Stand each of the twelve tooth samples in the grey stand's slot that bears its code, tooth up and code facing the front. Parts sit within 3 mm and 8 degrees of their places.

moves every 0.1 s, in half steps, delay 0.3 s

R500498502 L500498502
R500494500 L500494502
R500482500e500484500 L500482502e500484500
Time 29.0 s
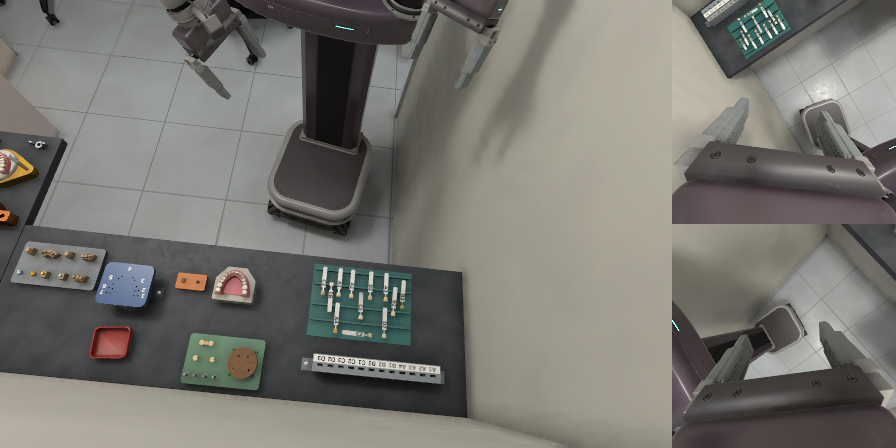C568 R465643384542591494441522423094e450539433 L551623373479590462431514571094e544533449

R500466502e500466498 L500468502e500466498
R500454502e500454500 L500454502e500454500
R500446502e502452506 L500444502e498456506
R500450502e502456504 L500448502e498458504
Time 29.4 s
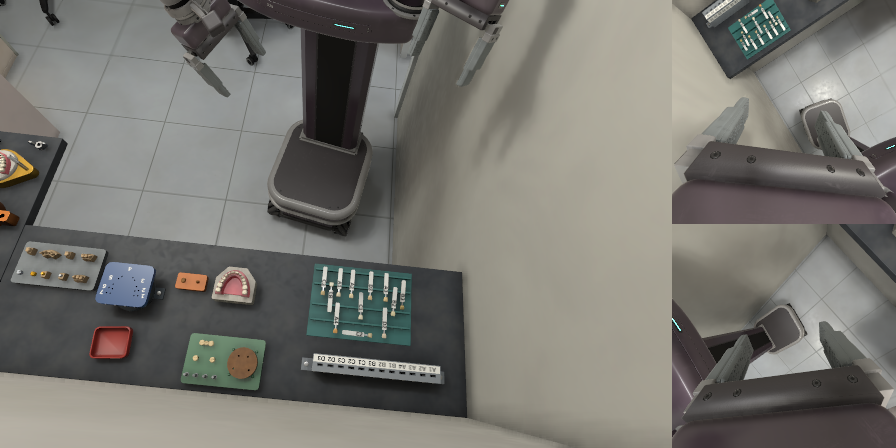C568 R465639384542591494441522423094e450536433 L551619373479590462431514571094e544530449

R500454502e500458502 L500454500e500458500
R500458502e500458500 L500458500e500458500
R500458500e500458500 L500458500e500458500
R500460502e500460498 L500460502e500458500
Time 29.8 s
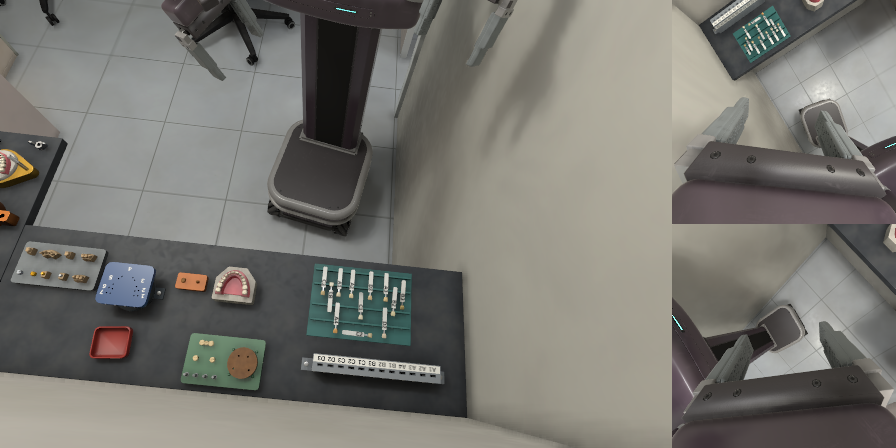C568 R465629384542591494440522423094e450526434 L551609373479590462431514571094e544520450

R500462502e500460496 L500462502e502456496
R500472502e498464490 L500472502e504458492
hold
R500496500
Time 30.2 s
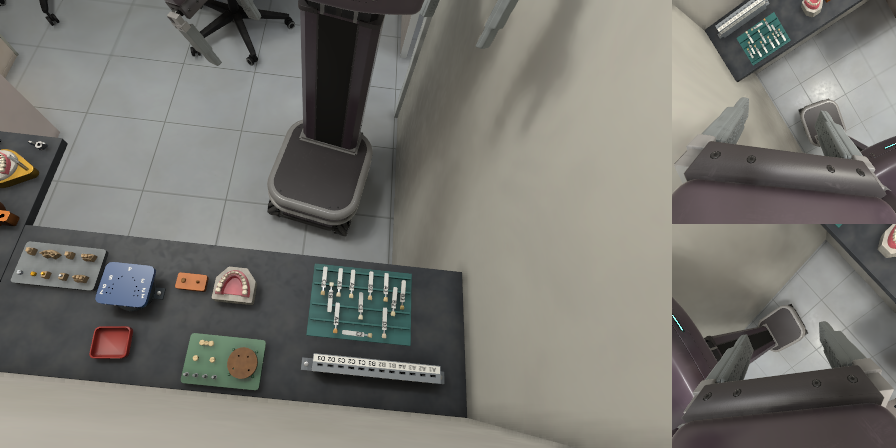C568 R465620384542591494441522423094e450517434 L551600373479590462431514571094e544511450

hold
hold
L500496502
hold
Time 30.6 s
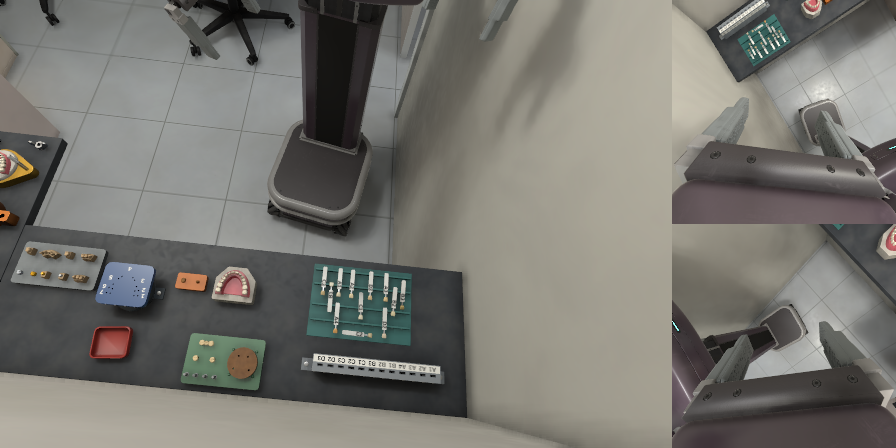C568 R465619384542591494441522423094e450515433 L551599373479590462431514571094e544509449

B505498501
B514495504
B524491507
B533488509
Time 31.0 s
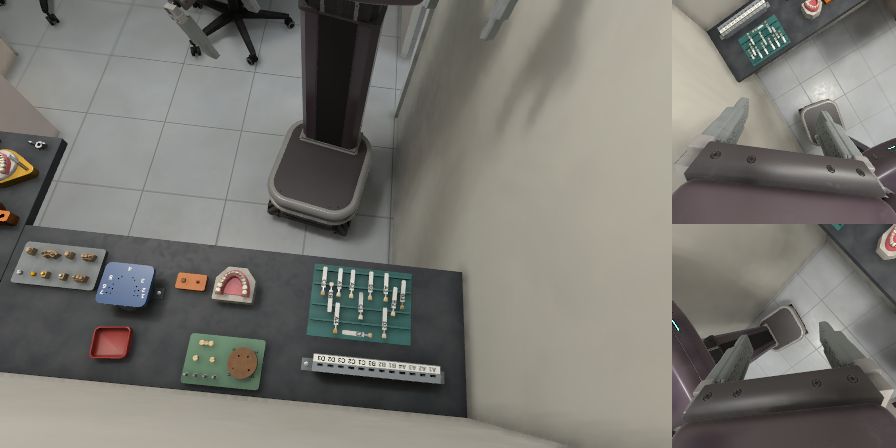C568 R465619384542591494441522423094e450515432 L551599373479590462431514571094e544509448

B541484511
B549482514
B554480515
B560478516
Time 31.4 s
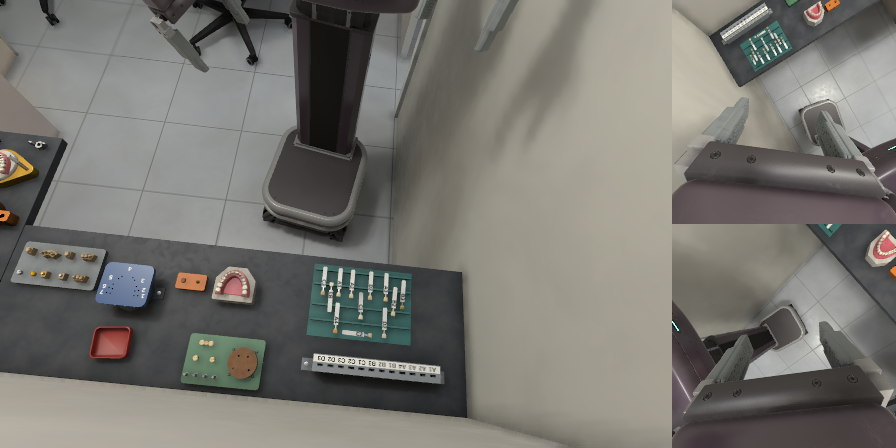C568 R459619372542591495442522421094e442515419 L545599363480590462429514569094e536509438

B563477517
B566476519
B567476519
B565476518
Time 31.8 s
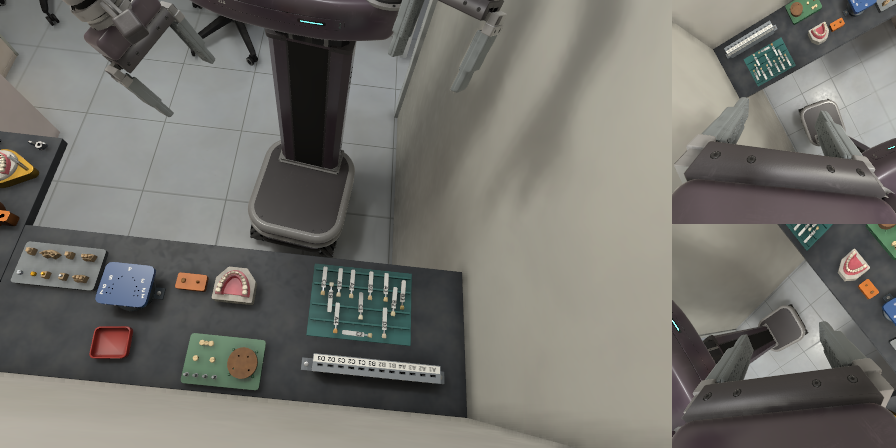C568 R448619349542591497446522419094e429515396 L534599344482590461426514566094e522509419

B564477518
B562477517
B555480515
B549482514
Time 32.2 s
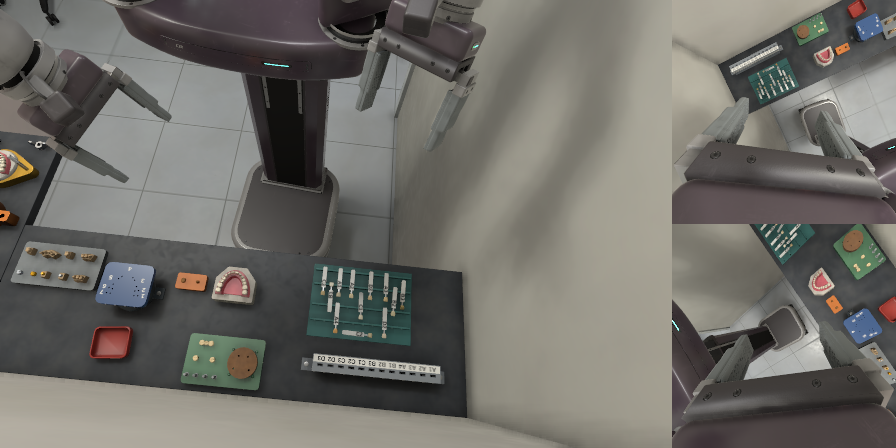C568 R436619321543591499451522416094e416515367 L523599320484590460423514562094e507509395

B542485512
B534487509
B525490507
B516494505
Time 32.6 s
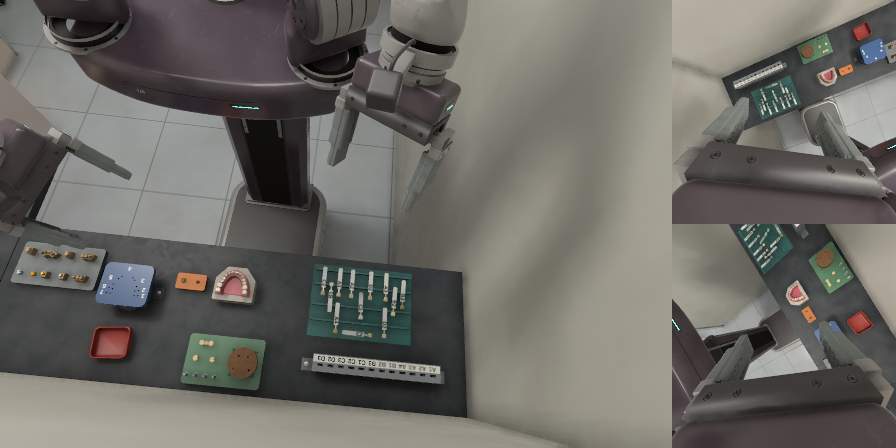C568 R429619299543590501454523414094e407515345 L515599302486590460420514559094e496509377

hold
hold
hold
hold
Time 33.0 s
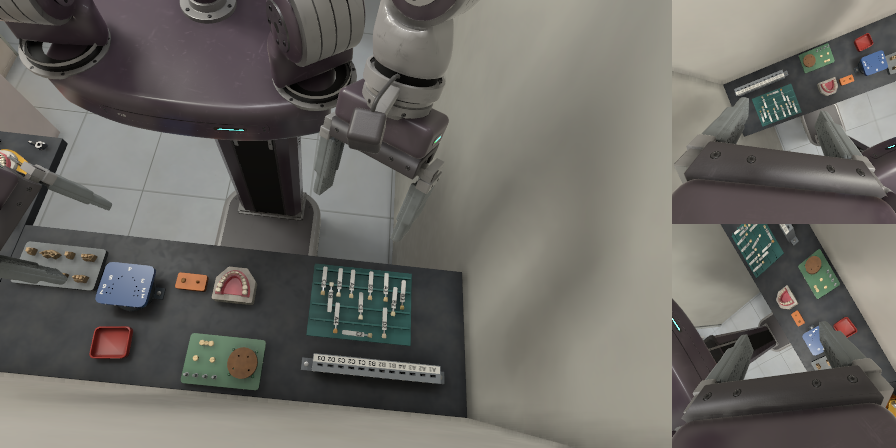C568 R426619292543590502456523413094e403515338 L513599296486590459419514557094e493509371

hold
hold
hold
hold
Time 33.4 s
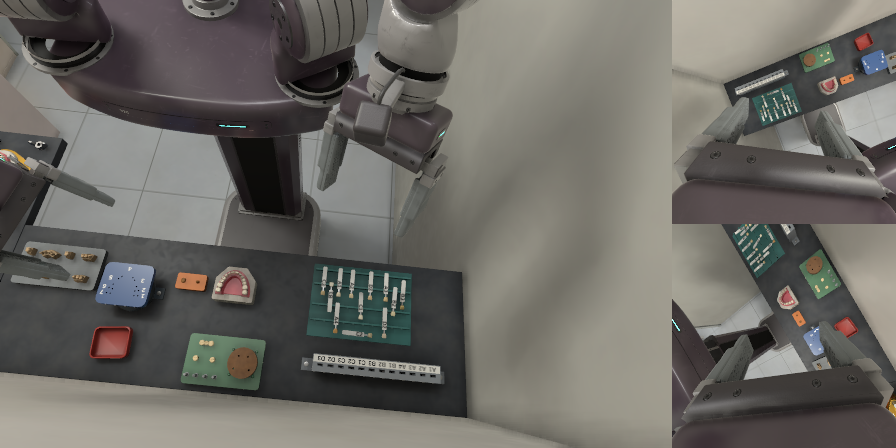C568 R427619293542591501456522413094e404515337 L514599297486590459419514557094e493509370

hold
hold
L502502498500504498500
L508510491501516492500
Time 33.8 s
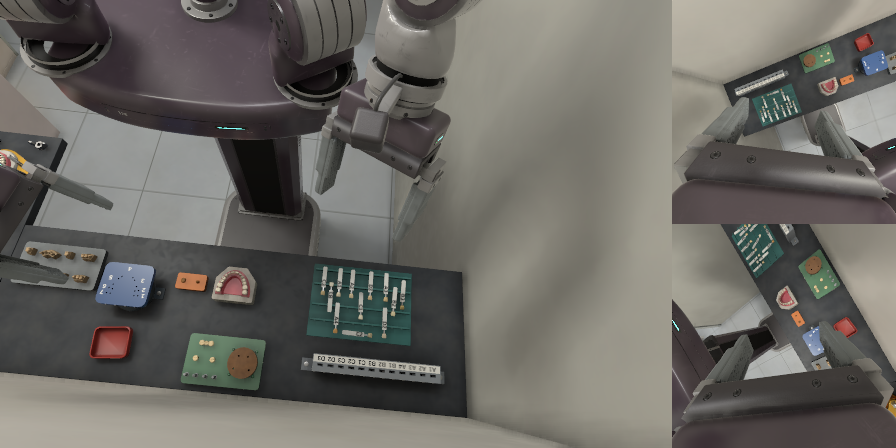C568 R427619292542591502456522413094e404515337 L513599297486590459419514558094e493509370

L518524481503530484500
L527538470506548477500
L533554463507564469500
L538572456508580465500
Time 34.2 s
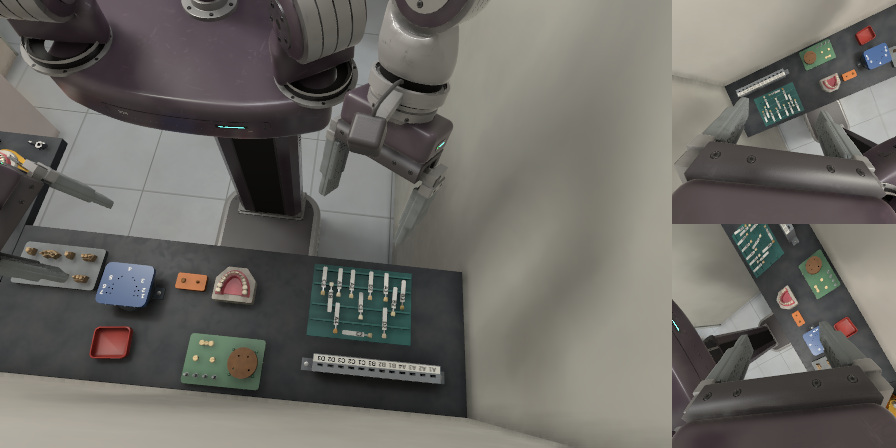C568 R427619293542591501456522413094e404515337 L515601295487591462427517566094e496508366

Re500498500 L539592450508596463500e555534382
L533610451510608463500e553550371
Re500498500 L526628454510616465500e547570370
Re500498498 L517640462509622469500e538586375
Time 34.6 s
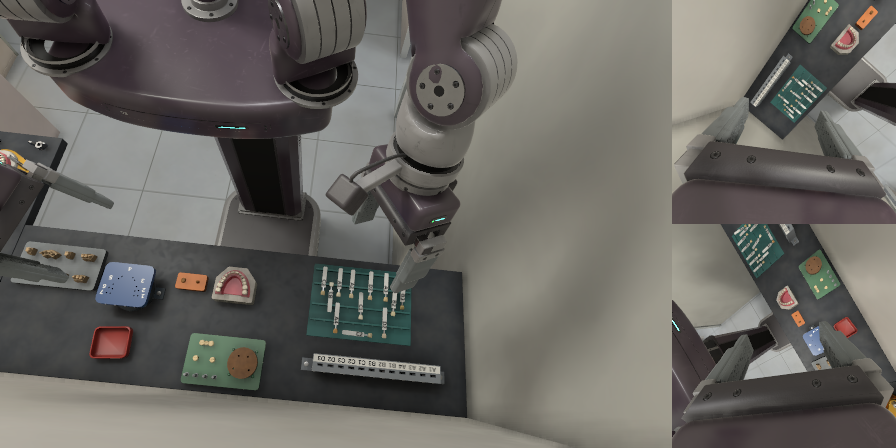C568 R427619292542591501456522413094e404515337 L523616285491596474480523595094e507511344

Re500498498 L507650473509626473500e529602381
Re500498498 L496652485508622477500e518608396
Re500498498 L488646500509616483500e509612414
Re500498498 L482636511508608487500e501608433
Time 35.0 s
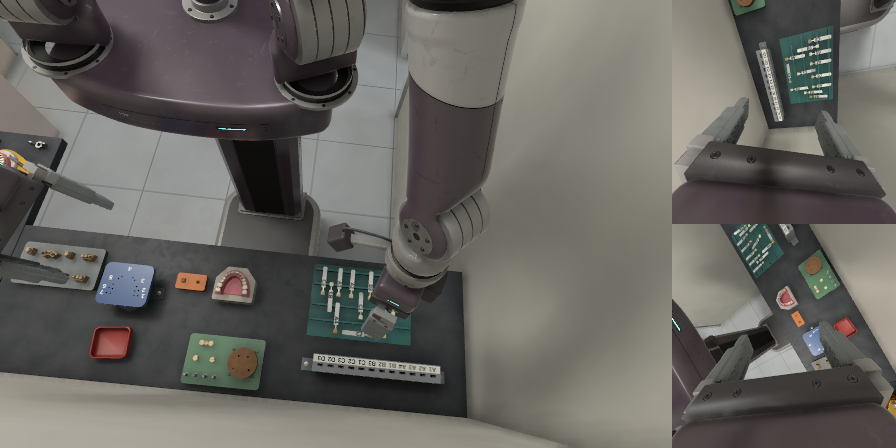C568 R427619292542591502456522413094e404515337 L527645277496599489564511576094e515529317

Re500498498 L479618519506594491500e496598451
Re500498498 L478596523503576494500e494582466
L482570521502558498500e496562479
Re500502502 L489544516502538498500e496540489
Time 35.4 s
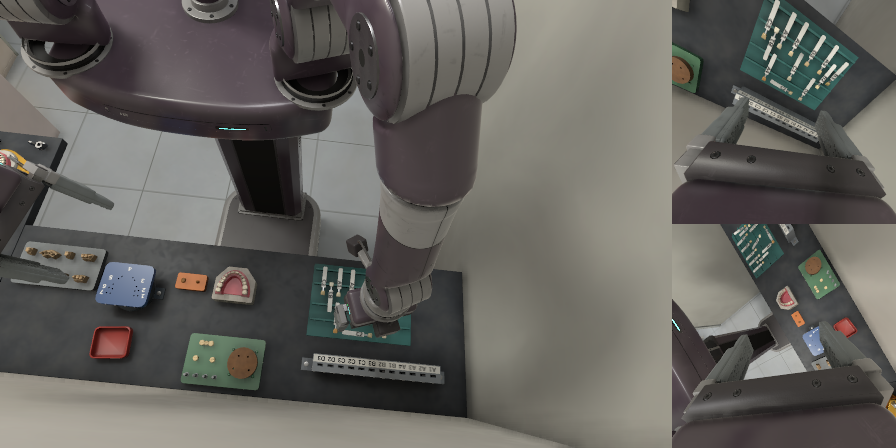C568 R427619292542591501456522413094e404514337 L524674277500600497600500508094e516552301

L495518507500518500500
L497504504
hold
L500498502
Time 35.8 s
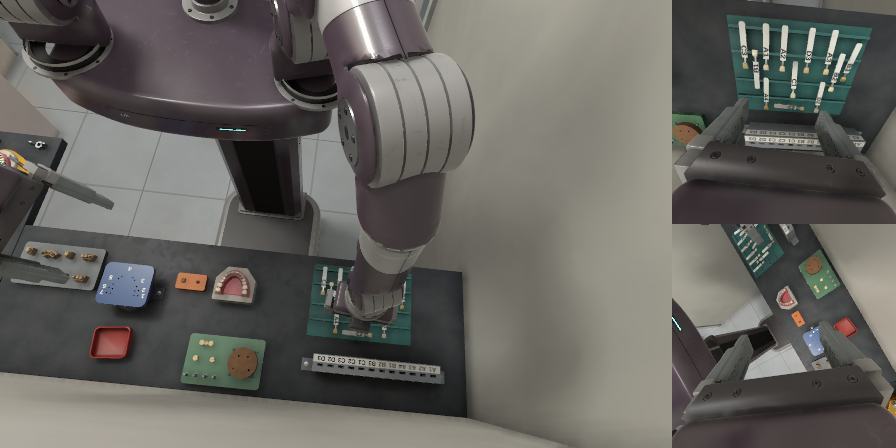C568 R427619292542591502456522413094e404515337 L521685280500600499598499478094e516561298

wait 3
L499496504
hold
hold
L498498502500498500460
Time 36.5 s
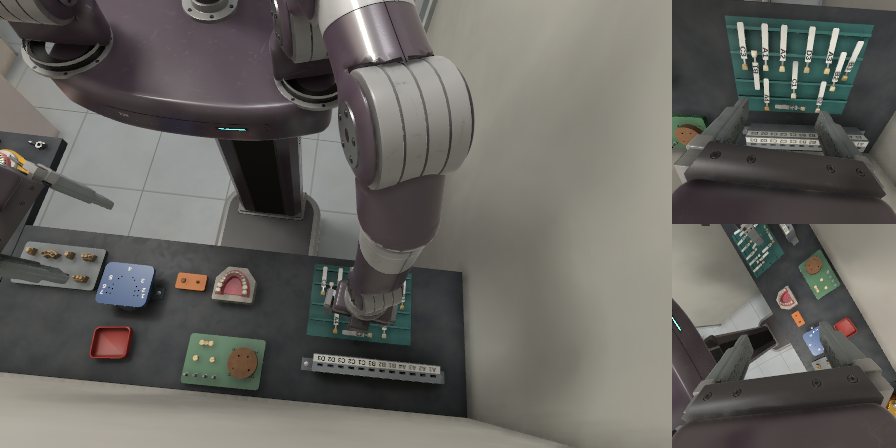C568 R427619292542591502456522413094e404515337 L521685280500600499598500478094e516561299

L496496497502490500460
L495494495504478503460
L495494495505470505460
L496498497507464505465
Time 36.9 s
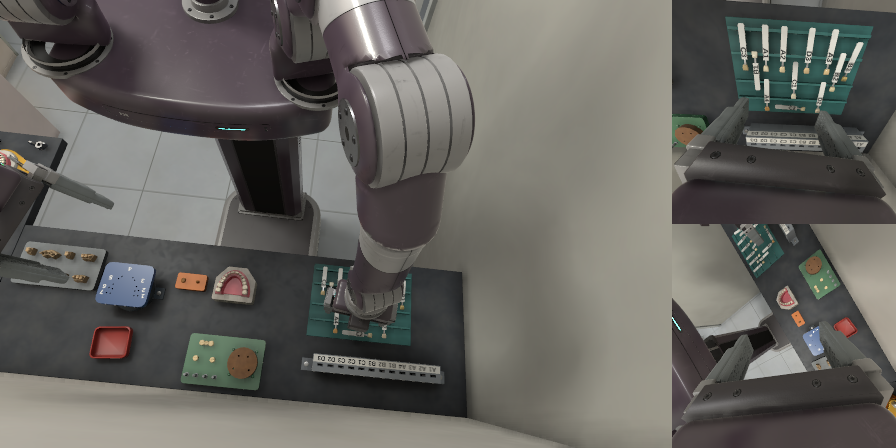C568 R427619292542591502456522413094e404515337 L521685280500600499598500479073e515561298

L499498496507462505500
L501498494507460505500
L501500494507458507500
L503502494507458507500
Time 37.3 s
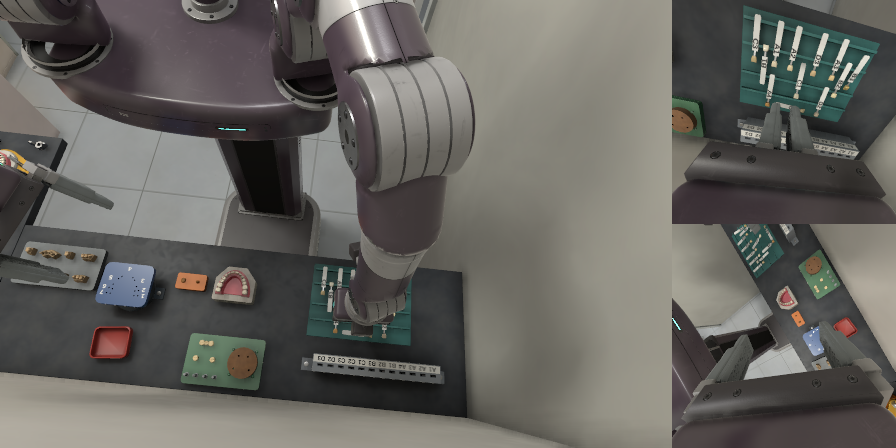C568 R427619292542591502456522413094e404515337 L520685279497600503600503502014e516561297

L505504495509456508500
L505506495510454510500
L507508493510450510500
L508510491510448510500
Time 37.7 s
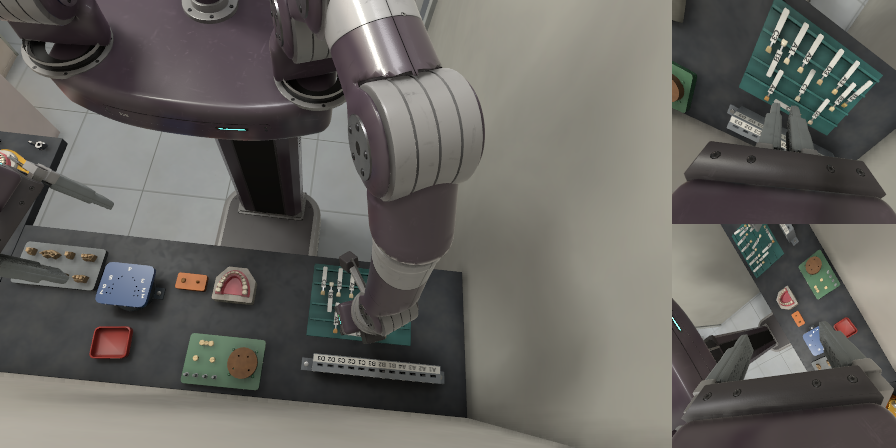C568 R427619292542591502456522413094e404515337 L521685277489599507593507537014e519563296

L507514493510448512500
L507516493512446514500
L507520493512446514500
L508522491514448515500
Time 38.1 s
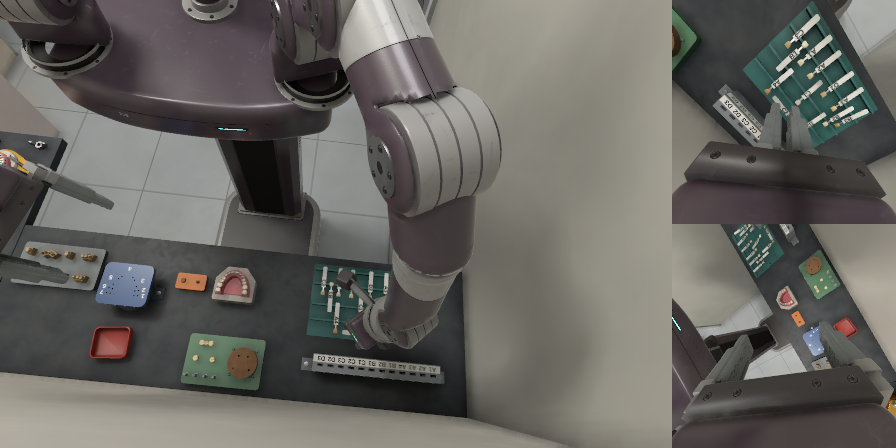C568 R427619292542591502456522413094e404515337 L523687275480598509576509565014e525568295

L505524493514448515500
L503524494513448517500
L501526496513452517500
L499524496512460514500
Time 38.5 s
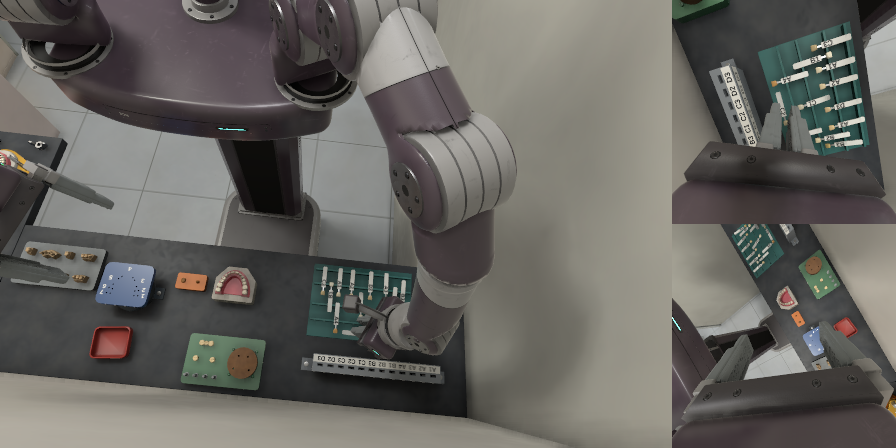C568 R427619292542591502456522413094e404515337 L524692273466594508544508589014e531576295

L498514498507476509500
hold
hold
L497498504
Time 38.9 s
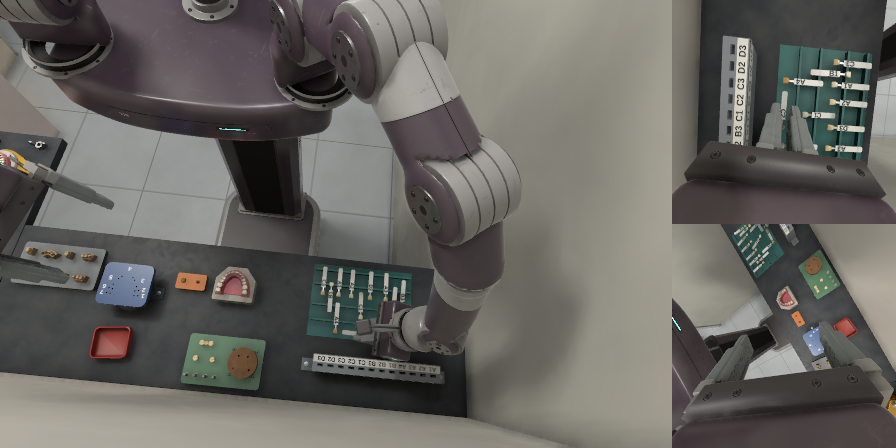C568 R427619292542591502456522413094e404515337 L525697272454589505513501599014e536585296

hold
hold
L499510504502500498500
L499524506
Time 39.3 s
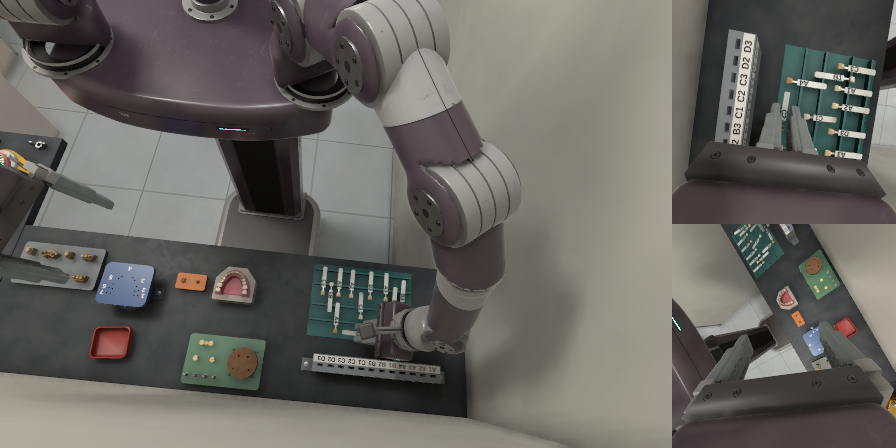C568 R427619292542591502456522413094e404515337 L525698272453588504511502599014e536585296

L499526506502500498500
L500518502
L500508502
hold
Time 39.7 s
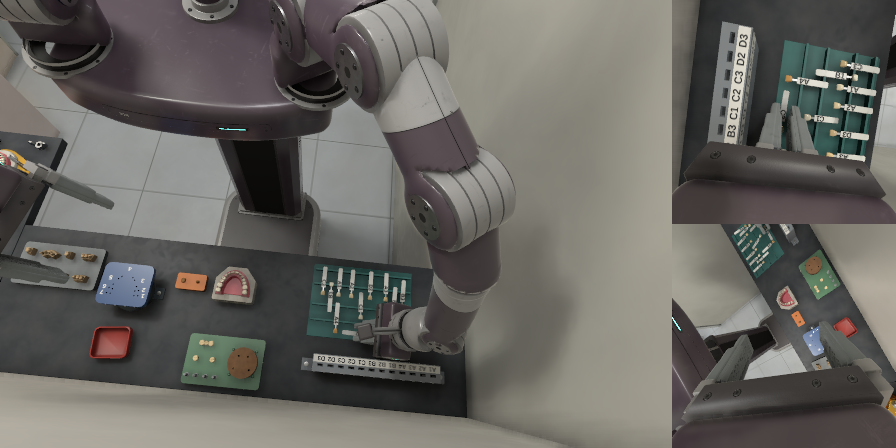C568 R427619292542591502456522413094e404515337 L525702273454589505511500599014e536588295

hold
L498500502500500500487
hold
hold
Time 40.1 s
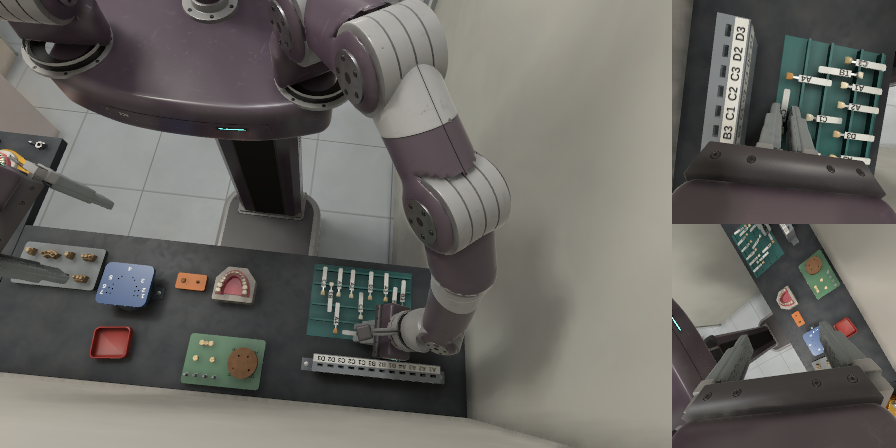C568 R427619292542591502456522413094e404515337 L525703273454589505511500599014e536589295

hold
L497494504498502498500
L497480504499504496500
L499468504496514489500
L497466504492530476500
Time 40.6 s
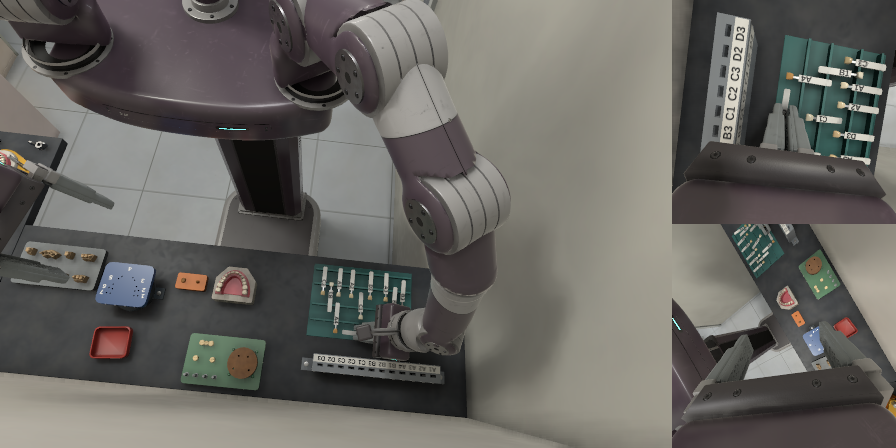C568 R427619292542591502456522413094e404515337 L525703273454589505511500599008e536589295

L495466505487542467500
L493466505484546465500
L493468503481548466500
L494470501479550468500
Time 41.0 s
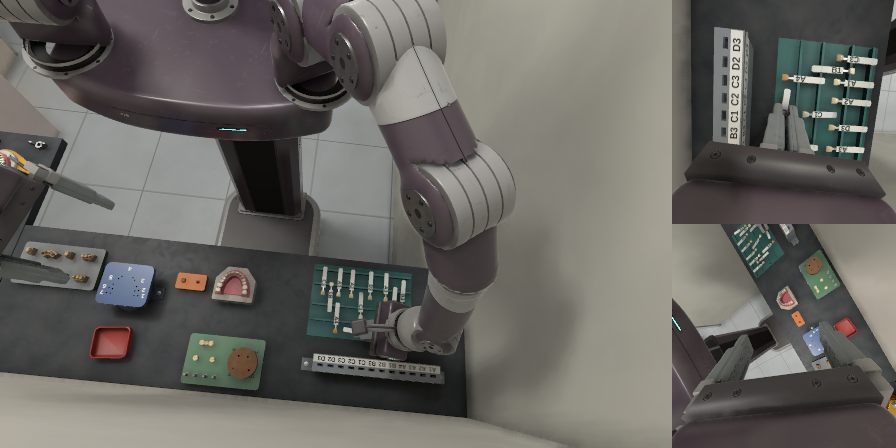C568 R427619292542591502456522413094e404515337 L525696273470595507530503595008e530578294

L492472497479550470500
L493474495476548474500
L491474492474550475500
L491476490472550477500
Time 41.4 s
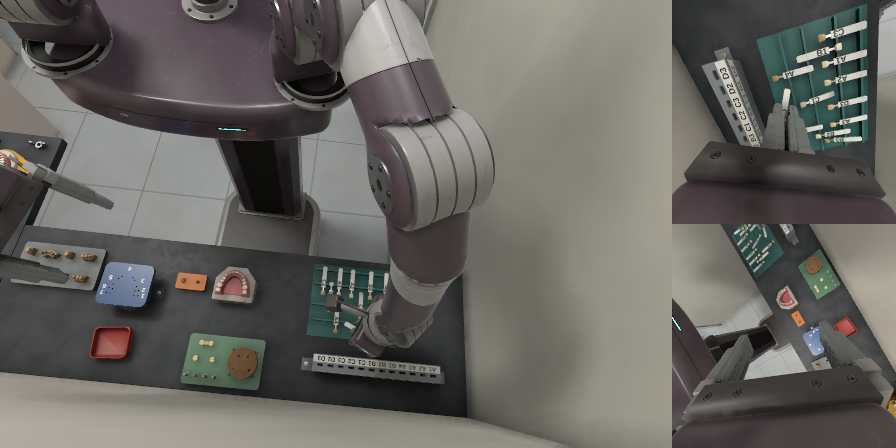C568 R427619292542591502456522413094e404515337 L524691273491600500559505580008e520567295

Re500500500 L492480486470548476500e477486518
L491482484467546480500e486494510
L491486480464544484500
L492488476460544485500
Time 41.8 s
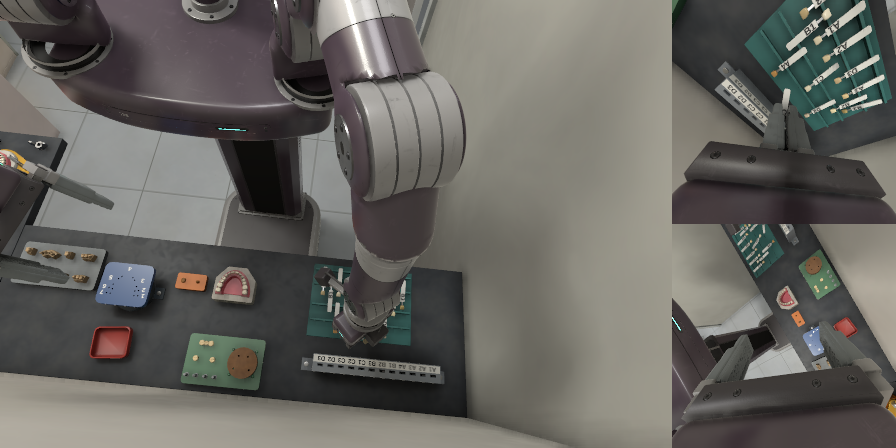C568 R427619292542591502456522413094e404515337 L522686271506598481585505553008e513562299

L494490475456540486500
L497494471451536490500
L499498469448532493500
L501502472448526495500
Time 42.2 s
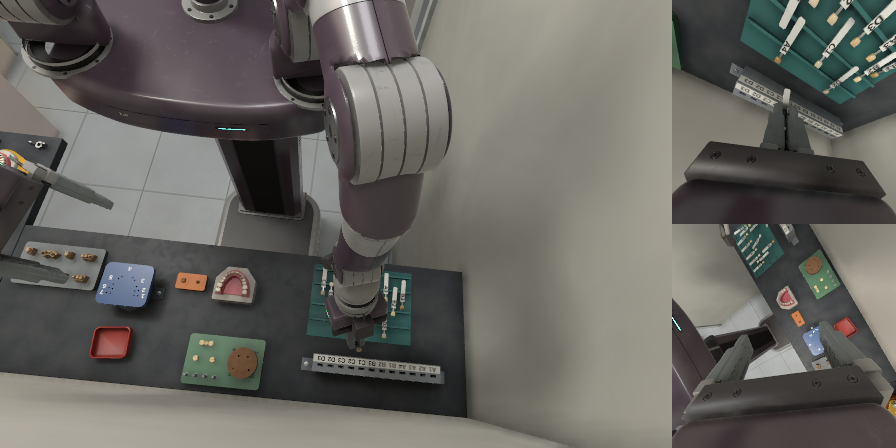C568 R427619292542591502456522413094e404515337 L520684266507588453598504521008e514565301

L502504476450522495500
L501504480452516496500
L502502488464510498500
L502500498482504499500
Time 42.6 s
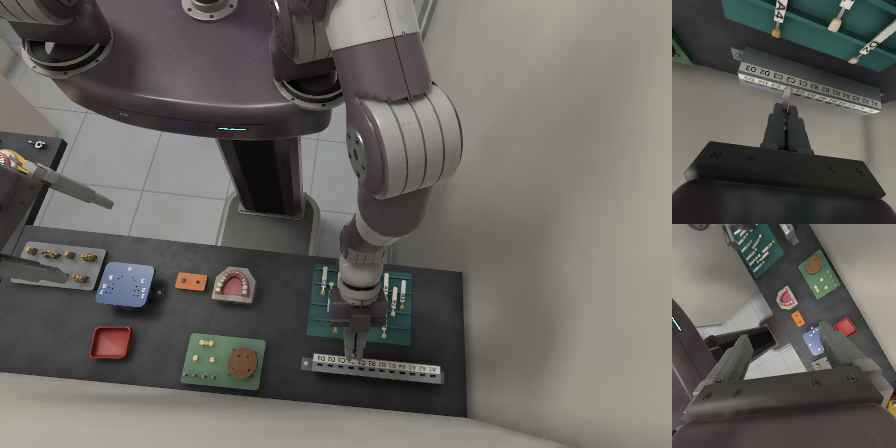C568 R427619292542591502456522413094e404515337 L519684259496562422600501496008e522579303

hold
hold
hold
L500502500
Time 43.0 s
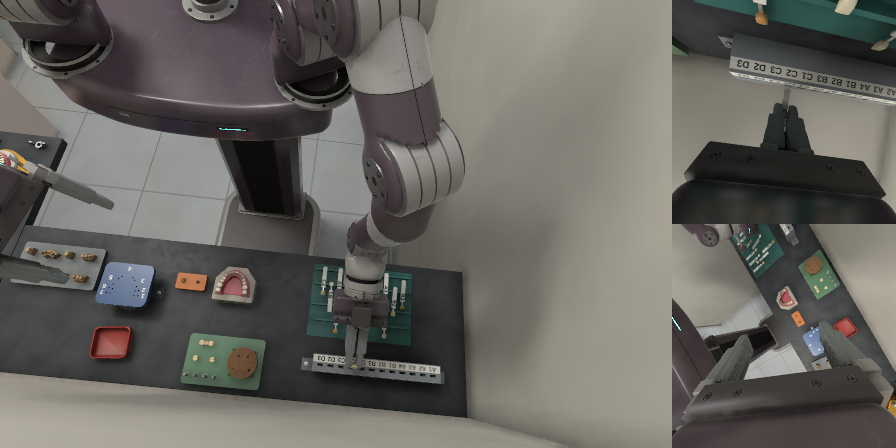C568 R427619292542591502456522413094e404515337 L519684257493549413600500491008e525587305

L498504500500502502500
L498506500
L500508502
L500510502
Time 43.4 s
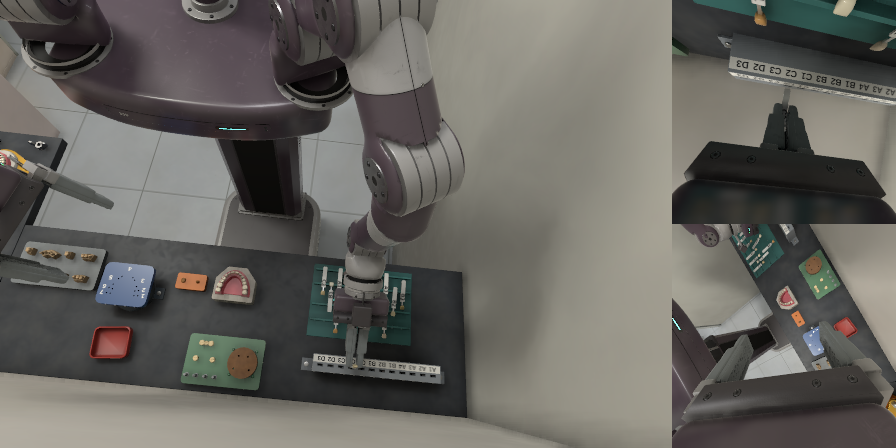C568 R427619292542591502456522413094e404515337 L519684257493549413600500491008e525588305

L500510502
L500510502
L500510502
L500510502
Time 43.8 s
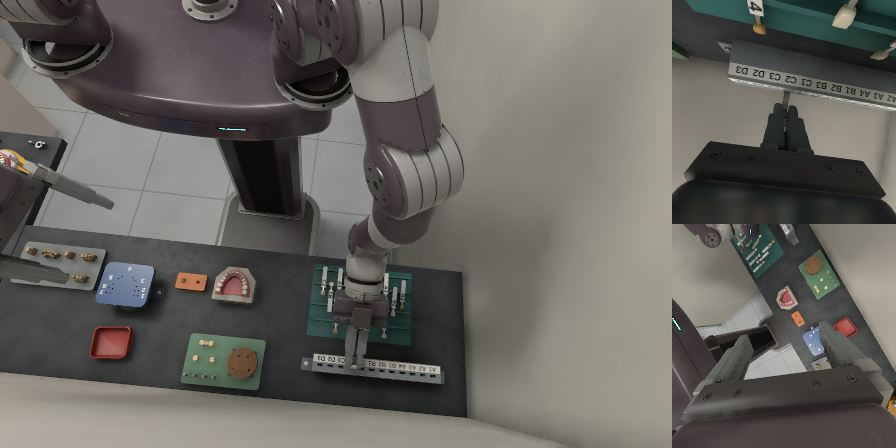C568 R427619292542591502456522413094e404515337 L519687257491549413600500490008e525591305

L497510504
L497510504
hold
hold
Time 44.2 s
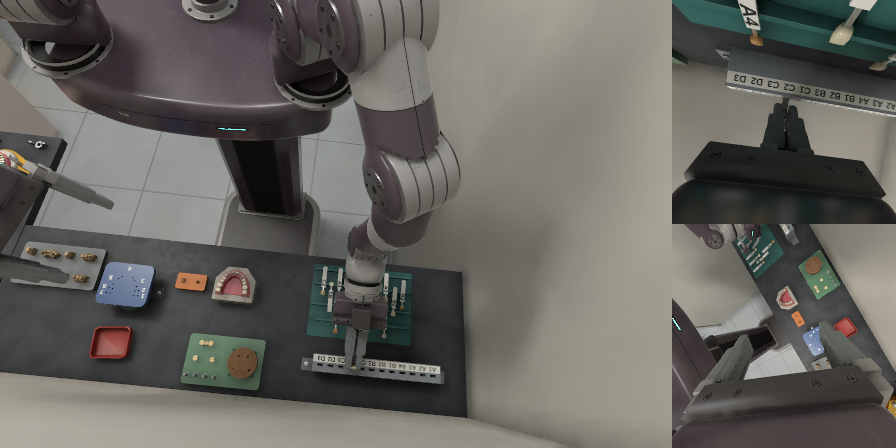C568 R427619292542591502456522413094e404515337 L519689257491549413600500490008e525593305

L500498502
hold
L500498502500500500510
L500498502500500500505
hold
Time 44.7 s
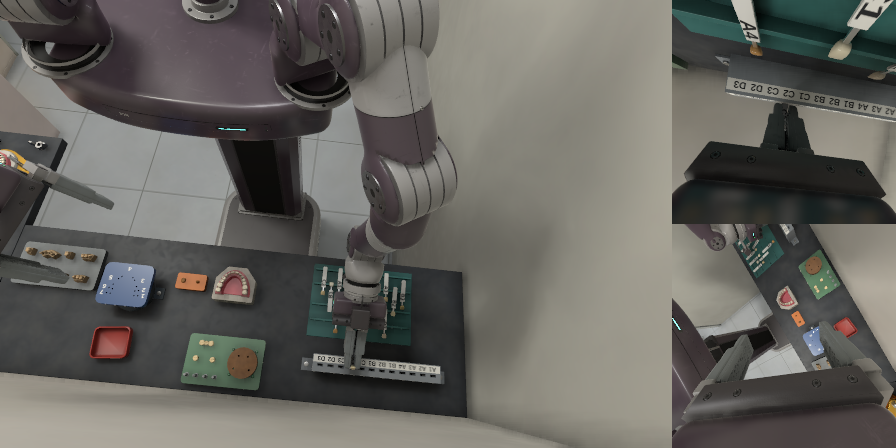C568 R427619292542591502456522413094e404515337 L519691257492549413600500491008e525594305

hold
hold
hold
hold
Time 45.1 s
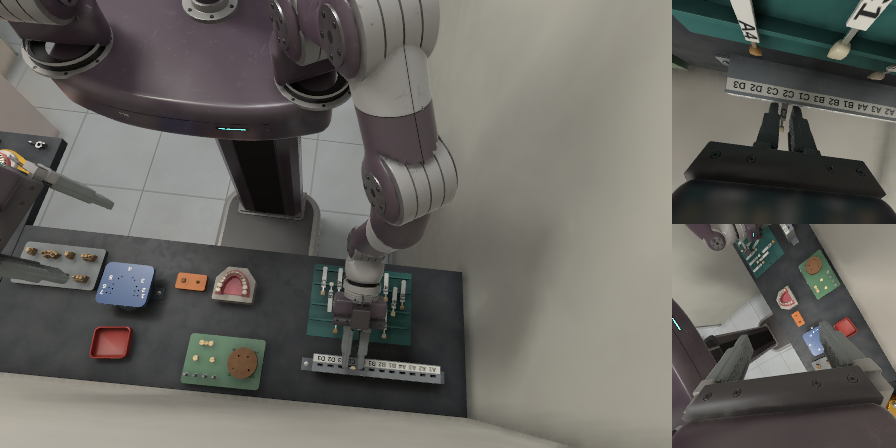C568 R427619292542591502456522413094e404515337 L519691257491549413600500490018e525594305

hold
hold
L500496512504498503500
L500494524511498504500
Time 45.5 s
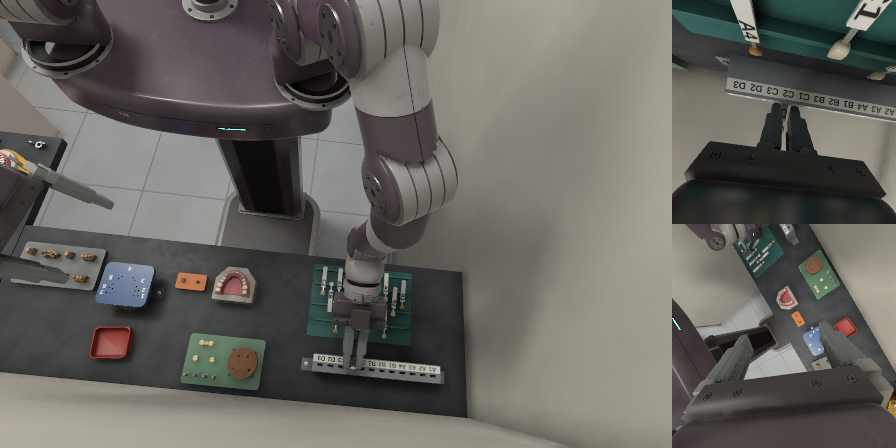C568 R427619292542591502456522413094e404515337 L519691257492549413600500491013e525594305

L502494537526498500500
L504492545541500499500
L504492549551502497500
L505494552556502495500
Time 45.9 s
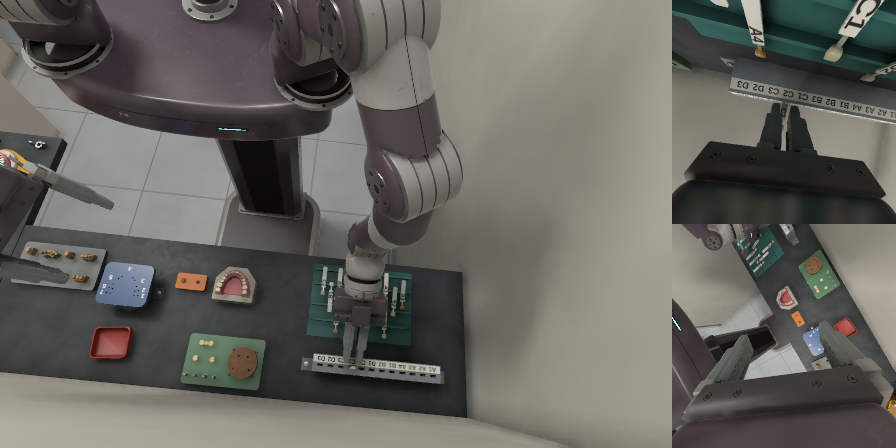C568 R427619292542591502456522413094e404515337 L520690262492560420600503492013e526589305

L510496550556502493500
L510498548556504491500
L511500544556504491500
L511504540556502491500
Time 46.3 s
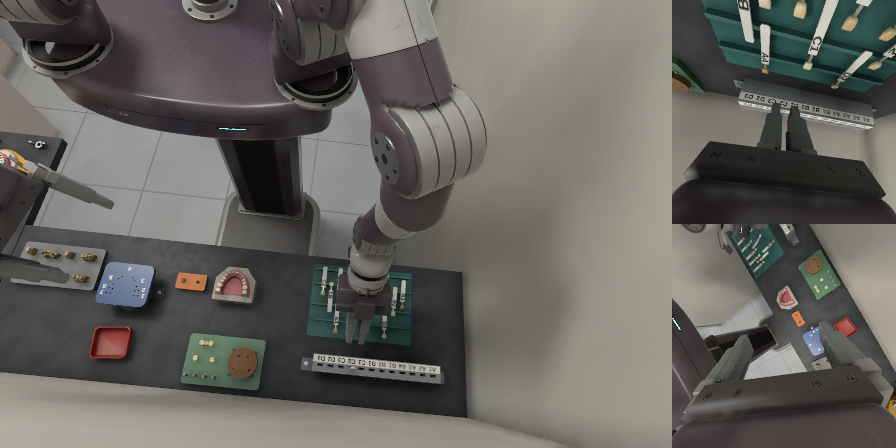C568 R427619292542591502456522413094e404515337 L521689271493583445600502492013e525572304

L512508537554502493500
L511510530550502492500
L510510522544500493500
L507512515538500494500
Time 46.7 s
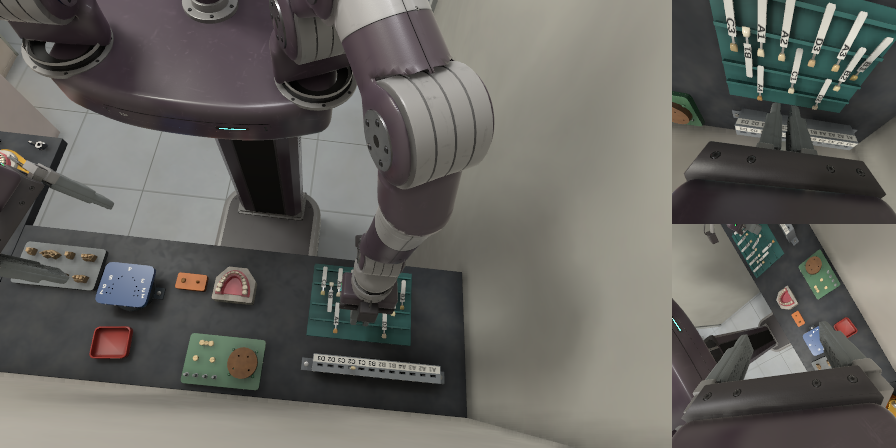C568 R427619292542591502456522413094e404515337 L524690280498598481600500490013e521565300

L506516515536500494500
L502516511533500496500
L501516504535498496500
L499518506537498496500
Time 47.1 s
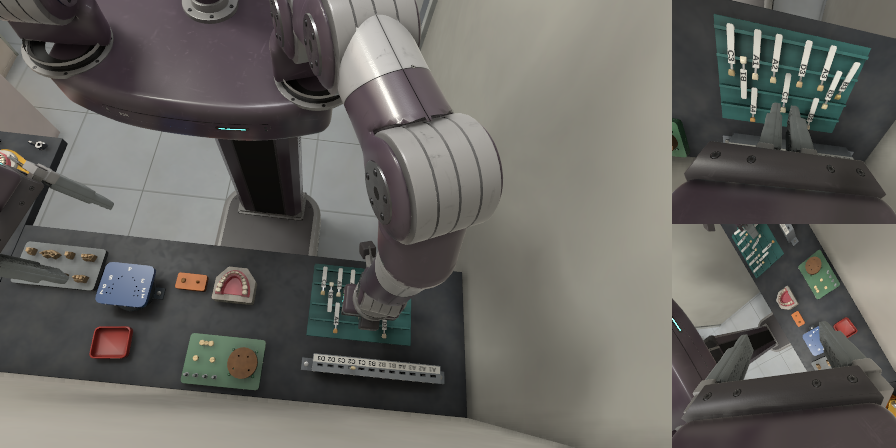C568 R427619292542591502456522413094e404515337 L526693284502599511599499490013e521568287

L497512504525498498500
hold
hold
hold
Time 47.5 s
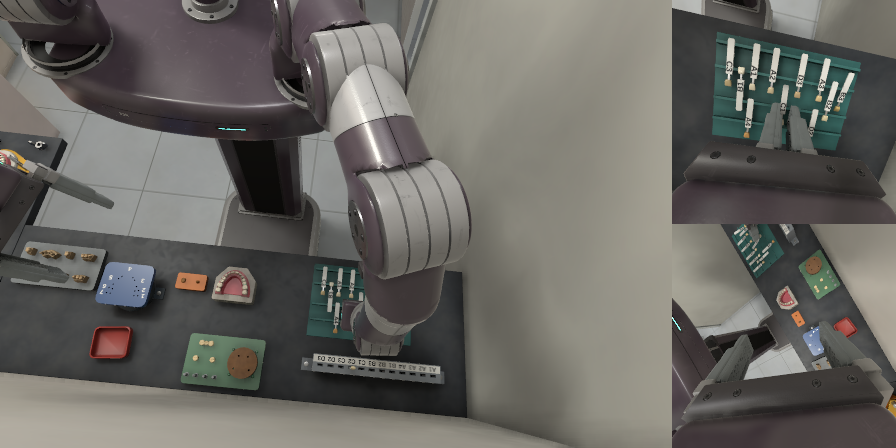C568 R427619292542591502456522413094e404515337 L526697285504594534600499491013e518576284

L501508504498498500506
L501518508496496499500
L501520506
L499516504
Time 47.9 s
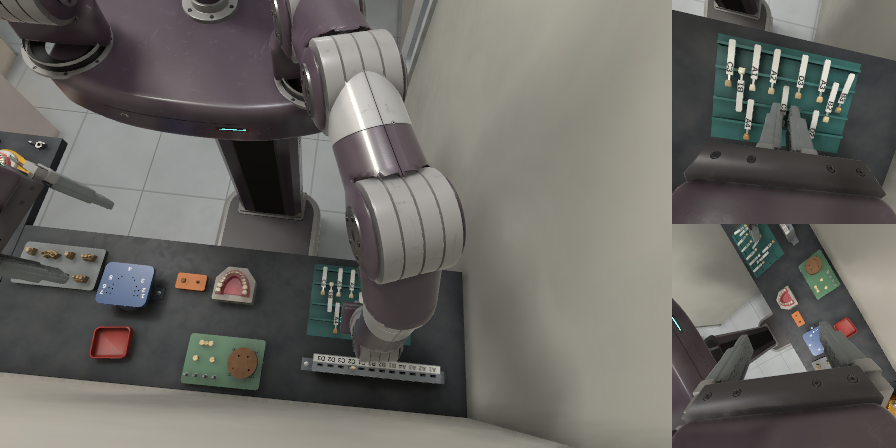C568 R427619292542591502456522413094e404515337 L526698285504594534600499492019e519577284

L500510502
hold
hold
hold
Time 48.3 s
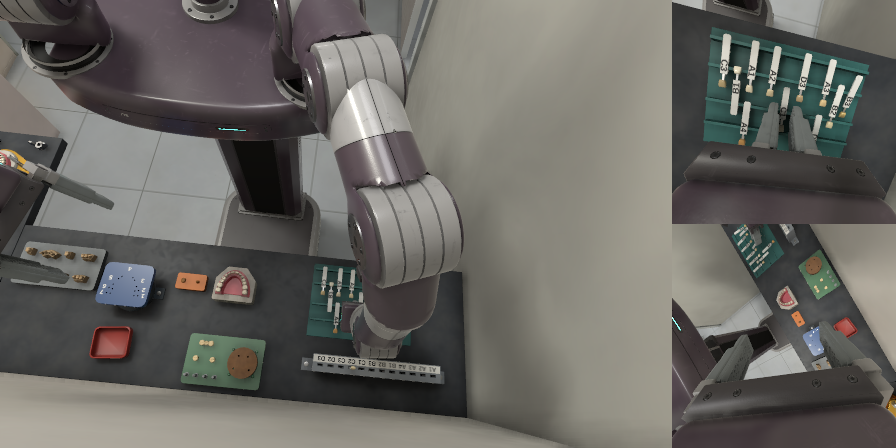C568 R427619292542591502456522413094e404515337 L526702285503594533600499493019e519580283

L498498502500500502481
hold
hold
hold
L500490502498500500500
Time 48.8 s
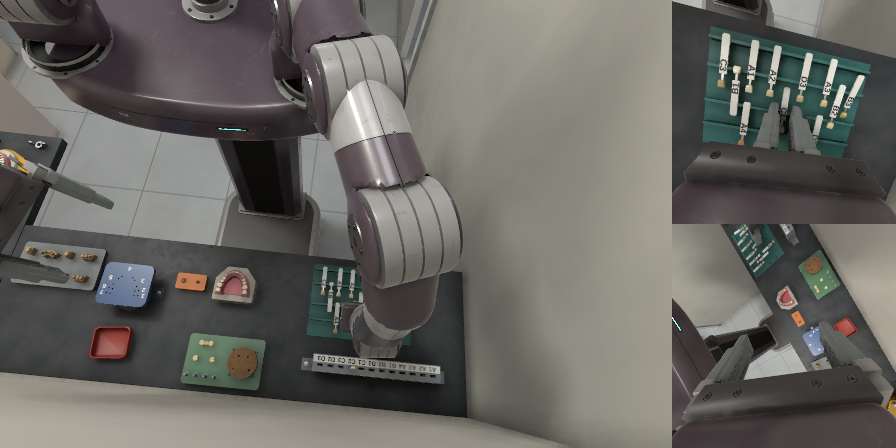C568 R427619292542591502456522413094e404515337 L526702285503595532600500493008e519580284

L500478502496500499500
L500460498484500501500
L501444494463502504500
L503440484448504505500
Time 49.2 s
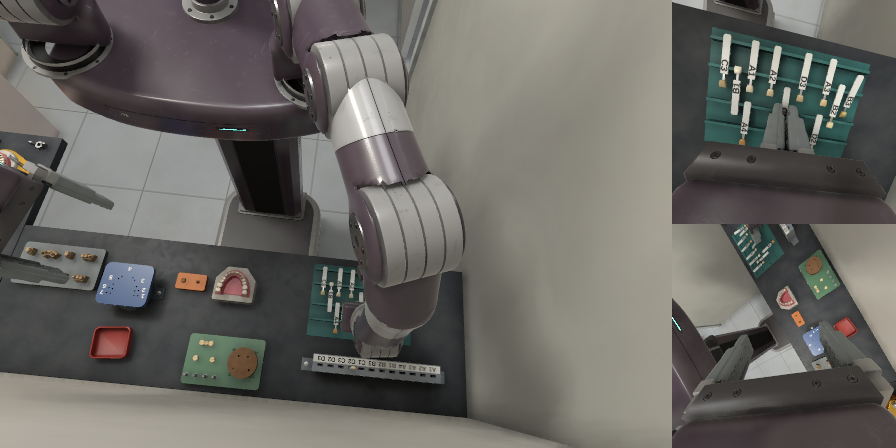C568 R427619292542591502456522413094e404515337 L526700285503595531600499493008e519578284

L501446472442504506500
L499454457440502508500
L498466451440500508500
Re500502498 L498476441440500506500e534508506
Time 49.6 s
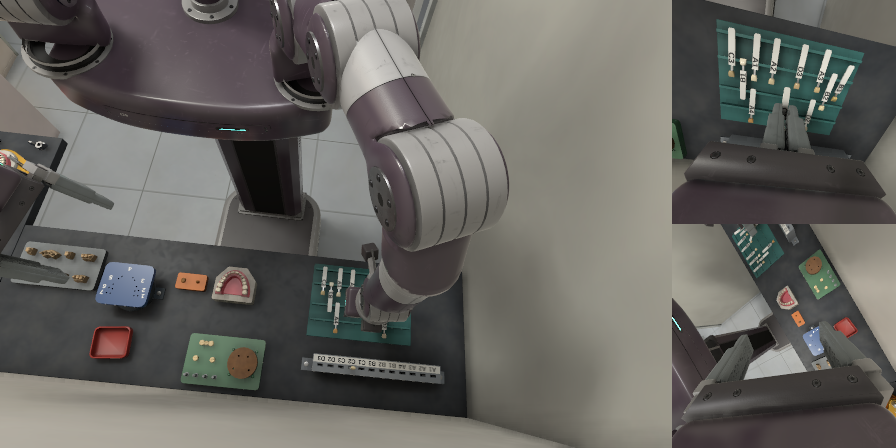C568 R427619292542591502456522413094e404515337 L527688281500600498600500490008e524562290

L496484438440500506500
L497490437438500506500
L494496438438498506500
L493502444440498506500
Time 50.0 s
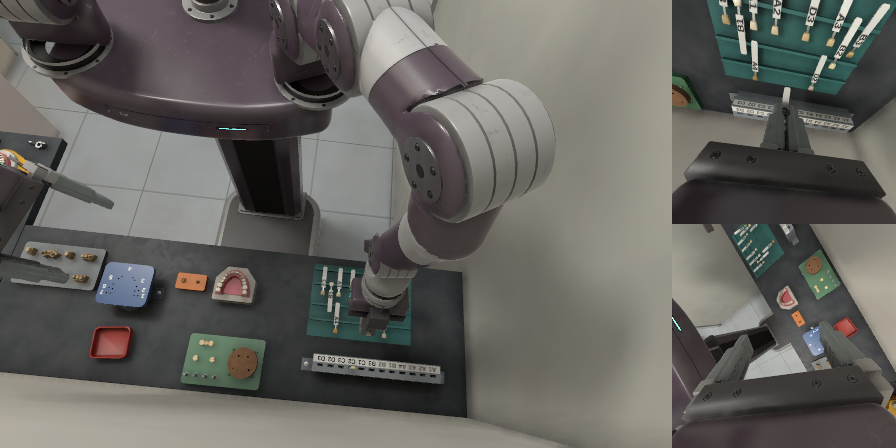C568 R427619292542591502456522413094e404515337 L526683269495590457599501490008e530562292

L496506453444498505500
L496506467459500503500
L496504487480500501500
hold
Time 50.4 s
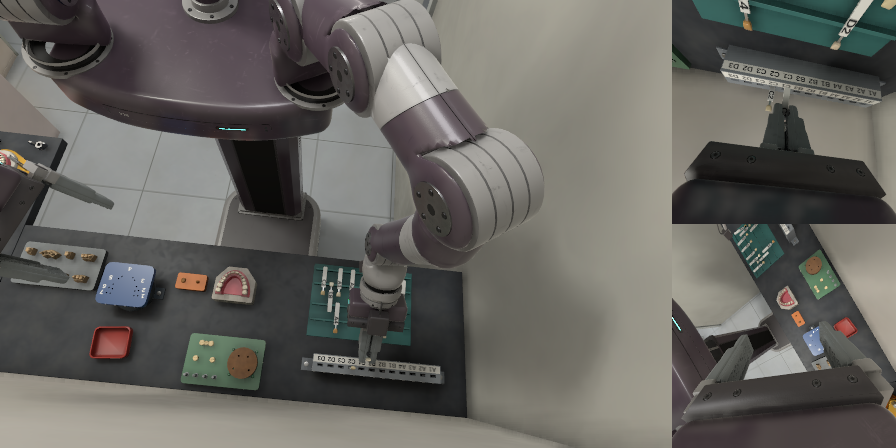C568 R427619292542591502456522413094e404515337 L525683257492564424600501491008e535578291

hold
hold
hold
hold
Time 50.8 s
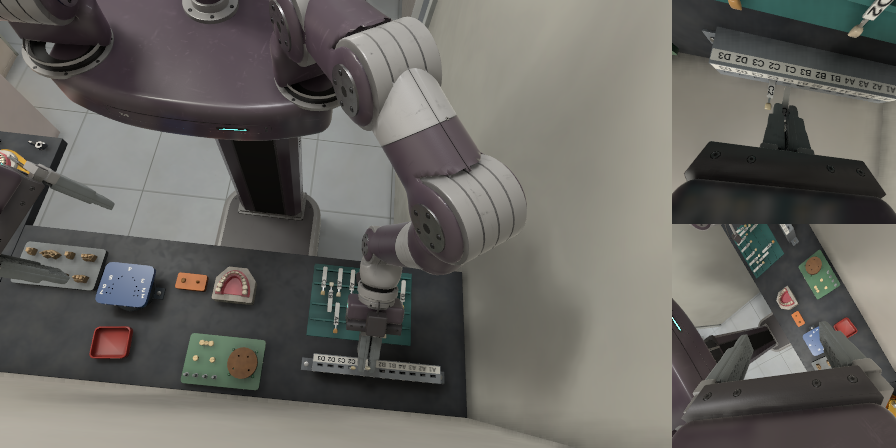C568 R427619292542591502456522413094e404515337 L525683255492557418600501491008e536583291

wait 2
L498502502498500500500
L496504501
L496506501498500502500
L496508501
L498510502
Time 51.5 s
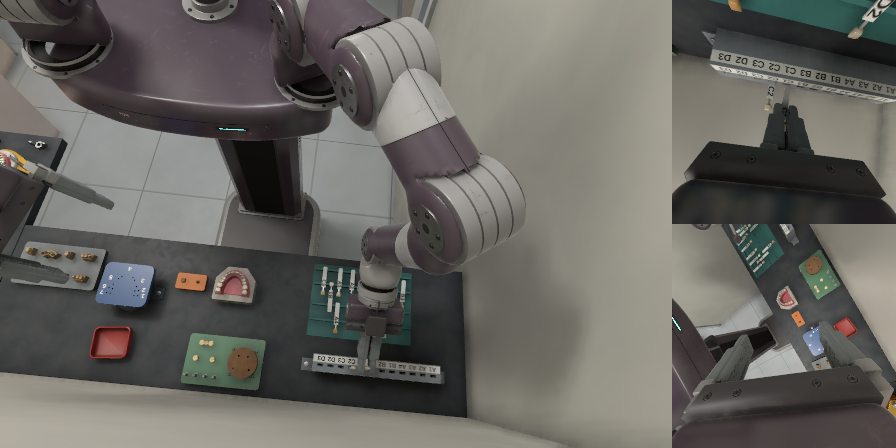C568 R427619292542591502456522413094e404515337 L525684255492557418600501491008e536584291

L498510502
L500510502
L500508502
L498508502
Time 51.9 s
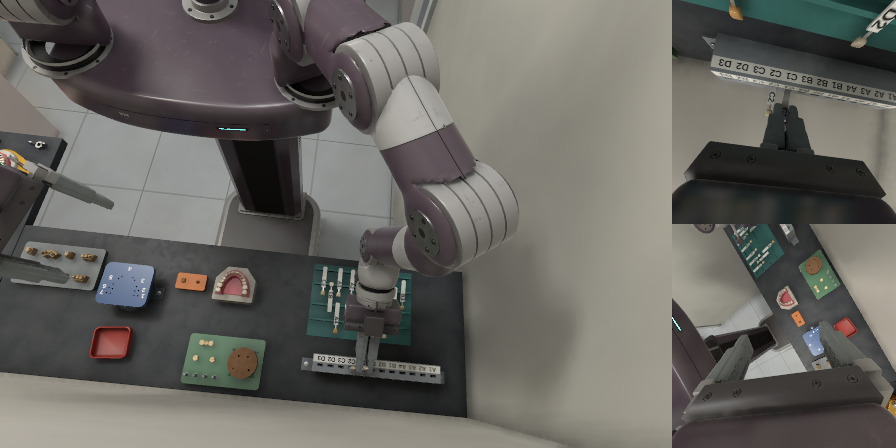C568 R427619292542591502456522413094e404515337 L524686255492556418600501491008e535587291

L498510502
L498510502
L500508502
hold
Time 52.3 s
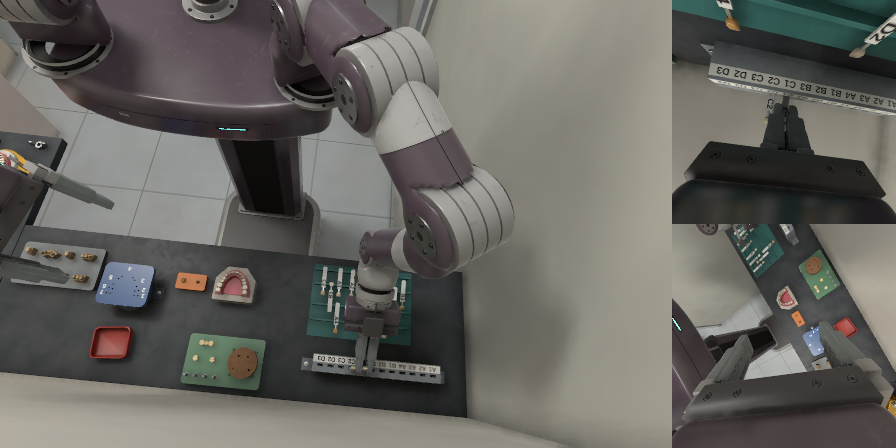C568 R427619292542591502456522413094e404515337 L524689255492556418600501491008e535590291

hold
L498500502500500500510
L498500502500500500505
L495498503
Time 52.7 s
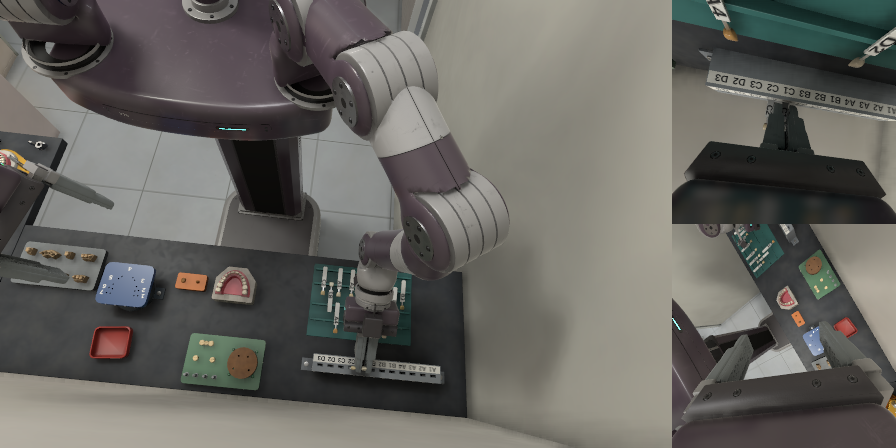C568 R427619292542591502456522413094e404515337 L524690255491556418600501491008e536591291

L498496512504498501500
L499496528508496501500
L502494549524496502500
L503490565542496503500
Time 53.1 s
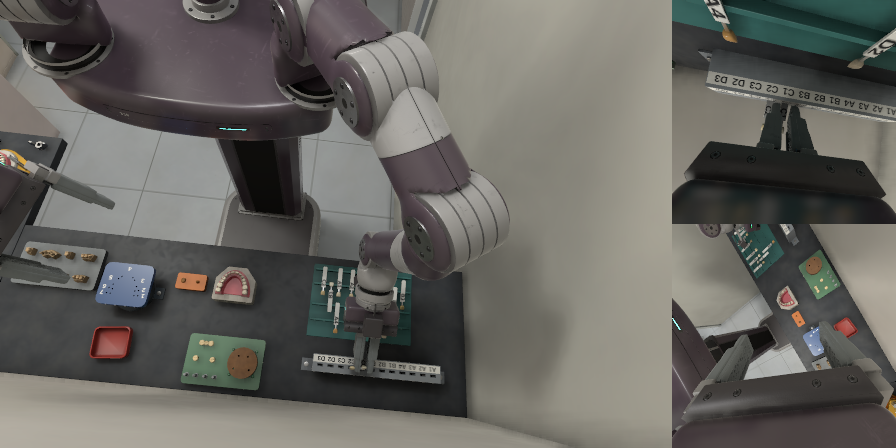C568 R427619292542591502456522413094e404515337 L524690255491556418600502491013e536590291

L497490575557498502500
L489492577561500500500
L477494577563504499500
L467496573563508497500
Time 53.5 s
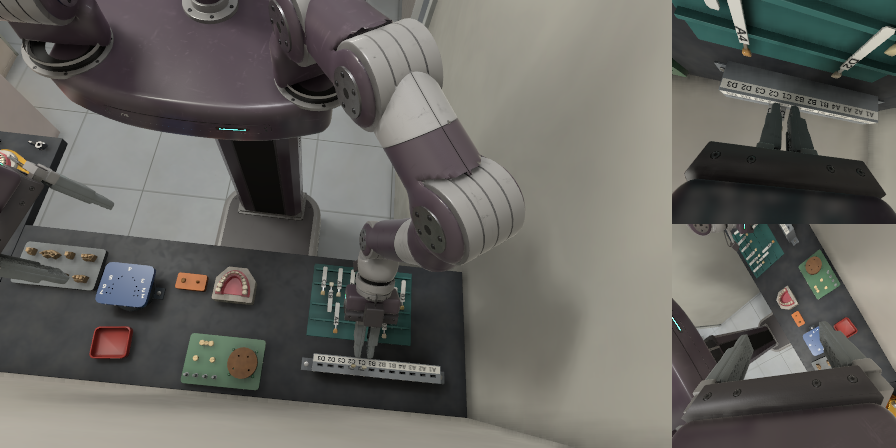C568 R427619292542591502456522413094e404515337 L525689266493572431600505495013e536578292

L460498568562512494500
L454502565562514492500
L459504552554512493500
L467506539544510491500
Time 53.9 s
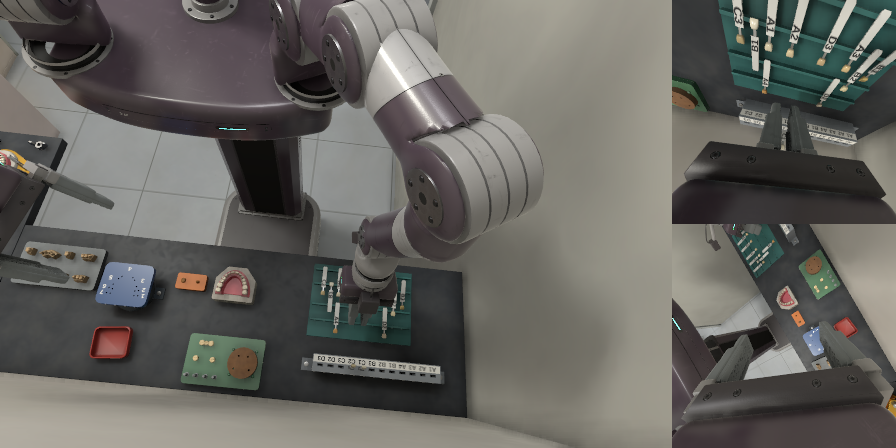C568 R427619292542591502456522413094e404515337 L520689281493595470600506493013e526565289

L470506531538510494500
Re500500498 L469510529539508495500e446520493
L471516529548504490500
L475522530555500485500
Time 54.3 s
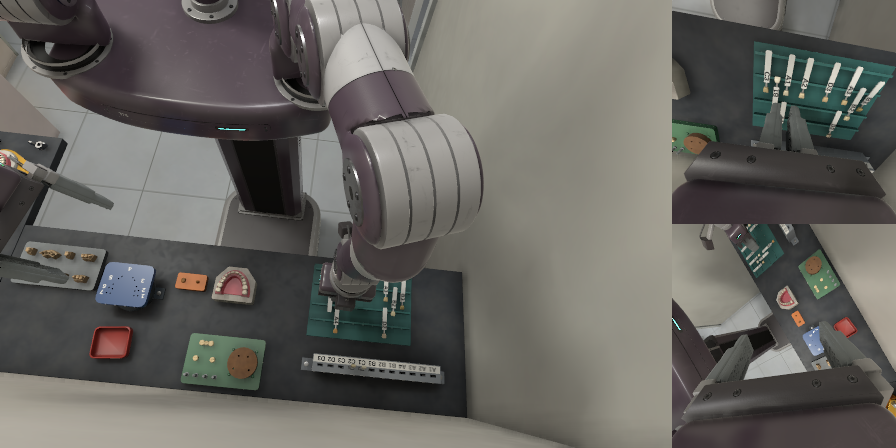C568 R427619292542591502456522413094e404515337 L512690291497600506599503487013e513564286

L481528519553492487500
L490526510544488491500
L497514508525492496500
hold
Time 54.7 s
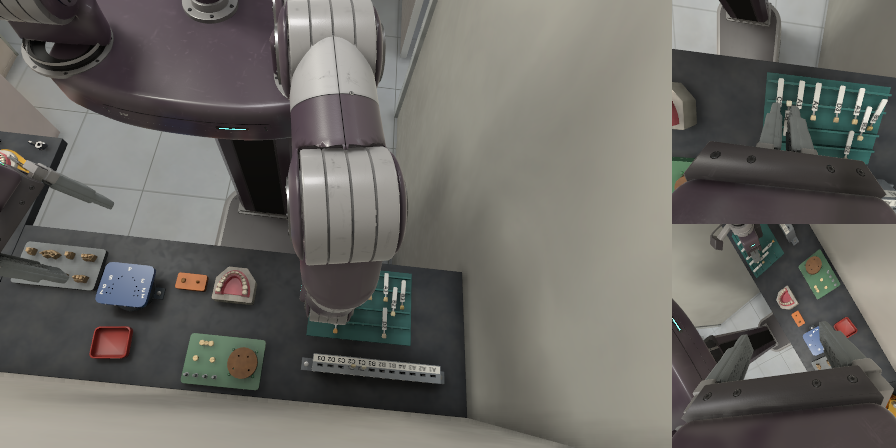C568 R427619292542591502456522413094e404515337 L506695296506590544599500487013e502575282

hold
hold
hold
L502500514500500500487
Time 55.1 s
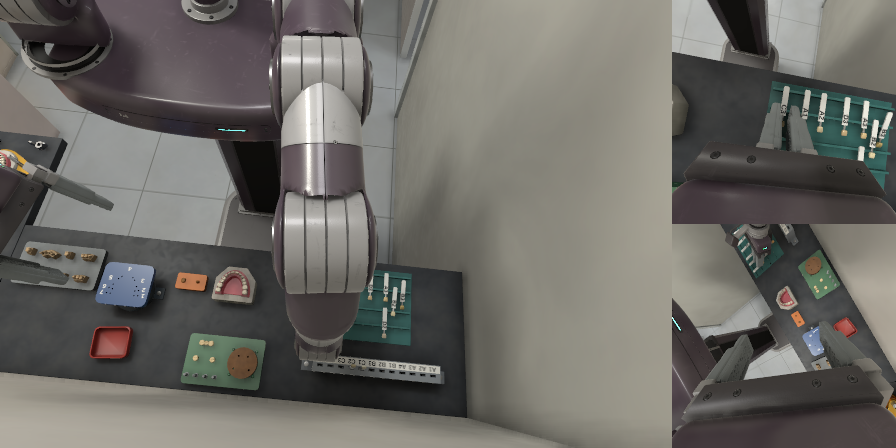C568 R427619292542591502456522413094e404515337 L506697297506584554600499491013e502581281

L503502527500498500500
L504502535
L502502533
L501506520
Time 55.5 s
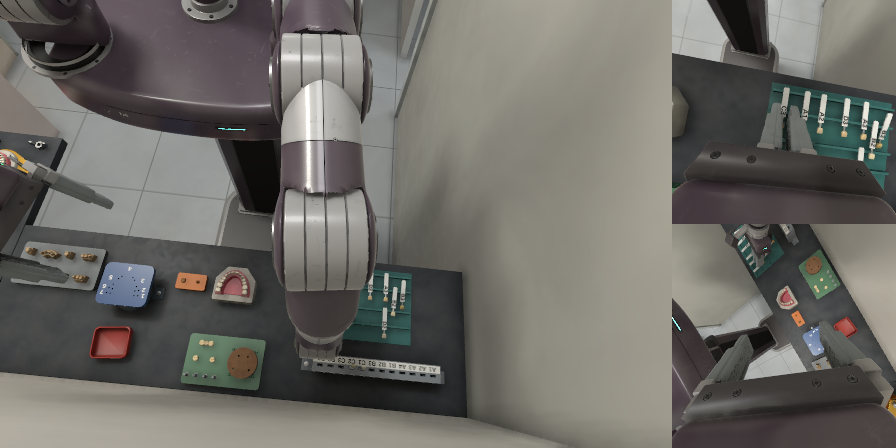C568 R427619292542591502456522413094e404515337 L506697300505584554600499491000e502581282

L501510508
L500510502
L500506502
L495502503
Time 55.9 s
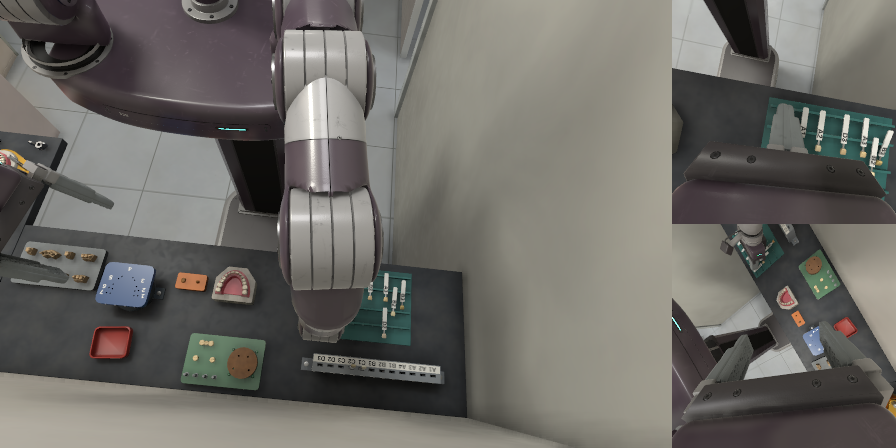C568 R427619292542591502456522413094e404515337 L507699304505584554600500492000e503582282

L491500505
L487500504
L487500504
L491494503
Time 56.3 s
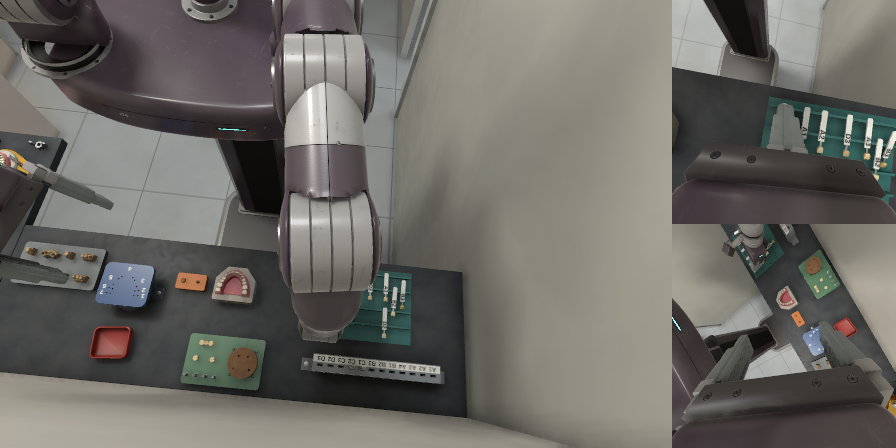C568 R427619292542591502456522413094e404515337 L506700304505584554600499492000e502583282

L496488499500498500500
L498486487
L498488475
L497492469
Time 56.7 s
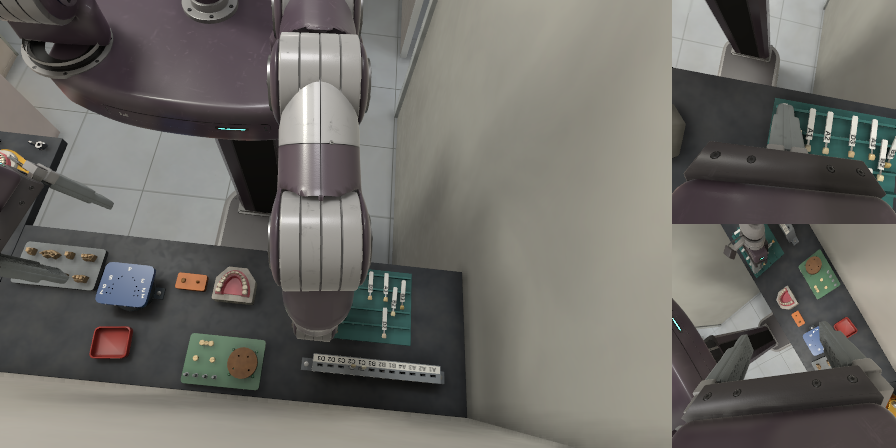C568 R427619292542591502456522413094e404515337 L504699304505584554600499492000e500582282

L497492471
L499494482
hold
hold
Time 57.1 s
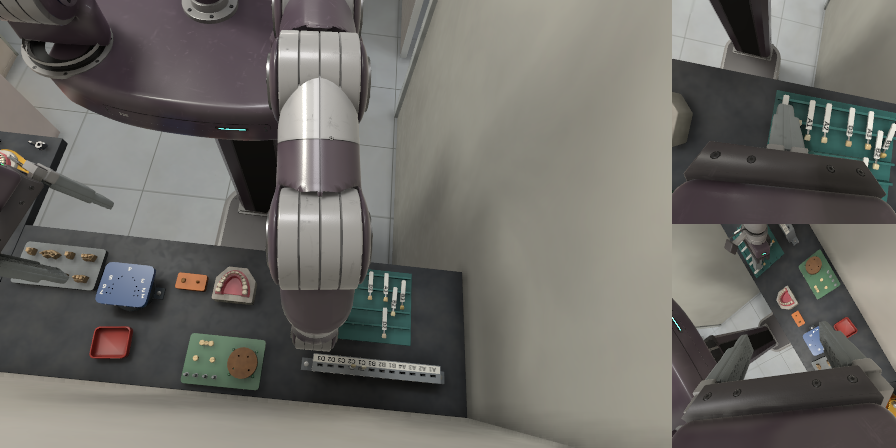C568 R427619292542591502456522413094e404515337 L504697299505584554600499492000e500581282

hold
hold
L500498502500500500519
hold
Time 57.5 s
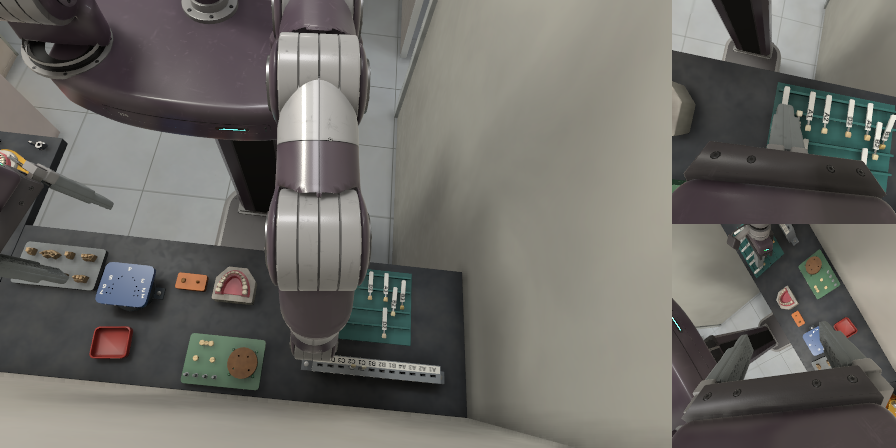C568 R427619292542591502456522413094e404515337 L504697297505584554600499492000e500581281

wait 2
L500500502
L499508506
L498516510
L501518508498500502500
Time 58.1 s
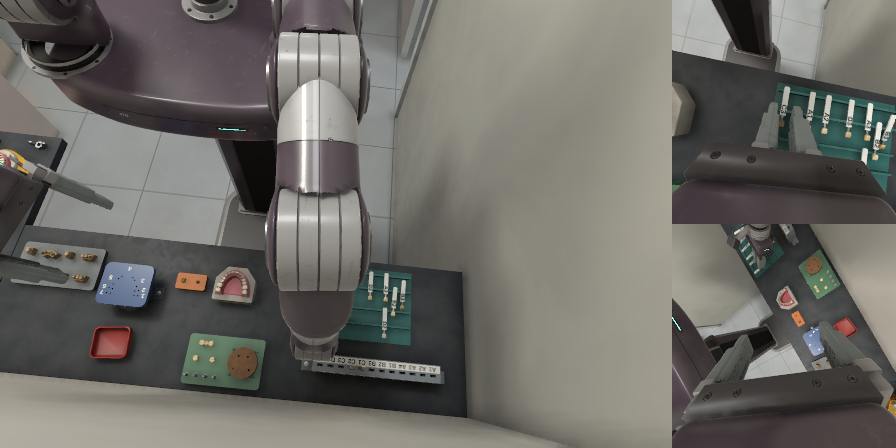C568 R427619292542591502456522413094e404515337 L504697297505584554600499492019e500581281

L501516504
L500512502
L500510502
hold
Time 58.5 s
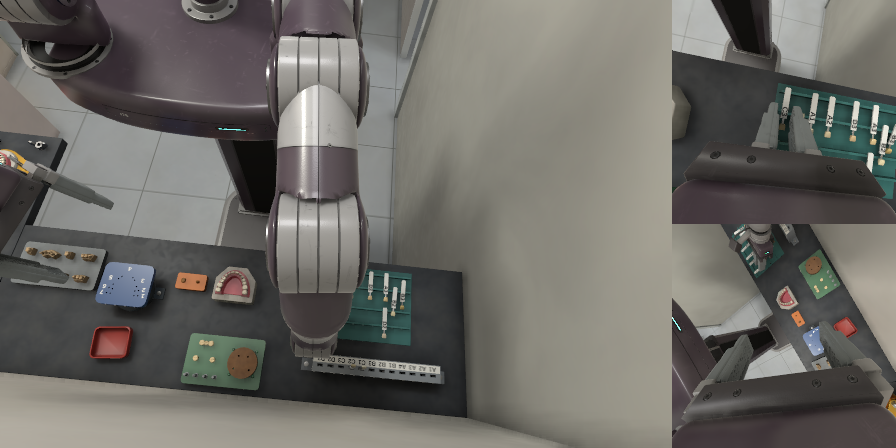C568 R427619292542591502456522413094e404515337 L504700298504584553600500492019e501584281

hold
hold
L500498502500500500481
hold
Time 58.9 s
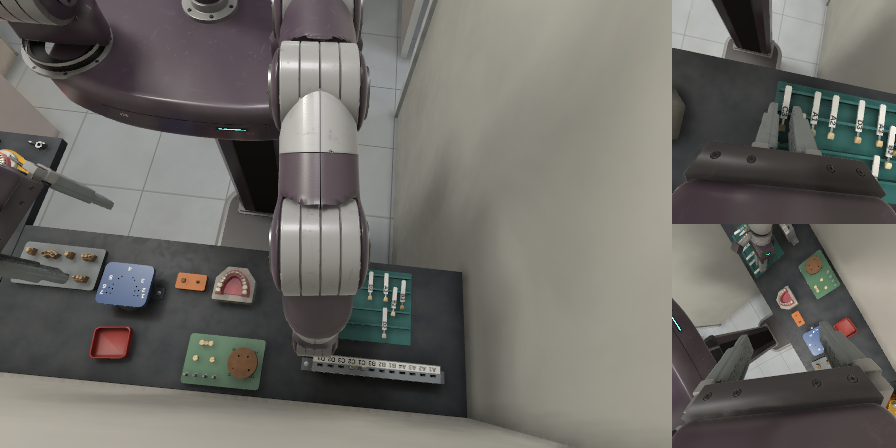C568 R427619292542591502456522413094e404515337 L504702298504585553600500492019e501586281

hold
hold
L500490502
L500476502496502499500
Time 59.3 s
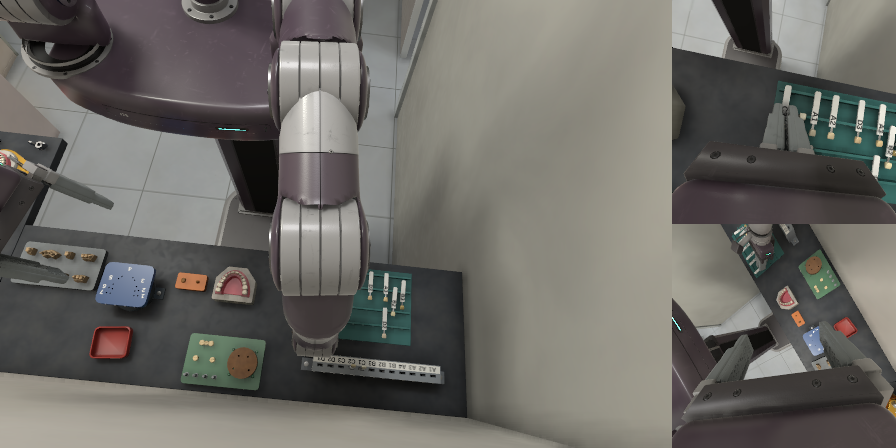C568 R427619292542591502456522413094e404515337 L504702298504585553600500492008e501586281

L502460498481504503500
L510446491462506506500
L518440481448504507500
L524446468442500508500
Re502500498 L528456454438496508500e545434546
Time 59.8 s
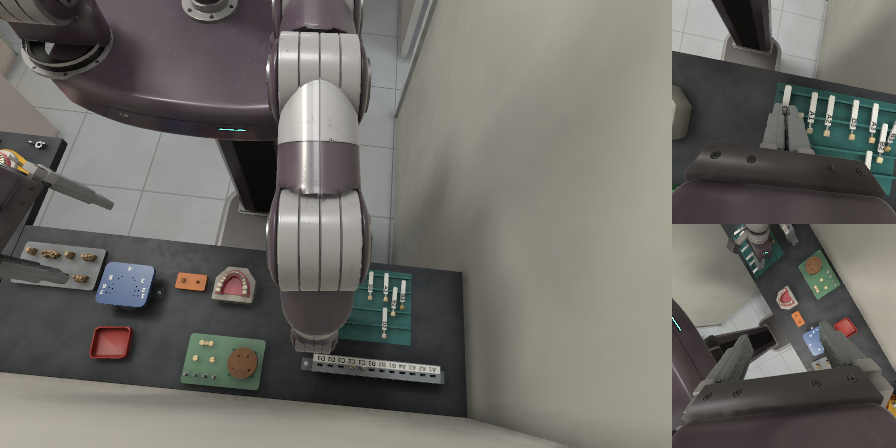C568 R427619292542591502456522413094e404515337 L505695297504591541599501490008e502574283

Re502500498 L528466442438494506500e542458550
L528474434440494506500e540480537
Re500500500 L527478427438496504500e540498525
L521484424437496503500
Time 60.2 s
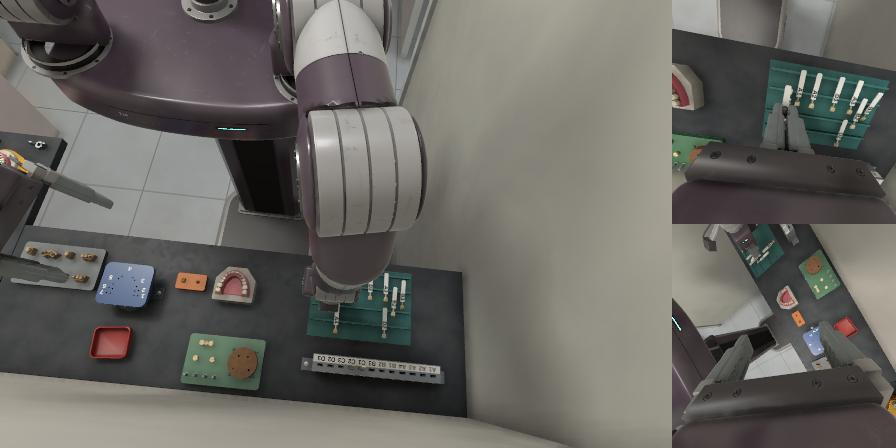C568 R427619292542591502456522413094e404515337 L509686290498600504600502490008e510559292

L515490423437498503500
L507496424437500503500
L498500427437502503500
L495504432437502503500
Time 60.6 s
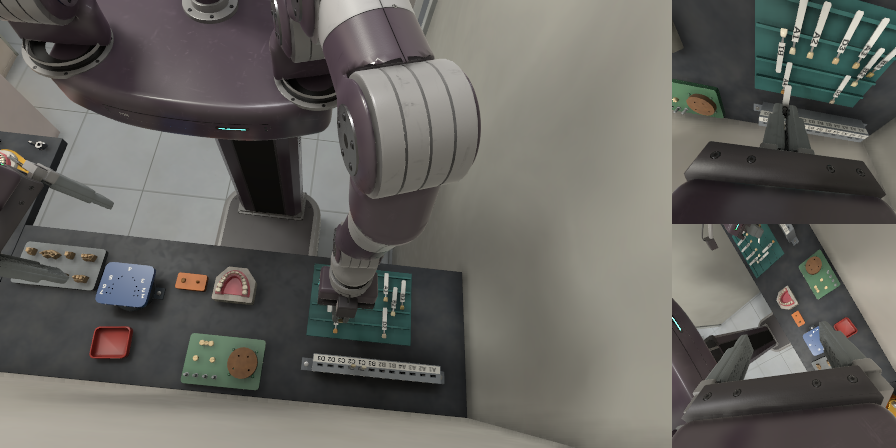C568 R427619292542591502456522413094e404515337 L514682274495592460600502493008e518562295

L493506444441502502500
L496504465457502503500
L496502485477500502500
hold
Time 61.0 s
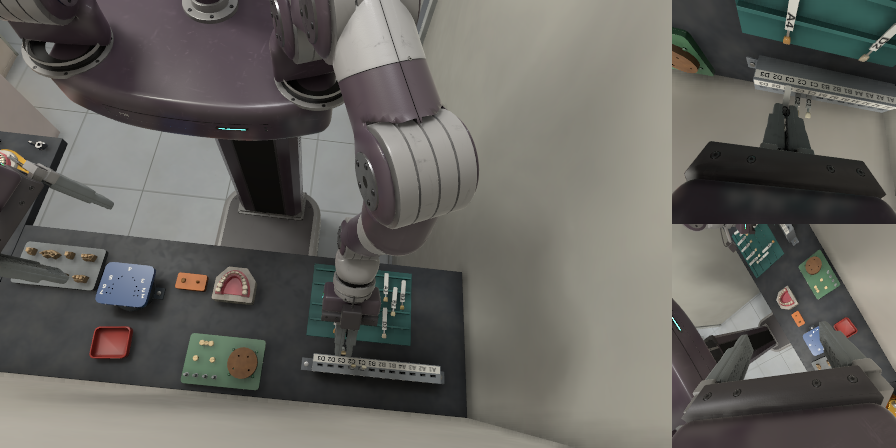C568 R427619292542591502456522413094e404515337 L514682259493566425600501491008e521579294

hold
hold
L500502502
L502506502
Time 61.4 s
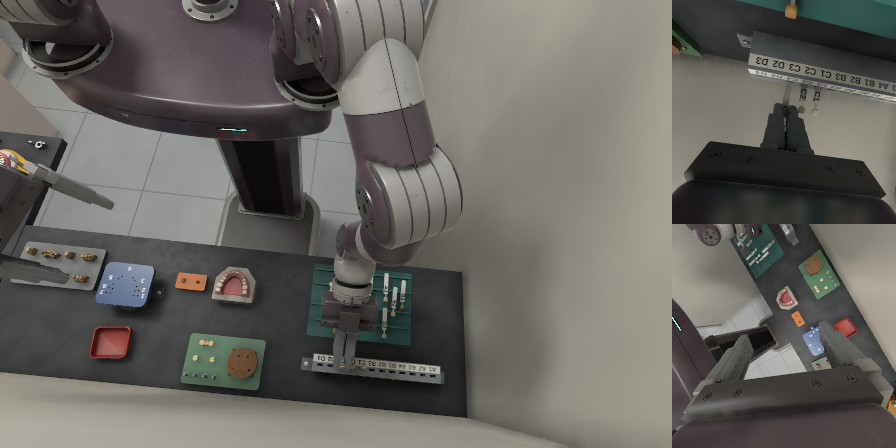C568 R427619292542591502456522413094e404515337 L514683256492554416600501491008e522584294

L503508505
L501508504
L500508502
L498510502
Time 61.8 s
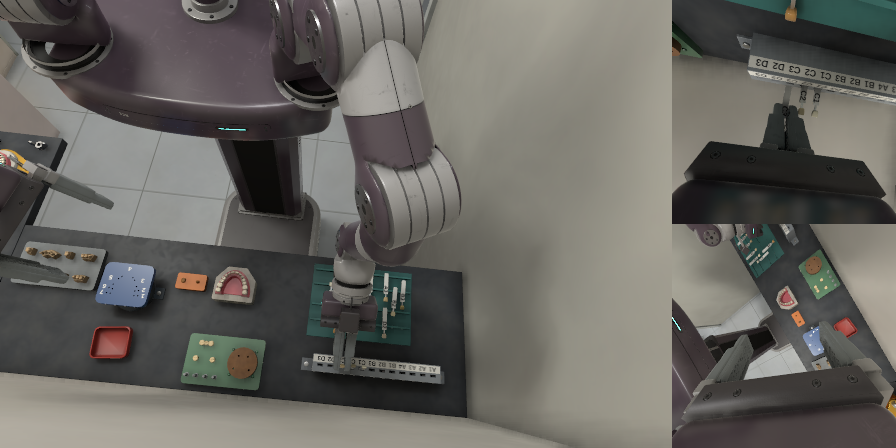C568 R427619292542591502456522413094e404515337 L514684256492554416600501491008e522586294

L498510502
L499510504
L499510504
L500510502
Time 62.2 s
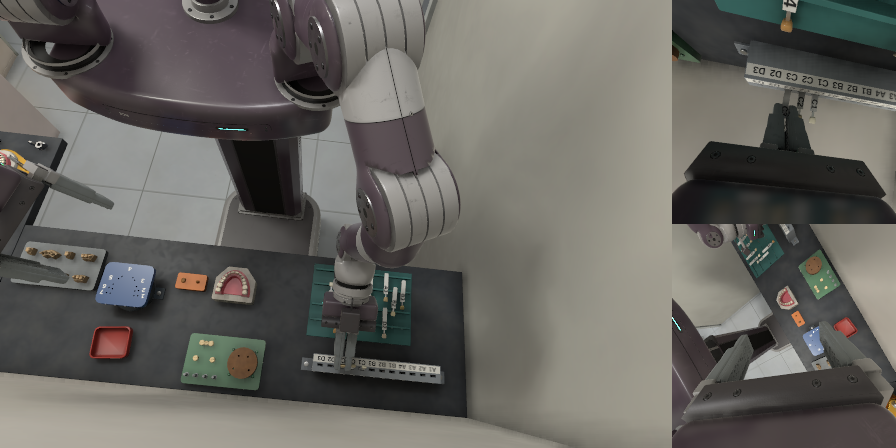C568 R427619292542591502456522413094e404515337 L514686256492554416600501491008e522588294

L500510502
L500508502
hold
hold
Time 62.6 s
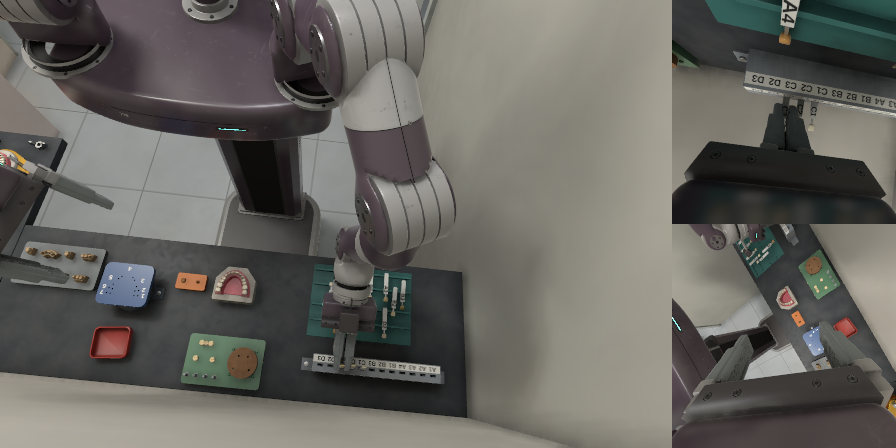C568 R427619292542591502456522413094e404515337 L514689256492554416600501491008e522591294

L497500504502500500510
L497500504502500500505
hold
L502498500
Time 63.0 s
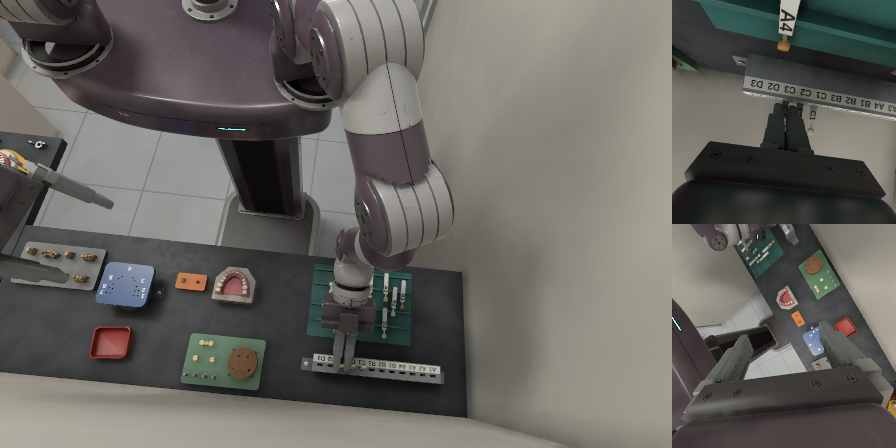C568 R427619292542591502456522413094e404515337 L514690256492554416600501491009e522591294

L501496504
L502496514508500499500
L502494525518500499500
L503492531533502498500
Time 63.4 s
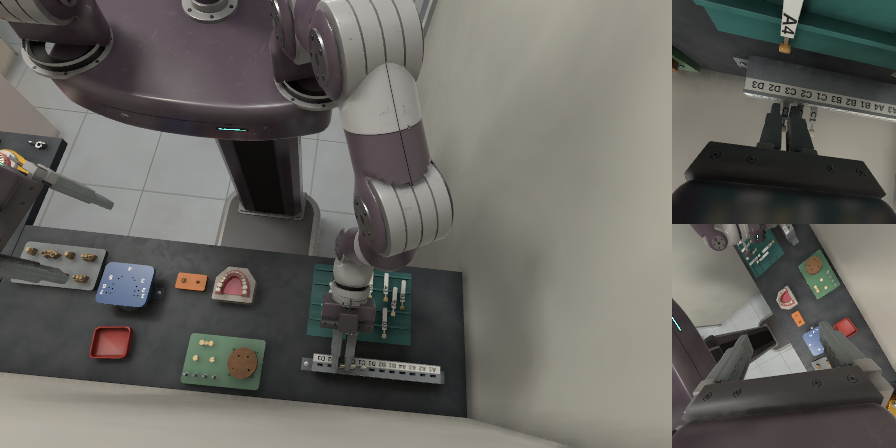C568 R427619292542591502456522413094e404515337 L514690256492554416600501491013e522591294

L506492536546504494500
L514492539554506491500
L524494539556506491500
L536496537557502489500
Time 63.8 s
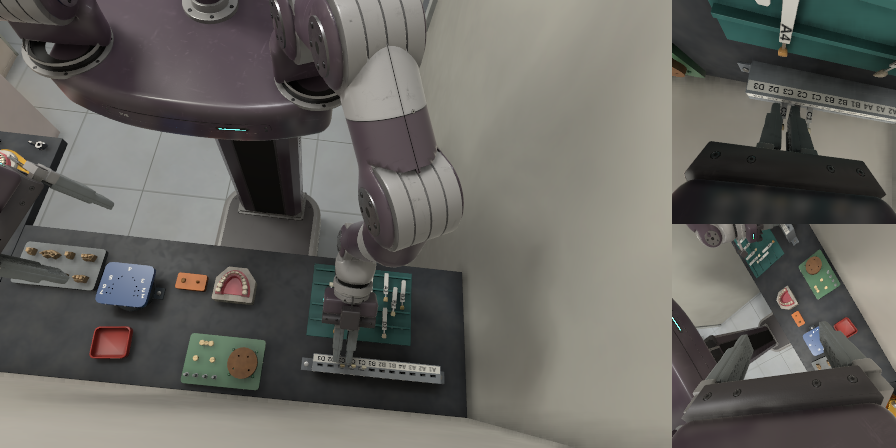C568 R427619292542591502456522413094e404515337 L515689262492571430599501490013e522580294

L545500534557500489500
L551502531559498490500
L552504527554498491500
L542504517544496491500
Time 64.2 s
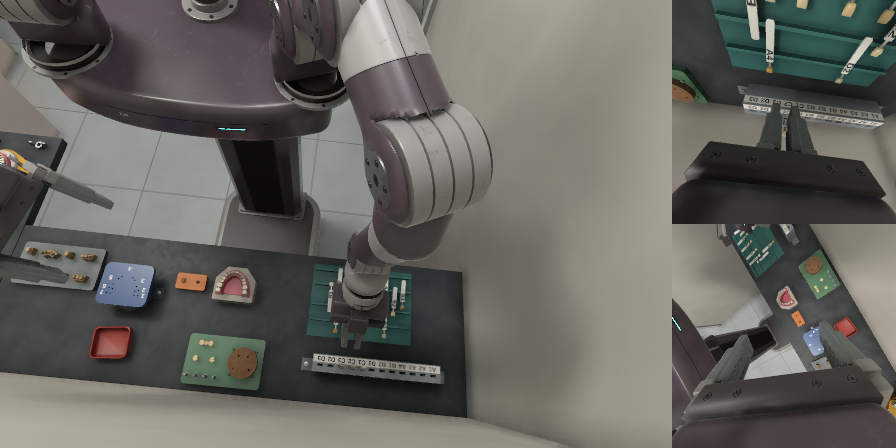C568 R427619292542591502456522413094e404515337 L521688269496591459599498487013e522566294

L534506512536496492500
L529508511529496495500
L525510510531498497500
L527514509541496497500
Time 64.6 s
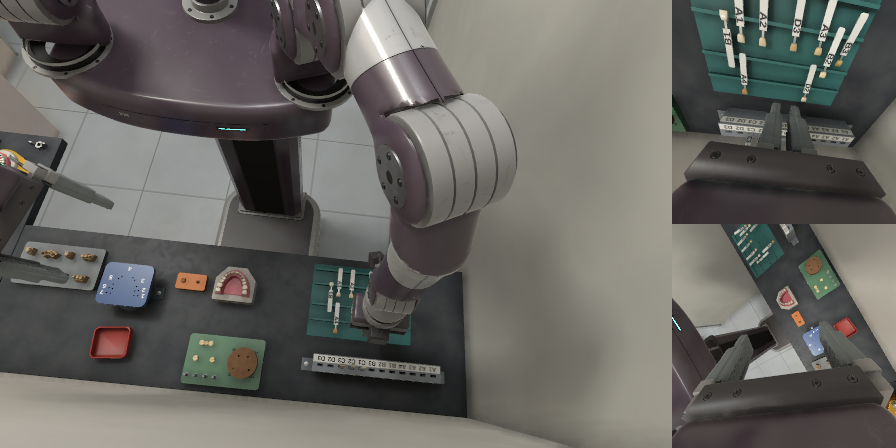C568 R427619292542591502456522413094e404515337 L532690273503600495599496488013e524565290

L527522509549496496500
L517526507551496499500
L505524507545496500500
L499514506527498498500
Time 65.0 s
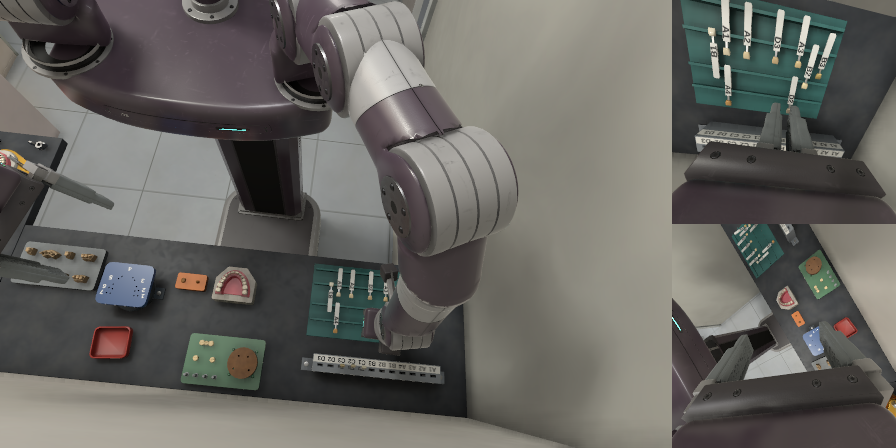C568 R427619292542591502456522413094e404515337 L537693275504598519599498490013e525574286

hold
hold
hold
hold
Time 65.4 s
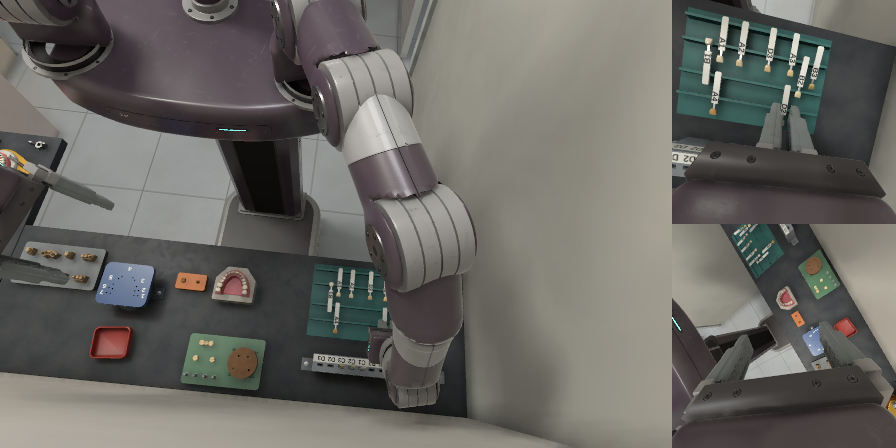C568 R427619292542591502456522413094e404515337 L539697275504590544600499492013e524586284

L498500502500500500506
L500510500
L502520502498500502500
L502522502
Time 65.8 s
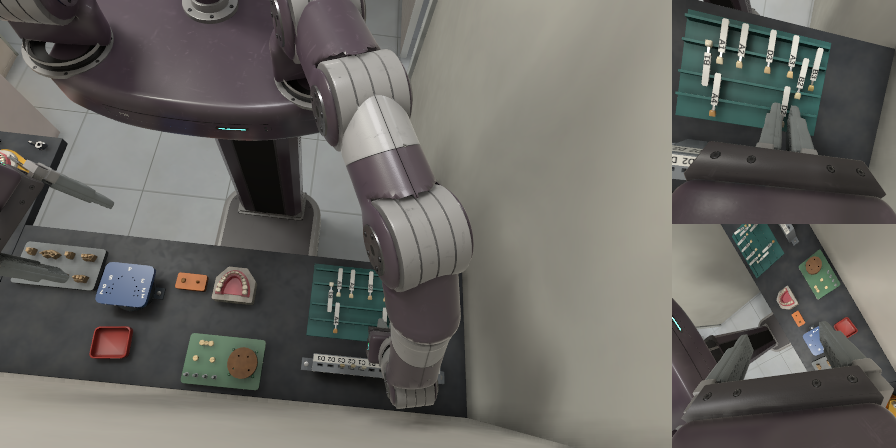C568 R427619292542591502456522413094e404515337 L538697276504590544600499492013e524586284

L500518502
L498510502
hold
hold
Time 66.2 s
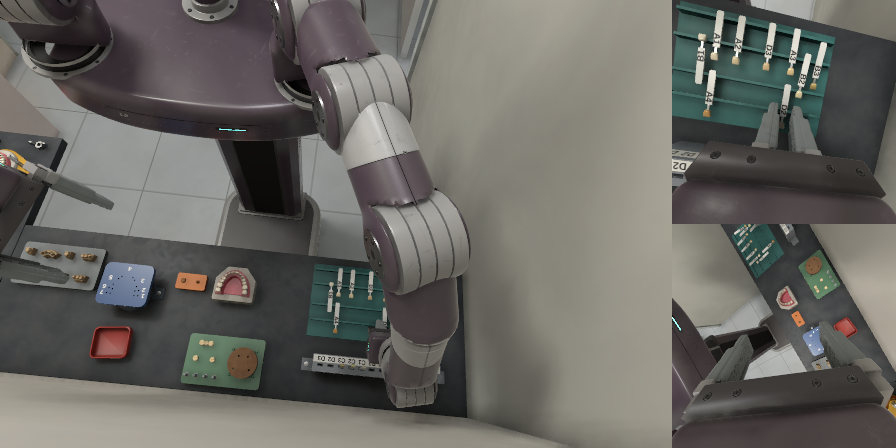C568 R427619292542591502456522413094e404515337 L539701276504590543600500492019e524591284

hold
hold
L500496502
hold
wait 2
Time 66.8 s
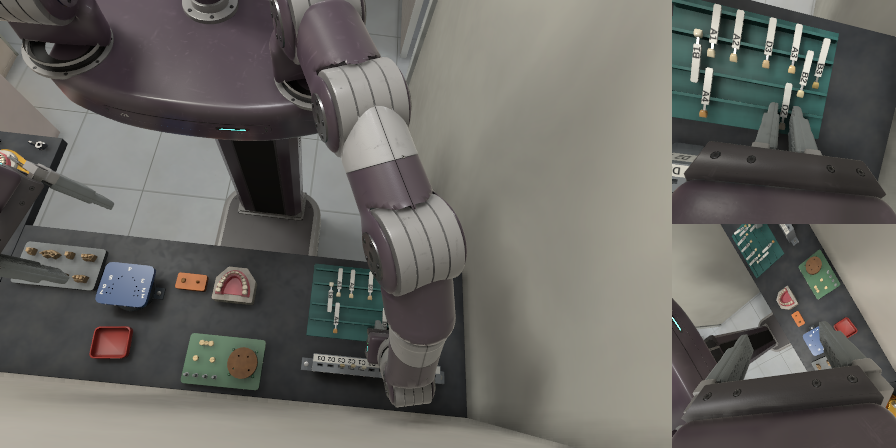C568 R427619292542591502456522413094e404515337 L539702275504590543600500492019e524591284

L500498502500500500481
hold
hold
L497498504
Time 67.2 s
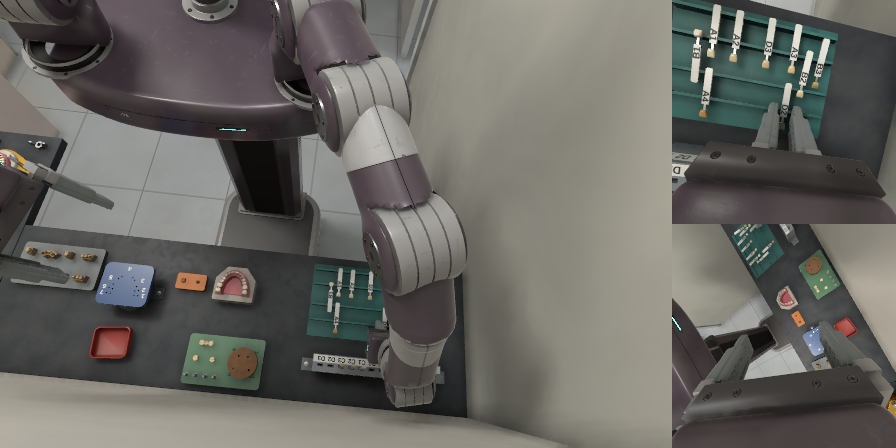C568 R427619292542591502456522413094e404515337 L539702275504590543600500492008e524591284

L497490504
L498478502498500500500
L496464499486502500500
L488450500467502500500
L474442498451506502500
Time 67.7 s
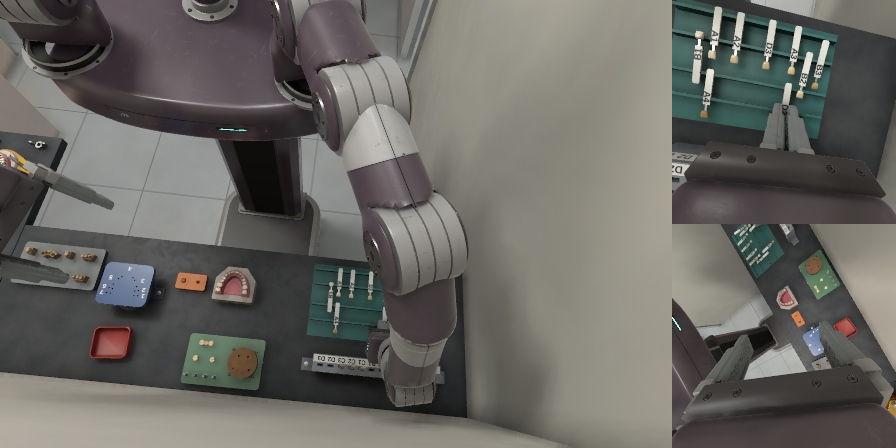C568 R427619292542591502456522413094e404515337 L539700276504591542600500492008e524589284

L456444495445508503500
L441454490446510505500
L432462482446510505500
L431470478446510507500
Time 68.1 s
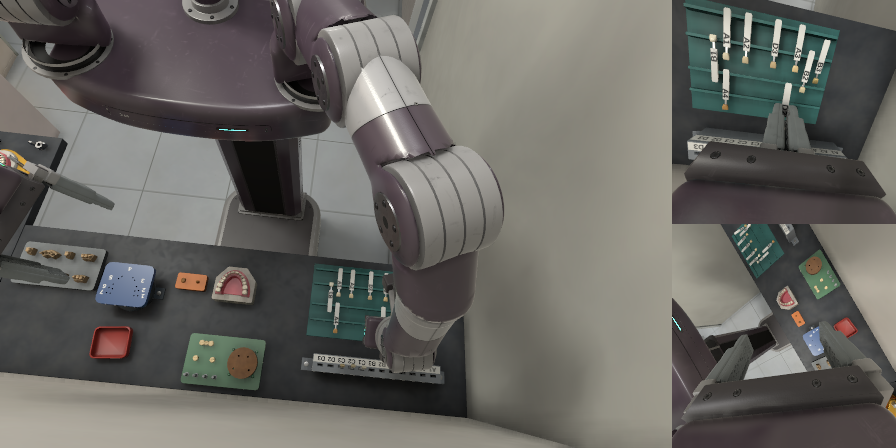C568 R427619292542591502456522413094e404515337 L532689274504600507599497487008e523567288

L431476478444508509500
L434482472443506513500
L445488468445504513500
L457494466443500513500
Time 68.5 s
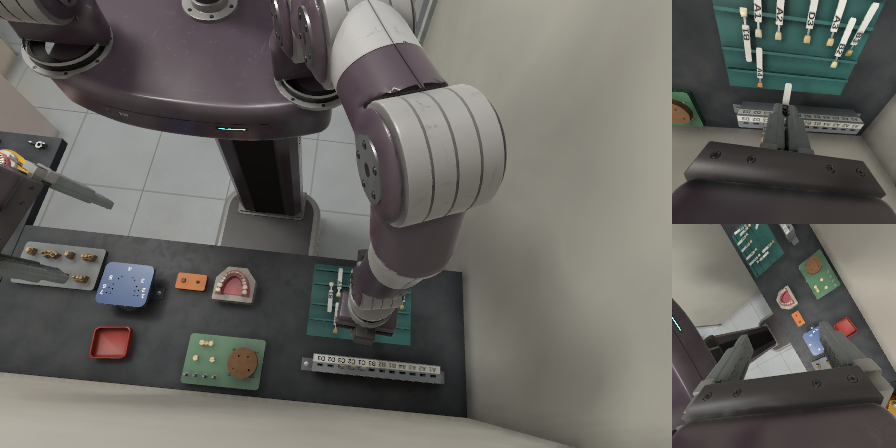C568 R427619292542591502456522413094e404515337 L517683269498595469598496482008e518559290

L474498465443494513500
L487500467445492513500
L495504469445492511500
L497506473450492508500
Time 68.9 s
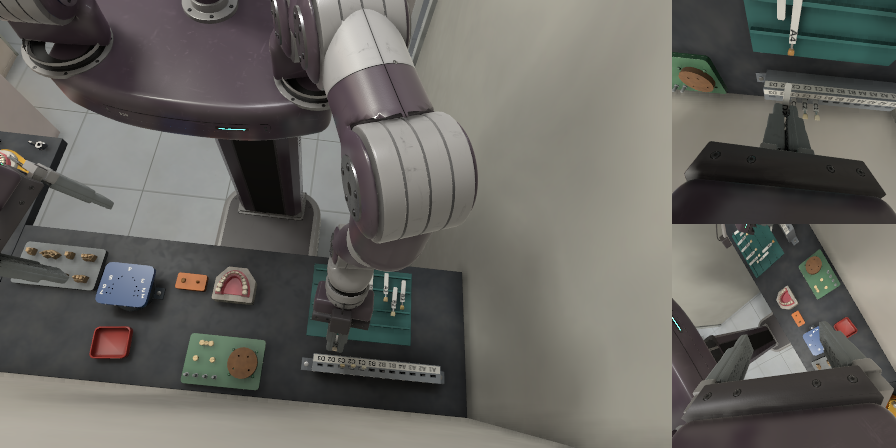C568 R427619292542591502456522413094e404515337 L510681263492578438599498484008e517568288

L497506479452492506500
L498504487465496504500
L501502496481498503500
L500502502
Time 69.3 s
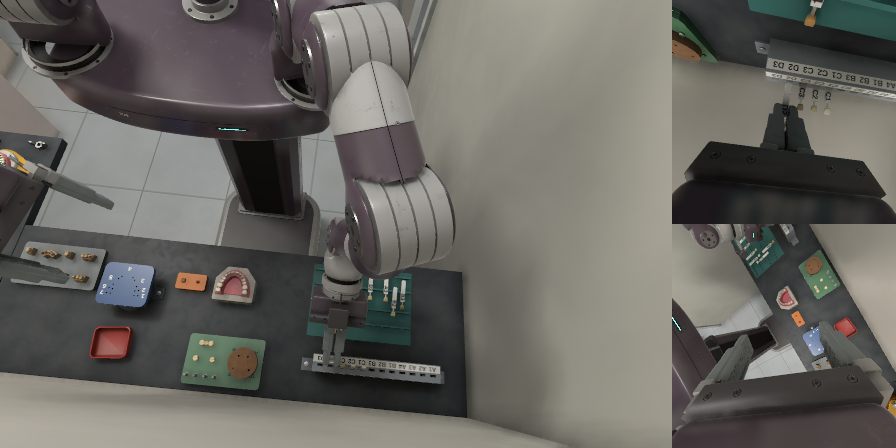C568 R427619292542591502456522413094e404515337 L509682257491548413600500490008e519587287

hold
hold
hold
hold
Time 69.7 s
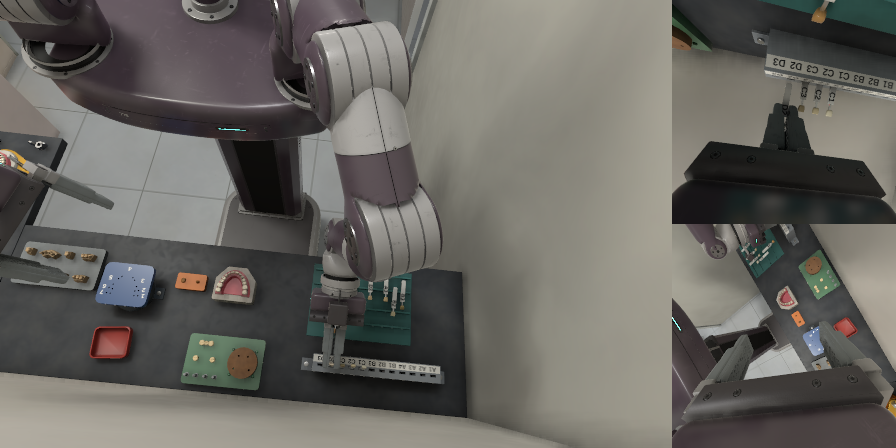C568 R427619292542591502456522413094e404515337 L509682256491544410600501491008e519592288

L502502500500500498500
L502506500
L502508502
L500510502
L500510502498500500500
L500510502
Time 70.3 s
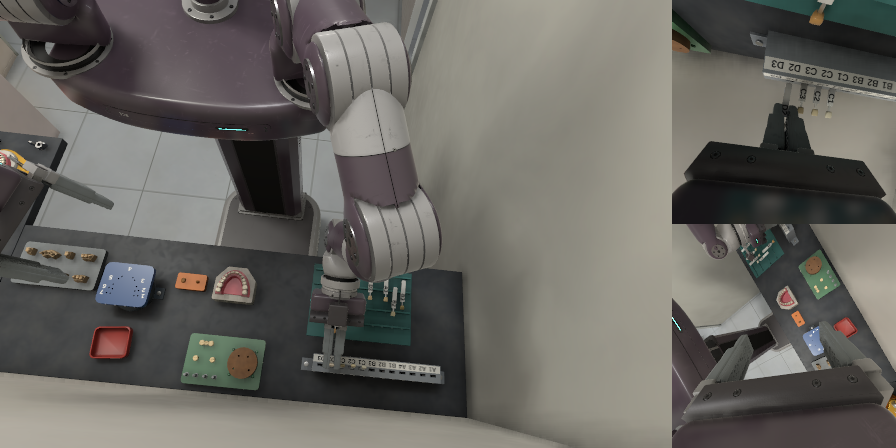C568 R427619292542591502456522413094e404515337 L509684256492544411600500491008e519594288

L500510502
L500510502
L500510502
L500510502
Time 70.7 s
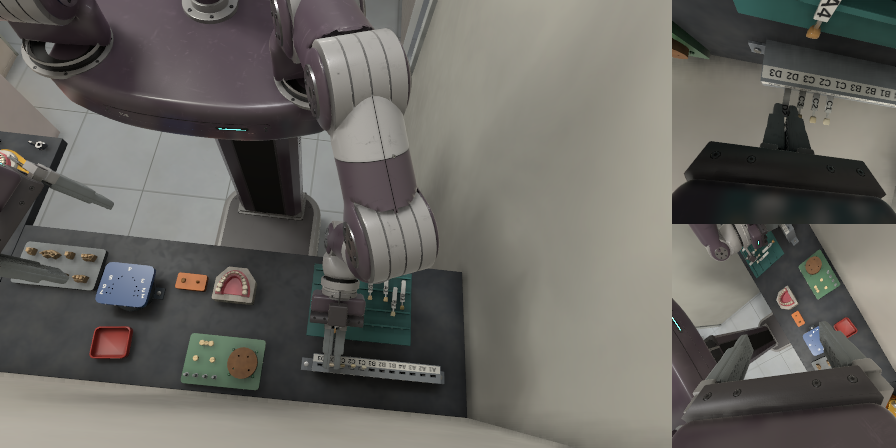C568 R427619292542591502456522413094e404515337 L509686256492543410600500491008e519596288

L500508502
L498506502
hold
hold
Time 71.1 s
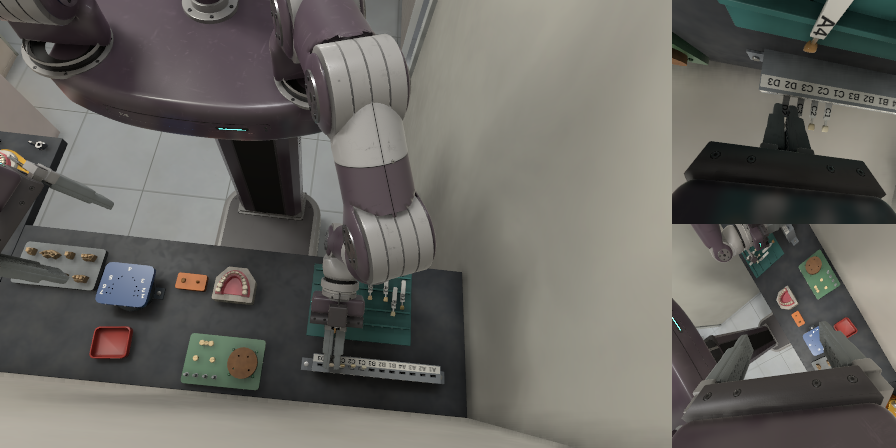C568 R427619292542591502456522413094e404515337 L509688256492543410600500491008e519599289

L500498502500500500510
L500498502500500500505
hold
hold
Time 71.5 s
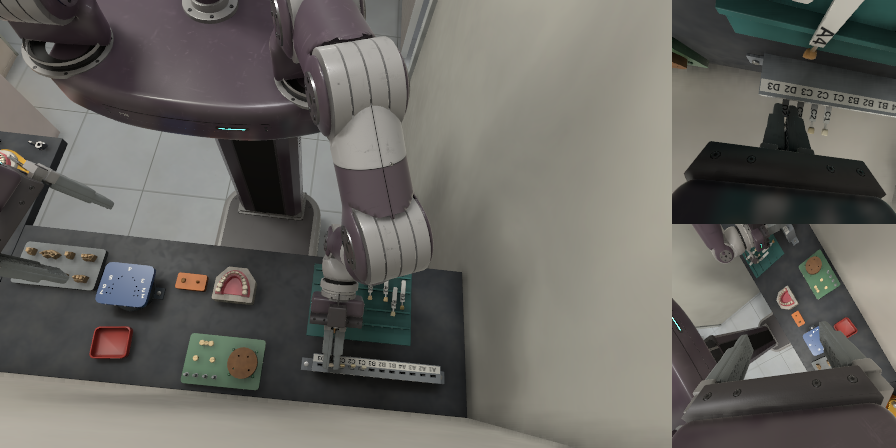C568 R427619292542591502456522413094e404515337 L509689256492543410600500491008e519599289

hold
L500498512504500501500
L500496524508498501500
L501494539522498504500
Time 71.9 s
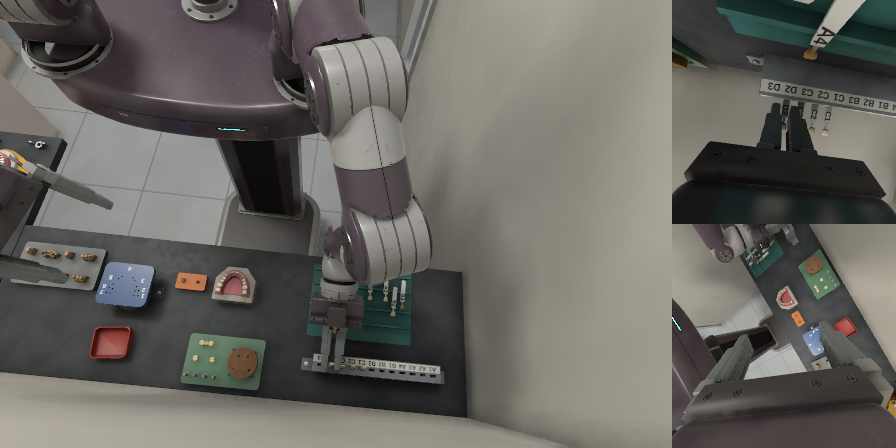C568 R427619292542591502456522413094e404515337 L509689256492543410600500491013e519599288

L504494549539500507500
L511494557554504507500
L520492562560504504500
L534492565561502500500
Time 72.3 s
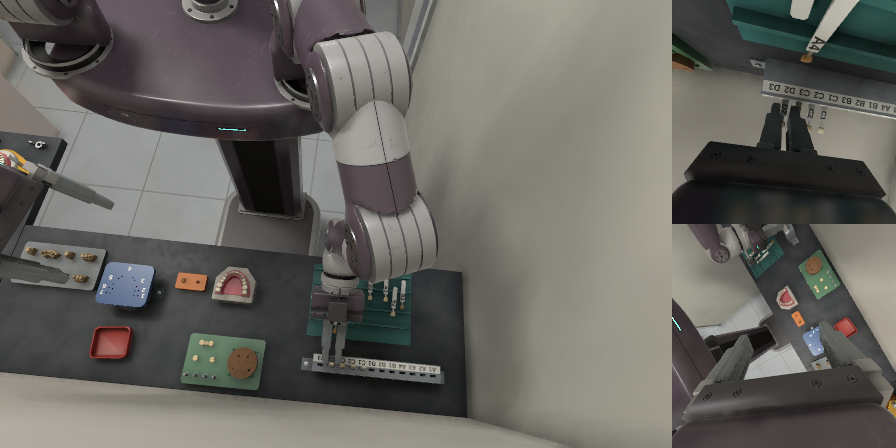C568 R427619292542591502456522413094e404515337 L509689262492553416600503492013e522592289

L548496563561500498500
L565500558562500494500
L580502554563500488500
L585504547561502486500
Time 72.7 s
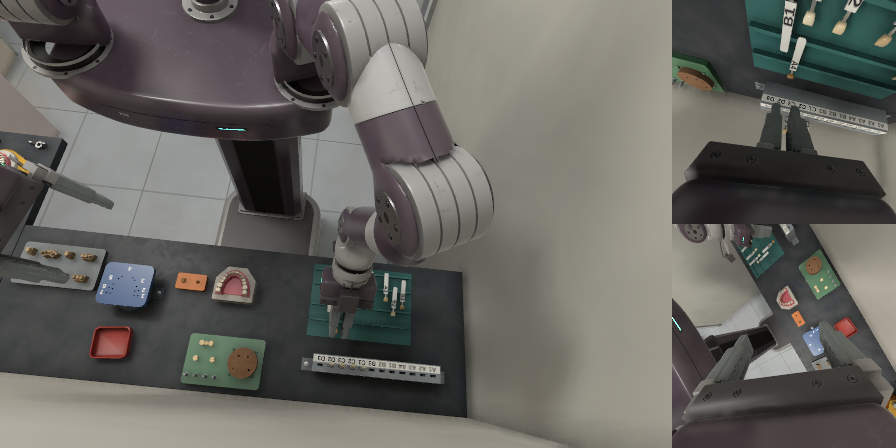C568 R427619292542591502456522413094e404515337 L515688274489582444599508492013e528572291

L588506542561502486500
L583512535561500486500
L576514527561500486500
L564516519561502488500
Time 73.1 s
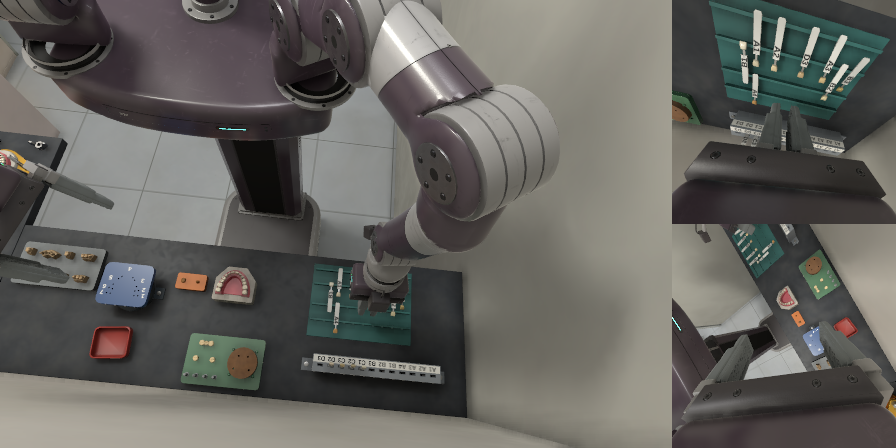C568 R427619292542591502456522413094e404515337 L534689286497599490600503494013e534563295

L550520515561504490500
L531524511560504494500
L513526506555502497500
L501520504539502499500
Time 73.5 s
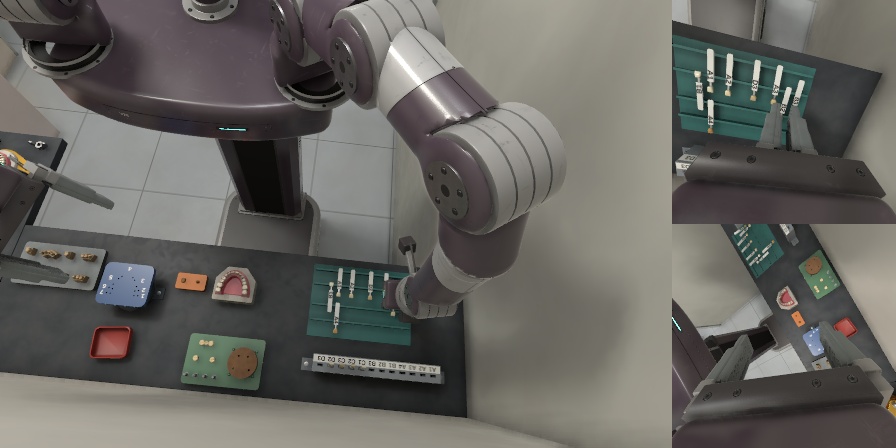C568 R427619292542591502456522413094e404515337 L547693290503596527600498493013e535573291

L497510504518502499500
hold
hold
hold
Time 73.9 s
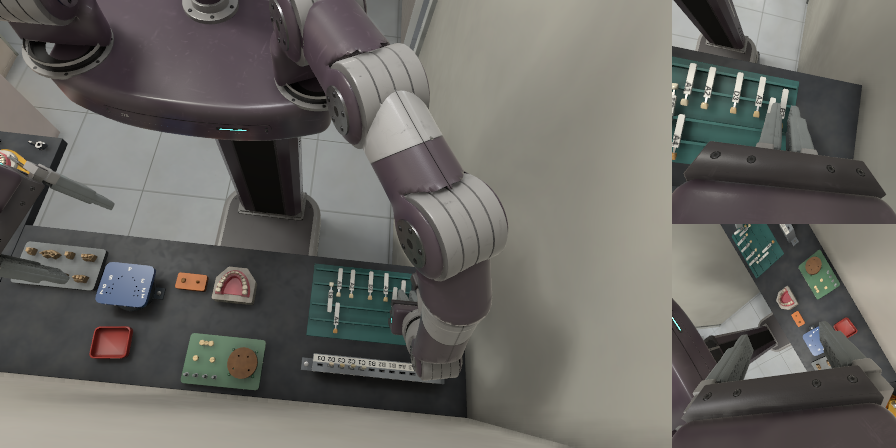C568 R427619292542591502456522413094e404515337 L550697291505582557600500491013e532590287

L497498504 B501501500
L493498507 B502503500
L488498512 B505506500
L485498516 B507508500
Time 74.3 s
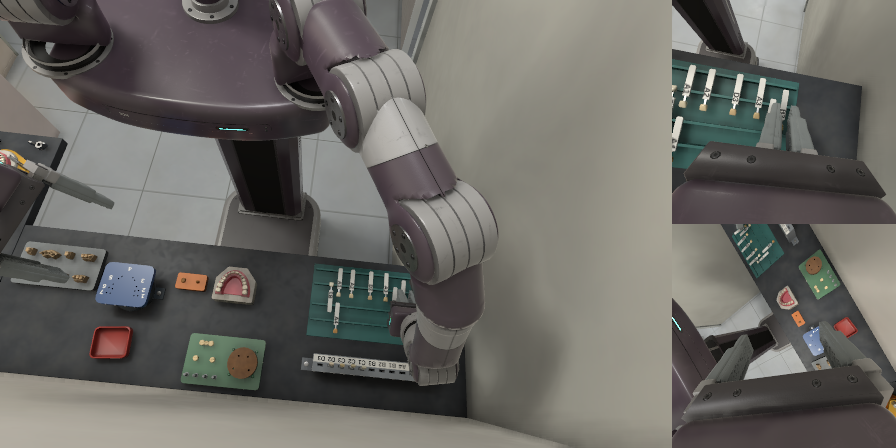C568 R427619292542591502456522413094e404515337 L550697291506581558600499491013e532590287

L483500517 B508510500
L483498517 B508510500
L482498519 B507509500
L485496516 B505507500
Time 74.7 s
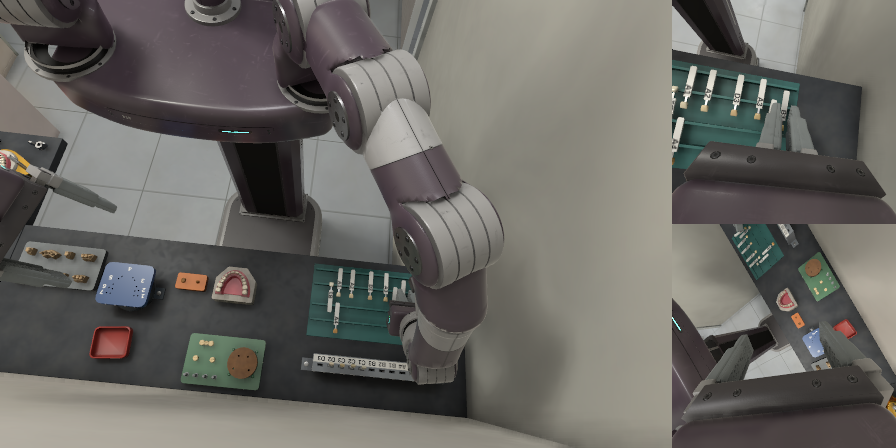C568 R430619289542591502456522413094e406515334 L549697291506581558600499491013e534588284

L490496510 B503504500
hold
hold
hold
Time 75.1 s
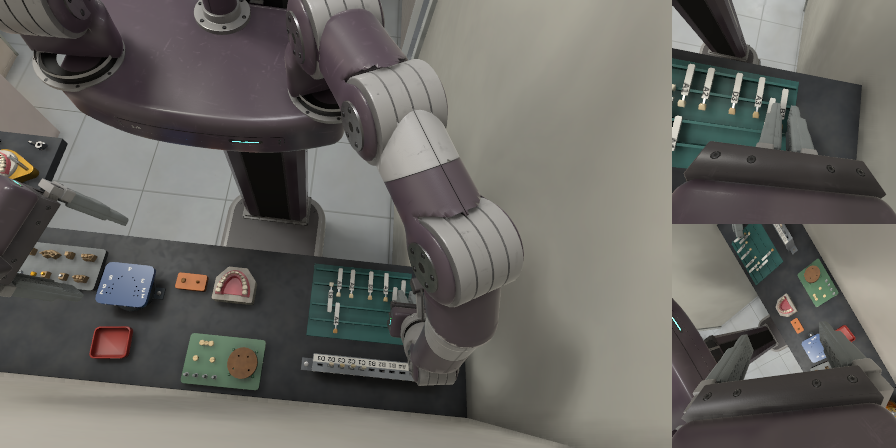C568 R433619287542591502456522413094e409515332 L550697291506581558600499491013e535586281

hold
hold
L502498513502498500487
L502498523504498501500
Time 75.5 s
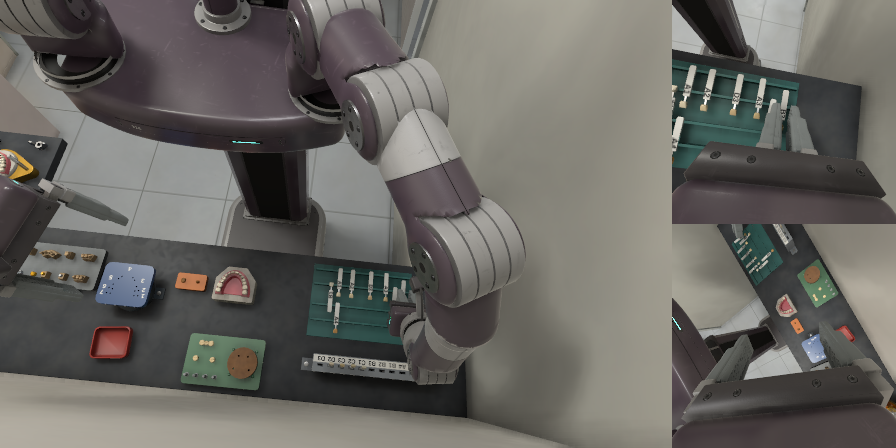C568 R433619287542591502456522413094e409515332 L549697291506581558600499491013e535586281

L503500527506498499500
L502500525506498499500
L501504516
L501510506
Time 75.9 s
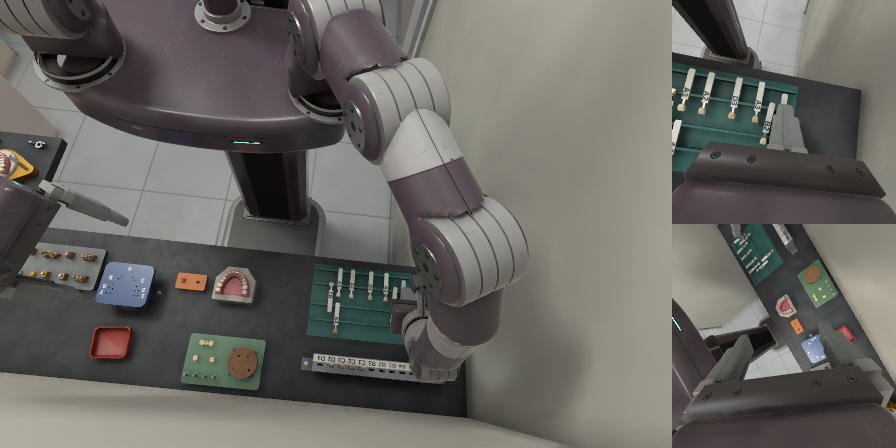C568 R433619287542591502456522413094e409515332 L550697294505580559600500492000e537587282

L500510502
L500506502
L502502502
L506500501
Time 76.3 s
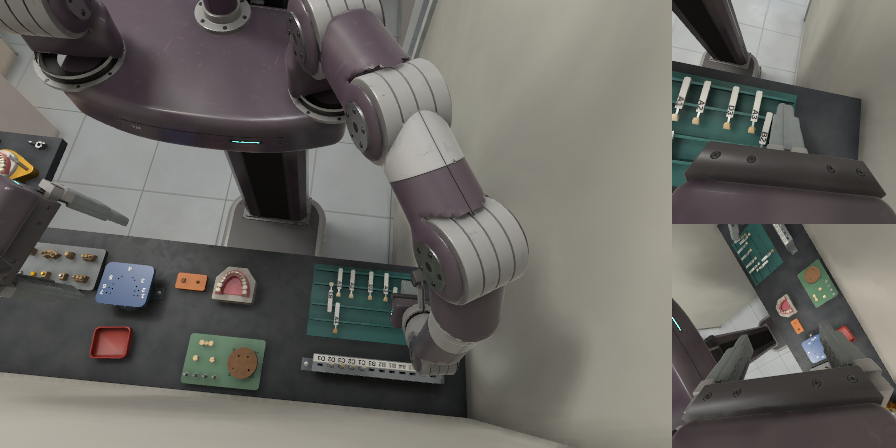C568 R433619287542591502456522413094e409515331 L551699296505579561600500493000e537589282

L510500502
L510500502
L506494501
L502488500
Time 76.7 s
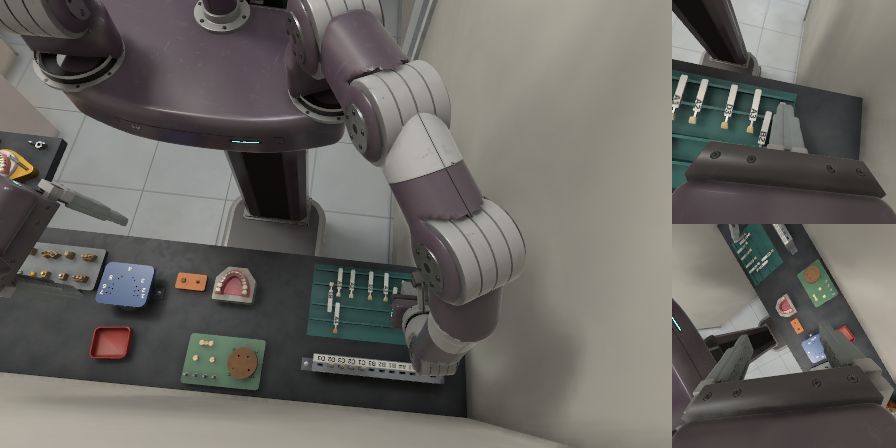C568 R432619287542591502456522413094e409515331 L551699296505579561600500493000e538590282

L497488491
L493492483
L490494478
L492494478
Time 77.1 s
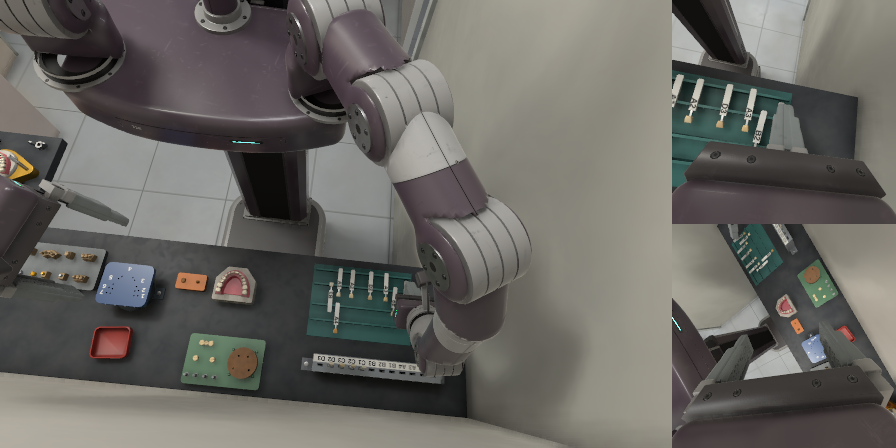C568 R433619287542591502456522413094e409515331 L553698295505579561600500493000e538588282

L494496487
hold
hold
hold
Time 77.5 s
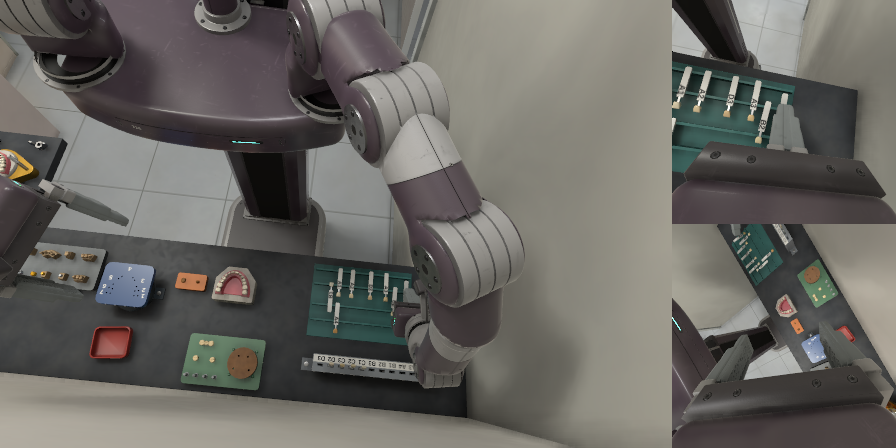C568 R433619287542591502456522413094e409515331 L551697291505579561600500493000e536589281

L499498504500500500513
hold
L498498502
hold
L500502502
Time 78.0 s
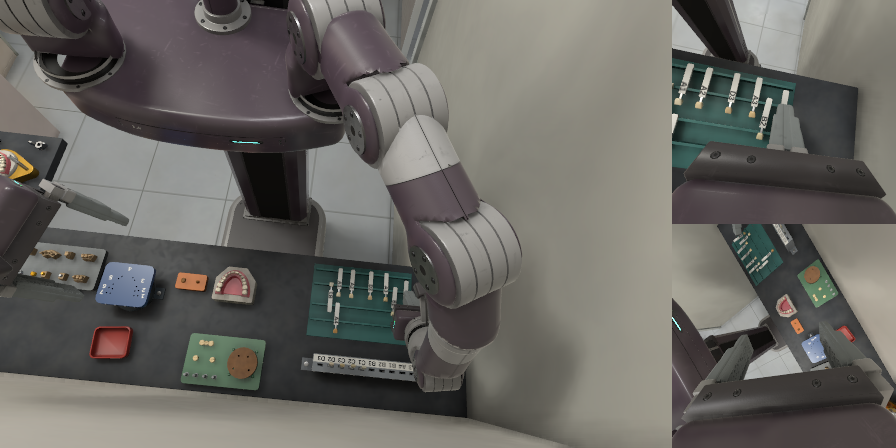C568 R433619287542591502456522413094e409515332 L551697291505579561600500493013e536589281

L499508504
L499514504
L499516504
L499516504
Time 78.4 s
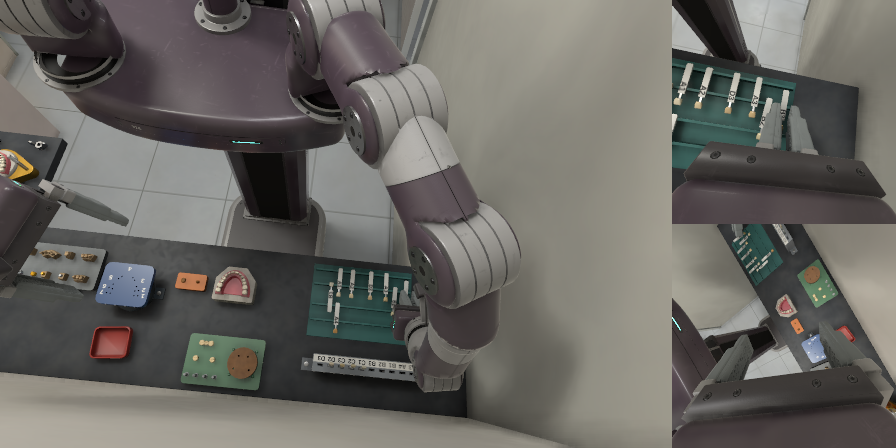C568 R433619287542591502456522413094e409515332 L551698291505579561600500493013e536590281

L500512502
hold
L498500502
hold
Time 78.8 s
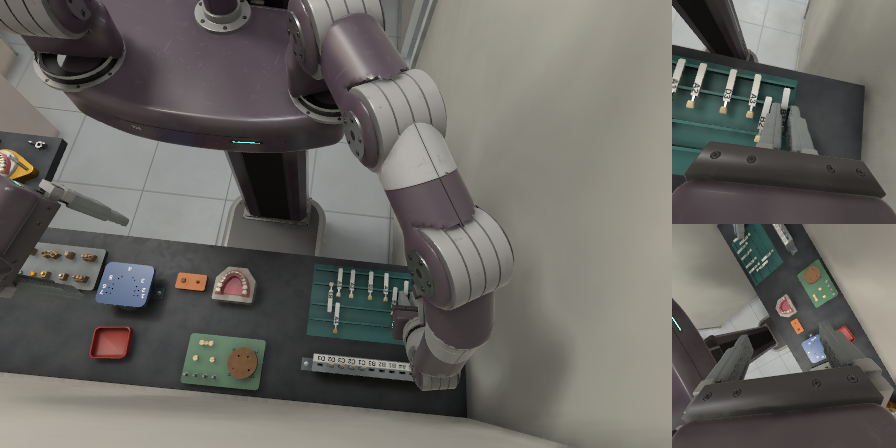C568 R433619287542591502456522413094e409515332 L551702291505579562600500493013e536594282

hold
L498498502500498500487
hold
hold
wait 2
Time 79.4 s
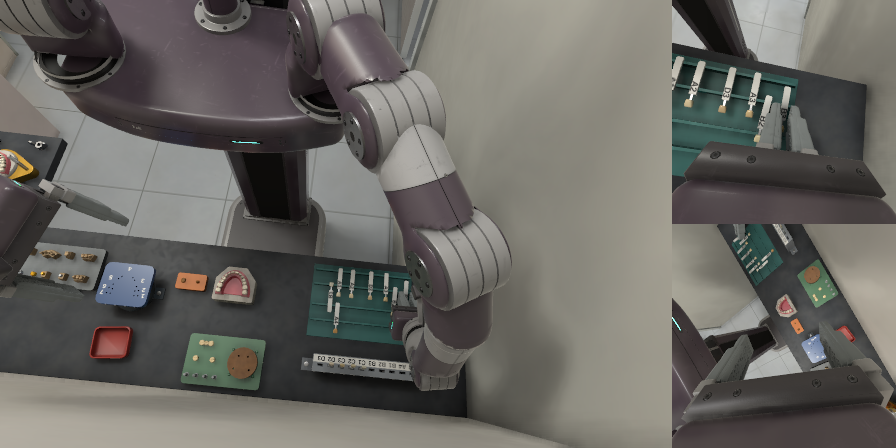C568 R433619287542591502456522413094e409515331 L551702291504579562600500494013e536594282

hold
L500496502
L500486502498502500500
L500472502492502501500
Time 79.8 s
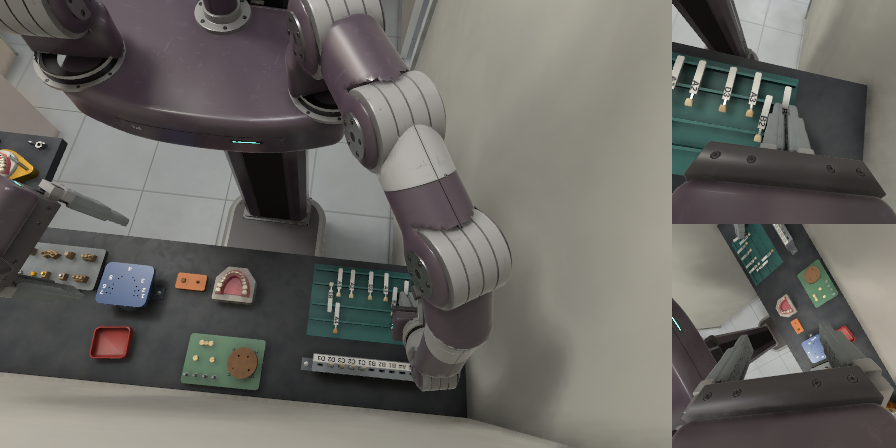C568 R433619287542591502456522413094e409515331 L551702291504579562600500494008e536594282

L496458501475504504500
L490450498459506505500
L479450490448508507500
L470454483444508507500
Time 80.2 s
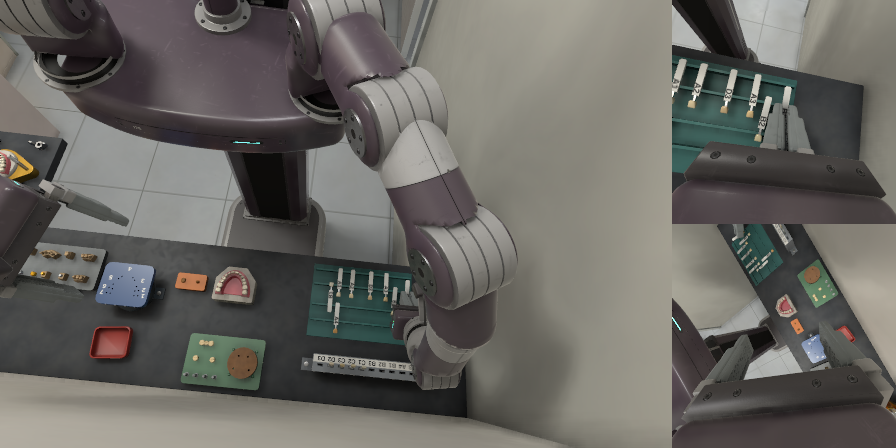C568 R433619286542591502456522413094e409515332 L551699291505582558600500492008e537585282

L466460474444506509500
L463468467444506509500
L460474461444506509500
L455478456443504511500
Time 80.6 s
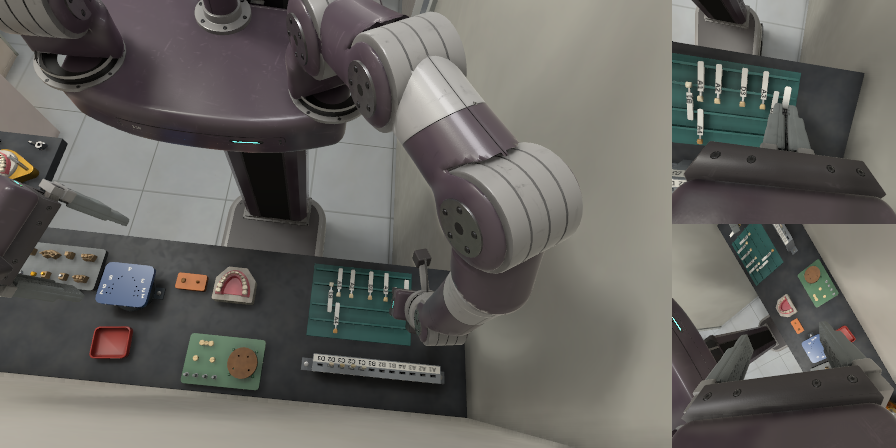C568 R433619287542591502456522413094e409515331 L547689288503597523599500486008e538564288

Re498500500 L457484454443502511500e507500517
L462488451441500512500
L468492448441498512500
L475494445441494510500
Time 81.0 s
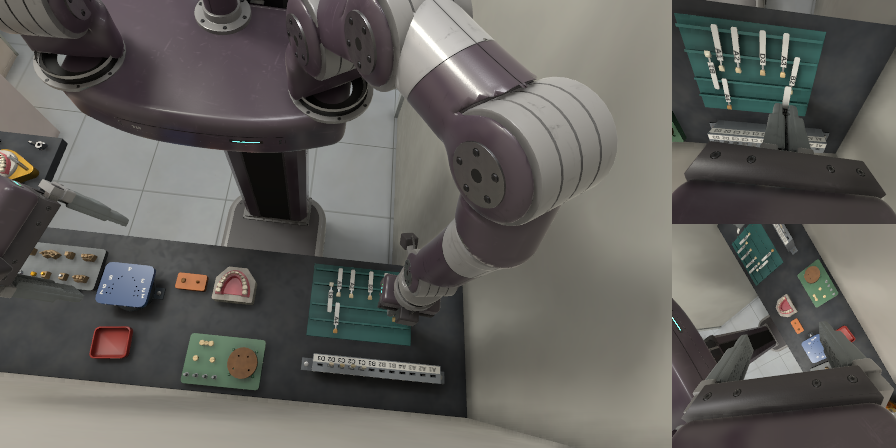C568 R433619287542591502456522413094e409515331 L538684279497599484598501482008e538558292

L483498444441492510500
L489500445442492508500
L492504450442492508500
L496506455442492506500
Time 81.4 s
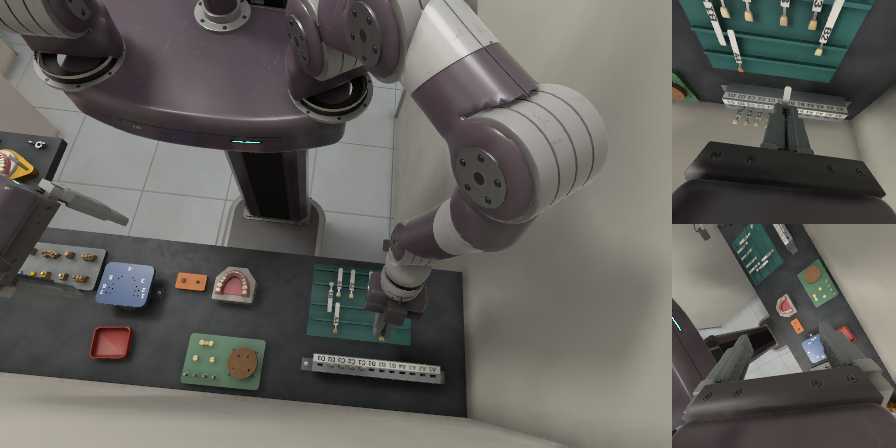C568 R433619287542591502456522413094e409515331 L532682268490583445599501485008e541568293

L496506463447494503500
L497506471453494500500
L498504486471496501500
hold
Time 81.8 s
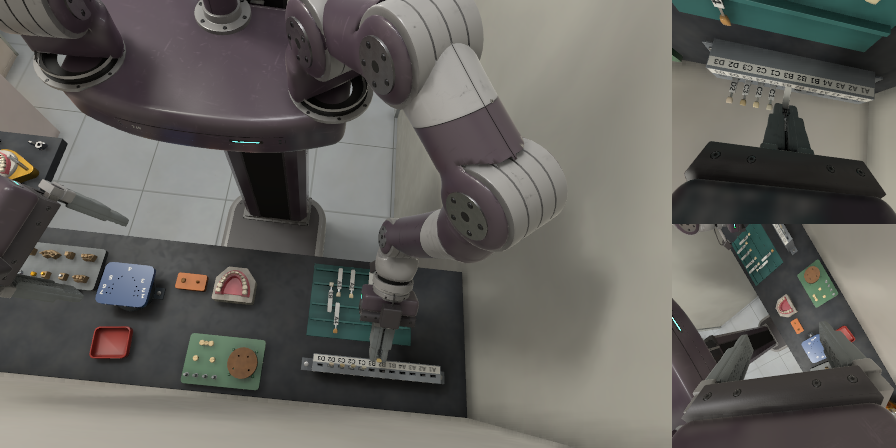C568 R433619287542591502456522413094e409515331 L530683256490550414599501490008e544587293

L498500502498500500500
hold
hold
L497504504
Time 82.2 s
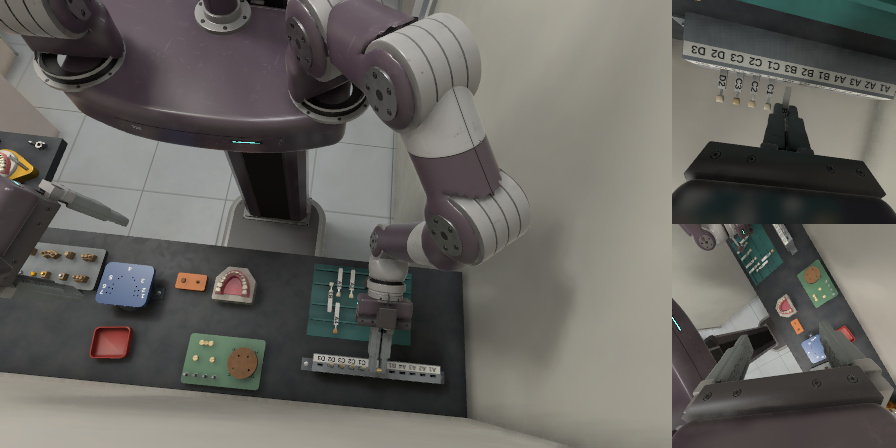C568 R433619287542591502456522413094e409515331 L530683254492539408600501491008e544595294

L493506503500502498500
L493508503
L497510504
L499510504
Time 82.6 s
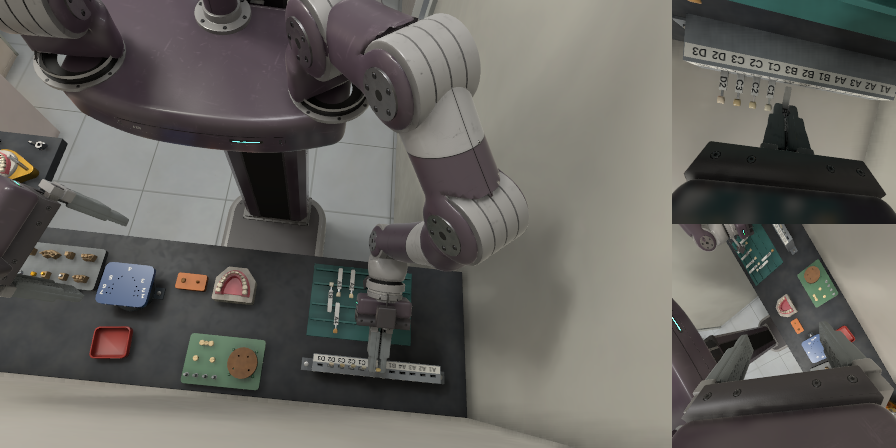C568 R433619287542591502456522413094e409515331 L529684255491539408600500491008e543596294

L499510504
L499510504
L497510504
L498510502
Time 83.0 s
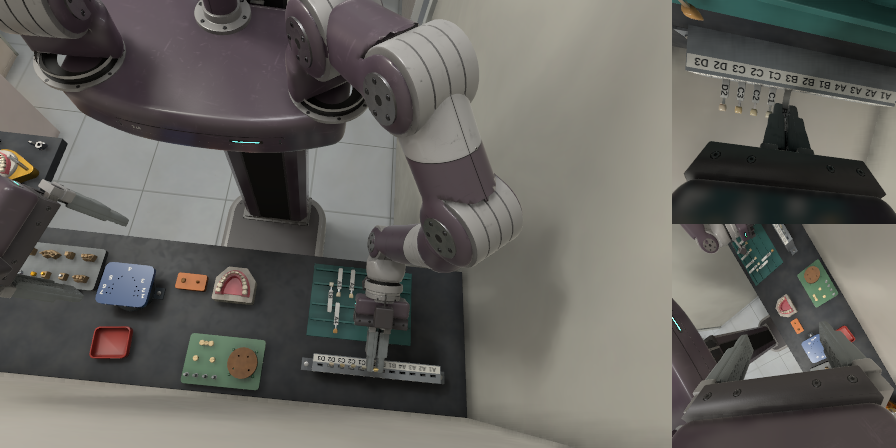C568 R433619287542591502456522413094e409515331 L529686255491539408600500490008e543598294

L498510502
L498512502
hold
hold
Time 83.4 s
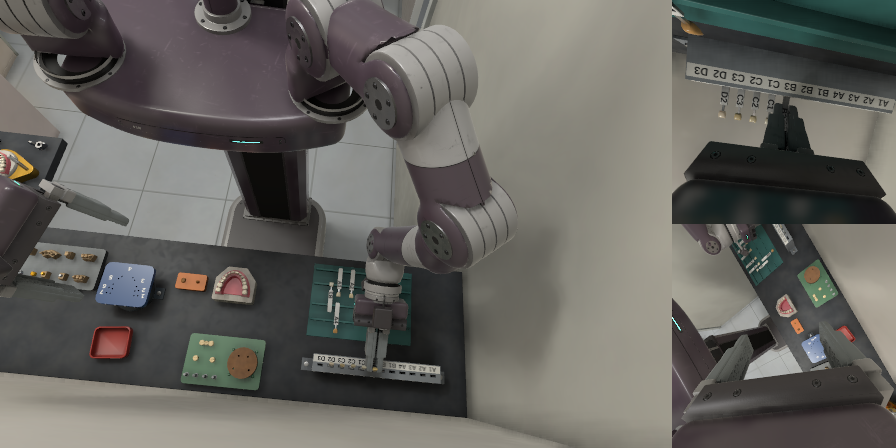C568 R433619287542591502456522413094e409515331 L529689255491539408600500490008e543600294

hold
L498500502500500500510
L498500502500500500505
L495500505
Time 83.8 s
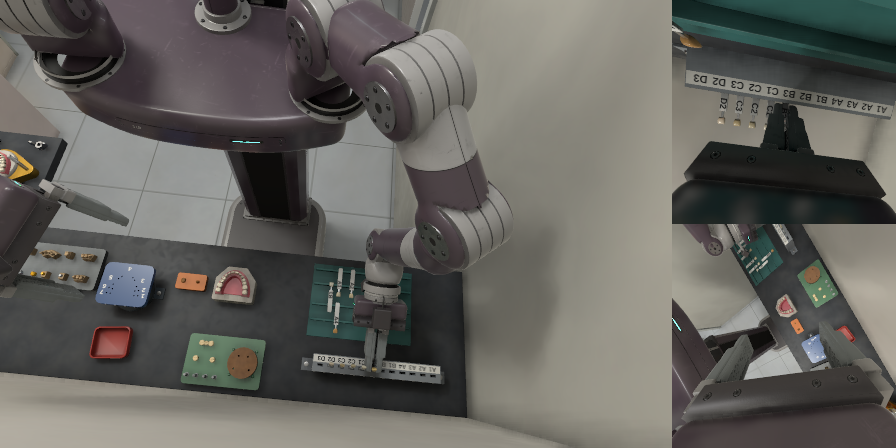C568 R433619287542591502456522413094e409515331 L529690255491539408600500490008e543601294

L498496512504498503500
L500494526511498504500
L501494539528498503500
L504492547542502501500
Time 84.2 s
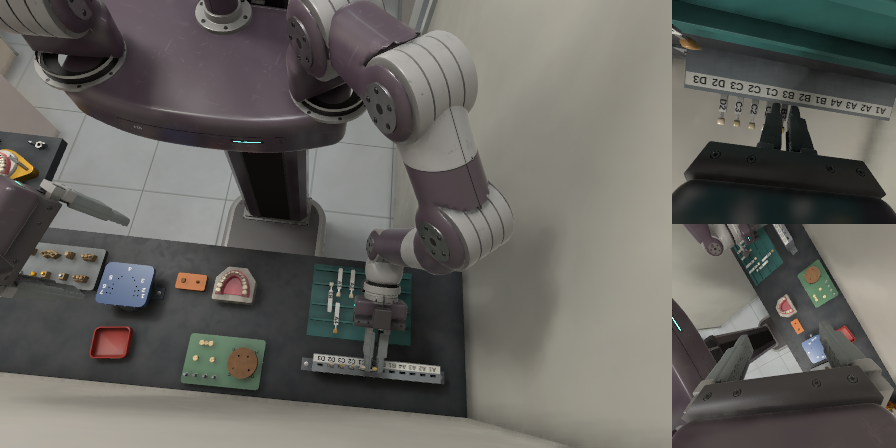C568 R433619287542591502456522413094e409515331 L529690255491539408600500491013e543601295

L505492552555504499500
L511492555560506496500
L515492553562508494500
L521492554562508492500
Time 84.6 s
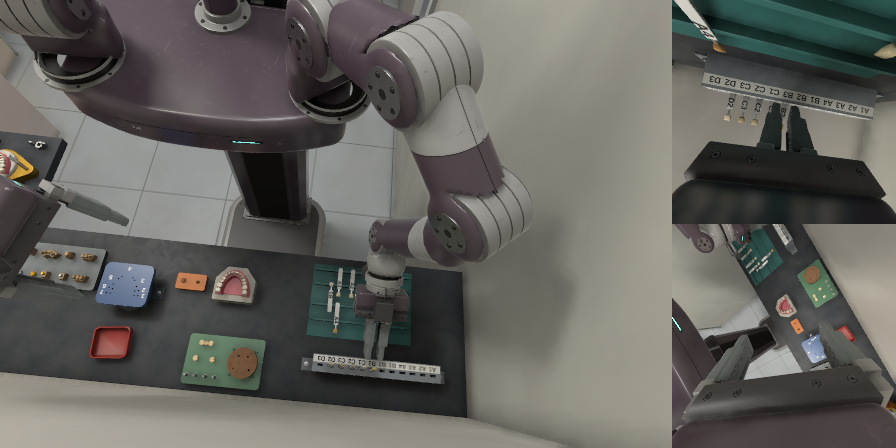C568 R433619287542591502456522413094e409515331 L530690263491559420600504491013e545587295

L526496551563508490500
L528498547561508488500
L529502542561508488500
L530504538563506488500
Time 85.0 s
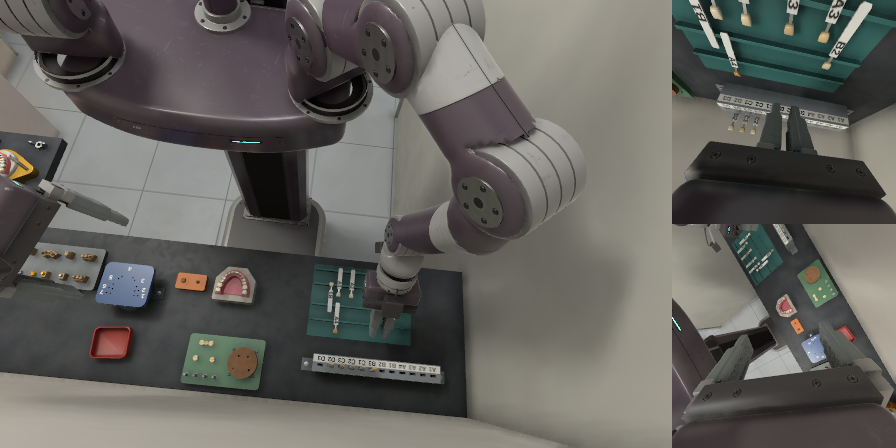C568 R433619287542591502456522413094e409515331 L534689276491590458599504487013e543568294

L529508533563504488500
L526510527561502486500
L519516521561502488500
L514518515561500488500
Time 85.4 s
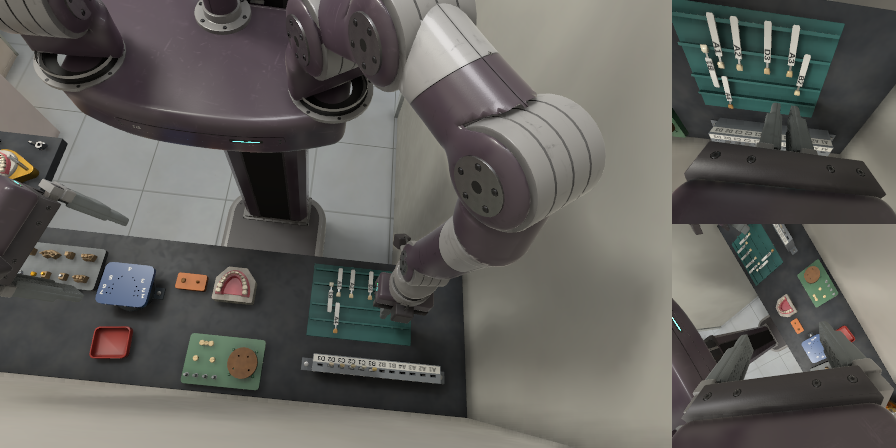C568 R433619287542591502456522413094e409515331 L540690283497600495599502484013e539564288

L506520511557498487500
L501520506553498489500
L497514504536498492500
hold
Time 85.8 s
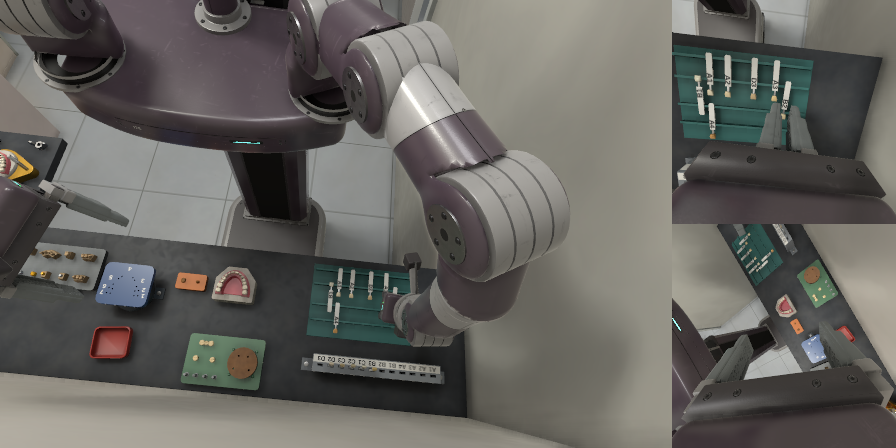C568 R433619287542591502456522413094e409515332 L544694287506590542599501484013e533576281

L499500504502500498500
hold
L500498502500500500487
L501500506
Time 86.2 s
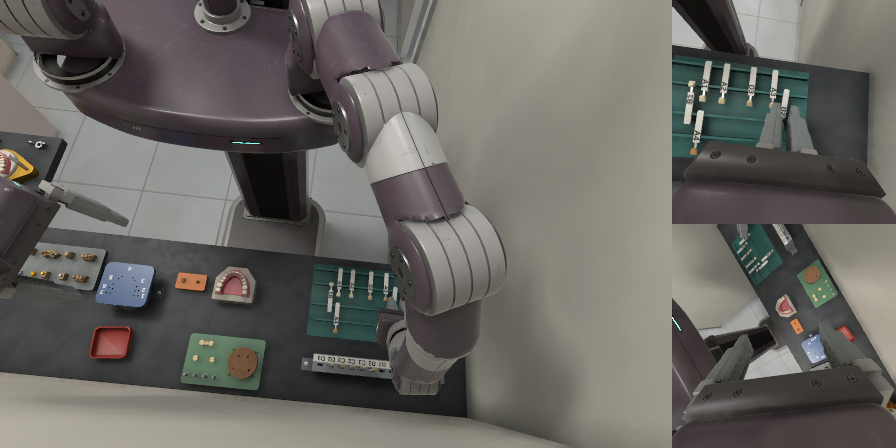C568 R433619286542591502456522413094e409515332 L544696287509582556599500485013e530585279

L502504514
L503504521
L503504521498502498500
L501506516
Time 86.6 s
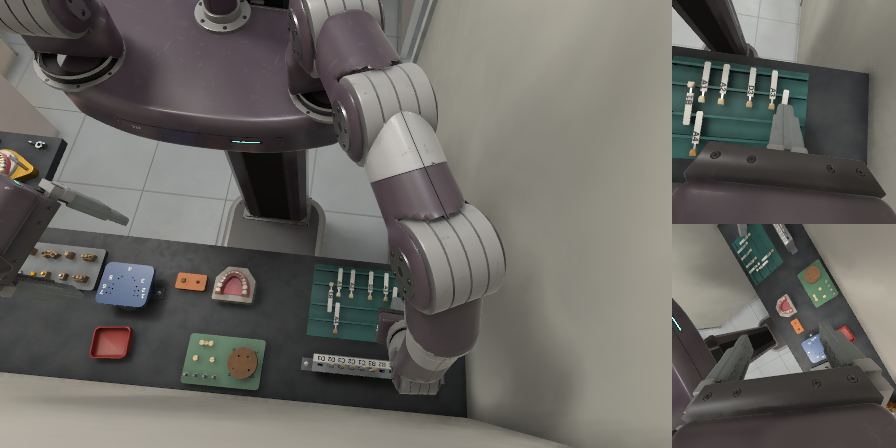C568 R433619287542591502456522413094e409515331 L544697288508582556599500485000e530585279

L501510508
L499510504
L500508502
L502502502
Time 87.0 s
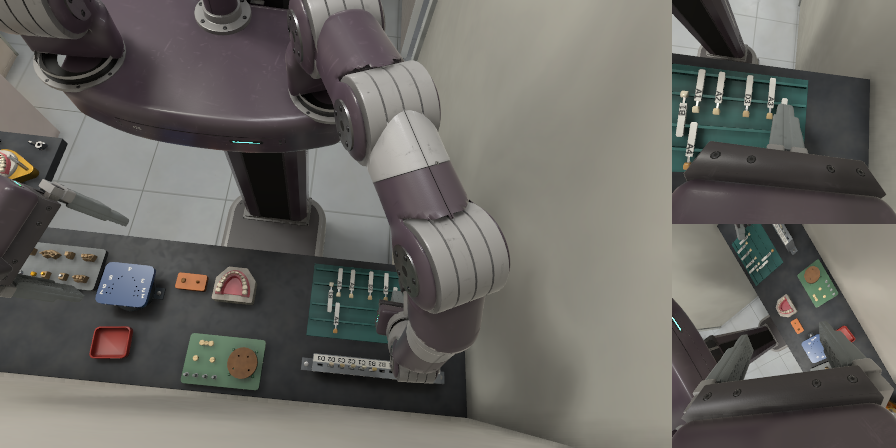C568 R433619287542591502456522413094e409515332 L545699291510582556599499484000e531586279

L506502501
L510502502
L510502500
L508498501
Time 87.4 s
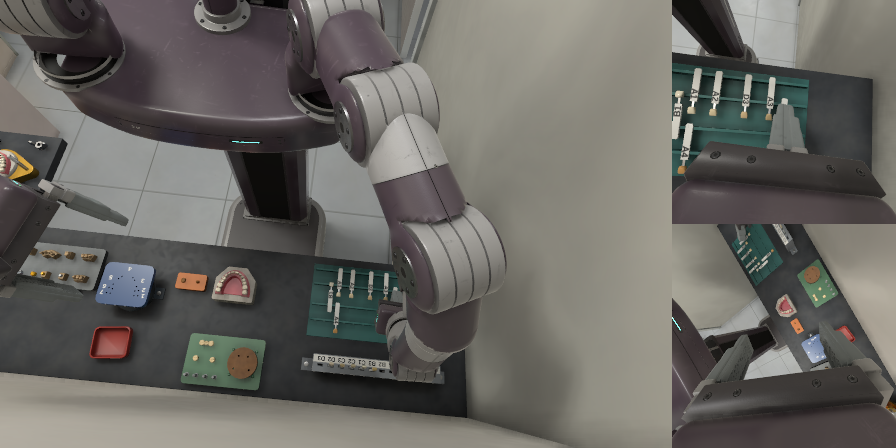C568 R432619287542591502456522413094e409515331 L545700291510582556599499484000e531587279

L506490501
L501486496
L496486487
L494488485
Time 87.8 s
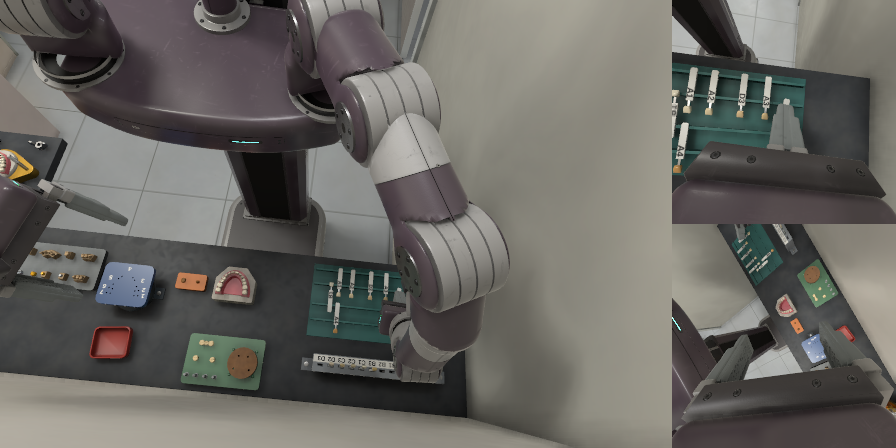C568 R433619287542591502456522413094e409515331 L547699291510582556599499484000e532587280

L495488483
L496490487
hold
hold
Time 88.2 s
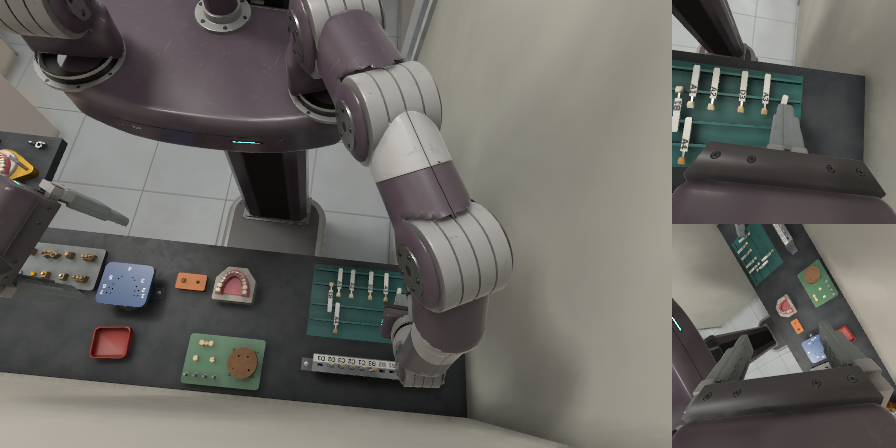C568 R433619287542591502456522413094e409515331 L547697288510582556599499484000e531585279

hold
L498498502500500500513
hold
hold
hold
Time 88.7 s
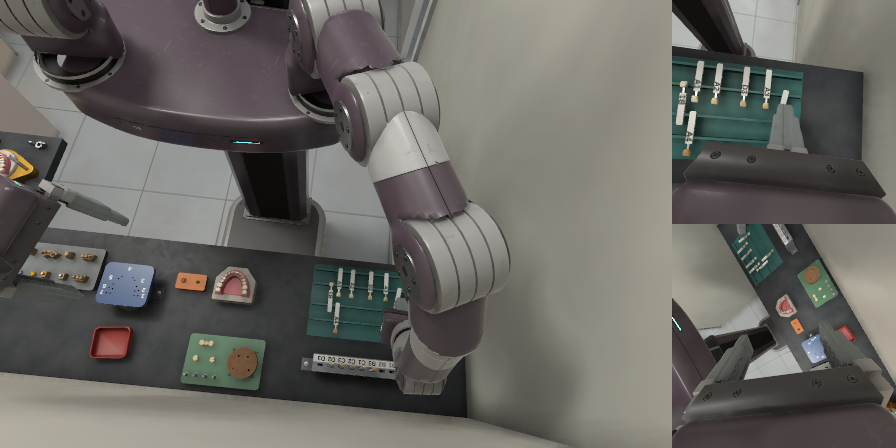C568 R433619287542591502456522413094e409515332 L546696287510582556599499484010e531585279

L499502504500502500500
L498508510500510502500
L498514512500516502500
L498516510500512500500
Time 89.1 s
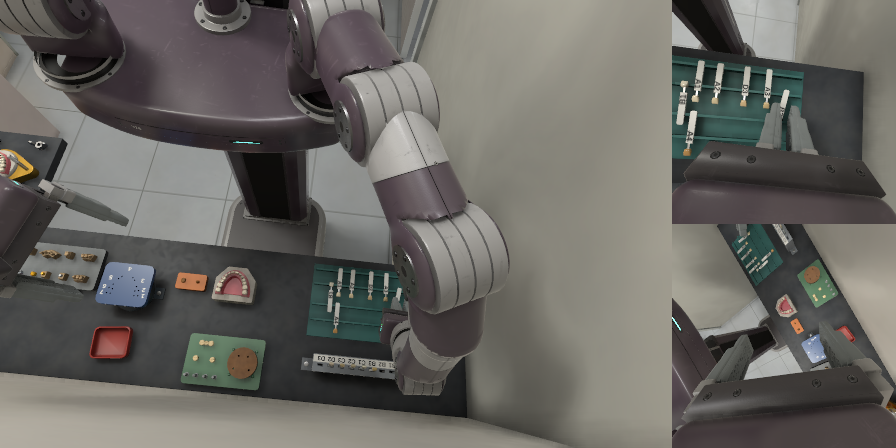C568 R433619287542591502456522413094e409515332 L546697287510582556599499483013e531585279

L499514504
L500510502
L500508502
hold
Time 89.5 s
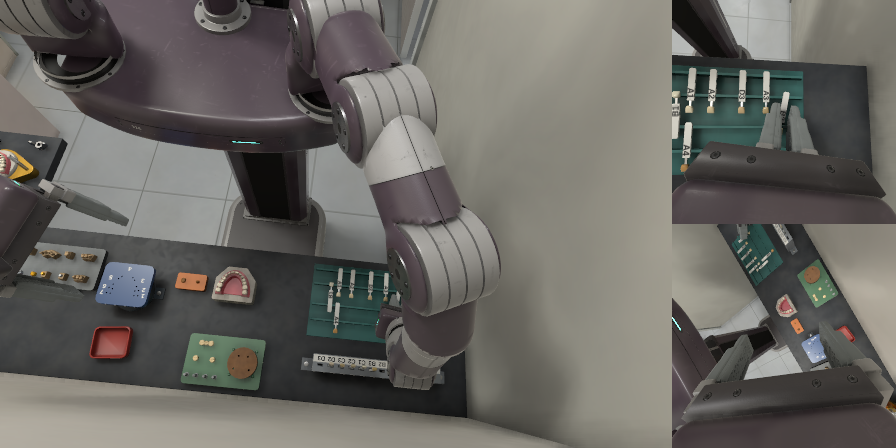C568 R433619287542591502456522413094e409515332 L546700288514582555597500476013e530588279

hold
hold
L498498502500500500487
hold
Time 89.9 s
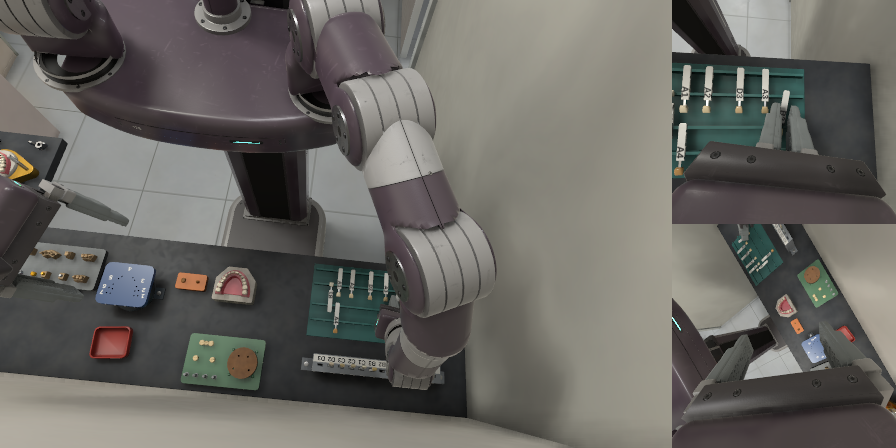C568 R433619287542591502456522413094e409515332 L546701288514582555597500476013e530589279

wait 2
L500494502498500500500
L500480502494500501500
L498466500485500504500
L494454497468498509500
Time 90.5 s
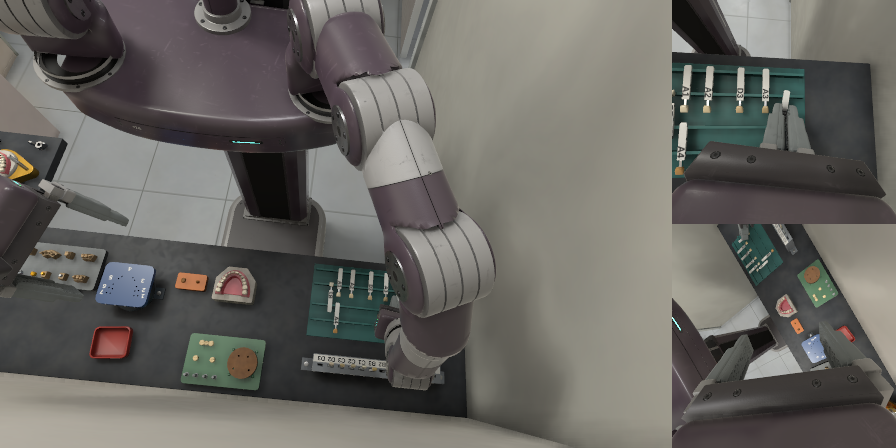C568 R433619287542591502456522413094e409515332 L546701288514582555597500476008e530589279

L491448490451496514500
L485448481441496514500
L480456472439498514500
L476466461439498514500
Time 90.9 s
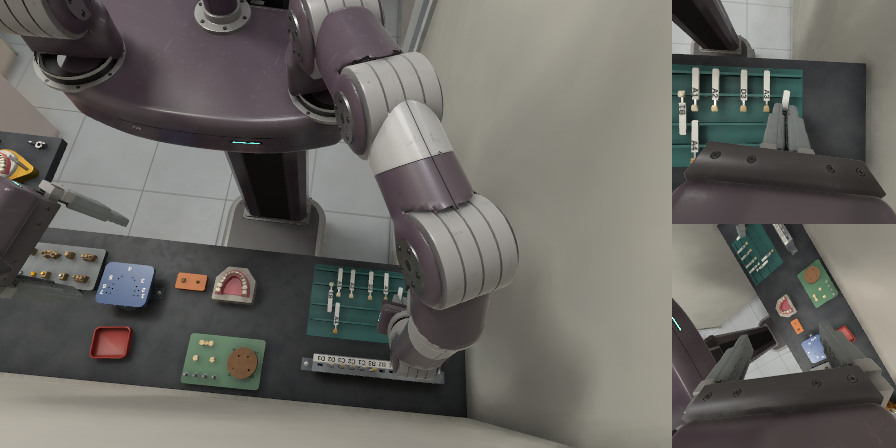C568 R433619286542591502456522413094e409515331 L545694287510591541597500477008e533572282

L476474453441496512500
L475480447439494512500
L475486445439494512500
L480490438437494512500
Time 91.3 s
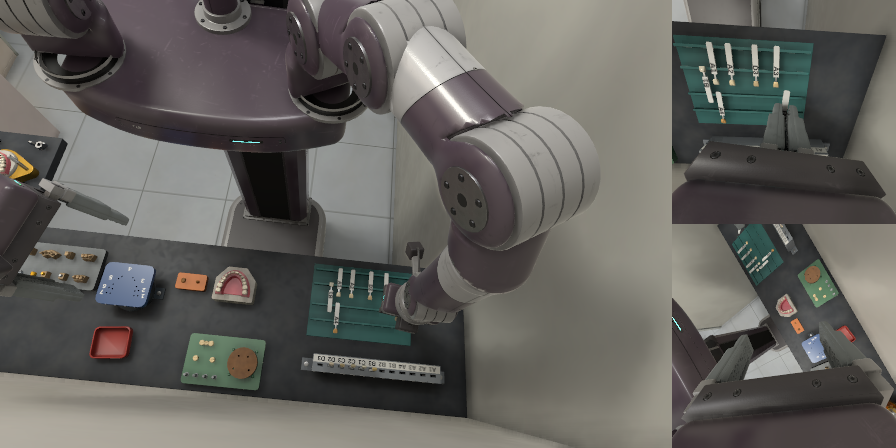C568 R433619287542591502456522413094e409515331 L541685279499600493598500479008e537559289

L484494438437494512500
L490500439437492512500
L492504442437490510500
L492506450442492506500
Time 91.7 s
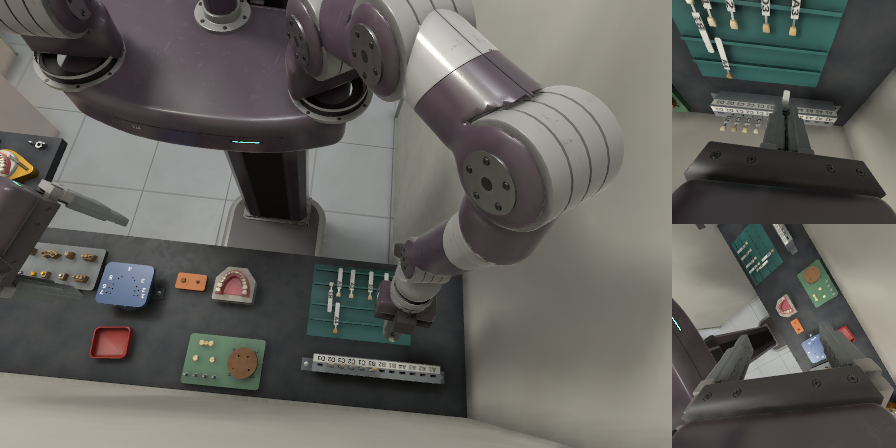C568 R433619287542591502456522413094e409515331 L537683268493590456599500483008e542564291

L494506462453494504500
L497504481471496503500
hold
hold
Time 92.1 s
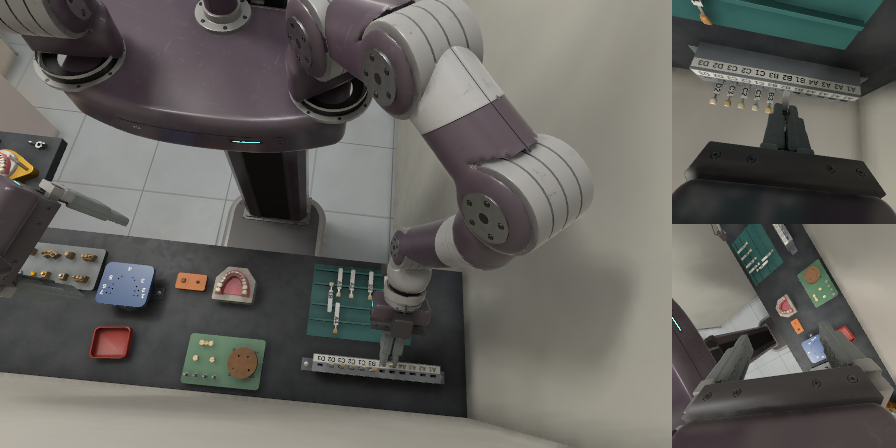C568 R433619287542591502456522413094e409515331 L535684256491564423599500489008e546581291

hold
hold
hold
hold
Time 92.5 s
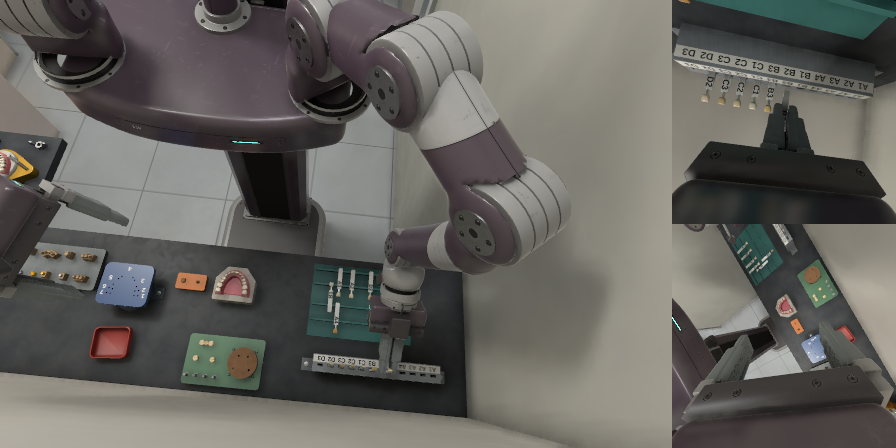C568 R433619287542591502456522413094e409515331 L535684254492557418600501490008e547584291

L498500502
hold
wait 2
L498500502
L497504504
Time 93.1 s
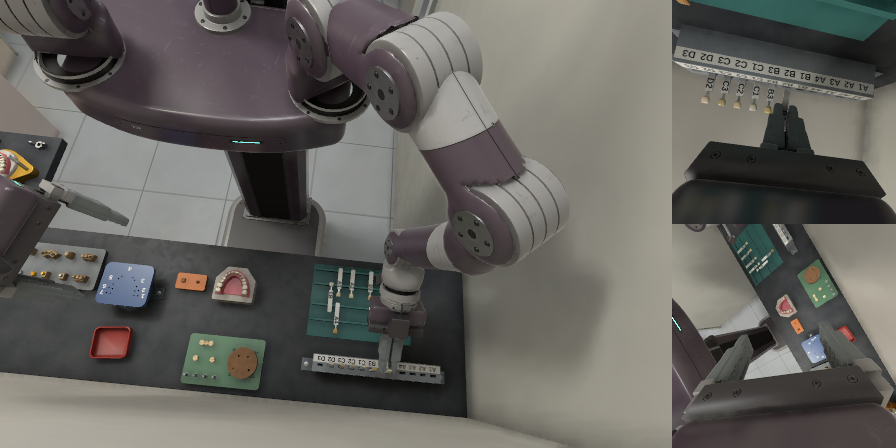C568 R433619287542591502456522413094e409515331 L535685254492557418600500490008e547584291

L497506506500498502500
L497508504
L498508502500500500500
L498508502
L498510502
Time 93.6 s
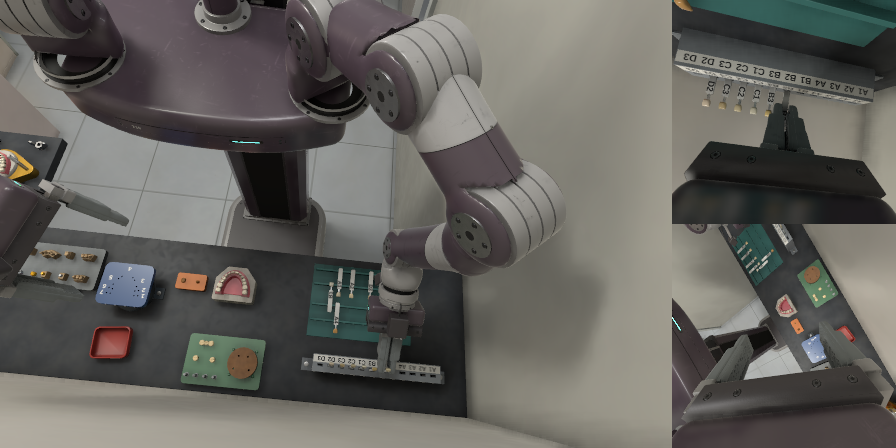C568 R433619287542591502456522413094e409515331 L534686255492557418600502491008e547586291

L498510502
L500510502
L500508502
L498506502
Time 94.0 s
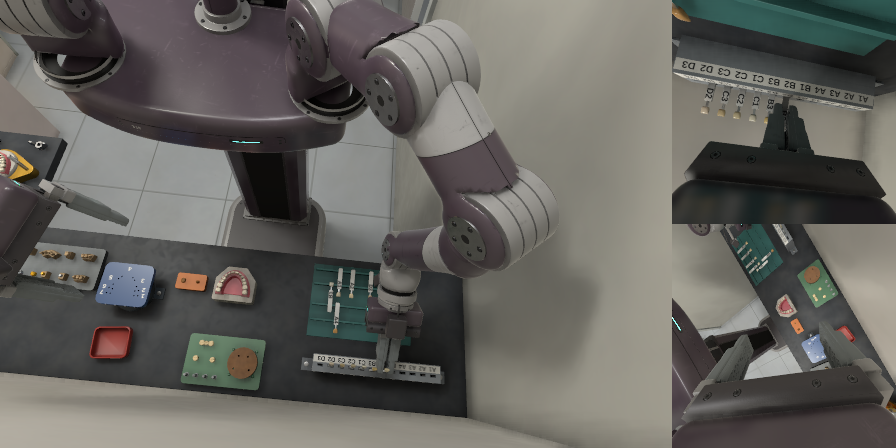C568 R433619287542591502456522413094e409515331 L534689255492557418600501491008e546589291

L497502504
hold
hold
hold
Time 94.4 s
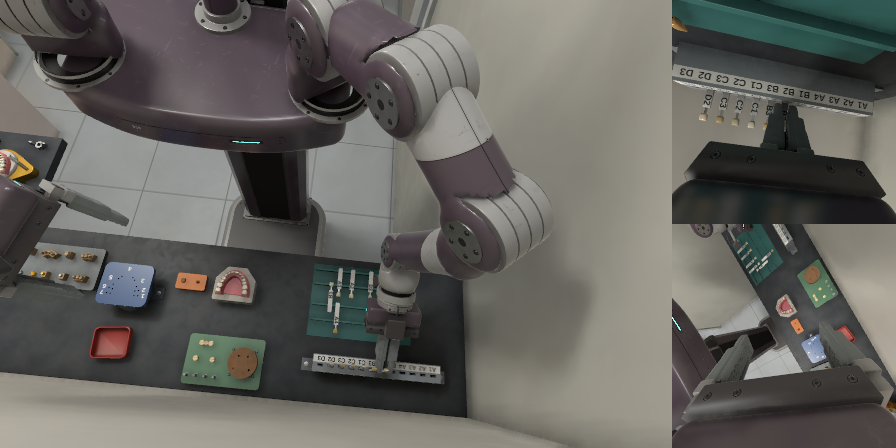C568 R433619287542591502456522413094e409515331 L534690255492557418600501491008e546590291

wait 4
L500496502500500500510
L500496502500500500505
hold
hold
L497498508502498502500
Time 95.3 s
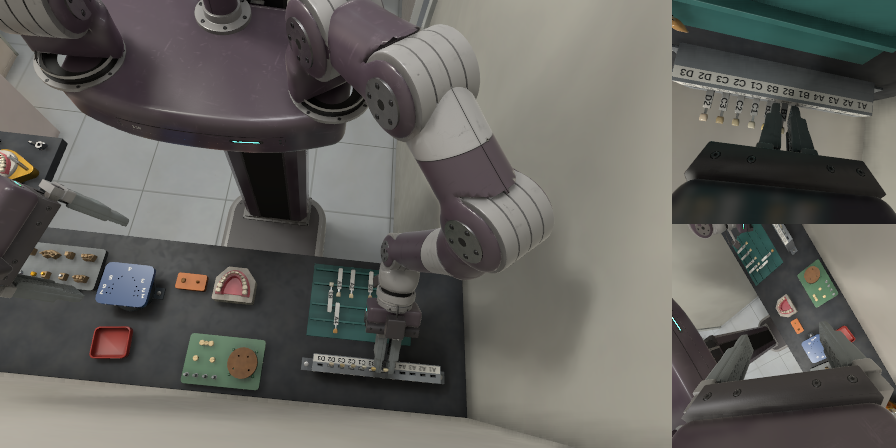C568 R433619287542591502456522413094e409515331 L535690255492557418600501491013e547590291

L499496518503494507500
L499496528505486517500
L496496534507476530500
L496496536508468536500
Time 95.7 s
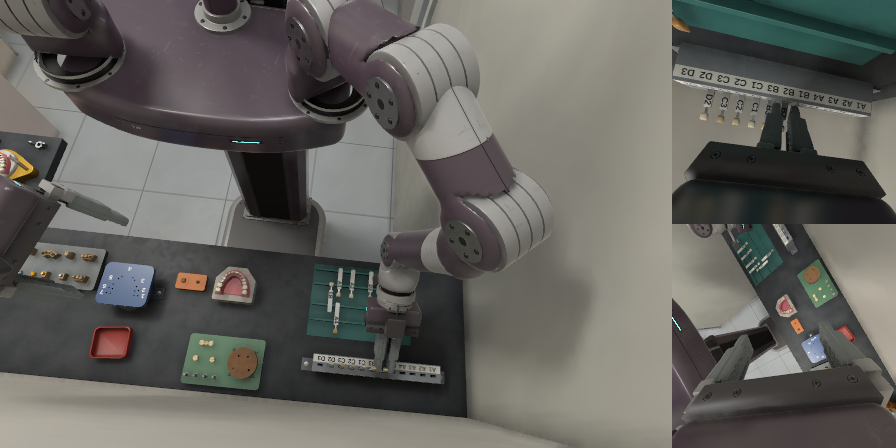C568 R433619287542591502456522413094e409515331 L534690256492558419600503493013e547590291

L496494538509462540500
L493494539509460542500
L491494539507462544500
L490496537507462542500
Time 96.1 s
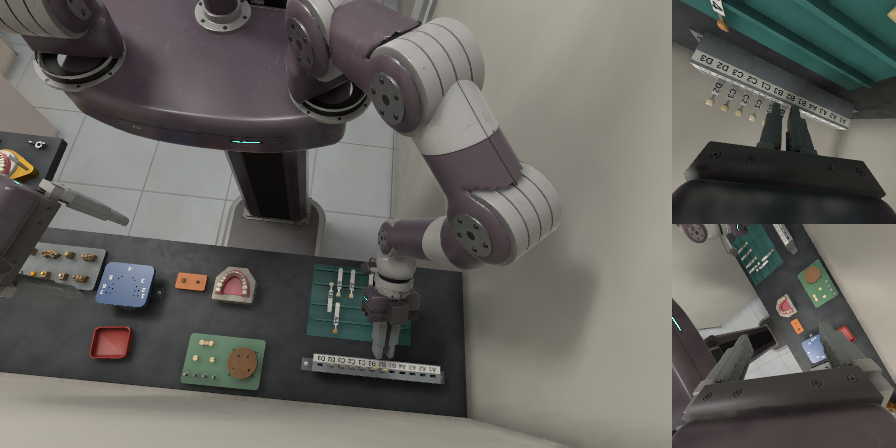C568 R433619287542591502456522413094e409515331 L534689263495561421595527515013e549589293

L486496534507462542500
L482494533507462542500
L478494535507462544500
L476496534507462544500
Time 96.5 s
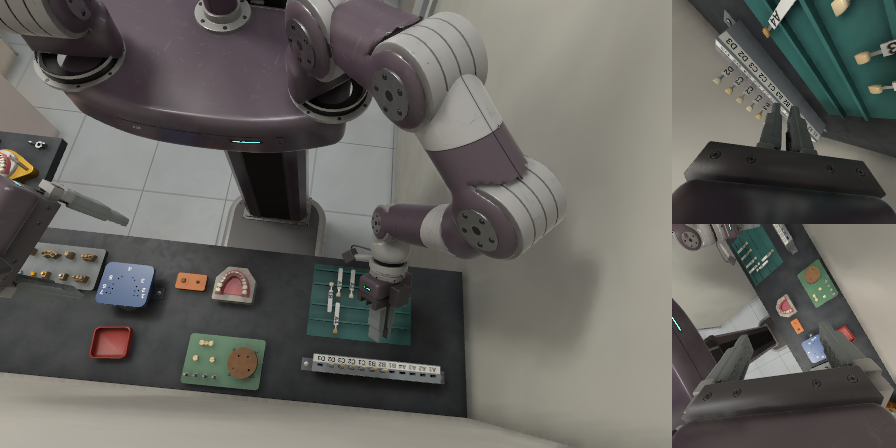C568 R433619287542591502456522413094e409515331 L532689271497565424574553542013e549588294

L476496532507462542500
L475496530507462542500
L470496531509462544500
L468500531509462544500
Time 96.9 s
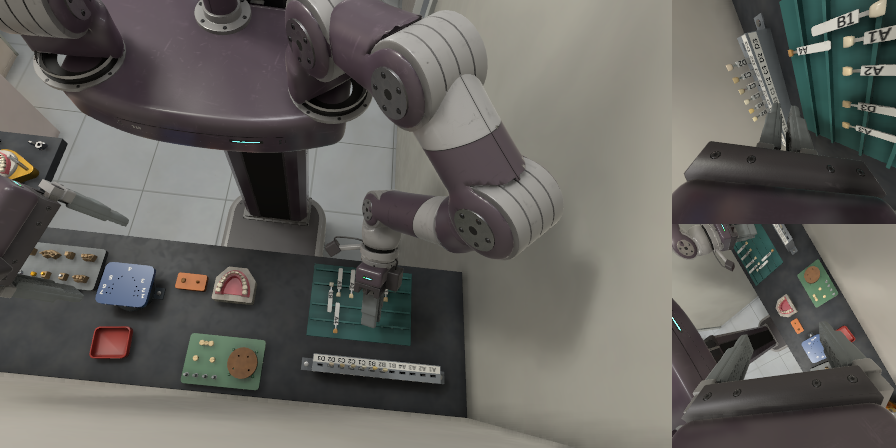C568 R433619287542591502456522413094e409515331 L527688278497568427540568561013e548589294

L469500529507462542500
L467500527507460542500
L469500527507460542500
L469504525507460542500
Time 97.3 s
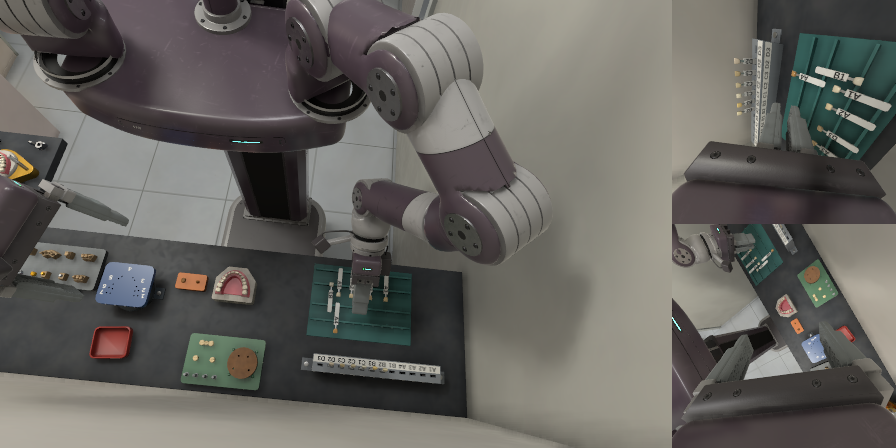C568 R433619287542591502456522413094e409515331 L521688284495571430498570571013e545591292

L469504525507460542500
L470506523507460542500e474524485
Re500502502 L474506520505460539500e474528483
L479510517505458539500
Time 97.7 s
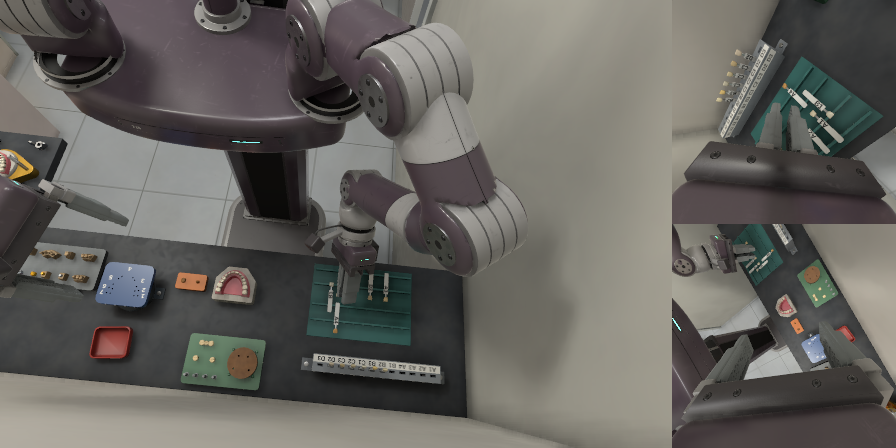C568 R433619287542591502456522413094e409515331 L514689289493573433452557567013e540594290

L481510515505458539500
L485512514503456539500
L492512513502456537500
L496512510500458535500
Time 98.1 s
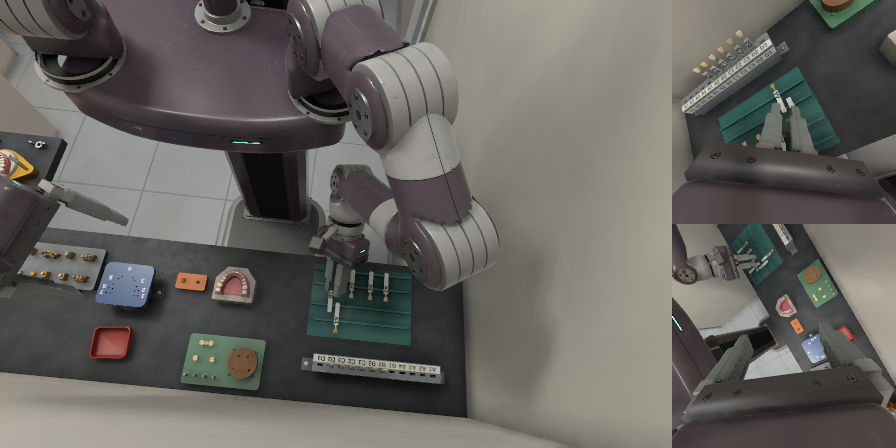C568 R433619287542591502456522413094e409515332 L510691292491574433424538552013e535600287

L501512506500458533500
L503512507499460528500
L505512505498464526500
L504510503499472520500
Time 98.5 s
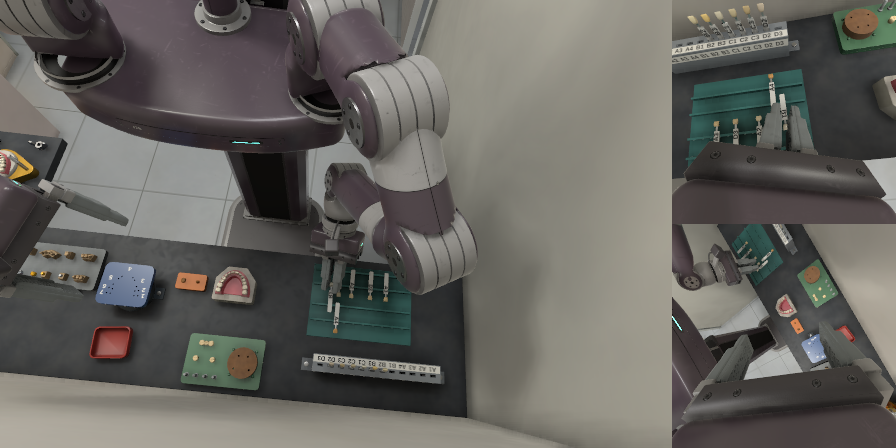C568 R433619287542591502456522413094e409515332 L509694294493573432404515525013e532605287

L502504502498486510500
hold
hold
hold
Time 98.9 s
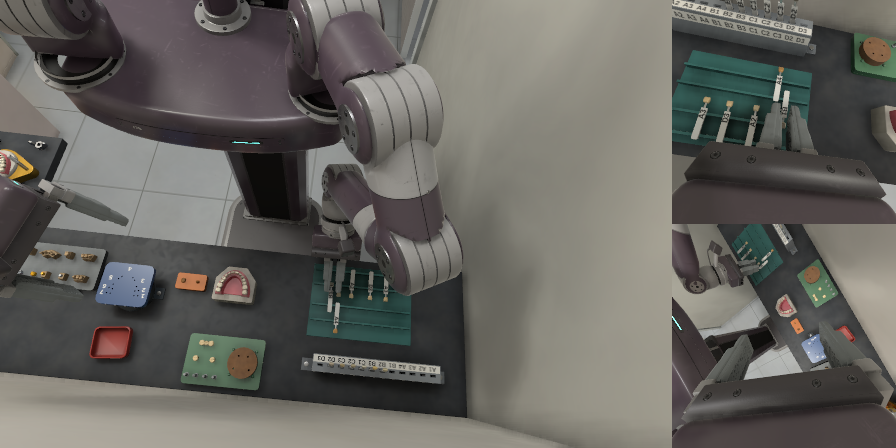C568 R433619287542591502456522413094e409515332 L510696294496571430400500505013e530609288

L494502487502502502487
L490506476504504503500
L493510481
L497512493
L500510502
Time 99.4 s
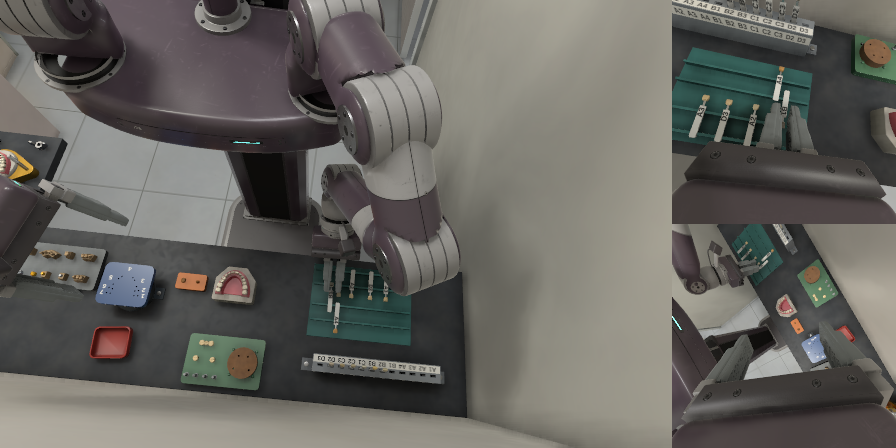C568 R433619287542591502456522413094e409515332 L509697292495572431400499506000e527607286

L499504504
L495500503
L489500504
L487500504
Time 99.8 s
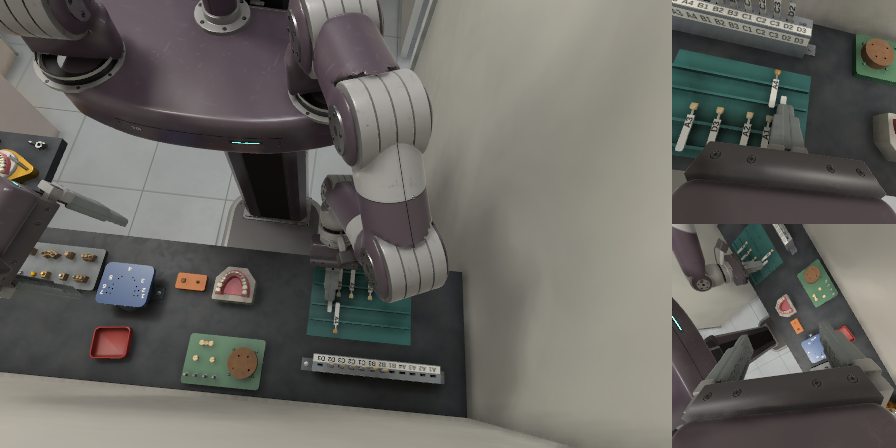C568 R433619287542591502456522413094e409515332 L509699290494572431400499507000e526608286

L487498504
L491494503
L497486504498500500500
L504484515490500500500
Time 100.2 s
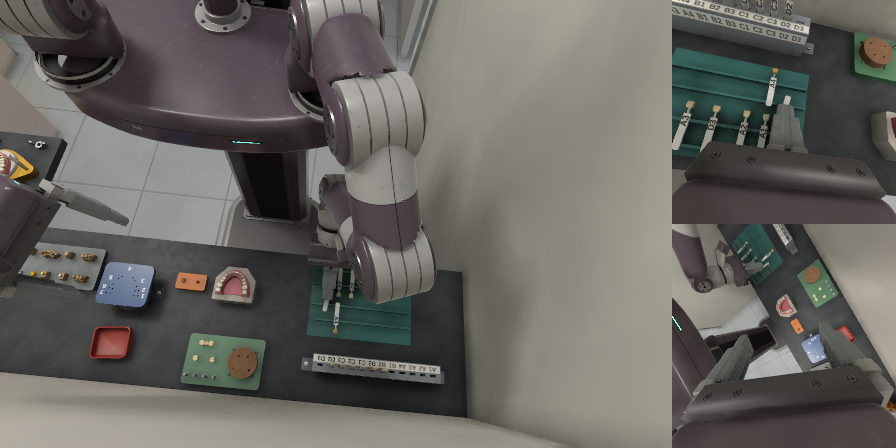C568 R433619287542591502456522413094e409515332 L507699291494572431400499507000e520609284

L506484525484500501500
L506490521486500502500
hold
L500498502
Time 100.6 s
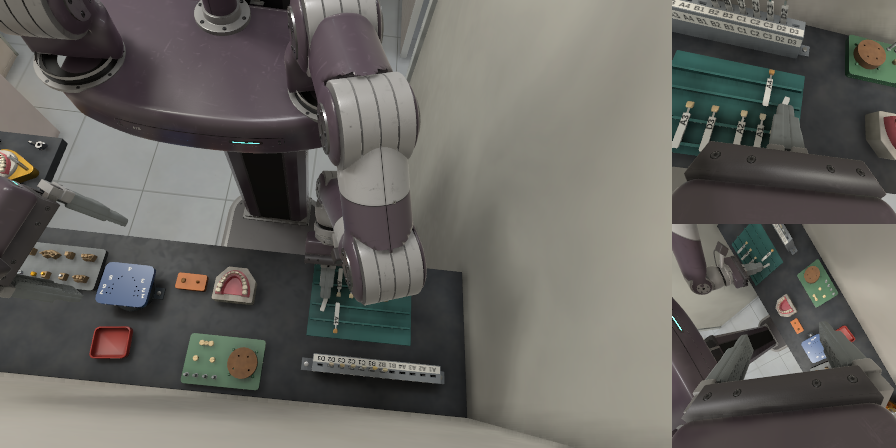C568 R432619287542591502456522413094e409515332 L507697293494570428400500507000e525612287

hold
hold
hold
L500498502500500500513
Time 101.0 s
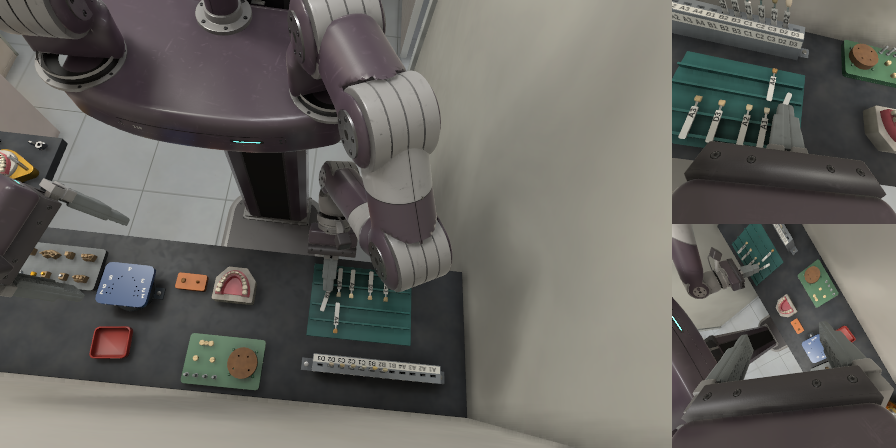C568 R433619287542591502456522413094e409515332 L507696294494566425400499507000e529614290

hold
hold
hold
hold
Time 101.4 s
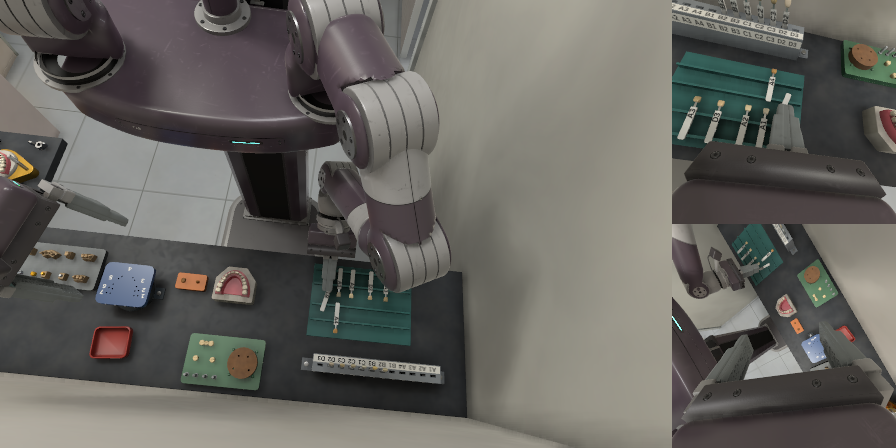C568 R433619287542591502456522413094e409515332 L507696294494566425400499507012e529614290

hold
L502500502504512501500
L502502502506526499500
L504500503508532499500
L503500505508530499500
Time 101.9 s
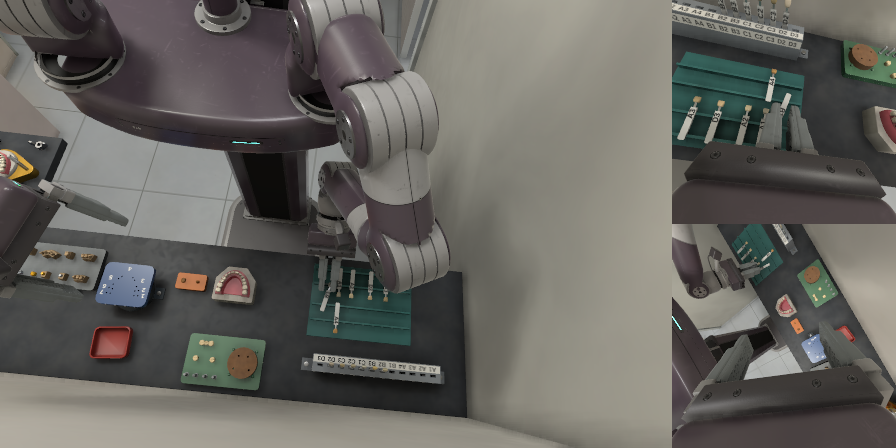C568 R432619287542591502456522413094e409515332 L507696294492567426401499510013e533613291

L504498503504522501500
hold
hold
hold
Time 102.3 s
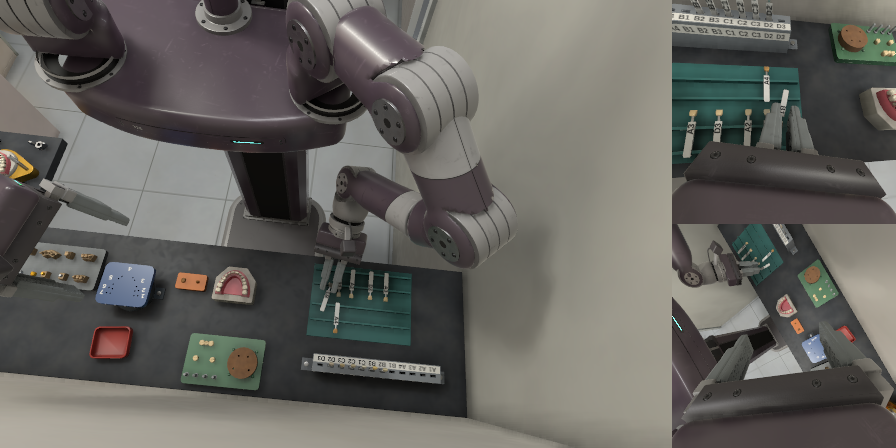C568 R433619287542591502456522413094e409515332 L508696294479570432404499529013e550606298

L494502489502500498487
L490506476
L491508480
L495510493
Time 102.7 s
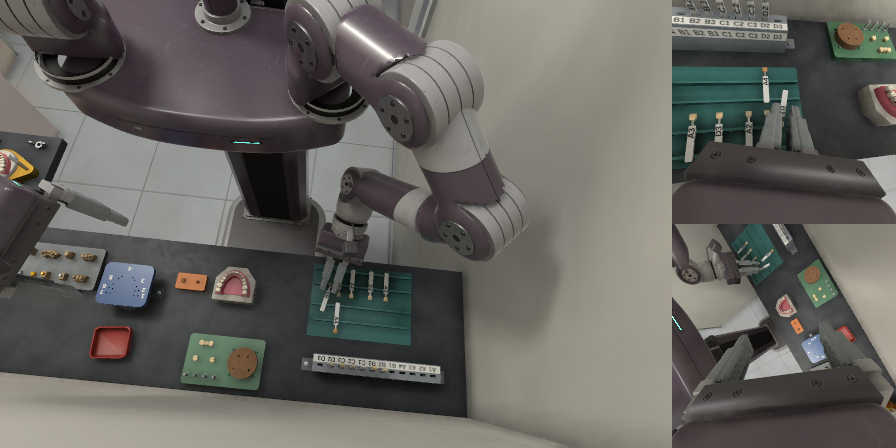C568 R433619287542591502456522413094e409515332 L508697294478571433405499531000e549605296

L500508502
L499506504
L497502504
L493500503
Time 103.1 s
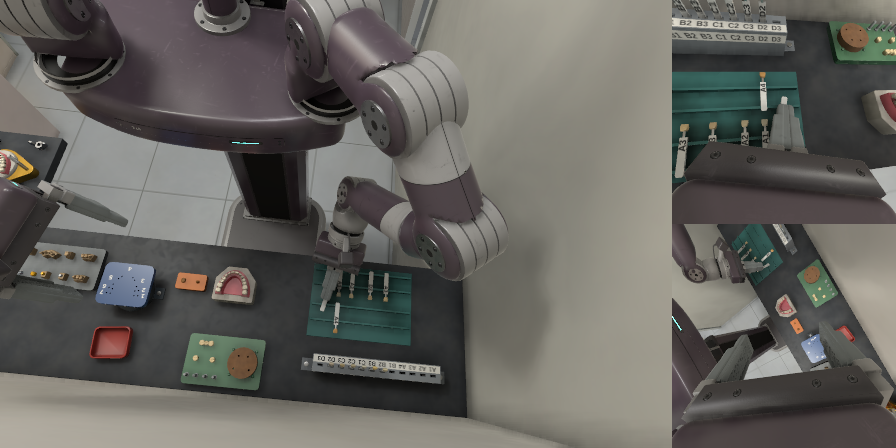C568 R433619287542591502456522413094e409515332 L507699291478571433405499531000e543606292

L489502502
L489500502
L491494503
L497488506
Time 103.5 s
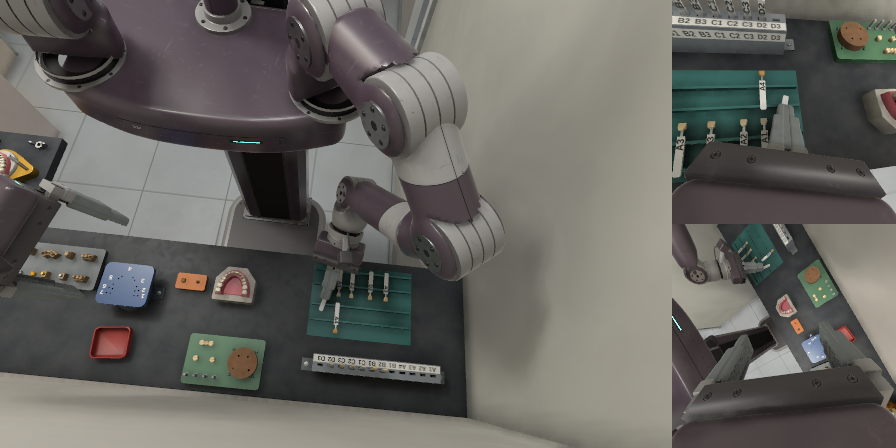C568 R433619287542591502456522413094e409515332 L506699291478571433405500530000e541607292

L505484517
L510484526
L508490522
hold
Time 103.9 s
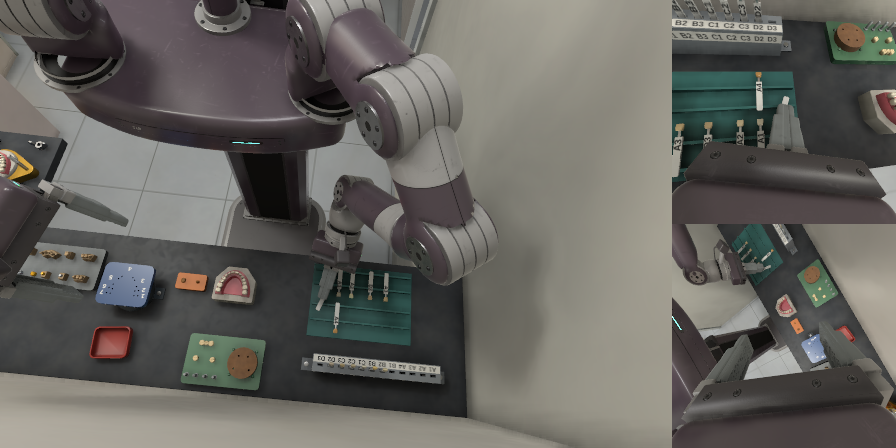C568 R432619286542591502456522413094e409515332 L506697292478571433405499530000e542606292

L500498502500502500500
hold
hold
L500498502500500500519
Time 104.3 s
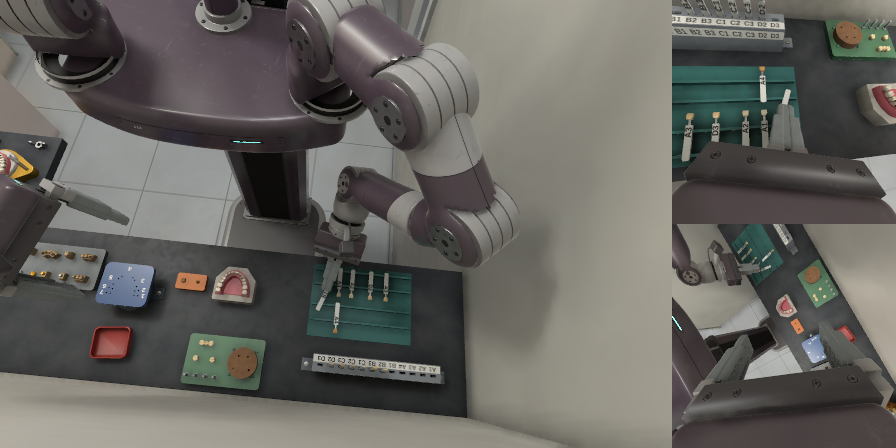C568 R433619287542591502456522413094e409515332 L507696295478571433405499531000e548606296

hold
hold
hold
L498500500
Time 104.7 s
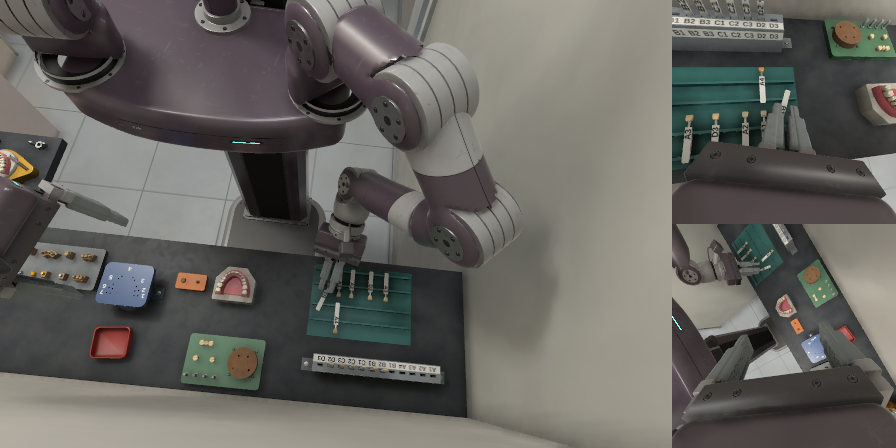C568 R433619287542591502456522413094e409515332 L507696294478571433405499531019e548605296

L495508491500510500500
L493514483500520500500
L494516487500516500500
L496516497
L497514504
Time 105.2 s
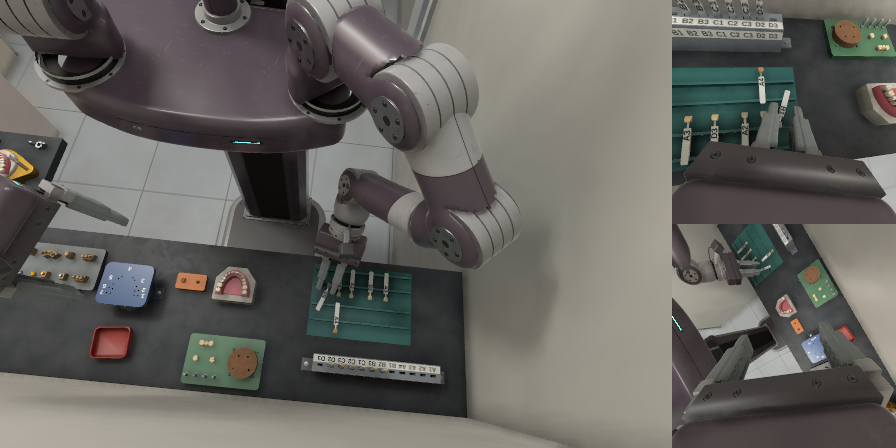C568 R433619287542591502456522413094e409515332 L507697293475571434407499536019e548604295

L497508504
hold
L500500502
hold
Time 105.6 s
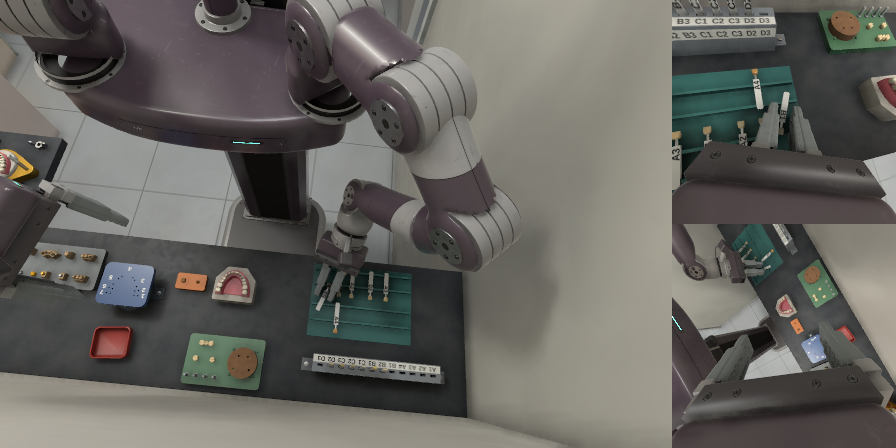C568 R433619287542591502456522413094e409515332 L506701292471571436408499540019e547606295

hold
L498498502500502500481
hold
hold
hold
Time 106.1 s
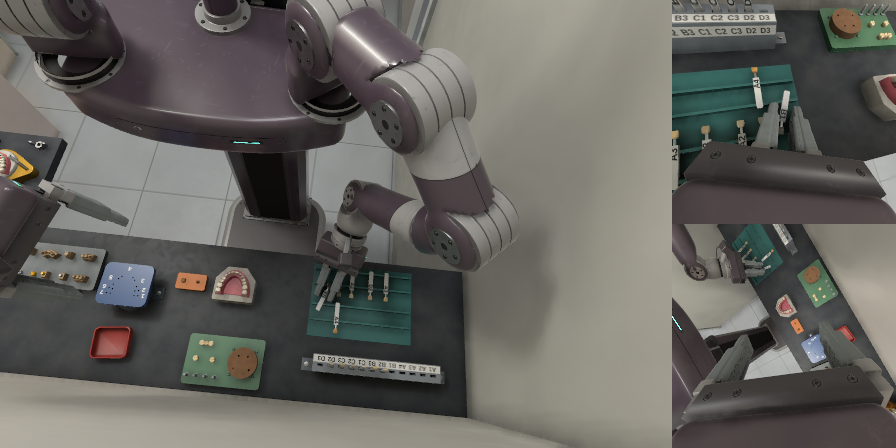C568 R433619287542591502456522413094e409515332 L506701292471571436409499541008e547606295

L500496502498500500500
L499486504497506495500
L497476504498514489500
L498470502496526479500
L500466500491538470500
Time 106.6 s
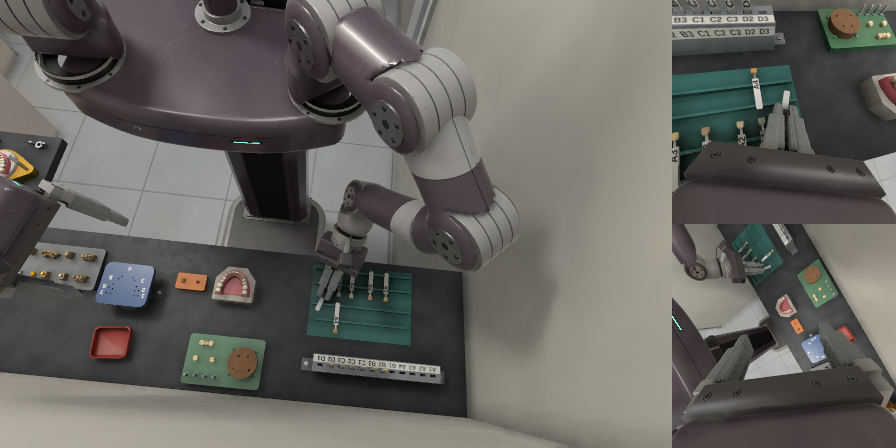C568 R433619287542591502456522413094e409515332 L506700292471571436410502544008e548606295

L509466497488542465500
L517466493486544461500
L526470488485542459500
L533472483483540457500e514458500
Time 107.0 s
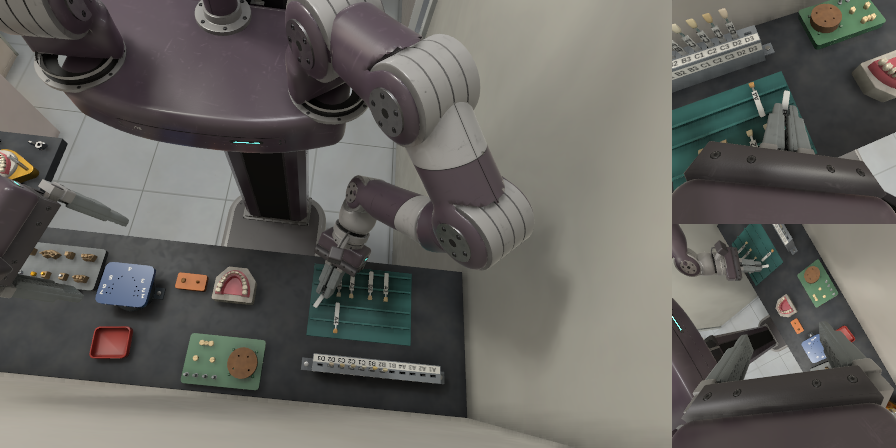C568 R433619287542591502456522413094e409515332 L507694291470573439424521562008e548597294

L538476478481538456500
L543478473481538456500
L547482472483538457500
L548482470483538455500
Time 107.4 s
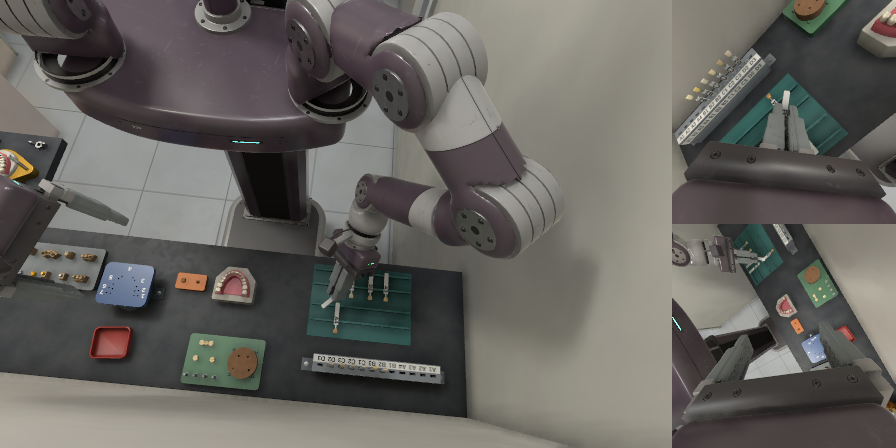C568 R433619287542591502456522413094e409515331 L513688288475575438456548576008e551588294

L548486468484536453500
L546488467484536453500
L545490465486538453500
L543490465488538453500
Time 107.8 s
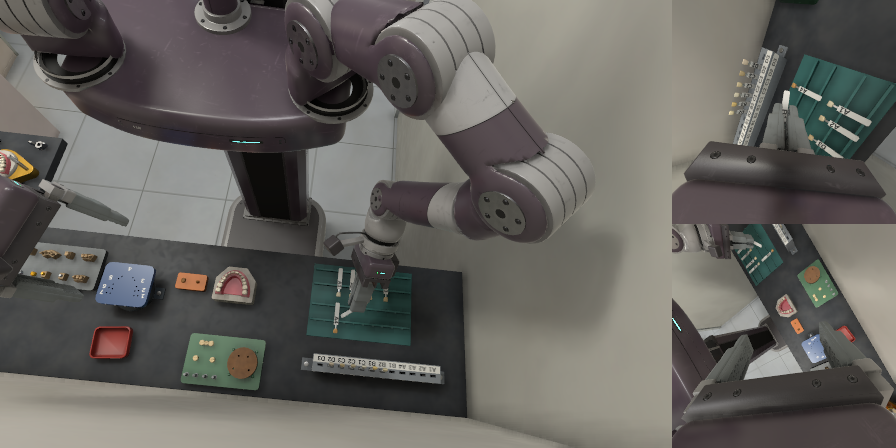C568 R433619287542591502456522413094e409515331 L524685281482574435497566575008e553580296

L538492466488538453500
L532494465488538453500
L528496464490540454500
L522496465492540454500
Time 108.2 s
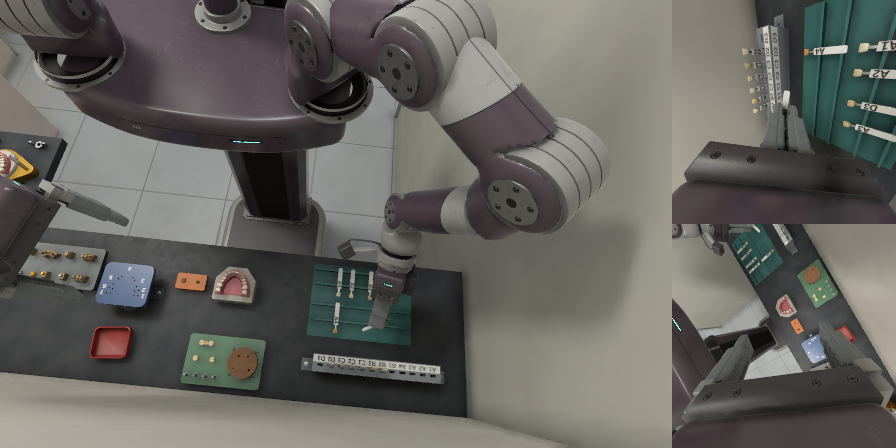C568 R433619287542591502456522413094e409515331 L533683273488572432539567564008e553576297

L514498468493540456500
L507498469493542456500
L505498468493544456500
L503498470495542457500
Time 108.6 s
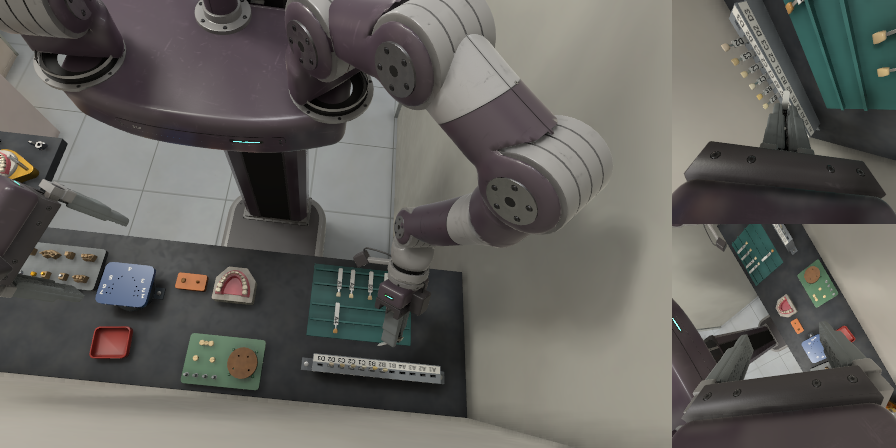C568 R433619287542591502456522413094e409515331 L538683266492571430575551542008e551575296

L501500470495540457500
L501500472495542459500
L502500476494538462500
L503500480496532467500
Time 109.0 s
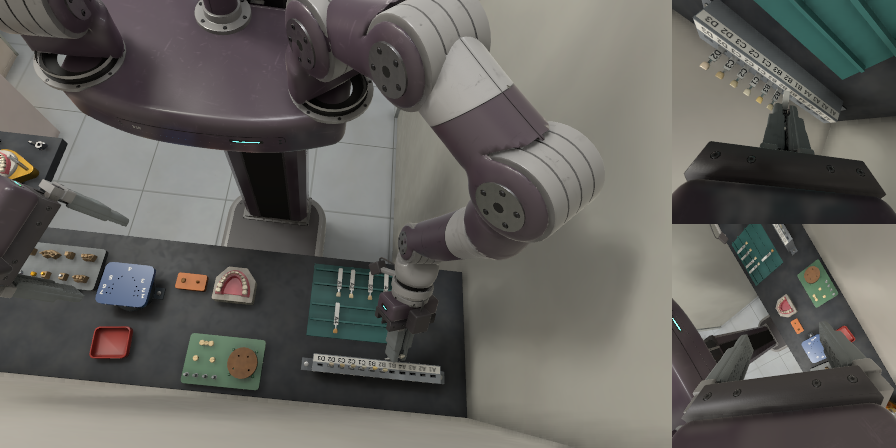C568 R433619287542591502456522413094e409515331 L539684258492570429596524513008e548575293

L500500490497520479500
L498498498
L500496502500500498500
hold
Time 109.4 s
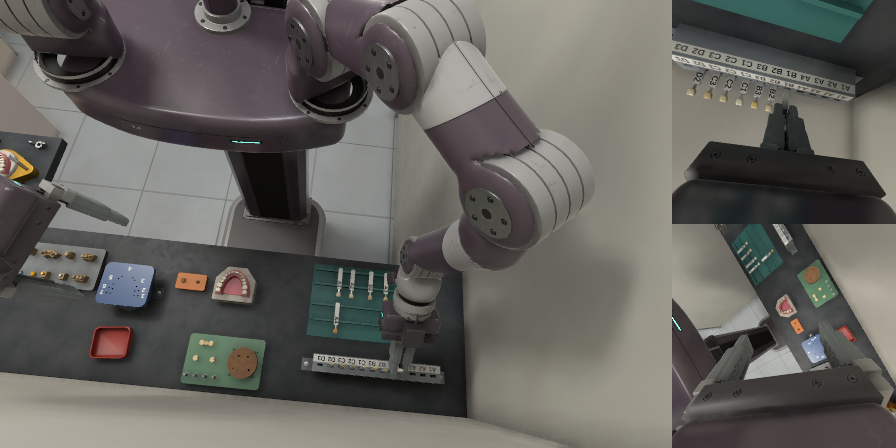C568 R433619287542591502456522413094e409515331 L540684254492570429599501490008e546575292

hold
L497500504
L497502504
L497504506498498500500
L497508506
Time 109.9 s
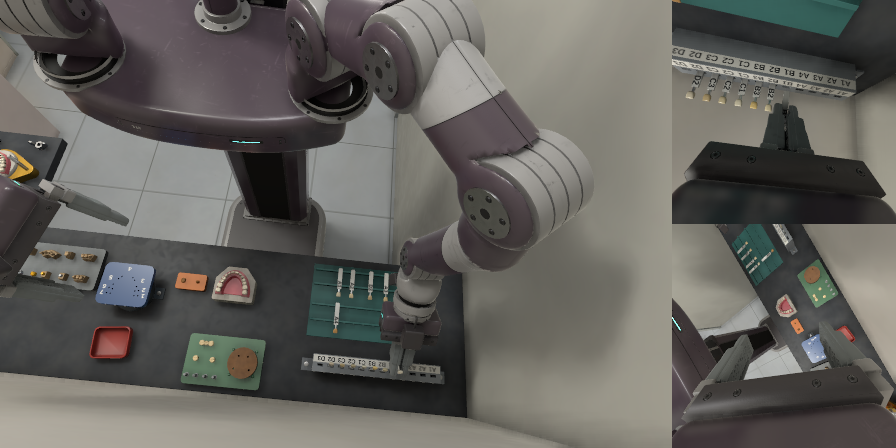C568 R433619287542591502456522413094e409515331 L540684254492570429599500490008e546575292

L497510504
L498510502
L497510504
L499508504
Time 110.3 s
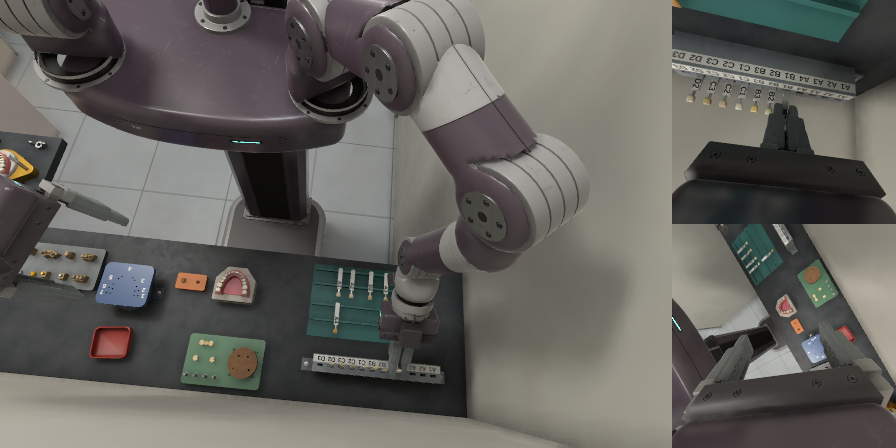C568 R433619287542591502456522413094e409515331 L539686254493570429600500491008e546577292

L499510504
L497510504
L497510504
L499510504
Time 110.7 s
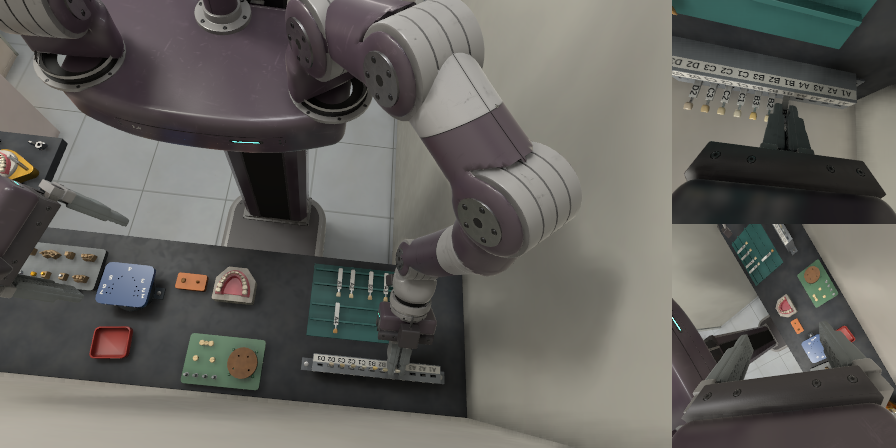C568 R433619287542591502456522413094e409515331 L539688254493569428600500491008e546580292

L499506504
hold
hold
L497498504502500500510
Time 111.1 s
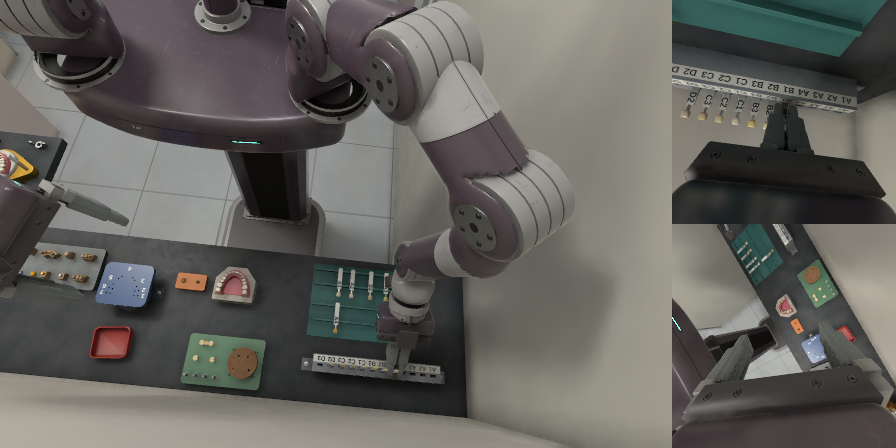C568 R433619287542591502456522413094e409515331 L539691254493569428600500491008e546582291

L497498504502500500505
hold
L496496511504500501500
L500494522510496500500
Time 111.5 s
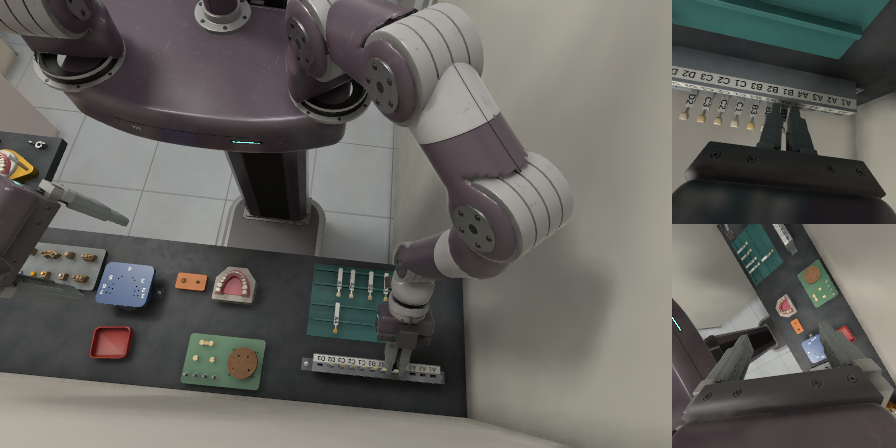C568 R433619287542591502456522413094e409515331 L540691254494570429600500491015e546582291

L498492536524496500500
L495490544539498499500
L480492547549500498500
L463494548555504497500
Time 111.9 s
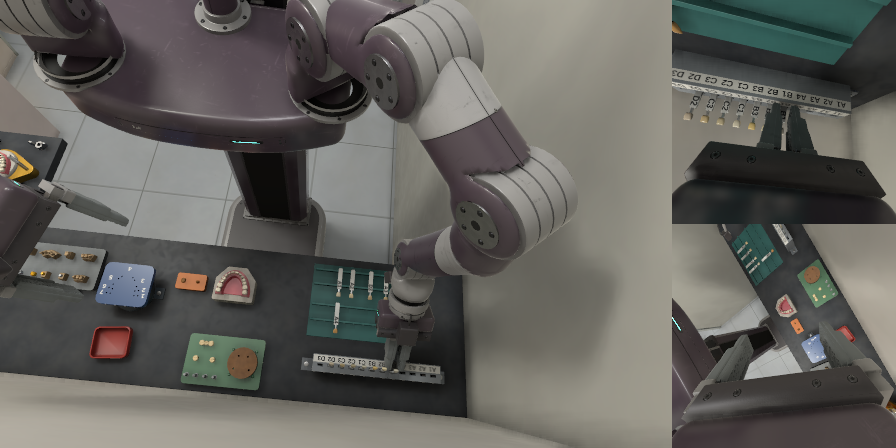C568 R433619287542591502456522413094e409515331 L539690259495576435600501493013e546578291

L447496546556508495500
L436498544556512493500
L428504542554514493500
L426508538554512493500
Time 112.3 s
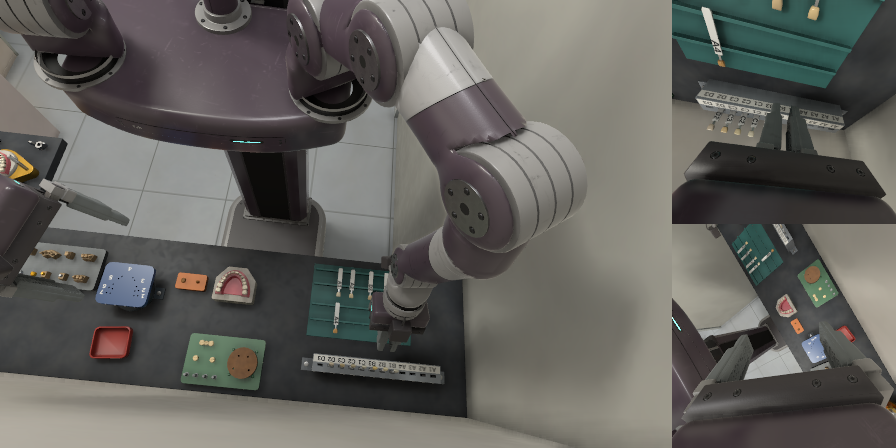C568 R433619287542591502456522413094e409515331 L532690269496596472600502490013e535566288

L431514535554508491500
L438522530555504489500
L453528524550496492500
L476528512543486495500
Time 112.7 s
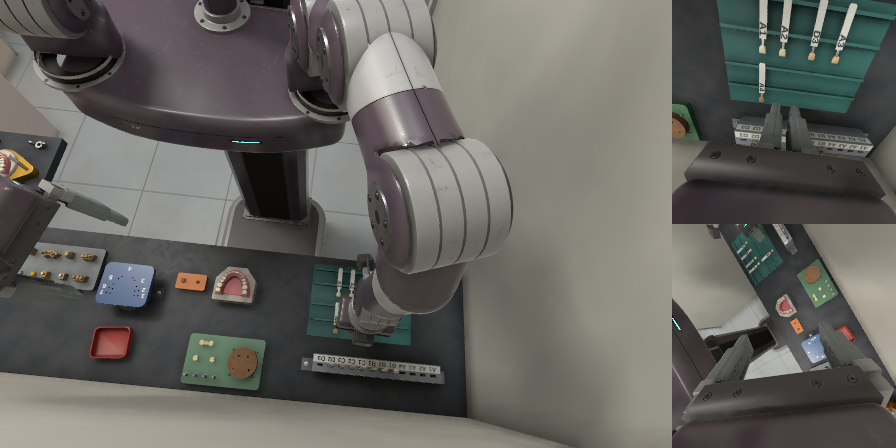C568 R433619287542591502456522413094e409515331 L519691275500600505599501484013e517565280

L488520508529486497500
hold
L500498502502498500500
hold
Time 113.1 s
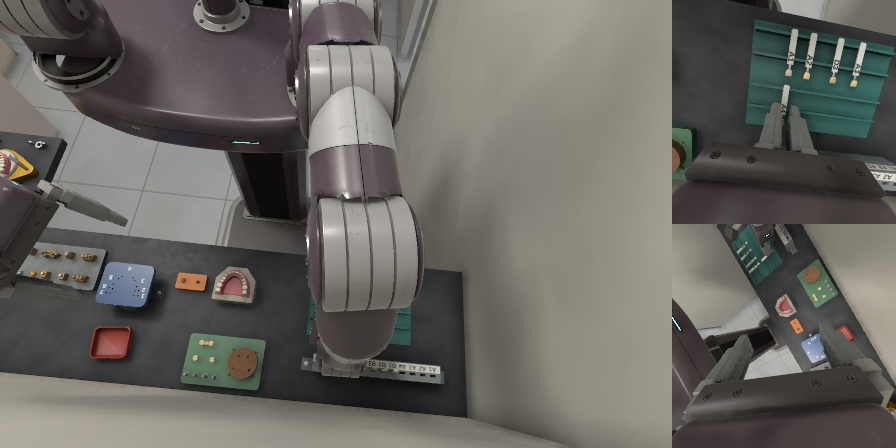C568 R432619286542591502456522413094e409515332 L512697278503593536600500491013e509576276

L500498502
hold
hold
hold
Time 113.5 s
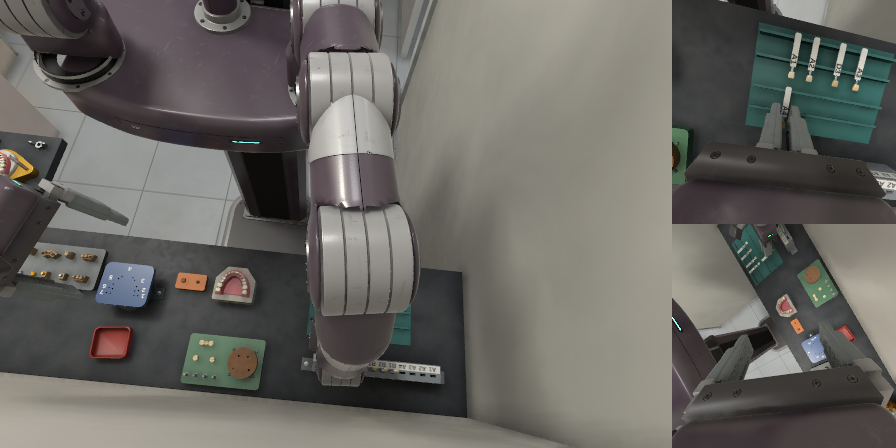C568 R433619287542591502456522413094e409515332 L512697279503593537600500492013e509577276

L502500502
hold
hold
L502510498498500500506
L503520496496500499500
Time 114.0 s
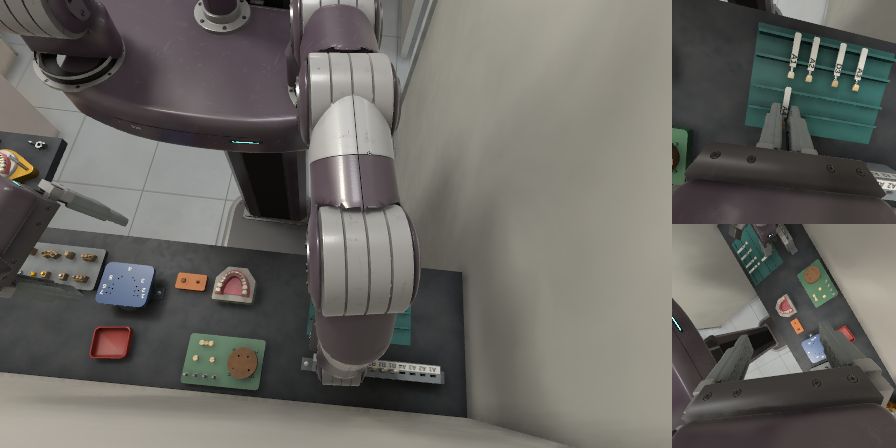C568 R433619287542591502456522413094e409515332 L513697279503593537600500492013e509577276

L502522498496500499500
L500516500
L500510502
hold
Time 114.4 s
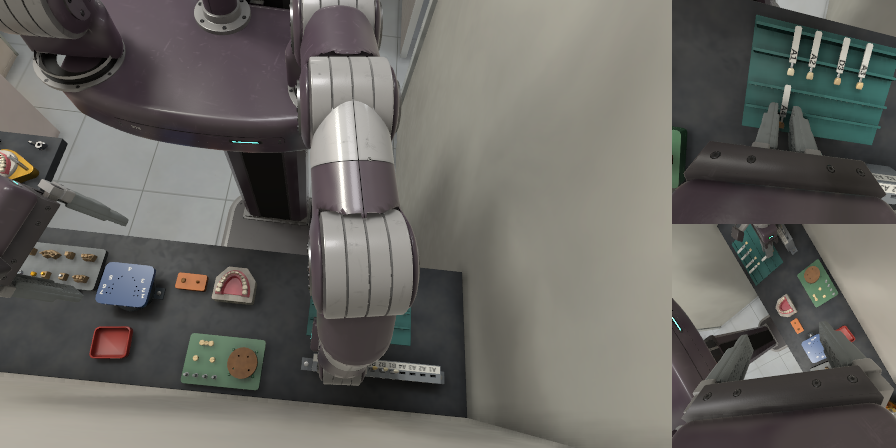C568 R433619287542591502456522413094e409515332 L513701278503594535600500492019e509580275

hold
hold
L500498502500500500481
hold
hold
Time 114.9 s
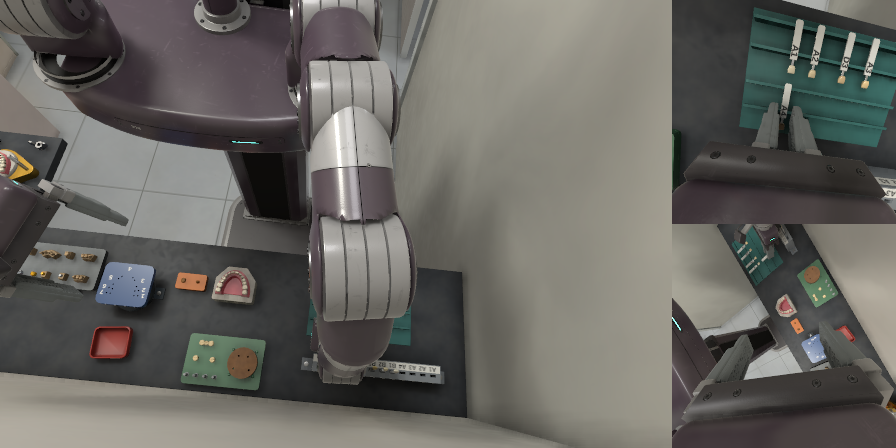C568 R433619287542591502456522413094e409515332 L513702278503594535600500492019e509581275

hold
L500492502498500500500
L500478500
L506462499487506502500
L519450497469514505500
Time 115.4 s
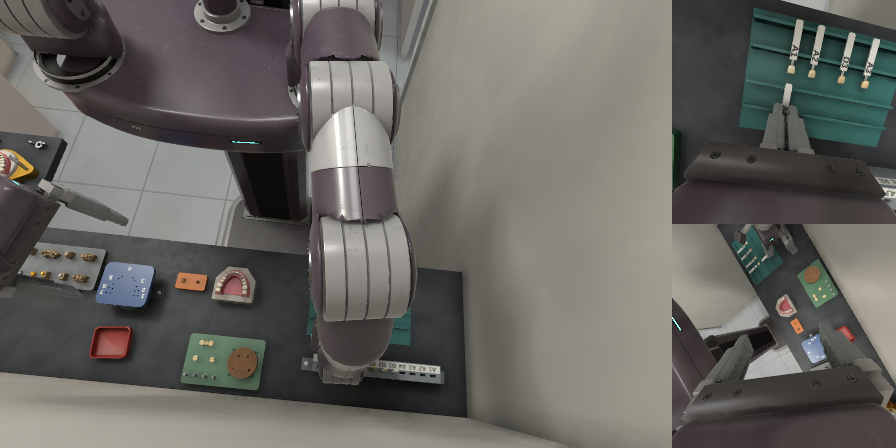C568 R433619287542591502456522413094e409515332 L513702278503594535600500492008e509581275

L536444492454516508500
L556446483450508510500
L569454475446498509500
L576464470446490509500
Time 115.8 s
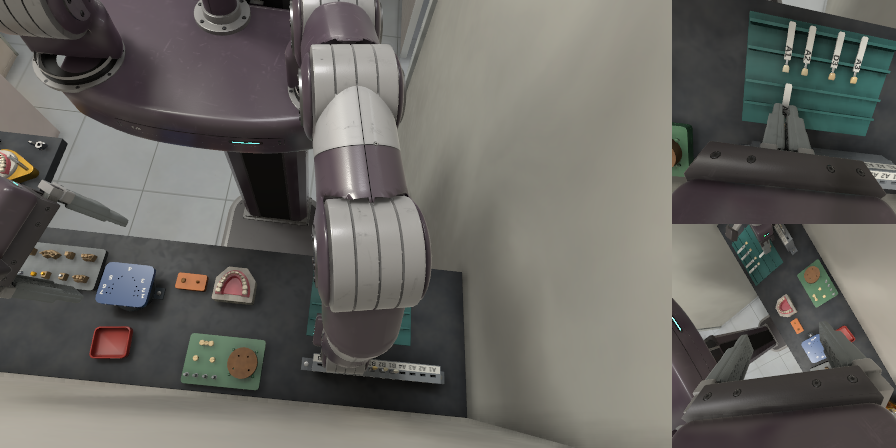C568 R432619286542591502456522413094e409515332 L516694277503598519599500485008e514567279

L578470461444488507500
L576478460444488505500
L566482461442490504500
L555486461442492504500
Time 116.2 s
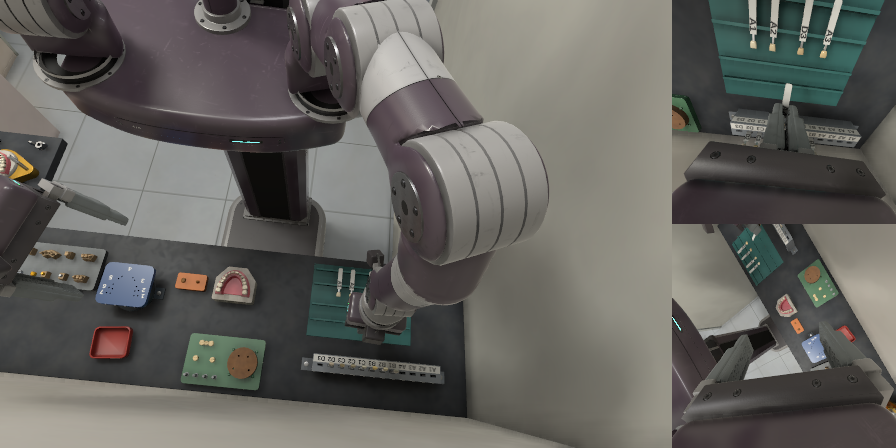C568 R433619287542591502456522413094e409515331 L530685272496598481599502487008e533560287

L541492460443494502500
L523496461442498504500
L508498465442500504500
L499502469445502503500
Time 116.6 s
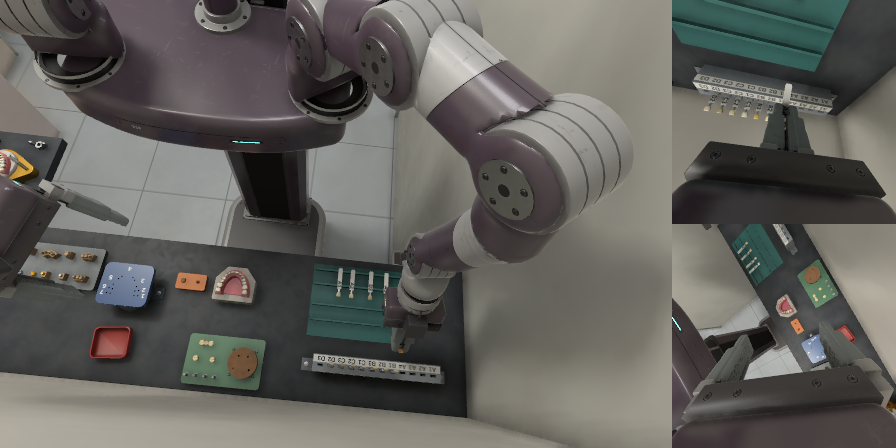C568 R433619287542591502456522413094e409515331 L543682263495582444600501493008e549567294

L496504475449502503500
L496504479453502502500
L496504487464502500500
hold
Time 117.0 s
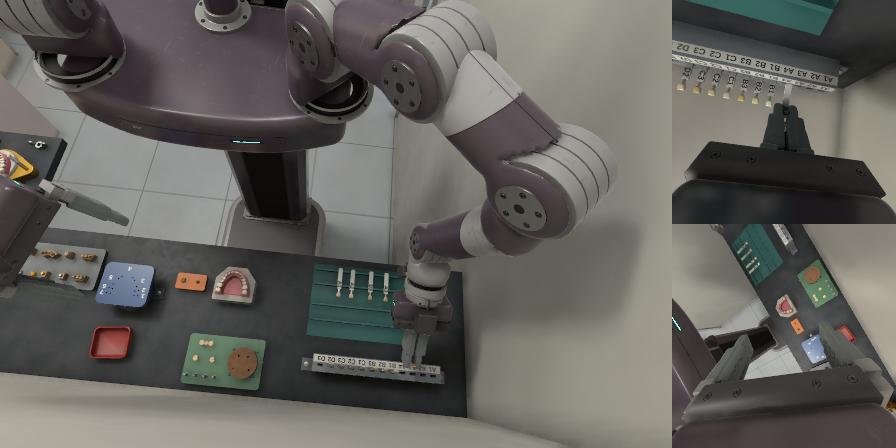C568 R433619287542591502456522413094e409515331 L545682256492554416600502492008e557585297

hold
hold
hold
hold
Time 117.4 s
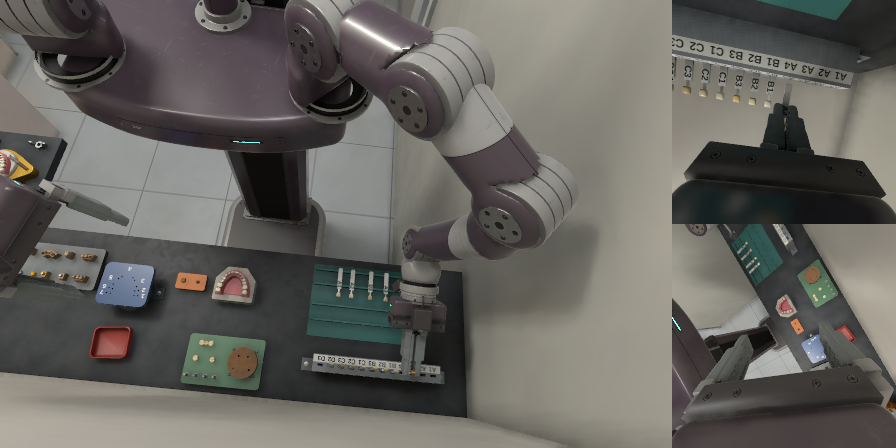C568 R433619287542591502456522413094e409515331 L545682253491535407600501491008e558595299

L498498502
L496498501
hold
hold
hold
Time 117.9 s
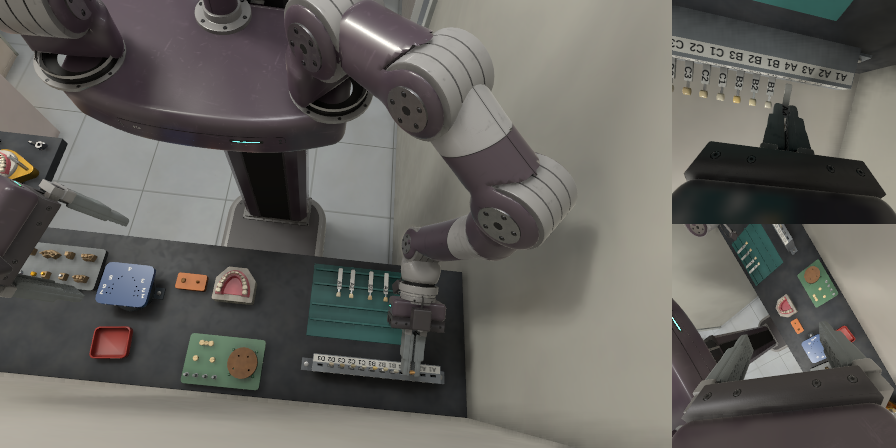C568 R433619287542591502456522413094e409515331 L545683253491536407600500491008e558595299

L498500502
L496504501
L493506503
L495508503
L498508502
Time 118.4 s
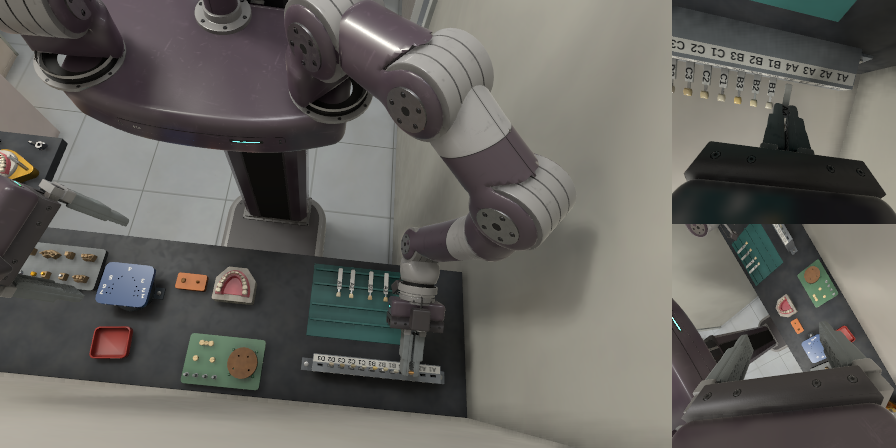C568 R433619287542591502456522413094e409515331 L544683253491536407600500491008e558595298

L500508502
L498510502
L498510502
L497510504
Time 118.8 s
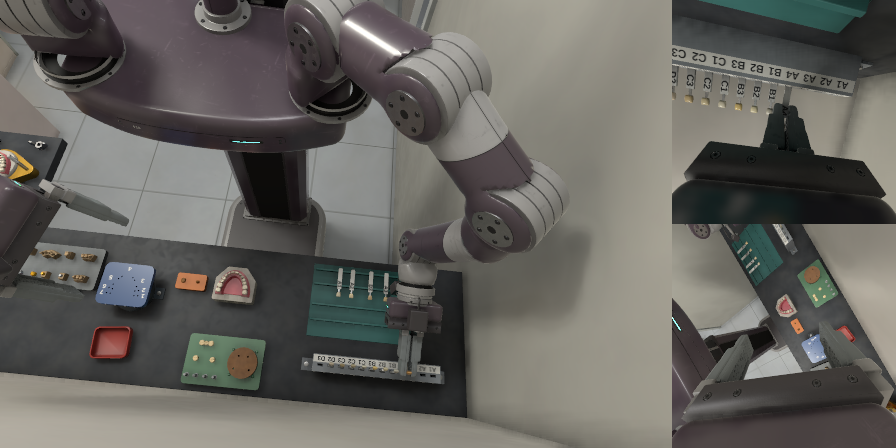C568 R433619287542591502456522413094e409515331 L544685253491536407600500491008e557598299

L497510504
L498510502
L498508502
hold
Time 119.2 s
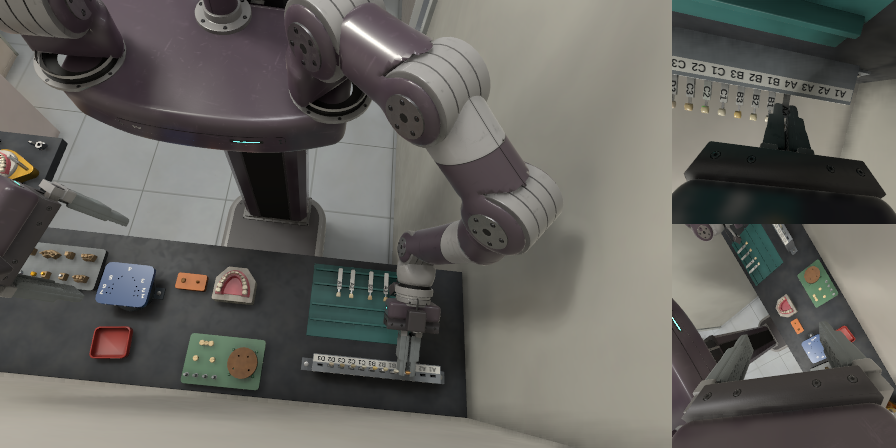C568 R433619287542591502456522413094e409515331 L544688253491536407600500491008e557600299

hold
hold
hold
hold
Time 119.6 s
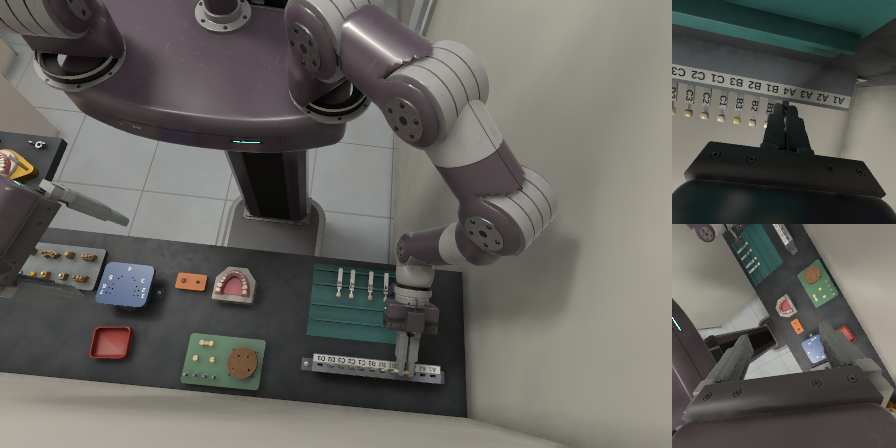C568 R433619287542591502456522413094e409515331 L544689253491536407600500491008e557601299

L498496502
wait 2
L498496502500500500510
L498496502500500500505
hold
L495498503
hold
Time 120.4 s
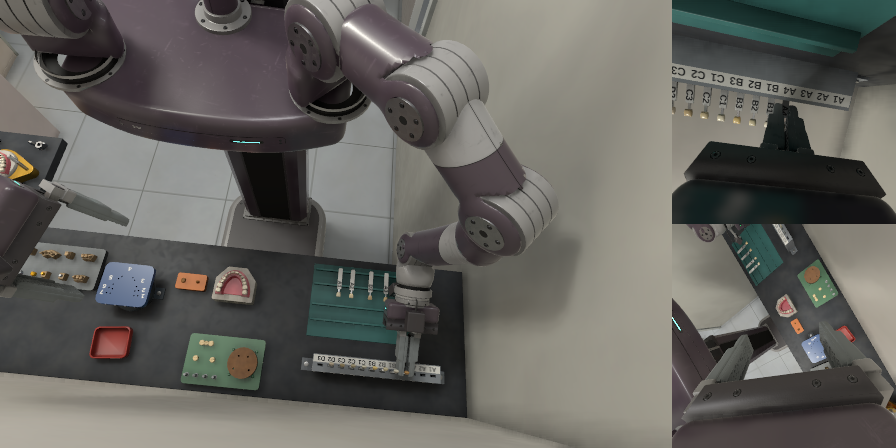C568 R433619287542591502456522413094e409515331 L545689253492536407600500491017e557601299

L498496514502498502500
L499496528507496505500
L500494545523494508500
L503494555541496507500
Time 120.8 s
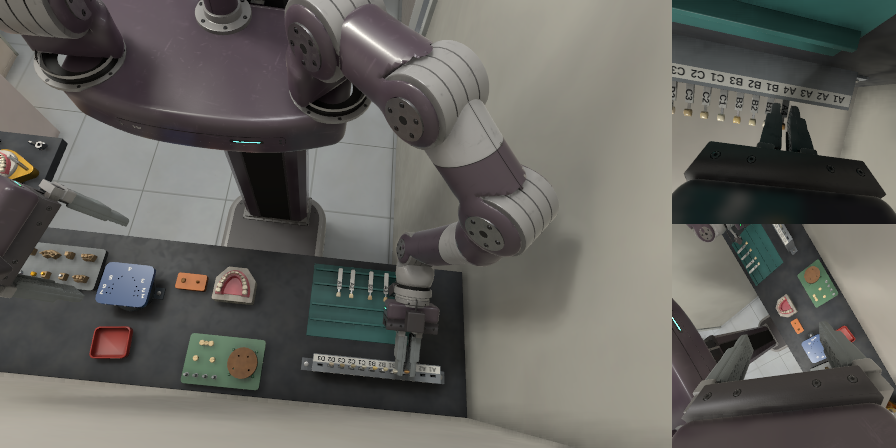C568 R433619287542591502456522413094e409515331 L544689253492536407600500491012e557601299

L501492563556498506500
L501492567560500504500
L498494569563504501500
L494496568563506497500
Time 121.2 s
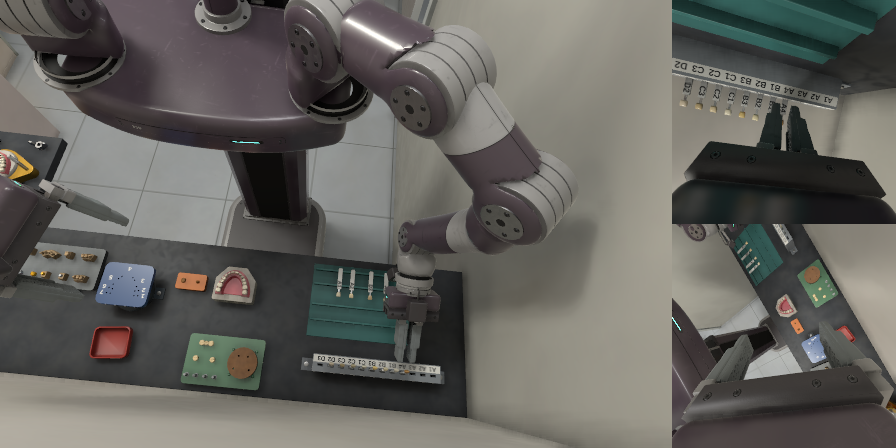C568 R433619287542591502456522413094e409515331 L545688263493554416600506495013e560587300

L491496563563508497500
L490498561564510495500
L487502555562512492500
L485506550562512492500
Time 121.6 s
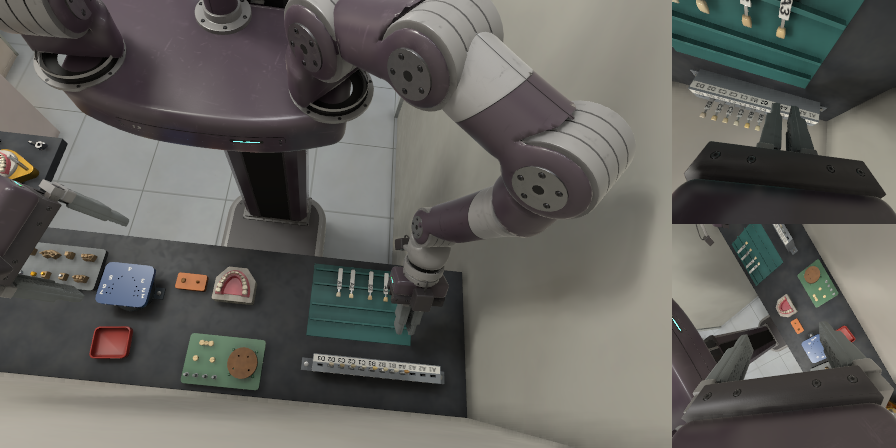C568 R433619287542591502456522413094e409515331 L544688278491588453600508496013e555569298

L486510544563512490500
L487514538563510490500
L486518532563508490500
L487520526561504488500
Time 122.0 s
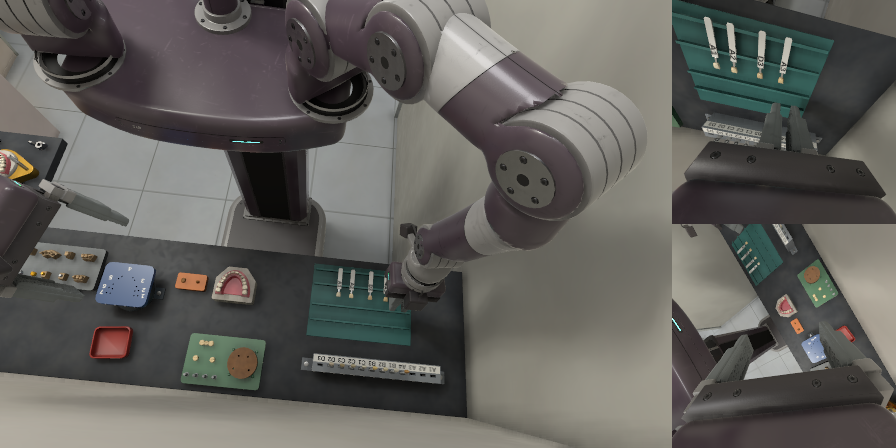C568 R433619287542591502456522413094e409515331 L542689287493599490599506491013e544563292

L493524517557500487500
L496528510553496487500
L497520508538496490500
hold
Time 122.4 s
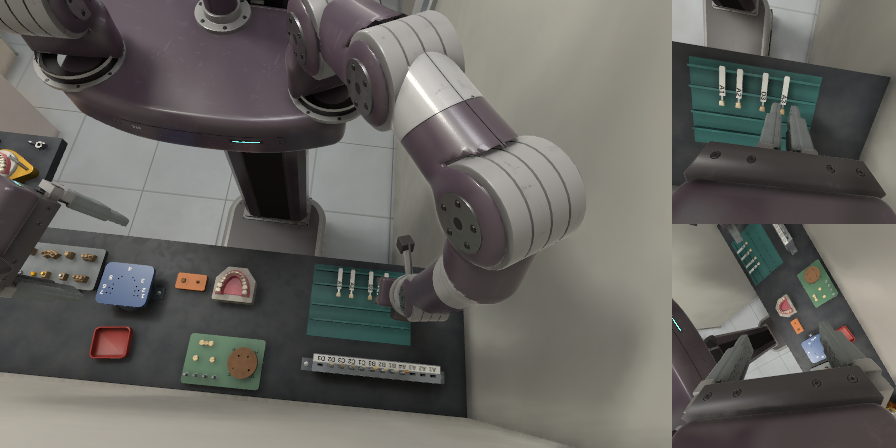C568 R433619287542591502456522413094e409515331 L540693293501594534599503488013e534573282

hold
hold
L498498502
hold
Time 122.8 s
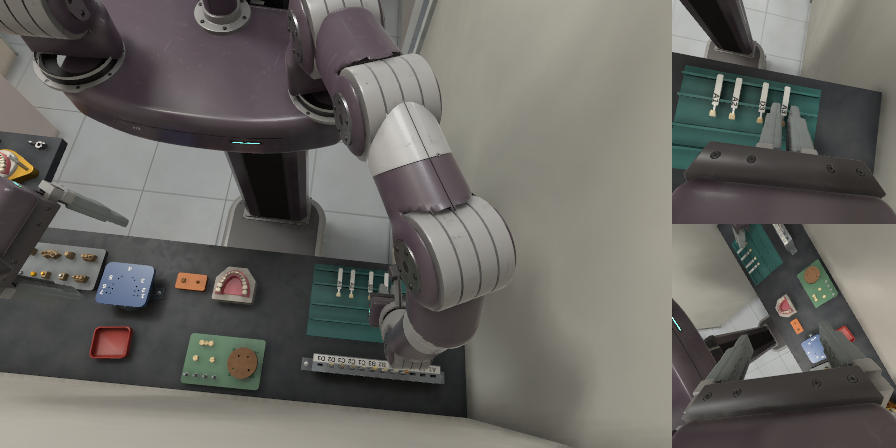C568 R433619287542591502456522413094e409515332 L540697294505584553600500491013e530581279

L500504502500498500506
L501514504
L503522509
L503522507
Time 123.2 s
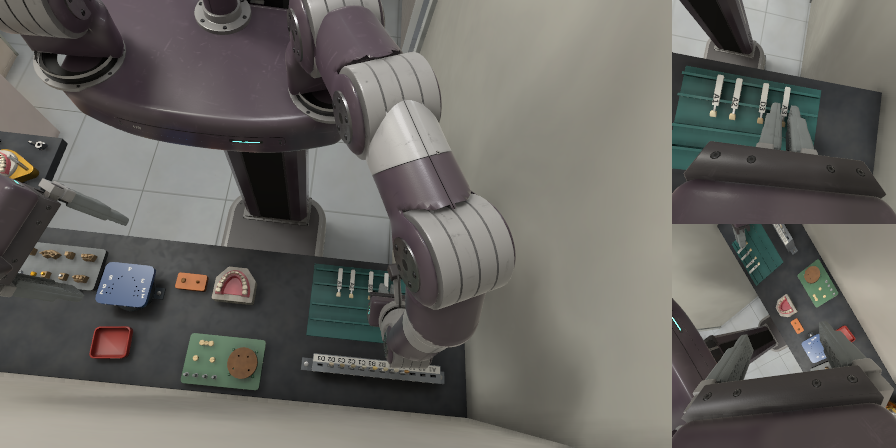C568 R433619287542591502456522413094e409515331 L540697294505585553600500491013e530582279

L499516504
L498506502500500500500
hold
hold
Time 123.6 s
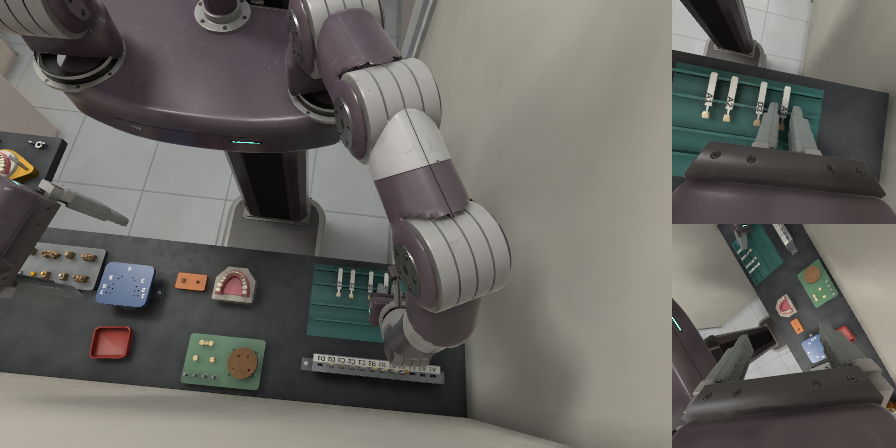C568 R433619287542591502456522413094e409515331 L540701295505584554600500492019e531586279

L500498502500500500481
hold
hold
hold
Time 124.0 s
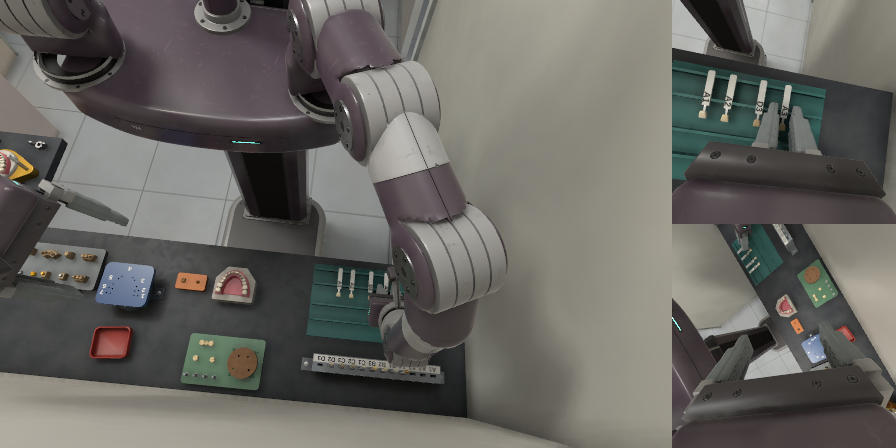C568 R433619287542591502456522413094e409515331 L540702295505584554600500492013e531587279

hold
L498488502498500500500
L500474502494500501500
L505456497479500504500
L510442491458500509500
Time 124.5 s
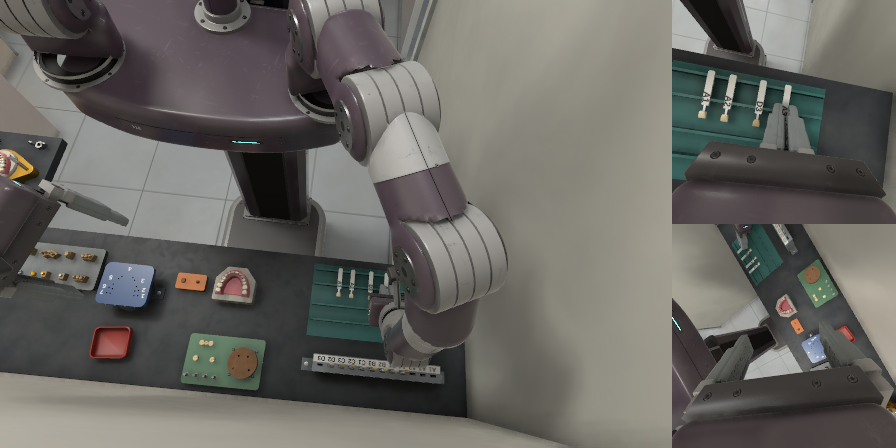C568 R433619287542591502456522413094e409515331 L540701295505584553600500492008e531586279

L516440480444500509500
L522448469440498506500
L528458454439498502500
L531466440439498500500
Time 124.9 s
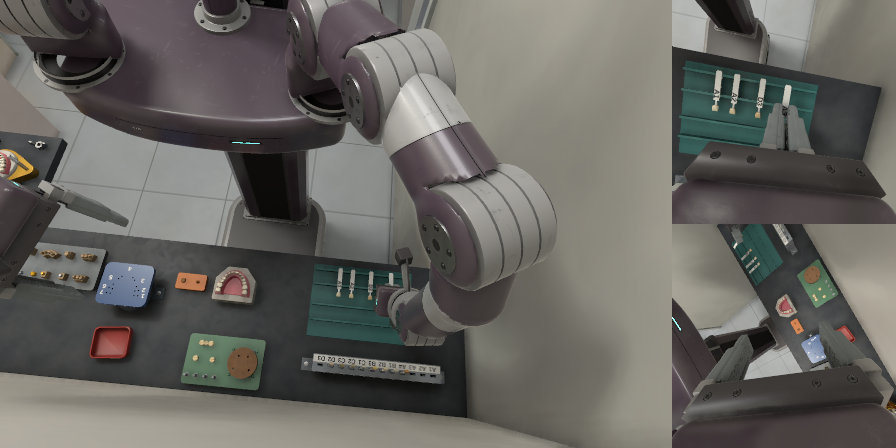C568 R433619287542591502456522413094e409515331 L542691292500596529600502491008e537568285

L528474434437500499500
L525480427438500497500
L519484424437500499500
L513490423437502501500
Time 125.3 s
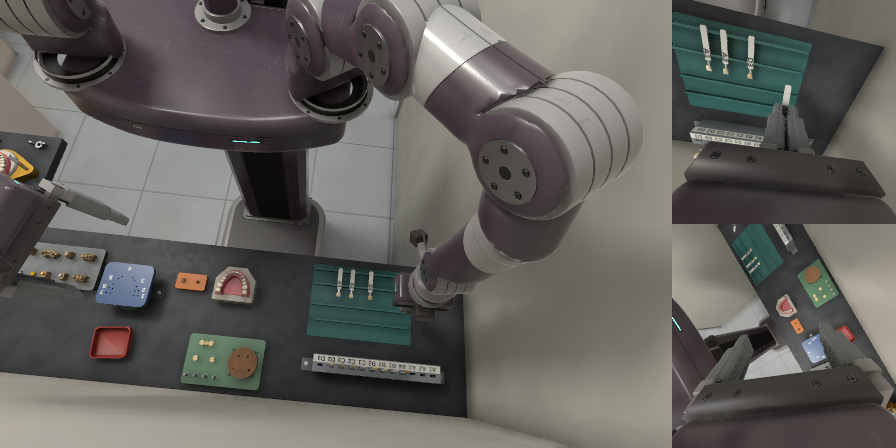C568 R433619287542591502456522413094e409515331 L548684281499599485600500491008e545558294

L505496424436502505500
L498500429436502507500
L495504436437502510500
L493506446443502511500
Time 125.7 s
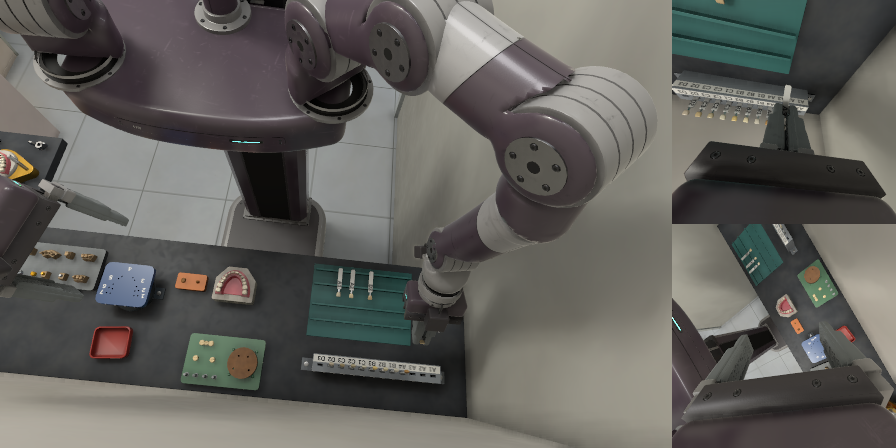C568 R433619287542591502456522413094e409515331 L551682264498583444600497492008e552565297

L494504466460502507500
L496502489
hold
hold
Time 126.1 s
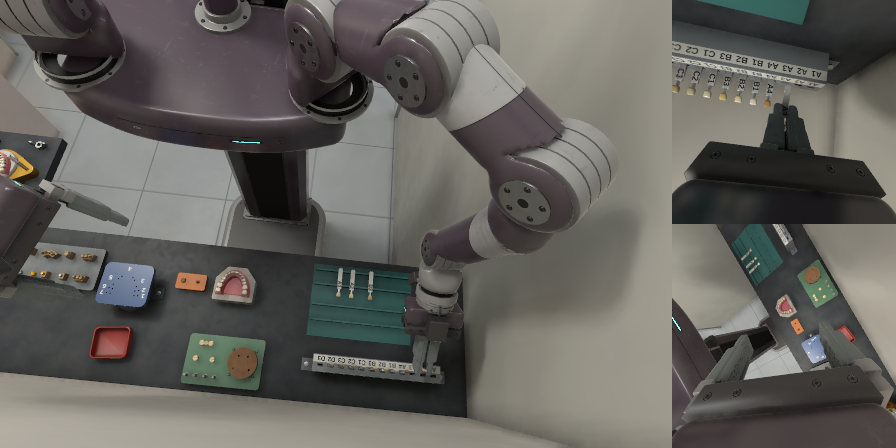C568 R433619287542591502456522413094e409515331 L550682253492555417600500491008e557581298

hold
hold
L498500502
L498500502
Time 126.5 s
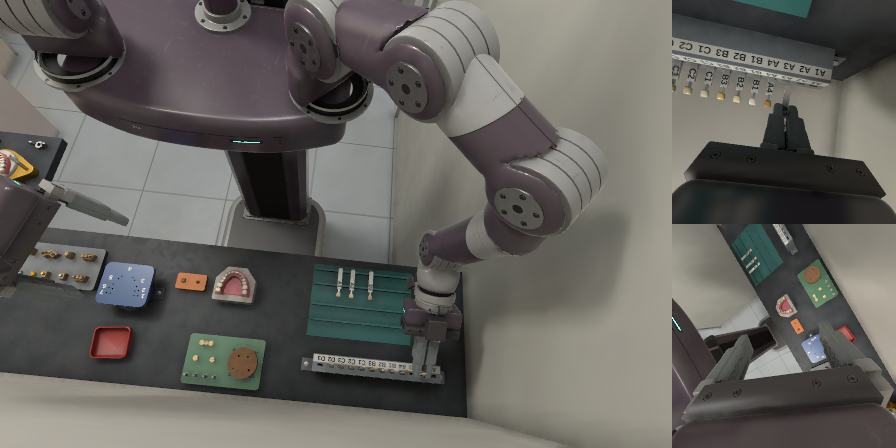C568 R433619287542591502456522413094e409515331 L550683253492555417600500491008e557583298

L498500502
hold
hold
hold
L496498501
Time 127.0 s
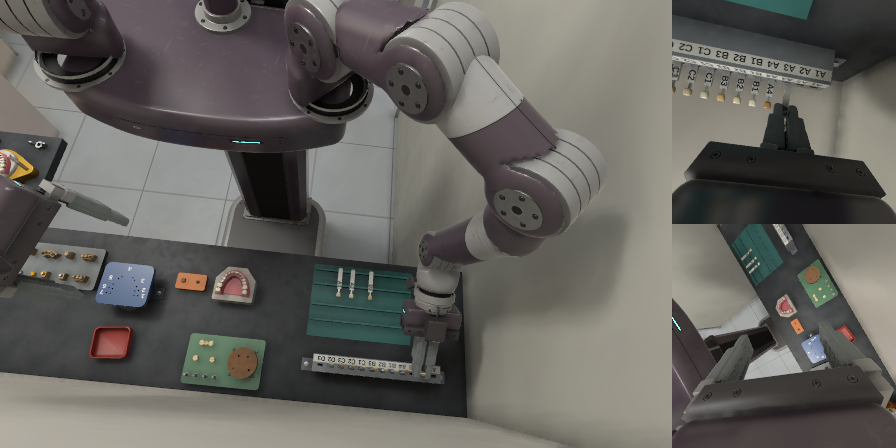C568 R433619287542591502456522413094e409515331 L550683253492555417600500491008e557583298

L493500503498500500500
L493504503
L495508503
L498510502
L500510502
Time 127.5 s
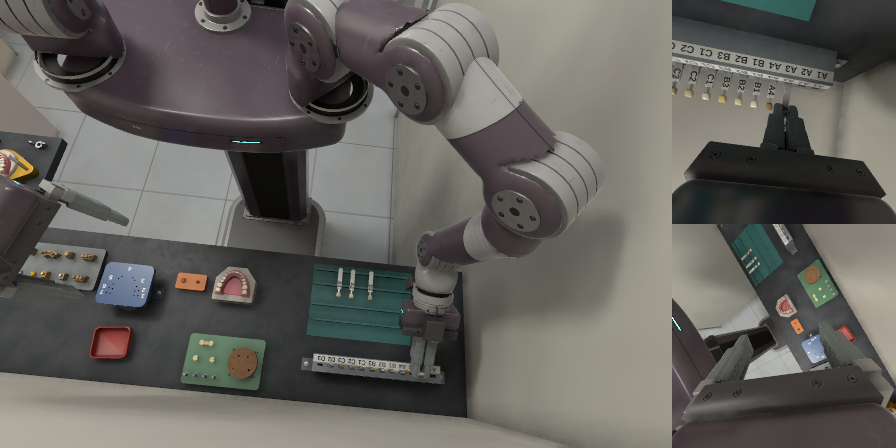C568 R433619287542591502456522413094e409515331 L549684253492554416600500491008e557584298

L500508502
L497508504
L498510502
L498510502
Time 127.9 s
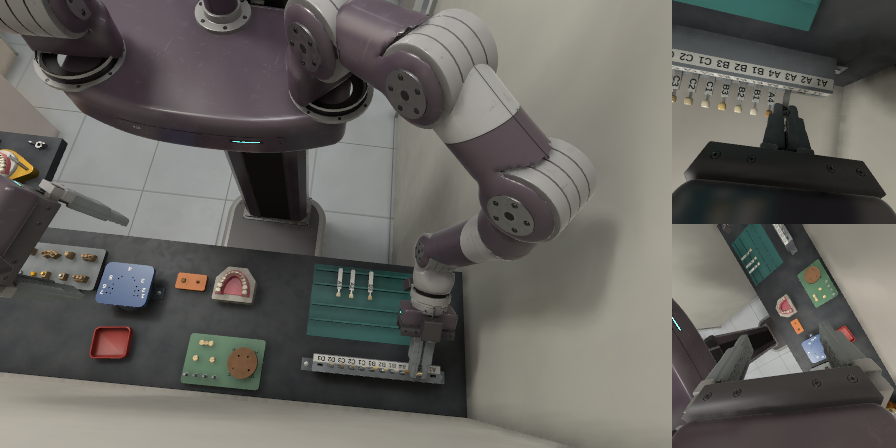C568 R433619287542591502456522413094e409515331 L549686253492554416600500491008e557587298

L498510502
L500506502
hold
hold
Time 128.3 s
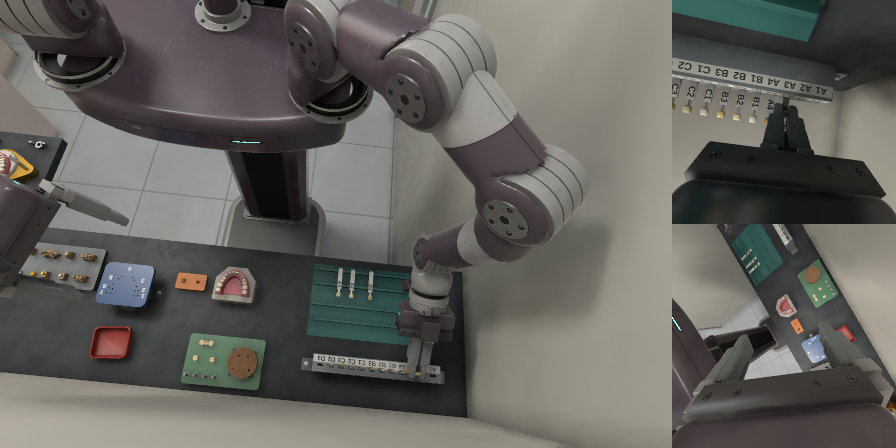C568 R433619287542591502456522413094e409515331 L549689253492554416600500491008e557589298

L497498504
hold
L498498502500500500510
L498498502500500500505
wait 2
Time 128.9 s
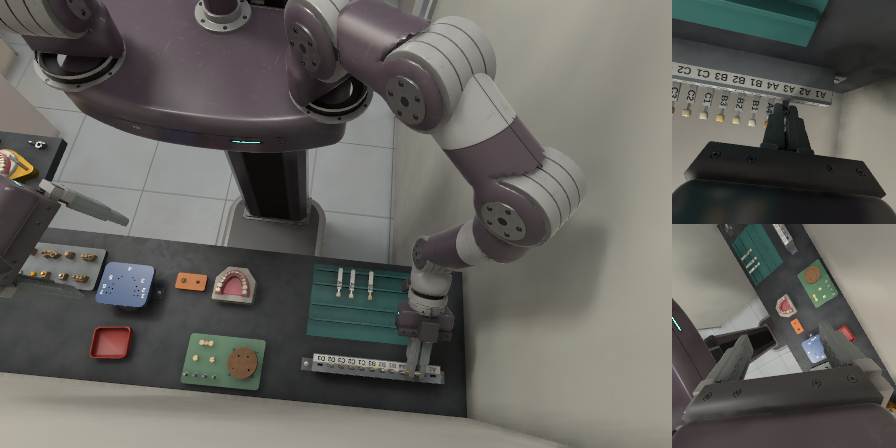C568 R433619287542591502456522413094e409515331 L549689253492554416600500491016e557590298

L499496508500498502500
L499496520503496505500
L500494536513494504500
L501492553532494505500
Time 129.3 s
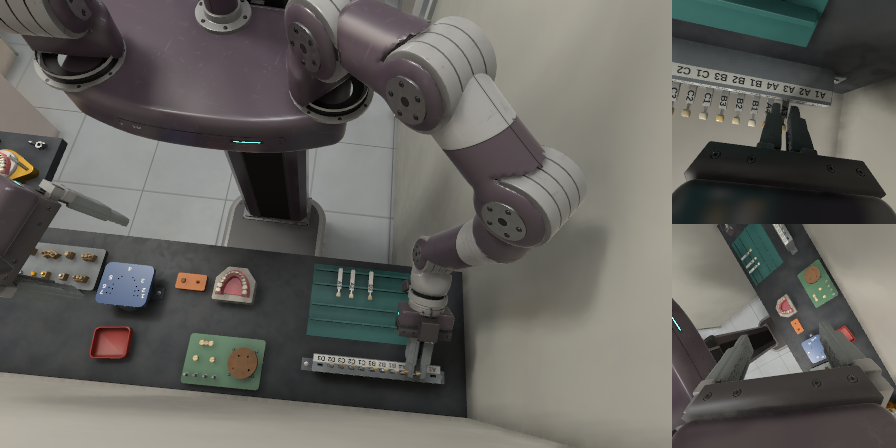C568 R433619287542591502456522413094e409515331 L549689254493554416600501492013e557590298

L499492565546494504500
L492492572554496503500
Re500500500 L480492572559498502500e475420481
L467494572561502500500
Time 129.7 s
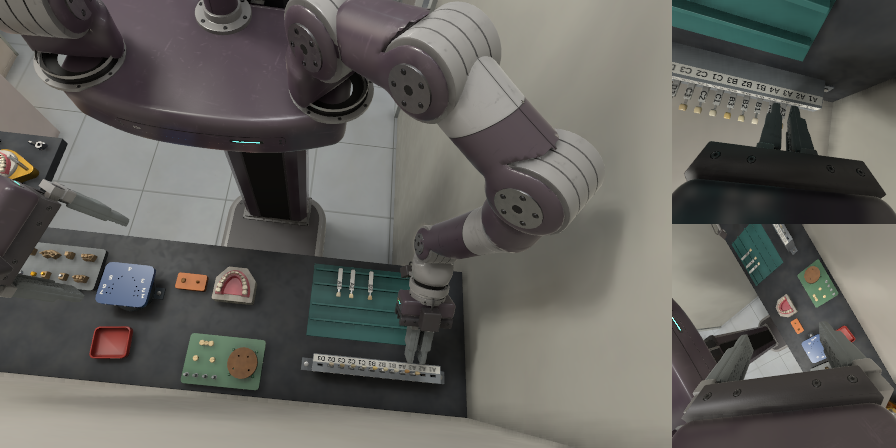C568 R433619287542591502456522413094e409515331 L549689263494569428600505496013e558580300

L456496568559506500500
L449498562557510500500
L441502559559514498500
L440504553558516496500
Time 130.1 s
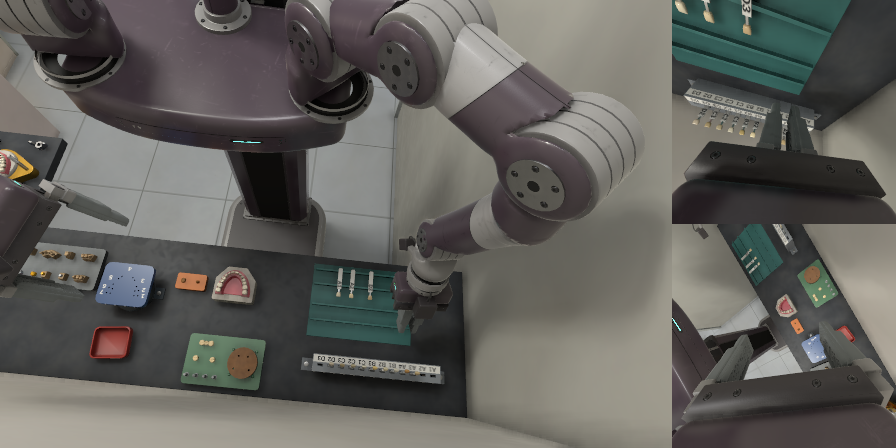C568 R433619287542591502456522413094e409515331 L544688277493592462600507498013e551566295

L439508548556518493500
L442512543556518491500
L447516540557514487500
L451522536557510487500
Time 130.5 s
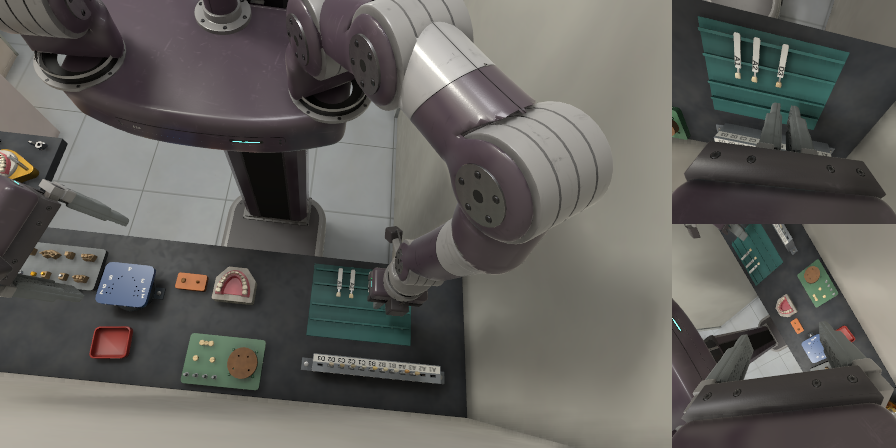C568 R433619287542591502456522413094e409515331 L532689288494600502599506490013e535563286

L465524526553502487500
L479526515547492488500
L490522509536488490500
L497512506517492495500
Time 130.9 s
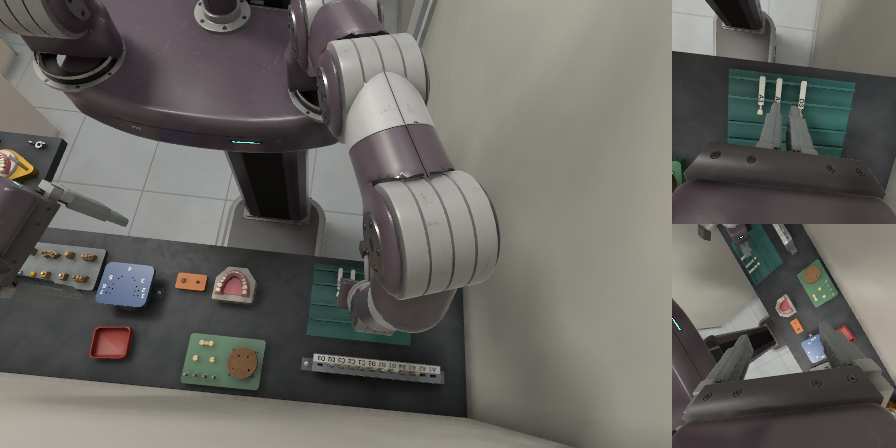C568 R432619287542591502456522413094e409515331 L522694295504591542599502485013e518573277

hold
hold
hold
hold
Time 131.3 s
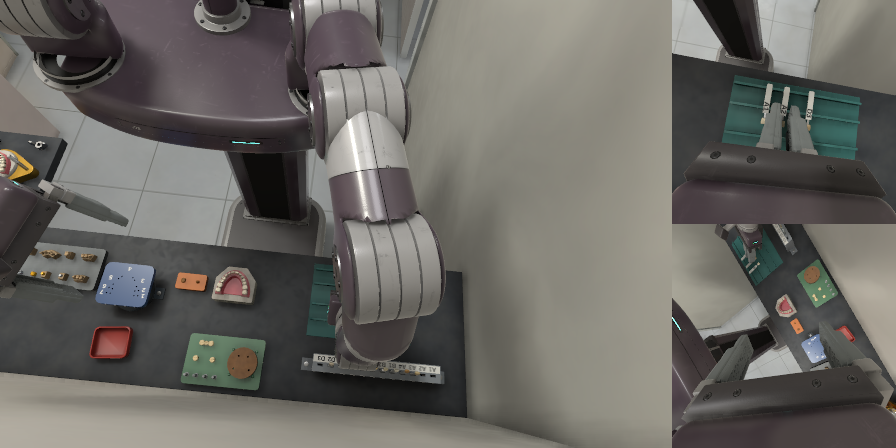C568 R433619287542591502456522413094e409515332 L521697295506582556600500491013e515582275

hold
L502498500
hold
hold
hold
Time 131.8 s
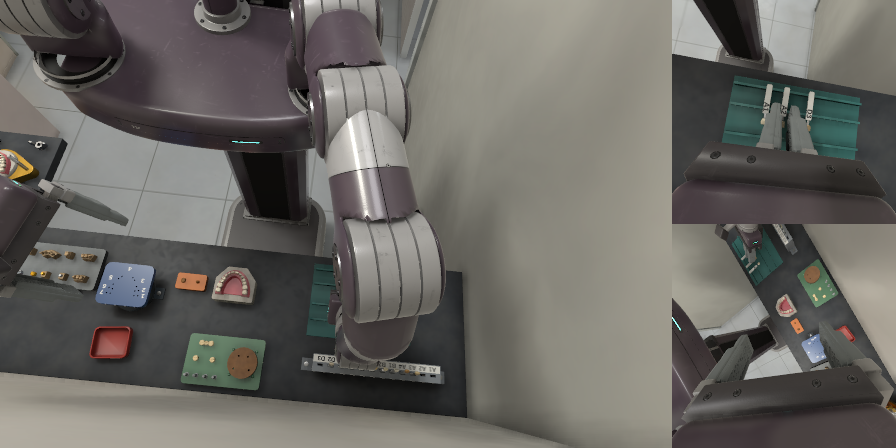C568 R433619287542591502456522413094e409515331 L521697295506583556600500490013e516582276

L499508508500500500506
L500520512
L500524510
L499518504500500500500
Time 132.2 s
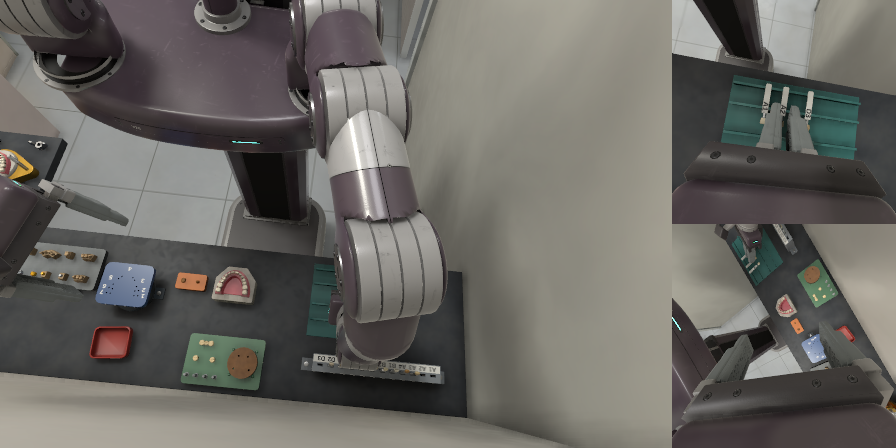C568 R433619287542591502456522413094e409515332 L522697296506583556600500490019e516582276

L500510502
hold
hold
hold
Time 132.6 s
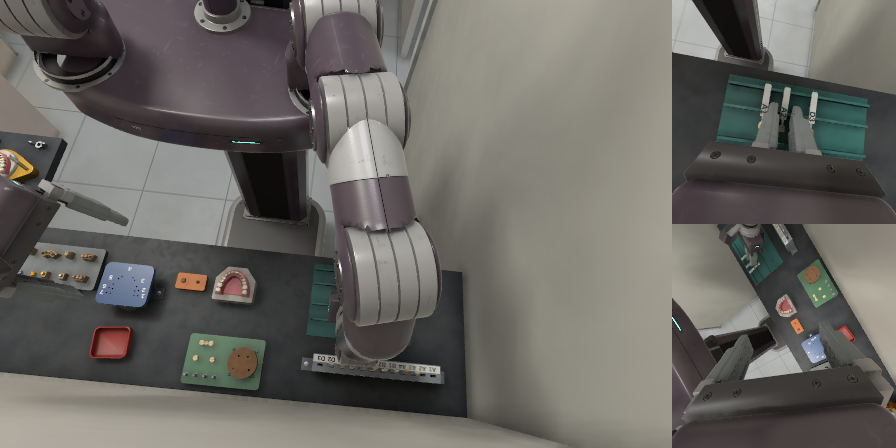C568 R433619287542591502456522413094e409515332 L522702297506582557600500491019e516586275

L500498502500500500481
hold
hold
hold
L500492502
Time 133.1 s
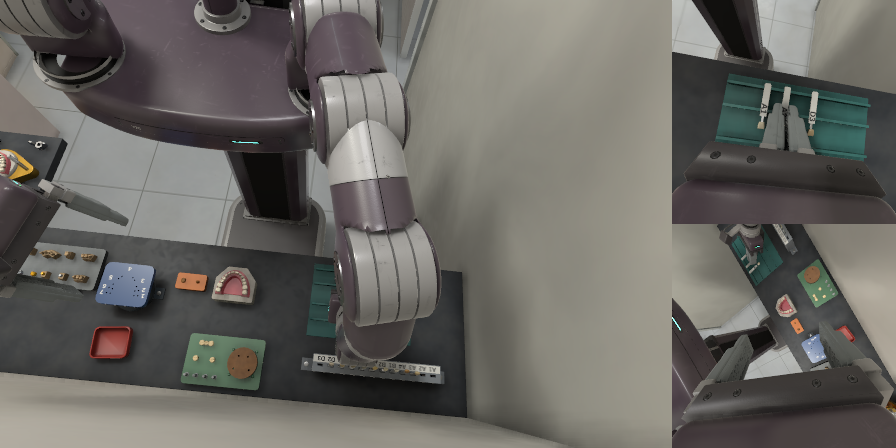C568 R433619287542591502456522413094e409515332 L522702297506582557600500491008e516586275

L500480502498500500500
L506464499487502502500
L519448493470506507500
L535444486456504511500
L551450474448496509500
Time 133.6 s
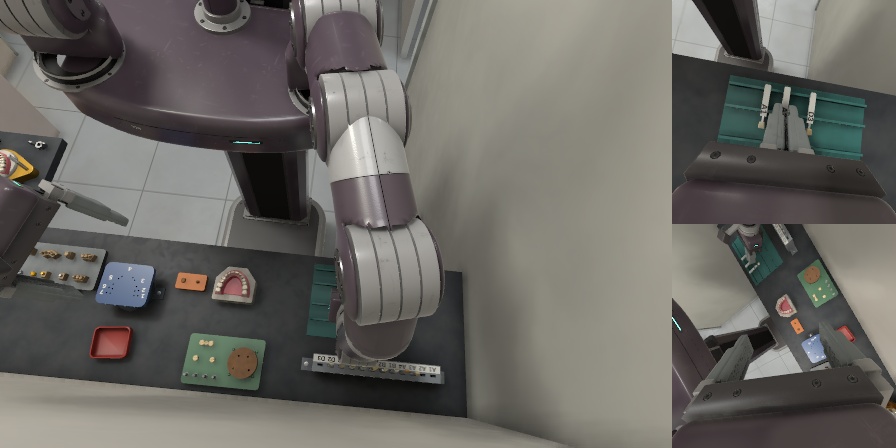C568 R433619287542591502456522413094e409515332 L522698296505584553599500490008e517581276

L563460462448488507500
L573466454447486503500
L574474446445486501500
Re502500498 L571478441445488501500e561482557
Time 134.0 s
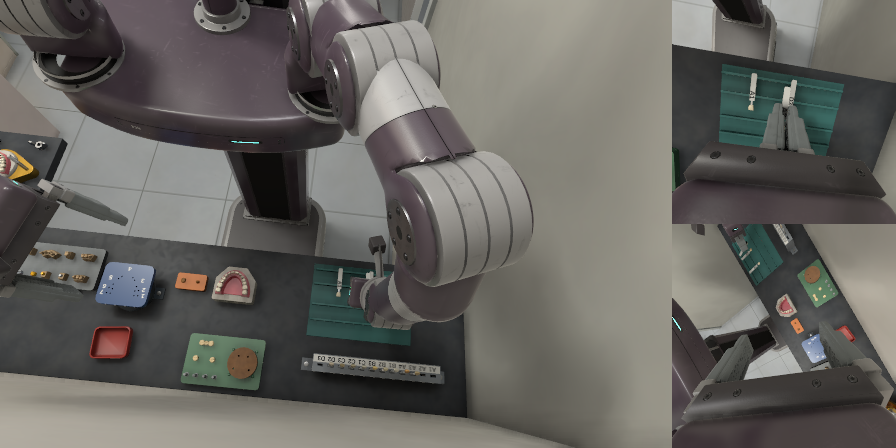C568 R433619287543591502456522413094e409515331 L532688291498598521600503491008e530563284

L568480435445490499500
L562484434446494497500
L555488430444498496500
L539494428443502498500
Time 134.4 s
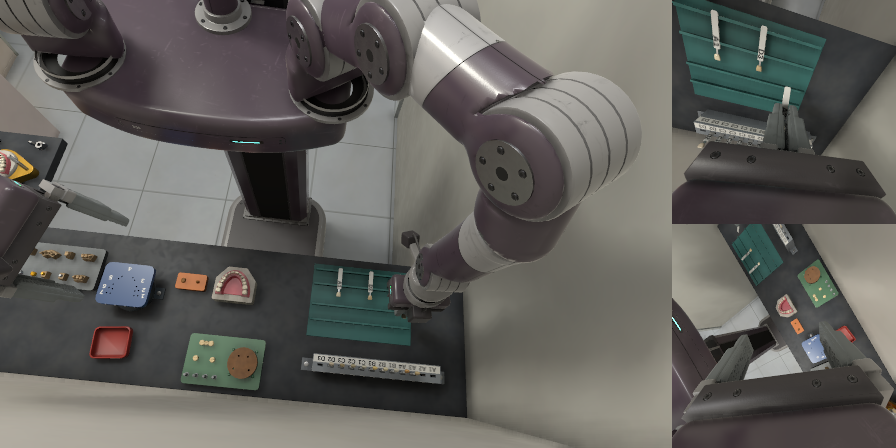C568 R433619287542591502456522413094e409515331 L547684279497598482600503499008e544558295

L520498430443506498500
L503500434443508500500
L494502440445510501500
L492504450449508501500
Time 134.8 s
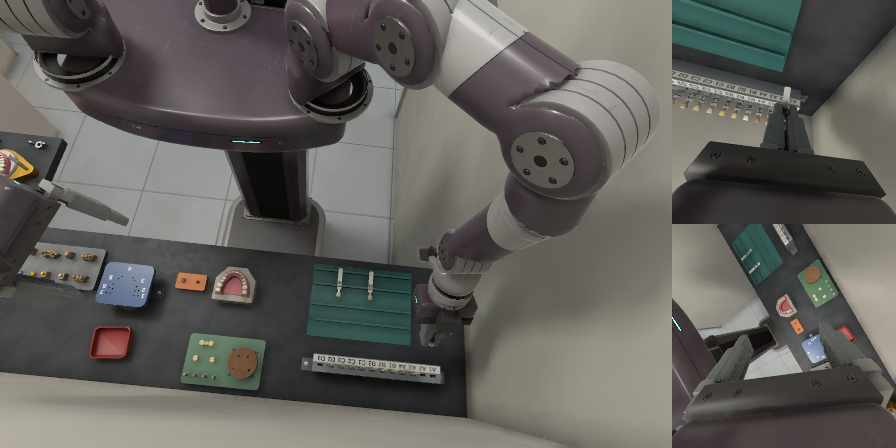C568 R433619287542591502456522413094e409515331 L556682264498584445600501497008e553565299

L494506464461506501500
L496502485480502501500
hold
hold
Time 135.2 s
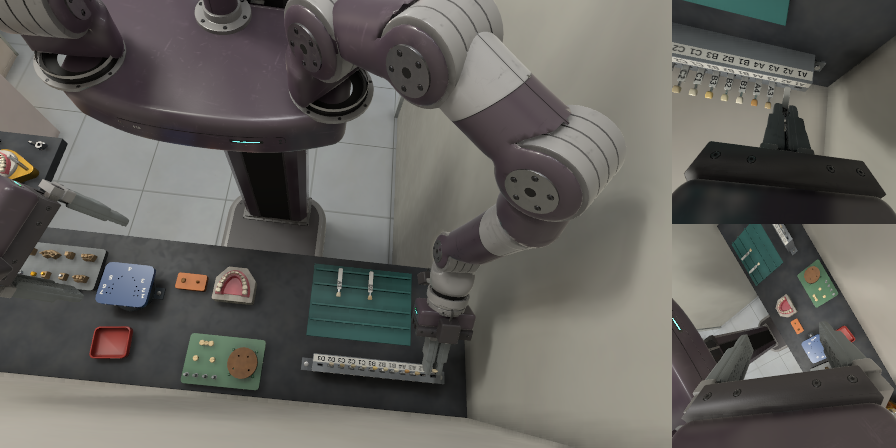C568 R433619287542591502456522413094e409515331 L555683253493560420600500491008e558580300

hold
hold
L498500502
L496504501500502502500
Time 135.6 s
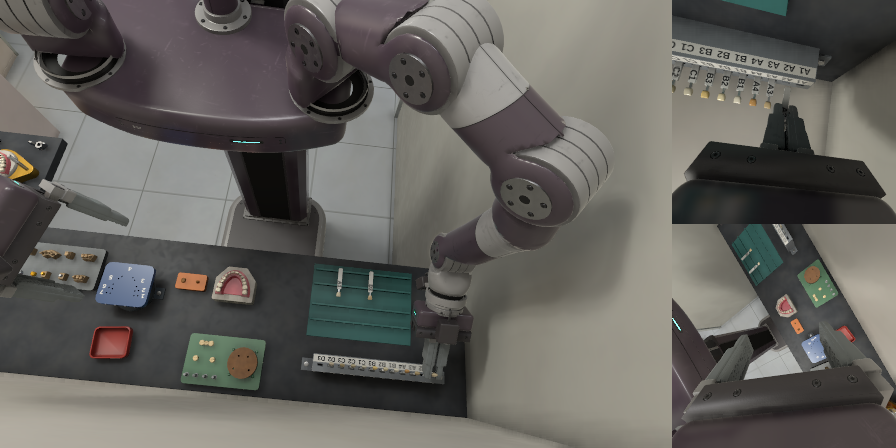C568 R433619287542591502456522413094e409515331 L555683253493558419600500491008e558581301

L494506501498504502500
L495508503498502500500
L495508503
L498510502
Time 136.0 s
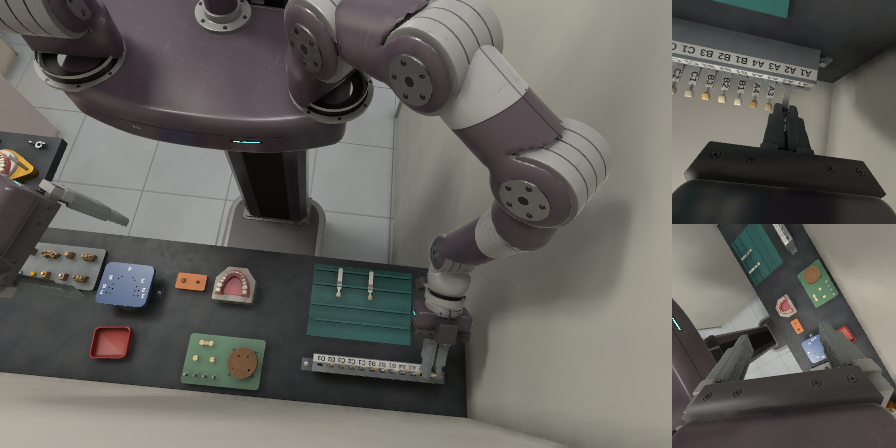C568 R433619287542591502456522413094e409515331 L554684252491557418599501490008e558582301

L498510502
L498510502
L498510502
L498508502
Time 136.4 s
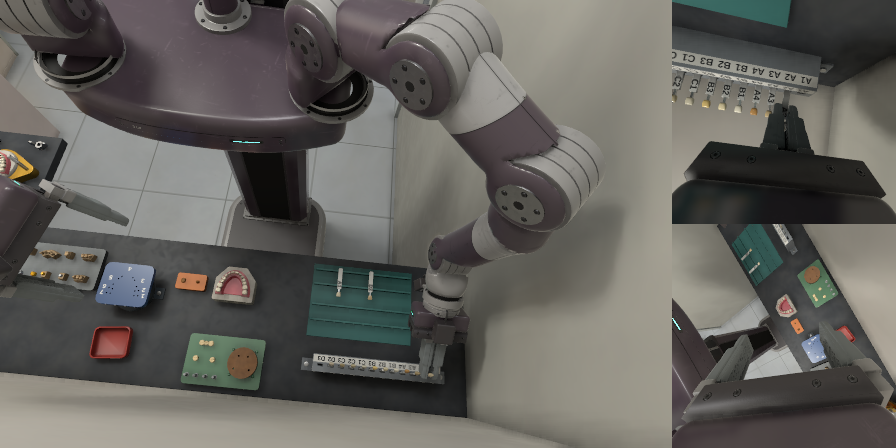C568 R433619287542591502456522413094e409515331 L554686252492557418599500490008e558585300

L500508502
L500508502
L498506502
L498502502
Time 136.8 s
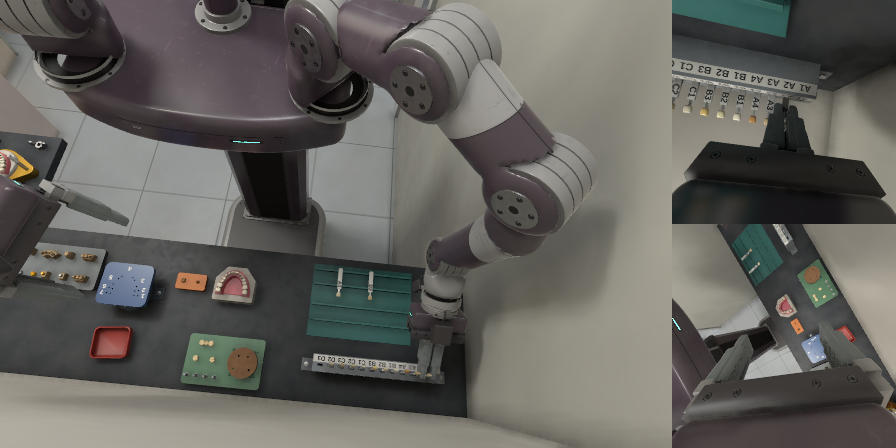C568 R433619287542591502456522413094e409515331 L554689252492557418599500490008e558587300

hold
hold
L498498502500500500510
L498498502500500500505
hold
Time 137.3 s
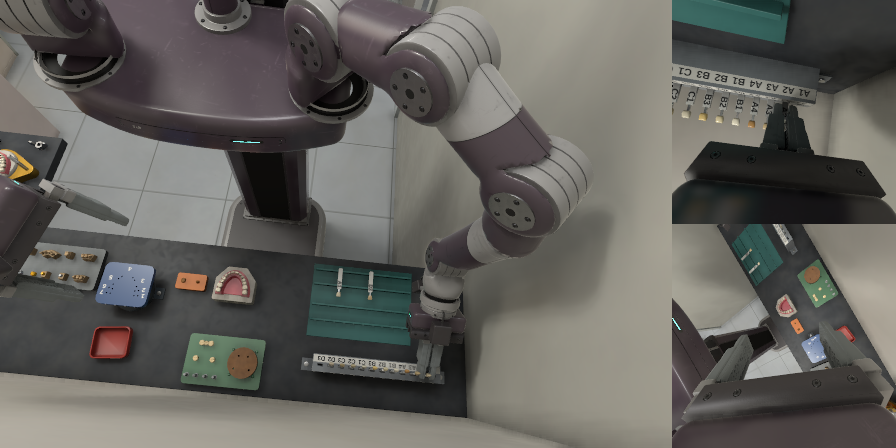C568 R433619287542591502456522413094e409515331 L554690252492557418599500490008e558589300

hold
L497496506
L499496516504498503500
L500496533509494506500
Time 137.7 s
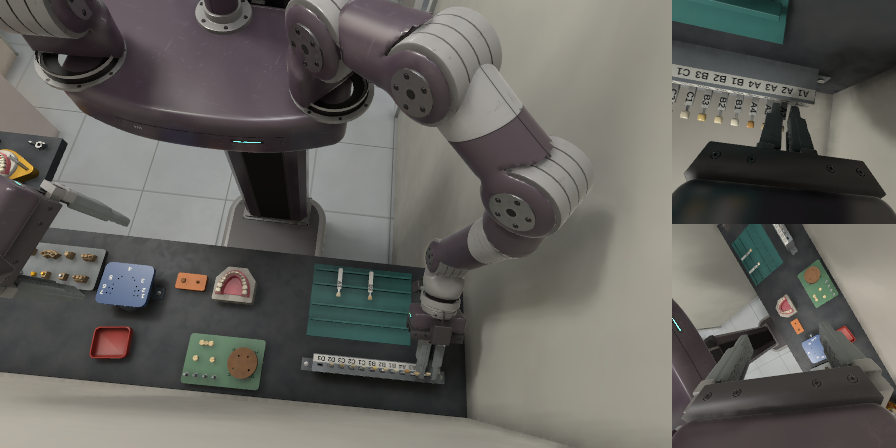C568 R433619287542591502456522413094e409515331 L554690252492557418600500490013e558589300

L501494551526492504500
L499492563542490503500
L488490569552492503500
L473492573557494502500
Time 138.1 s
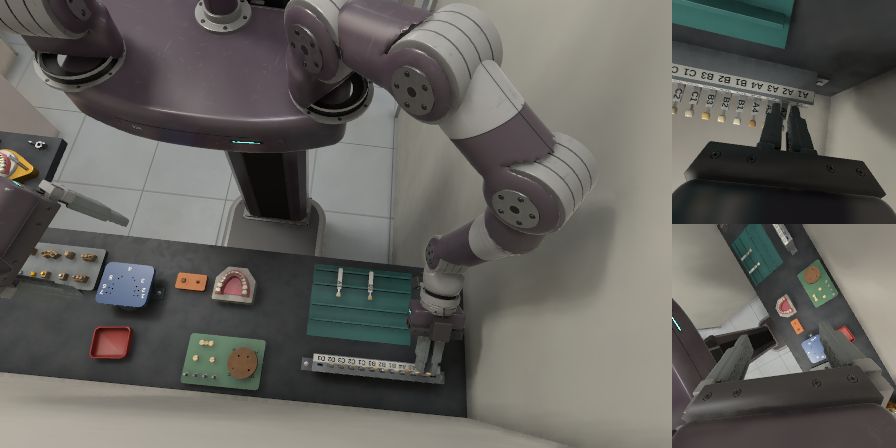C568 R433619287542591502456522413094e409515331 L554690257493561421600503493013e560584302

L455494571559500500500
L441496569561506500500
L430498565559510500500
L422500562559514498500
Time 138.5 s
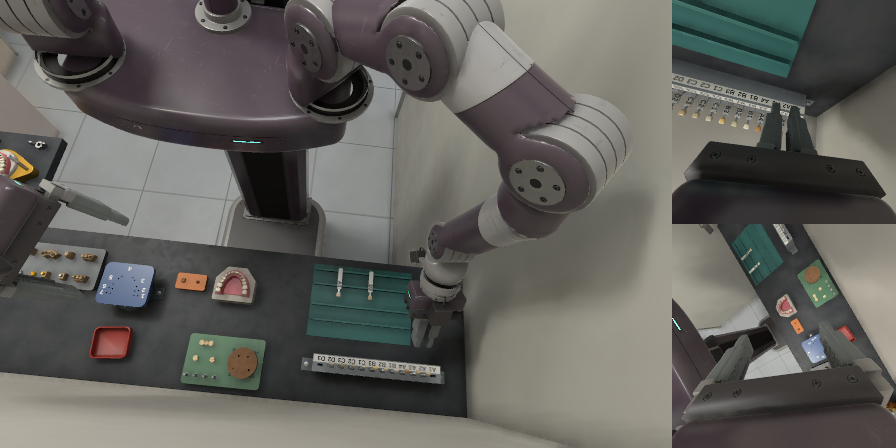C568 R433619287542591502456522413094e409515331 L550689273495588453600506500013e553569299

L417502557558518496500
L416504553556520495500
L417508547554520491500
L423514544553520489500
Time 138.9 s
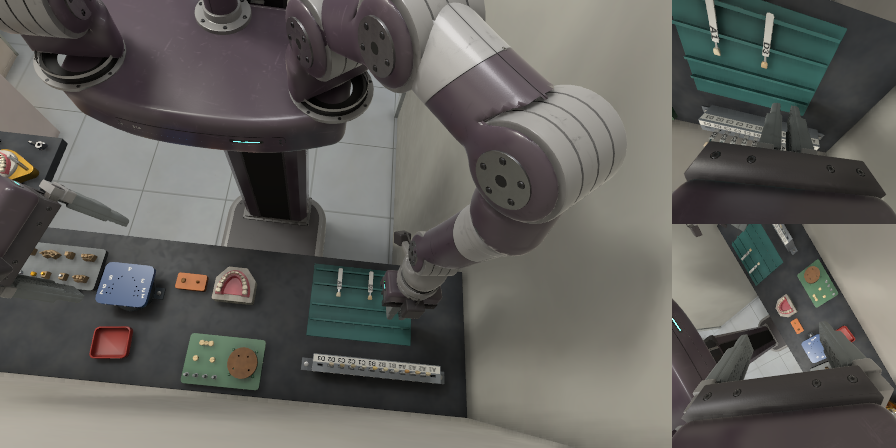C568 R433619287542591502456522413094e409515331 L535689285494600493600505493013e537562290

L432520539553514487500
L444524531553504487500
L464526520549490488500
L484524511538480492500
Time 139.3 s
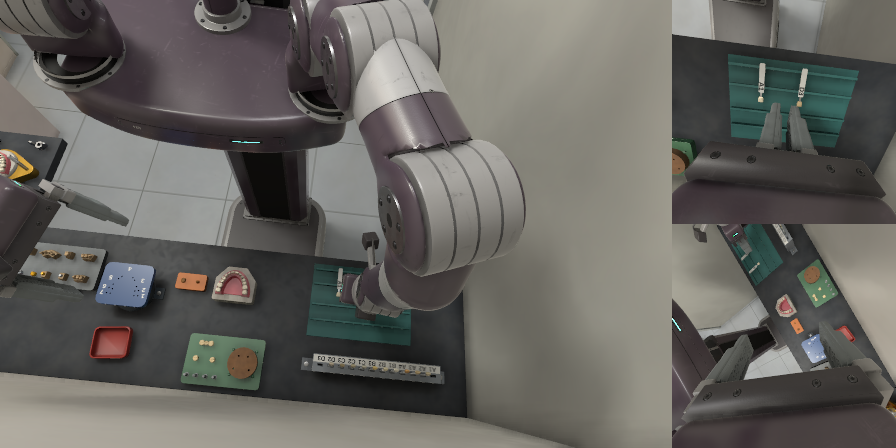C568 R433619287542591502456522413094e409515331 L521691293502596527598503482013e516568279

L497516508521486496500
hold
L500498502
hold
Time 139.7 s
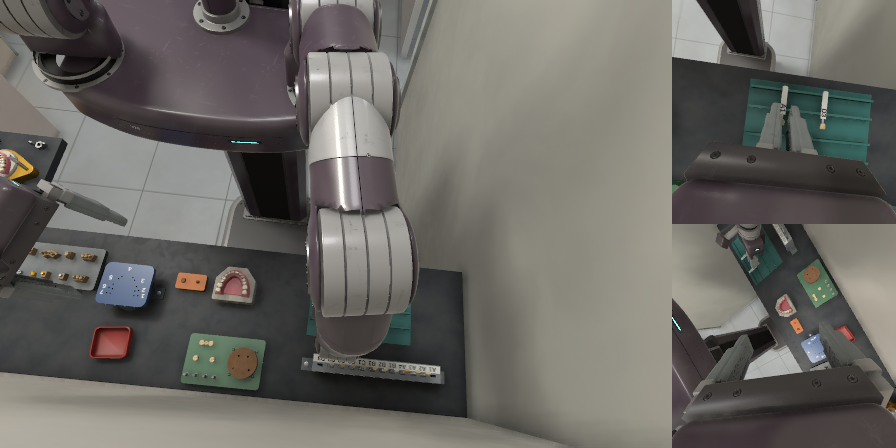C568 R432619287542591502456522413094e409515332 L514696296506583556599500490013e510582275

hold
L500500502500500500506
L501510504498498502500
L503522509
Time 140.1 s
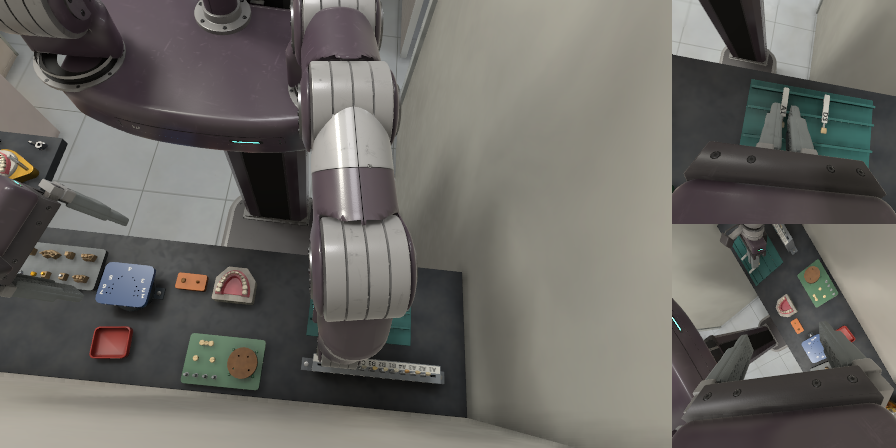C568 R433619287542591502456522413094e409515331 L514697296506582557600500490013e509582275

L503524509498498500500
L501518504
L500508502
L498502502500500500500
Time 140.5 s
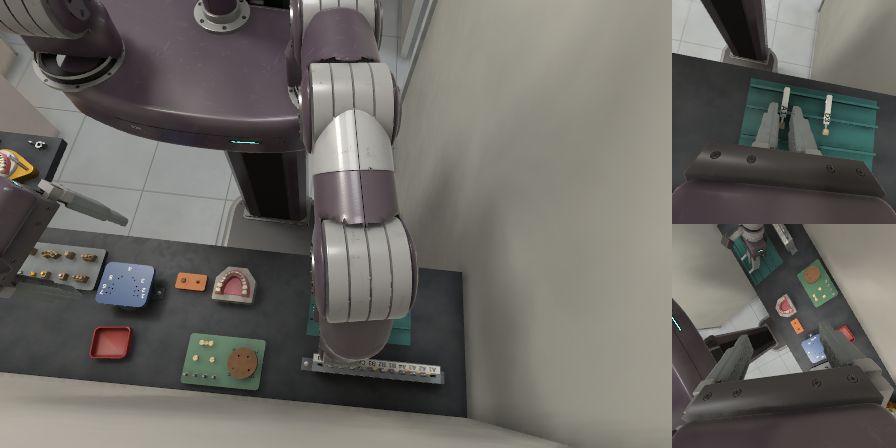C568 R433619287542591502456522413094e409515331 L515700297505583556600500491019e510585275

hold
L500498502
L500498502500500500481
hold
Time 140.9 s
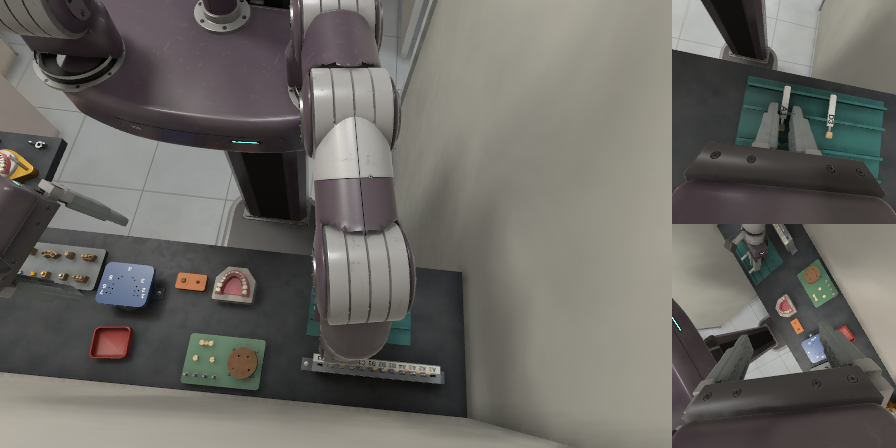C568 R433619287542591502456522413094e409515331 L515702297505583556600500492019e510586275

hold
hold
L500496502
L500486502
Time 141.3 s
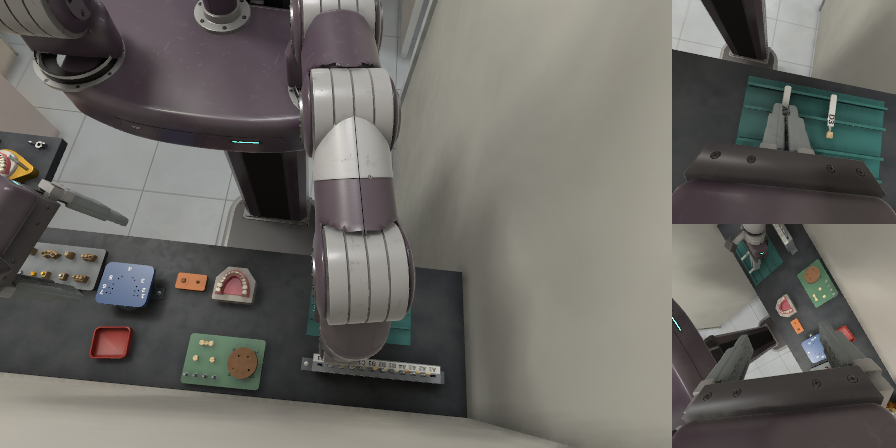C568 R433619287542591502456522413094e409515331 L515702297505583556600500492008e510586275

L504472501494502501500
L519454495477506504500
L539442488462508508500
L561446478452500508500
L581454467448490507500
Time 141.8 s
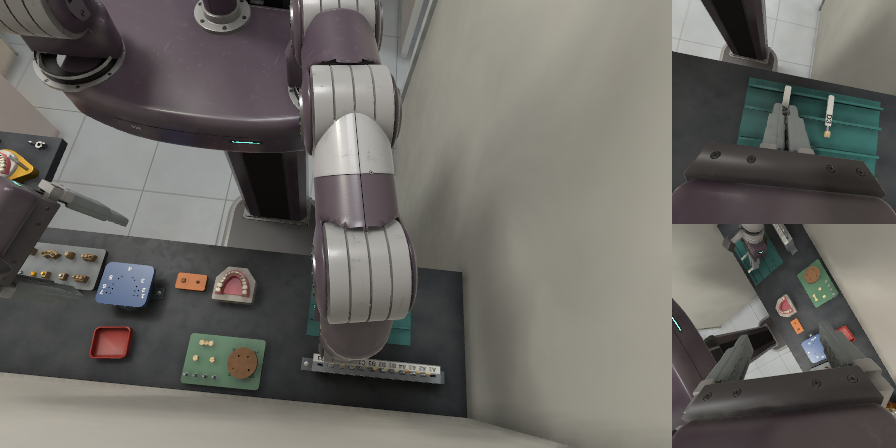C568 R433619286542591502456522413094e409515331 L516697296505587550599501490008e512578276

L591464457449482503500
L596470448447480501500
Re500500500 L595476441445484499500e576476564
L594480435446486497500
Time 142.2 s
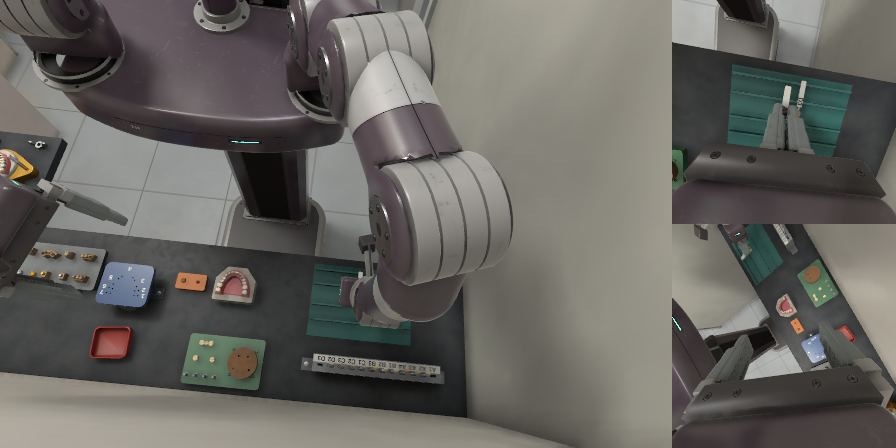C568 R433619287543590502456522413094e409515331 L529688291499598520600503493008e531561285

L589482432444490494500
L581486429442496492500
L563492428442502494500
L543496426442506496500
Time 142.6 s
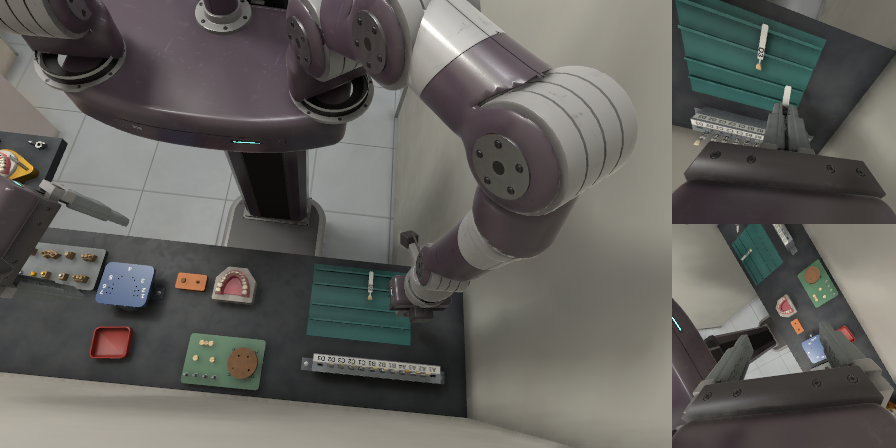C568 R433619287542591502456522413094e409515331 L549683279499598481600502503008e546558297

L518500430443510500500
L501502435443514500500
L495504444447514501500
L493504456453512502500
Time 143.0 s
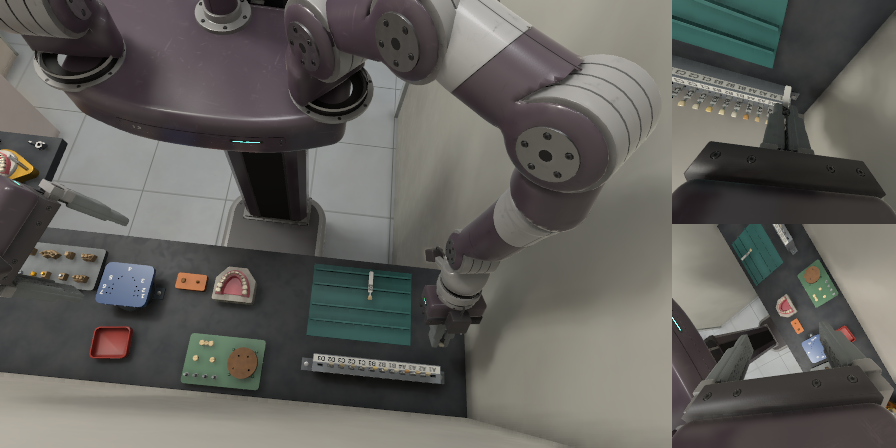C568 R433619287542591502456522413094e409515331 L561682263500583444600500501008e556567302

L494504477471508501500
L495502493488504500500
hold
hold
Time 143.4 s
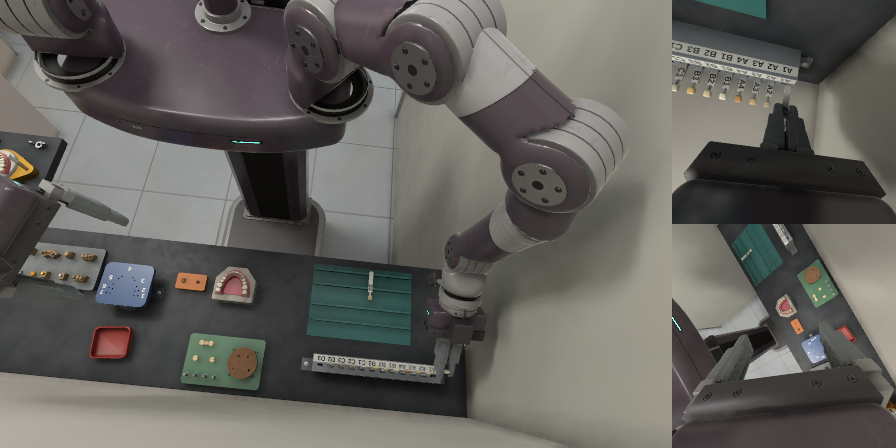C568 R433619287542591502456522413094e409515331 L560683253493559419600501492008e560581303

hold
hold
L498500502
L493504503
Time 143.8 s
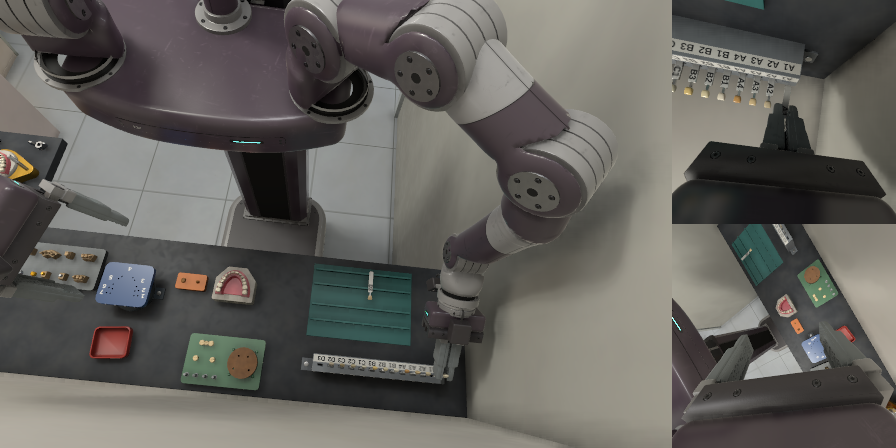C568 R433619287542591502456522413094e409515331 L560683252492556418600500491008e561582303

L493506503
L496508501
L498510502
L498510502
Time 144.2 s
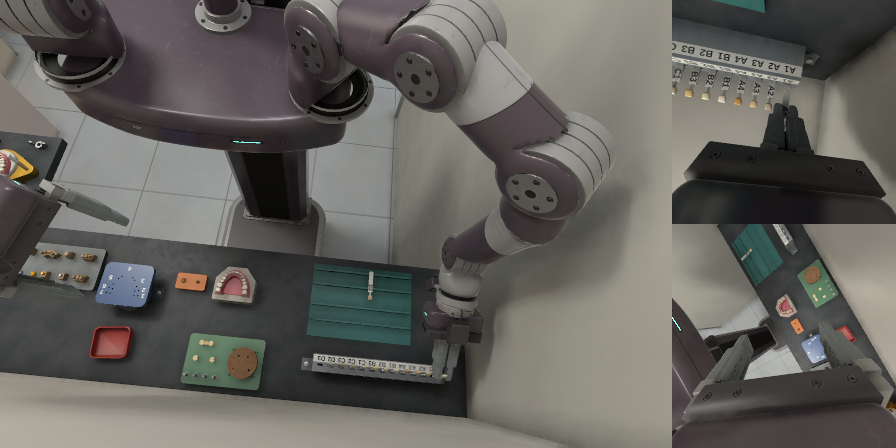C568 R433619287542591502456522413094e409515331 L559684252492557418600500491008e560583303

L498510502
L498508502
L497508504
L499510504
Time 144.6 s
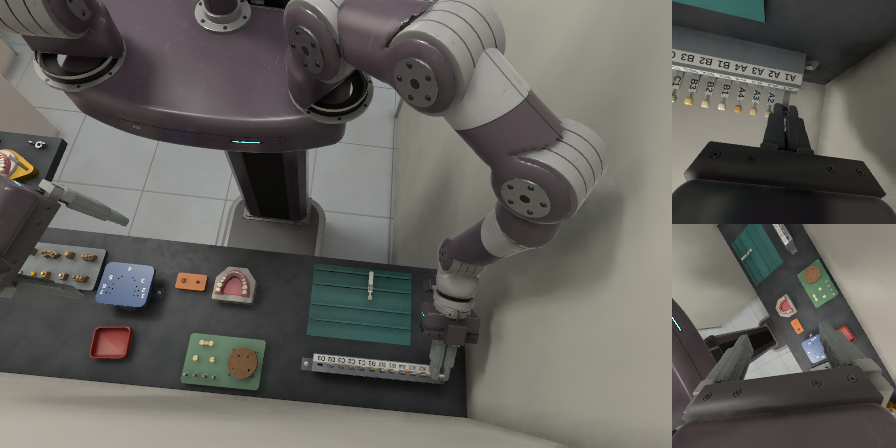C568 R433619287542591502456522413094e409515331 L559686252492557418600500491008e560585303

L500510502
L498508502
hold
hold
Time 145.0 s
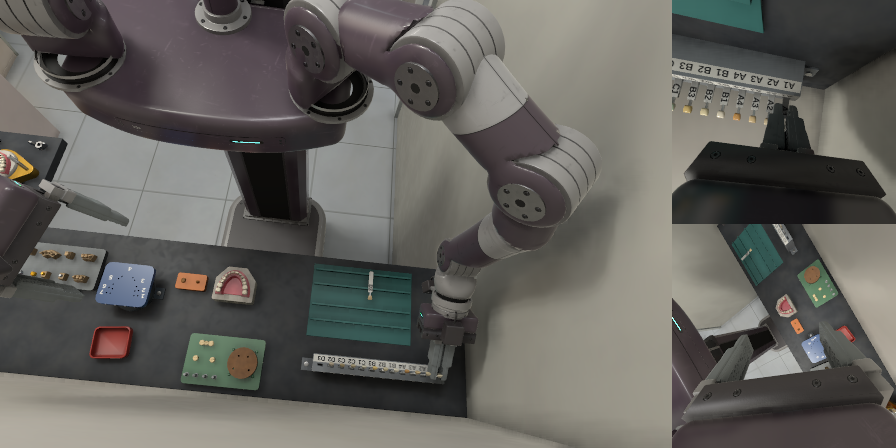C568 R433619287542591502456522413094e409515331 L559689252492557418600500490008e561588303

hold
hold
L500498502500500498510
L500498502500500498505
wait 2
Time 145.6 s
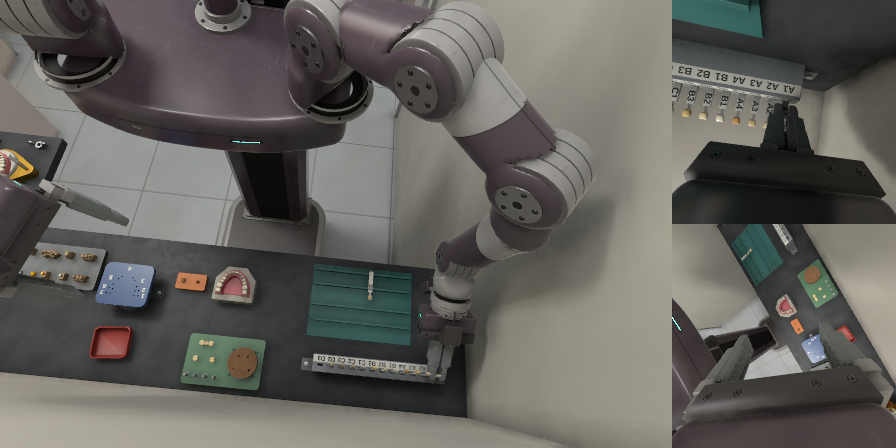C568 R433619287542591502456522413094e409515331 L559690252492556418600500491008e560588303

L497498506502498500500
L499496518503496505500
L500494535509494506500
L500492557530492503500
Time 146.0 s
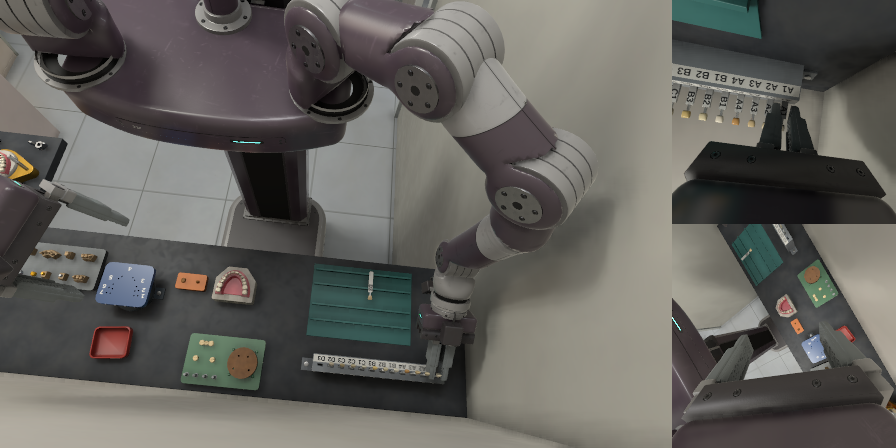C568 R433619287542591502456522413094e409515331 L559690252493557418600500491013e560588303

L498490573549490500500
L484492579559492500500
L472492580563496501500
L459494576565502499500
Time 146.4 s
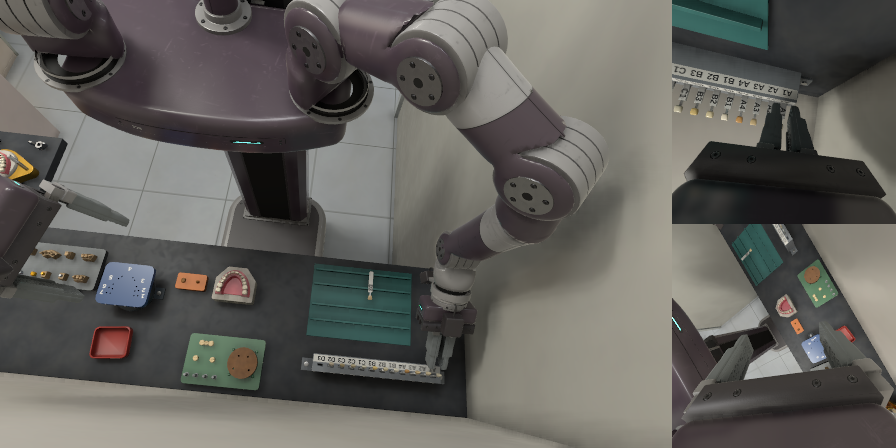C568 R433619287542591502456522413094e409515331 L560689261495568427600503496013e560579304

L447498572565506499500
L438502568565512499500
L433504561562514496500
L432508555562516494500
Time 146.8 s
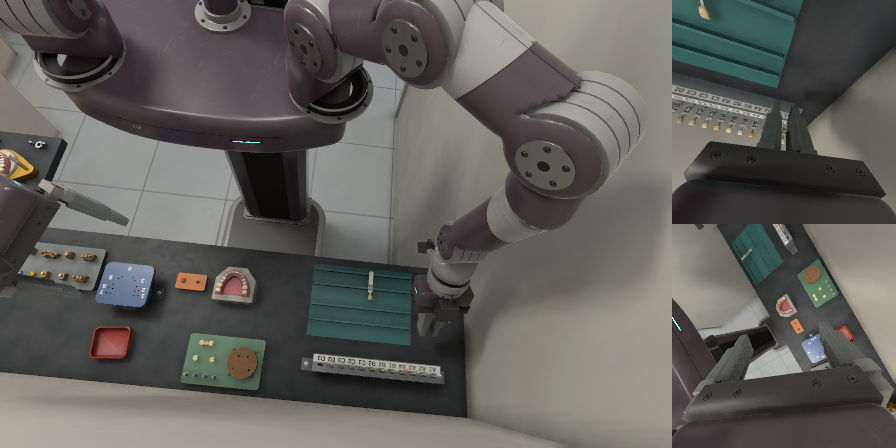C568 R433619287542591502456522413094e409515331 L552688278496595468600503499013e551565299

L433512549562518492500
L440520542563514490500
L449524536561508490500
L467528525556498491500
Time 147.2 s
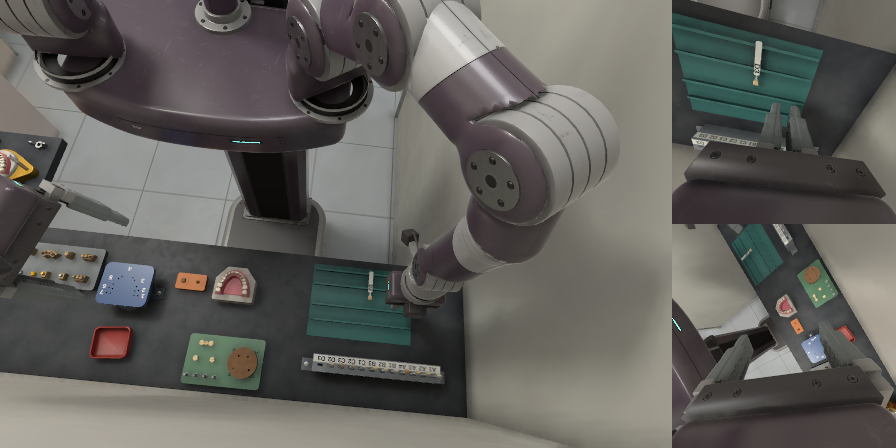C568 R433619287542591502456522413094e409515331 L540690288498600507600502490013e536564288

L483528515548492492500
L492518509527492495500
hold
hold
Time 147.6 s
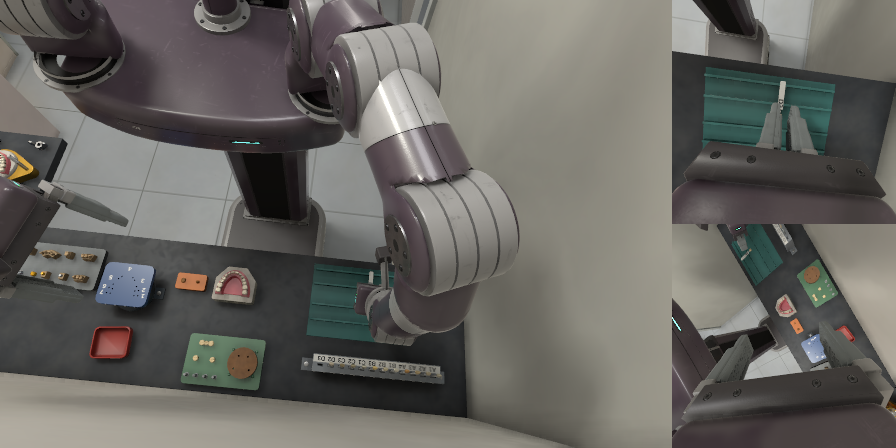C568 R432619287542591502456522413094e409515332 L532695294505588547599500488013e524579278

hold
L501510506500500500506
L502520511500498500500
L502522511
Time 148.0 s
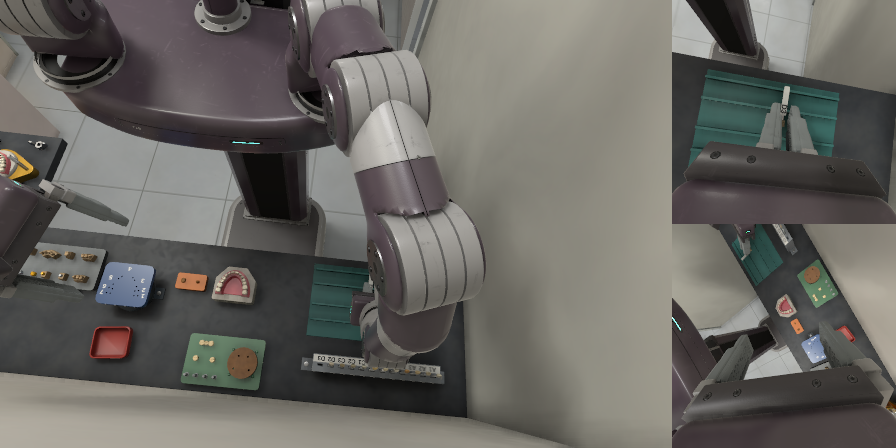C568 R433619287542591502456522413094e409515332 L531697295506584554600499491013e524581278

L499518504
L500510502
hold
hold
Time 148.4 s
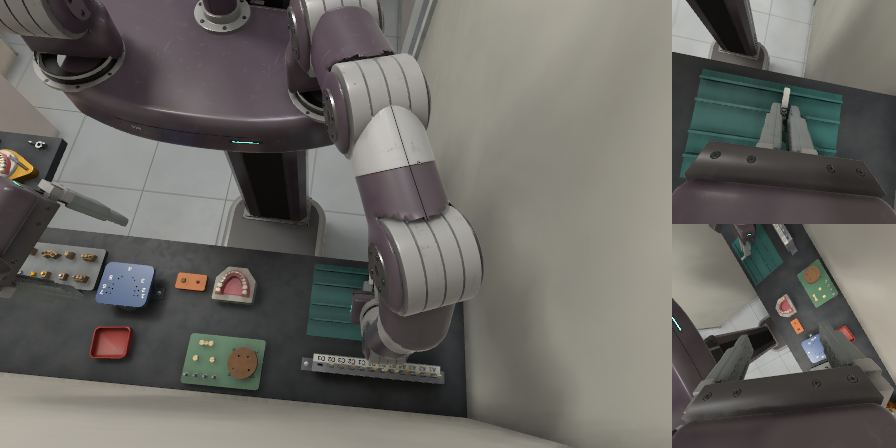C568 R433619287542591502456522413094e409515331 L532701296505584554600500491013e525585278

hold
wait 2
L498498502500500500481
hold
hold
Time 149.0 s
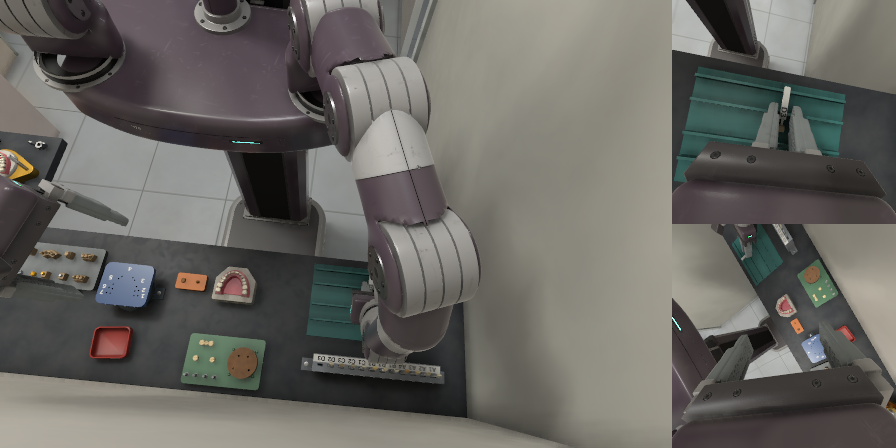C568 R433619287542591502456522413094e409515331 L532702296505584554600499491019e525586278

hold
L500492502498500502500
L500476502494498501500
L494460499481494503500
L485450495462488506500
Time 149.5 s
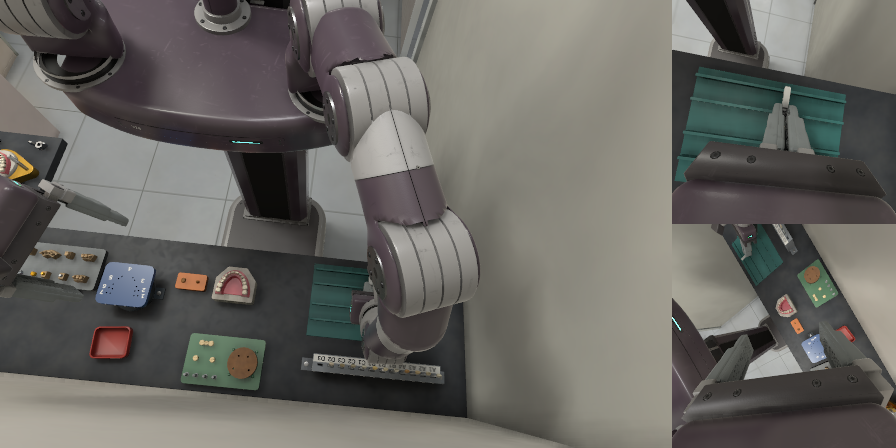C568 R433619287542591502456522413094e409515331 L532701296505584553600500491008e525585278

L471446489448488509500
L455448478442494508500
L441454464440502506500
Re502500498 L433462452438506506500e460456520
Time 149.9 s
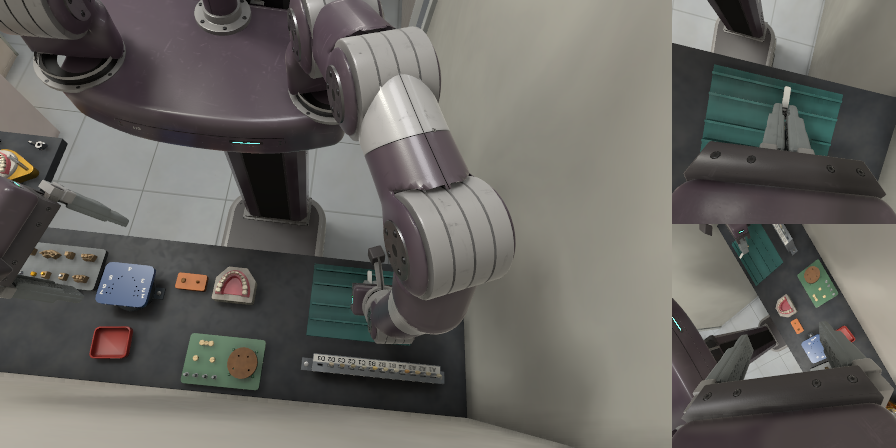C568 R433619287542591502456522413094e409515331 L527691294498597526600503498008e527568282

L432472448436508505500
L434478438438508508500
L443484431436508505500
L456490427436504505500
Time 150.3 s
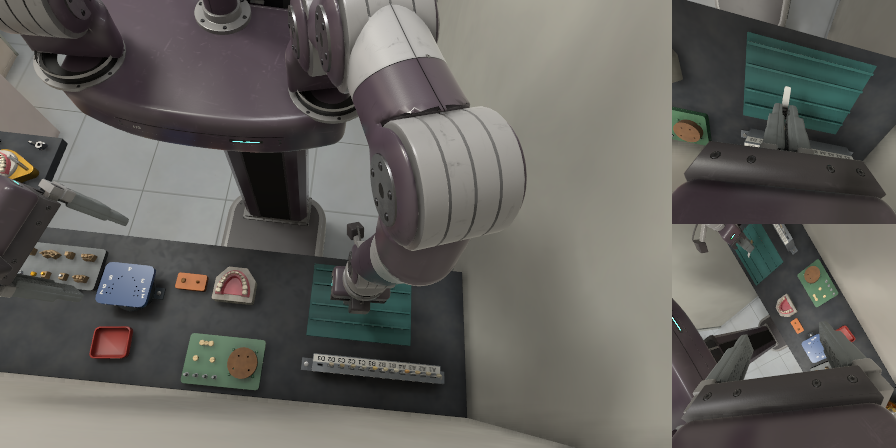C568 R433619287542591502456522413094e409515331 L515684285495599488600504493008e519558286

L470496426436500505500
L482502428437498503500
L491504436437496501500
L495504446441496502500
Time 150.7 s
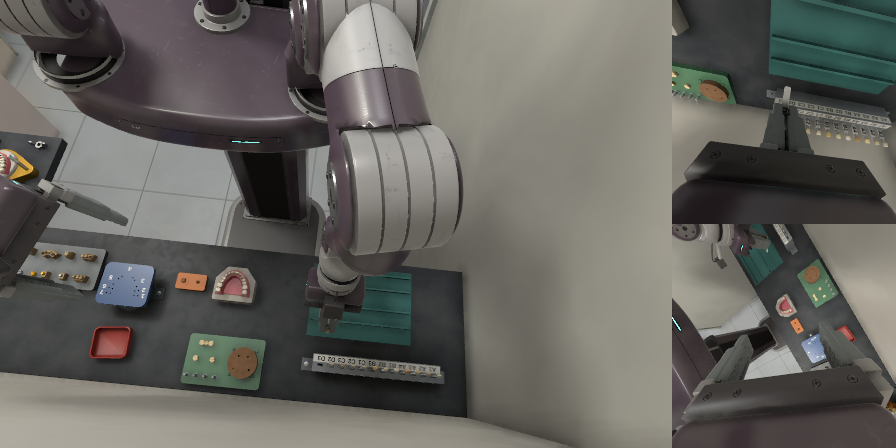C568 R433619287542591502456522413094e409515331 L506682270491584446599504489008e512567284

L496504465455498500500
L496502485476498500500
hold
hold
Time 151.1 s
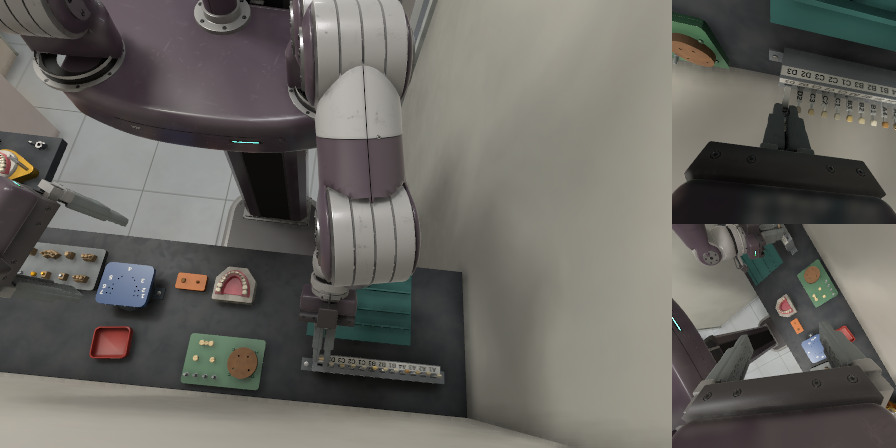C568 R433619287542591502456522413094e409515331 L504683258491557418600501490008e511585283

hold
hold
L500502502
L502504500
L502508500502502500500
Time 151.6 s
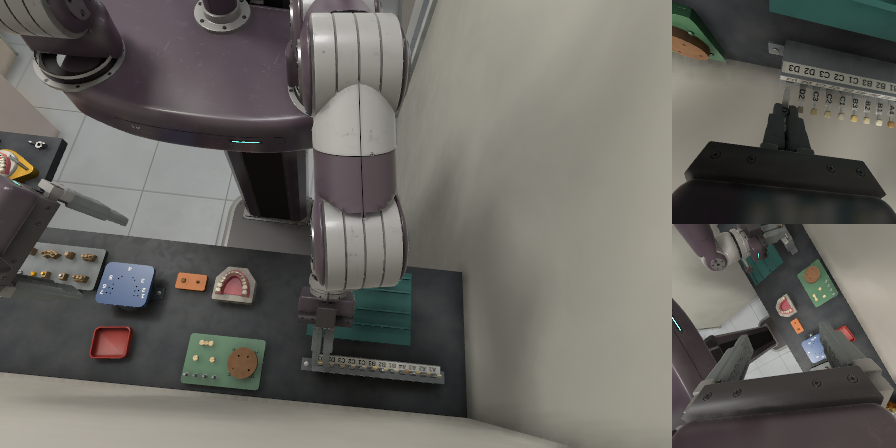C568 R433619287542591502456522413094e409515331 L504683257492554416600501491008e510587283

L502508500
L502508500
L500510500
L500510502
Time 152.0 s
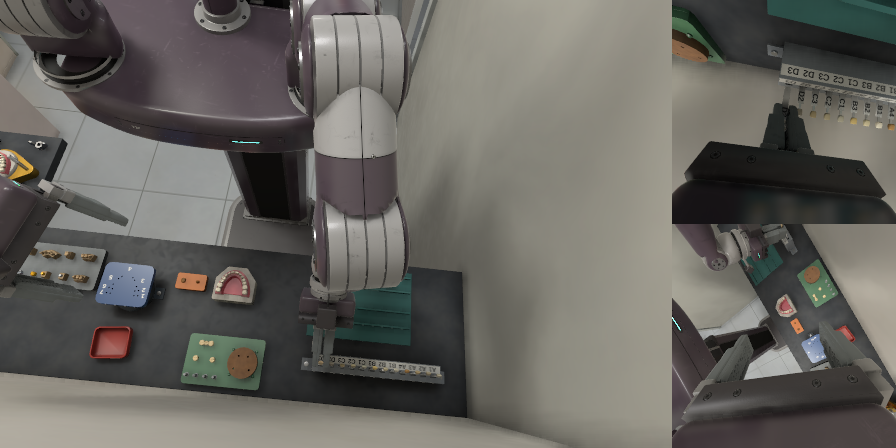C568 R433619287542591502456522413094e409515331 L504684257491555417600501490008e511589283

L500510502
L500510502
L500510502
L499510504
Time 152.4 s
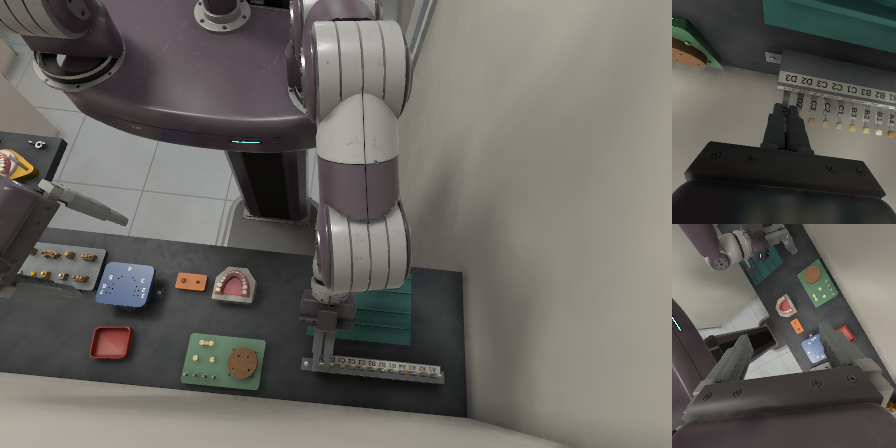C568 R433619287542591502456522413094e409515331 L504687257491555417599501490008e511591283

L500510502
L500508502
L500504502
hold
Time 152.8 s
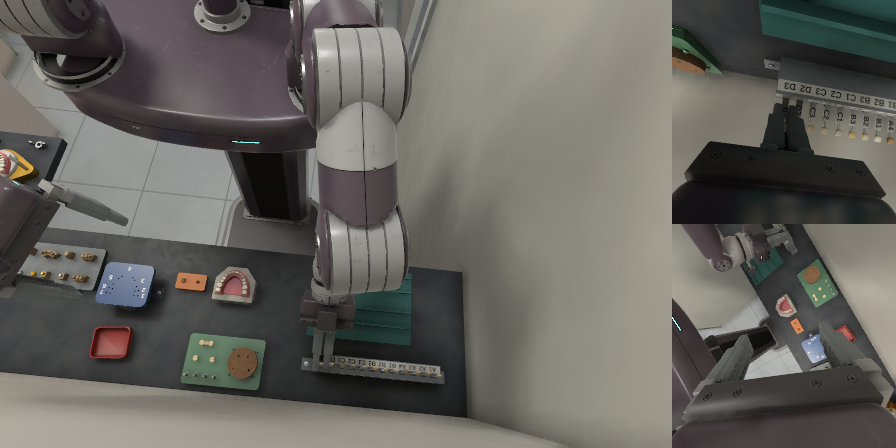C568 R433619287542591502456522413094e409515331 L504690257491554417600501490008e511594283

hold
L500500502502500500510
L500500502502500500505
L502500502500498500500
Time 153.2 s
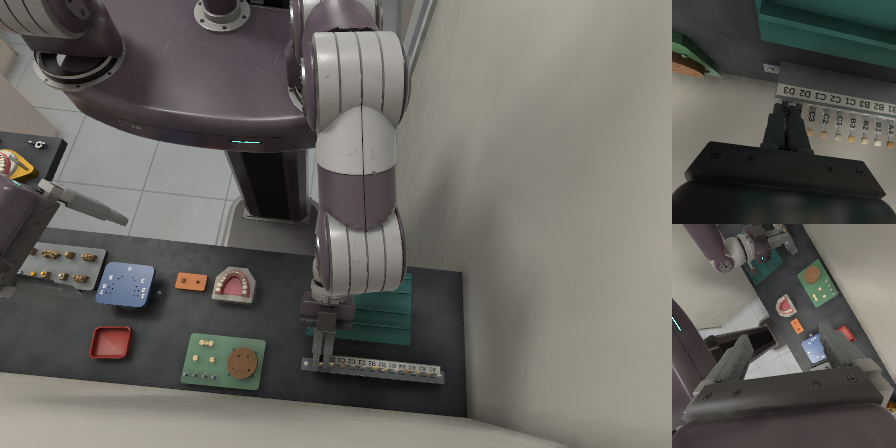C568 R433619287542591502456522413094e409515331 L504690257491554416599501490008e511594283

L505498507
L503494517
L502488527
L504482537
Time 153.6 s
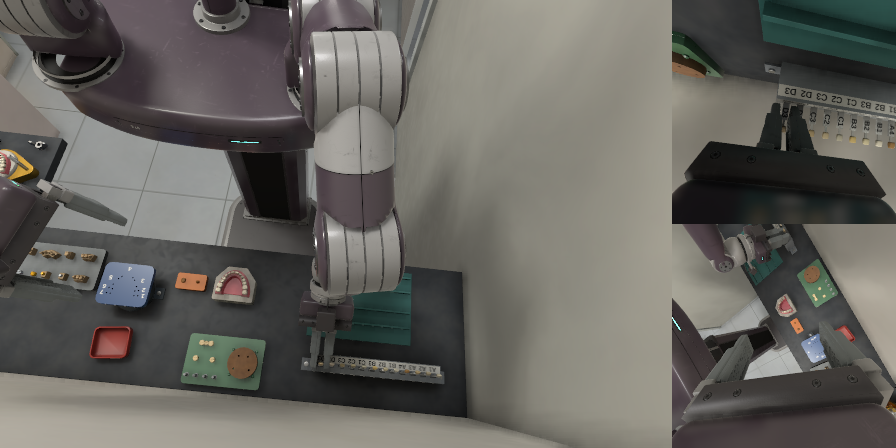C568 R432619287542591502456522413094e409515331 L504690257491555417600501490013e511594283

L503482531
hold
hold
hold
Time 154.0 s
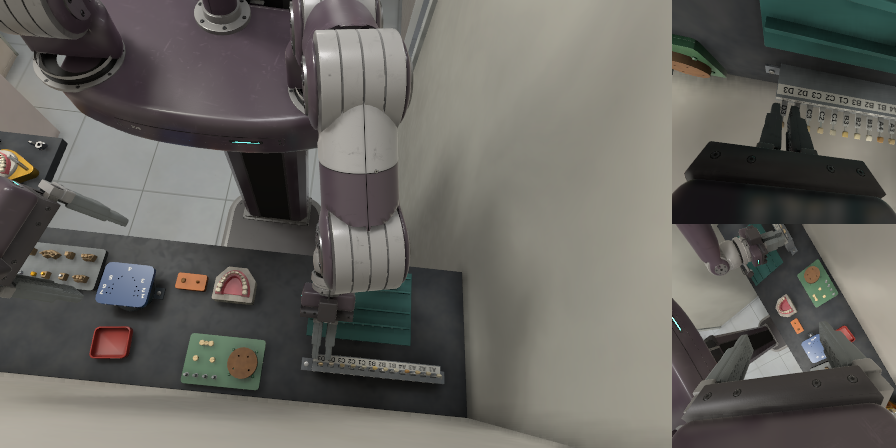C568 R433619287542591502456522413094e409515331 L505688263492555417600501491013e513593285

hold
L525484508500500500540
L550472515498500500540
L564466517498500500540
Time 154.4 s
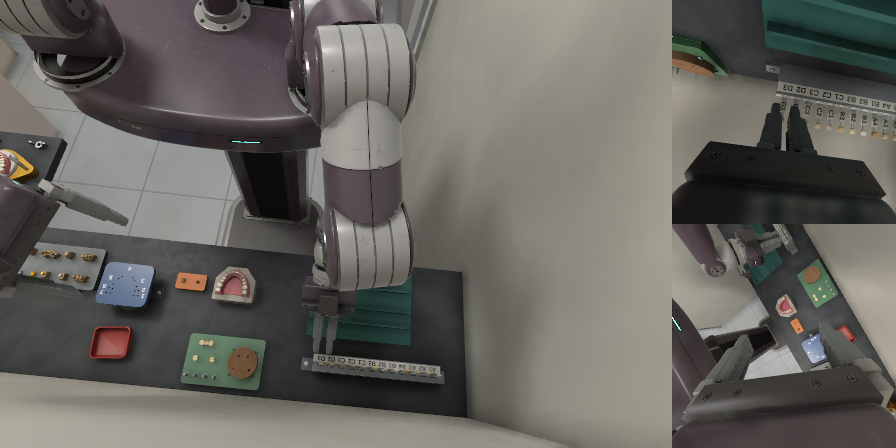C568 R433619287542591502456522413094e409515331 L505687263492555417600501491013e513593285

L564466517498500500540
L564464517498500500532
L556468514
L535478508498500500500
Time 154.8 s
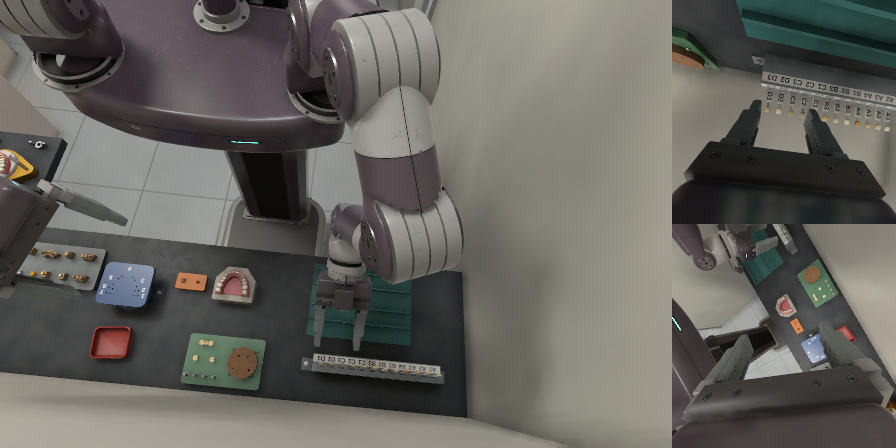C568 R433619287542591502456522413094e409515331 L515682266492554416600500491077e532587290

L511490504
L500498502
hold
hold
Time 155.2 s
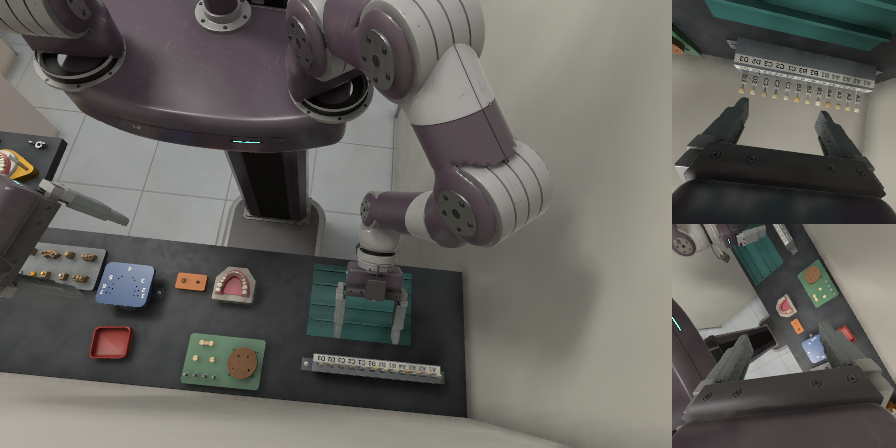C568 R433619287542591502456522413094e409515331 L525677268492553416600500490094e544583296

hold
hold
hold
hold
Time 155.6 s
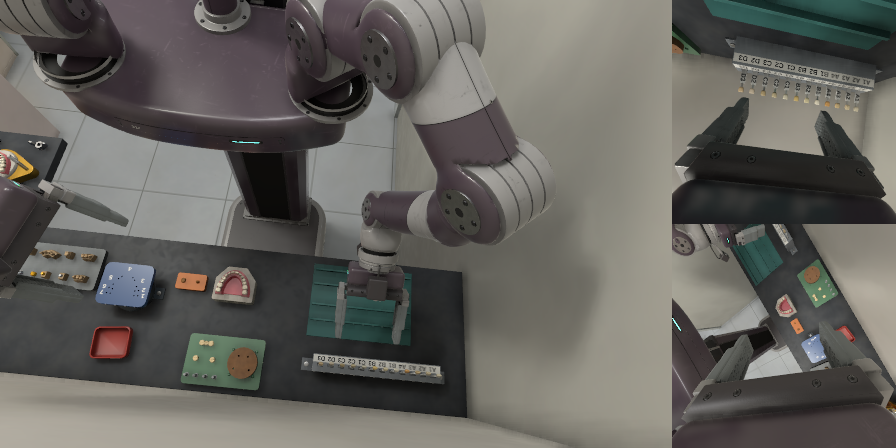C568 R433619287542591502456522413094e409515331 L525677268492553416600500491094e544583296

hold
hold
hold
hold
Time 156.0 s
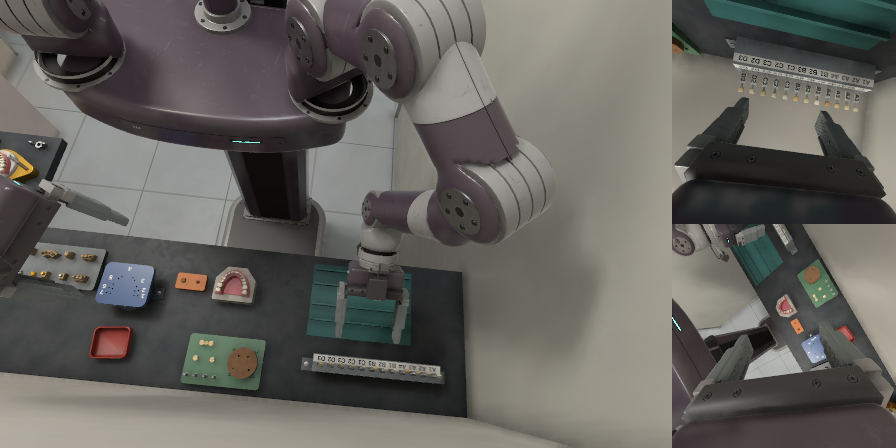C568 R433619287542591502456522413094e409515331 L525677268492553416600500491094e544583296

hold
hold
hold
hold
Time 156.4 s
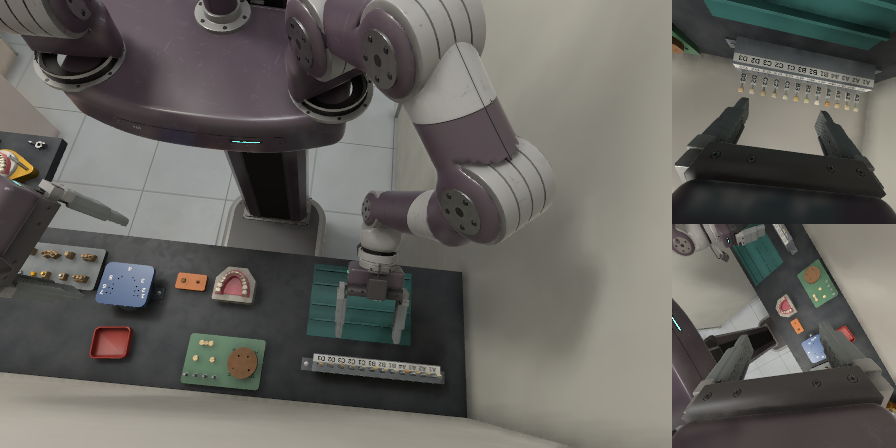C568 R433619287542591502456522413094e409515331 L525677268492553416600500491094e544583296

done
